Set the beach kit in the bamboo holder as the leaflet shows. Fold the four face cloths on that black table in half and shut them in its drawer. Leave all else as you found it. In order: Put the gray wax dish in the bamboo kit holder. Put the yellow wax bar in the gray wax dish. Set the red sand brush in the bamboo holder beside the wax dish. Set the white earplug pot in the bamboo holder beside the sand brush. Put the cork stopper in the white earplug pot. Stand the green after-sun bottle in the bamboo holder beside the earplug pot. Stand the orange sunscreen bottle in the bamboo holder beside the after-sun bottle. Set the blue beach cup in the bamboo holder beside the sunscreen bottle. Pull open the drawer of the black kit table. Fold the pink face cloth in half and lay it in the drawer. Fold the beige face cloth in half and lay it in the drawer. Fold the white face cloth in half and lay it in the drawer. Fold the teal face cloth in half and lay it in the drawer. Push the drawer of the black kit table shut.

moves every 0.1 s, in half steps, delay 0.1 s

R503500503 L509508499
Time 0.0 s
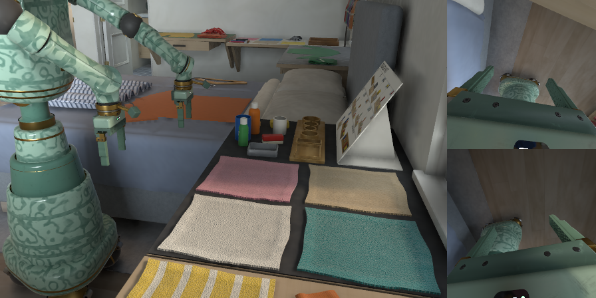C521 R423616525501600500484500401110e383514499 L466620619502600500485500401110e420537667

R504504501 L499502491
L485492489
L464480487499498502500
L445468482499496502500
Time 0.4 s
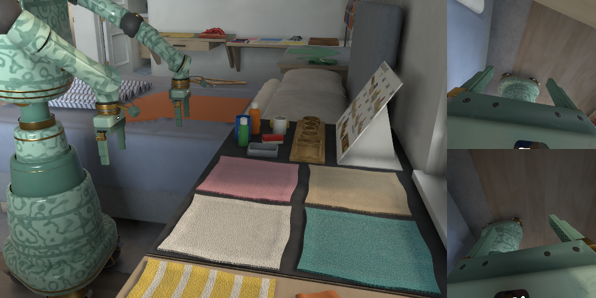C521 R423616525501600500484500401110e383513498 L463618618502600500485500401110e420537670

L429458478499494502500
L422452475
L419450472501496504500
L419450472501494504500
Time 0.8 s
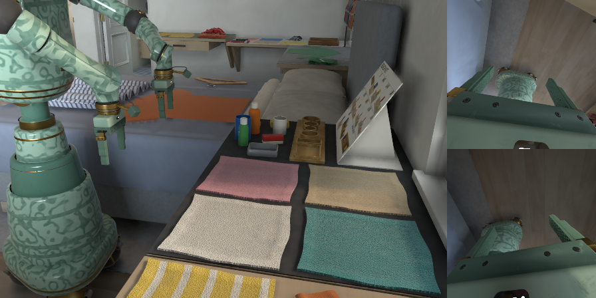C521 R423616525501600500484500401110e383514498 L447608613502600500488500401110e422535682

L420454474499494504500
L429458478499496502500
L443468482501496503500
L461478485
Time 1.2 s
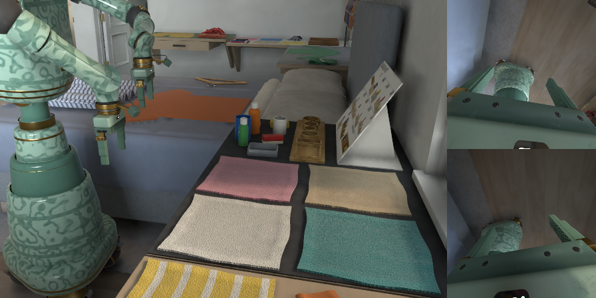C521 R423616525501600500484500401110e383514498 L431597608501600500492500400110e424532685

L480490491499498504500
hold
L502504501
hold
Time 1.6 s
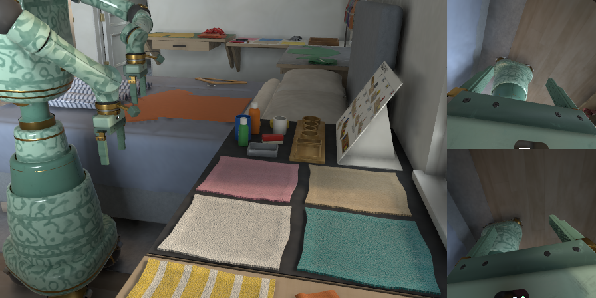C521 R423616525501600500484500401110e383514498 L427594606500600500493500400110e424530684

hold
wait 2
L506508500
L508510501
L506508500
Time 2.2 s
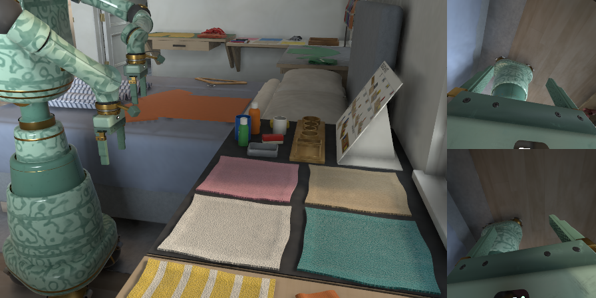C521 R423616525501600500484500401110e383513498 L427595606500600500493500400110e424530684

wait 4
L504504501
Re458498466 Le514488450
R504502501e457500463 Le516490450
Re456504461 Le518496451
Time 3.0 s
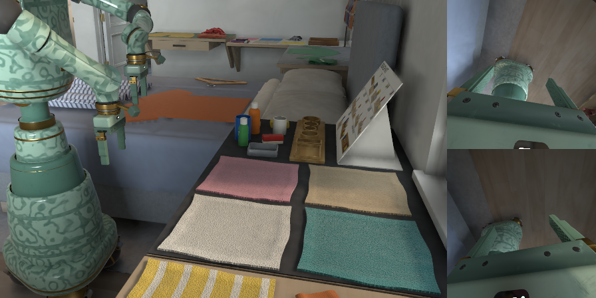C521 R423616525501600500484500401110e383514498 L427595606500600500493500400110e425530684

Re456504461 L504502499e518500451
Re454506460 Le520502452
Re453508458 Le520502450
Re453510458 L504504501e522502450
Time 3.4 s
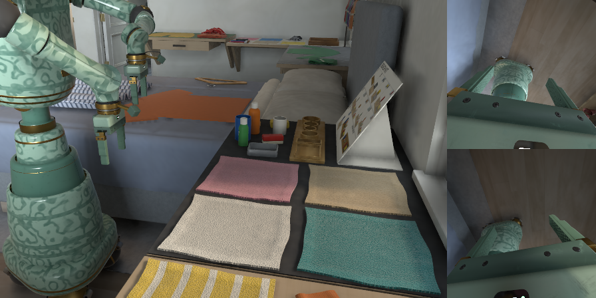C521 R423616525501600500484500401110e382515496 L427595606500600500493500400110e427532684

Re451512457 Le525502449
Re449514456 Le527502448
Re447518456 Le528502446
R504502501e444520457 Le528500444
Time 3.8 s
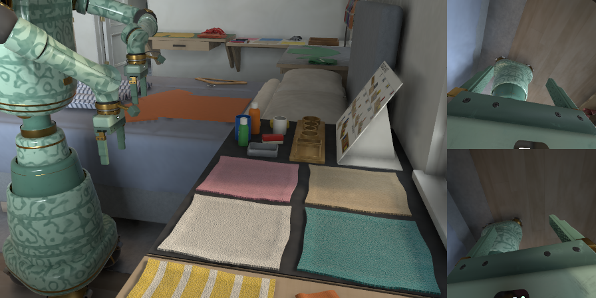C521 R423616524501600500484500401110e381519493 L427595606500600500493500400110e431535685

Re444520459 Le528498444
Re444520459 Le529496442
Re443522461 Le530496440
Re441526460 Le530496440
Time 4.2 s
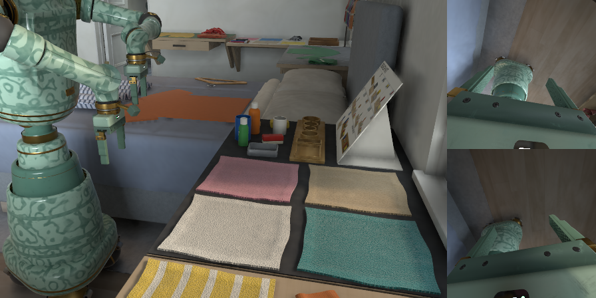C521 R423616524501600500484500401110e380523490 L427595606500600500493500400110e435538685

Re439528462 Le528494440
R503504503e438528464 L502504501e526490437
Re438528465 Le526488437
Re438530465 Le526488437
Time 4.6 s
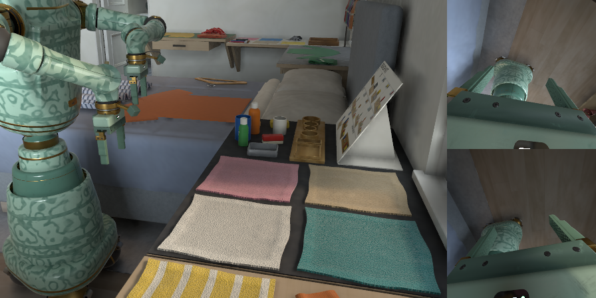C521 R423616525501600500484500401110e379529487 L427595606500600500493500400110e439542685

Re435534467 Le526488437
Re435536467 Le525486435
R504506499e434538469 Le525486435
Re434538471 L504504499e523484434
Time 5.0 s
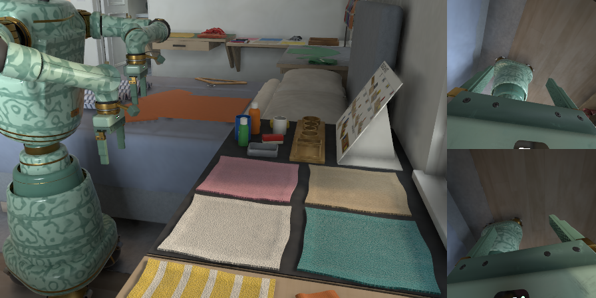C521 R423616525501600500484500401110e378535484 L427595606500600500493500400110e444544684

Re435534473 Le519482435
Re436530476 Le514478435
Re436528477 L504504501e512476437
R504506501 L504506501e510476436
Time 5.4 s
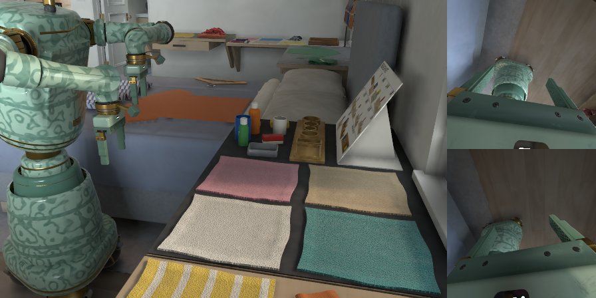C521 R423616524501600500484500401110e377540482 L427595606500600500493500400110e447546684

R506506502 Le507476437
hold
hold
hold
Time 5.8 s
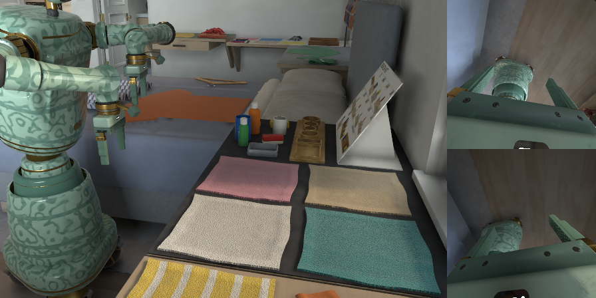C521 R423616525500600500484500401110e377542482 L427595606500600500493500400110e448547683

hold
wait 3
B501500500
B503500500
B505499499
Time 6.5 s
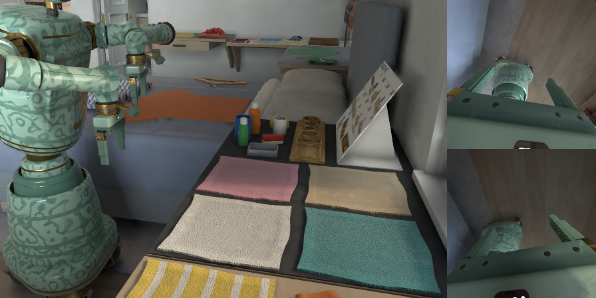C521 R423616525500600500484500401110e377542482 L427595606500600500493500400110e448547683

B506499499
B508499499
B510499499
B511499499
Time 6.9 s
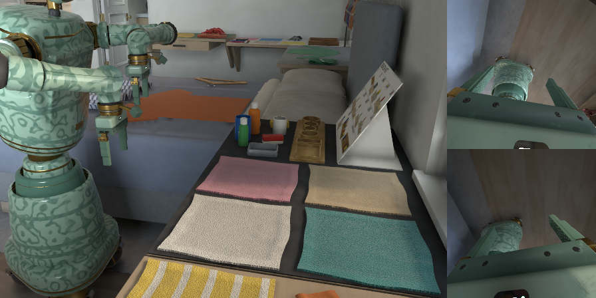C521 R425616524500600500484500401110e379542481 L429595605500600500493500400110e451547682

B512498499
B514498499
B516498498
B517498498
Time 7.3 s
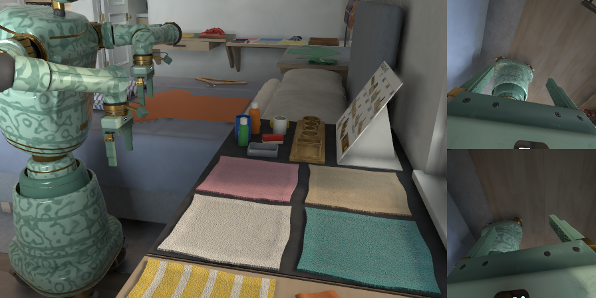C521 R429616522500600500484500401110e384542479 L434595603500600500493500400110e456547680

B518498498
B519498498
B521497498
B522497498
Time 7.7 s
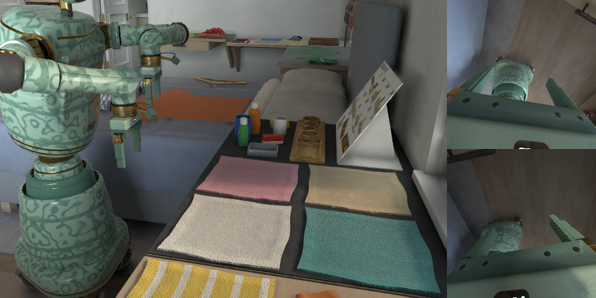C521 R436616519500600500483500401110e390542477 L442595601500600500492500400110e464547678

B523497498
B523497497
B525497497
B526497497
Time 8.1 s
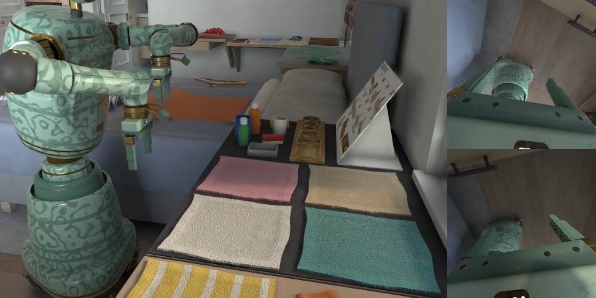C521 R445616516500600500483500402110e398542474 L451595597500600500491500400110e473547674

B526497497
B526496497
B527496497
B528496497
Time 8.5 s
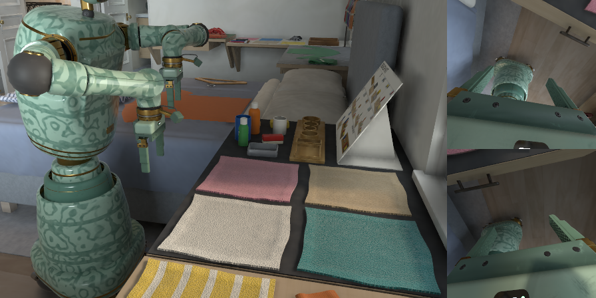C521 R454616512500600500482500402110e408542470 L461595593500600500490500400110e484547670

B529497497
B529497497
B529496497
B529496497
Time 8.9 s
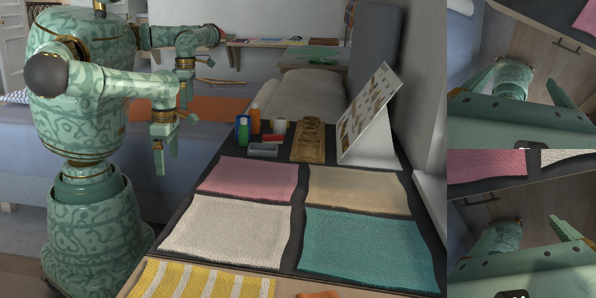C521 R465616507500600500481500402110e418542466 L473595589500600500490500401110e496547665

B529496497
B529497497
B529497497
B528496497
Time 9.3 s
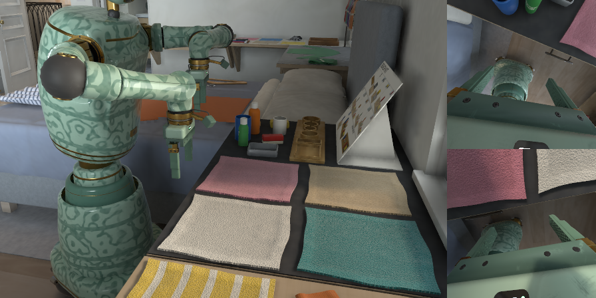C521 R476616503500600500480500402110e428542462 L484595584500600500489500401110e509547660

B528496497
L504504499 B527496497
B527497497
B526497498
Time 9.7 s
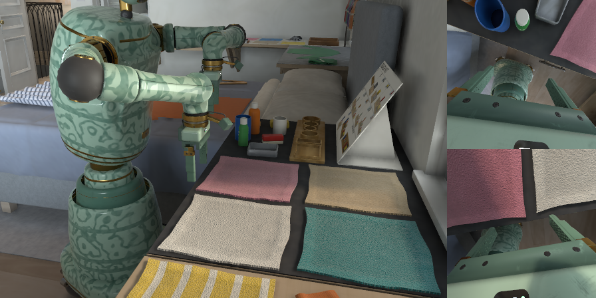C521 R486616498500600500479500402110e438542458 L495595579500600500488500401110e521547655

B526497498
B525497497
B524497497
B523497497
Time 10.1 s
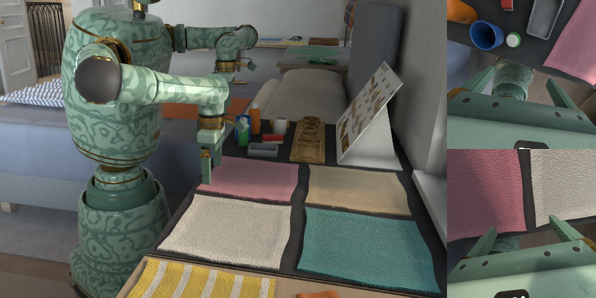C521 R496616494500600500478500402110e448542454 L506595575500600500487500401110e531547651

B521497498
B520497498
B519497498
B519498498
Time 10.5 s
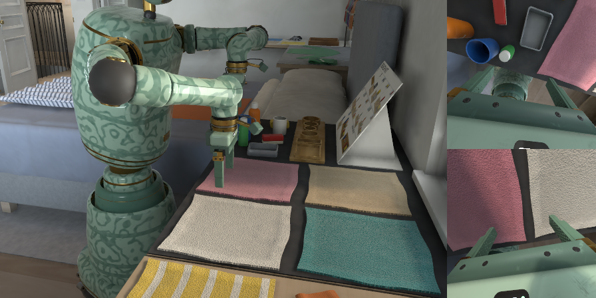C521 R504616490500600500478500403110e455542450 L514595571500600500486500401110e540547646

B517498498
B515499499
B514499499
B513499499
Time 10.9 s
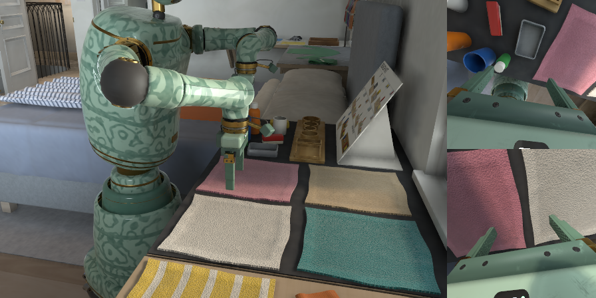C521 R510616487500600500477500403110e461542448 L521595568500600500486500401110e547547643

B511499499
B509499499
B508499499
B506499500
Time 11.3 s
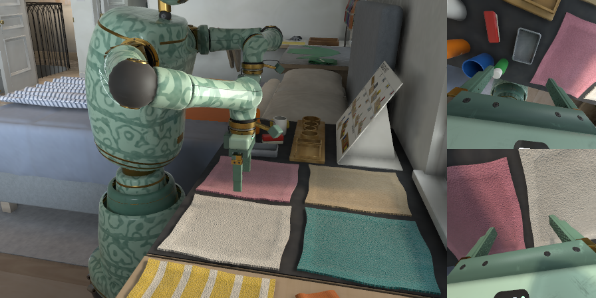C521 R515616485500600500477500403110e465542446 L525595566500600500485500401110e552547641

B505500500
hold
hold
hold
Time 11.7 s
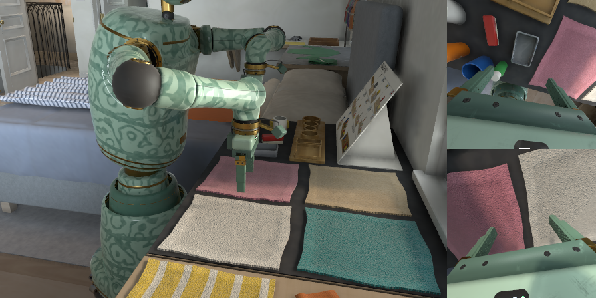C521 R516616484500600500477500403110e467542445 L527595565500600500485500401110e554547640

R503502505 L507518504500500500496
L515538505500500500488
L523560501
L530576497500500500493
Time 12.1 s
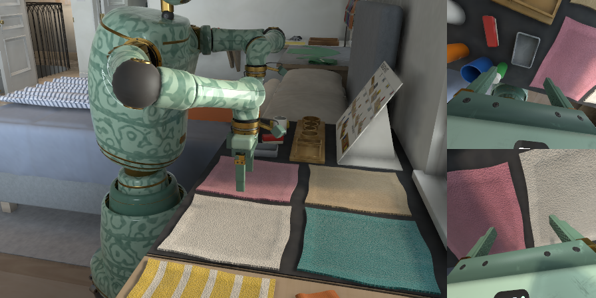C521 R516616485500600500477500403110e467542445 L528599566500600501485501401098e554549640

L531582495e495546450
L530578497498500499497e492546451
L524560497e494530454
L518542497
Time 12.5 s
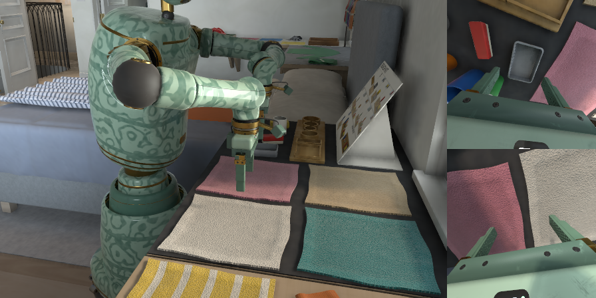C521 R516616485500600500477500403110e467542445 L533614565500600501485501401088e553562641

L511522499
hold
hold
hold
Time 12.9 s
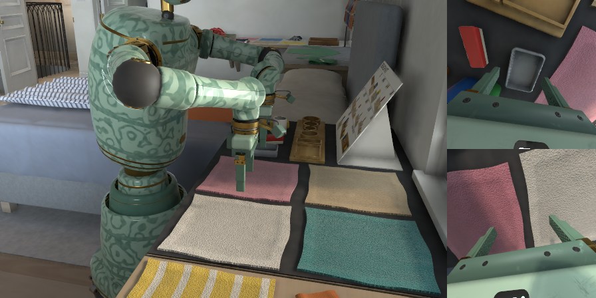C521 R516616485500600500477500403110e467542445 L535619565501600500485500401088e552566641

hold
L505518497
L506534495499500502500
L504540495
L506534495
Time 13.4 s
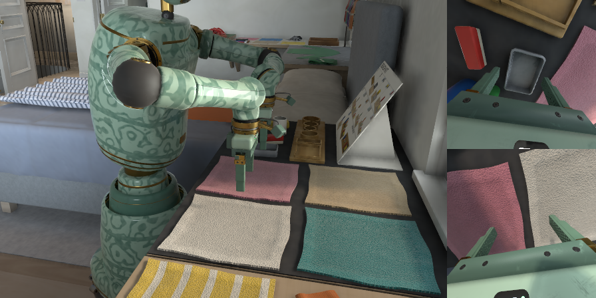C521 R516616485500600500477500403110e467542445 L536622564500600500485500401088e551568641

L503522499499502502500
hold
hold
hold
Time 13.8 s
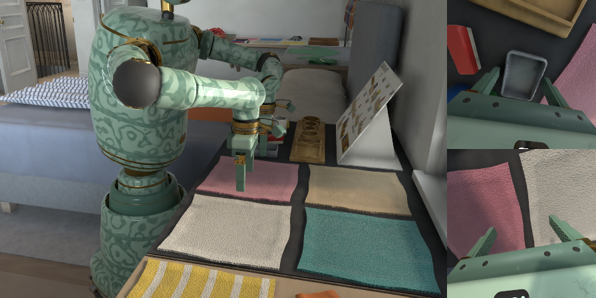C521 R516616485500600500477500403110e467542445 L536626564500600500485500401088e550571641

L504504499499500502496
hold
hold
L502504501500500500496
hold
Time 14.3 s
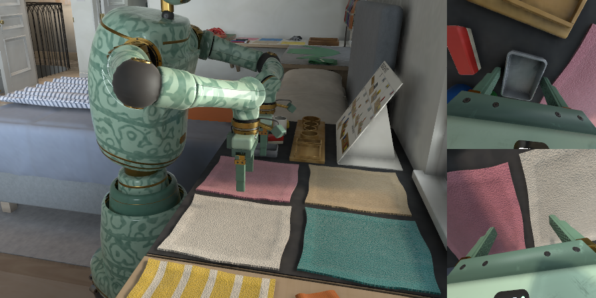C521 R516616485500600500477500403110e467542445 L536626564499600500485500401084e550571641

L504504501500500500496
hold
L504504501499500502496
hold
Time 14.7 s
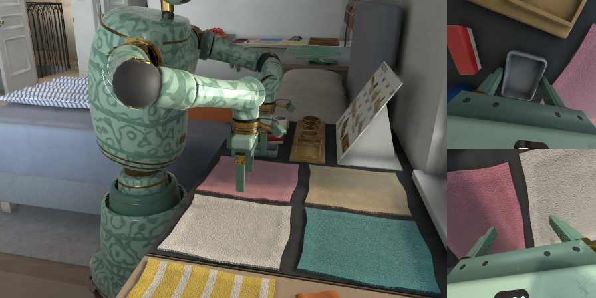C521 R516616485500600500477500403110e467542445 L536626564500600500485500401076e551571640

L504504499499500502496
hold
L504504499498500499496
L502504501
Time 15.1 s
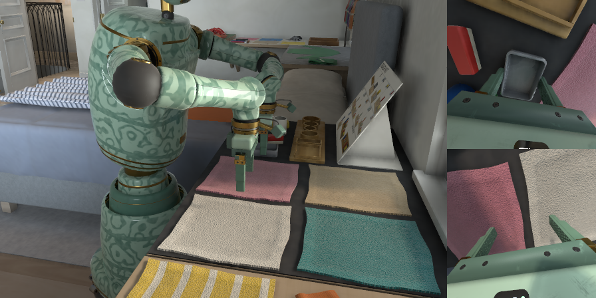C521 R516616485500600500477500403110e467542445 L536626564499600500485500401070e550571641

hold
hold
hold
L504490501
L504474499
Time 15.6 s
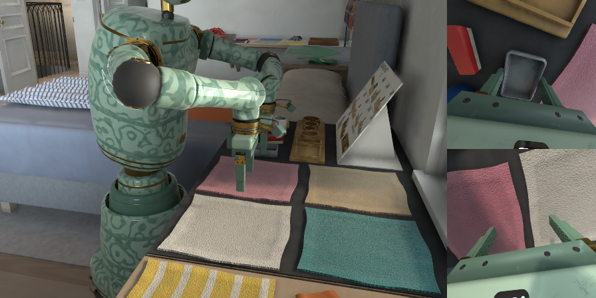C521 R516616485500600500477500403110e467542445 L536626564500600500485500401069e550571641

L511458499499508502500
L515454499501516503500e512454449
L524466497500526500500
L528484496500532500500
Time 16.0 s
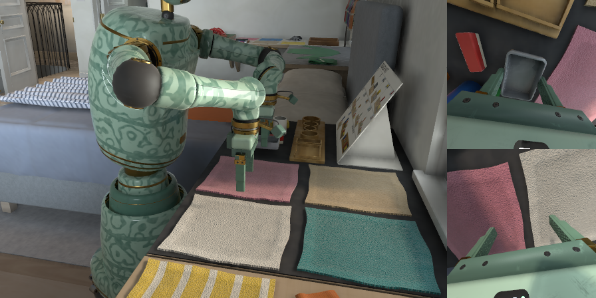C521 R516616485500600500477500403110e467542445 L537618564500600500479500402069e552566641

L530496497500536500500
L530502497500536500500
L531504495500536500500
L531506495499534502500
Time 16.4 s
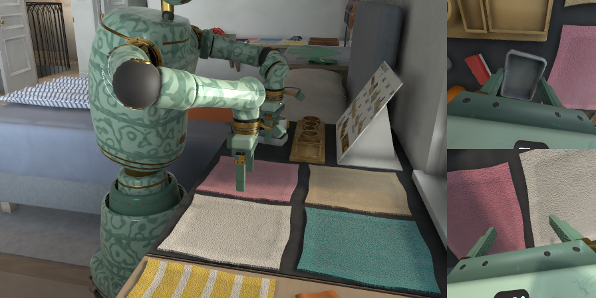C521 R516616485500600500477500403110e467542445 L543615563500600500456500410069e552566641

L531506495499534502500e499500451
L530506497500536500500
L530506497500536500500
L531506495500536500500
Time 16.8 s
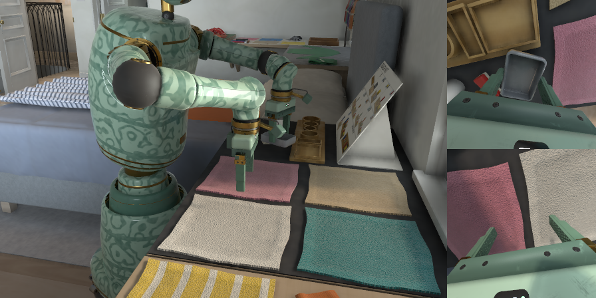C521 R516616485500600500477500403110e467542445 L548616562499600500434500425069e551569640

L531506495500536500500
L531506495500534500500
L530506497500534500500
L530506497500536500500
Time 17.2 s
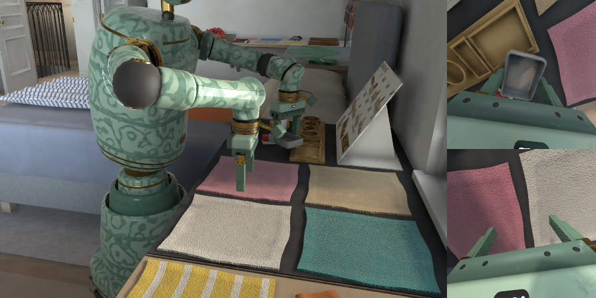C521 R516616485500600500477500403110e467542445 L554616561499600500417500444069e550571638

L530504497500536500500
L531506495500536500500
L531506495500536500500e496498453
L530506497499534502500
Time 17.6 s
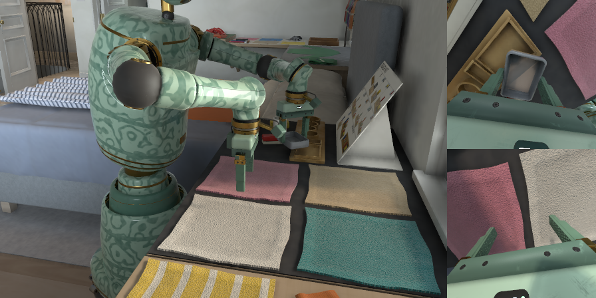C521 R516616485500600500477500403110e467542445 L560617560500600501405500468069e550573636

L530504497498534499500
L531506495498536499500
L531506495500536500500
L531506495500534500500
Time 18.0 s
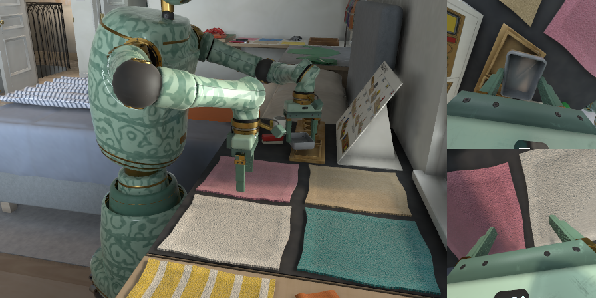C521 R516616485500600500477500403110e467542445 L566617560500600500400500494069e549576633

L527506496500530500500
L524506497500526500500
L520506498500520500500
L515504499500514500500
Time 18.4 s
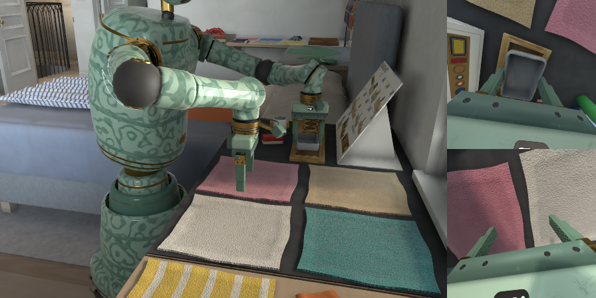C521 R516616485500600500477500403110e467542445 L571617559500600500401500516069e548576630

L509504499500508500500
hold
hold
hold
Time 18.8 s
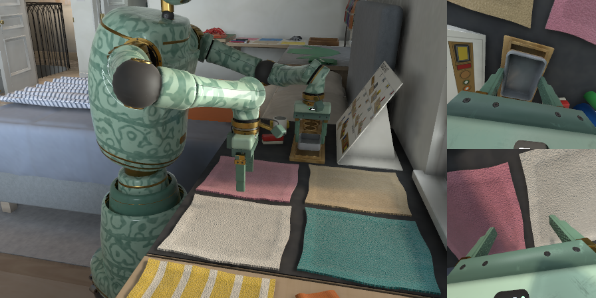C521 R516616485500600500477500403110e467542445 L572618559500600500403500523069e548576629

L501510498
L499514496
L498514493
L500512494
L501510496
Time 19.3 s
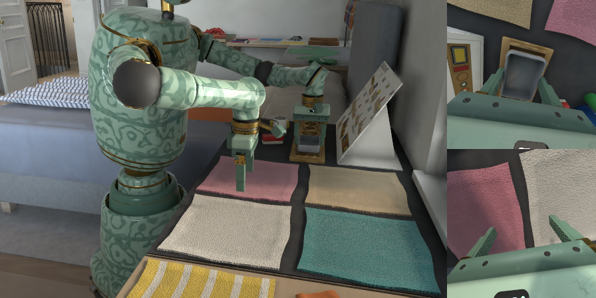C521 R516616485500600500477500403110e467542445 L572619558500600501403500523069e548577629

hold
hold
hold
L504510501
L504518501
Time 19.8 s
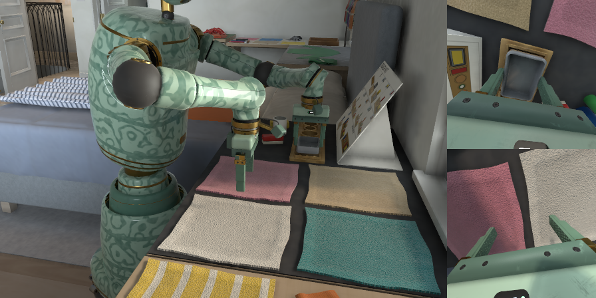C521 R516616485500600500477500403110e467542445 L571620557500600500403500523069e547578628

L504520501
L503518499
L503514499
hold
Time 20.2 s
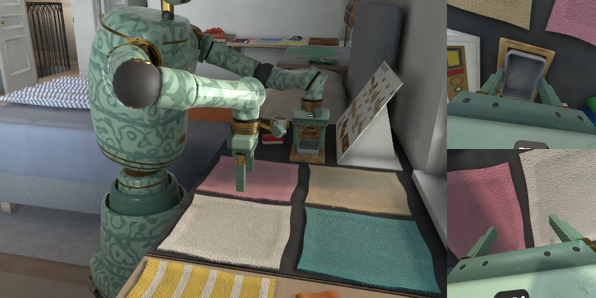C521 R516616485500600500477500403110e467542445 L571623558500600500403500523069e547579628

hold
L504506501499500502512
hold
L504504499
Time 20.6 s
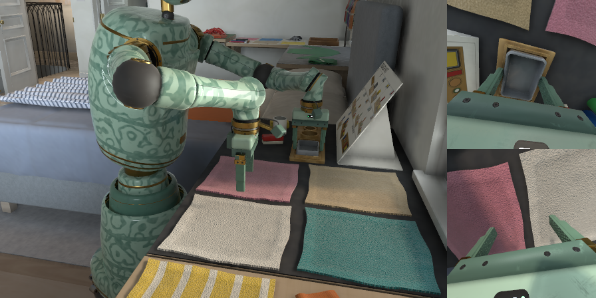C521 R516616485500600500477500403110e467542445 L571623558500600500403500523082e547579628

L504504499500500500500
hold
hold
L504490499
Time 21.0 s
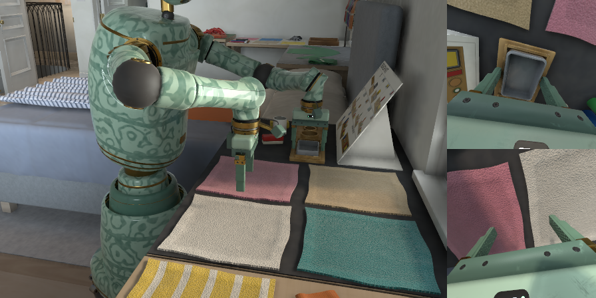C521 R516616485500600500477500403110e467542445 L571623558500600500403500523082e547579628

L504472501
L503450505500496500500
L500438513500492500500
L497448528499480502500e516450501
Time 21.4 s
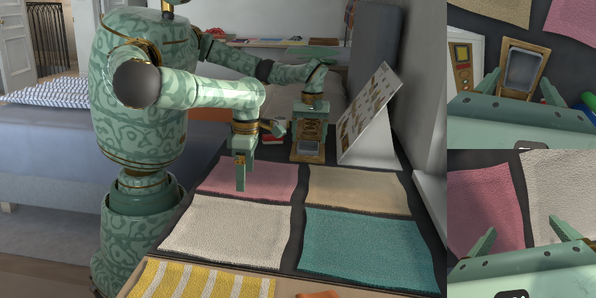C521 R516616485500600500477500403110e467542445 L571615558500600500402500521082e548576629

L496470545499470502497
L496490553499466502500
L493500554499466502500
L494504553499464502500
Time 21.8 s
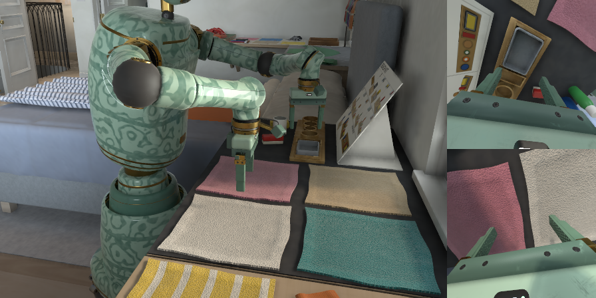C521 R516616485500600500477500403110e467542445 L570608568500600500400500500079e551570639

L496504553499464502500
L496504553499464502500
L496504553499464502497
L496504553499464502500
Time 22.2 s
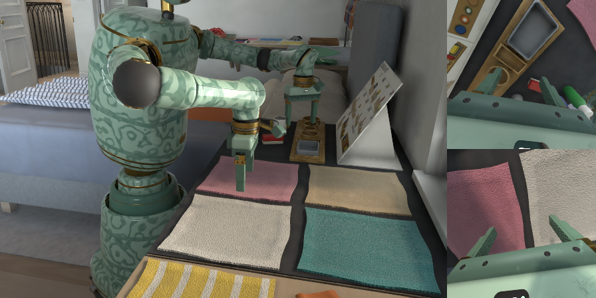C521 R516616485500600500477500403110e467542445 L568608579501600500403501474079e550568651

L496504553499466502500
L496504553499466502500e502474521
L496504553499464502500
L496504551499464502500
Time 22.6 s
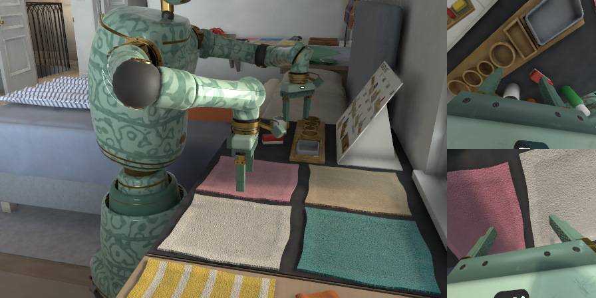C521 R516616485500600500477500403110e467542445 L566607591500600500413500450076e548566663

L496504553499466502497
L496506553499466502500
L496504553499464502496
L496504553500464500500
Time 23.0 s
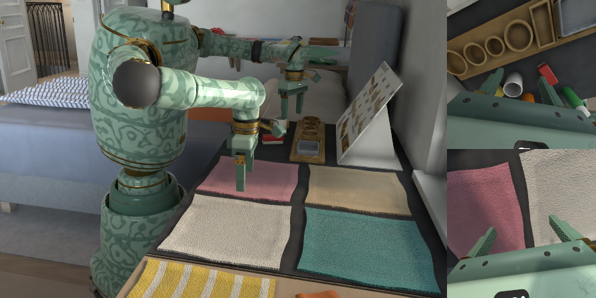C521 R516616485500600500477500403110e467542445 L564607602500600500429500430071e544564673

L494504551500466500500
L496506553499466502500
L496504553497464501497
L496504553497464501500
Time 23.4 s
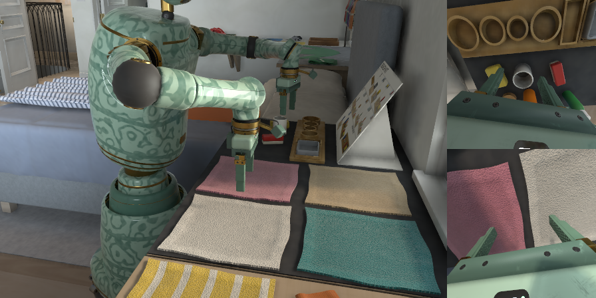C521 R516616485500600500477500403110e467542445 L562607613500600500450501414068e538561684

L496504553499466502500
L496506551499466502500
L496508551499464502500
L496514553499464502500
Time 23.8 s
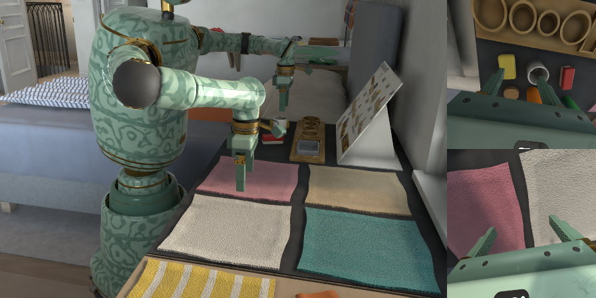C521 R516616485500600500477500403110e467542445 L560607624501600500473500404069e531558693

L496524551499466502497
L499548537499476502500
L502564521500488500500
L501560509
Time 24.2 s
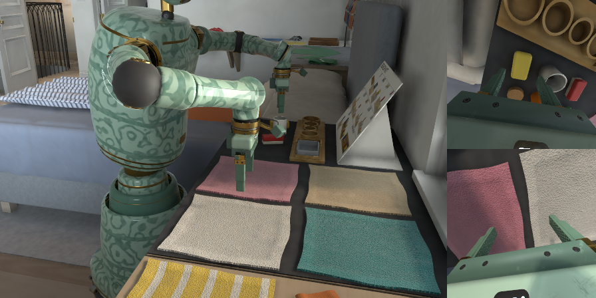C521 R516616485500600500477500403110e467542445 L559613634500600500494500400066e524557699

L503542503499498502500
L504524499
L504512499
hold
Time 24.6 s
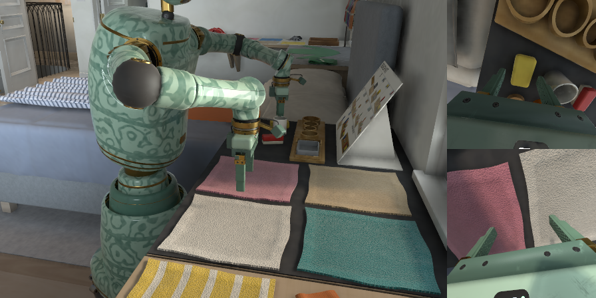C521 R516616485500600500477500403110e467542445 L559620634500600500496500400066e524560699

L502506501
L502508501
L504520499
L507532498
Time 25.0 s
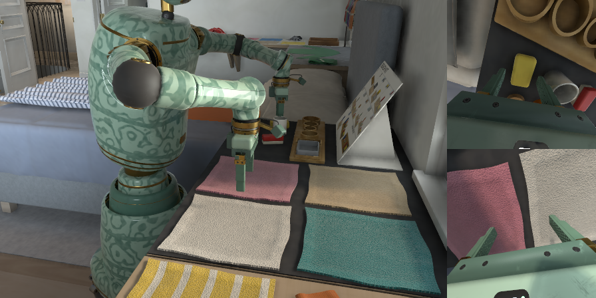C521 R516616485500600500477500403110e467542445 L558620634500600500496500400066e524560699

L508536496
L505534497
L504522499
hold
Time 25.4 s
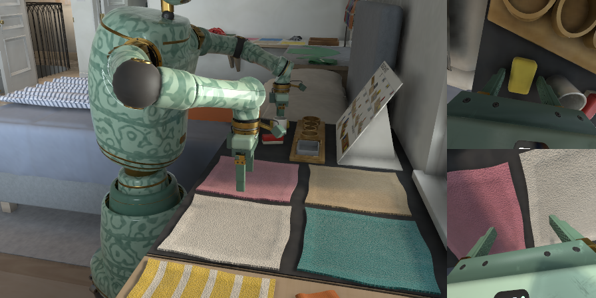C521 R516616485500600500477500403110e467542445 L559626634500600500496500400066e524563698

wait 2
L502508501500500500496
hold
L504506501499500502496
hold
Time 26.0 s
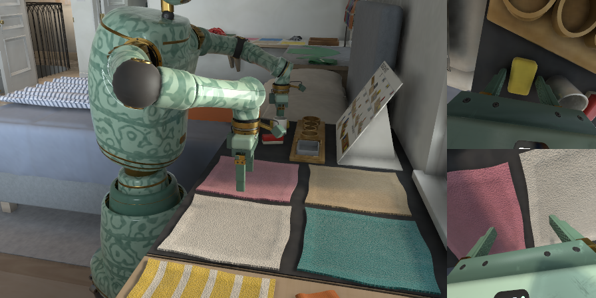C521 R516616485500600500477500403110e467542445 L559626634501600501495501400062e524563698

L504506499499500502496
hold
L502506501499500502496
L504506501
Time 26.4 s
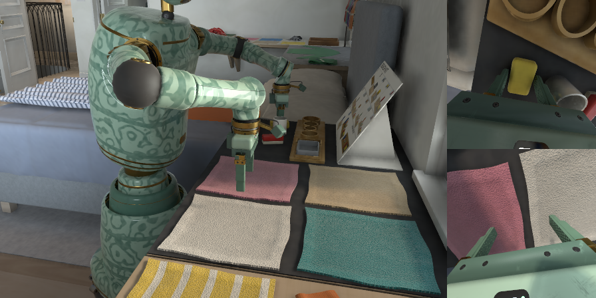C521 R516616485500600500477500403110e467542445 L559626633500600501495501400053e524563698

L504506501500500500496
hold
L502506501499500502496
hold
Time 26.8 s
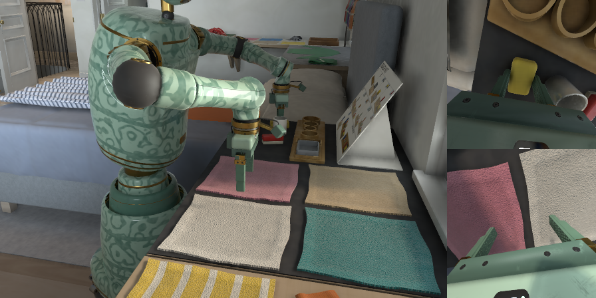C521 R516616485500600500477500403110e467542445 L559626634501600501495501400046e524563698

L504508499
hold
hold
L504492501
L504472501
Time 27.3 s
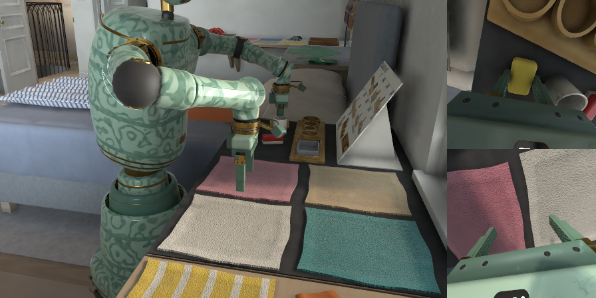C521 R516616485500600500477500403110e467542445 L559626634500600501495501400045e524563698

L504446501
L505428497499502502500
L507428485499510502500
L510440470499520502500
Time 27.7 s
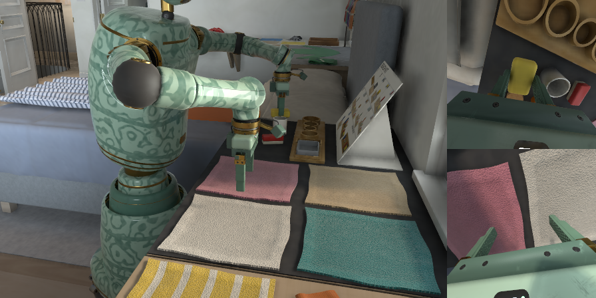C521 R516616485500600500477500403110e467542445 L559612633500600500494500400045e524559699

L510468455499530502500
L513492447499534502500
L514506444500536500500
L514506444498536499500
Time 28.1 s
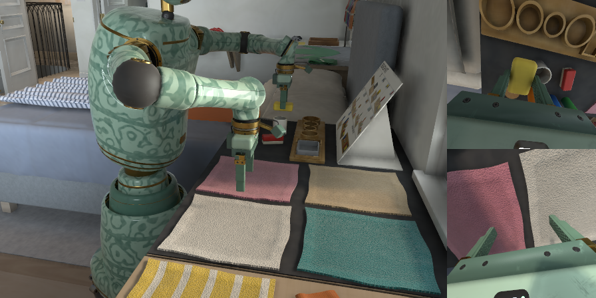C521 R516616485500600500477500403110e467542445 L561606624500600501473501404045e530557694

L512506443498536499500
L512506443497538501500
L514506444499538502500e551502426
L514506444500536500500
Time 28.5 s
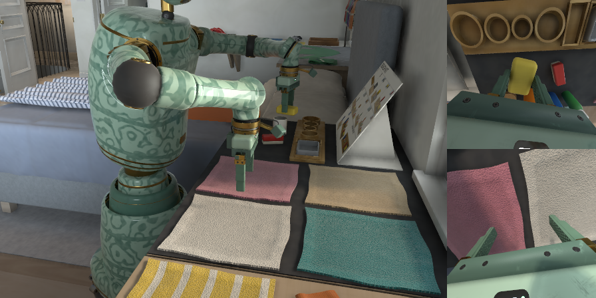C521 R516616485500600500477500403110e467542445 L562606612500600500447500415045e538560685

L512506443500536500500
L512506443498538499500
L514506444498536499500
L514506444498536499500
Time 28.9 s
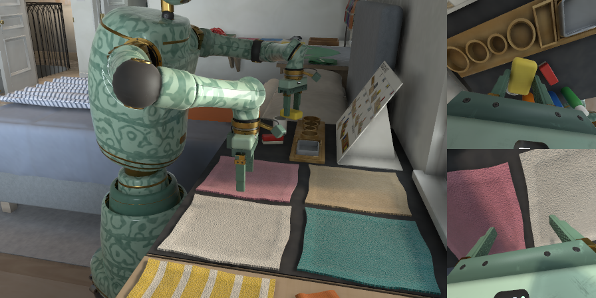C521 R516616485500600500477500403110e467542445 L564607600500600500426500432045e544563674

L514504444499536502500
L512504443499538502500
L512506443500538500500
L514506444498536499500
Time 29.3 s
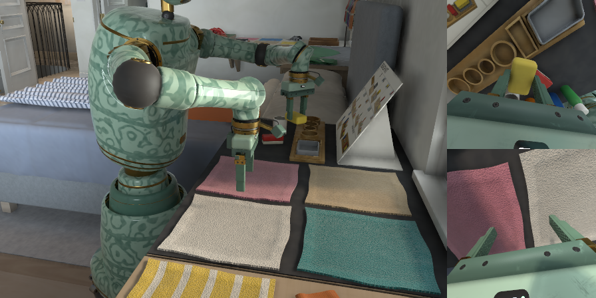C521 R516616485500600500477500403110e467542445 L566607588500600500411500454045e548565663

L514506444498536499500e520496412
L514504444498536499500
L511506445500536500500
L511506445500536500500
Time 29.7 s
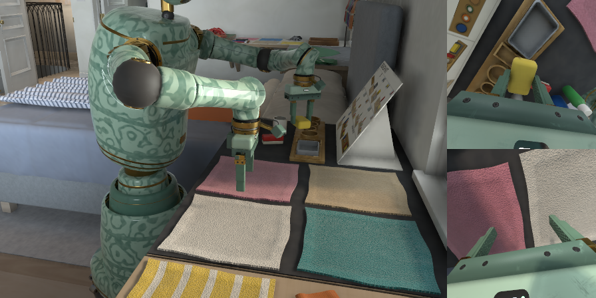C521 R516616485500600500477500403110e467542445 L568607577500600500402500479045e550568651

L512504443500538500500
L514506444498538499500
L513510445498536499500
L511516451500532500500
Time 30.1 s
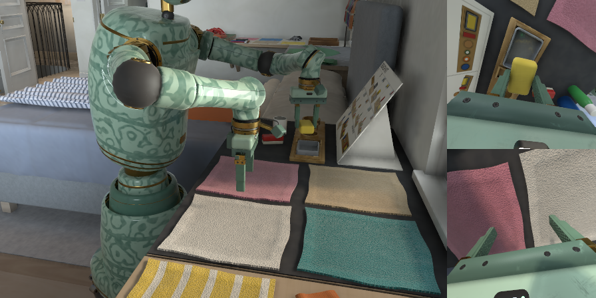C521 R516616485500600500477500403110e467542445 L570608565500600500400500507045e551570639

L510532461500524500500e490508425
L508548475498516499500e486520439
L506550487e487518456
L504540495
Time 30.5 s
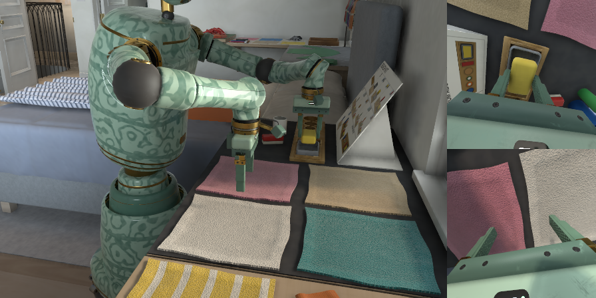C521 R516616485500600500477500403110e467542445 L571614558500600500403500523045e549575629

L504524499500500500500
L504512501
hold
hold
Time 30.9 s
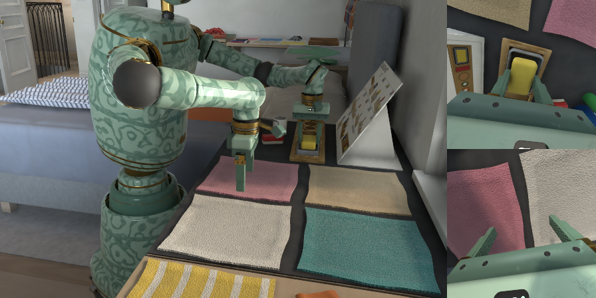C521 R516616485500600500477500403110e467542445 L571618558500600500403500523045e547578629

L504510499
L504516499
L504518501
L504516501
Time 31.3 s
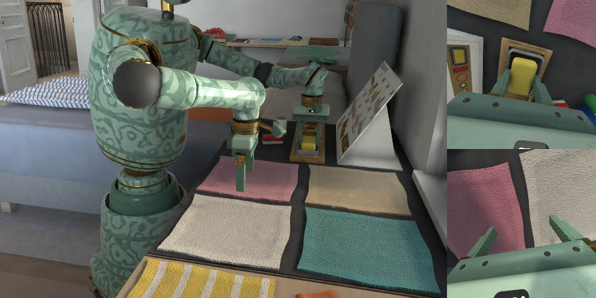C521 R516616485500600500477500403110e467542445 L571619558500600500403500523045e547578628

hold
hold
hold
L503508499500500500510
hold
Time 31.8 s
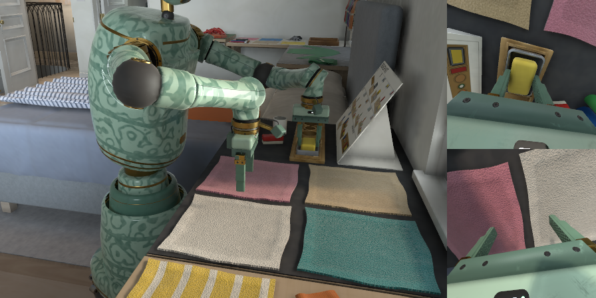C521 R516616485500600500477500403110e467542445 L571620558500600500403500523045e547579629

hold
hold
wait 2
L504492501499500502503
L501476504499498502511
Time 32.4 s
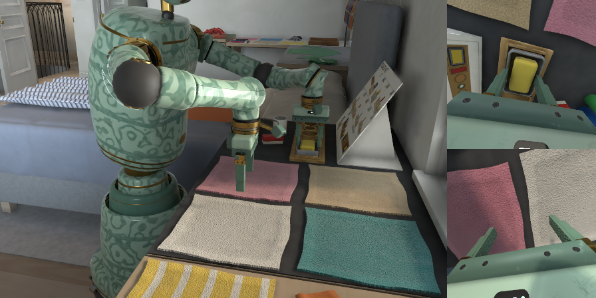C521 R516616485500600500477500403110e467542445 L571620558500600500403500523055e547579628

L484470524498492499500
L463478549498486499509
L447492569499482502500
L439502579501478503508
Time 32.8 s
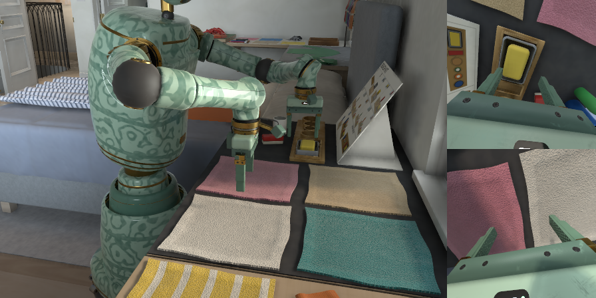C521 R516616485500600500477500403110e467542445 L566614565501600499401501516075e549576636

L434506582501478503500e505478558
L434508582499478504506
L441516574499478504500
L451524562501482504500
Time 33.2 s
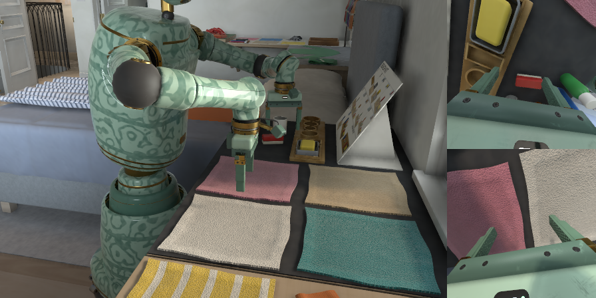C521 R516616485500600500477500403110e467542445 L552614581501600499400501500089e547576655

L471532537501490504500
L491534514
L502526501
hold
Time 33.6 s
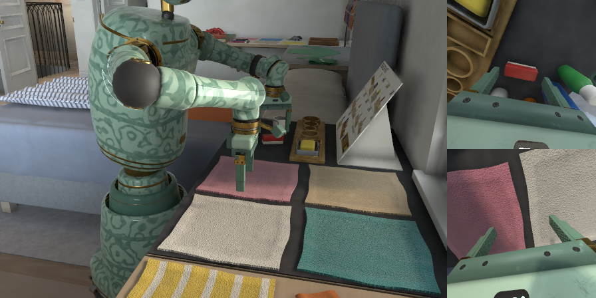C521 R516616485500600500477500403110e467542445 L546619588500600500400500494089e543577665

hold
hold
L504518499500498500500
L504532499
L504538499
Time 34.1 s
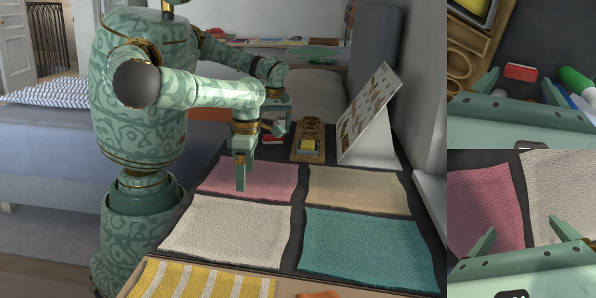C521 R516616485500600500477500403110e467542445 L546620588500600500400500494089e543578664

L504534499e508510463
L504522499e512504464
hold
hold
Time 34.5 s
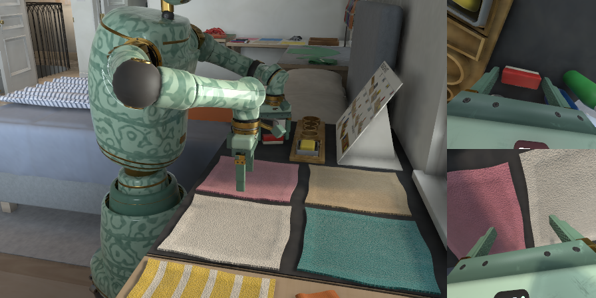C521 R516616485500600500477500403110e467542445 L546626588500600500400500493089e541583664

hold
L502506501500498500496
hold
hold
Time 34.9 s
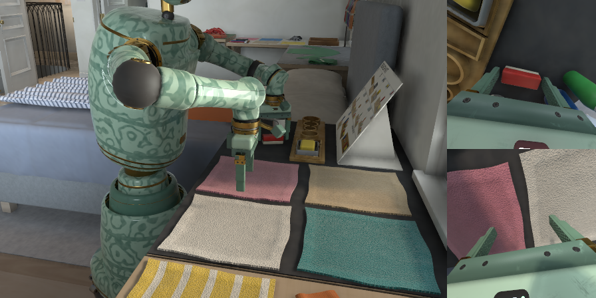C521 R516616485500600500477500403110e467542445 L546626588501600500400501493085e541583664

L504506499497500501496
hold
L504506499499500502496
hold
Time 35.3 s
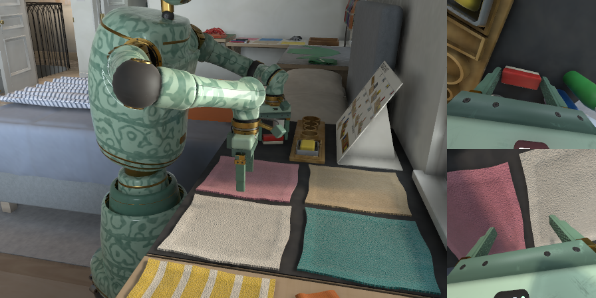C521 R516616485500600500477500403110e467542445 L546626588501600500400500492077e541583664

L503506499499500502496
hold
L503506499499500502496
hold
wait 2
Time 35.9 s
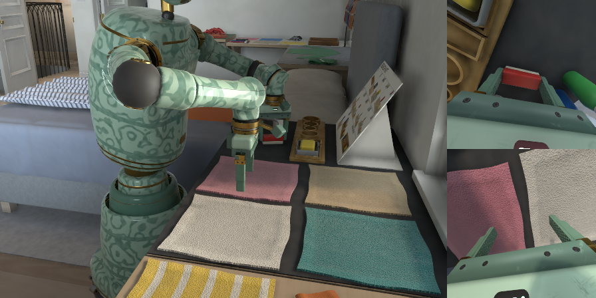C521 R516616485500600500477500403110e467542445 L546626588500600500400500492073e541583664

hold
L504490501
L506472500
L514452496498502499500
L526444491500508500500
L554460482499516502500
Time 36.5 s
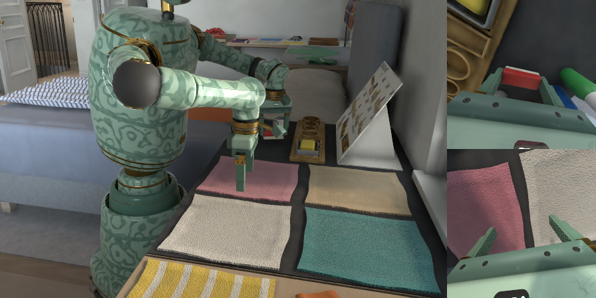C521 R516616485500600500477500403110e467542445 L547619587500600500400500493073e543578664

L583486470499524502500e529480423
L598502464500528500500e524494413
L598506464500528500500e522494411
L588510467499526497500e518492416
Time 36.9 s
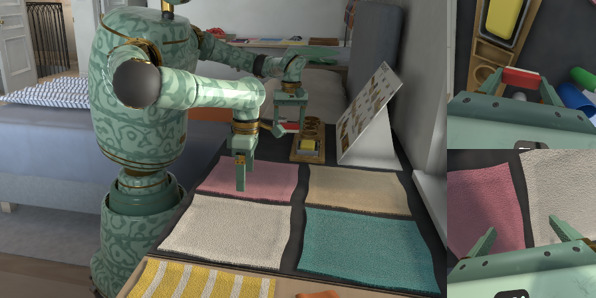C521 R516616485500600500477500403110e467542445 L561614583499600500400499508073e547576656

L576516474499520497500e512494422
L549524484499512497500
L521528492
L508524496
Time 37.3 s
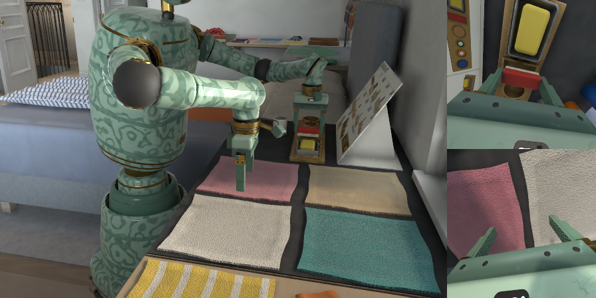C521 R516616485500600500477500403110e467542445 L575616577500600500403500523073e547578646

hold
hold
hold
L506510502
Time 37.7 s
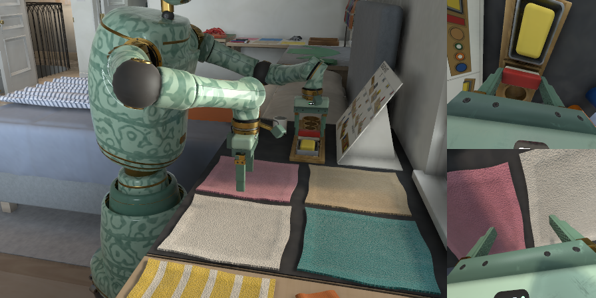C521 R516616485500600500477500403110e467542445 L576618577501600500403501523073e547580645

L506516502
L506520502
L504522499
L504520499
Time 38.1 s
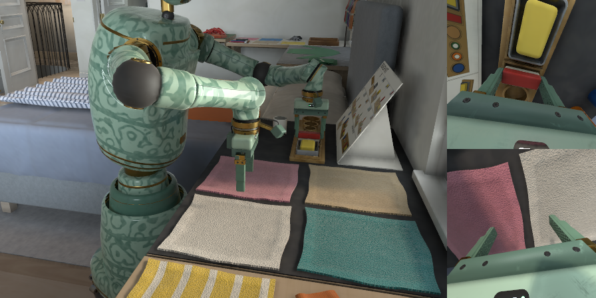C521 R516616485500600500477500403110e467542445 L576620578500600500403501523073e546581645

L505518497
hold
L504508499
hold
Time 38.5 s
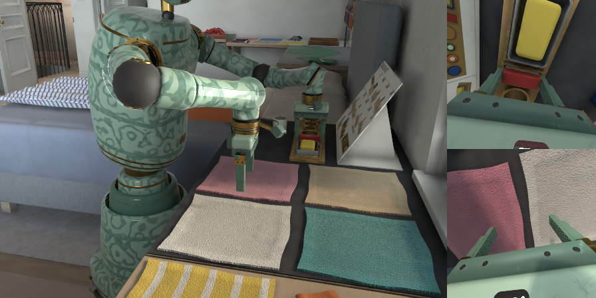C521 R516616485500600500477500403110e467542445 L576622577501600499403501523073e545583645

hold
L504506499499500502510
hold
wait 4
L504492499
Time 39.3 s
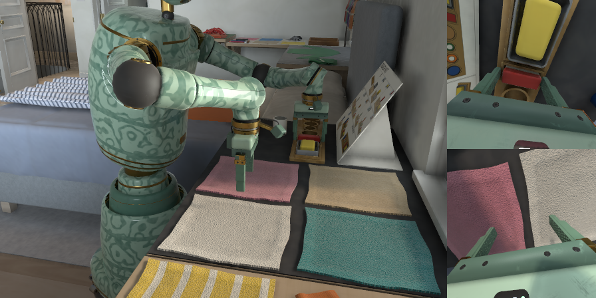C521 R516616485500600500477500403110e467542445 L576623577500600499403500523083e545583645

L504474499
L503454505
L495444515500500500496
L481456540
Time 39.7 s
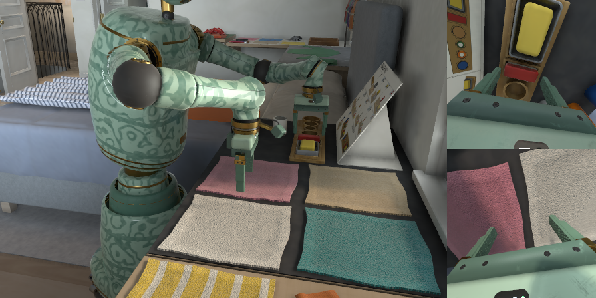C521 R516616485500600500477500403110e467542445 L576615578500600499403501523083e547579646

L467478565
L457496581e495476561
L454504584499500504496
L454506584
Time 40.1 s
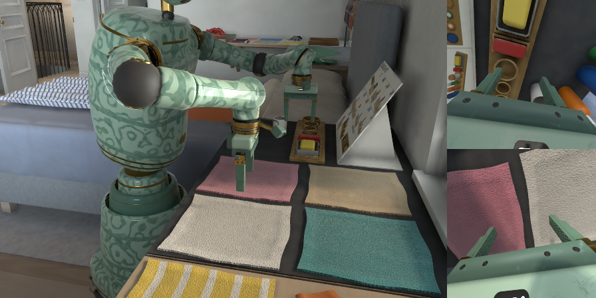C521 R516616485500600500477500403110e467542445 L568609592501600500403501523075e546574660

L457506583499500502497
L461508576
L467512563
L480518542501500504500
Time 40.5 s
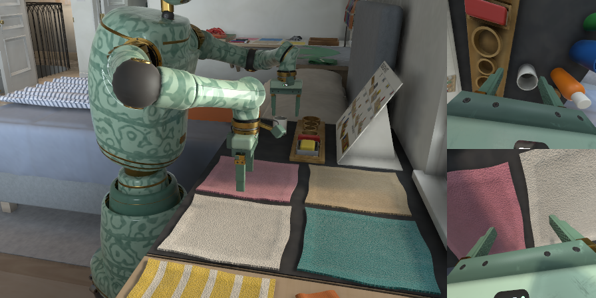C521 R516616485500600500477500403110e467542445 L558609608502600499403502523072e538573678

L491524520
L500520506
hold
hold
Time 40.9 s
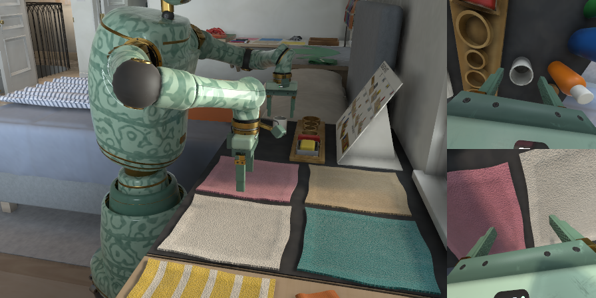C521 R516616485500600500477500403110e467542445 L556612612500600500403500523072e534573684

hold
L504516499
L504526499
L504536499
L504540501e512516475
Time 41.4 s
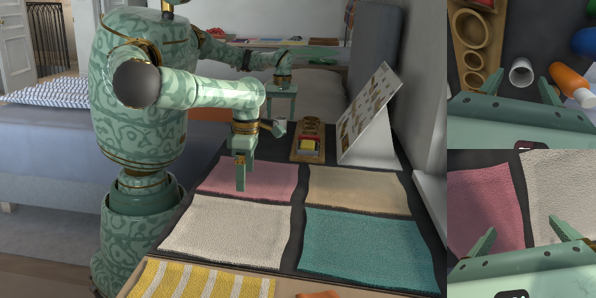C521 R516616485500600500477500403110e467542445 L556614612500600500403500523072e534575684

L504536501
L504528501
L504518499
hold
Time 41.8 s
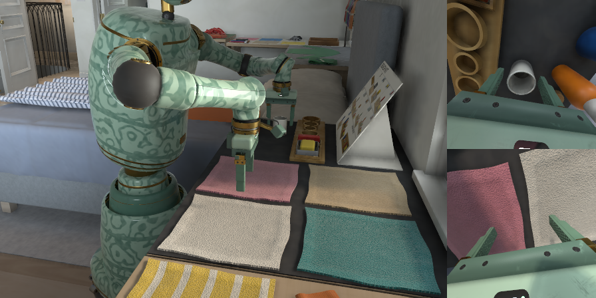C521 R516616485500600500477500403110e467542445 L556620613500600500403500523072e532579683

hold
hold
L504506501499500502496
hold
L506506500498500499496
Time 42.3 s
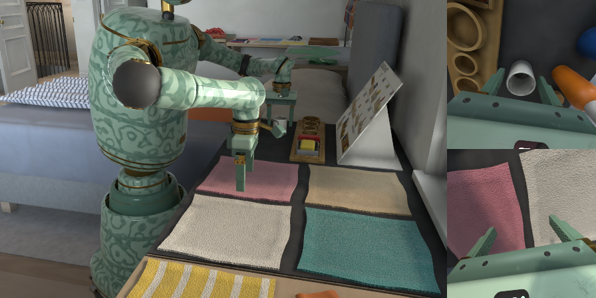C521 R516616485500600500477500403110e467542445 L556620613500600500403500523068e532580683

hold
L504508501499500502496
hold
L504506499499500502496
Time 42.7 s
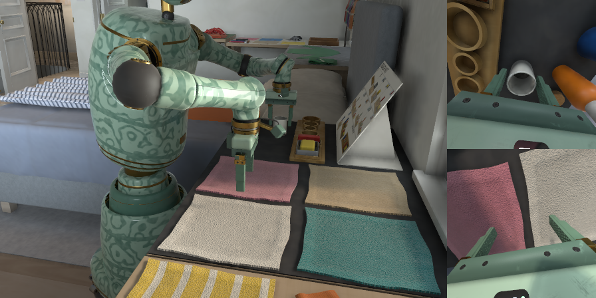C521 R516616485500600500477500403110e467542445 L556620613500600500403500523060e531580683

L504506499
L504506499500500500496
hold
L504508501499500502496
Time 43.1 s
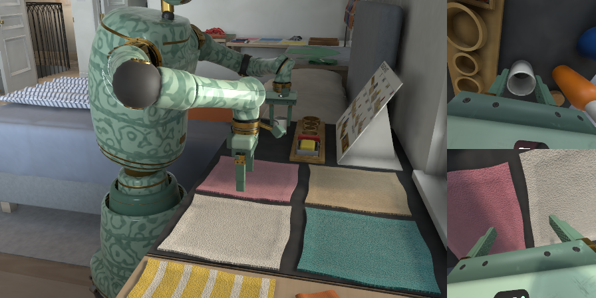C521 R516616485500600500477500403110e467542445 L556620612500600500403500523052e532580683

L504508501
hold
L504508501498500499500
hold
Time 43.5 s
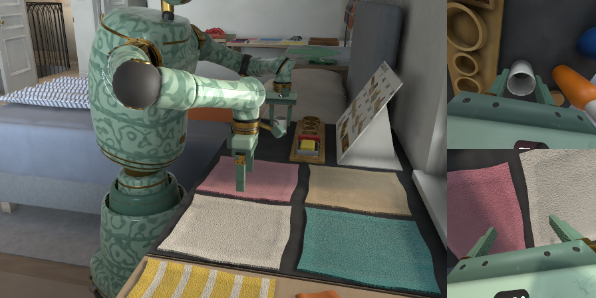C521 R516616485500600500477500403110e467542445 L556620612500600500403500523052e532579683

hold
hold
L504492499
L504474499
L510450495
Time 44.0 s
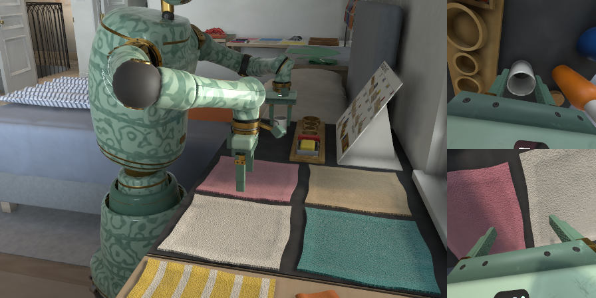C521 R516616485500600500477500403110e467542445 L556619612500600500403500523051e532579683

L519438487
L543452465
L566480445
L579498431e562484392
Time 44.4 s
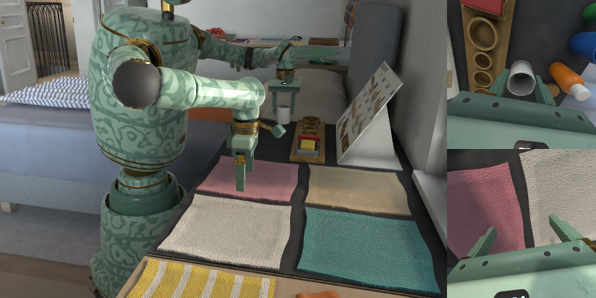C521 R516616485500600500477500403110e467542445 L560607609500600500403500523051e537572680

L581502429500500500500e555488387
L575506436
L563512447
L543522465
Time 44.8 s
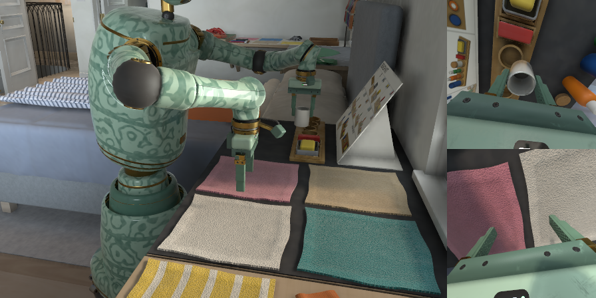C521 R516616485500600500477500403110e467542445 L575607596499600501403499523051e546573663

L522528484
hold
L505512497
hold
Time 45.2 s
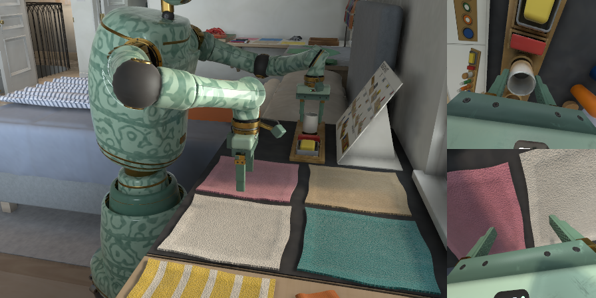C521 R516616485500600500477500403110e467542445 L580610592500600500403500523051e547575657

hold
L504510499
L504516499
L506520500
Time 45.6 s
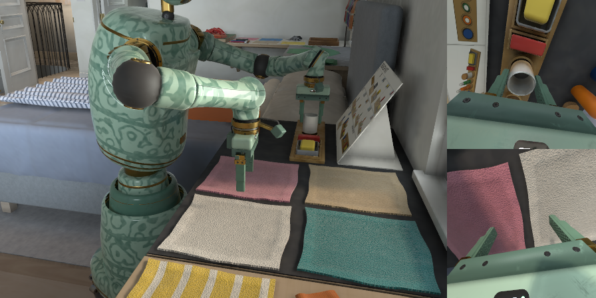C521 R516616485500600500477500403110e467542445 L579611592500600500403500523051e547576657

L507520498
L505520497
L504520499
L504520499
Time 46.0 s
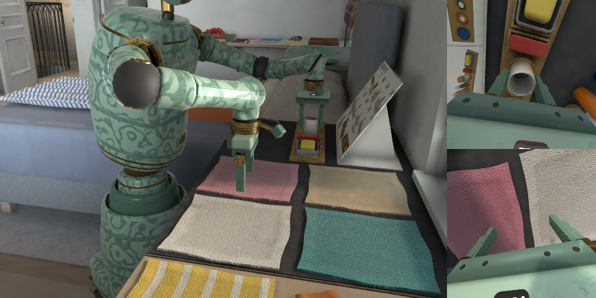C521 R516616485500600500477500403110e467542445 L580614591500600500403500523051e546578656

L504518499
L505514497
hold
hold
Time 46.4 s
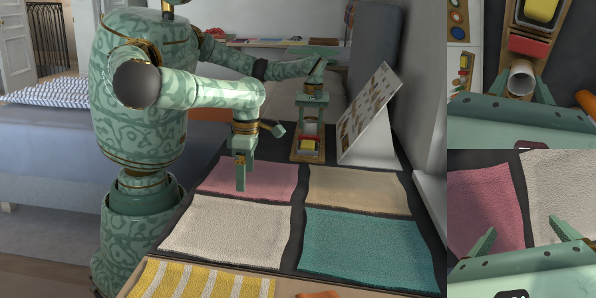C521 R516616485500600500477500403110e467542445 L579617591500600500403500523051e545579656

hold
L504504499500500500512
hold
hold
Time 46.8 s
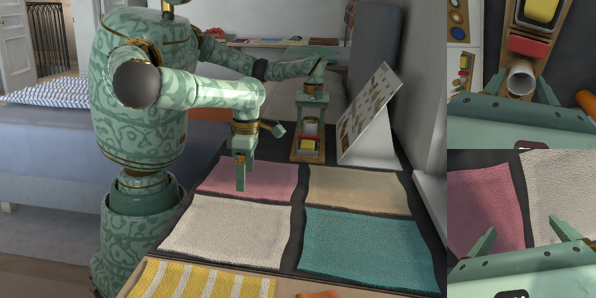C521 R516616485500600500477500403110e467542445 L579617591500600500403500523063e545579656

L506506500
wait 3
L504490499
L504474501499500502503
L496460513
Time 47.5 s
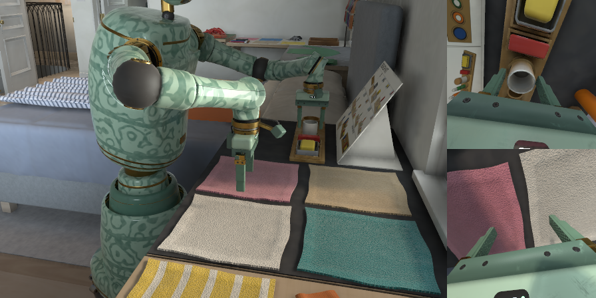C521 R516616485500600500477500403110e467542445 L579615592500600500403500523063e546579656

L484456531
L467474557e498462546
L457500576499502502503
L450514585
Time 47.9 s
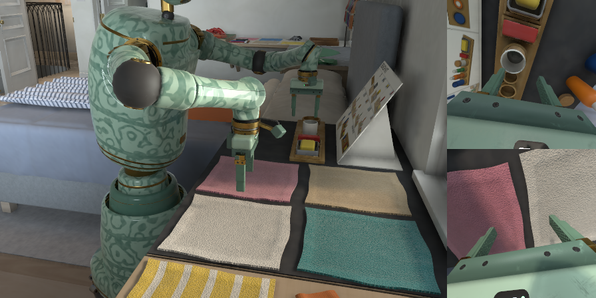C521 R516616485500600500477500403110e467542445 L574607600500600500403500523070e545573664

L449516587499500502500
L449516587
L448518584
L440524577
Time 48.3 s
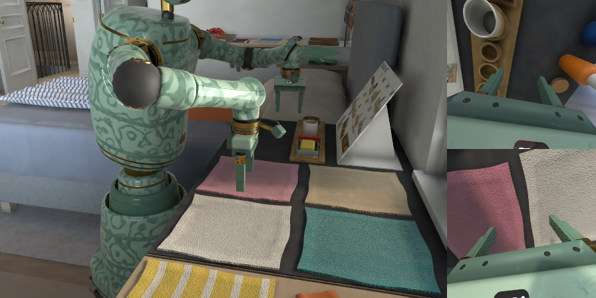C521 R516616485500600500477500403110e467542445 L562609618501600500403501523069e535572683

L429530570499500504503
L420538554
L414542540e462490534
L418544526e472496521
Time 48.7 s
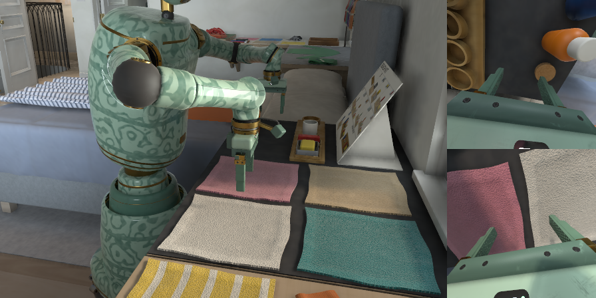C521 R516616485500600500477500403110e467542445 L547614631500600500403500523072e520569699

L429542519499502504500
L456538513
L479536508
L494526506
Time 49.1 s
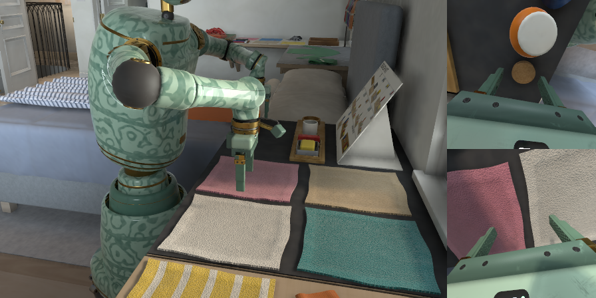C521 R516616485500600500477500403110e467542445 L534620633500600500403500523072e512566706

hold
hold
L503508505
L503512505
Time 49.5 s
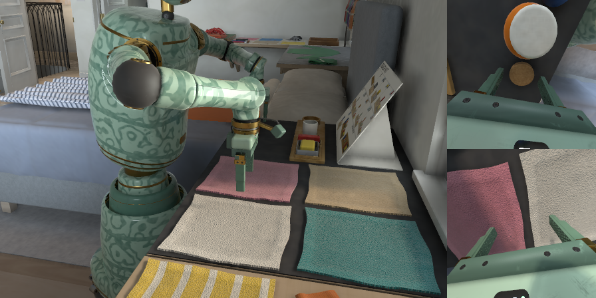C521 R516616485500600500477500403110e467542445 L533622634500600500403500523072e511567706

L501520504
L500530506
L500534506501500503500
L501532504
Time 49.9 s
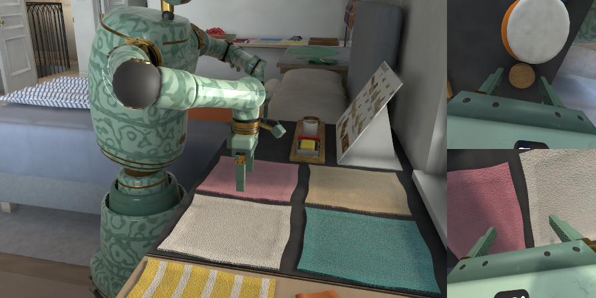C521 R516616485500600500477500403110e467542445 L533625634500600500403499523072e511568706

L501522504
hold
hold
hold
hold
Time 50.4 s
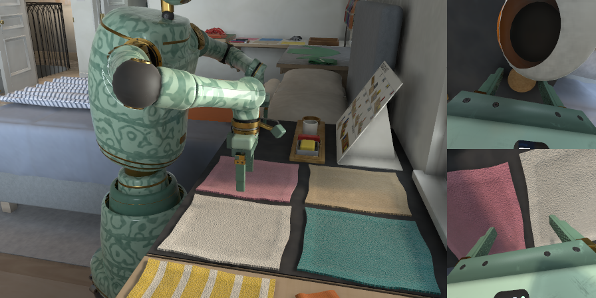C521 R516616485500600500477500403110e467542445 L533627634499600501403499523072e511569705

L498508506
hold
L500508506
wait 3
L501508504499500502492
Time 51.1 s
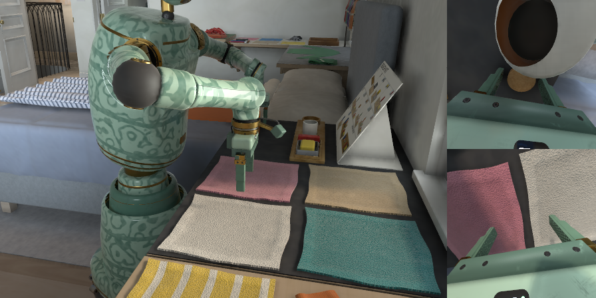C521 R516616485500600500477500403110e467542445 L533627634499600501403499523072e511569705

hold
L500508506499500502492
hold
L501508504499500502492
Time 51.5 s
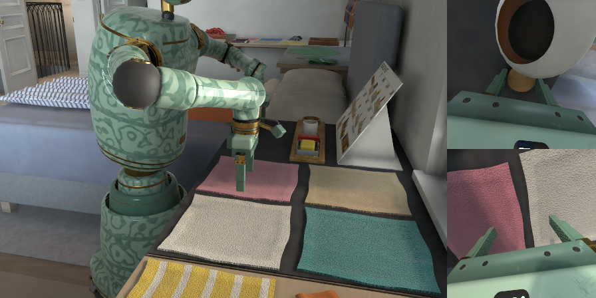C521 R516616485500600500477500403110e467542445 L533627634500600501403499523056e511569705

hold
L501508504499500502492
hold
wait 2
L501494504
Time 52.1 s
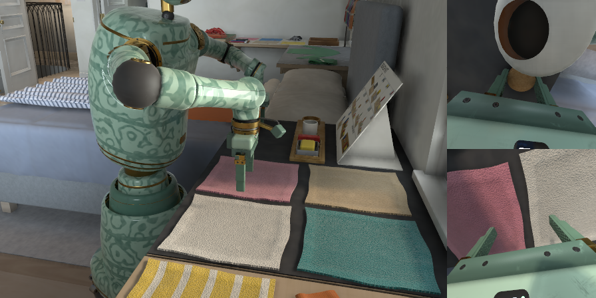C521 R516616485500600500477500403110e467542445 L533627634500600501403500523052e511569705

L505476506499502502500
L525462502
L550456495
L573456488
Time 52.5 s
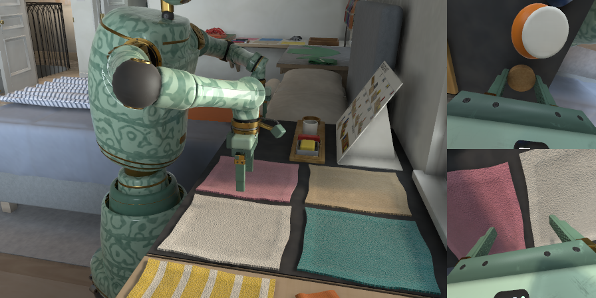C521 R516616485500600500477500403110e467542445 L536620633500600500403500523052e512567705

L585458483499500502500
L588464467
L583468451
L574478433
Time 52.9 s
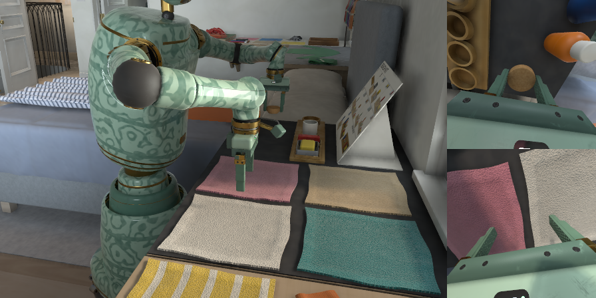C521 R516616485500600500477500403110e467542445 L553610628499600500403499523052e523569697

L567484423
L563488415
L561490414e574486391
L559492414
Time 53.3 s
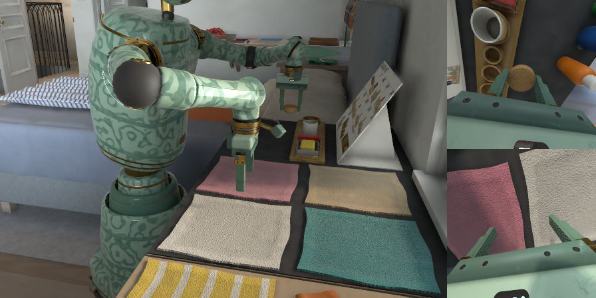C521 R516616485500600500477500403110e467542445 L566606611499600501403498523052e537571681

L559492414
L555498421
L545506437
L529520461
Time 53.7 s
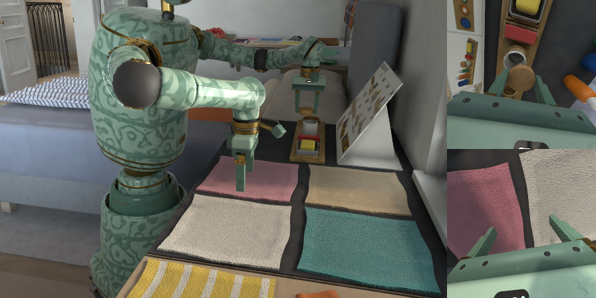C521 R516616485500600500477500403110e467542445 L577604595498600501403498523052e547571662

L514528483
L505524497
L504512499498500499500
hold
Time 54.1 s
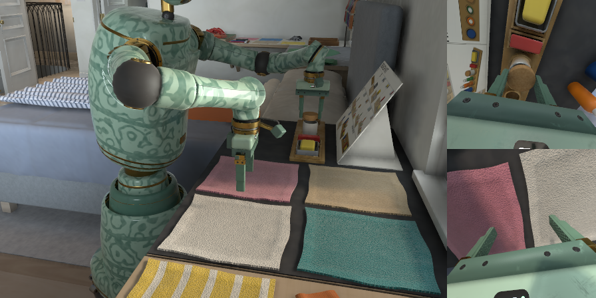C521 R516616485500600500477500403110e467542445 L579607592500600501403499523052e548573657

hold
L506506500
hold
L506508500
L506512500
L509516499
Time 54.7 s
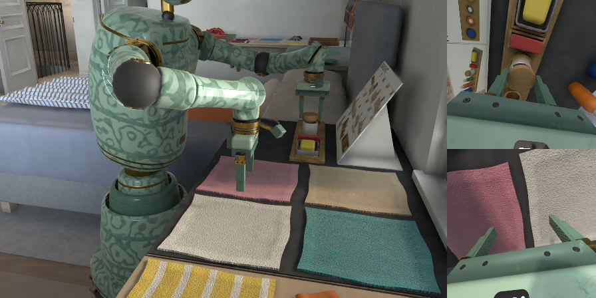C521 R516616485500600500477500403110e467542445 L579607592500600500403500523052e547573657

L507516498
L507516498
L506516500
L504514499
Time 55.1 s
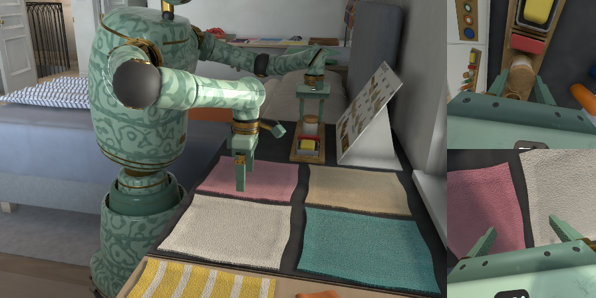C521 R516616485500600500477500403110e467542445 L579610592500600500403500523052e547575657

hold
hold
L504514499499500502490
L504516499
L504518499
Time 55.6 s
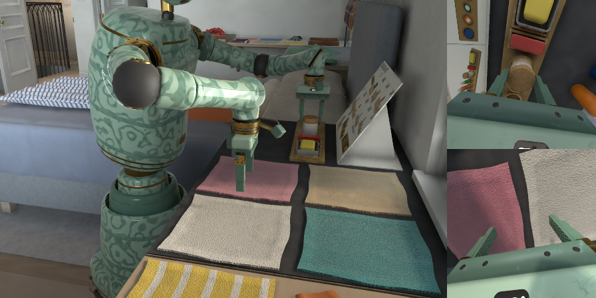C521 R516616485500600500477500403110e467542445 L579610592500600500403500523052e547575657

L504520499
L504522499
L504522499
hold
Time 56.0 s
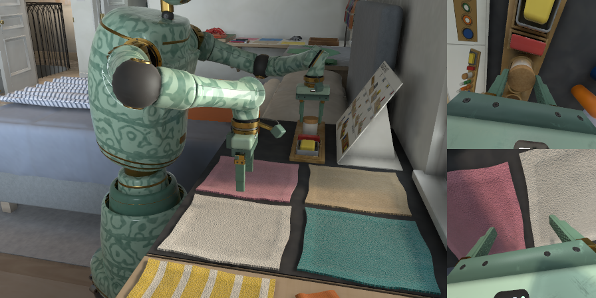C521 R516616485500600500477500403110e467542445 L579611592500600500403500523052e547576656

hold
L504522499
L504524499
L504528499e505500478
L504530501
L504532501
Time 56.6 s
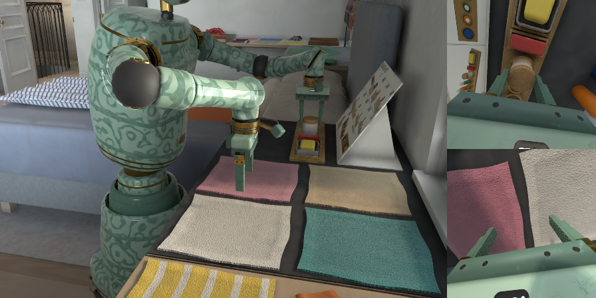C521 R516616485500600500477500403110e467542445 L579611592500600500403500523052e546576656

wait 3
L504524501
L504520501
L504516501
L504512501
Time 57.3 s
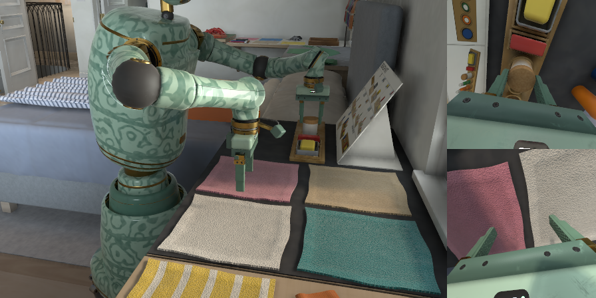C521 R516616485500600500477500403110e467542445 L580611592500600500403500523052e546577656

hold
L504510499
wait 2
L504508499
L504504501
L504500501
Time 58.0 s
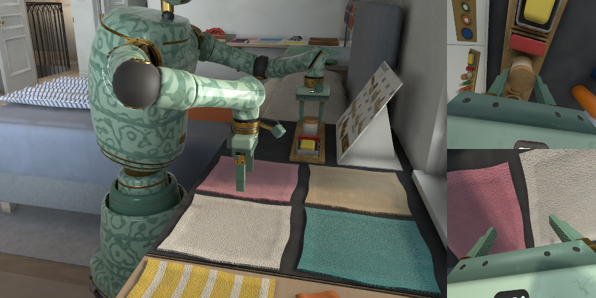C521 R516616485500600500477500403110e467542445 L579611592500600500403500523052e546577656

L506498500
L507496498
L505498497
L504500499
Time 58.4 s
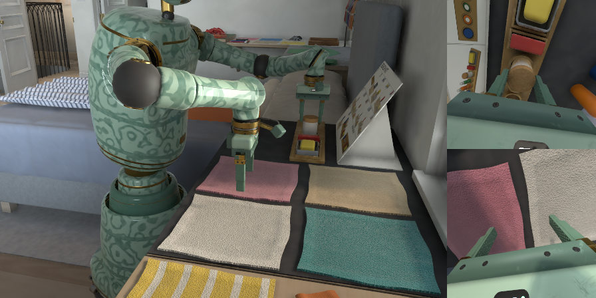C521 R516616485500600500477500403110e467542445 L580610592500600500403499523052e547576656

hold
hold
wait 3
L508506496
hold
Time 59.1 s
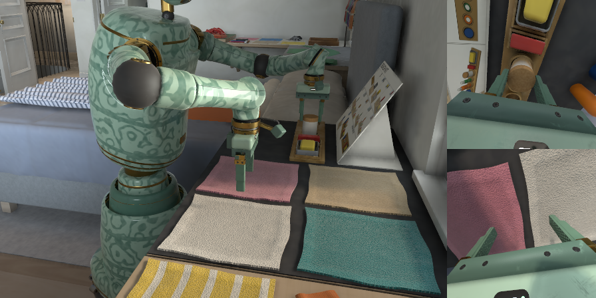C521 R516616485500600500477500403110e467542445 L579610592500600500403499523052e547575657

hold
hold
L504508499
L504514499
L505516497
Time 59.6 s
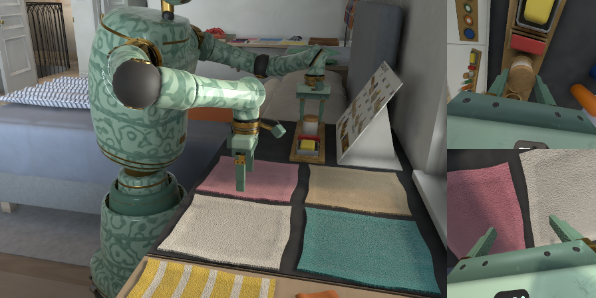C521 R516616485500600500477500403110e467542445 L580610592500600500403499523052e547576656

L507514498
L506514500
L504518499
L504522499
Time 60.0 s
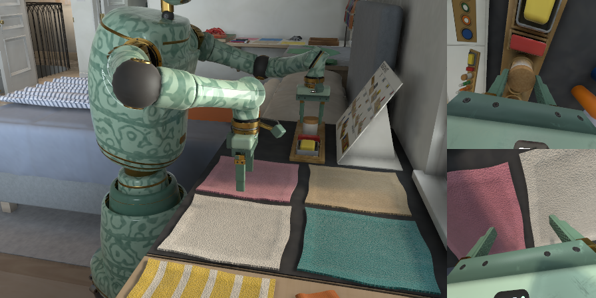C521 R516616485500600500477500403110e467542445 L580611591500600500403500523052e546577656

L506526500
L506530500
L506532500
hold
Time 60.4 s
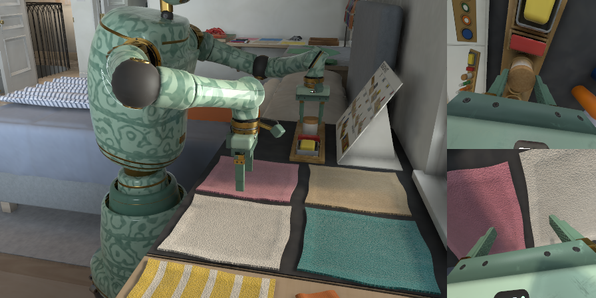C521 R516616485500600500477500403110e467542445 L580611591500600500403500523052e546577656

hold
L506530500
hold
L506528500
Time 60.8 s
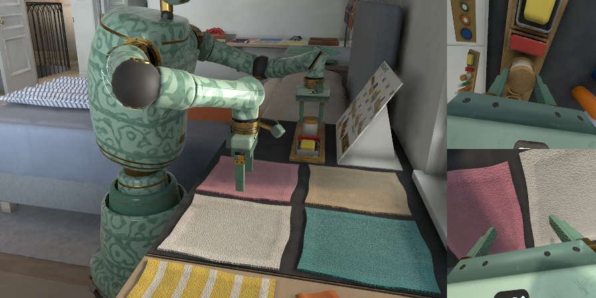C521 R516616485500600500477500403110e467542445 L580612591500600500403500523052e546577656

L506522500
L506516500
L504510499
L504506499
L504504499
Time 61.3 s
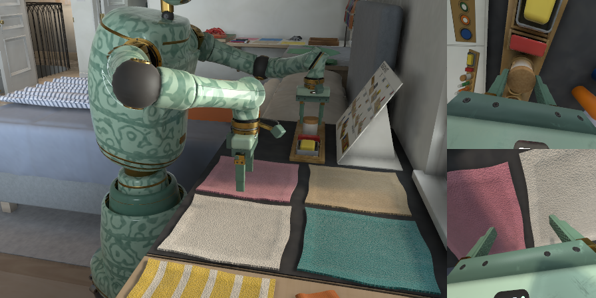C521 R516616485500600500477500403110e467542445 L580612591500600500403500523052e546577656

hold
hold
hold
L506506500500500500512
hold
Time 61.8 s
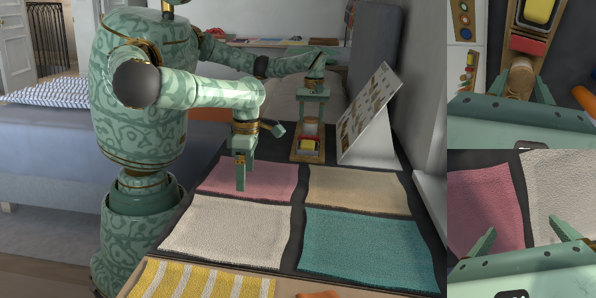C521 R516616485500600500477500403110e467542445 L579612591500600500403499523052e546577656

hold
L505506497
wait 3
L504492499
L504476499
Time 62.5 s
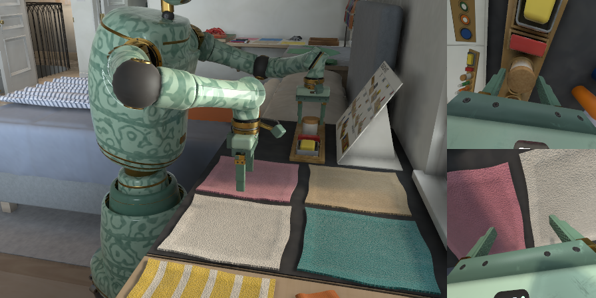C521 R516616485500600500477500403110e467542445 L579612591500600501403500523064e546577656

L498456499
L484446497497500501497e523440488
L455460490
L427482485
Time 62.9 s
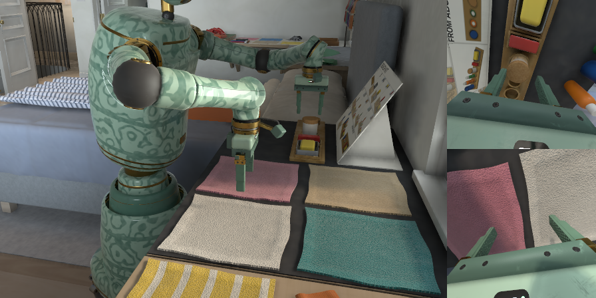C521 R516616485500600500477500403110e467542445 L576601591500600500403500523061e548571658

L413498485
L408504485499502502497
L407506483e517466468
L409506484e518468455
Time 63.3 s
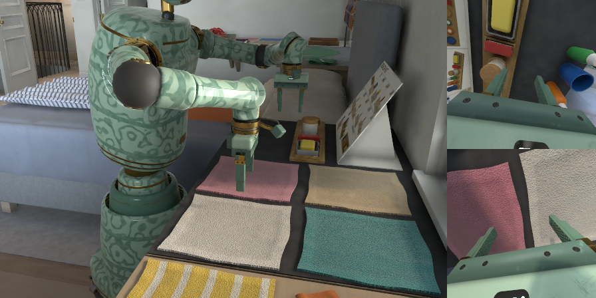C521 R516616485500600500477500403110e467542445 L558600588501600500403501524058e548567662

L407506483e521464446
L407504483499500504495e524460436
L409504484e528460425
L411504484e527460414
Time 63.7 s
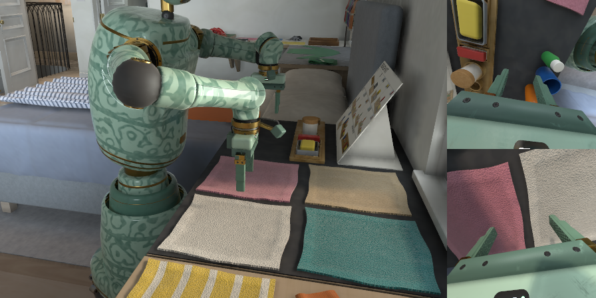C521 R516616485500600500477500403110e467542445 L537600584500600500403500523053e549565661

L421506485
L433508487
L459516491
L485522495
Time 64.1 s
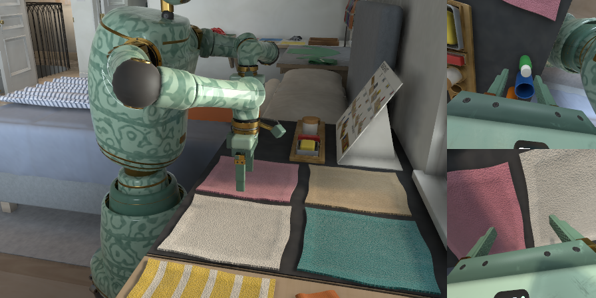C521 R516616485500600500477500403110e467542445 L521600582500600501403500524053e551562654

L498518499
L503510499
L504504499497500501500
hold
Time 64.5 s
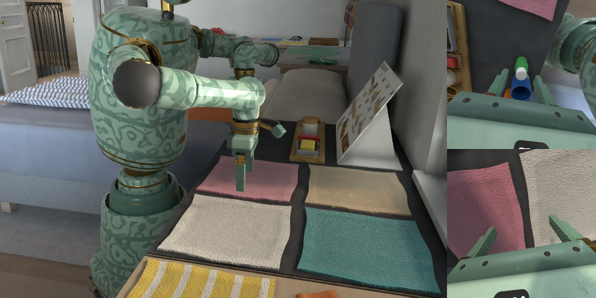C521 R516616485500600500477500403110e467542445 L520603581500600501403500523053e551564653

L506506500
L504516499
L504528499
L504542499e507512439
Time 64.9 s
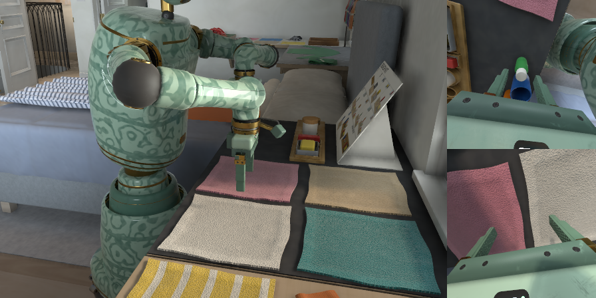C521 R516616485500600500477500403110e467542445 L520604581500600500403500523053e551565653

L506552500e502524442
L506556500e501526444
L504552499e501520446
L504542499e503512444
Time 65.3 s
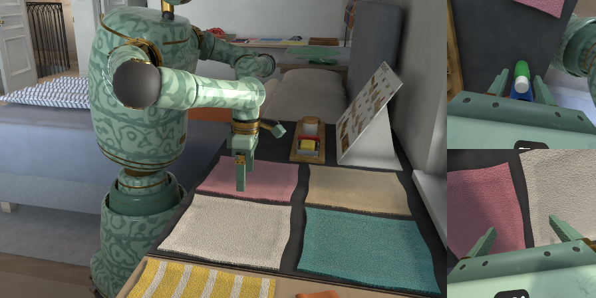C521 R516616485500600500477500403110e467542445 L520614581500600500403500523053e548574654

L504530499
L504518499
L504510499
hold
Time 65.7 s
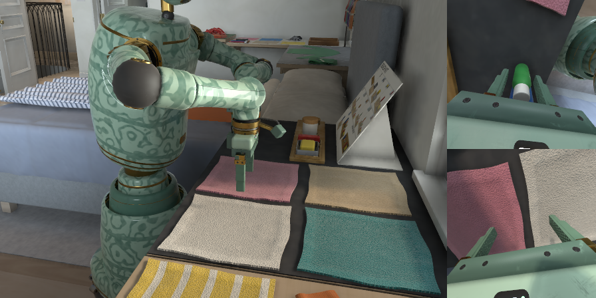C521 R516616485500600500477500403110e467542445 L520619581500600500403500524053e545579655

hold
L504504499499500502497
hold
L504504499499500502497
hold
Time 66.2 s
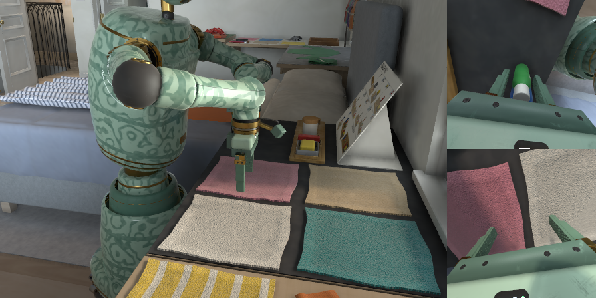C521 R516616485500600500477500403110e467542445 L520619581500600500403500524050e545579655

L504504499499500502497
hold
L504506499497500501497
hold
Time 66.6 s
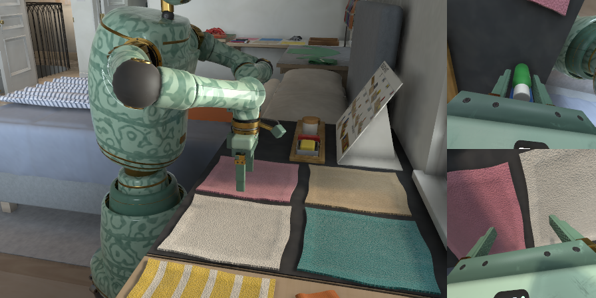C521 R516616485500600500477500403110e467542445 L520619581500600501403499524044e546579655

L504504499499500502497
hold
L504504499500500500497
hold
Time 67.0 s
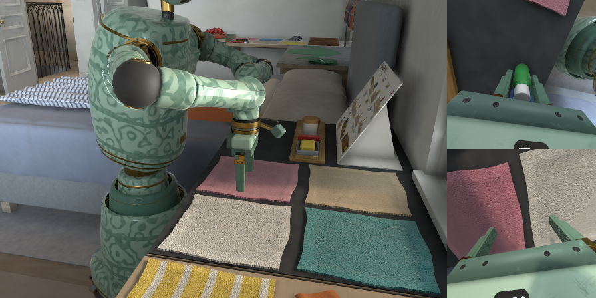C521 R516616485500600500477500403110e467542445 L520619581499600500403499524038e546579655

L504506499497500501497
hold
L504506499499500502497
hold
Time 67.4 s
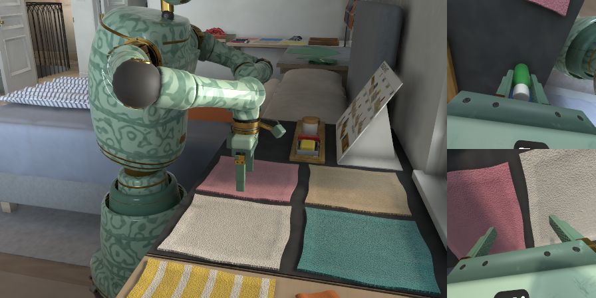C521 R516616485500600500477500403110e467542445 L520619581500600500403500524033e545579655

hold
hold
L504490499497500501497
L508476501
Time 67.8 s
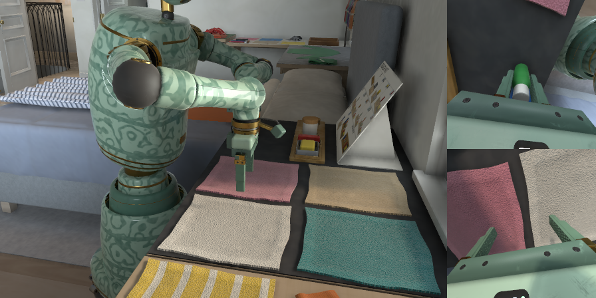C521 R516616485500600500477500403110e467542445 L520619581500600500403500524033e546579655

L525462500
L546458500
L573464500e524448457
L590472501e520460464
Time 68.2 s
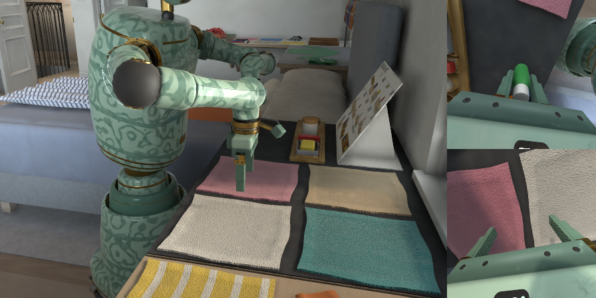C521 R516616485500600500477500403110e467542445 L526610581500600500403500523033e548572656

L596480514500500500500e516466476
L593486532e512468489
L585494550
L576500564
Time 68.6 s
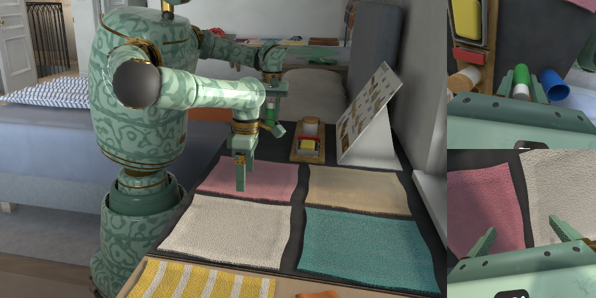C521 R516616485500600500477500403110e467542445 L545605586500600500403500523033e547570661

L570504571
L567506572
L570506569e498486514
L577506560
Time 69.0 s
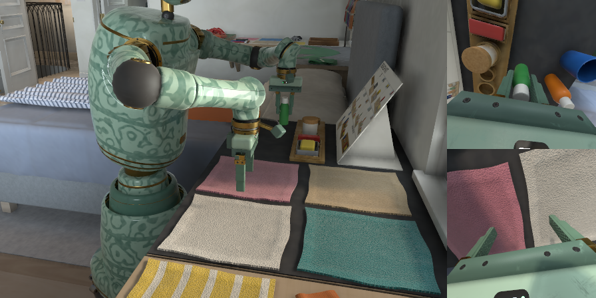C521 R516616485500600500477500403110e467542445 L559605601500600500403500523033e543570673

L587506538
L594508515
L589510497
L575514488
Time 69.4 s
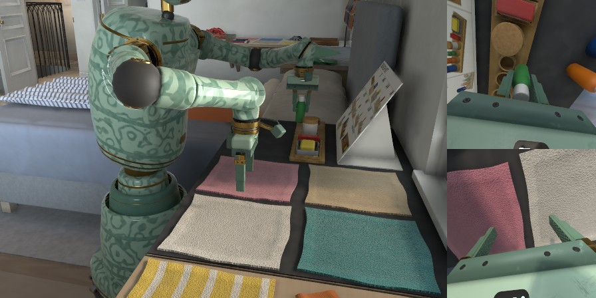C521 R516616485500600500477500403110e467542445 L576606608499600500403499523033e541572674

L548520488
L521524492
L508520496
Le509490484
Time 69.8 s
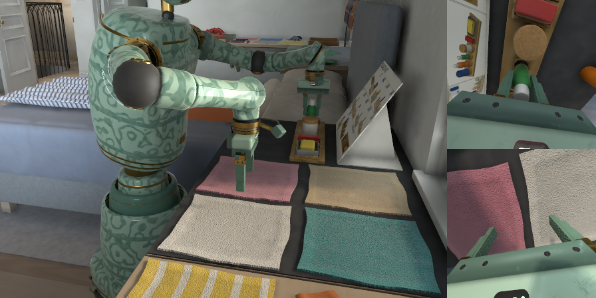C521 R516616485500600500477500403110e467542445 L583609607499600500403500523033e544574667

hold
hold
L508508494
L509510492
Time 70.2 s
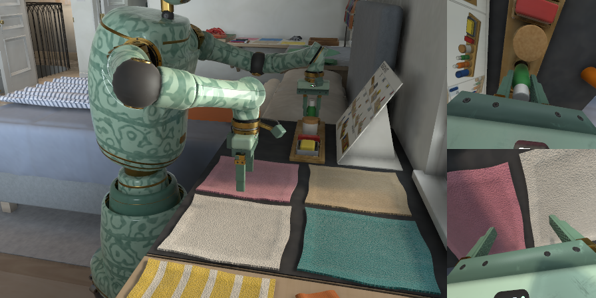C521 R516616485500600500477500403110e467542445 L583610607500600500403500523033e543575667

hold
hold
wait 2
L504512499
L504520499
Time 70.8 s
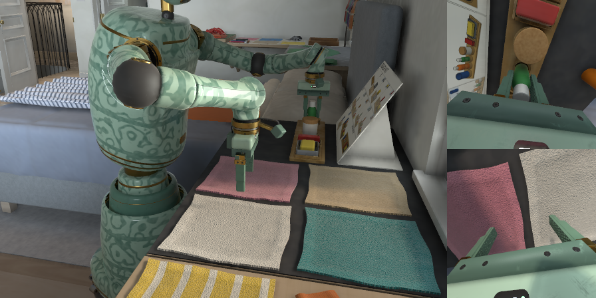C521 R516616485500600500477500403110e467542445 L583610606500600500403500523033e543575666

L506522500
L507522498
L507522498
L504520499
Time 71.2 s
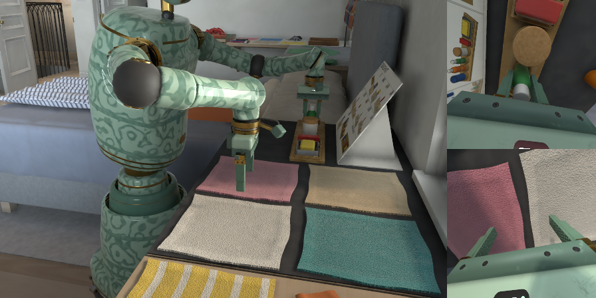C521 R516616485500600500477500403110e467542445 L583614606500600500403500524033e543577666

L506514500
L506508500
hold
hold
L506506500499498502513
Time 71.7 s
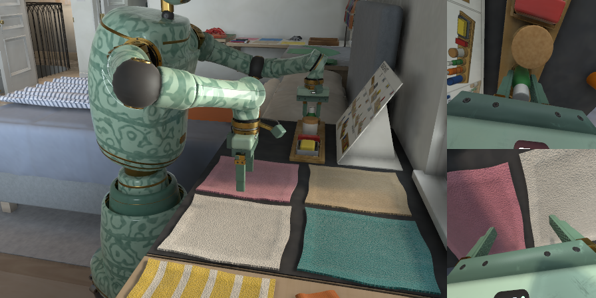C521 R516616485500600500477500403110e467542445 L583616606500600500403500523033e542579666

hold
hold
L505504497
hold
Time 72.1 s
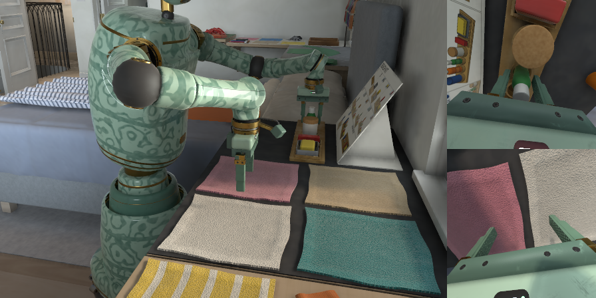C521 R516616485500600500477500403110e467542445 L583616606499600500403499523046e542579666

hold
L506506500
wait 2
L506490500
L506470500498500499503
L506444500
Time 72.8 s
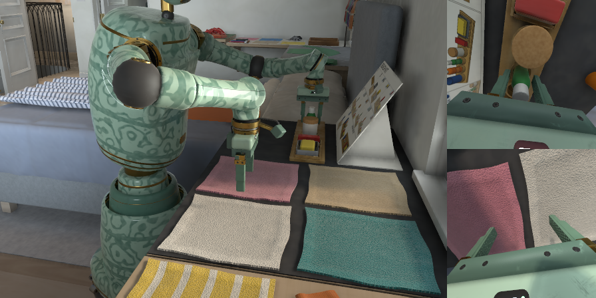C521 R516616485500600500477500403110e467542445 L583615606499600500403499523046e542578666

L500428500500500500503
L473432504
L444450510
L420476514e499454531
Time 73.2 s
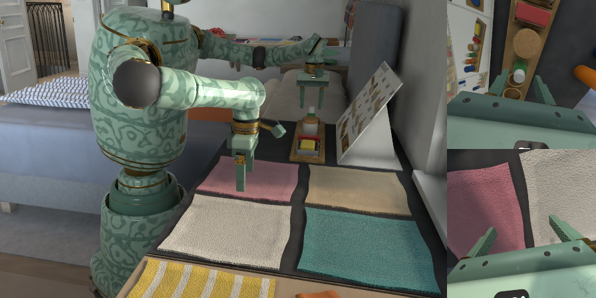C521 R516616485500600500477500403110e467542445 L581600606500600500403501523052e545568669

L407496516499500502505
L400508517
L398508516
L398508518
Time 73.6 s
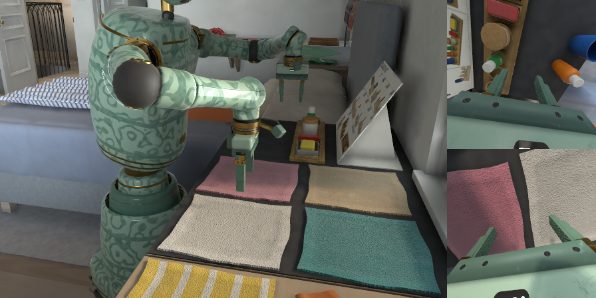C521 R516616485500600500477500403110e467542445 L562596610501600500403501522057e540564680

L400508517496502505504e503470503
L407508515e511474493
L420508514e518474483
L446514510
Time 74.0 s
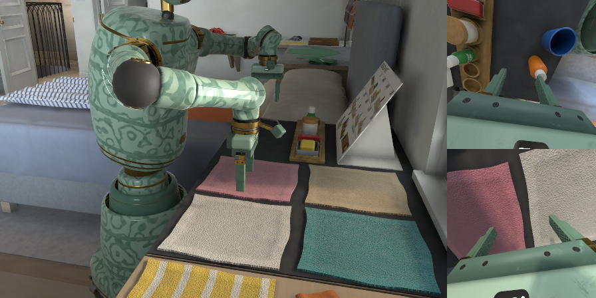C521 R516616485500600500477500403110e467542445 L540596613501600500403501523061e534562689

L471520505
L489518501
hold
hold
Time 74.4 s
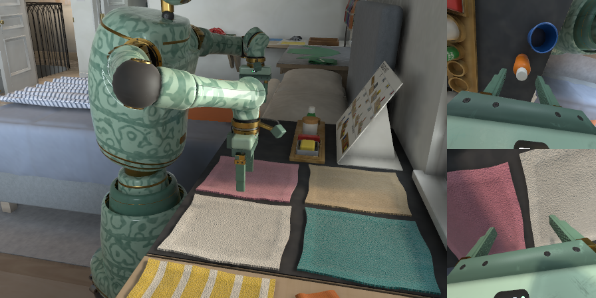C521 R516616485500600500477500403110e467542445 L532598615500600500403500523061e532562691

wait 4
L504506501
hold
hold
hold
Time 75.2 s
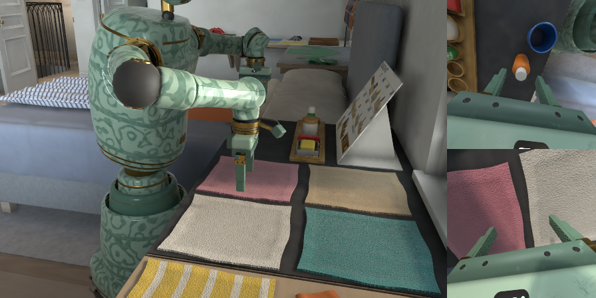C521 R516616485500600500477500403110e467542445 L531598615500600500403500523061e532562691

L506518500
L506530500
L504544499
L504554499
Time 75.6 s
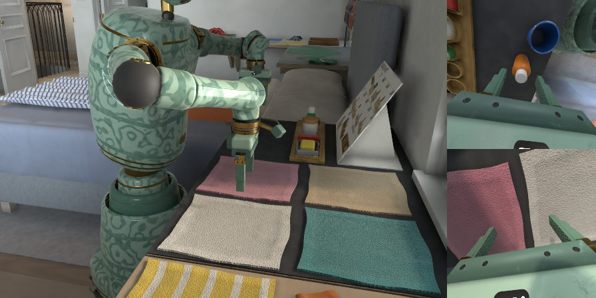C521 R516616485500600500477500403110e467542445 L532602615500600500403500523061e531563692

L504560499
L506558502
L504546501499502502500
L504534501
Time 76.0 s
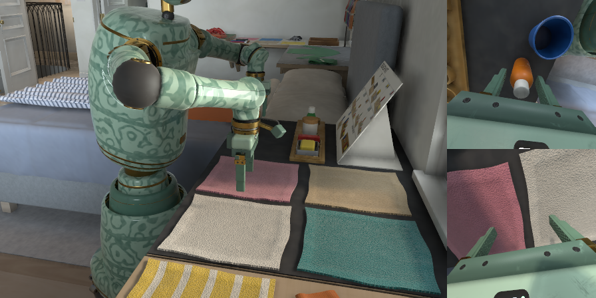C521 R516616485500600500477500403110e467542445 L532612615499600500403500522061e529570692

L504522501
hold
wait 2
L504506501497502501497
hold
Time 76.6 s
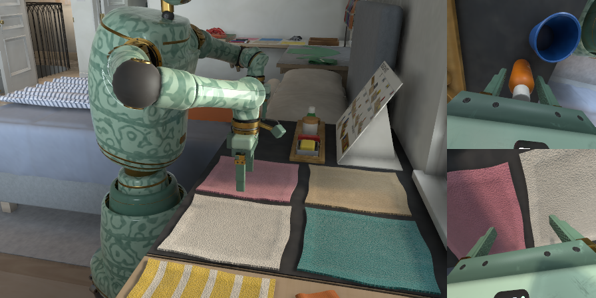C521 R516616485500600500477500403110e467542445 L532615615500600500403500523061e528572692

L504508501499502502497
L504508501499502502497
L504508501499500502497
L504508501499500502497
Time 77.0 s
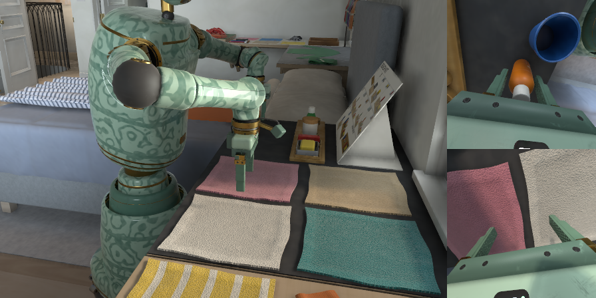C521 R516616485500600500477500403110e467542445 L532615615500600500403500523055e528572692

L504508501499502502497
L504506501497502501497
L504506501497502501497
L504508501499502502497
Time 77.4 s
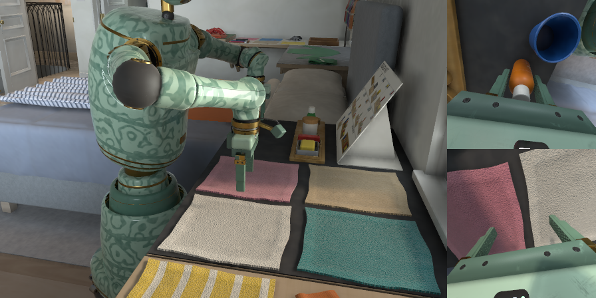C521 R516616485500600500477500403110e467542445 L532615615500600500403500523049e528572692

L504508501499502502497
L504508501497502501497
L504508501497500501497
L504508501499500502497
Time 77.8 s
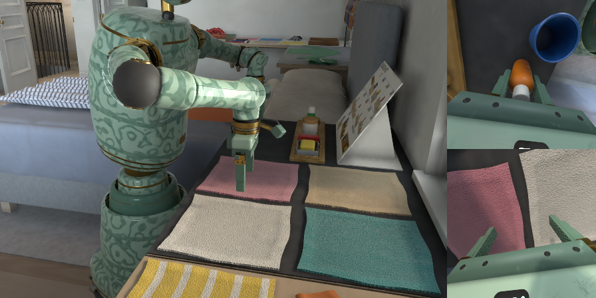C521 R516616485500600500477500403110e467542445 L532615615500600500403500523044e528572692

L504508501499502502497
L504508501499502502497
L503508503497502501497
L504508501497502501497
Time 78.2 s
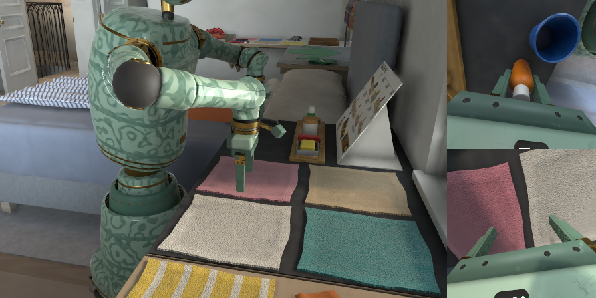C521 R516616485500600500477500403110e467542445 L532615615500600500403500523043e528572691

hold
L504508501499502502497
hold
L506500502
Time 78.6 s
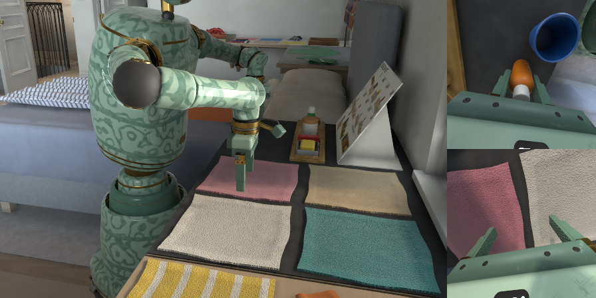C521 R516616485500600500477500403110e467542445 L531615615500600500403500523043e528572692

L506484502
L511464504
L525448506499500502500
L553454513e544460468
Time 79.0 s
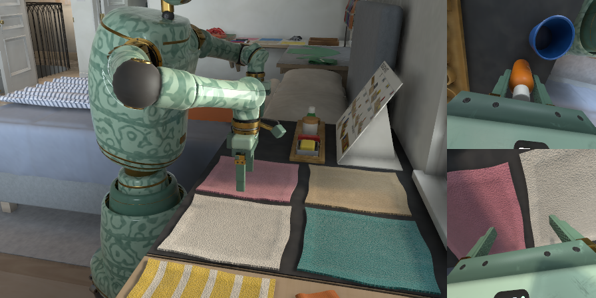C521 R516616485500600500477500403110e467542445 L532610615500600500403500523043e529569692

L581474522e532476472
L597492525497500501497e527488473
L603496525
L607498521
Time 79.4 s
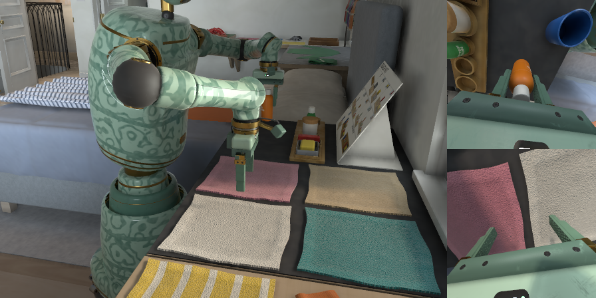C521 R516616485500600500477500403110e467542445 L546602619500600500403500523043e530565692

L608500516
L609502506
L609502495501500498500
L603504487e553494431
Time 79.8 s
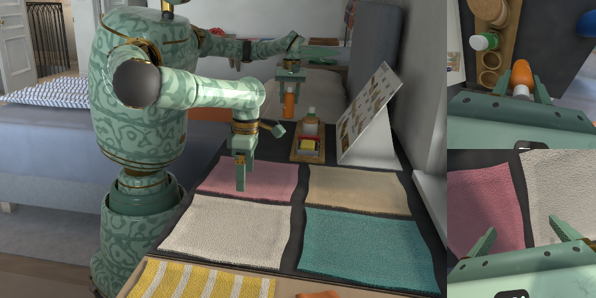C521 R516616485500600500477500403110e467542445 L568601623499600499403499523043e534566687

L595508484e547496431
L571518487
L540524492
L518526497
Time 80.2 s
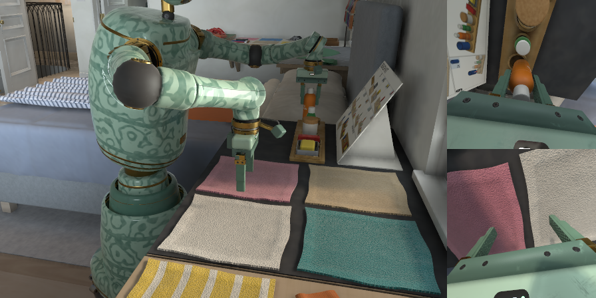C521 R516616485500600500477500403110e467542445 L585602620499600500403499523043e541569676

hold
L507508498
hold
hold
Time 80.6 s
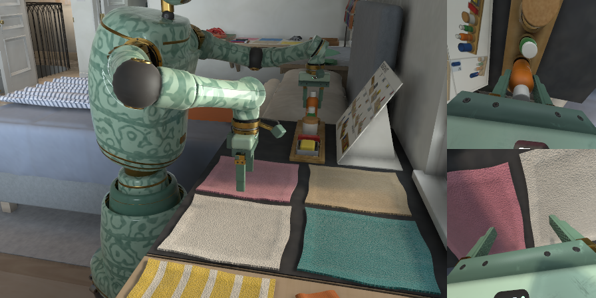C521 R516616485500600500477500403110e467542445 L587605620500600500403500523043e541571675

hold
hold
L507504498
hold
L509504499
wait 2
L507510498
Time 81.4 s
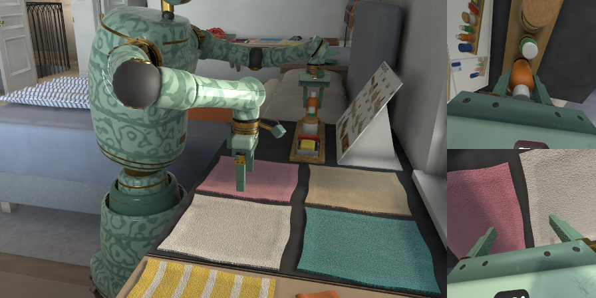C521 R516616485500600500477500403110e467542445 L587605620500600500403500523043e541571675

L507516498
L506520500
L506520500
L507520498
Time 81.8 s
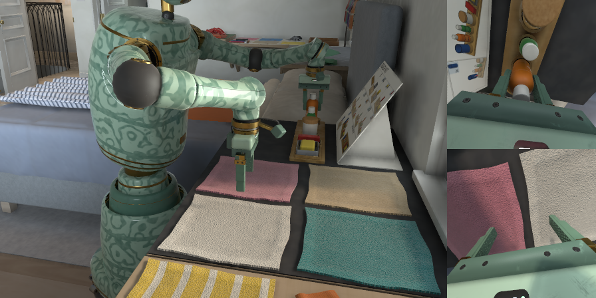C521 R516616485500600500477500403110e467542445 L587608620500600500403500523043e541572675

L507520498
L506518500
L506516500
L507512498
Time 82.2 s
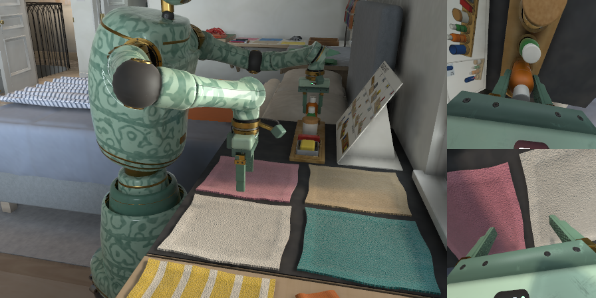C521 R516616485500600500477500403110e467542445 L587611620500600500403500523043e540574674

hold
hold
hold
L506506500500500500513
hold
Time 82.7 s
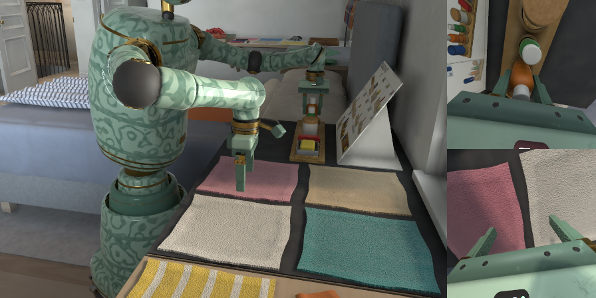C521 R516616485500600500477500403110e467542445 L587612620500600500403500523043e540575674

hold
hold
hold
hold
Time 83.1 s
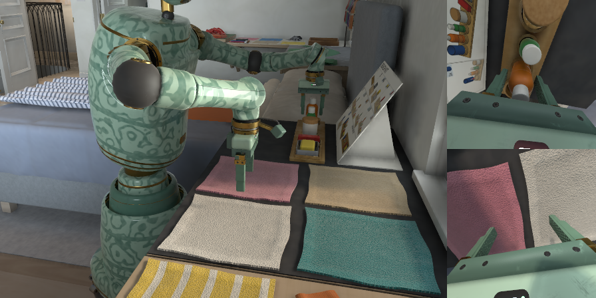C521 R516616485500600500477500403110e467542445 L587612620500600500403500523056e540575674

L506488500
L506470500499500502503
L507444498
L503430499
L482432492
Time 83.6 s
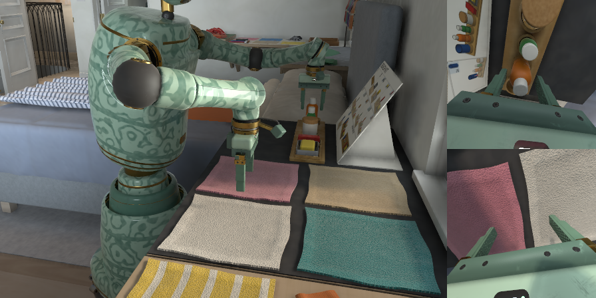C521 R516616485500600500477500403110e467542445 L587605620500600500403500523059e541570675

L455450484500502500505
L431480474
L414506468497500501503e503474505
L405522468e505484497
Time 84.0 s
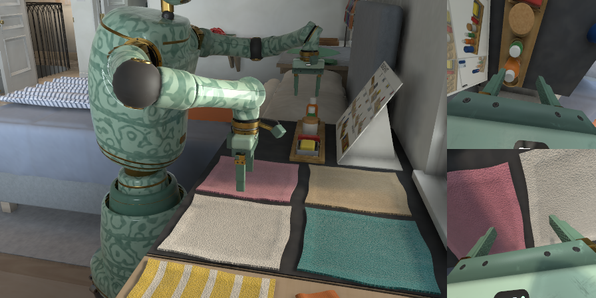C521 R516616485500600500477500403110e467542445 L577593617501600501403500524064e542562679

L403524467497500501503e510484488
L406522466
L404522465499500504503
L404524465
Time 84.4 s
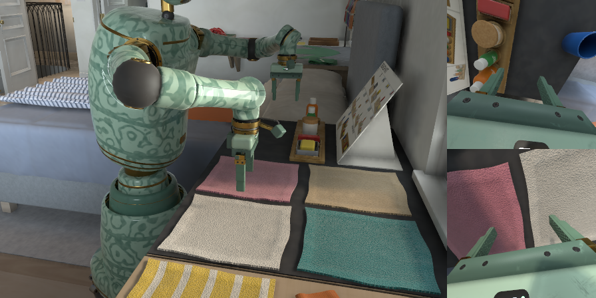C521 R516616485500600500477500403110e467542445 L557596610501600500403501523070e539563682

L404522465
L404522465
L406522466497500503505
L415522471e550486403
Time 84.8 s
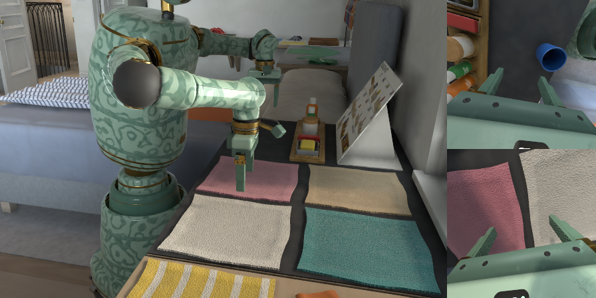C521 R516616485500600500477500403110e467542445 L536599603500600501403500523073e541562679

L426524474
L455530482
L486532491
L501522496
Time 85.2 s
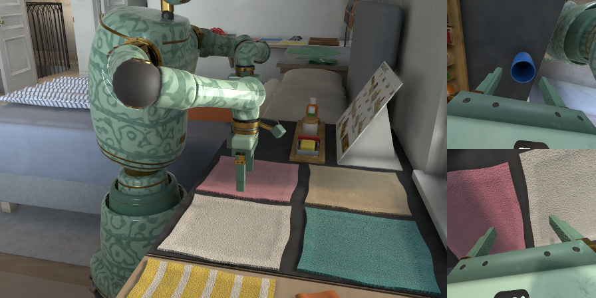C521 R516616485500600500477500403110e467542445 L520604598501600501403500523078e545564672

hold
hold
hold
L506516500
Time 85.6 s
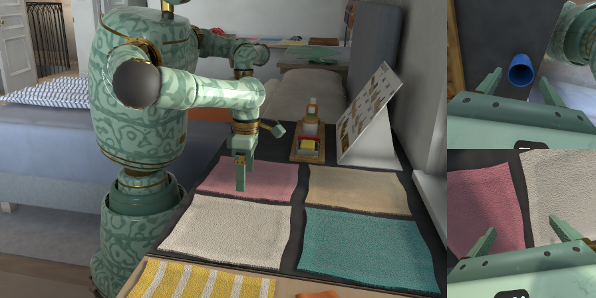C521 R516616485500600500477500403110e467542445 L520606597500600501403500523078e544566671

L506526500
L505536497
L506540495
L506538495
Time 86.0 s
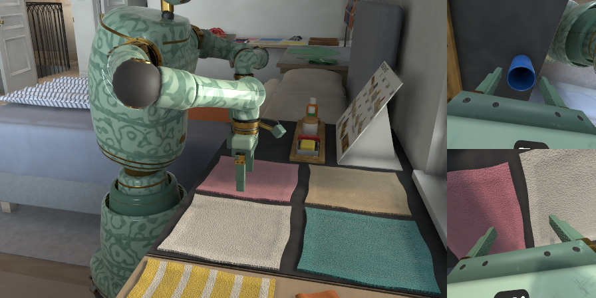C521 R516616485500600500477500403110e467542445 L520611597500600501403500523078e543569672

L507528498
L506516500
hold
hold
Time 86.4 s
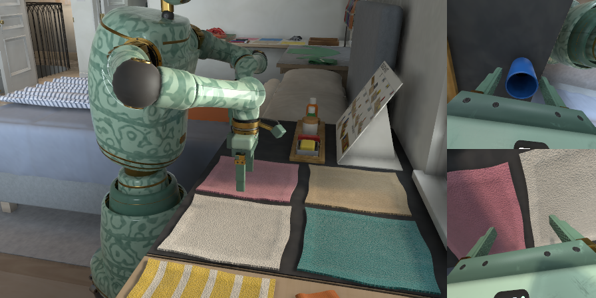C521 R516616485500600500477500403110e467542445 L520615597500600500403500523078e542573672

hold
hold
L504504499
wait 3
L504504499497500501497
hold
L504506499499500502497
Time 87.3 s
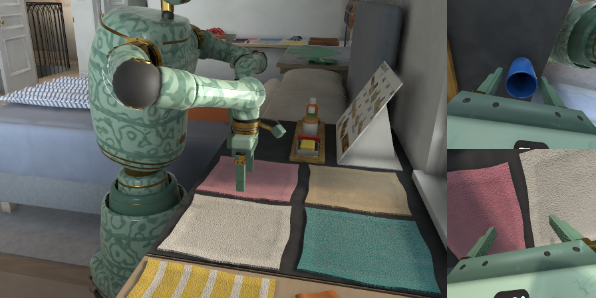C521 R516616485500600500477500403110e467542445 L520615597500600500403500523075e542573672

hold
L504506499497500501497
hold
L504504499497500501497
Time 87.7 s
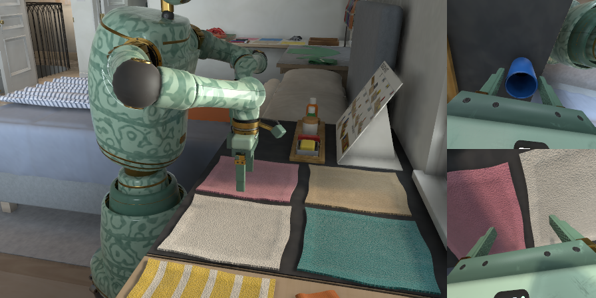C521 R516616485500600500477500403110e467542445 L520615597500600500403500523069e542573672

hold
L504506499499500502497
hold
L506506500499500504497
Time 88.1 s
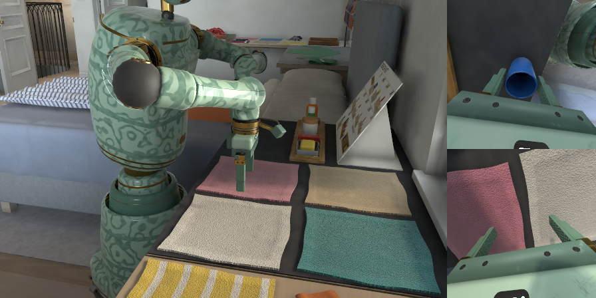C521 R516616485500600500477500403110e467542445 L520615597500600500403500523063e542573672

hold
L504504499497500501497
hold
L504506499499500502497
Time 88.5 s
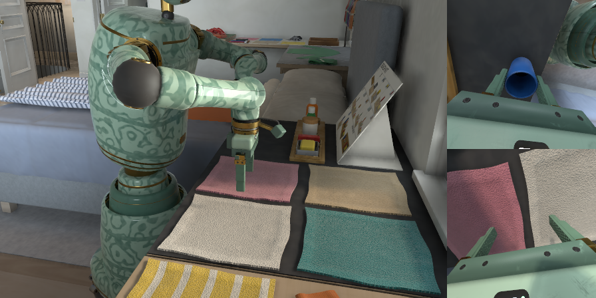C521 R516616485500600500477500403110e467542445 L520615597500600500403500523057e541573672

hold
L507506498497500501497
hold
L504506499
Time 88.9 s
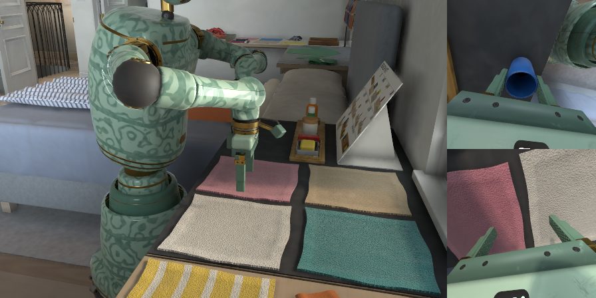C521 R516616485500600500477500403110e467542445 L520615597500600500403500523056e542573672

L504506499e533490437
Le533490437
hold
hold
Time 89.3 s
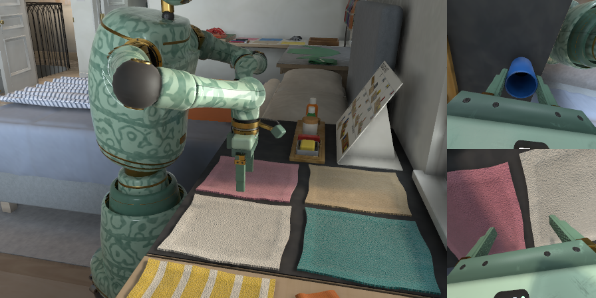C521 R516616485500600500477500403110e467542445 L520615597500600500403500523056e541574672

L506492500
L509478505
L527474521
L548480540499500502500
L564486556
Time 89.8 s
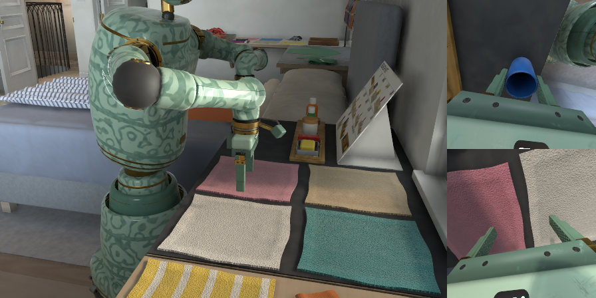C521 R516616485500600500477500403110e467542445 L522610599500600500403500523056e542570675

L572490563
L574492565e491476522
L574494565
L574494565
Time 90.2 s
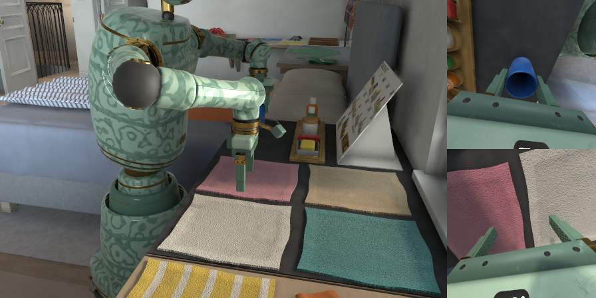C521 R516616485500600500477500403110e467542445 L535606612500600500403500523056e533566689

L573494567
L573492567
L575494568
L578494565502500501500
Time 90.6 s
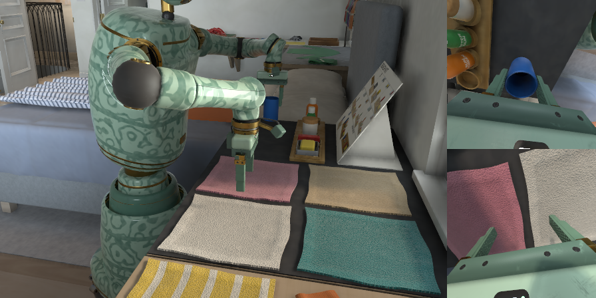C521 R516616485500600500477500403110e467542445 L550604626499600499403500523056e526563697

L580494557
L588496541
L595500524
L601502505
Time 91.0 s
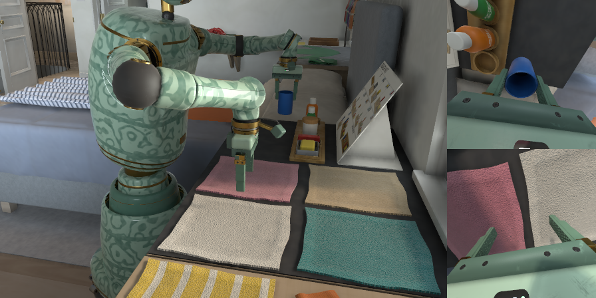C521 R516616485500600500477500403110e467542445 L566601638499600500403499523056e525562698

L601504492
L590510487
L578514487e542502446
L549520490
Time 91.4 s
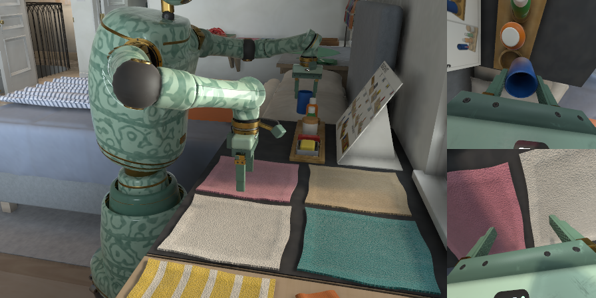C521 R516616485500600500477500403110e467542445 L585602638498600500403498523056e535565687

L525526493
L511520497
L509510499499500497500
hold
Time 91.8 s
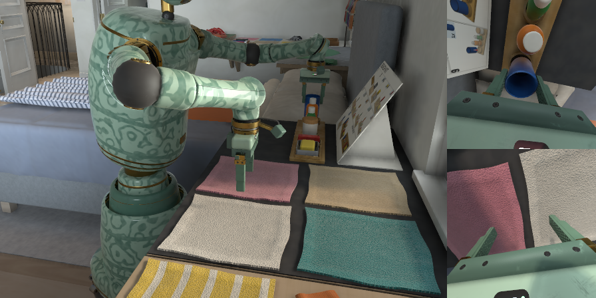C521 R516616485500600500477500403110e467542445 L591605637499600500403499523056e537568682

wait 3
L506506500500500500500
hold
L509506499
hold
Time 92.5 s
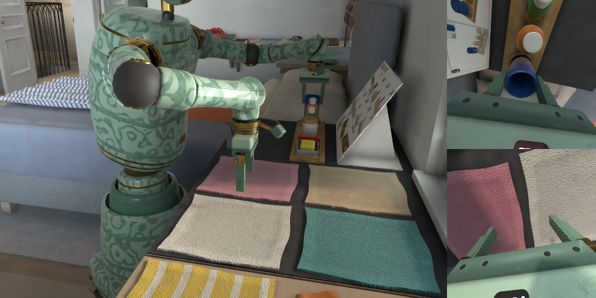C521 R516616485500600500477500403110e467542445 L591605637500600500403500523056e537568683

hold
hold
L507510498
L507516498
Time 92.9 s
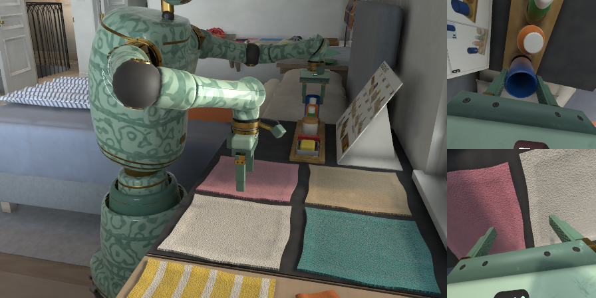C521 R516616485500600500477500403110e467542445 L591606637500600500403500523056e537568683

L507518498
L508518501
L508520501
L506520500
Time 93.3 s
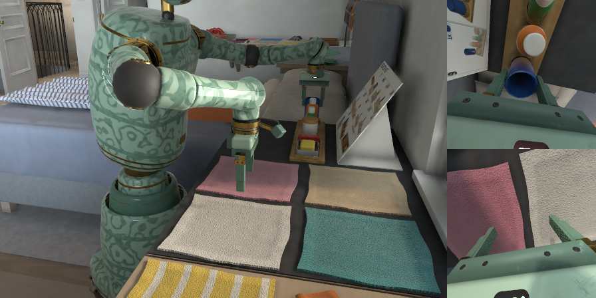C521 R516616485500600500477500403110e467542445 L591608636500600500403500523056e537570682

L507520498
L509518499
hold
hold
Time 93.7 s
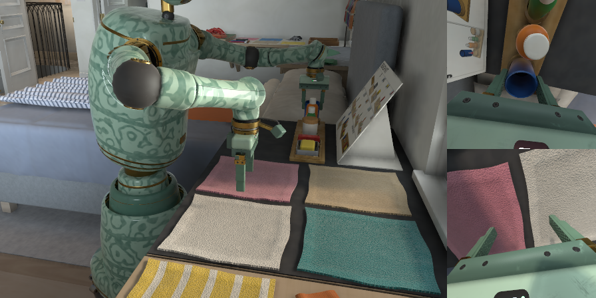C521 R516616485500600500477500403110e467542445 L591611636500600500403500523056e536571682

hold
L506506500500500500512
hold
hold
hold
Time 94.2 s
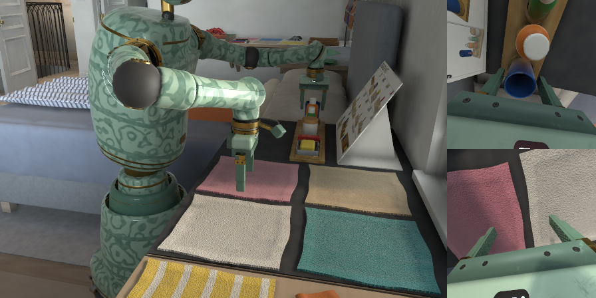C521 R516616485500600500477500403110e467542445 L591612636500600500403500523068e536571682

hold
hold
L508490501
L506474500500500500497
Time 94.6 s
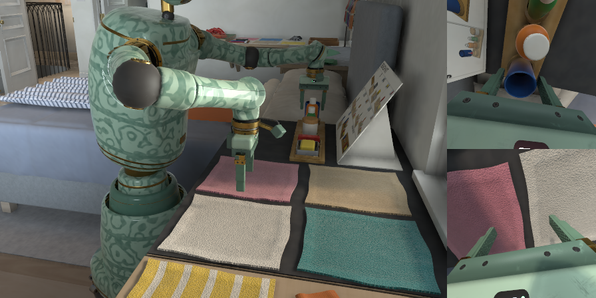C521 R516616485500600500477500403110e467542445 L591611636500600500403500523068e536571682

L496456501
L479450502499500502497
L451462501
L426486502497500501497
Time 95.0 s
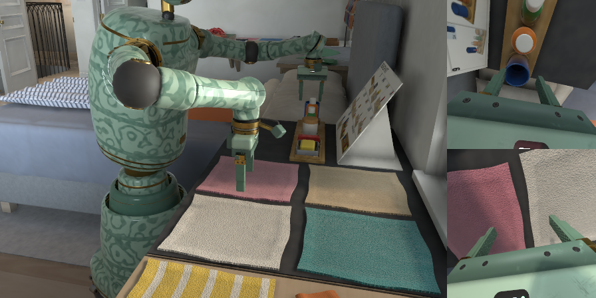C521 R516616485500600500477500403110e467542445 L587601636500600500403500523062e536566685

L420500502
L426506502499500502497
L448506500
L466508500499500504497
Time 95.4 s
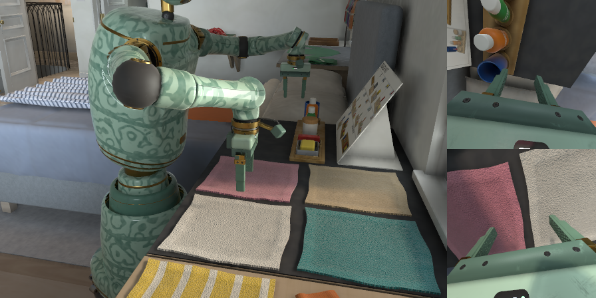C521 R516616485500600500477500403110e467542445 L570599636501600501403501523056e529562694

L485508500
L498508499499500502496
hold
L506506500
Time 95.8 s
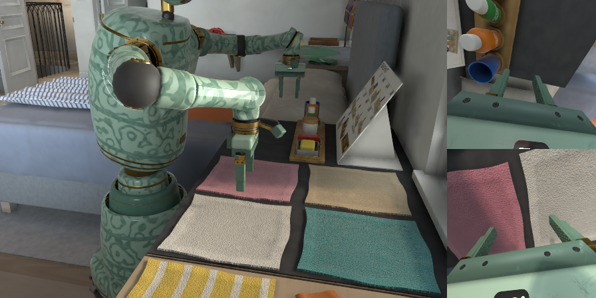C521 R516616485500600500477500403110e467542445 L567599636500600501403500523049e526561697

L506506500497500501500
hold
B499499500
B494497500
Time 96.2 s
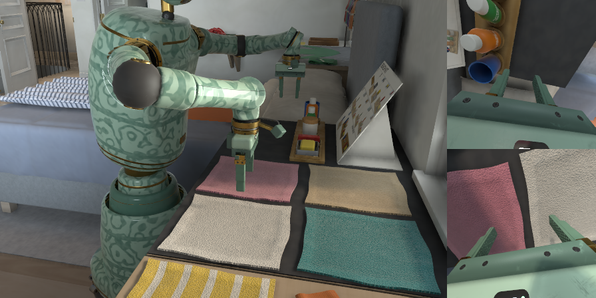C521 R516616485500600500477500403110e467542445 L567599636500600500403500523049e526561697

B486494500
B478490500
B471487500
B465484501
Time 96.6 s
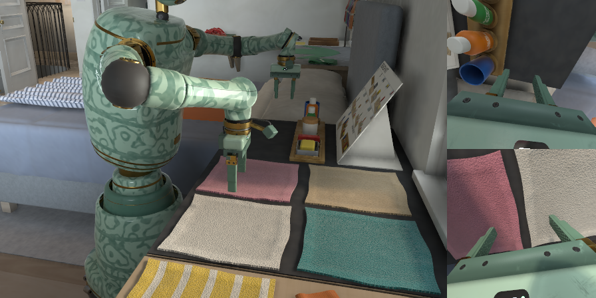C521 R509616484500600499477499403110e461542444 L561600635500600500403500523049e521561695

L494496492 B459482501
B454480502
L481482486 B448477501
B445472500
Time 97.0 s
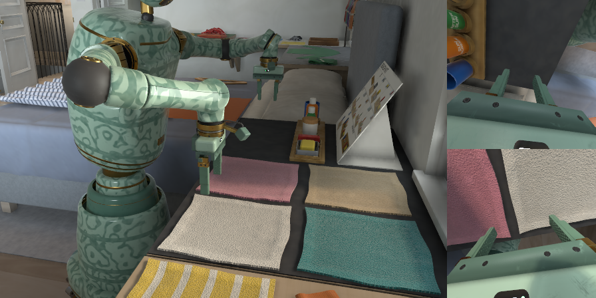C521 R491616481500600500477499403110e437543439 L541600632500600499403500523049e504560692

B443471499
B442471499
B441472499
B441472499
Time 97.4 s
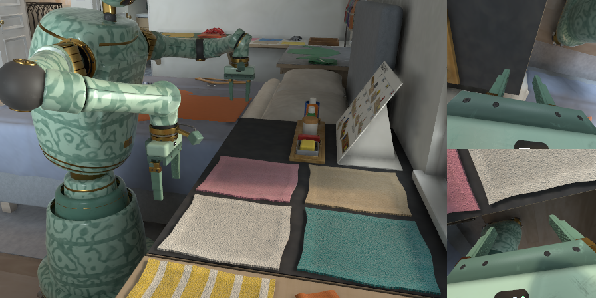C521 R464617474500600500477500403110e410544433 L515600626500600500403500523049e479559686

B442473499
B444474499
B447475500
B452477500
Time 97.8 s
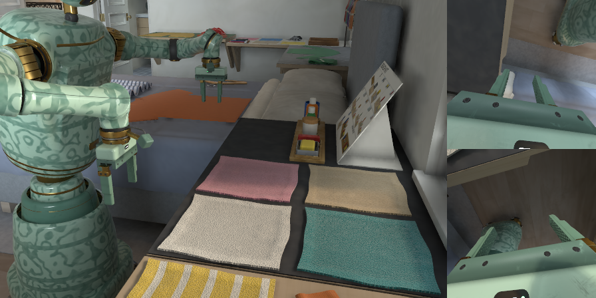C521 R438617469500600500477500403110e384544428 L489600620500600500403500523049e452559680

B457480500
B462482500
B468485500
B475488500
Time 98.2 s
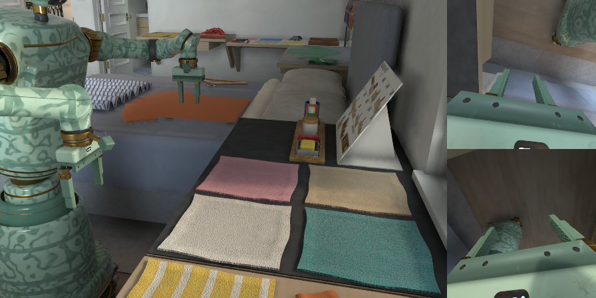C521 R419617465500600500477500403110e364544424 L469600616500600500403500523049e432559676

B482492500
B490495500
hold
hold
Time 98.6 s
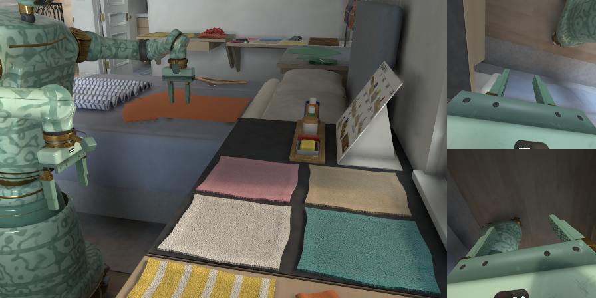C521 R412616463500600500477500403110e355544422 L462600615500600500403500523049e423559674

hold
hold
hold
hold
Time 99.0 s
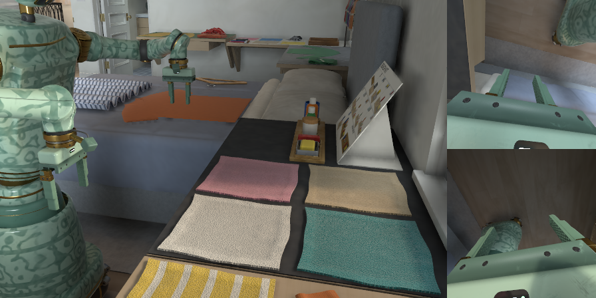C521 R412617463500600500477500403110e355544422 L463600615500600500403500523049e423559674

L502506488499500497500
L503512472499500496497
L507522452499500491500
L510530436497500489500
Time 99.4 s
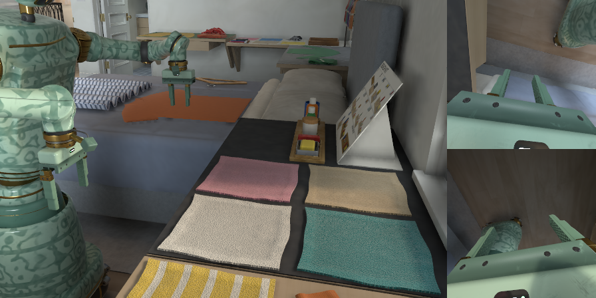C521 R412617463500600500477500403110e355543422 L463602611502600499403502523046e425560673

L512536422496500486500
L512538416497500484497
L513540412497500484500
L514540410495500484497
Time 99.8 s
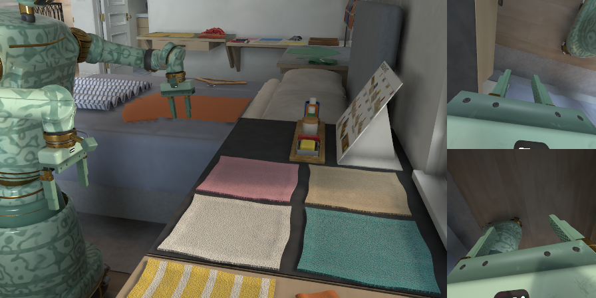C521 R412617463500600500477500403110e355543422 L466610594512599498403512523043e431567663

L514540410495500484500
L513540412495502484497
L513540412495502484500e510550428
L513540412497500484496e507550427
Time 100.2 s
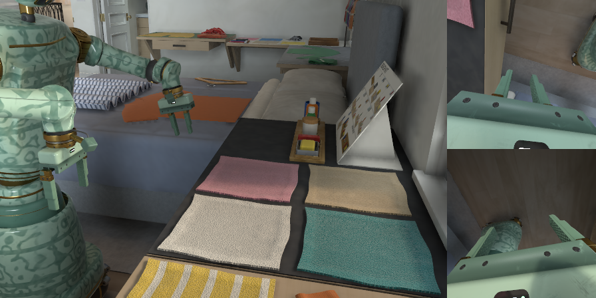C521 R412617463500600500477500403110e355543422 L469619576522597494405523523037e436576649

L513540412497500484500
L513540412495500484500
L513540412495500484500
L515540414497500484497
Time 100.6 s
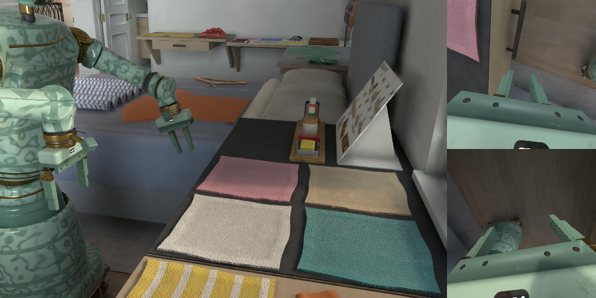C521 R412617463500600500477500403110e355543422 L472627557533594492408534522033e438585633

L515542425496500486500
L518544438497500489500
L518544455
L519542466
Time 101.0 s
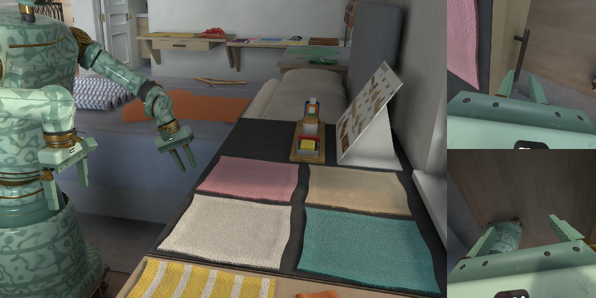C521 R412617463500600500477500403110e355543422 L476636542540591491412542521030e436591619

L516534478
L511524485
L506512494
L503504499
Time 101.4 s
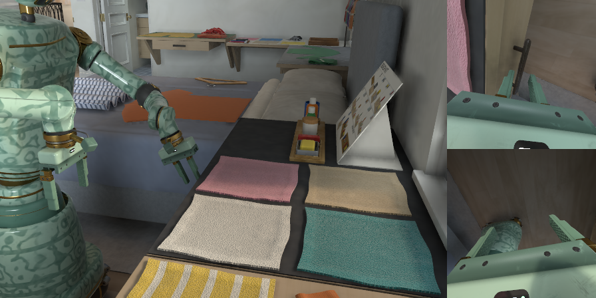C521 R412617463500600500477500403110e355543422 L479643537541591491412542521030e435592612

hold
hold
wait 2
L496496501
L494494500
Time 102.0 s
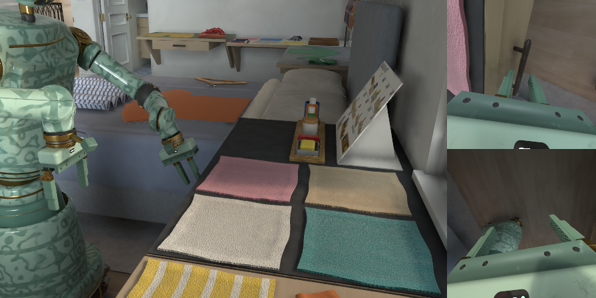C521 R412617463500600500477500403110e355543422 L479643537541591490412542521030e435592612

L496494501
hold
hold
L500500500500500500497
L504508499
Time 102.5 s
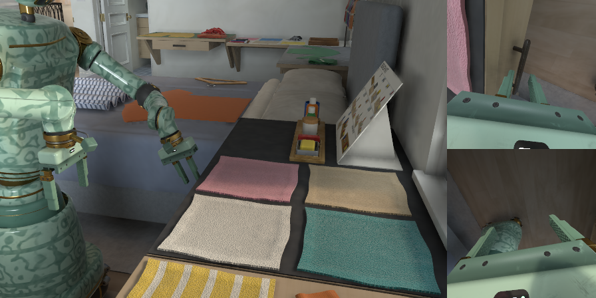C521 R412617463500600500477500403110e355543422 L478643538541591490412542521030e435592612

L509518499
L513526500
L515528500500502500497
L513524500
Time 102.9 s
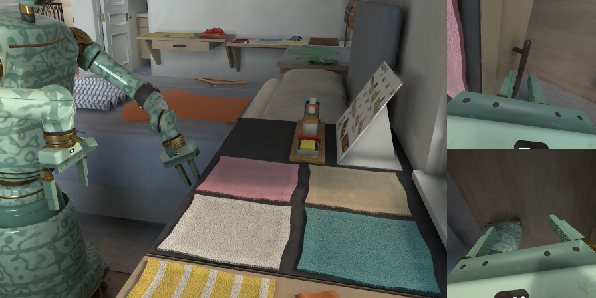C521 R412617463500600500477500403110e355543422 L480646537541591490412542521027e435593611

L509518499
L504510499
hold
hold
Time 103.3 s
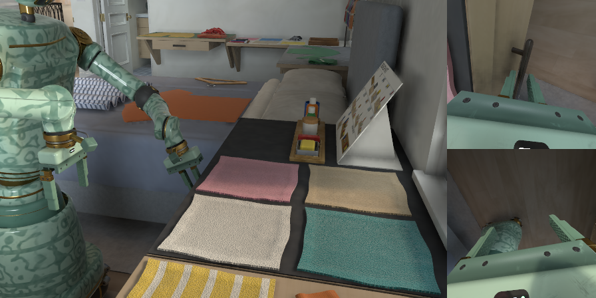C521 R412617463500600500477500403110e355543422 L482650537541591490412542522024e434594610

hold
L503504499
L506510500
L507512498
L504512499
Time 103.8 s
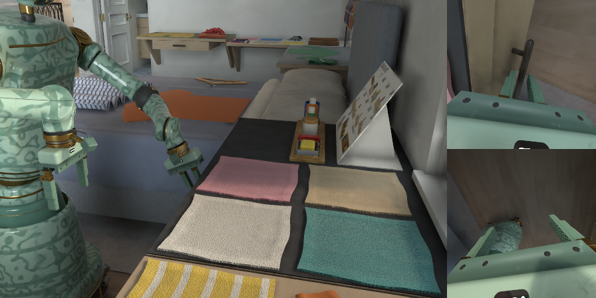C521 R412617463500600500477500403110e355543422 L483652537541591490412542522024e434594609

L503506499
hold
hold
hold
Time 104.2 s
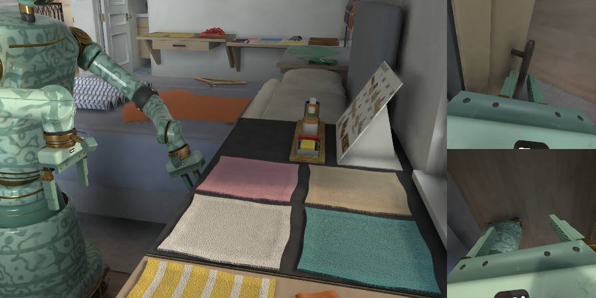C521 R412617463500600500477500403110e355543422 L484653537541591490412542522024e434594608

L499498502500500500475
hold
hold
hold
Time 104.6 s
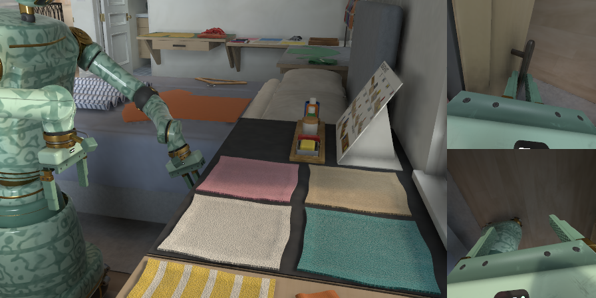C521 R412617463500600500477500403110e355543422 L484653537540591490412541522016e434594608

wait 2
L493500502
L484500505
L475500507
L468500509499500497500
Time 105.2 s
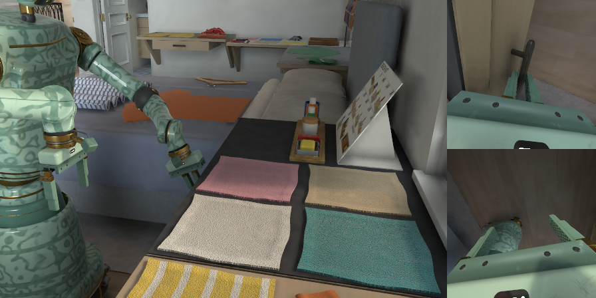C521 R412617463500600500477500403110e355543422 L483653537540591490412541522017e434594609

L463500509
L457500511
L450500513
L443500515
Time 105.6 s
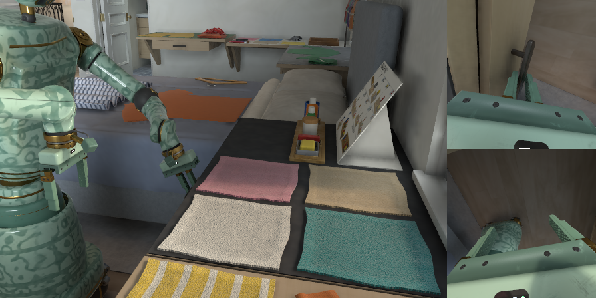C521 R412617463500600500477500403110e355544422 L478653538541591490412542521017e432596612

L439502514
L438502516
L438502516
L438502516
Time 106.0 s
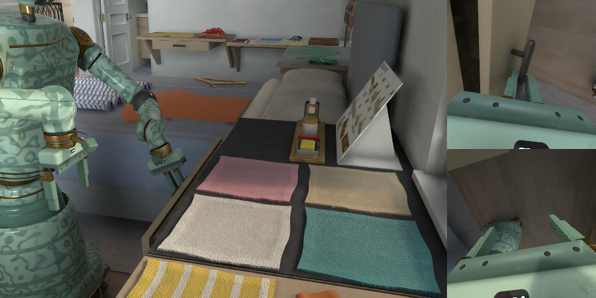C521 R412617463500600500477500403110e355543422 L468653541541591490412542521017e429600617

L436502515e485514520
L436504515e486514519
L436504515
L436504515
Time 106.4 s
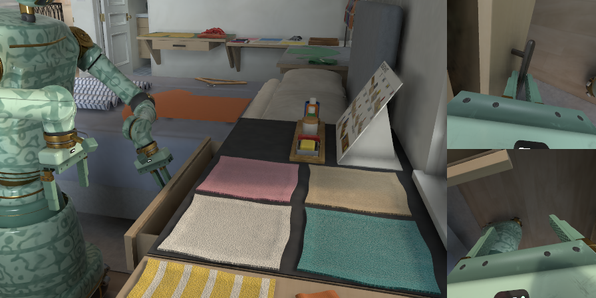C521 R412617463500600500477500403110e355543422 L457653543541591490412542521017e427602621

L436504515
L438504516
L436506515
L439506514
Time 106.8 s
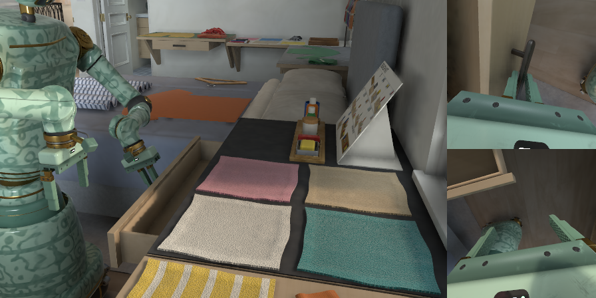C521 R412617463500600500477500403110e355544422 L446653546541591490412543521017e423606624

L446506512
L455506511
L468506507
hold
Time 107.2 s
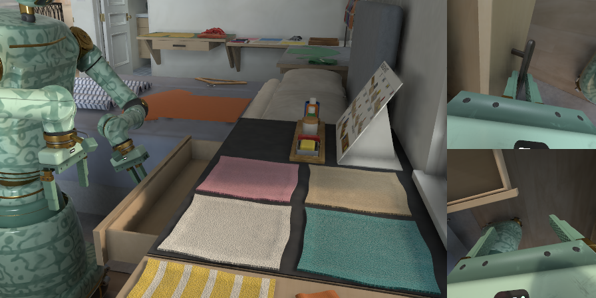C521 R412617463500600500477500403110e355544422 L438653548541590490412543521017e419609626

hold
hold
L484506503
L480506504
L477506505
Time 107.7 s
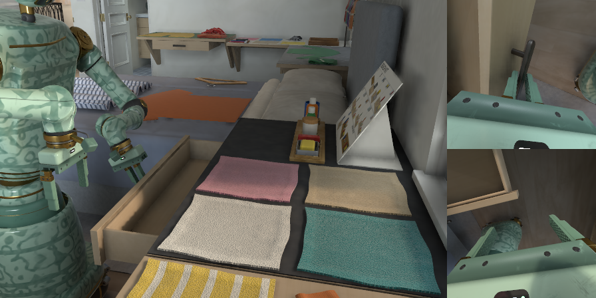C521 R412617463500600500477500403110e355544422 L436653548541590490412543521017e419609626

L477506505
hold
L484506503
hold
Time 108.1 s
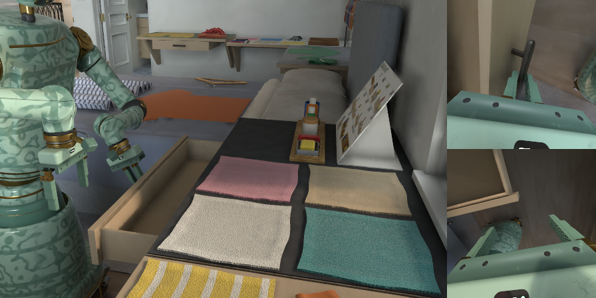C521 R412617463500600500477500403110e355544422 L435653549541590490412543521017e418610626

hold
L478506503
L471506505e493504502
L466506508
L466506508
L466506508
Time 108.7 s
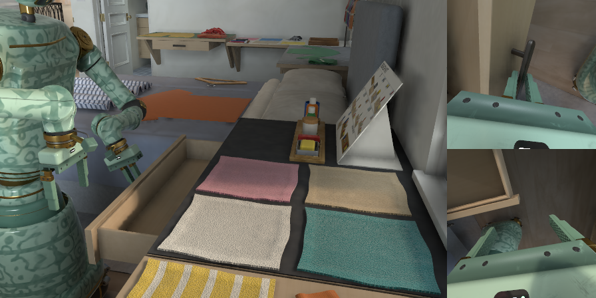C521 R412617463500600500477500403110e355543422 L432653549542590490412543521017e417610627

L470506507
L477506505
hold
hold
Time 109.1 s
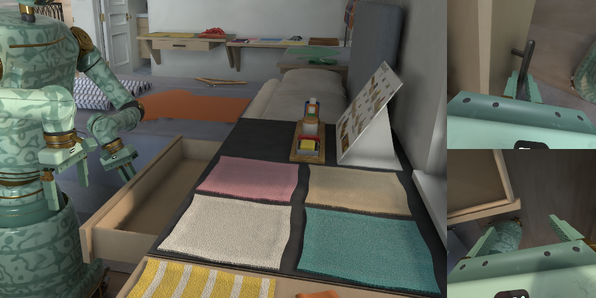C521 R412617463500600500477500403110e355543422 L429653550542590490412543521017e415611627

L487506502
L484506503
L477506505
L468506507
L463506509
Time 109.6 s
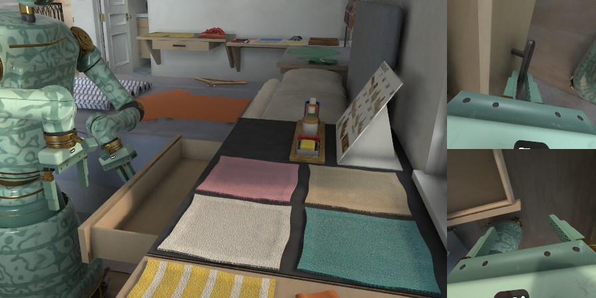C521 R412617463500600500477500403110e355543422 L428653550542590490412543521017e415611627

L464506507
L473506506
hold
hold
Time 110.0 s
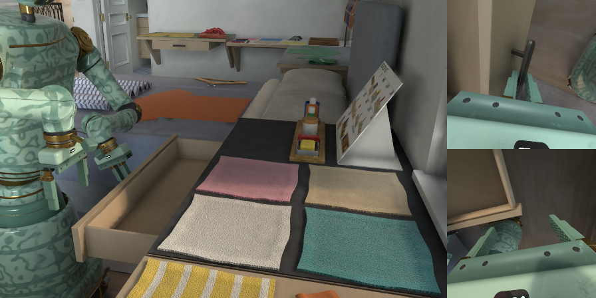C521 R412617463500600500477500403110e355543422 L424653551542590490412543521017e413613628

L475506505
L466506508
L462506509
L466506508
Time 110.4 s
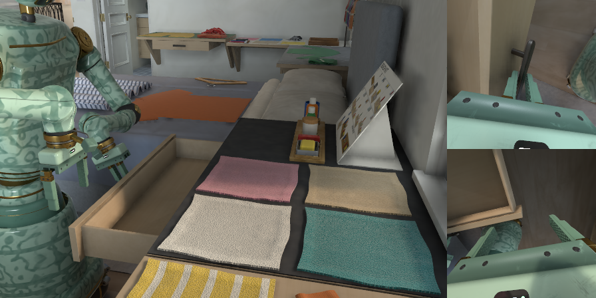C521 R412617463500600500477500403110e355543422 L422653552542590490412543521017e411614628

L473506506
hold
hold
L487506502
L487506502499500502505
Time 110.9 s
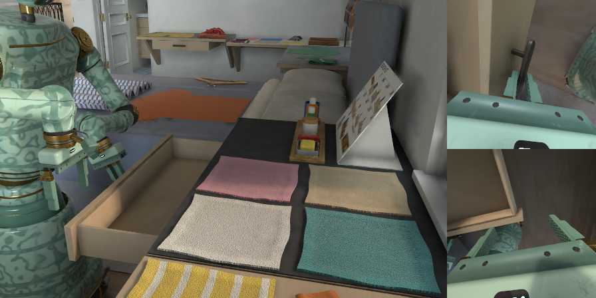C521 R412617463500600500477500403110e355543422 L419653553542590490412543521017e409615629

L489506501
L494506500499500502510
L496506501499500502508
L504500499e509496499
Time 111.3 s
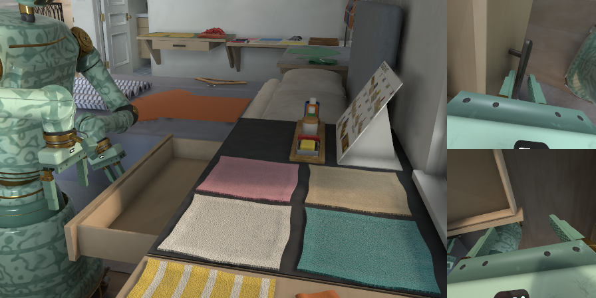C521 R412617463500600500477500403110e355544422 L419654553541591490412542522027e409615629

Le508496496
hold
hold
hold
hold
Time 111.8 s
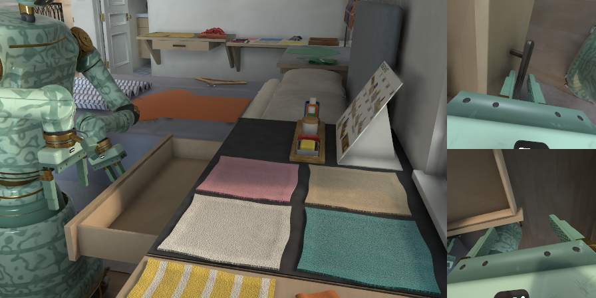C521 R412617463500600500477500403110e355544422 L419654552541591490412542521025e410614628

hold
Le483508501
Le453524502
Le429534500
Le420534495
Le420528493
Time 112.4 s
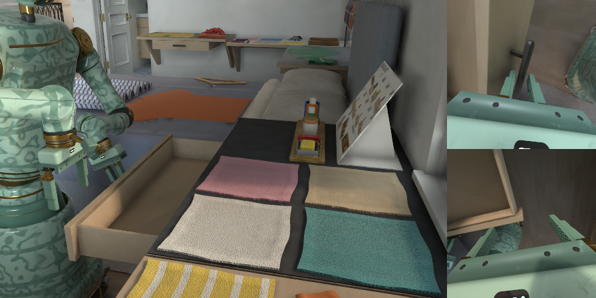C521 R412617463500600500477500403110e355544422 L419654552541591490412542521025e402618629

L499500502501500498500e421524490
Le421520485
L497496501e426516483
L491484503e447508483
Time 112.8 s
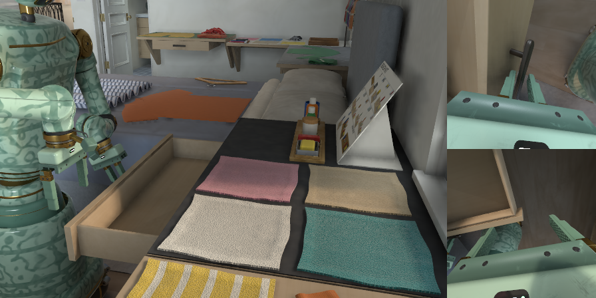C521 R412617463500600500477500403110e355544422 L419654552541591490412542522025e385624627

L486466504e463504484
L488442505e465504472
L494424505502500501509e459504451
L513414506503498505500
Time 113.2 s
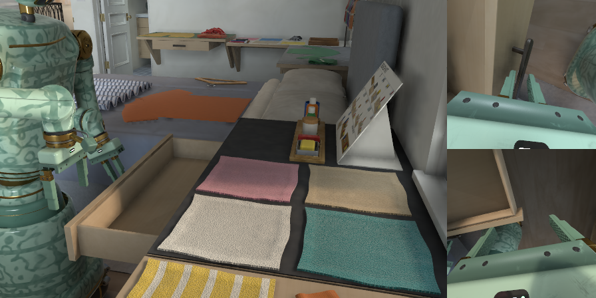C521 R412617463500600500477500403110e355543422 L417647553541591489412542522025e375625623

L519430506503498505500
L513466504
L504490501
L500498500500500500500
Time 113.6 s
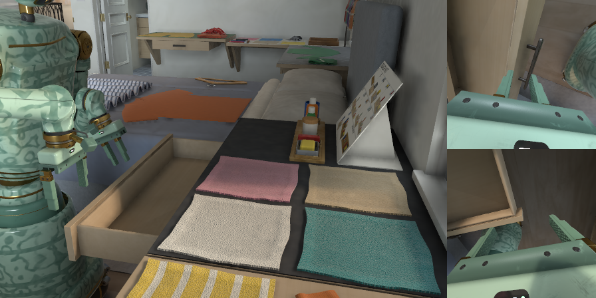C521 R412617463500600500477500403110e355543422 L420634554538592491411540522034e368625610

hold
hold
hold
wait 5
L508488501499500497500e511500497
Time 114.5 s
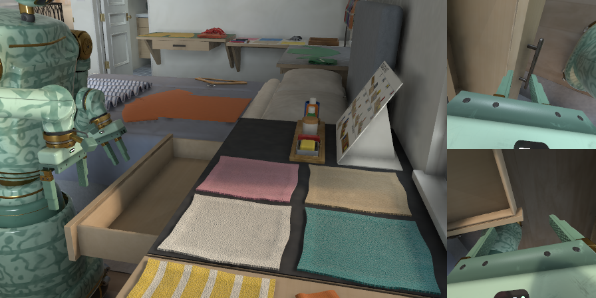C521 R412617463500600500477500403110e355543422 L420634554538592491411540522034e368625609

L517474499500500494500e514500488
L530458499499500491500e511498472
L544450499497500489507e521496467
L565458500496500486500e541496477
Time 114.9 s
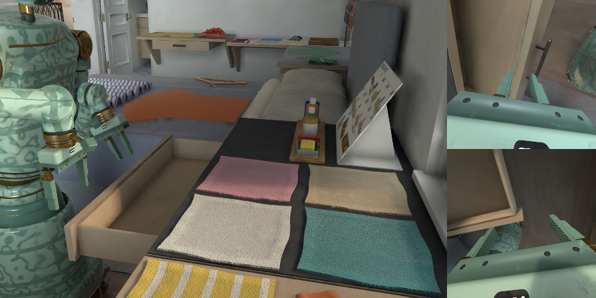C521 R412617463500600500477500403110e355543422 L425627554543590490413544521036e370625606

L584470500497500484507
L593482498496500486500
L593488498496500486505
L584492500497500489500
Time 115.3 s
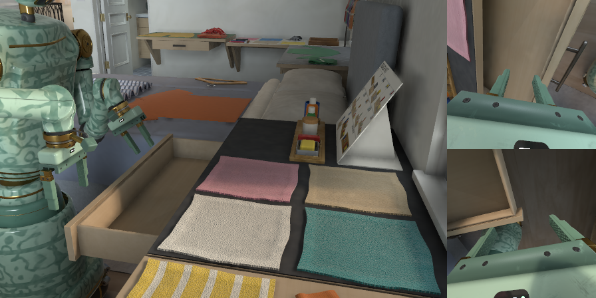C521 R412617463500600500477500403110e355544422 L442622553551585488417553520053e382624604

L571494500497500491500
L553496498498500493500
L535496501498500493500
L516498501
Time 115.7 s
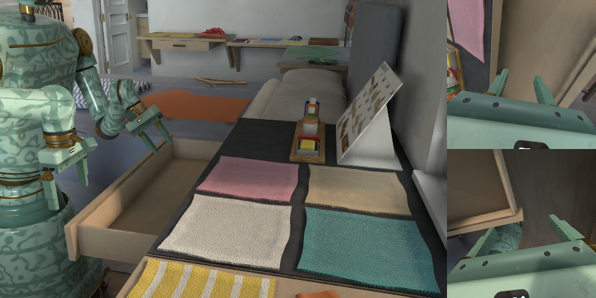C521 R412617463500600500477500403110e355544422 L456621553556582487421558519053e396621609

L504500501499500497503
L500498500500500500500
hold
hold
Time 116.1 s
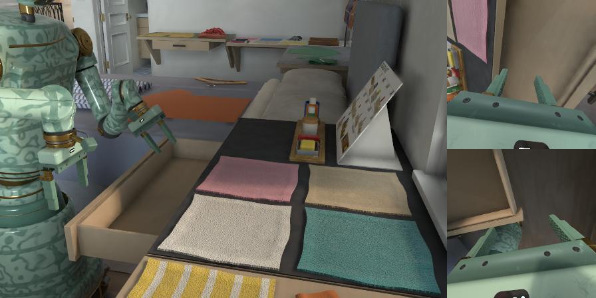C521 R412617463500600500477500403110e355544422 L457621553557581487421559519056e398621611

L498500499
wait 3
Le523492520
Le554480542
L500498500e573468555
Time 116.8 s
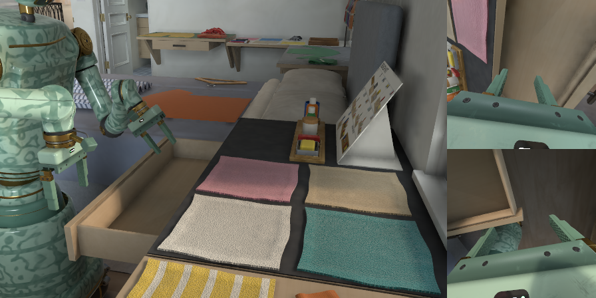C521 R412617463500600500477500403110e355543422 L457621553557581486421559519056e399620612

Le580456557
Le584446554
Le585436550
L500500500497502501500e583426543
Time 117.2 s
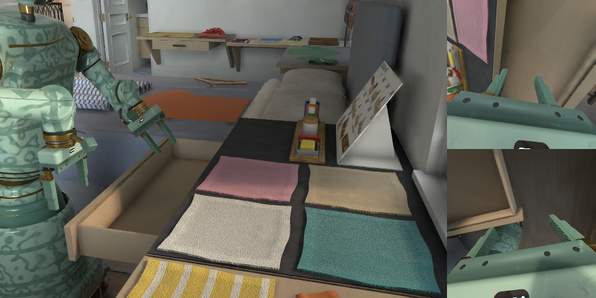C521 R412617463500600500477500403110e355543422 L457621553558581487422559519056e416611623

Le579418536
L498498499e574410526
Le568404517
Le560402509
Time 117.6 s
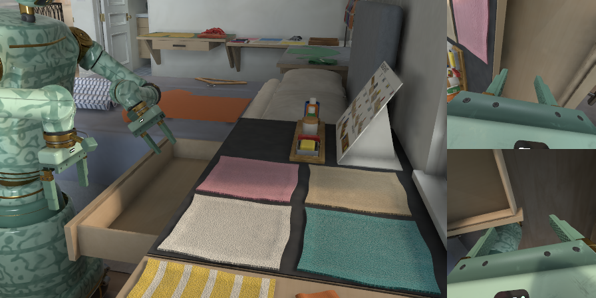C521 R412617463500600500477500403110e355544422 L457621553558581486422559519056e432595631

Le554400501
Le547398492
L498498499e540396486
Le533394477
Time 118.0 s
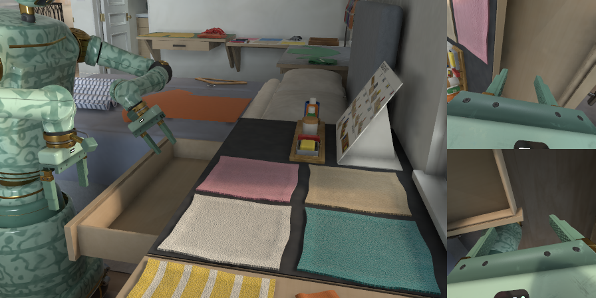C521 R412617463500600500477500403110e355544422 L457621553558581486422559519056e443574631

Le524392470
L499498497e517392461
Le510400457
Le505436472
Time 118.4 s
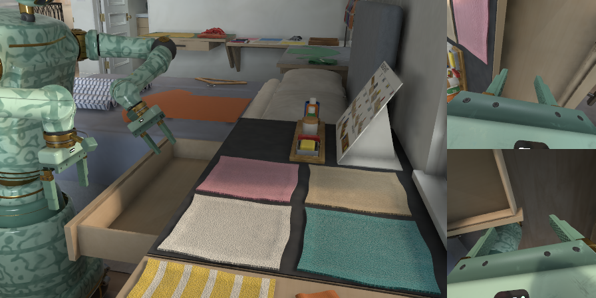C521 R412617463500600500477500403110e355543422 L457621553558581486422559519056e449552625

L499498502
hold
hold
hold
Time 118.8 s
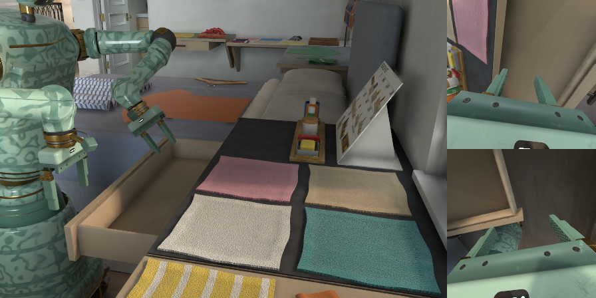C521 R412617463500600500477500403110e355544422 L457621553557581486421559519056e449544622

R507500504500506500500 L503500499501500503500
R516500509500514500495 L504500499501502504500
R524500516500520500500 L509500499501502504500
R531500520500526500495 L511498499502500507500
R539500523501530498500 L513498498503500509500
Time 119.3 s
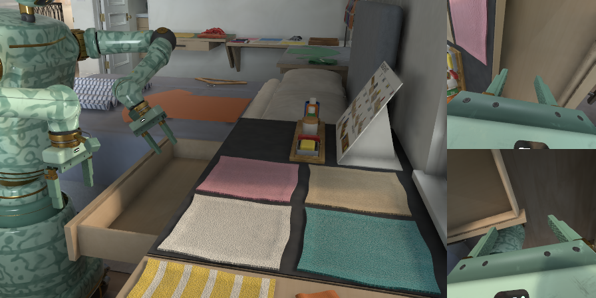C521 R415617465500600500468500405105e359543422 L458621553555582486420557520056e449544622

R543502524501534498495 L516498497503500509500
R544502527502536501500 L518500497503500511500
R544500527502536501496 L520500498504502514500
R543500524501536498500 L522500497504502514500
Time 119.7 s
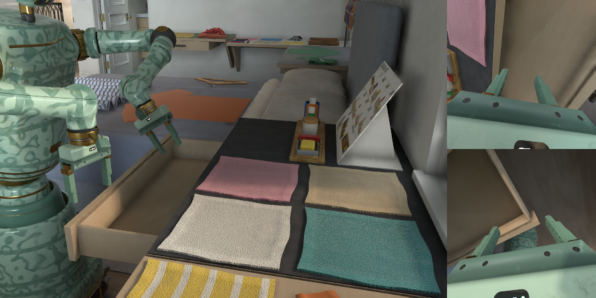C521 R424617470499600500446500416095e369543425 L462621552549586488416550521056e449543623

R543500524501536498495 L525498495503502516500
R545502525500534500500 L525498495505500516500
R544500527500534500496 L525498495505500516500
R542502526501536498500 L523498495503502516500
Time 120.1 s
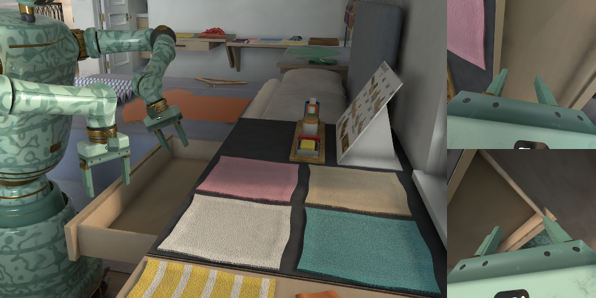C521 R433618475499600500426499432086e379544430 L467621552539592491411540523056e449542624

R543500524501536498496 L523498495503502516500
R545500525501536498500 L524498497505502516500
R544502527500536500495 L525498495505502516500
R544502527500536500500 L523498495503500516500
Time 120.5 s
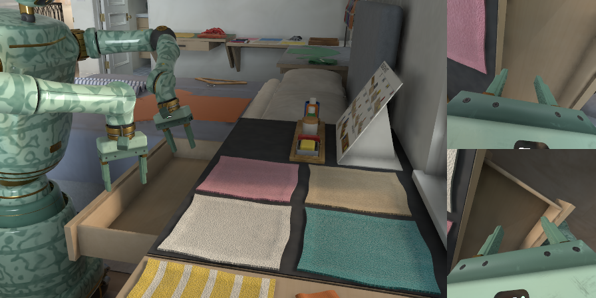C521 R443618481500600500411500454078e388546435 L472621550527596493407528526056e449543622

R542502526501536498496 L523496495504500514500
R543500524501536498500 L524496497504502514500
R543500524501534498495 L524498497503502516500
R544502527500534500500 L522498497504500514500
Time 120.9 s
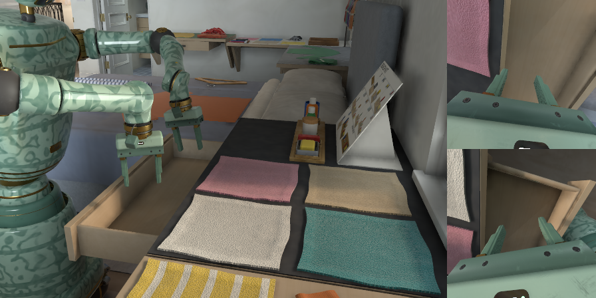C521 R452619486500600500402500479069e396548441 L477621549516599496405516527056e450544618

R544502527500536500496 L520498496505500512500
R545500525501536498500 L516498497505500512500
R543500524501534498497 L513498498503500509500
R537500522501530498500 L511496497502502507500
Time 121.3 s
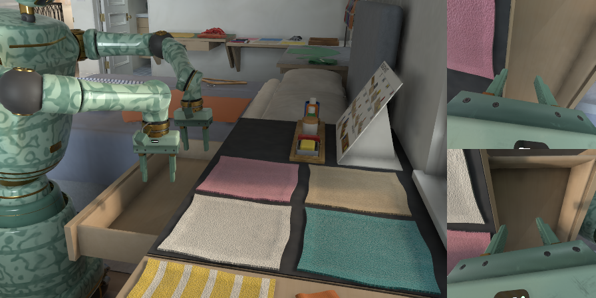C521 R461619492499600500400499505060e404550449 L482621549506600499404506528056e450547613

R530500518501526498500 L509496499500502506500
R523500514500520500500 L507498498501500504500
R517500512500516500500 L504498499501500503500
R510500507
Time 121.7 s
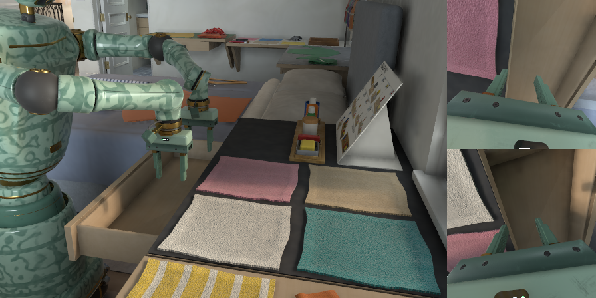C521 R468620496500600500403500524057e408551456 L484620548501600500404501529056e449548610

R503498503501502498497 L500498500
hold
hold
hold
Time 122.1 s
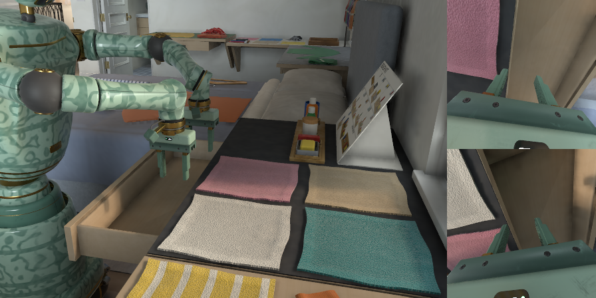C521 R470620497500600500404500528054e409552457 L484620548500600500404500529056e449548609

hold
hold
hold
R498498499
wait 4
B501500500
B503500500
B505500500
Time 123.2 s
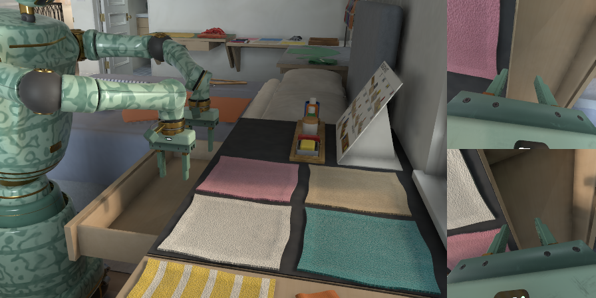C521 R470620496500600500404500528054e409552457 L484620548500600500404500529056e449548609

B507501500
B508501500
B510501500
B511500500
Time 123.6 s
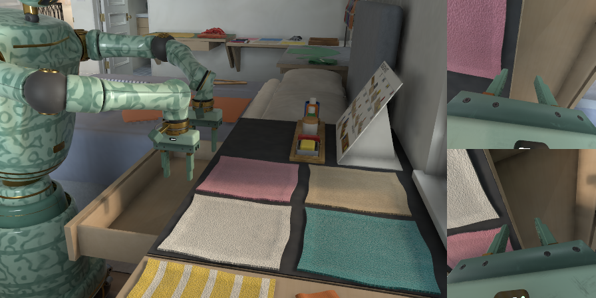C521 R473620496500600500404500528054e412552456 L487620547500600500404500529056e452548609

B512500500
B513501500
B515501499
B516501499
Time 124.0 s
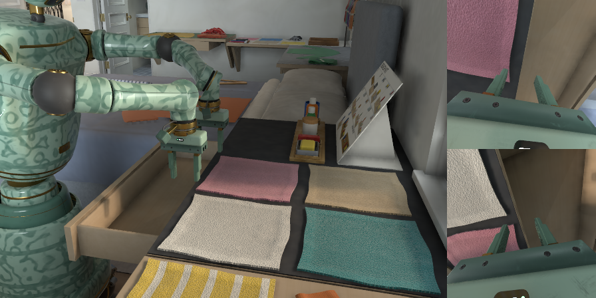C521 R478620495500600501404500528054e417552456 L493620546500600500404500529056e457548608

B517501500
B518501500
B518501500
B518501500
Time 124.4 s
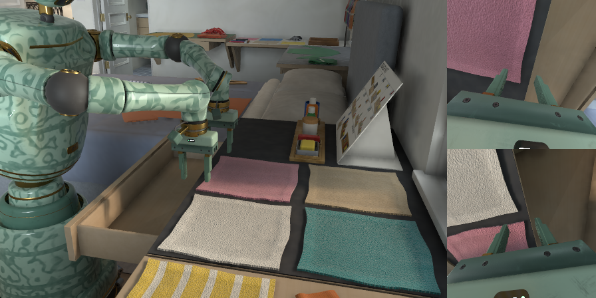C521 R485620494500600500404500528054e424552454 L500620545500600500404500529056e464548606

B519501500
B520501500
B519501500
B519501500
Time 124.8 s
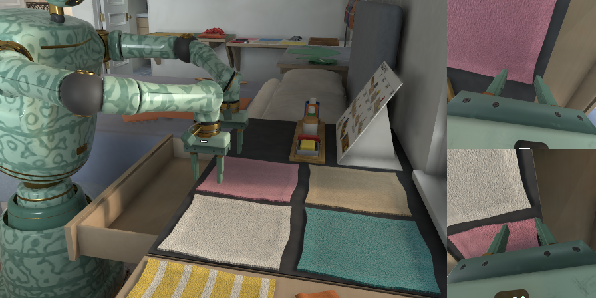C521 R493620492500600500404500528054e431552453 L508620543500600500404500529056e472548605

B519501499
B519501499
B518501500
B517501500
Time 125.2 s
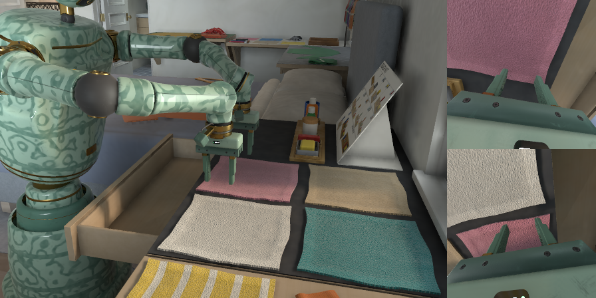C521 R501620490500600501404500528054e439552451 L516620542500600500404500529056e480548603

B516501500
B515501500
B515501500
B514501500
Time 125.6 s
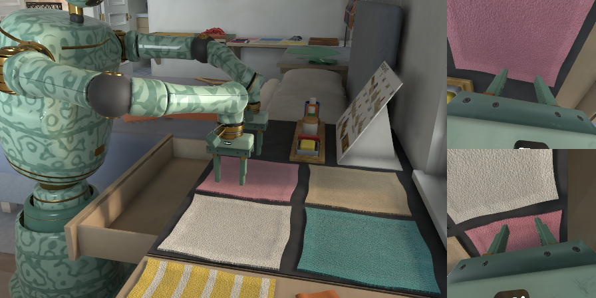C521 R507620489500600501404500528054e446552450 L522620541500600500404500529056e487548602

B512501500
B510501500
B509501500
B508500500
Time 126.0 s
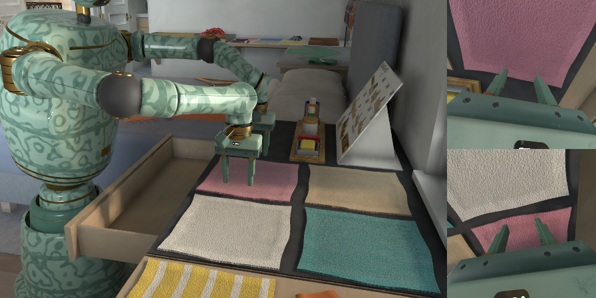C521 R512620488500600500404500528054e451552449 L527620540500600500404500529056e492548601

B506500500
B504500500
L497498501 B503500499
hold
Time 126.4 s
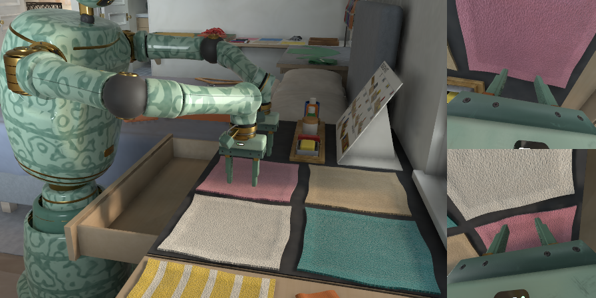C521 R515620488500600500404500528054e454552449 L529620539500600500404500529056e494548601

hold
hold
hold
R500512506 L499512504
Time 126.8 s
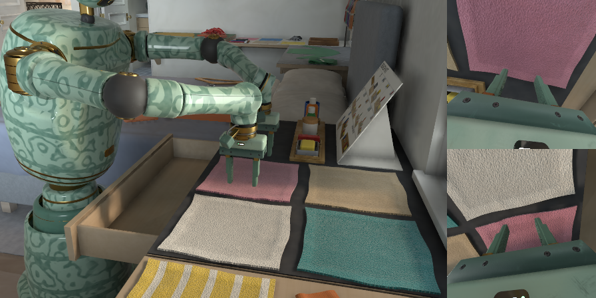C521 R515620488500600500404500528054e454552448 L529620539500600500404500529056e495548601

R502526513 L500526506500498500500
R501534515499500502500 L500532506
R503530511 L501528504
R502524507 L499522504
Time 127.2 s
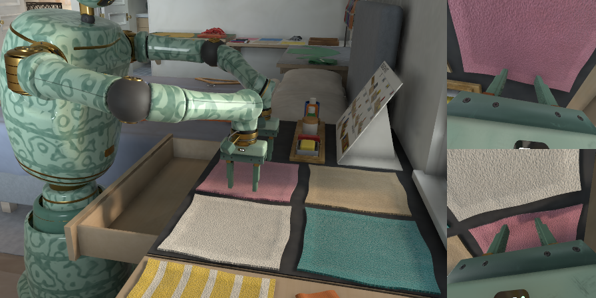C521 R515625490499600500404499528054e455554450 L530625540500600500404500528056e495551601

R499516502 L497514501
R499512502 L500510500
R497510501 L500510500500500500497
hold
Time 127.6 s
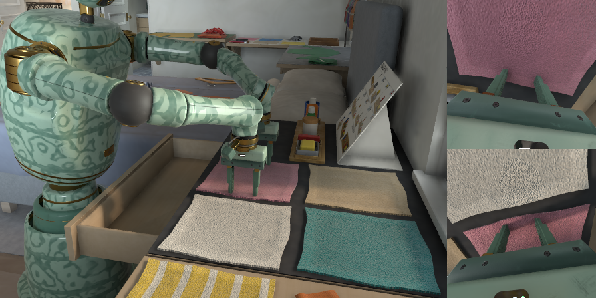C521 R515628491500600500404500528054e456557452 L529628540500600500404500528056e495553601

hold
R497508501 L500508500500500500508
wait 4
R497506501 L500506500
R497502501499498502493 L500502500500500500492
hold
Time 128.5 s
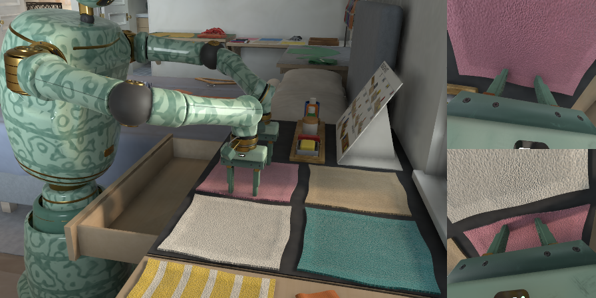C521 R515628491500600500404500528054e456557452 L529628540500600500404500528055e495553600

hold
hold
R500504500500500500494 L498504499501500498494
hold
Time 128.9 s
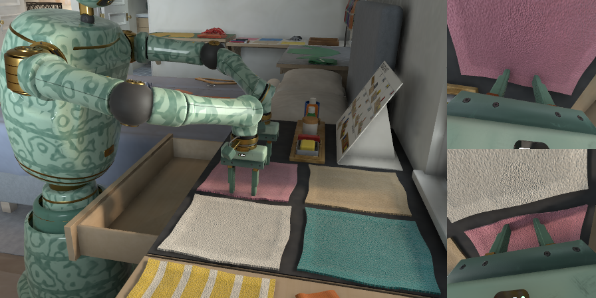C521 R515628491499600500404499528042e456557452 L530628540500600500404500528042e495553600

hold
L500504500
R500502500500500500493 L500504500499498502493
hold
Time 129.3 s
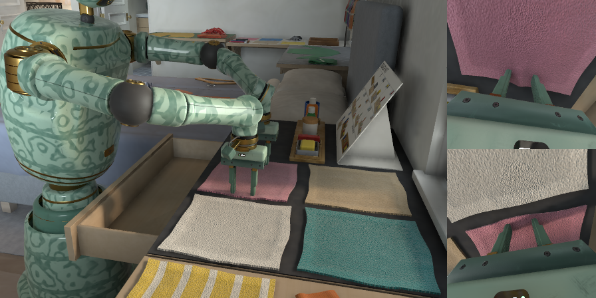C521 R515628491499600500404499528036e456557452 L529628540500600500404500528036e495553600

L500504500500500500500
hold
R498504499500500500494 L500502500500500500494
hold
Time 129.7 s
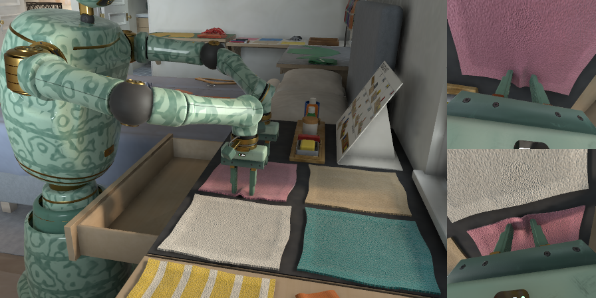C521 R515628491499600500404500528030e456557452 L530628540500600500404500528030e495553600

hold
hold
R498504499500500500493 L497504501501500498493
hold
L500504500500500500500
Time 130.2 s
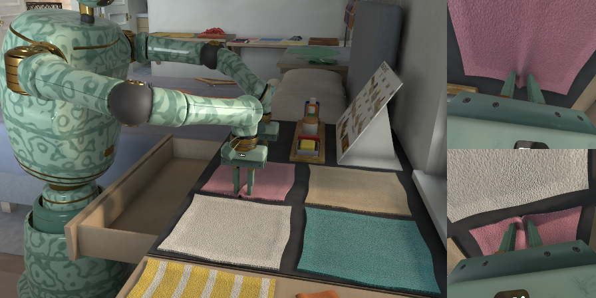C521 R515628491500600500404500528024e456557452 L529628540500600500404500528024e495553601

hold
R500504500499500502494 L500502500500500500494
hold
hold
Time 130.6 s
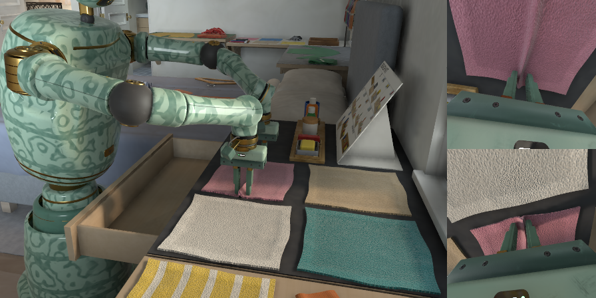C521 R515628491499600500404499528019e456557452 L530628540500600500404500528018e495553601

hold
R498502499500500500493 L497504501500500500493
hold
hold
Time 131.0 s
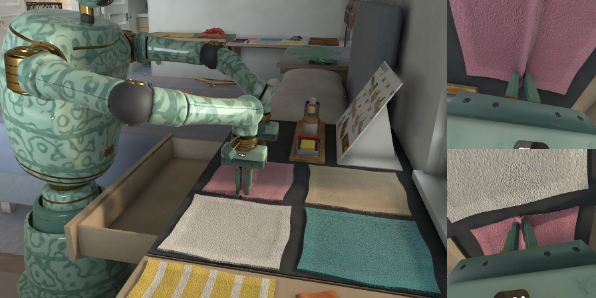C521 R515628491499600500404499528013e456557452 L529628540500600500404500528012e495553601

hold
R500504500500500500494 L500504500500500500494
R500504500500500500494 L500504500500500500494
hold
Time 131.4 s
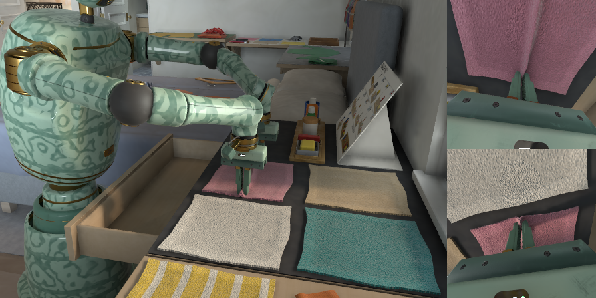C521 R515628491499600500404499528006e456557452 L530628540501600500404501528006e495553601

hold
hold
R500502500500500500490 L497504501500500500490
hold
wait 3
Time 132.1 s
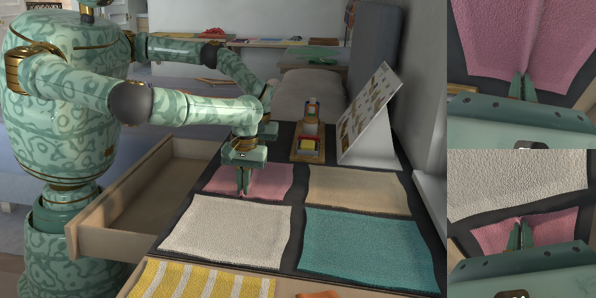C521 R515628491499600500404499528004e456557452 L530628540501600500404501528006e495553601

hold
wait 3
R500490500 L497490501
R500476500 L497476501
R500462500 L500462500
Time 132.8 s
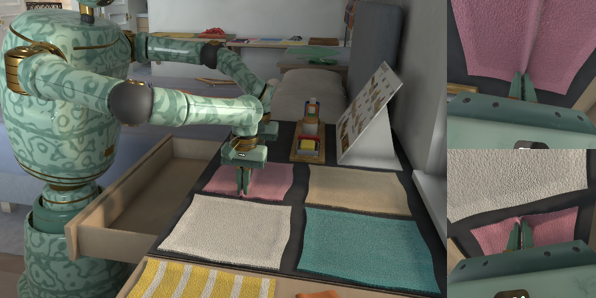C521 R515628491499600500404499528004e456556452 L529628540501600500404501528004e495553601

R498454499 L500454500
R498454499 L500454500
R497454501 L500454500
R498454499 L497454501
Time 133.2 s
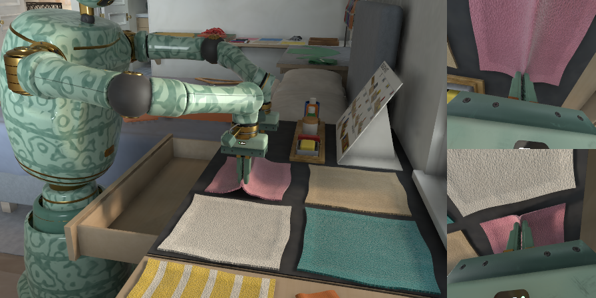C521 R515619491499600500404499528004e456551451 L530619540501600500404501528004e495548602

R498452499 L497452501
R498452499 L498454499e498468499
R497454501 L500454500
R497454501 L500454500
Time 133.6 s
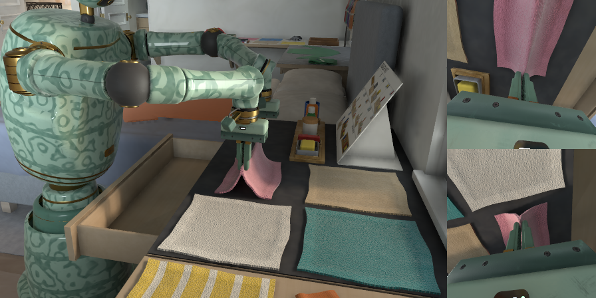C521 R515609490499600500404499528004e455545450 L530609540501600500404501528004e495542603

R499456502 L499456502
R500462500 L499462502
R498470499 L500470500
R498484499 L500482500
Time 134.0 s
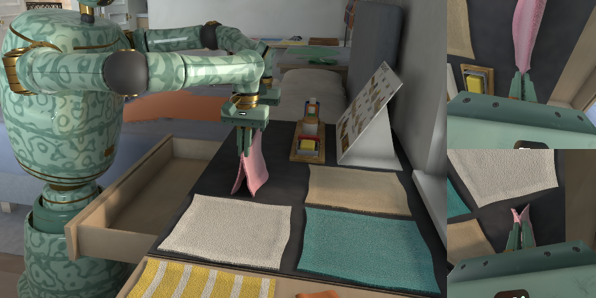C521 R515601491499600500404499528004e455540450 L530601540500600500404501528004e494537603

hold
hold
hold
hold
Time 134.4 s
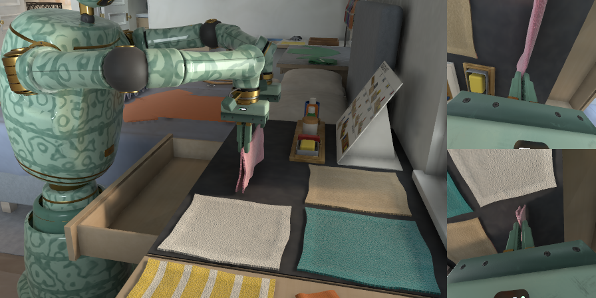C521 R515599490499600500404499528004e455539450 L530599540500600500404500528004e494536603

hold
hold
hold
hold
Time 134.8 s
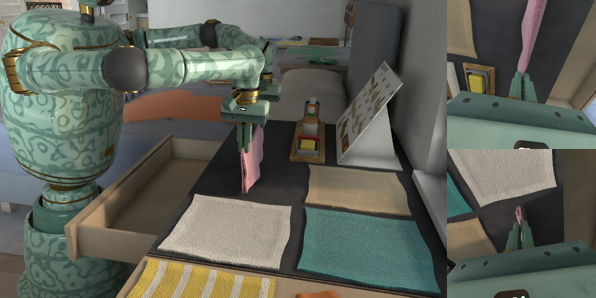C521 R515599490499600500404499528004e455539450 L530599540500600500404500528004e494536603

hold
hold
hold
hold
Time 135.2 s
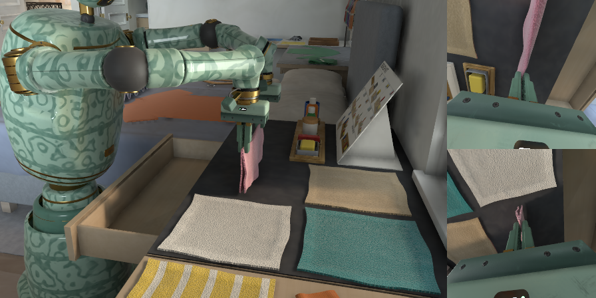C521 R515599490499600500404499528004e455539450 L530599540500600500404500528004e494536603

hold
hold
hold
hold
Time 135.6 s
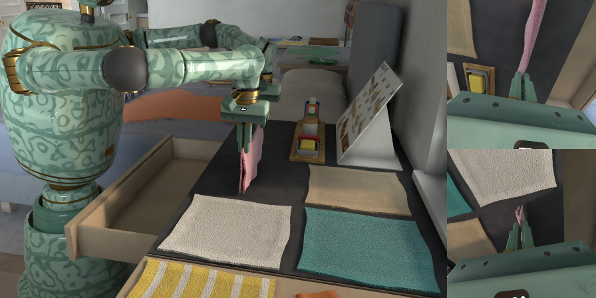C521 R515599490499600500404499528004e455539450 L530599540500600500404500528004e494536603

hold
hold
hold
hold
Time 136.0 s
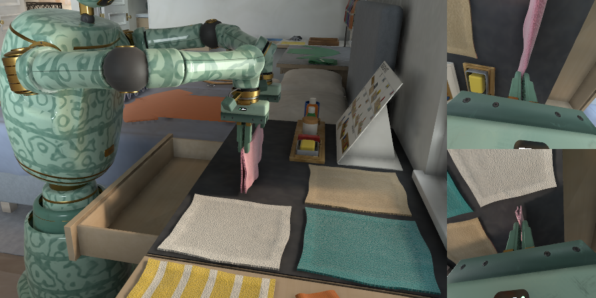C521 R515599490499600500404499528004e455539450 L530599540500600500404500528004e494536603

hold
hold
hold
hold
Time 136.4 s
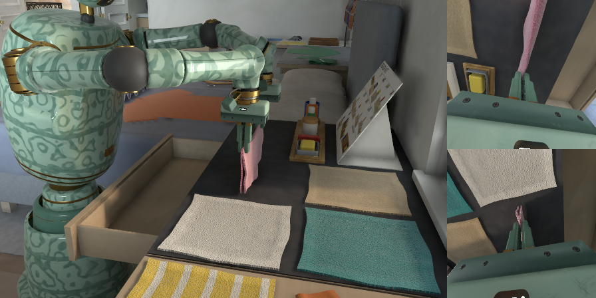C521 R515599490499600500404499528004e455539450 L530599540500600500404500528004e494536603

R491498514 L489498513
R483498528501498498500 L481498527
R475498545499498496500 L473498544499498497500
R470498554499498496500 L466498554499498497500
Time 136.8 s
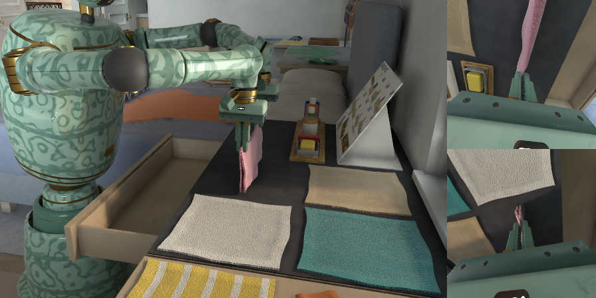C521 R514599493500600500404500528004e455539450 L528599543501600500404501528004e494535607

R466498561499498496500 L462500561499498496500
R463498564499498496500 L460500565
R462500566499498496500 L460500565499500497500
R465500564499498496500 L460498565499498497500
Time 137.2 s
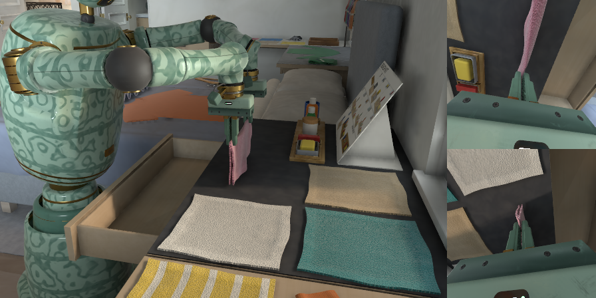C521 R507599505503600499404503526004e456539452 L521599555504600499404504527004e493533623

R465500564499498496500 L460500565499498496500e476486570
R463498564499498496500e515508526 L460500565e474490567
R463498564499498496500 L461498563501498498500
R464500566499498496500 L462500566501498496500
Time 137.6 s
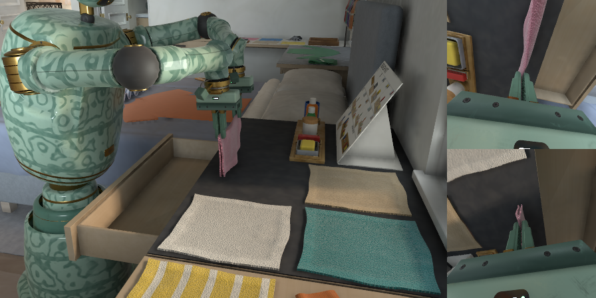C521 R499599519506600498403507525004e458540457 L512599568507600498404507526004e488531638

R465498564 L462500566499498496500
R463500564499498496500 L460500565499498496500
R465506562500498494500 L462502561499498496500
R467512557500498494500 L463510557499498496500
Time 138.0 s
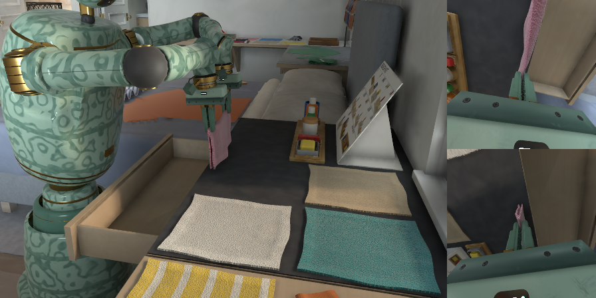C521 R492599532509600498403509524004e462540464 L504599582509600497404510524004e480533653

R473528546498498493500 L468526548499498496500
R481542532498500493500 L476540534500500494500
R489552515498500493500 L486552519498500493500
R494554505498500493500 L494554506498500493500
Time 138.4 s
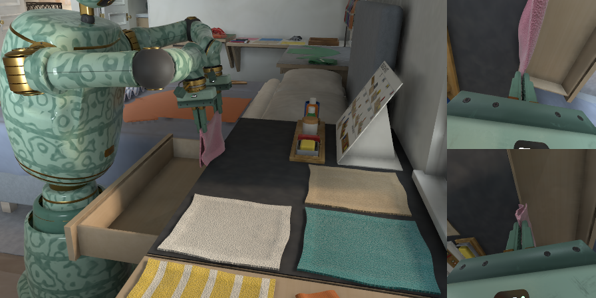C521 R486605542514599497404514523004e464543472 L498604592513599497404514524004e472538663

R496554501499500491500 L497554501498500493500
R497554501499500491500 L497554501499500491500
R497556501498500493500 L496556501499500491500
R498554499498500493500 L496556501498500493500
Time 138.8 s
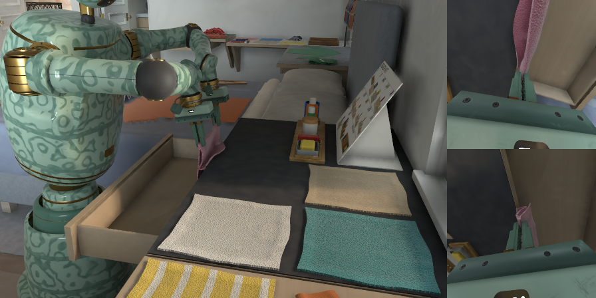C521 R485616543519598496405519523004e465550474 L497616593518598496405518523004e472544664

R496554499498500493500 L497556501498500493500
R496552501500500494500e496538505 L497552501498500493500
R497542501500500494500e496534505 L496542499498500493500
R498530499499500496500 L498530499
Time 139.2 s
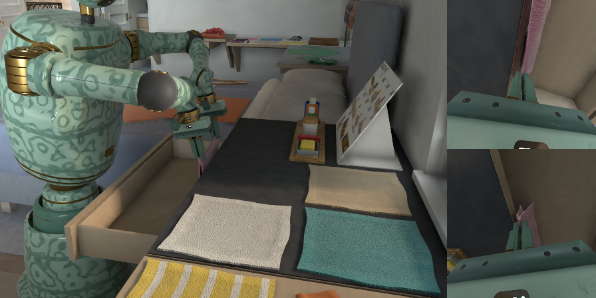C521 R485628543523597495406524523004e464557475 L496628593522597495406523523004e472550664

R498516499 L498516499499500497500
hold
hold
hold
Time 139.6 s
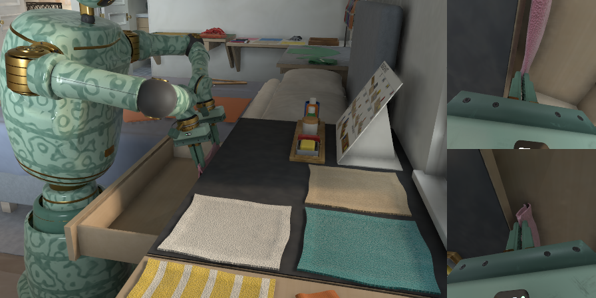C521 R485632543525597494406525523004e464560475 L496632593524597494406525523004e472552663

hold
R500500500499500497500
hold
hold
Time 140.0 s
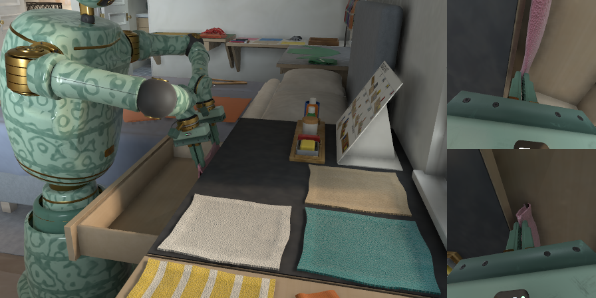C521 R485632543525597494406526523004e464560476 L496632593524597494406525523004e472552663

R498498499
hold
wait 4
R491502501 L491504503
R484506503 L484508505501500498500
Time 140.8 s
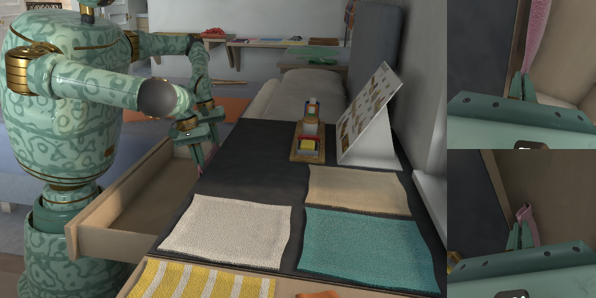C521 R484632543526596494406526523004e464560476 L496632593524597494406525523004e472552663

R479510506 L479510506
R479512506 L480510504499500497500
R477514505 L480514504
R477516505e501502511 L479516506
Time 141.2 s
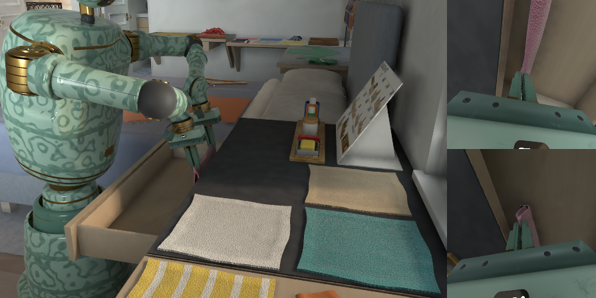C521 R480635544526596494406526523004e464561477 L492635594525597494406526523004e471554664

R479518506e504494514 L479518506
R480520504e502500513 L479520506e501506498
R480522504 L482522505
R480522504 L482520505
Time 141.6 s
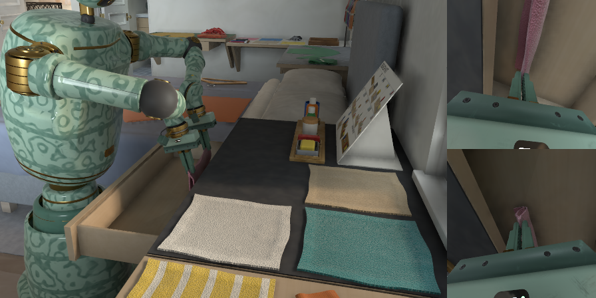C521 R476639545526596494406526523004e464561479 L488639596525597494406526523004e470556665

R479522506 L479522506
R479522506e501504515 L479522506
R479520506e503496518 L480520504
R480520504e501500515 L480520504
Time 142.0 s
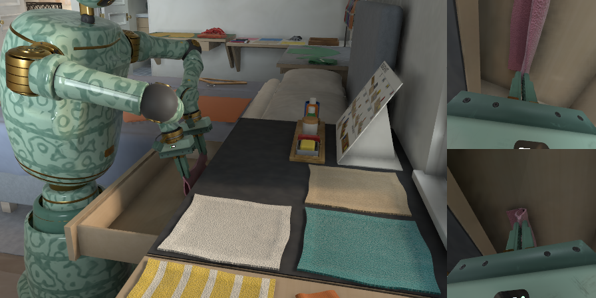C521 R472644546526596494406526523004e464564481 L484644597525597494406526523004e470558665

R479520506 L480520504
R480522504 L480522504
R480522504 L480522504
R480522504 L479520506
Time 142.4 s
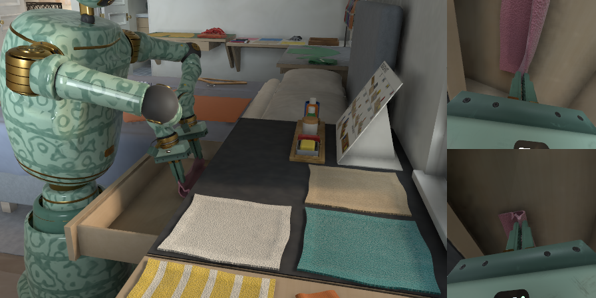C521 R468648547526596494406526523004e464565484 L480649597525597494406526523004e469561665

R479520506 L479520506
R479522506 L480520504
R482520505 L482522505
R484520503 L484520503
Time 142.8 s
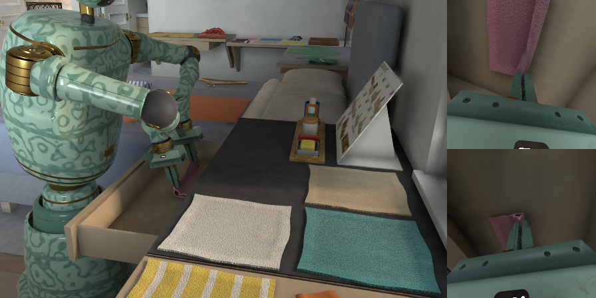C521 R464653548526596494406526523004e463569486 L475653598525597494406526523004e468564665

R484518503 L487518502
R489518503 L489516503
R491516501 L491516503
R493514502 L492518504
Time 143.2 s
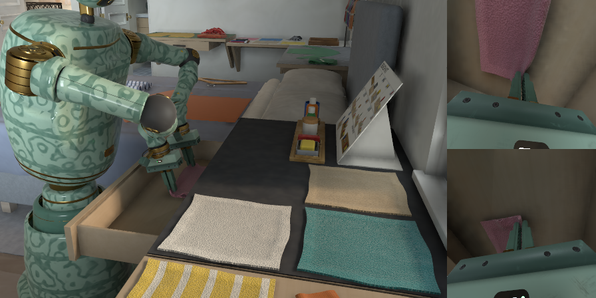C521 R461657548526596494406527523004e462572488 L473656599526596493406526523004e468567665

R496510501
hold
L499504502
hold
R500502500499500502512 L499504502502498501511
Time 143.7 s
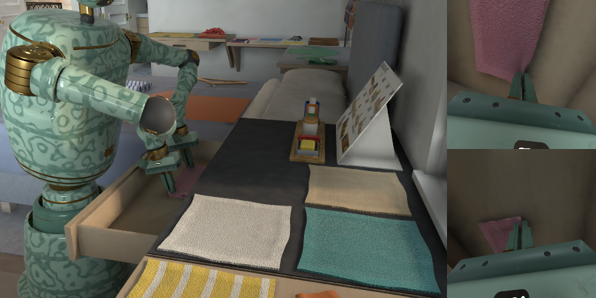C521 R460658549526596494407527523004e462574488 L472658599526596493406527523005e468568664

hold
L499504502499500502500
hold
hold
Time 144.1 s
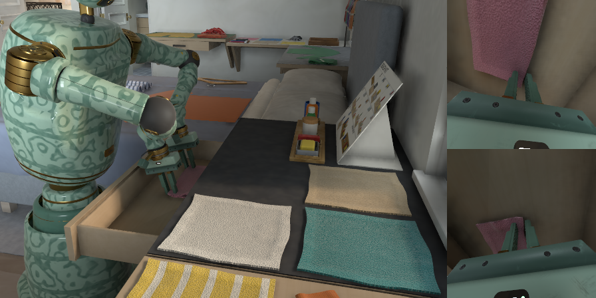C521 R460658549526596493406526523016e462574488 L472658599526596494406526523016e468568664

hold
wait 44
R500500500500500500512 L500502500502500501512
hold
hold
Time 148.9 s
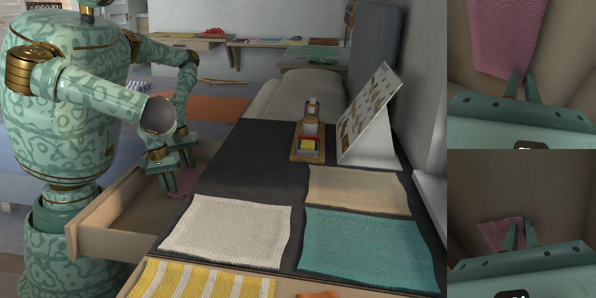C521 R461658548526596493406527523022e462574488 L472658599526596494406527523022e468568664

R496504501
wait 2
R493494502501500503500 L493494502501500504500
R491482501502500507500 L491484503500500506500
R493472502504500508500 L493474502502500507500
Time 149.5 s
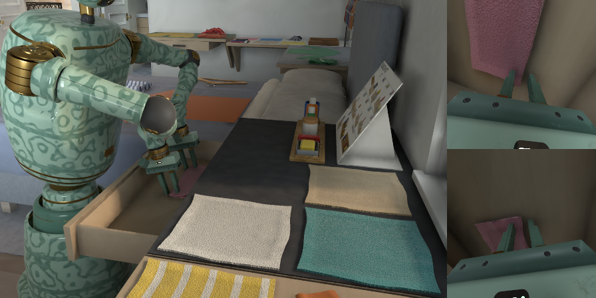C521 R460658549525597493406526523028e462573488 L472658599524597494406525523028e468568664

R496470501504500508500 L494470500502500507500
R497466501504500508500 L496464499502500507500
R503460499502500507500 L502460501502500507500
R509454497501500504500 L509454499501500504500e502468507
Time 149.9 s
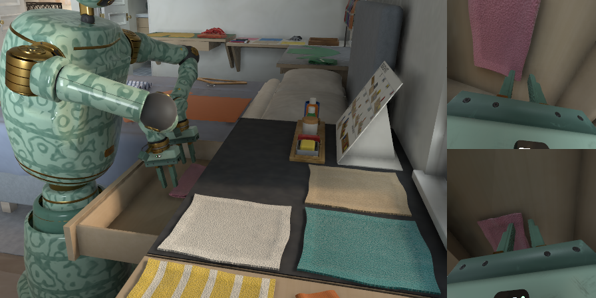C521 R459652549520598496405520523028e463570485 L471652600520598495405520523028e467564666

R516450497 L516452497
R518448495499500502500 L518450495
R518452495 L518452495501500503500
R514460496 L514460496
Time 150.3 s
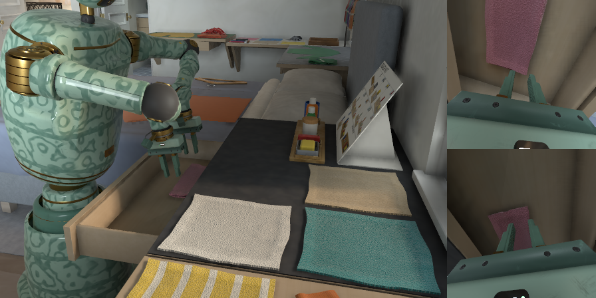C521 R462642548517598496404518523028e465563482 L474642599518598495404518523028e467558668

R509472497502500501500 L511472497
R505484497 L505484497
hold
hold
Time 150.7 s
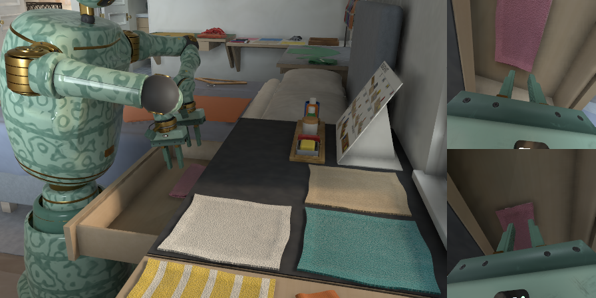C521 R464635547517599497404517523028e465559480 L476635598516599496404517523028e467555668

hold
hold
R508488494498500499500 L508488494
R516476488499500497496 L517474486499500496496
R526458479498500493500 L528458477498500493500
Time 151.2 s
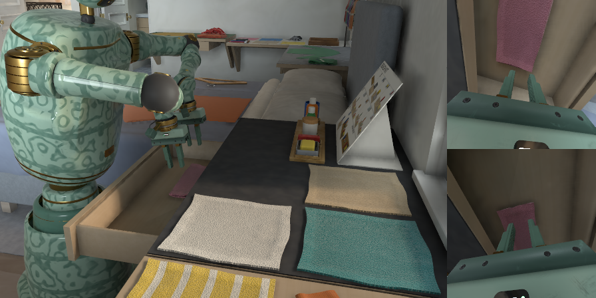C521 R465634547517598496404517523027e465558480 L477634597517598496404517523028e467554668

R532448472498500493497 L533448469498500493494
R542442467497500491500 L539442464499500491500
R548446463497500491497 L545444458499500491500
R554454454497500491500 L552454447497500491500
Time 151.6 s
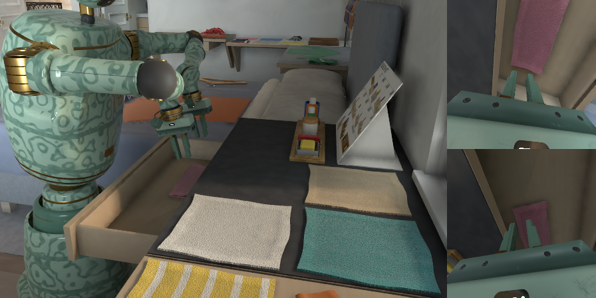C521 R473623541523597495405523523018e465549475 L485623591523597495406523523020e472550664

R562466444497500491497 L560466437497502489495e547474444
R567480435497498489500 L565480428497502489500
R570488432497498489497 L566488424497502491497
R572492431497498491500 L567494423497502491500
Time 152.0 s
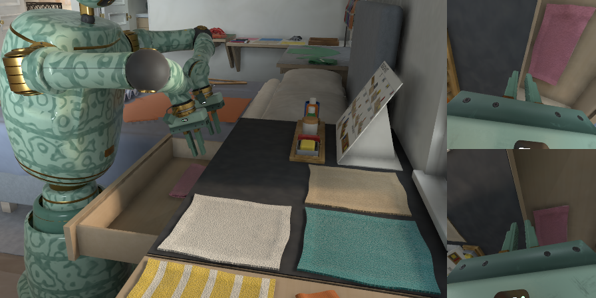C521 R486617529530595493407530522012e462542465 L498617577529595493408530523012e481545653

R571494430497498491500 L568494425497502489500
R569496430497498489500 L566494424497504489500
R571494430497498489496 L567494423497504491496
R572494431497498489500 L567494423495502490500
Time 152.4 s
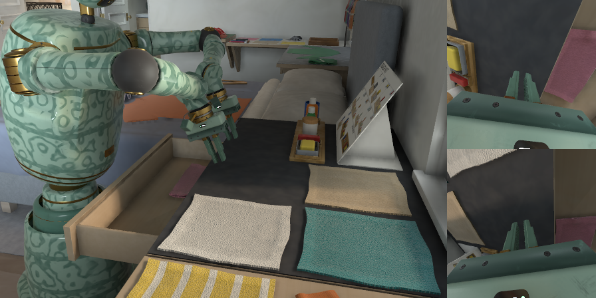C521 R502616514536593492409537520006e458541455 L512616561536593491410537525006e489545638

R572494431497498491500 L568496425495502488500
R571496435497498491500 L571496428497502489500
R573498441497498489500 L571498435497502489500
R575504450498498487500 L574502440495504488500
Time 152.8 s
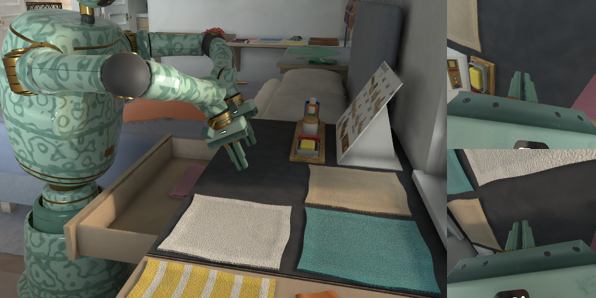C521 R518615501543590491412544517006e454542449 L527615546542590489413543525006e494547623

R575506455498498487494 L577506449495504488494
R575508463497498489500 L579510458495502488500e503520451
R575510469497498489500 L577512462495502488500e501520452
R577512476497498489500 L577514468496502486500e498524455
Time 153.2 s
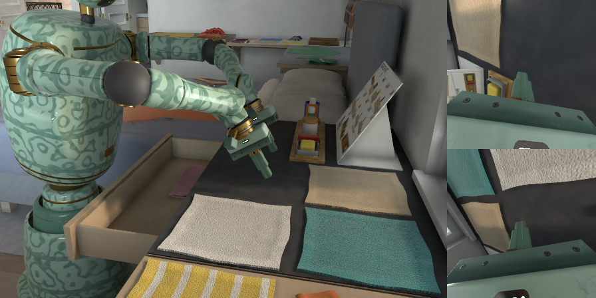C521 R534617491550586491415551515000e455546449 L543617535548586485417551525000e495551612

R576514478498498487500 L577514474496502486500
R575514482498498487500 L576516478495502488500
R573516481497498489500 L576516478495502488500
R571516483497498489500 L574516478498502487500
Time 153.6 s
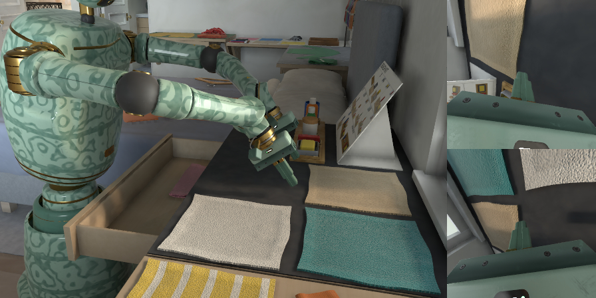C521 R550620487557582490420558513000e458552456 L559620529555582482422558525000e494556601

R566514485499498489500 L567516479497502489500
R549510490499498491500 L553512485497502491500
R533506496500500494500 L536508493498502493500
R515502500499500496500 L517504499
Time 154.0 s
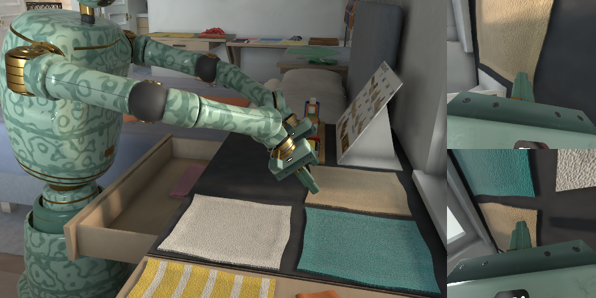C521 R563623483562578490423563511000e462559466 L572623524560578480426563524000e491562588

R504500501 L506502502
hold
L499498502501500498500
L499498502
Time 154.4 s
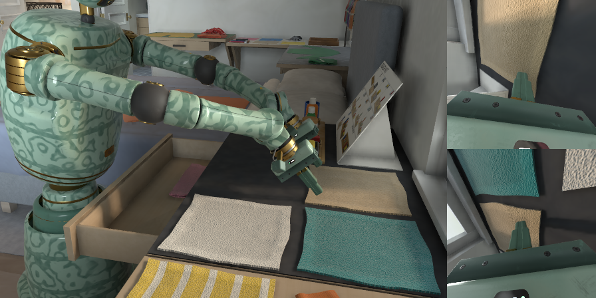C521 R564623483563577490424564511000e462561469 L573623524560577479427564525000e490563585

R499498502
hold
L498500499
R498504499 L500504500
R498508499 L500510500
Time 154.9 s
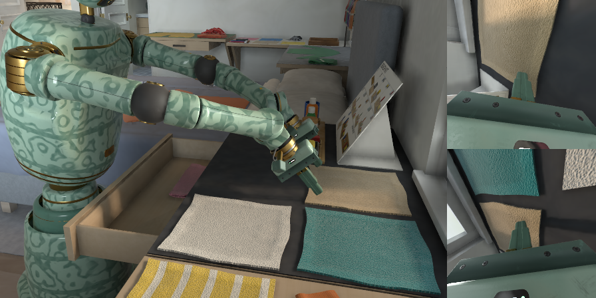C521 R564623483563577490424564511000e462561469 L574623524561577479428564525000e490563585

R499512502 L499512502
R499512502 L497514501
R498510499 L497512501
R498508499 L498512499
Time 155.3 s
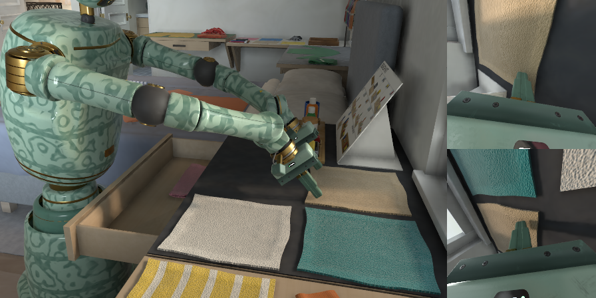C521 R564626484563577490424564512000e462562470 L574626524561577479427564525000e489565584

R498506499
hold
hold
hold
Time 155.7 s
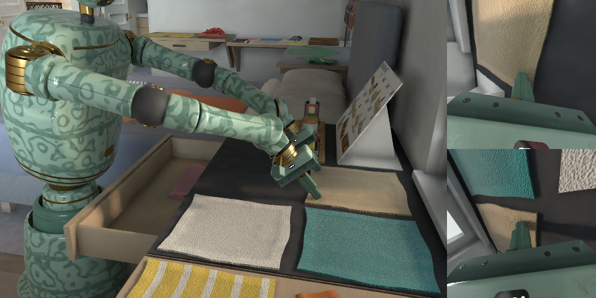C521 R564627483564576490424564511000e462563470 L574627524561576479428564525000e489566583

R491504501501500503500 L491504501499500502500
R482506505 L482504503501498504500
R472504508503502505500 L471504505503498505500
R463504509501502509500 L462504509502500507500
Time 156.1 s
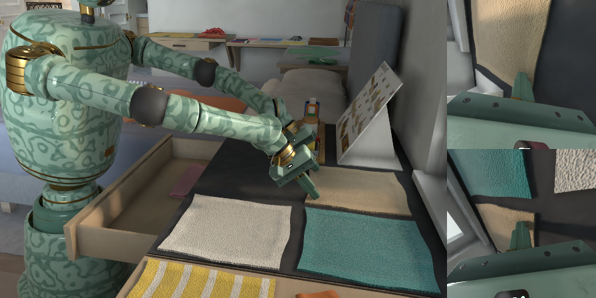C521 R562627484563577490424564512000e462562468 L572627525560577480427564524000e490565585

R458504512501502509500 L458504512501500509500e513486538
R457504511501502509500 L458504512503500509500e511484533
R457504511503502509500 L457504509503498509500
R459504510503502509500 L457504509503498509500
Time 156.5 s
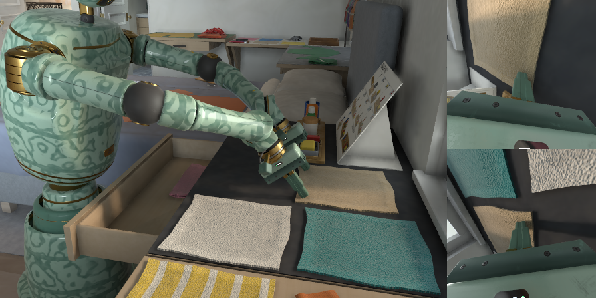C521 R555627486559580490421560514000e460559462 L564627527557580481424560525000e492563593

R462502509501502509500 L461504511
R464502507499502508500 L466504508502500507500
R477502505501502504500 L477504505
R489502503
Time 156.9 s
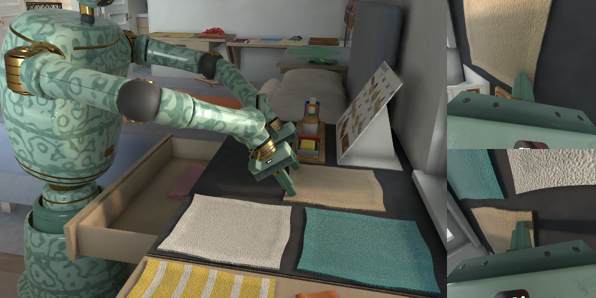C521 R548627487555583490419556515000e459557458 L558627528554582483422557525000e493561598

hold
hold
R484502505501500504500 L482504505503500505500
R468502509501500509500 L466504508503500509500
R453502510503502511500 L450504511503498511500
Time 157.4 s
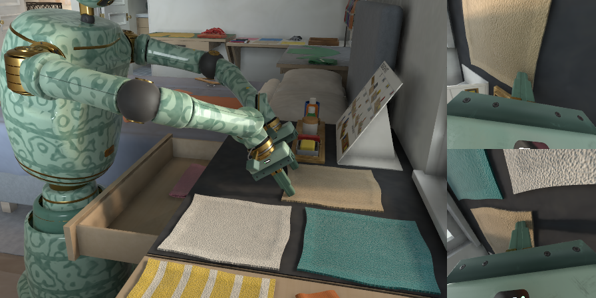C521 R547627488555583490419556516000e458556457 L556627528553583483421556525000e493561599

R445502514502502513500 L443504513503498511500
R441502515502502513500 L439504514504498514500
R438502516502502513500 L438504516504498514500e504484520
R439502514502502513500 L436504515504498514500
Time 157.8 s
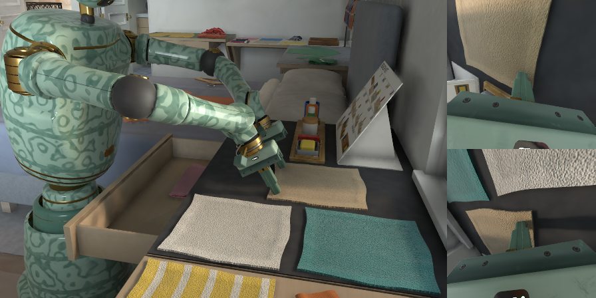C521 R537627490548587490415549517000e456553453 L546627531548587485417550525000e494559604

R439502514504502514500 L438504516506498514500
R441502515504502514500 L438504516506500514500
R441500515502502513500 L438502516504500514500
R441500515502502513500 L438502516504498514500
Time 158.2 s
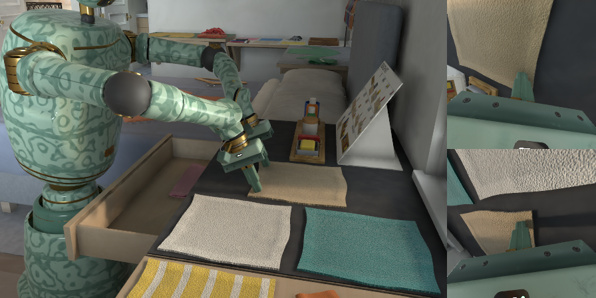C521 R524627493540591492411541520000e454551449 L534627534540591488413542525000e495556608

R441500515502502513500 L438502516504498514500
R441500515502502513500 L439502514506498514500
R443500515502500513500 L438502516506498514500
R443500515505500512500 L441502515504498514500
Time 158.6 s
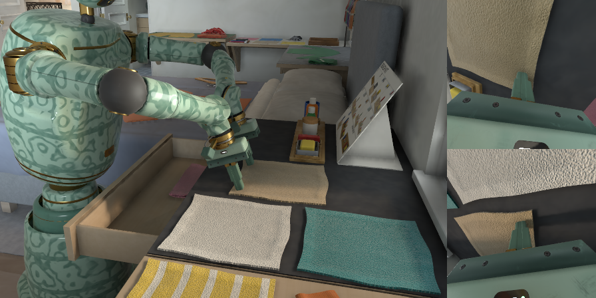C521 R512628496532594492408533521000e452549446 L522628537532594491409533525000e495555610

R445500514503502511500 L443500513502498513500
R454498513501502511500 L452500512503498511500
R466498508501502509500 L463500509504500508500
R482500505 L479500506503500505500
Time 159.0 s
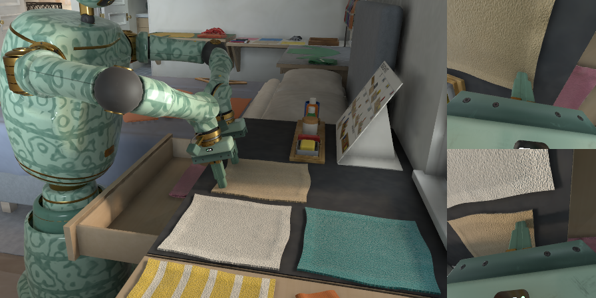C521 R501628498524597494406525523000e451548444 L511628539524597493406525525000e495553612

hold
hold
hold
hold
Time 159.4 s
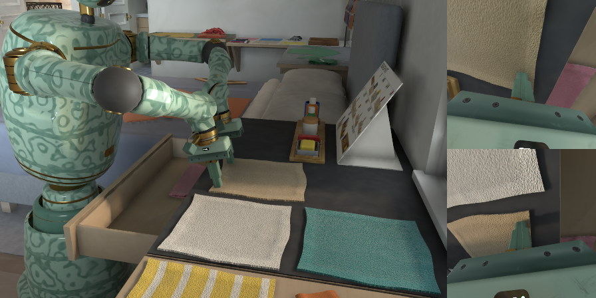C521 R499628499522597494406523523000e451548444 L508628540522597494406523525000e495553613

R500486500 L500488500
R503474499501498503510 L504474499499500502510
R512466495503498505500 L513466498501500504500
R522468490503500509523 L526468498501500509523
R536480484505500512500 L540482498505500512500
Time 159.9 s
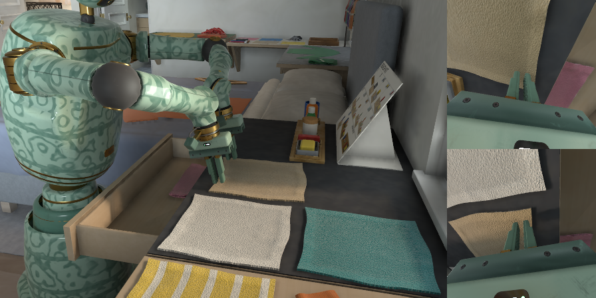C521 R500623498521598495405521523010e451545443 L510623540521598494406521525010e495550613

R548494480504500514513 L553494498504500514513
R553502477504500514500 L559500498504500514500
R553502477504500514513 L559502500504498514513
R550502476504502514500 L557500499504498514500
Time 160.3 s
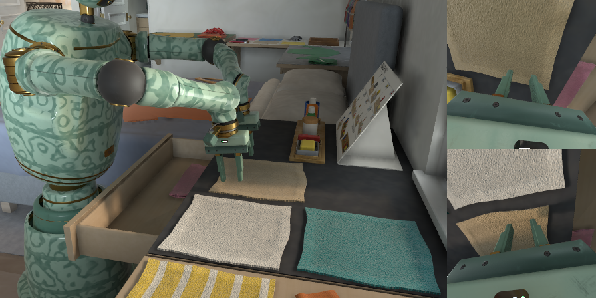C521 R510621495511599498403511523036e453545447 L520621539511599497404511525036e495551609

R550502476502502513506 L555500499503500511506
R540502481501500511500 L545500498501500509500
R527500488502500507500 L530500499502500507500
L515498500
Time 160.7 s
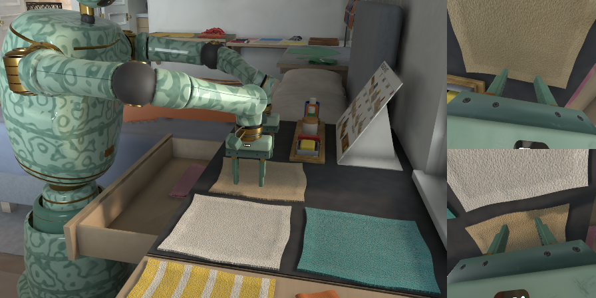C521 R520622490501600500403501524055e458547455 L531622539501600499403502525055e495553601

R503498499
hold
hold
R504508499498496499500 L498508499500496500500
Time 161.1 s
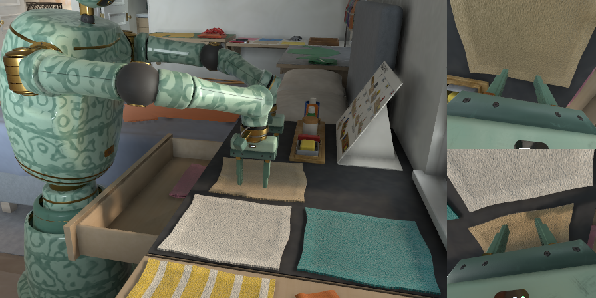C521 R522622490500600501403500524055e459548457 L533622539500600500403500525055e494554599

R509518499497494501500 L498516499500492500500
R509524499499492502500 L497522501501490498500
R508522501500492500500 L497522501501492498500
R504516499 L496516501500494500500
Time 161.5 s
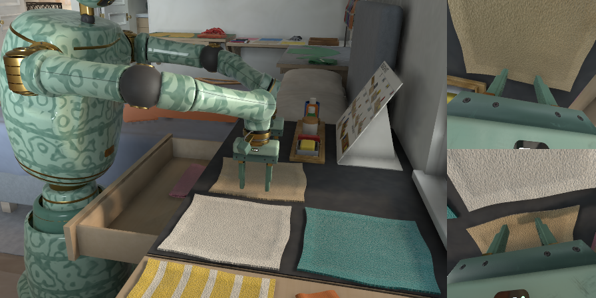C521 R523625489499600500402499521055e460550459 L533625539500600500402500520055e494555599

R503512499500498500500 L497512501
R500510500 L497510501
R499508502 L498510499
R499506502
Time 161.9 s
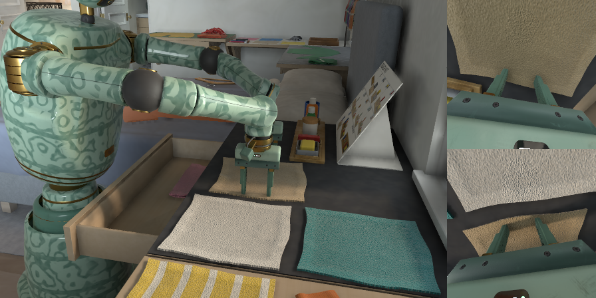C521 R524628489499600500402499518055e460552461 L533628539500600500402500518055e494557598

hold
hold
R500504500500500500492 L498504499500500500492
hold
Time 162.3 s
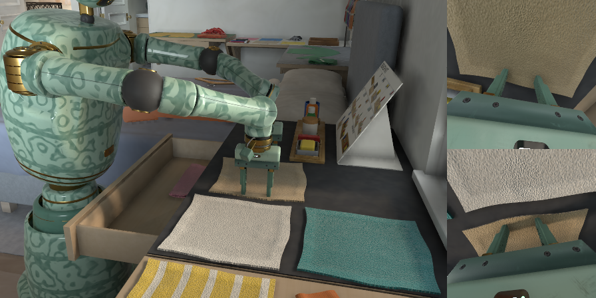C521 R524628489499600500402499518055e460552461 L533628539500600500402500518054e494557598

hold
hold
R499504502500500500494 L500504500500500500494
hold
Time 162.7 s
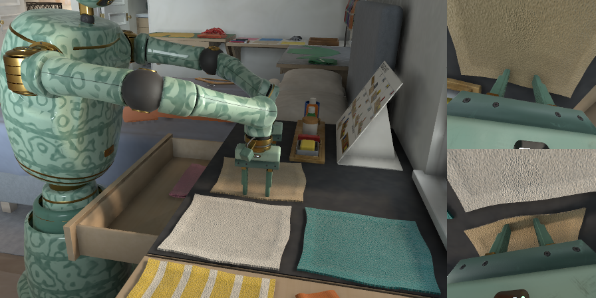C521 R524628489500600500402500518043e460552461 L533628539500600500402500518042e494557598

hold
R497504501500500500493 L500504500500500500493
hold
hold
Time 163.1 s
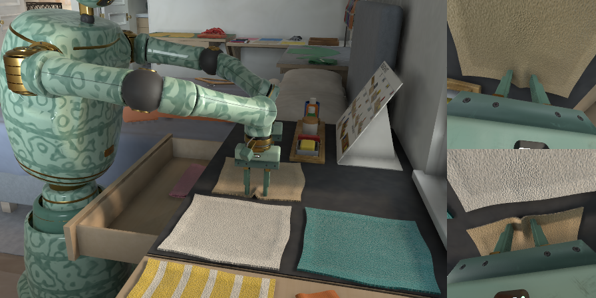C521 R524628489500600499402500518036e460552461 L533628539500600500402500518036e494558598

hold
R500504500499500502493 L500504500501500498493
hold
hold
hold
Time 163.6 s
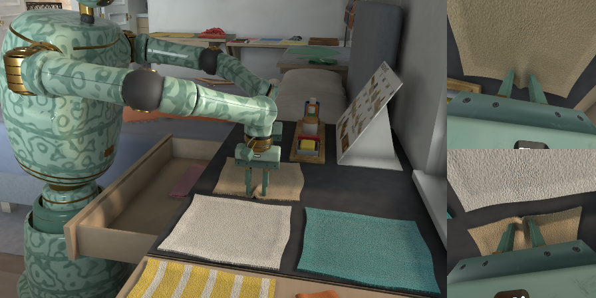C521 R524628489499600499402499518030e461552461 L533628539501600500402500517030e494557598

R500504500500500500494 L500504500500500500494
hold
hold
hold
R498504499500500500493 L500504500500502500493
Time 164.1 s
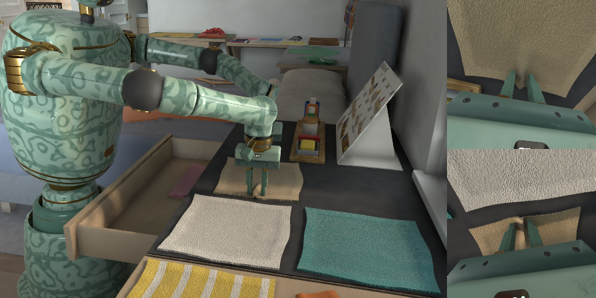C521 R524628489499600499402500518025e461552461 L533628539500600500402500517025e494557598

hold
L500504500500500500500
hold
R498504499502500501493 L500504500500500500493
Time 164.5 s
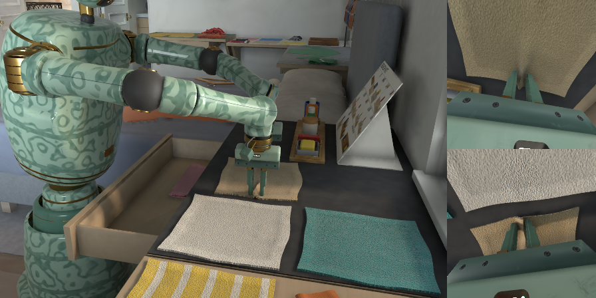C521 R524628489500600499402500518018e461552461 L533628539500600500402500518018e494557598

hold
hold
hold
R498506499500500500494 L500504500500500500494
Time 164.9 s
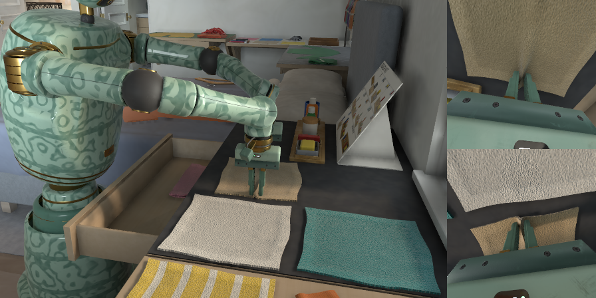C521 R524628489500600500402500518012e460552461 L533628539500600500402500518012e494558598

R498506499500500500494 L500504500500500500494
R500504500
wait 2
R500504500499500502490 L500504500500500500490
hold
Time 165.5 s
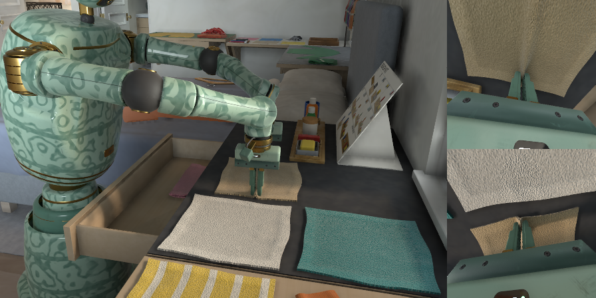C521 R524628489500600500402500518006e460552461 L533628539500600500402500518006e494558598

hold
hold
hold
R498492499 L500490500
R498478499 L499476502e503478505
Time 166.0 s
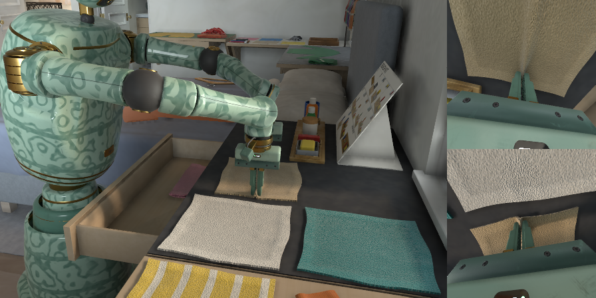C521 R524628489499600500402499518004e461552461 L533628539500600500402500518004e494558598

R500462500 L497464501
R497454501 L497454501
R497452501 L498452499
R497454501 L500452500
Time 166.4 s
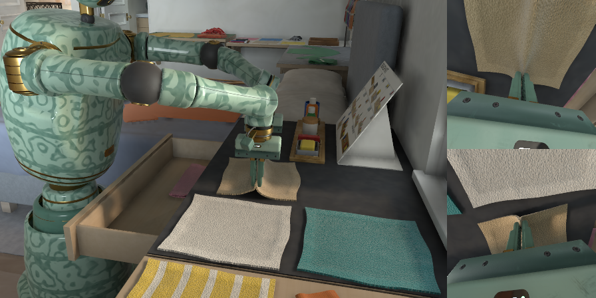C521 R524620489499600500402499519004e460548460 L533620539500600500402500518004e494553599

R500452500 L500454500
R498452499 L497454501
R497454501 L497454501
R497454501 L498454499
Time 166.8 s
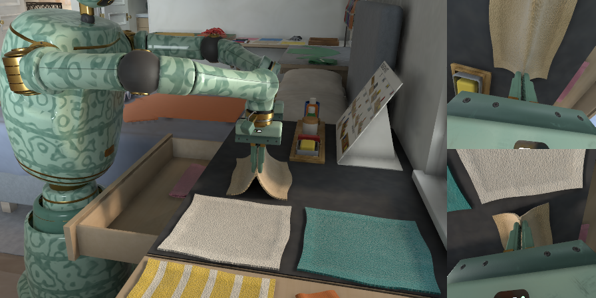C521 R524611489499600500402499519004e460542459 L533611539500600500402500518004e495547600

R497454501 L500454500
R498454499 L498454499
R500462500 L497460501
R500470500 L499470502
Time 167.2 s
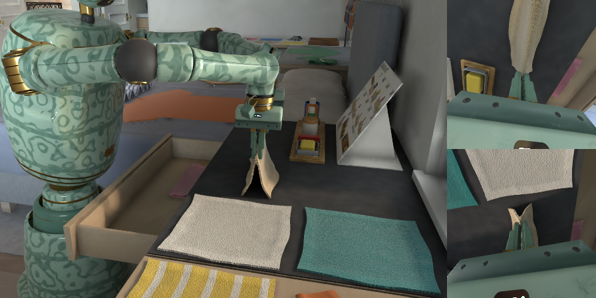C521 R524601489499600500402499519004e459537459 L533601539500600500402500518004e495542601

R499484502 L500484500
hold
R498500499
hold
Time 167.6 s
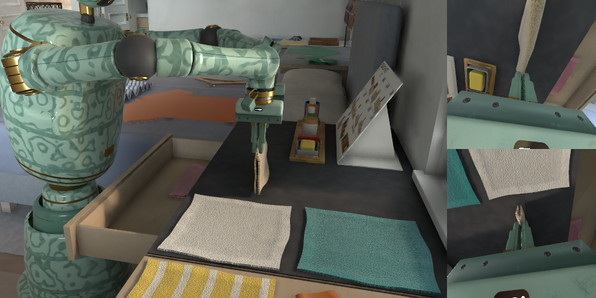C521 R524598489499600500402499519004e459534459 L533598539500600500402500518004e494540601

hold
hold
R489498513501500498500 L489500515501500498500
R478498529499500497500 L480500529499502497500
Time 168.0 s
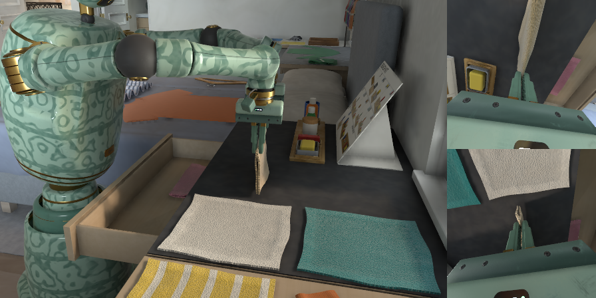C521 R524599489499600500402499519004e459535459 L532599539500600500402500518004e494540601

R466498548499500496500 L470498547499502497500
R460498559499500496500 L463498557499502497500e497484577
R455498563499502496500 L458500564499502496500
R454498565499502496500 L456500566
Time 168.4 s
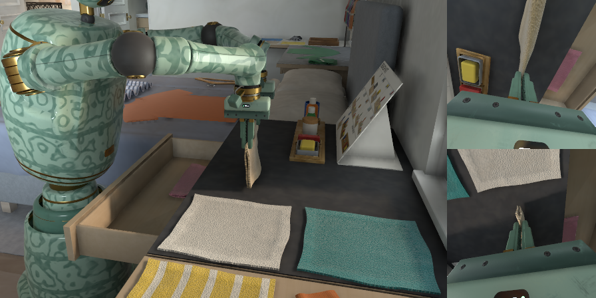C521 R517599499502600499402502519004e457533457 L526599549503600499402503519004e494538613

R453500567499502496500 L455500568499502497500
R455500568501502496500 L456500566499502496500
R454500565501502496500 L456500566
R454500565499502496500 L456500566501502496500
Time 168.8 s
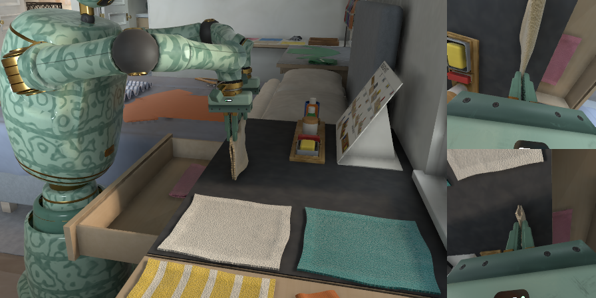C521 R507599513505600499402505521004e458532458 L517599563506600498402506520004e491537631

R454500565499502496500 L458500566499502496500
R453498567499502496500 L457500568499502496500
R453498567499500496500 L456500566
R454500565499500496500 L456500566501502496500
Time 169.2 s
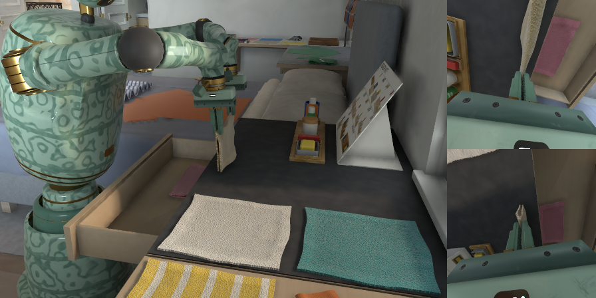C521 R497599527508600498403509522004e460531463 L508599577509600498403510522004e485537646

R455504563499502496500 L458506564499502496500
R458510560500502494500 L460514561499502496500
R465528550501502492500 L468530547500502494500
R475544534499502491500 L478544531499502491500
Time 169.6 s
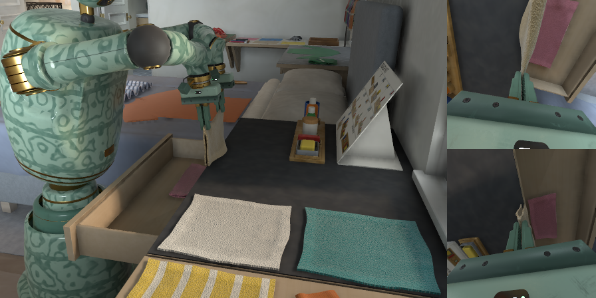C521 R488601540512599497403513523004e462531471 L500601590512599497404513523004e475540660

R486554519499500491500 L487554515499502491500
R493558508499500491500 L494558506499500491500
R496560501499500491500e506540506 L497558501499500491500
R496560499499500491500 L498558499497500491500
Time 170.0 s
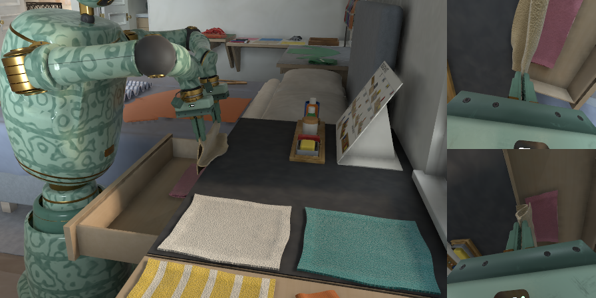C521 R485613543518598496405519523004e464537476 L497613593518598496405519523004e471546665

R497560501499500491500 L496558499497500491500
R497558501497500491500 L496556501497500491500
R497548501498500493500 L497546501498500493500
R498534499499500496500 L497532501499500496500
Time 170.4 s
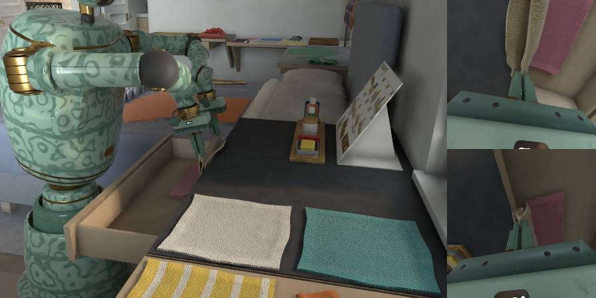C521 R485625543524597494406525523004e465545478 L497625593524597494406525523004e471552665

R498518499 L498516499
hold
R498498499499500497500 L500500500499500497500
hold
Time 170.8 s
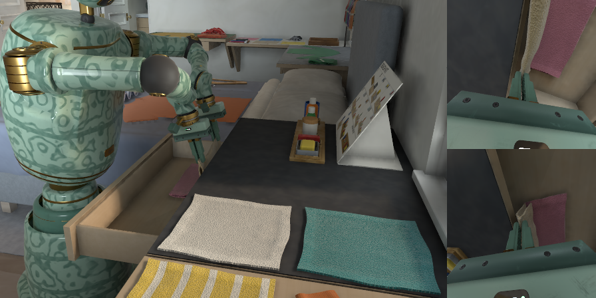C521 R485629543525597494406526523004e466548479 L497629593525597494406526523004e471555665

hold
hold
hold
R492504504 L491502501
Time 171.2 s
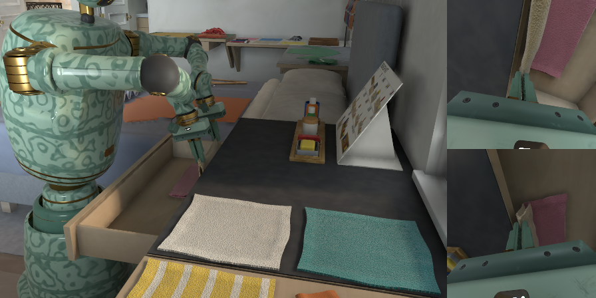C521 R485629543526596494406526522004e466547479 L497629593526596494406527523004e470555665

R484508505 L482506503
R479510506500502500500 L477508505500500500500
R479512506 L477510505
R479516506 L478514503
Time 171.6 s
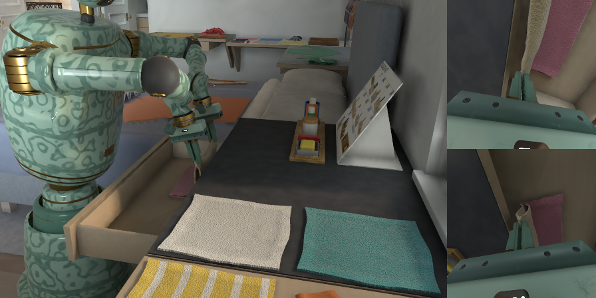C521 R482630544525597494406526523004e466548480 L493630594526596494406526523004e470556666

R479518506 L480516504
R480518504 L480518504500500500500
R480520504 L479520506
R480522504 L479522506
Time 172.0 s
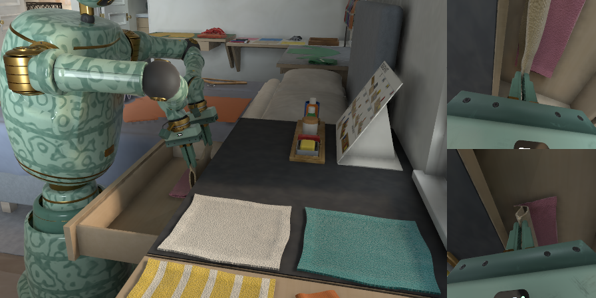C521 R477634545525597494406526523004e466551482 L489634594525597494406526523004e468558666

R479522506 L480522504e499504502
R479520506 L480520504
R480520504 L480520504
R479520506 L477522505
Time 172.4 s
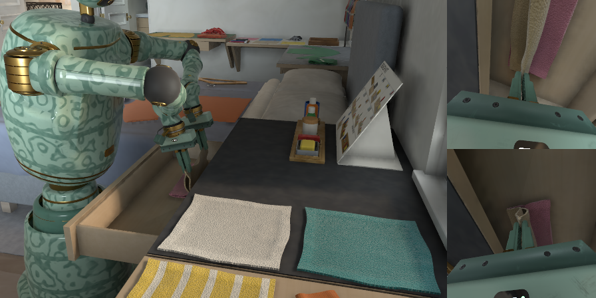C521 R473639546525596494406526523004e466554484 L485639596525597494406526523004e468559666

R479520506 L480520504
R482520505500500500500 L480520504
R480522504 L479520506
R479522506 L479520506
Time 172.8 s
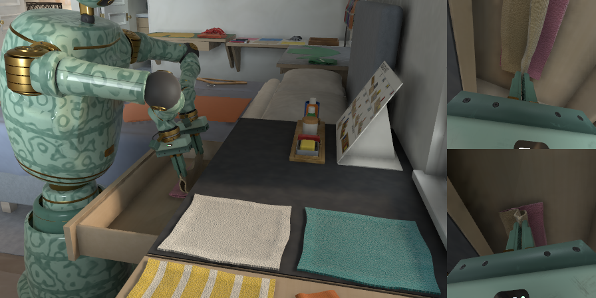C521 R469644547525597494406526523004e466558486 L481643596525597494406526523004e467562667

R479520506 L479522506
R480520504 L480522504
R482520505 L480522504
R482520505 L482520505
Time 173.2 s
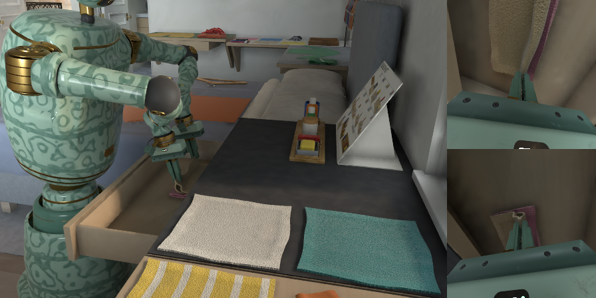C521 R465648548525597494406526523004e465561488 L476648598525597494406526523004e466565667

R482520505 L484518505
R486518504 L486518504
R489518503 L489516501
R491516501 L491516501
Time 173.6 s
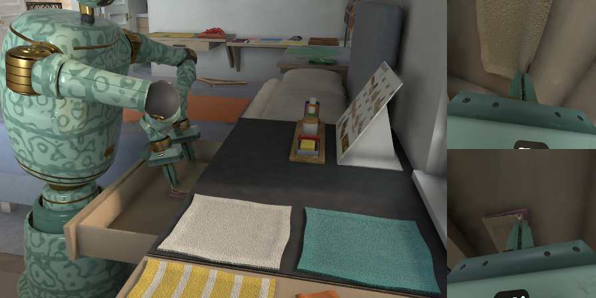C521 R462652549525597494406526523004e465565490 L473652599525597494406526523004e465567667

R494514500 L493514502
R496508501 L496508501
hold
hold
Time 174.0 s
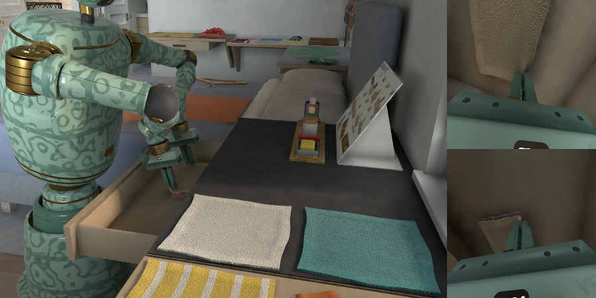C521 R461655550525597494406526523004e464567491 L472655599525597494406526523004e465569666

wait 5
R502500501500500500512 L499500502500500500512
hold
R500500500
R498500499
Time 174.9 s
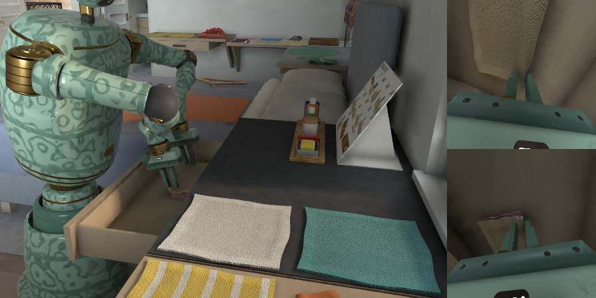C521 R461655550525597494406526523016e464567491 L472655599525597494406526523016e465569667

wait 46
R500500500500500500512 L498500499500500500512
hold
hold
hold
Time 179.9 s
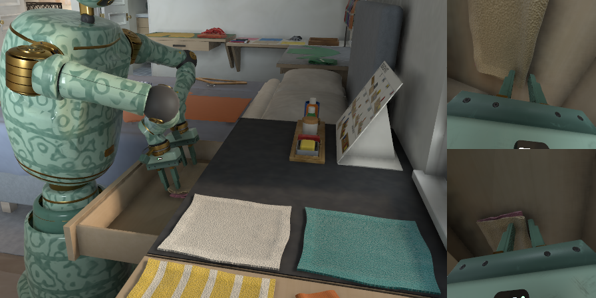C521 R461655550525597494406526523028e464567491 L472655599525597494406526523028e465569666

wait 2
R498488499501500504500 L500488500501500504500
R496476501503500509500 L498478499501500509500
R494470500503500509500 L496472499503500511500
R496468499503500509500 L498468499503502509500
R503458499503500511500 L505458497503500509500
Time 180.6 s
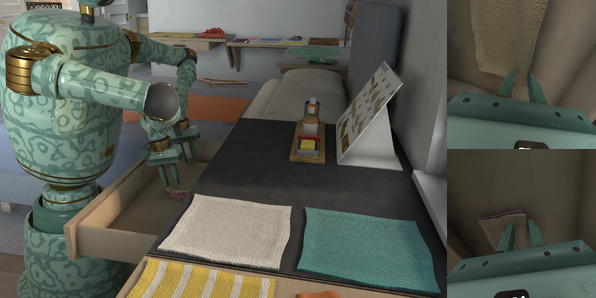C521 R460651550520598495405521523028e464565488 L471651599520598495405521523028e465566667

R511450497501500509500 L513450498503500509500
R521444494500500506500 L523444495
R528440492501500504500 L528440492501500504500
R530438491 L530438491
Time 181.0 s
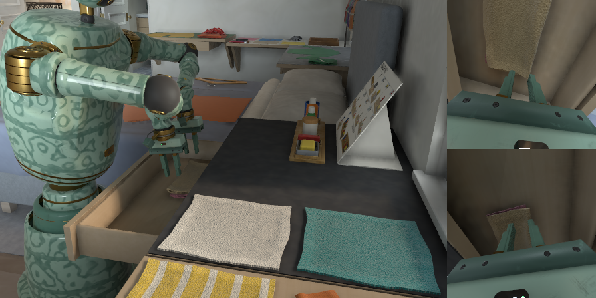C521 R462641549514599496404515524028e465559484 L474641598514599496404515524028e466561668

R533438488501500503500 L533438488501500503500e515464492
R536440478501500504500 L536442478501500503500e528464479
R541444465501500504505 L541446465501500504506
R546454448 L546454449503500505500
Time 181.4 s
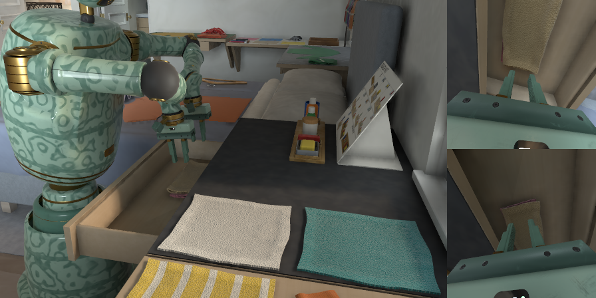C521 R469629546512599497404512524028e466550479 L481628595512599497404513524028e469554666

R549460438501500504509 L549460438503500505505
R550466430 L551466432
R550470428501500504513 L552470430501500504504
R550478428501500504500 L552476430
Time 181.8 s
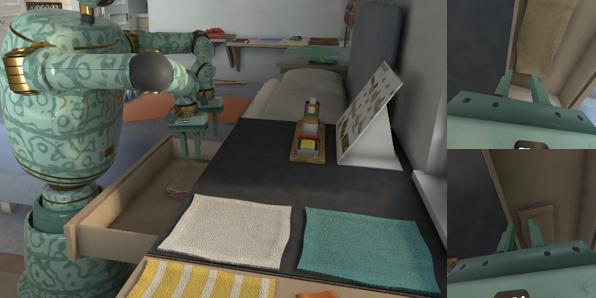C521 R480620534509600498403509524028e463543466 L492620583509600498403509524037e480549654

R555484427501500504503 L556482430501500504503
R557490428501500504500 L558490430
R557494428501500504504 L558496430499500502504
R557500428 L558500430499502502500
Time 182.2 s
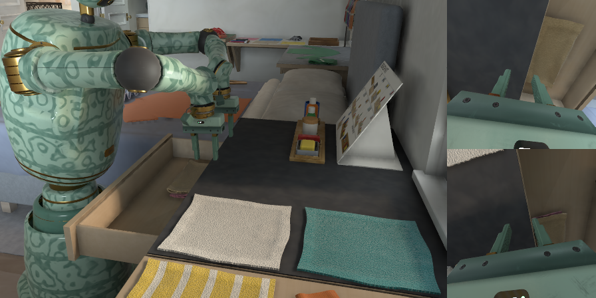C521 R492616519505600499403505524044e458540456 L504616568505600499403505524044e489546639

R559504428499502502503 L560502431501502504503
R558506430499502504500 L560504431
R558504430501500504500 L559506433499500502500
R555504433501500503500 L555506438499500502500
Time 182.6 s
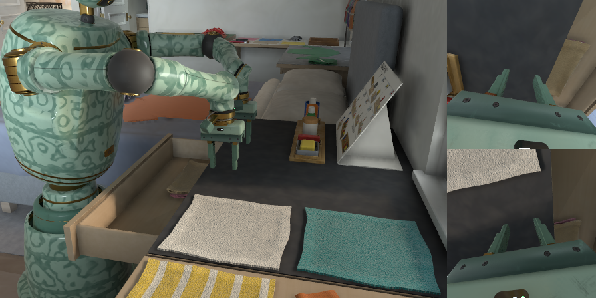C521 R504617504502600499403502524051e456541452 L516617553502600500403502525051e494548622

R549504438501500503504 L552504443501500503504
R538502453 L539504456
R524500470 L526502471
R511500487498500499500 L512500487
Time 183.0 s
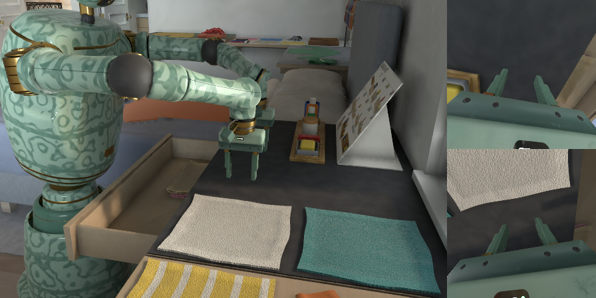C521 R515618492500600501403499524055e456543452 L527618541499600500403499525055e495551605

hold
hold
L499500502
hold
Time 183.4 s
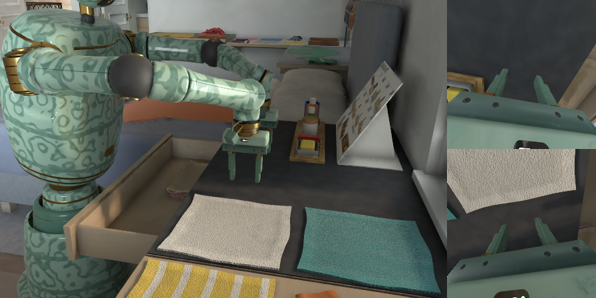C521 R516618490500600500403500524055e457543453 L529618540500600500403500525055e495551603

hold
hold
R497496501
hold
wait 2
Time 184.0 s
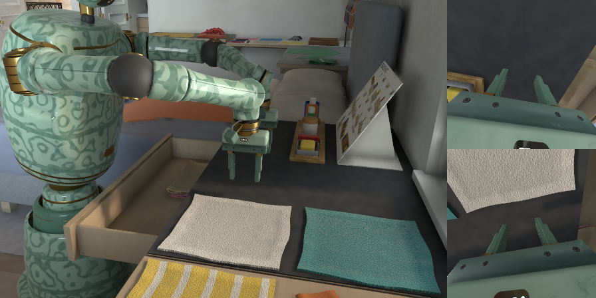C521 R516618490500600500403500524055e456543453 L529618540500600500403500525055e495551603

B500497500
B500489500
B500477500
B500465500
R499500496 B500455500
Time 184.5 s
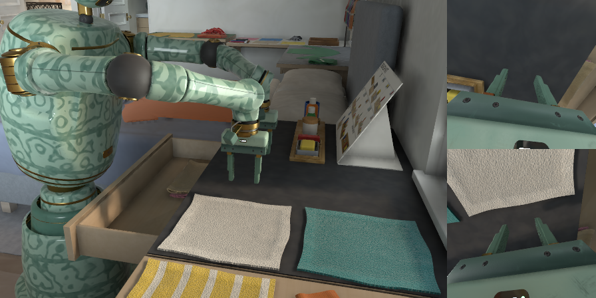C521 R515618486500600500403500524055e455543448 L528618536500600500403500525055e494551599

B499447500
B499440500
B500436500
B500435500
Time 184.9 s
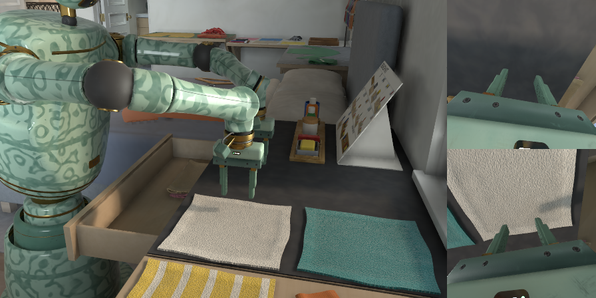C521 R510618465500600500403500524055e450543427 L522618515500600500403500525055e488551578

B500437500
B499440501
B500447500
L499498502 B500455500
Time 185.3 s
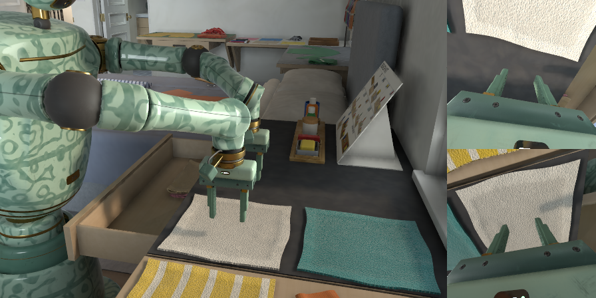C521 R504618439500600500403500524055e444543402 L516618489500600500403500525055e482551552

B500465500
B499476500
B500489500
hold
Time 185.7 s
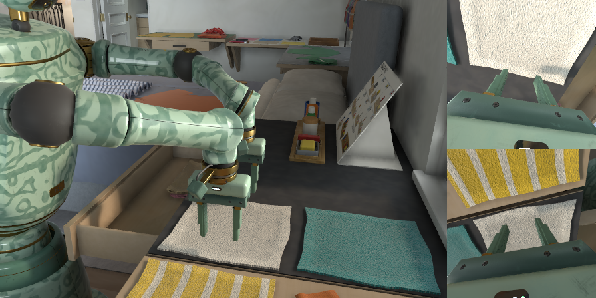C521 R500618423500600500403500524055e440543386 L512618473500600500403500525055e478551537

hold
hold
hold
hold
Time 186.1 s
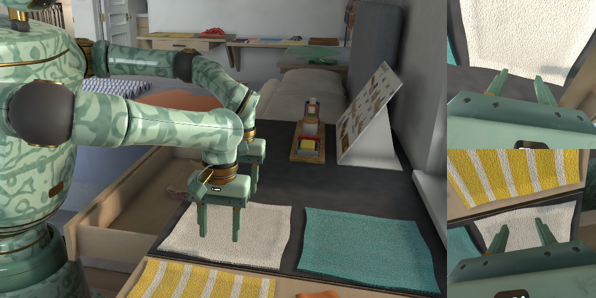C521 R500618423500600500403500524055e440543386 L512618473500600500403500525055e478551536

hold
R499512502500502500500 L500512500
R497526501 L502526501500502500500
R500536500499504502500 L502536501
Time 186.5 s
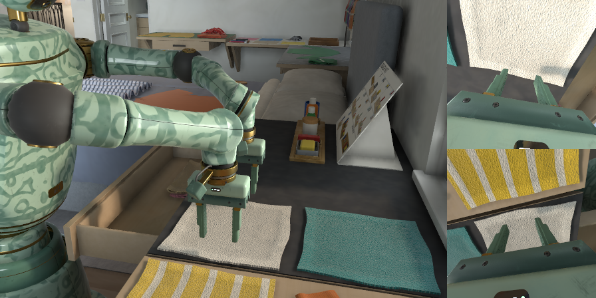C521 R500619423500600500403500525055e440544386 L512619473500600500403500525055e478552536

R500536500 L502536501500502500500
R499530502 L500530500
R497522501500502500500 L500522500
R497514501 L500514500
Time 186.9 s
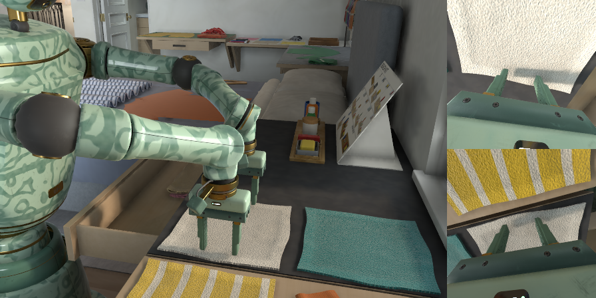C521 R500626423499600500404499526055e441548388 L513626473500600500404500526055e478557535

R497510501 L500510500
hold
hold
R499504502502500501492 L500504500500500500492
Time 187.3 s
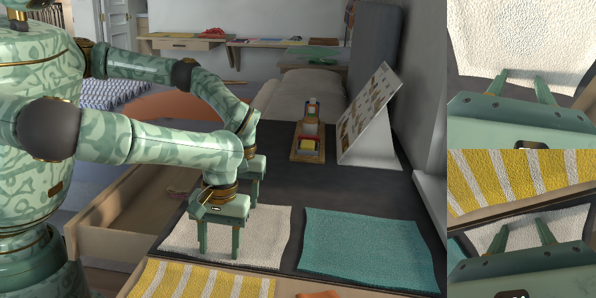C521 R500628424499600500404499527055e441549388 L513628473500600500404500526055e477558534

hold
R498504499
hold
hold
R498504499500500500494 L499504502500500500493
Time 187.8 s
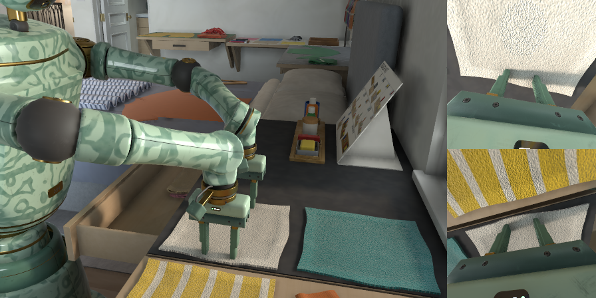C521 R500628424499600500404499527048e441550388 L513628473500600500404500526048e477558534

hold
hold
R498504499499500502492 L500504500500500500493
hold
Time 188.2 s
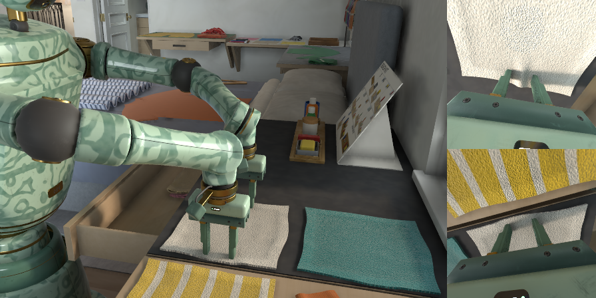C521 R500628424500600500404500527043e441550388 L513628473500600500404500527042e477558535

hold
hold
R498504499500500500494 L499504502500500500494
hold
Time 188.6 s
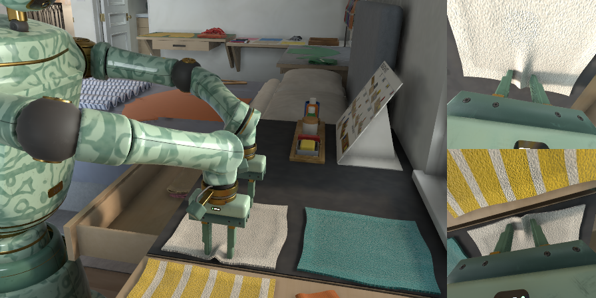C521 R500628424499600500404499527031e441550388 L513628473500600500404500527031e477558534

hold
hold
R498504499499500502493 L500504500500500500493
hold
hold
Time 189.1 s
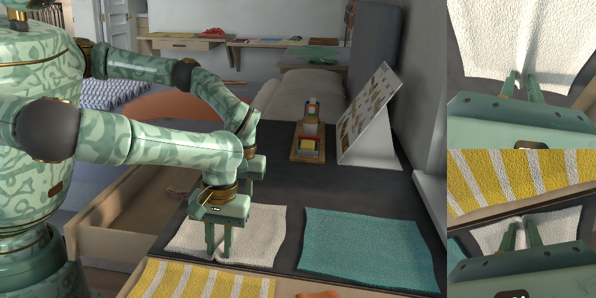C521 R500628424499600500404499527024e441550388 L513628473500600500404500527025e477558535

hold
R498504499500500500493 L499504502500500500493
hold
hold
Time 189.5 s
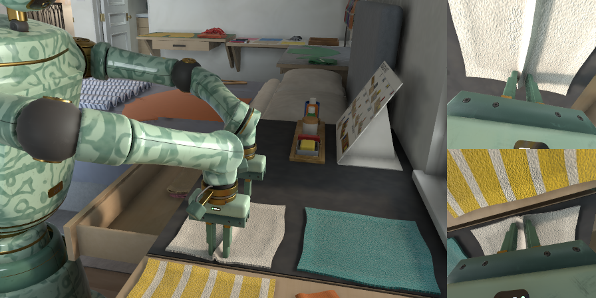C521 R500628424499600500404499527018e441549388 L513628473500600500404500527018e477558535

hold
R498504499500500500493 L500504500500500500493
hold
hold
hold
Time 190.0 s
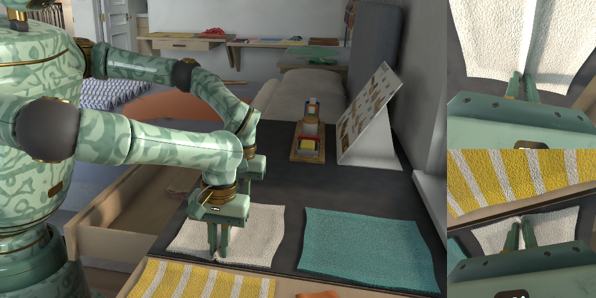C521 R500628424500600500404500527012e441549388 L513628473500600500404500527012e477558535

R500504500499500502494 L499504502500500500494
R500504500499500502494 L499504502500500500494
hold
hold
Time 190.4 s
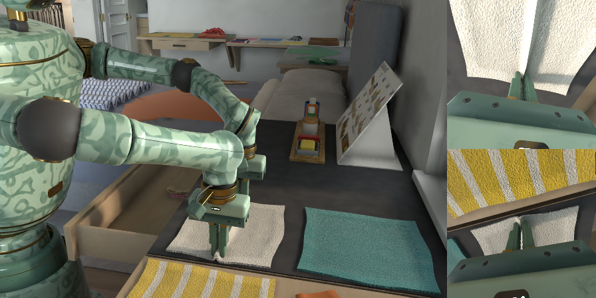C521 R500628424499600500404499527006e441549388 L513628473500600500404500527006e478558535

hold
R500504500500500500490
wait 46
R500490500 L499490502
R500476500 L499476502
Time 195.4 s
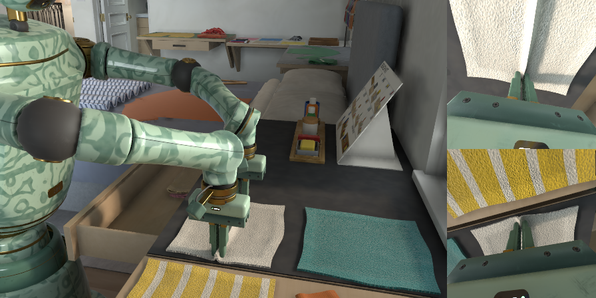C521 R500628424499600500404499527004e441549388 L513628473500600500404500527006e477558535

R500462500 L498462499500500500490
R498454499 L498456499
R498452499 L498452499
R498454499 L497454501
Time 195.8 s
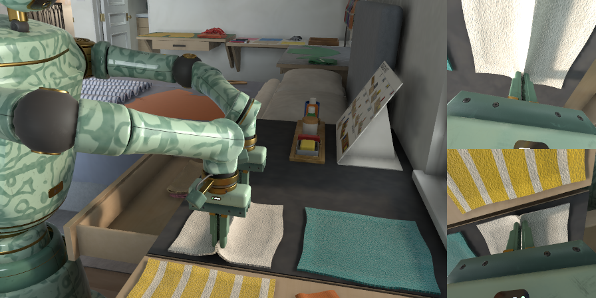C521 R500621424499600500404499527004e441545387 L513621473500600500404500527004e478554536

R497454501 L500452500
R499452502 L500452500
R500454500 L498452499
R498454499 L497456501
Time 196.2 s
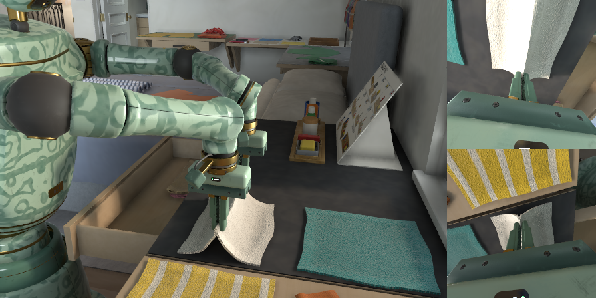C521 R500612424499600500404499527004e440540386 L513612473500600500404500527004e478549537

R498454499 L499454502
R498454499 L498456499
R498460499 L498460499
R497470501 L500470500
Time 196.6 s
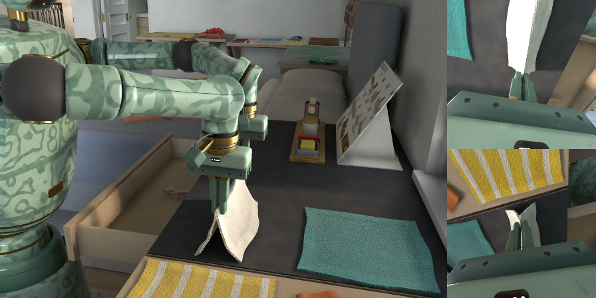C521 R500602423499600500404499527004e439534386 L513602473500600500404500527004e478544537

R497484501 L499482502
hold
R500500500
hold
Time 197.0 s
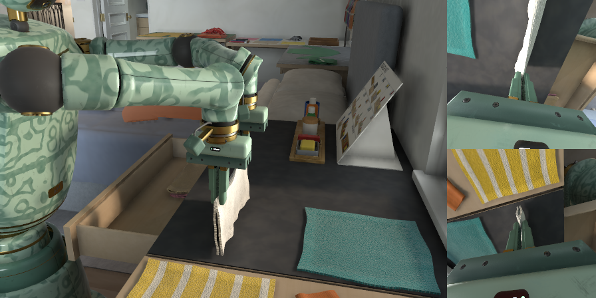C521 R500598423499600500404499527004e438532386 L513598473500600500404500527004e478541537

hold
hold
R491498514501498498500 L489500513501500498500e501490517
R480498529 L480500529
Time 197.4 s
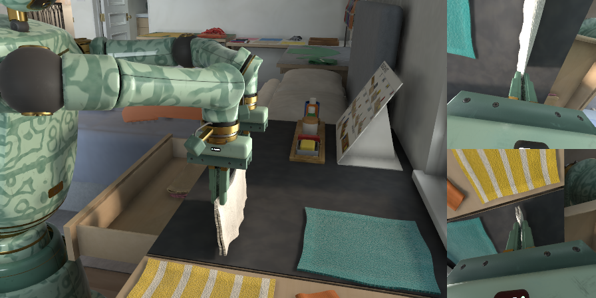C521 R500598423499600500404499527004e439532386 L513598473500600500404500527004e478541537

R470498547499498496500 L470498547499498496500
R465498558499500496500 L462500559499498496500
R460498565499500496500 L457500564499498496500
R460498567499498496500 L456500566499498497500
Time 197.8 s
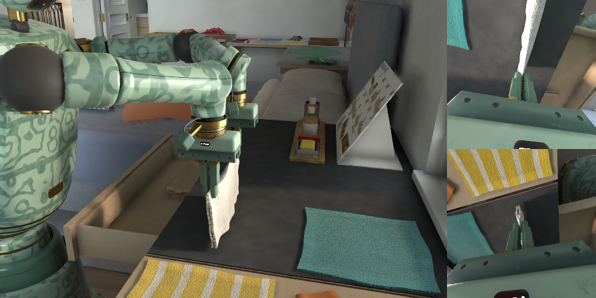C521 R495599432501600499404501526004e438531386 L507599482503600500403503526004e478539549

R458498566499498496500 L457500568499498497500
R458500566499498496500 L457500568499500496500
R459500569499498496500 L455500568499500496500
R459500569500498494500 L455500568499498496500
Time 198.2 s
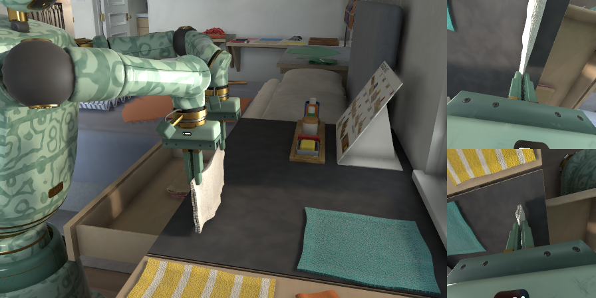C521 R486599446505600499403505525004e440530389 L498599496506600498403506525004e474538566

R460500567500498494500 L457500568
R458500566499498496500 L458500566501498496500
R460500567499498496500 L458502566499498496500
R460504565500498494500 L458504566499498496500
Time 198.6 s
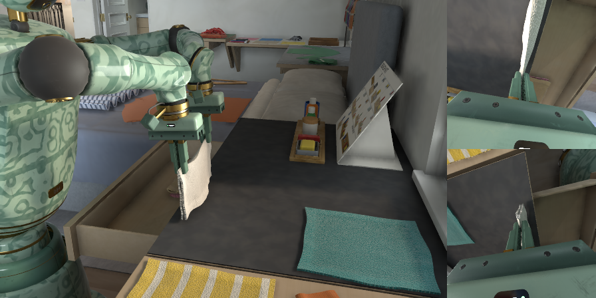C521 R477599460509600498403509524004e442529396 L489599510509600498403509524004e467539581

R465518556500498494500 L462518559499498496500
R471534545500500494500 L468532547500500494500
R483548526499500491500 L480548529499500491500
R490556512499500491500 L489556513499500491500
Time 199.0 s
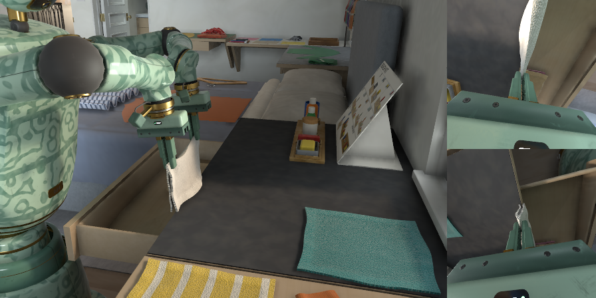C521 R470603472513599498404513523004e446531404 L481603522513599497404513523004e458542594

R494558505498500493500 L494558505498500493500
R497560503498500493500 L497558501498500493500
R497558501499500491500 L497558501499500491500
R497558501499500491500 L496558499499500491500
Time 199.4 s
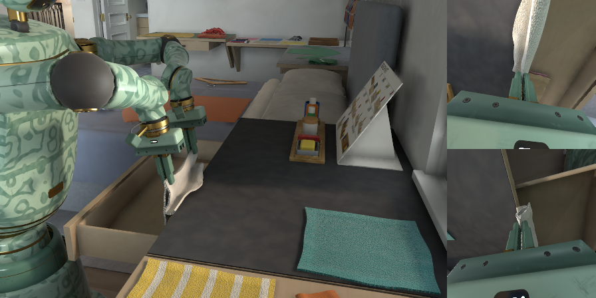C521 R469615474518598496404518523004e448537407 L480615524518598496404518523004e456549596

R496558499498500493500 L496558499499500491500
R497556501498500493500 L497558501498500493500
R497546501498500493500 L497548501498500493500
R497534501 L497534501497500495500
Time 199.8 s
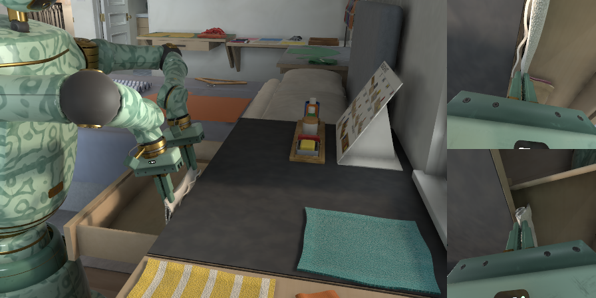C521 R468627474523597495406523523004e449545410 L480628524523597495406524523004e456556596

R498518499499500496500 L497516501
R498504499501500498500
hold
hold
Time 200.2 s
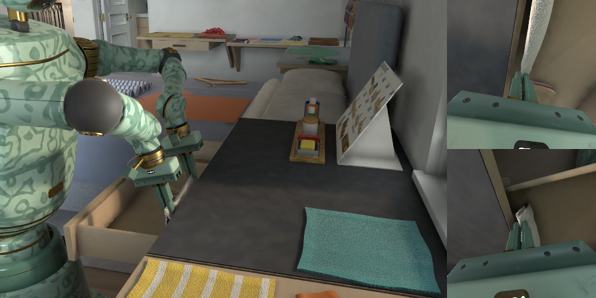C521 R468632474525597495406526523004e449548411 L479632524525597494406526523004e456558596

hold
R500500500
L498500499
R493502502499500497500 L491502501
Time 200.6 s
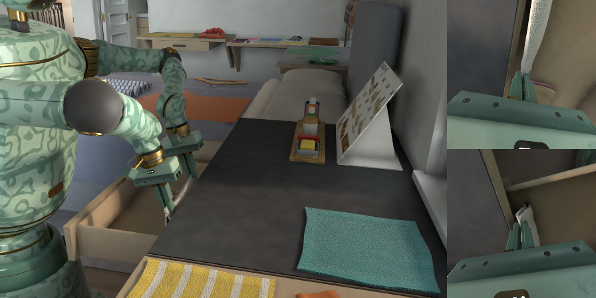C521 R468632474525597495406525523004e449548411 L479632524525597494406526523004e456558596

R484506503 L484506503
R480510504 L480508504499500497500e495502503
R478512503 L480510504e495502503
R480514504498500499500 L480512504
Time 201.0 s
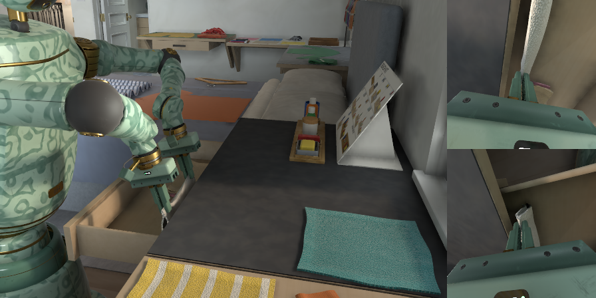C521 R465634474526596494406526523004e449548412 L476634525525597494406526523004e455559596

R479516506 L479516506
R479520506 L479520506
R478522503 L480522504
R480522504500500500500 L480522504
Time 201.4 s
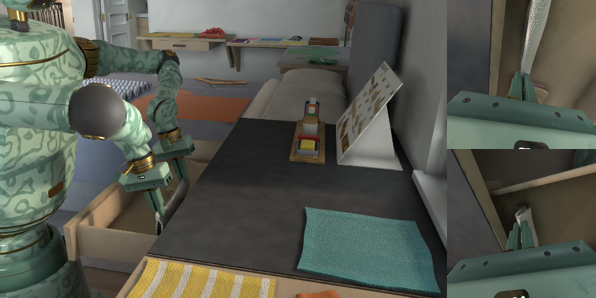C521 R461637475526596494406527523004e449551414 L472637526526596494406526523004e454560597

R479520506 L480520504
R479520506 L480520504
R480520504 L480520504
R480522504 L479522506
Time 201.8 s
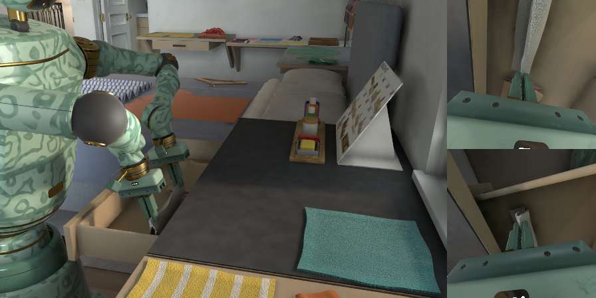C521 R457642476526596494406526523004e449554416 L468642526526596494406526522004e453563598

R479522506 L479522506
R479522506 L479522506
R480520504 L480520504
R480520504 L480520504
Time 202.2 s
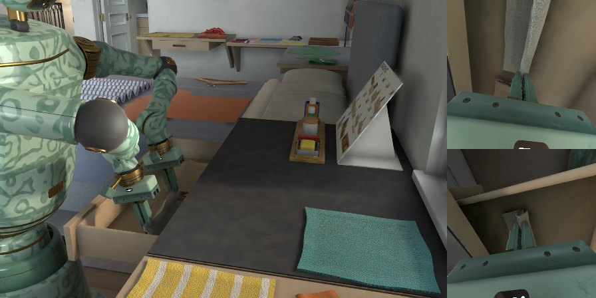C521 R453647477526596494406527522004e449558418 L464647528526596494406526523004e452566598

R480522504 L480520504
R479522506 L480522504
R479522506 L480522504
R482520505 L480520504
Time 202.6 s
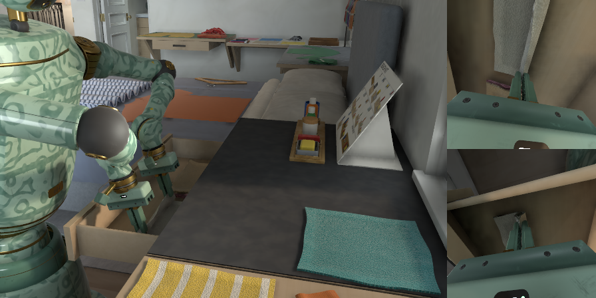C521 R448651478526596494406526522004e449562420 L460651529526596494406526523004e450569598

R482520503 L482520505
R486518504 L486518504
R489518503 L489518503
R491516501 L491516501
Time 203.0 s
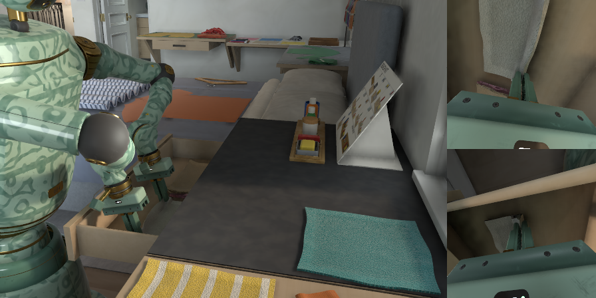C521 R445656479526596494406527523004e448565422 L456656529526596494406526523004e449571598

R491516501 L492518504
R496510501 L496516505
hold
hold
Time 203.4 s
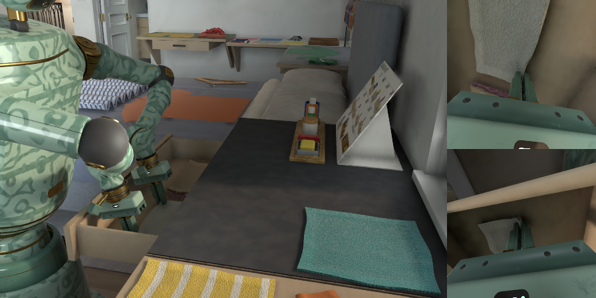C521 R443658479526596494406527522004e447568423 L455658530526596494406527523005e449573597

R500502500499500502511 L502504501501500503511
hold
R500502500
hold
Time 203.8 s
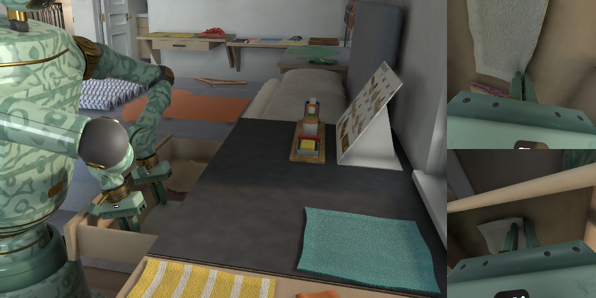C521 R443659479526596493406527522015e447568423 L455658529526596494406526523005e449573597

hold
hold
R500500500502502501513 L500502500500500500512
hold
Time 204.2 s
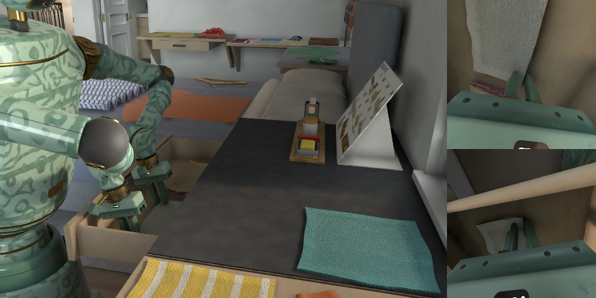C521 R443659479526596493406527522015e447568423 L455658530525597494406526523015e449573597

hold
hold
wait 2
R493496502501500504500 L493496502501500504500
R491486503501498509500 L491488503501498509500e506486500
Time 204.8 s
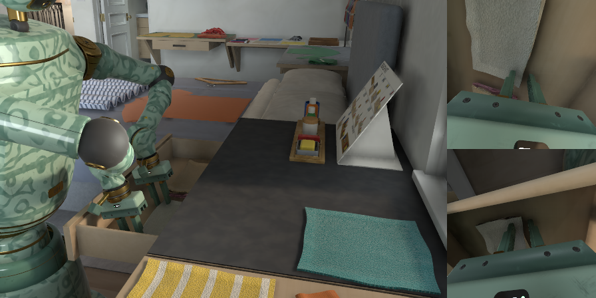C521 R444658479526596494406527523027e447567423 L455658529526596494406527523026e449573597

R493476502503498509500 L493478502503498511500
R493472502503500509500 L494472500503500511500
R498466499503500511500 L498464499503500511500
R504458499503500511500 L504456499503500509500
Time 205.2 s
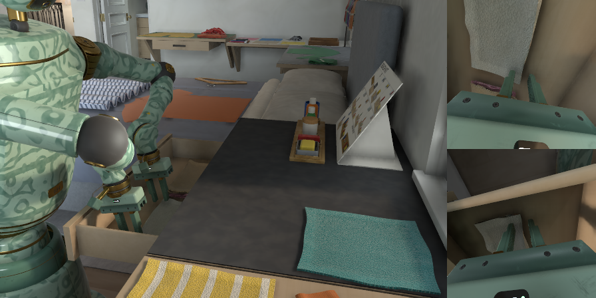C521 R442654480520598495405520523028e448565420 L454654530519598495405520522027e450569598

R514448496 L514446494502500507500
R523442493501500503500 L521442492
R526440491 L526438491
R526440491 L528438492
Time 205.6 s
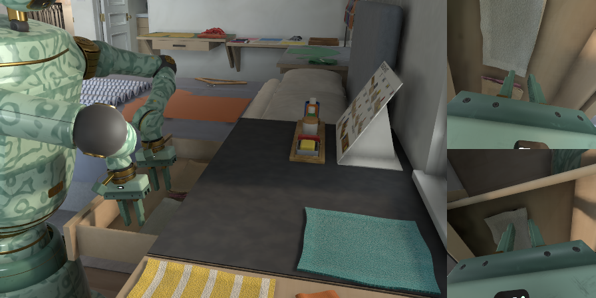C521 R445644479514599497404515523028e449558416 L457644529514599496404514522027e451564599

R529440488 L531438487
R533440483498500499497 L535440482501500498497
R540442475499500496500 L541442469499500496500
R546446466498500493496 L549446459498500493496e536470467
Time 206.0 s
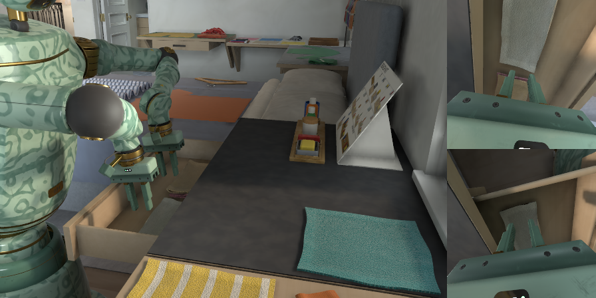C521 R451631476514599496404515523026e449549411 L463631526514599497404515523025e453557598

R553450458497500491500 L554450450497500489500
R558454449495500488496 L557456445498500487497
R562460444496500486500 L562464438498502487500
R568468440496498486497 L566472433496502486497
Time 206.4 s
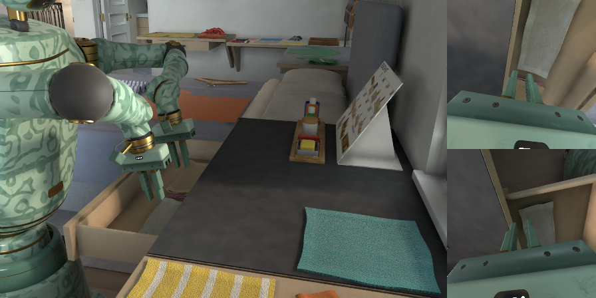C521 R462621468521598495405521523018e447539403 L474620517521598495405522522018e461552590

R573480435498498487500 L569482430496502486500
R574490433498498487497 L570490426496502486496
R574496431496498486500 L570496424495502488500
R574496433496498486497 L572498426495502488500
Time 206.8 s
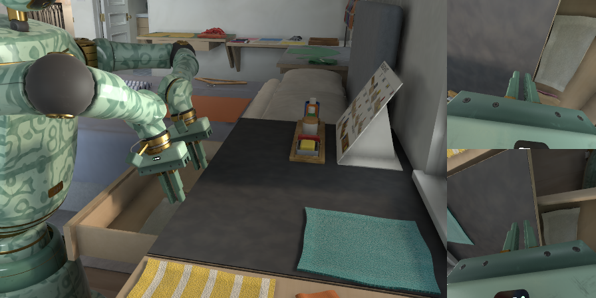C521 R478616455530595494407530521012e443535394 L489616502530595493408531523011e470551577

R574496431496498486500 L572496426496504486500
R574496431498496487500 L572498426496504486496
R575500436497496489500 L571500428496504486500
R576502440496498486500 L574500433496502486500
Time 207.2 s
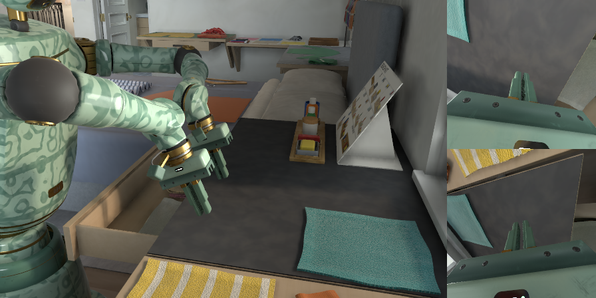C521 R494616441539592492410539518008e439536387 L504616486538592490411539524004e475553563

R578502447496498486500 L576504440496502486500
R578504453498498487492 L578506447496502486495
R577508462498498487500 L578510453495504488500e504516449
R575512467498498487500 L578514460495504488500e501516452
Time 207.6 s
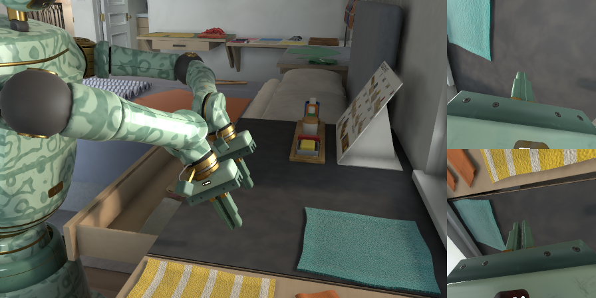C521 R511617429547588491413547516000e439540385 L520617473545588487415547525000e478557549

R576514472498498487500 L578514466496502486500e498518453
R576514474498498487500 L576516472496502486500e496520453
R574516478498498487500 L576518474496502486500
R574516479497498489500 L577516474496502486500
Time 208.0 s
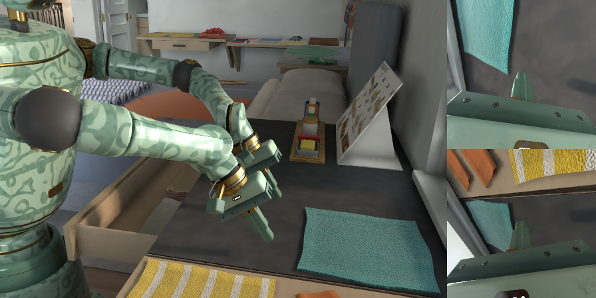C521 R527620423554583491418555513000e442547388 L536620465552584484420554525000e478560538

R571514481497498489500 L575516476495502488500
R566512483499498489500 L568516478495502488500
R552510489499500491500 L552512483497502491500
R533508494500500494500 L535508490498502493500
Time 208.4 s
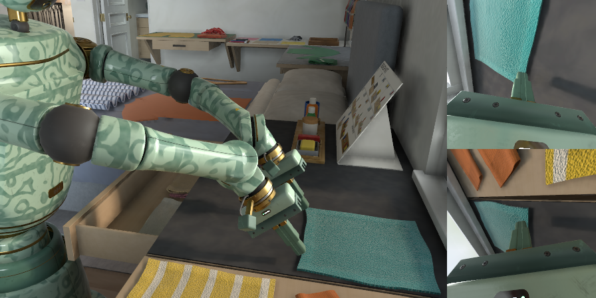C521 R542623418561579491422561511000e445555397 L552623459558579481425561524000e475564525

R515502499 L518502497
hold
L500500500501500498500
R499500502 L499500502
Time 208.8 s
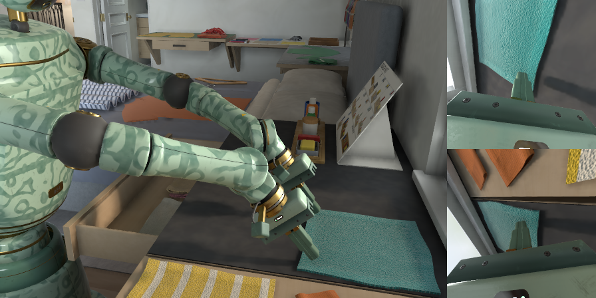C521 R547624417563577491424564511000e446558402 L557624458560577480427563524000e473565518

hold
hold
R497502501 L500504500
R497508501 L500508500
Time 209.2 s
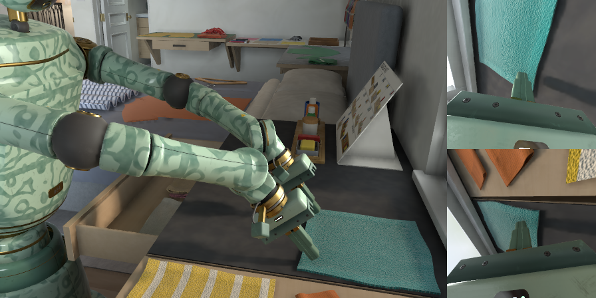C521 R547624417563577491424564511000e446559402 L557624458561577480427564524000e473566519

R500510500 L498510499
R500510500 L499510502
R499508502 L499508502
R497508501 L498508499
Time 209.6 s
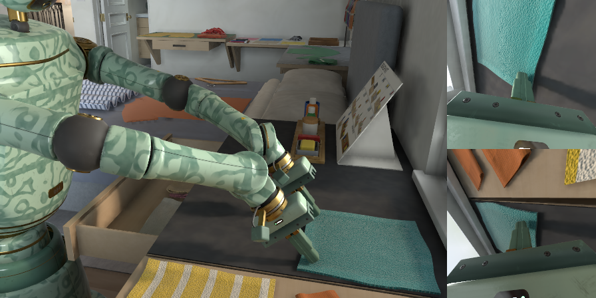C521 R547626417563577491424564511000e446560403 L557626458561577480427564524000e472567517

hold
hold
R486504504 L487504502501500503500
R474504509501502504500 L475504507501500504500
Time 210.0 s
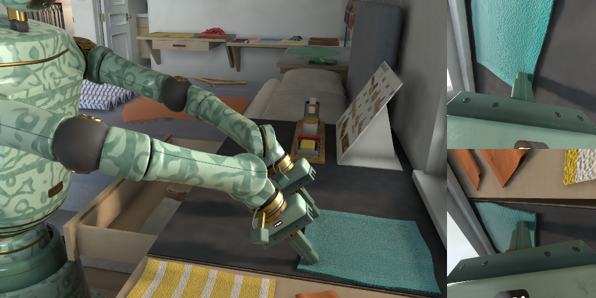C521 R547627417563577491424564511000e446561403 L557627458561577480427564524000e472567517

R465504510500502506500 L465502510502498507500
R462504513501502509500 L461502511502498507500
R460504513501502509500 L461504511502500507500
R458504512501502509500 L461504511502500507500e509492532
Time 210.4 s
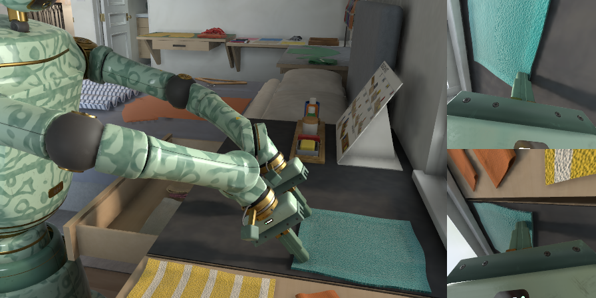C521 R542627419561578490423562512000e445557398 L551627459559579481425562524000e474567524

R459504510502502507500 L461504511503500509500
R458504512502502507500 L459504510503498509500
R458504512501502509500 L457504511503498509500
R453504515503502511500 L454504513503500509500
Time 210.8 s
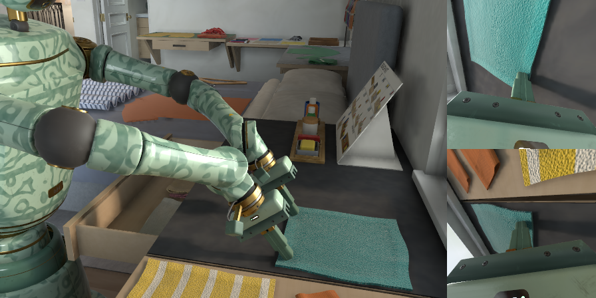C521 R534627421558581490420559514000e443554393 L544627461555581482422558525000e476565530

R449504515503504511500 L451504516503500511500
R447504515502502513500 L446504517503498511500
R445504516502502513500 L445504516504498514500
R443504515504502514500 L443504513504498514500
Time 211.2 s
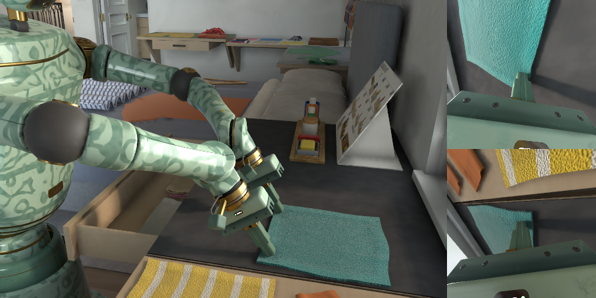C521 R525627423552585490417553516000e442551390 L535627464551585484419553525000e476565537

R443504515504502514500 L443504515504498514500
R443504515502502513500 L443504515505498512500e502488520
R442504517503500511500 L445504516505498512500
R442504517503500511500 L443504515504500514500
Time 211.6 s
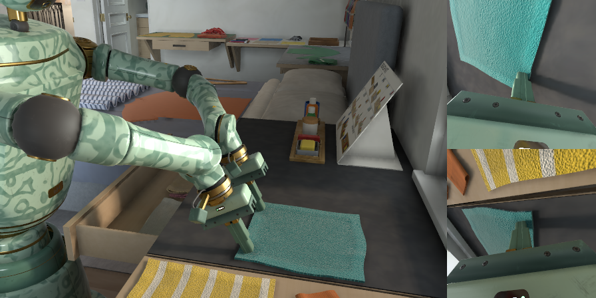C521 R514627426545589490413546518000e440548386 L524627467544589487415546525000e477563541

R443504515502502513500 L443504515504500514500
R445504516502502513500 L443504515502498513500
R443504515504502514500 L443504515503498511500
R443504515504502514500 L443504515505498512500
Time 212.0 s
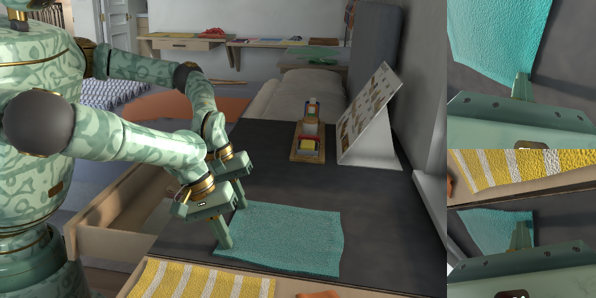C521 R503628429539592491410540520000e439546384 L513628470537592489411539525000e477562545

R442504517502502513500 L443504515504498514500
R442504517502502513500 L444504518504498514500
R443504515502502513500 L444502518505498512500
R445504514502502513500 L445502516505500512500
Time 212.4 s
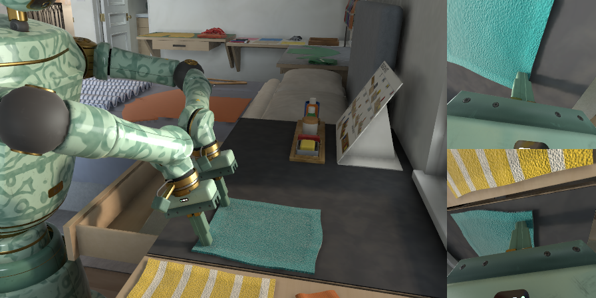C521 R492628432531595493408532522000e437544382 L502628473531595491408532524000e477561548

R451502514503500511500 L452502512503500511500
R461502511503500509500 L463502511503498509500
R475502507 L477502507
hold
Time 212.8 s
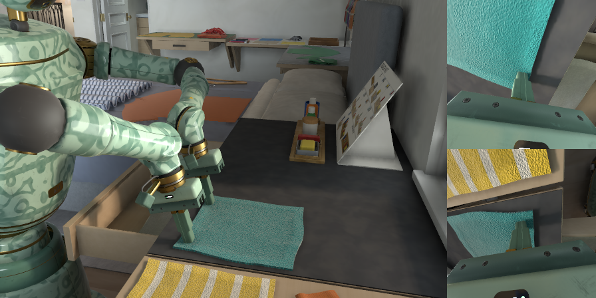C521 R483628435525597494406525523000e437543380 L493628475524597493406525524000e477560550

hold
hold
R496490501501500504500 L497488501501500504500
R500476500500500506510 L500476500502502507510
R510468495501500509500 L513466498502502507500
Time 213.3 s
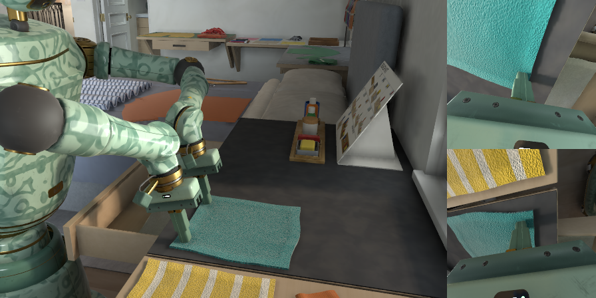C521 R482627435523597494406524523000e436543380 L492627476523597494406523524000e477559550

R522468490503502511513 L527468496503502509513
R538482481504502514500 L544482495504500514500
R548496475504502514513 L556498495504500514513
R551504472503504516500 L561504494504502514500
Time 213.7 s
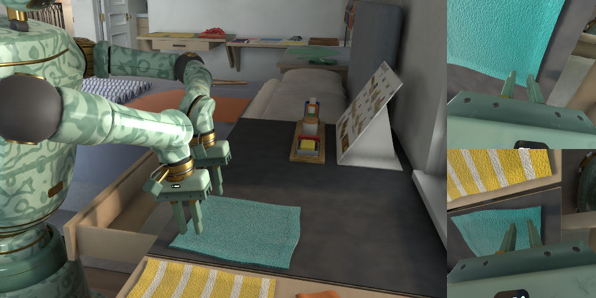C521 R487622433515599496404516524023e437540381 L497621475515599496405516526023e478556548

R551504472503504516513 L560504496504502514513
R551502472504504514500 L558502495504502514500
R548504473505502512506 L558502495503502511506
R538502479503502509500 L546502494501502509500
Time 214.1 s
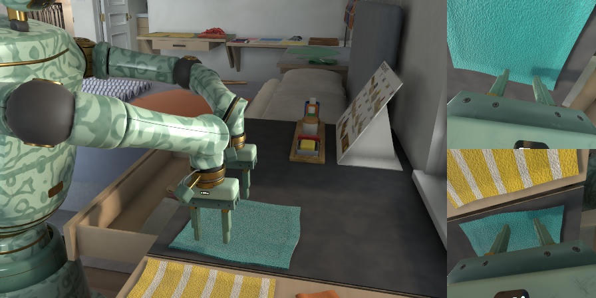C521 R498623427504600498404504527049e440543386 L510622474504600499404504527049e478557540

R527502488502502507500 L533500496503500505500
R514500494 L515500499501500503500
L504498499
R498498499500500500500
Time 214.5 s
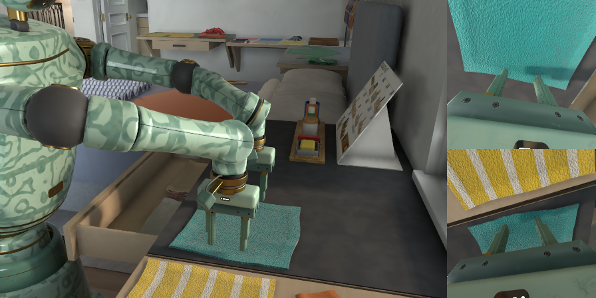C521 R504623424498600500404498528055e443546392 L518623473499600500404499528055e477558532

L499498502501500498500
hold
R500500500 L498502499
R501510503 L501510498
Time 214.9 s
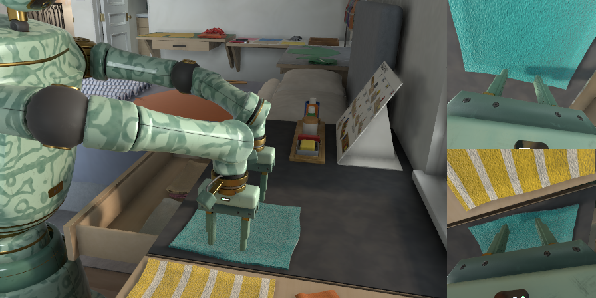C521 R504623424498600501404498528055e443546392 L518623473499600500404499528055e477558532

R503520503499500497500 L501520498501500498500
R503522503 L501522498
R501518503 L500518500
R499512502 L500512500
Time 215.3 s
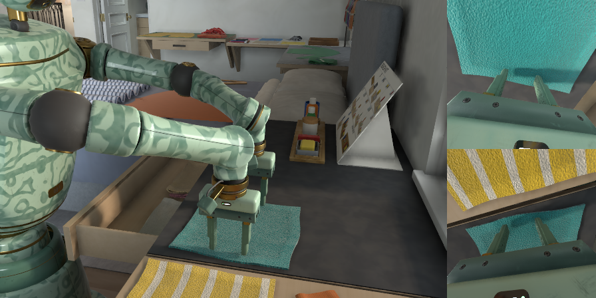C521 R505626424499600500404499528055e443548393 L518626473500600500404500528055e477560531

R498510499 L500510500
hold
hold
R498504499499500502492 L500504500500500500492
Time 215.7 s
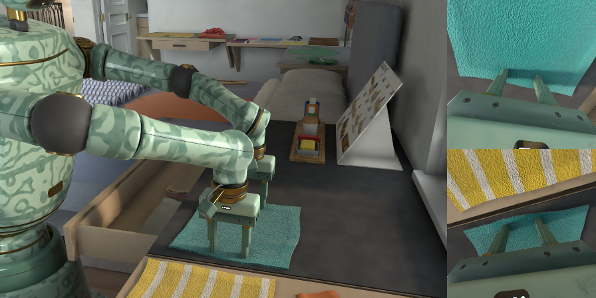C521 R505628425500600500404500528055e444549393 L518628473500600500404500528055e476561530

hold
hold
hold
R499504502500500500494 L500504500500500500494
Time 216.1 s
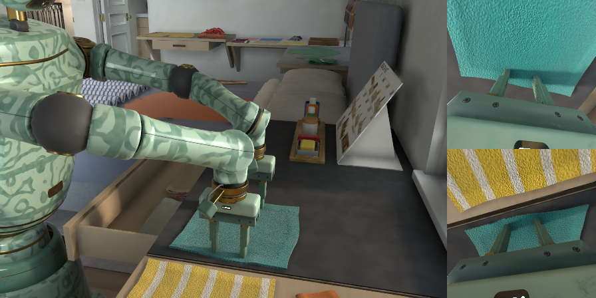C521 R505628424499600500404499528048e444549394 L518628473500600500404500528048e476561530

hold
hold
R497504501502500501493 L500504500501500498493
hold
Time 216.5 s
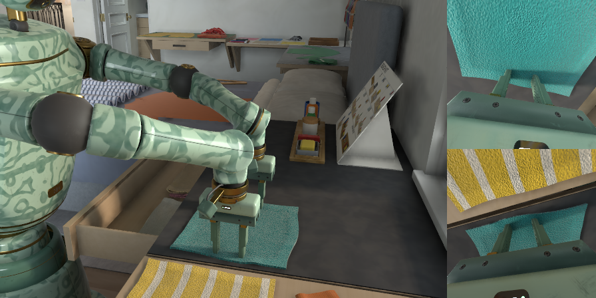C521 R505628425500600500404500528036e444549394 L518628472500600500404500528037e476562530

hold
hold
R498504499499500502494 L500504500500500500493
hold
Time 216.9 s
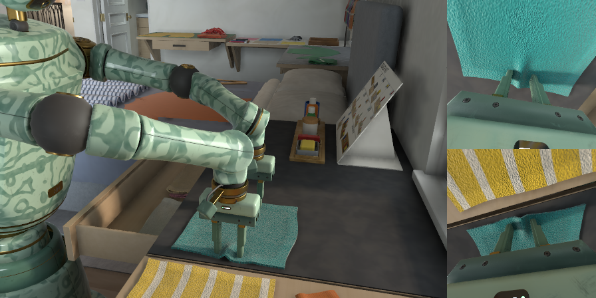C521 R505628425500600500404500528031e444549393 L518628472501600501404500528030e476561530

hold
hold
R498504499500500500493 L499504502500500500493
hold
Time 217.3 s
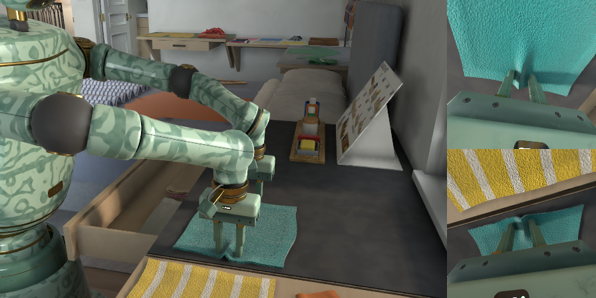C521 R505628425499600500404499528025e444549393 L518628472500600501404500528024e476561530

hold
hold
R498504499499500502493 L500504500500500500493
hold
hold
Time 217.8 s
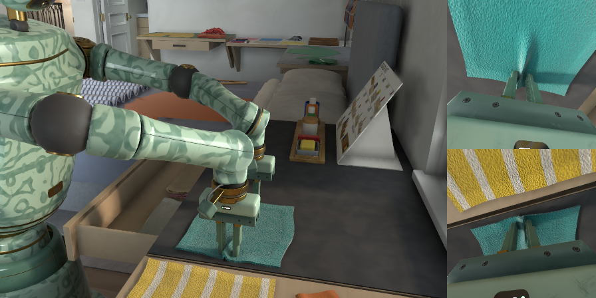C521 R505628425499600500404499528018e444549393 L518628472500600501404500528018e476561530

R498504499500500500500
R498504499500500500493 L499504502500500500493
hold
hold
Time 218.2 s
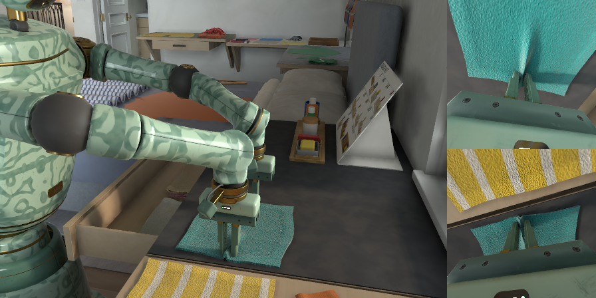C521 R505628425499600500404499528012e444549393 L518628472500600500404500528012e476561530

hold
R500504500500500500494 L499504502500500500494
R500504500500500500494 L499504502500500500494
R500504500
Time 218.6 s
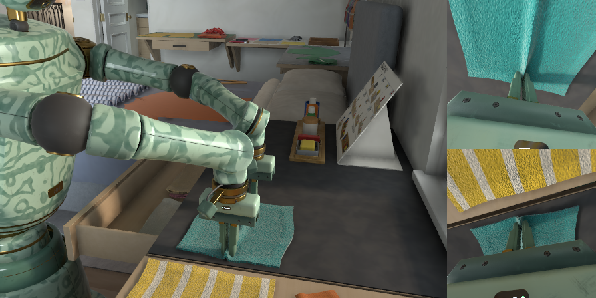C521 R505628425499600500404499528006e444549393 L518628472501600500404501528006e476561531

hold
hold
R500504500500500500490 L497504501500500500490
hold
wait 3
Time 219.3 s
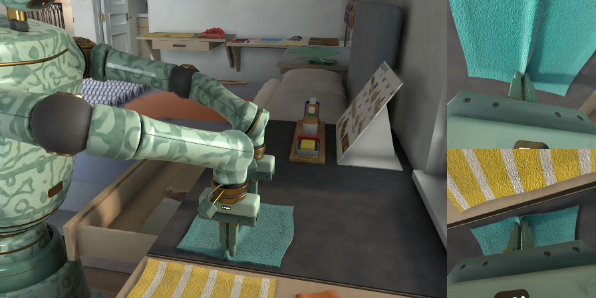C521 R505628425499600500404499528005e444549393 L518628472501600500404501528006e476562531

hold
hold
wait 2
R500492500 L497490501
R500478500 L497476501
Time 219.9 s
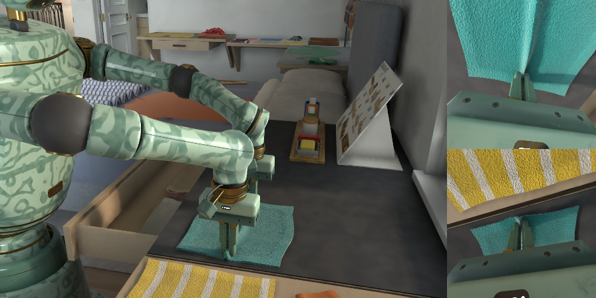C521 R505628425499600500404499528005e444549393 L518628473501600500404501528004e476562531

R500462500 L500464500
R497454501 L500456500
R497452501 L500452500
R500452500 L497452501
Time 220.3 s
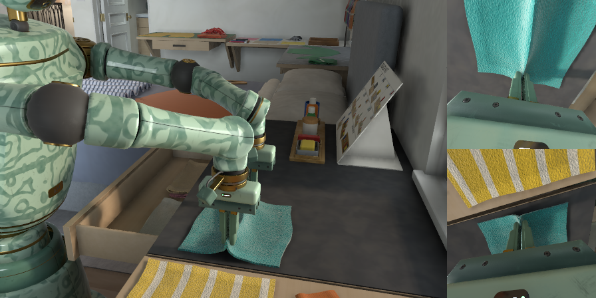C521 R505620425500600500404500528005e443545392 L518620472501600500404501528004e477558532

R500454500 L498452499e503466503
R497454501 L498454499
R497452501 L500454500
R498452499 L500454500
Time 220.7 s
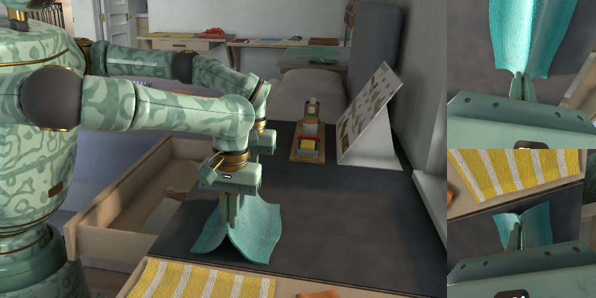C521 R505611425499600500404500528004e442539392 L518611472501600500404501528004e478552533

R500454500 L499454502
R499456502 L498454499
R499462502 L498462499
R497470501 L498470499
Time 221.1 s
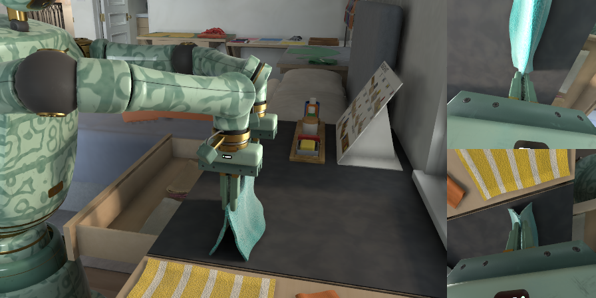C521 R505601425499600500404499528004e442534391 L518601472501600500404501528004e478547533

R498484499 L500484500
hold
hold
hold
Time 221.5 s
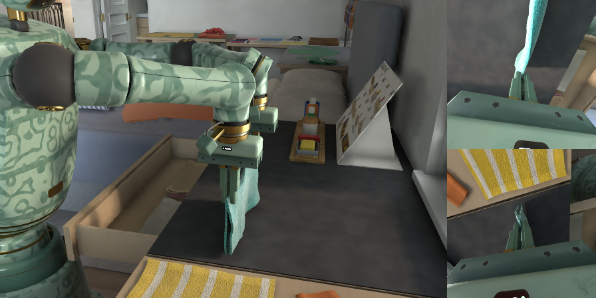C521 R505598425499600500404499528004e441532392 L519599472500600500404500528004e478544533

L497498501
hold
R497498503 L497498503
R489498513 L489500513
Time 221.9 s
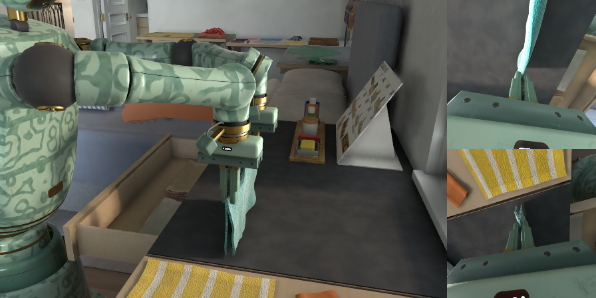C521 R505599425499600500404499528004e441532392 L518598472501600500404500528004e478544533

R481498527501498498500 L479500527
R470498543499498497500 L467498544499498497500
R462498555499498496500 L460498554499498496500
R457498562499498496500 L453500561499498497500
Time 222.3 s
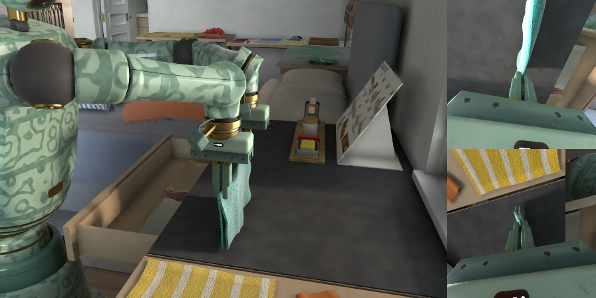C521 R500599431501600499404501527004e441531391 L514598479502600500404502527004e478544541

R455498561499498496500 L453500563499498497500
R455498561499498496500 L453500563499498497500
R455498563499498496500 L453500563499498497500
R457498564499498496500 L451500562499498497500
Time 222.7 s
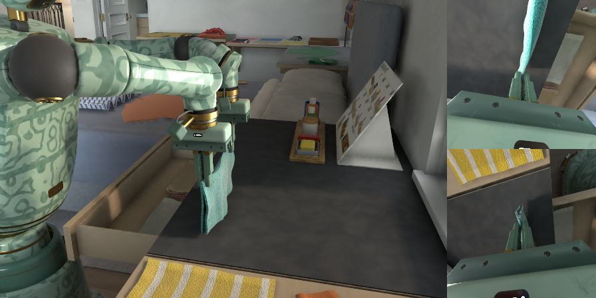C521 R491599444504600499404504526004e440529391 L504599492505600499404505526004e476543559

R457500564499498496500 L452500565499498497500
R455500563501498496500 L452500565499498496500
R455500563501498496500 L453500563
R455498561499498496500 L453498563501498498500
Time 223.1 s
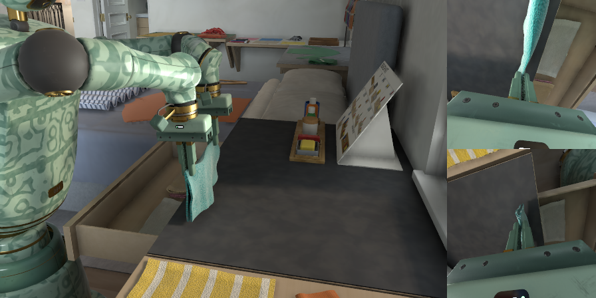C521 R482599457507600498403507525004e442527396 L494599505508600498404509525004e471543575

R457500562499498496500 L453500563499498497500
R458506560500498494500 L453506561499498496500
R460516554498498493500 L456514558500498494500
R468532540498498493500 L467530544500498494500
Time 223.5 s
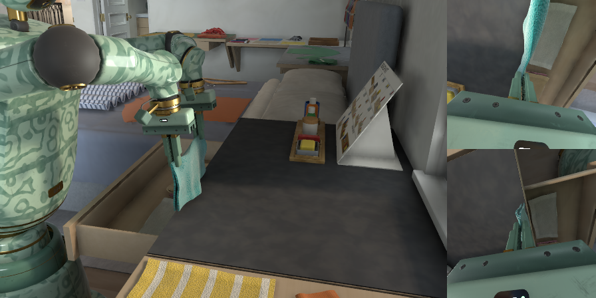C521 R473600470511599498404511524004e444527403 L484600518511599497404512524004e463544588

R479548527498500493500 L476546528498500493500
R489556513499500491500 L487554515498500493500
R494556505499500491500 L494556506499500491500
R496556501499500491500 L496558501497500491500
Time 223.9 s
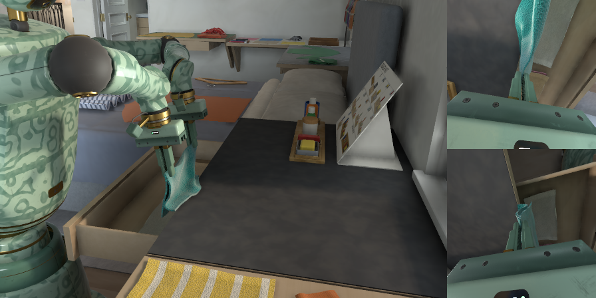C521 R469610475516599496404517523004e447531409 L480610523516599496404516523004e457549596

R497558501499500491500 L496558499497500491500
R497556501499500491500e507524517 L497558501497500491500
R496554501499500491500 L497556501499500491500
R496544501498500493500 L496546501498500493500e498516499
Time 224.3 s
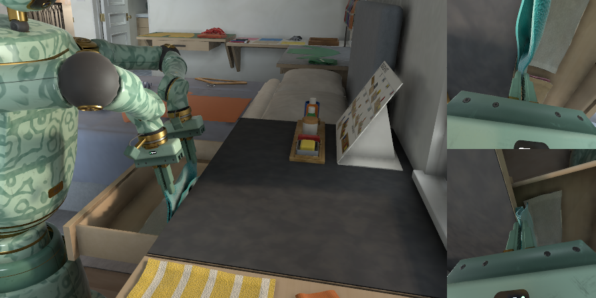C521 R468622475522597495405523523004e448537411 L479622524522597495405523523004e455555597

R498532499 L498532499498500493500e498510499
R500516500499500497500 L498516499
R498506499
hold
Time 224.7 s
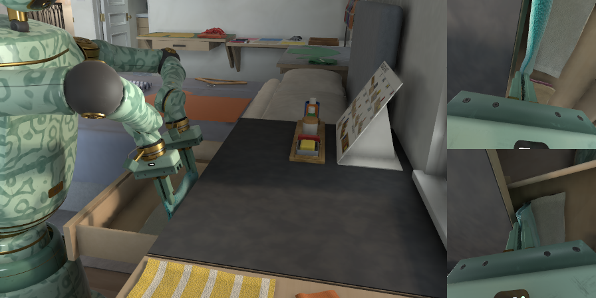C521 R468628475524597494406525523004e449541413 L479628523525597494406526523004e455559597

hold
R500498500
hold
hold
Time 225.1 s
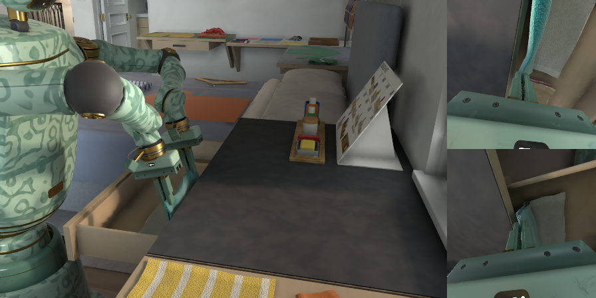C521 R468628475524597494406525523004e449541413 L479628523525597494406526523004e455559597

hold
hold
hold
hold
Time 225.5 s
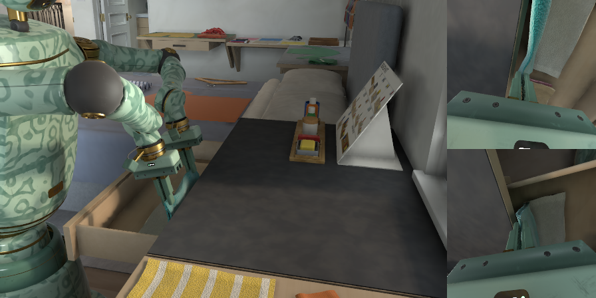C521 R468628475524597494406525523004e449541413 L479628523525597494406526523004e455559597

hold
hold
hold
hold
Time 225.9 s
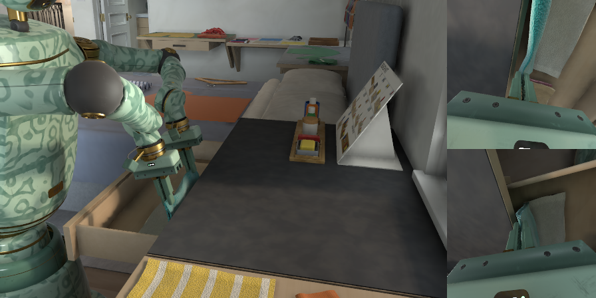C521 R468628475524597494406525523004e449541413 L479628523525597494406526523004e455559597

hold
hold
hold
hold
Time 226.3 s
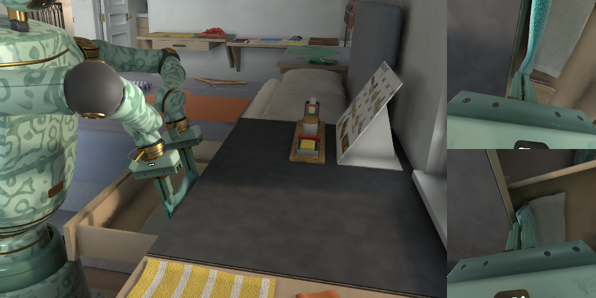C521 R468628475524597494406525523004e449541413 L479628523525597494406526523004e455559597

hold
hold
hold
hold
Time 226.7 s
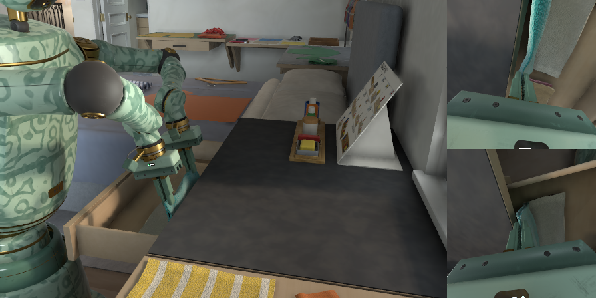C521 R468628475524597494406525523004e449541413 L479628523525597494406526523004e455559597

hold
R491500501499500497500 L491500501
R482504503 L482502505
R477504505 L477504505
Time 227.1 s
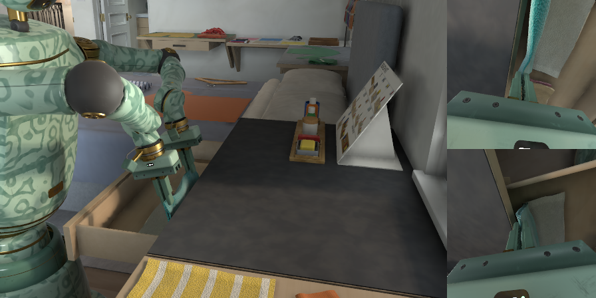C521 R467628475525597494406526523004e449541414 L478629524525597494406526523004e455559597

R477504505 L477504505500498500500
R477506505 L479506506
R477510505501500498500 L477508505
R480514504 L477512505
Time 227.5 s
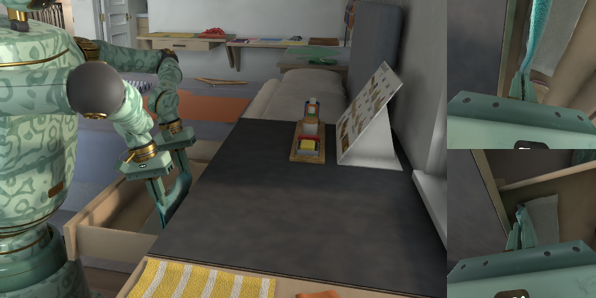C521 R462630476525597494406526523004e449541415 L473630525525597494406526522004e453559598

R480518504 L480516504
R480520504 L480520504
R480522504 L480522504
R482522505 L482522505
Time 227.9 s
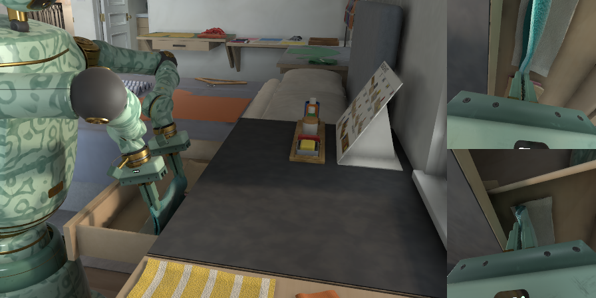C521 R458634477526596494406526523004e450544417 L469634526525597494406526522004e452561599

R482522505 L482522505
R482522505 L482522505
R482522505 L480520504
R482522505 L480520504
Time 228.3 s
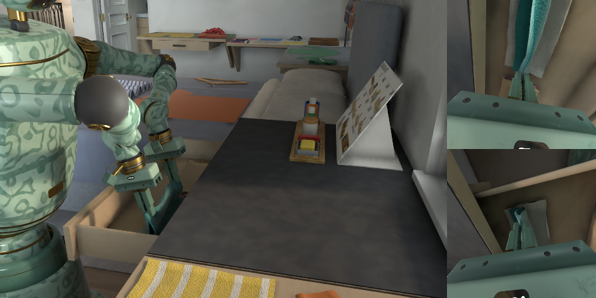C521 R454639478526596494406527523004e450548419 L465639527525597494406526522004e451564599

R480522504 L482522505
R482520505 L482522505
R482522505 L480522504
R482522505 L480522504
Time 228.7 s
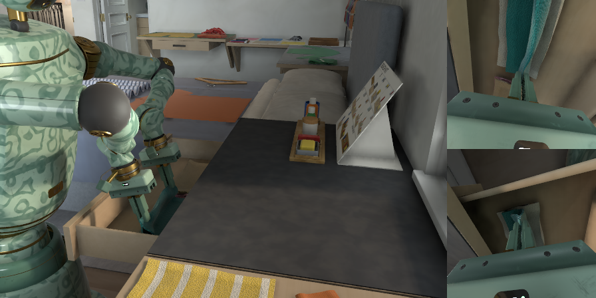C521 R451643479526596494406527523004e450551421 L461643528525597494406526522004e449567600

R482522505 L482520505
R482522505 L482520505
R482522505 L482522505
R482520505 L484522503
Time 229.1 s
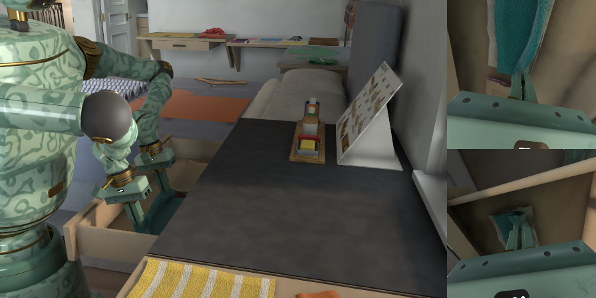C521 R447648480526596494406527523004e450555423 L457648529525597494406526522004e448569600

R486518504 L487520502
R489518501 L489518503
R491518501 L491516501
R493516502 L491514501
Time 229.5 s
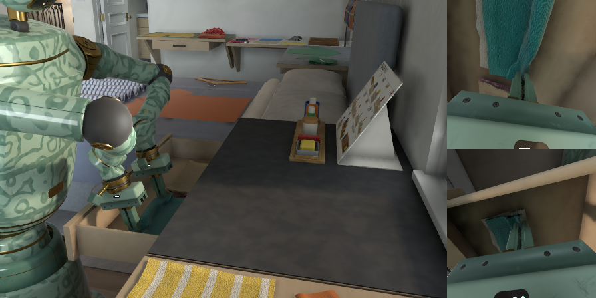C521 R444653480526596494406527523004e449559425 L455652529525597494406526522004e447572599

R493512502 L493512502
R496508501 L495508503
hold
R500500500 L500500500
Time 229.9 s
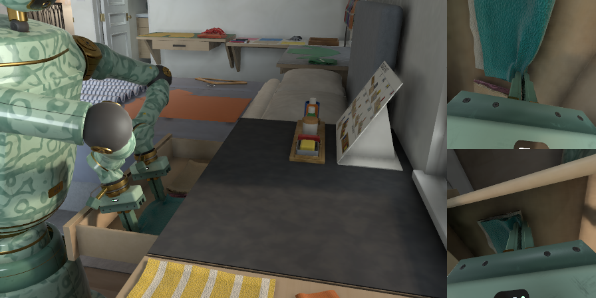C521 R443655481526596494406527523004e449561426 L454655530525597494406526522004e447573599

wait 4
R501500498
hold
hold
R500500500
hold
R498500499499500502500 L498500499500500500500
R497500501 L496498501501500503500
R497500501501500504500 L495498503501500504500
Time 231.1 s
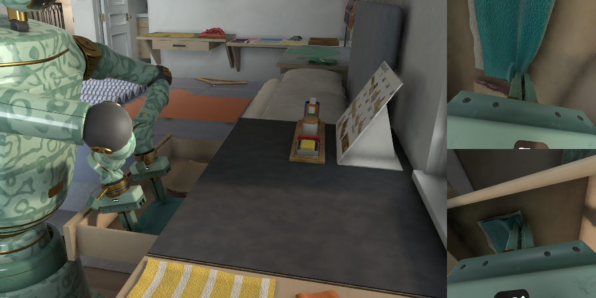C521 R443655480525597494406526523004e449561426 L454655529525597494406526522004e447573599

R496498501501500504500 L495498503501500504500
R496498501501500504500 L493500502501500504500
R496498501501500504500 L493498502501500504500
R496498501503500505500 L493498502501500504500
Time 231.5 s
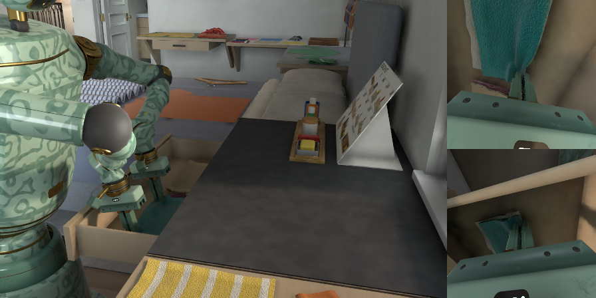C521 R442655481523597494405523523004e449562425 L452654530522598495405522523004e447573599

R496498501503500505500 L493498502501500504500
R496498501501500504500 L494500500503500505500
R496498501500500506500 L493500502
R496498501502500507500 L493498502501500504500
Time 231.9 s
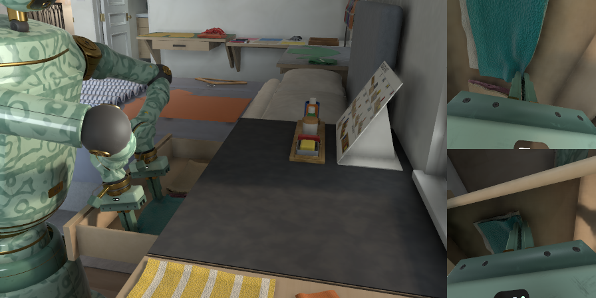C521 R442655481519598495405520523004e449562424 L451654530518598496404519523004e447572599

R496500501503500505500 L493498502501500504500
R494500500501500504500 L493498502501500504500
R496498501501500504500 L493498502503500505500
R497498501501500504500 L496498501501500504500
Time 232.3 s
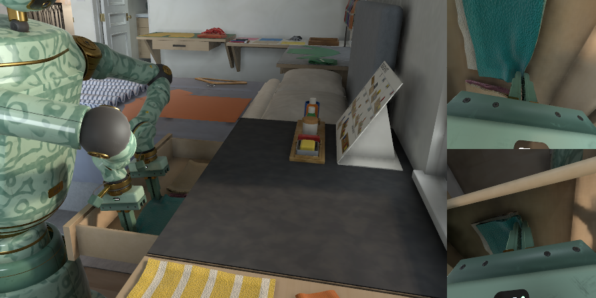C521 R441654481515599496404516523004e449562423 L450654531515599496404516523004e447572599

hold
hold
L497500501
hold
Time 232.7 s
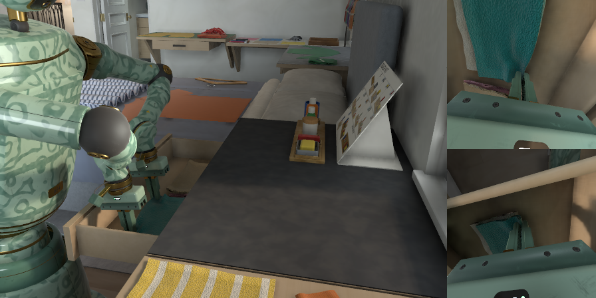C521 R441654481514599496404514523004e449562422 L450654531514599496404514523004e447572599

hold
hold
R493498502501500503510 L496498501501500503510
R489496503501500503515 L491496501501500503515
R489496503501500503500 L489496503501500504500
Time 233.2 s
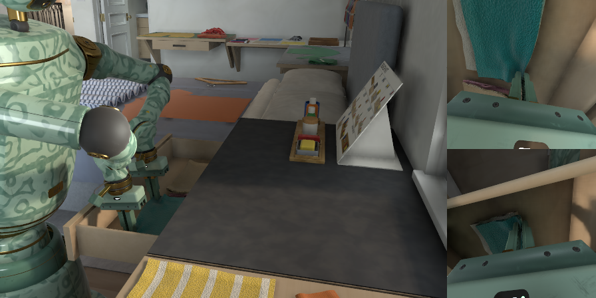C521 R440654481513599497404514524014e449562422 L449654531513599497404514523004e447572599

R491496503501500504507 L489496503501500504507
R491492503501500504500 L489492503503500505500
R491488501502500507500 L491486501503500505500e509488499
R494480500502500507500 L494480500502500507500
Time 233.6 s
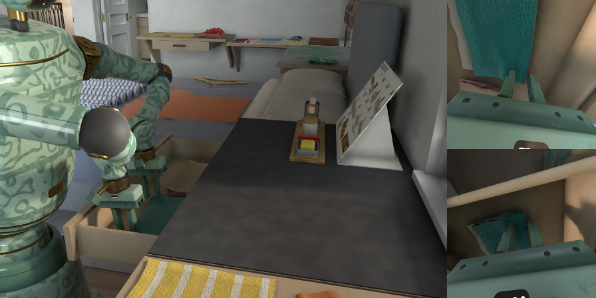C521 R438653482510599497403511524026e449562422 L447653531510599498403510523026e447571600

R496474501502500507500 L496474501501500509500
R497470501502500507500 L497468501501500509500
R500466500502500507500 L503466499502500507500
R512462495 L516462495
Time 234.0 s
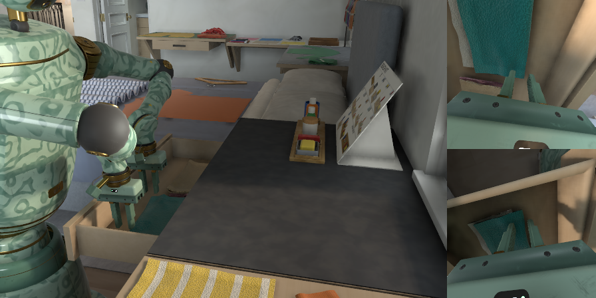C521 R437648482505600499403505524026e449560420 L446648532504600499403505523026e448568600

R525456493500500500500 L530456493501500498500
R534452492499500496500 L538452491499500496500
R538450491498500493500 L543452489498500493500
R542450488498500493500 L545452489498500493500
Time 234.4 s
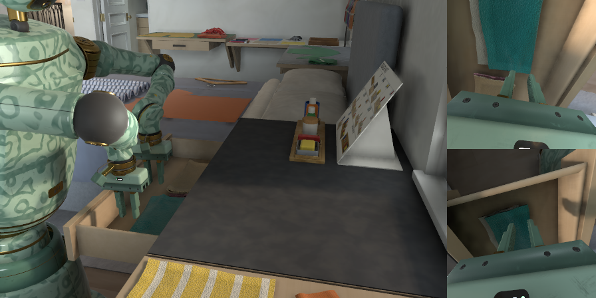C521 R442639481505600499403505524026e449553416 L451639530505600499403505523026e450563600

R542450488498500493500 L543452489498500493500
R539452489497500491500 L543452489499500491500
R537454491 L542456488499500491500
R530464493497500495500 L535464490
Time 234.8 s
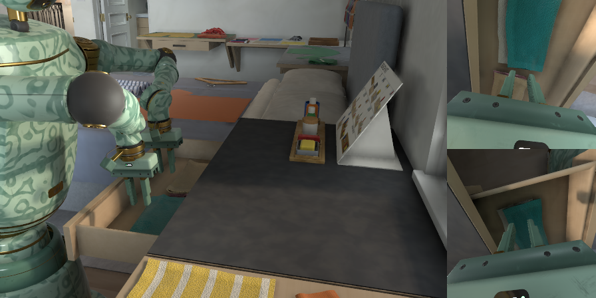C521 R450629479510599498403511524026e449544414 L461629528510599498403510523026e451558600

R521474494499500496500 L525474493499500496500
R509486499
R503494499 L502496501
hold
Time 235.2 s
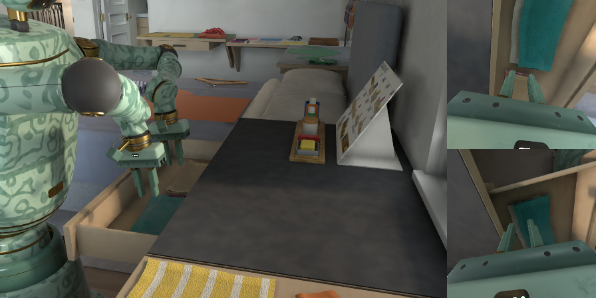C521 R455624478513599497404513524026e449540412 L467624526513599497404514523026e453556599

hold
B499500500
B493502500
L498498499 B481505500
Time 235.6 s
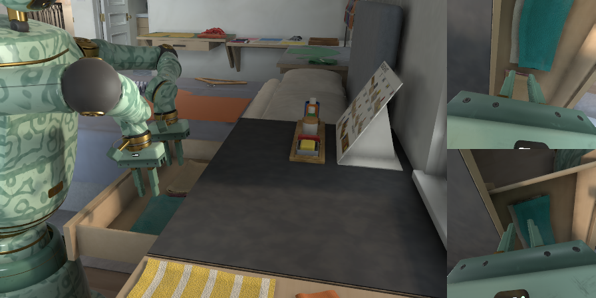C521 R455624478513599497404513524026e449540412 L466624527513599497404514523026e453556599

B468509500
B456512500
B447514500
B441515500
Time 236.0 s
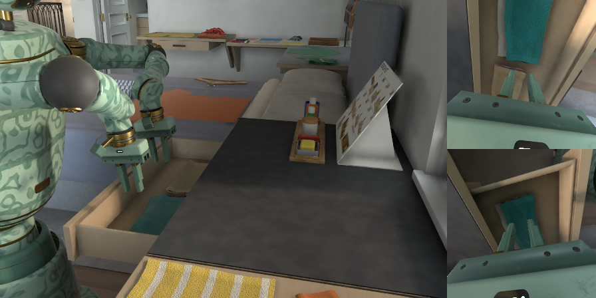C521 R442624485513599497404513524026e438540418 L453624534513599497404514523026e442556605

B439516500
B440516500
B445515500
R500500500 B453513500
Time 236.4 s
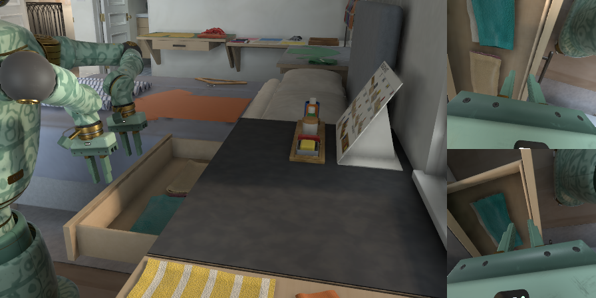C521 R419623497513599497404514524026e415540431 L430623546513599497404514523026e419556617

B464510500
B476506500
hold
hold
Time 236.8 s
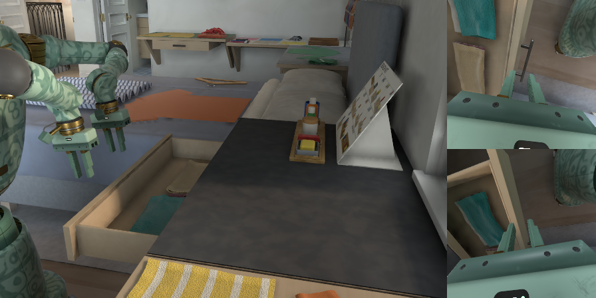C521 R406623504513599497404514524026e400540439 L417623553514599497404514523026e404556625

hold
hold
hold
hold
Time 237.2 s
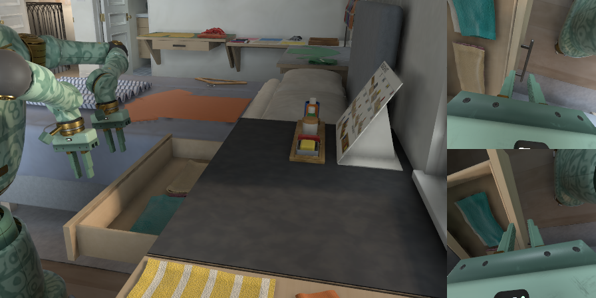C521 R407623504513599497404514524026e400540439 L418623553513599497404514523026e404556626

hold
L496512501501500498495
L493524502499500496488
L489538503497500495500
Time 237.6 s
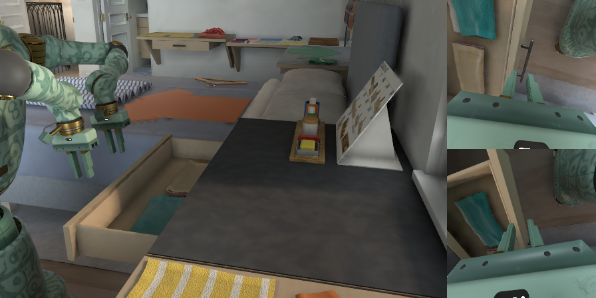C521 R407624504513599497404513524026e400540439 L417625553514599497404515523014e404556625

L488544505497500495495
L488546505498500493500
L488544505498500493500
L489544503499500491500
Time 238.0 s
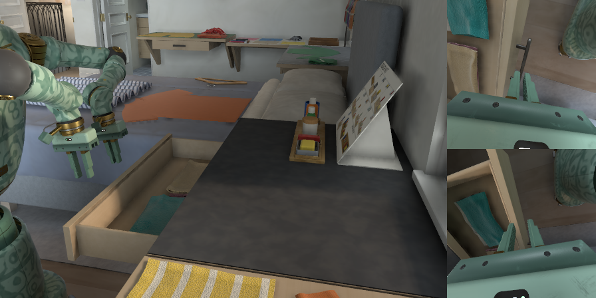C521 R407624504513599497404513524026e400540439 L415635554518598496404519523008e402561626

L491542503497500489500
L493540502495500488500
L495540503496500486491
L493538502496500486500
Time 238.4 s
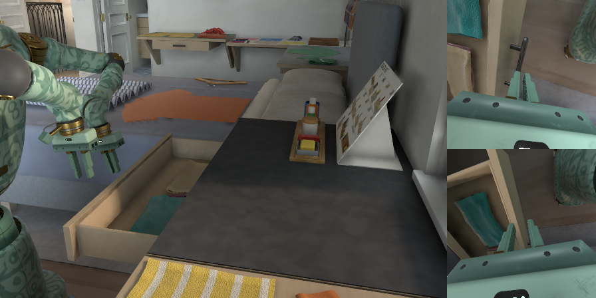C521 R407623504513599497404513524026e400540439 L414644554526596494406527522008e400566626

L493536502496500486500
L496534501496500486500
L496534501497500484500
L496530501498500487500
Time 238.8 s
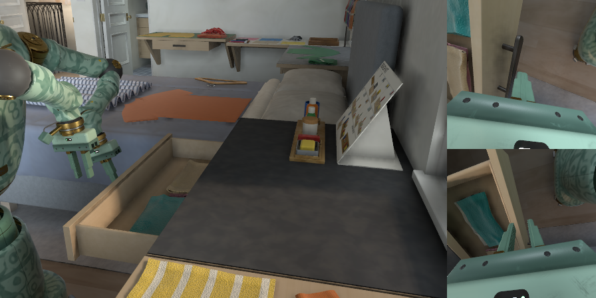C521 R407624504513599497404513524026e400540439 L413652555536593491409537521000e398572626

L497524501499500491500
L497512501497500495500
L497504501499500497500
hold
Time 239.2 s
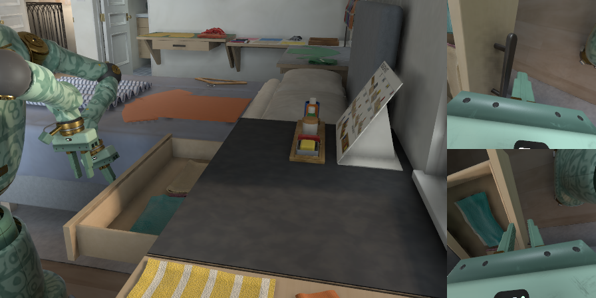C521 R407624504513599497404513524026e400540439 L412656555541591490412542521000e396576626

hold
L507498498
L516498497
L518498495
L519498493e513494492
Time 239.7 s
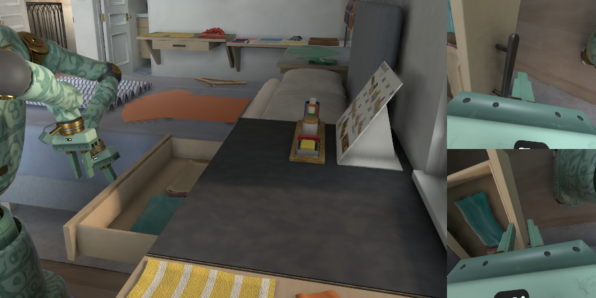C521 R407624504513599497404513524026e400540439 L414656555541591490412542521000e397575626

L521498494
L525498493500502500500
L541498490
L554498488
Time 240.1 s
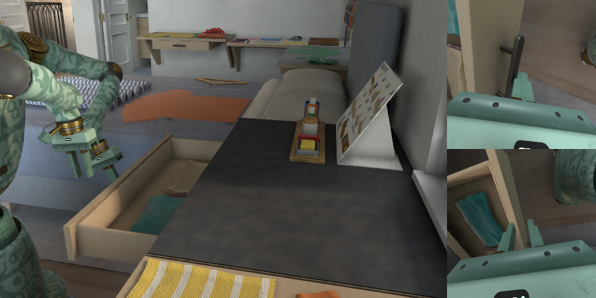C521 R406623504513599497404514524026e400540439 L416656554540591490411541522000e399574625

L559498485
L559498485
L559498485
L559496485
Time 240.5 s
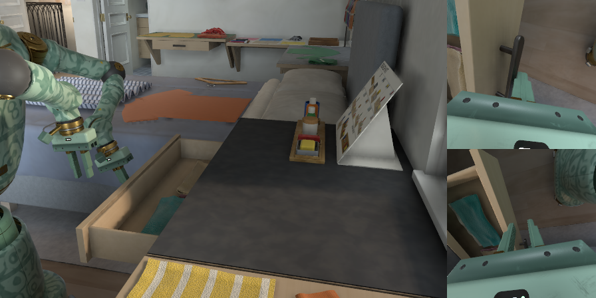C521 R406623504513599497404514524026e400540439 L425656552539591490411541522000e402574622

L559496485501500496500
L559496485
L559496485
L559496485e521492479
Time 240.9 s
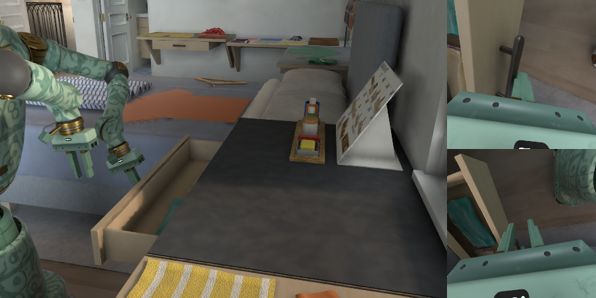C521 R406623504513599497404514524026e400540439 L435656549539592491411540522000e405573619

L559496487
L559496487
L559496487
L559496487
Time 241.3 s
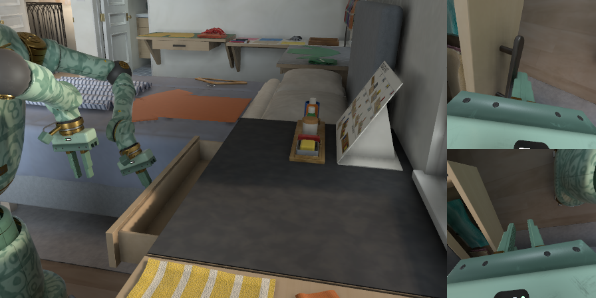C521 R406623504513599497404514524026e400539439 L445656547539591490411540522000e409572615

L559496487
L559496487
L559496487
L559496487
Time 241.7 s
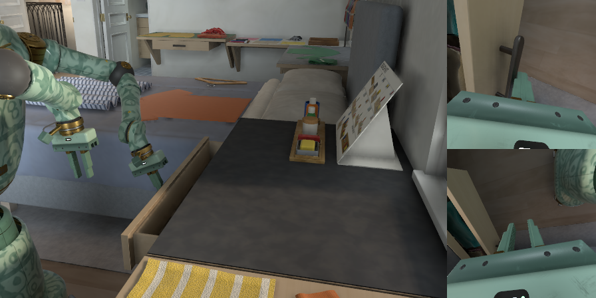C521 R406623504513599497404514524026e400539439 L454656544539591490411540522000e412572610

L557496487
L557496487
L557494487
L557494487
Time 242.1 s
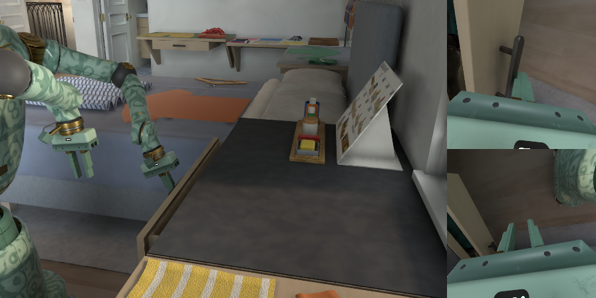C521 R406623504513599497404514524026e400539439 L464657542539591490411541522000e416572605

L552494489e517494474
L545494491
L538494493
L533494494
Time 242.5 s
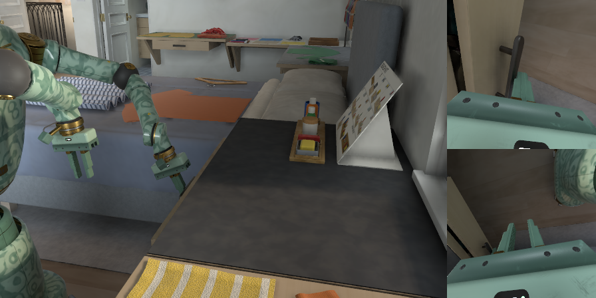C521 R406623504513599497404514524026e400540439 L472657540539591490411541522000e419572600

L532494493
L529494495
L529494495
L527494494
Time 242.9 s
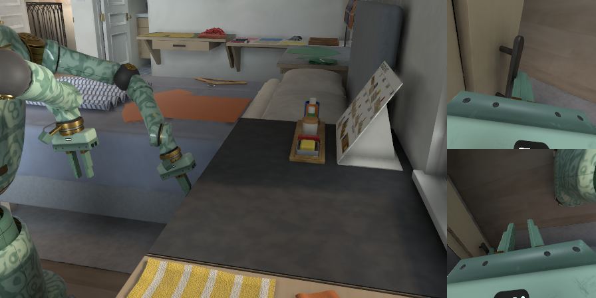C521 R406623504513599497404514524026e400540439 L477657539540591490411541522000e420572597

L522494497
hold
hold
hold
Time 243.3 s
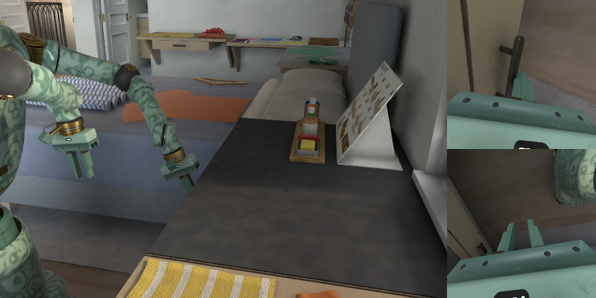C521 R406623504513599497404514524026e400540439 L479657538540591490411541522000e420572596

L515494499
L518494497
L520494496
L520494496
hold
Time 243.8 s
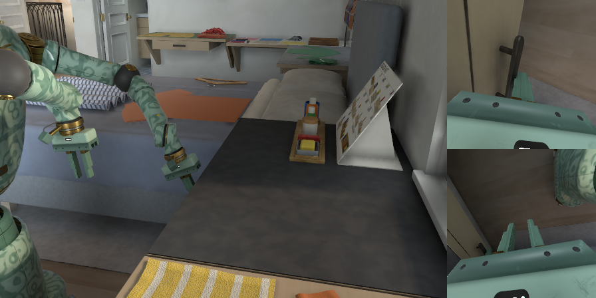C521 R406623504513599497404514524026e400540439 L480657538540591490411541522000e421572595

hold
hold
R500500500500500500506 L501492503
R500500500500500500513 L487490506
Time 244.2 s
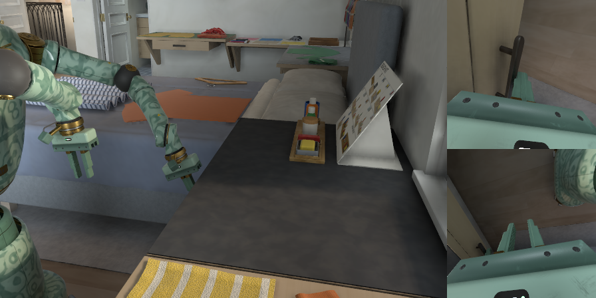C521 R406623504513599497404514524030e400540439 L481657538540591490411541521000e421572595

L469488511499500496500
R498498499500500500507 L453490515499500496510
L445488514500500500509
R500500500500500500507 L443480515501500503519
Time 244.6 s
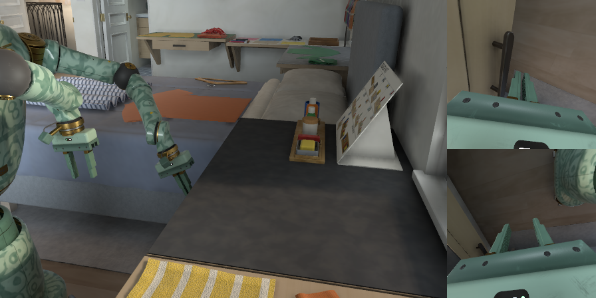C521 R407624504513599497404513524046e400540439 L474655540542590490412543521010e419571600

L438470516503500505500
R497498501500500500506 L432464516501500509532e488472536
L430462515503500511500
R500498500500500500507 L430462515503500511517
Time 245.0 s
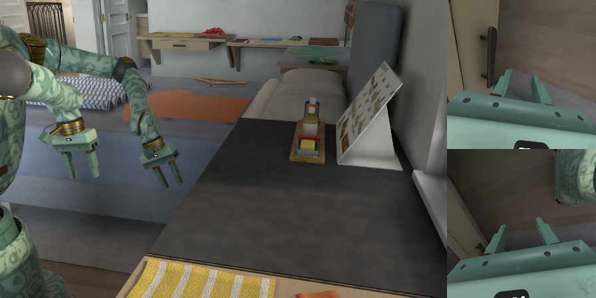C521 R407624504513599497404513524059e400540439 L461648543538592491410539522041e415568609

L429462517503500511500
R498498499500500500507 L431462518503500511515
L434462517503500509500
R498500499500500500507 L439464514503500509506
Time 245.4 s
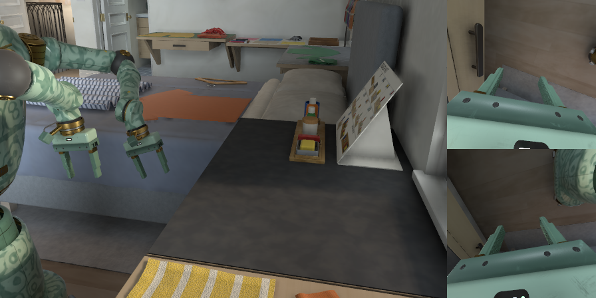C521 R407623504513599497404513524073e400540439 L446640547531595493408532522073e412563616

L452474512501500509500
L468482509
R500498500 L482490505501500503500
hold
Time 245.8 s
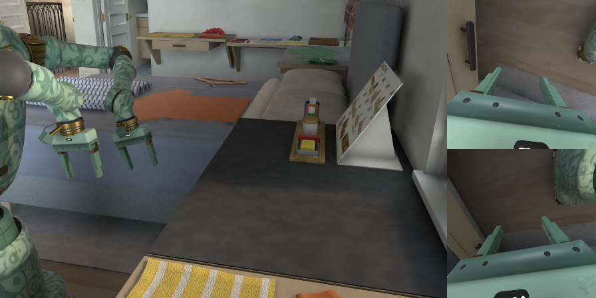C521 R407624504513599497404513524080e400540439 L438635549527596493407528522079e409560620

hold
hold
hold
hold
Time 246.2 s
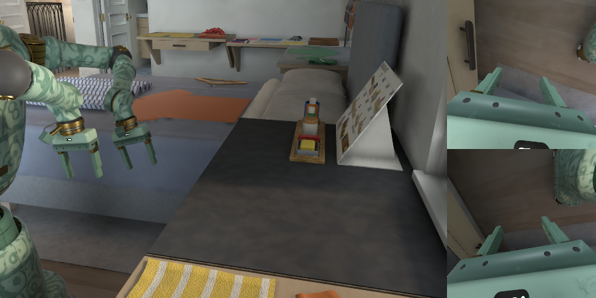C521 R407623504513599497404513524080e400540439 L437635549527596494407528523079e409560620

hold
hold
hold
hold
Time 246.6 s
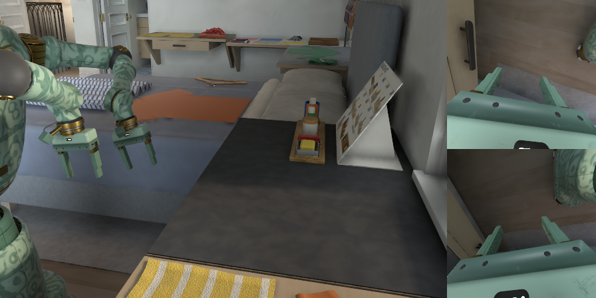C521 R407623504513599497404513524080e400540439 L437635549527596494407528523079e409560620

done
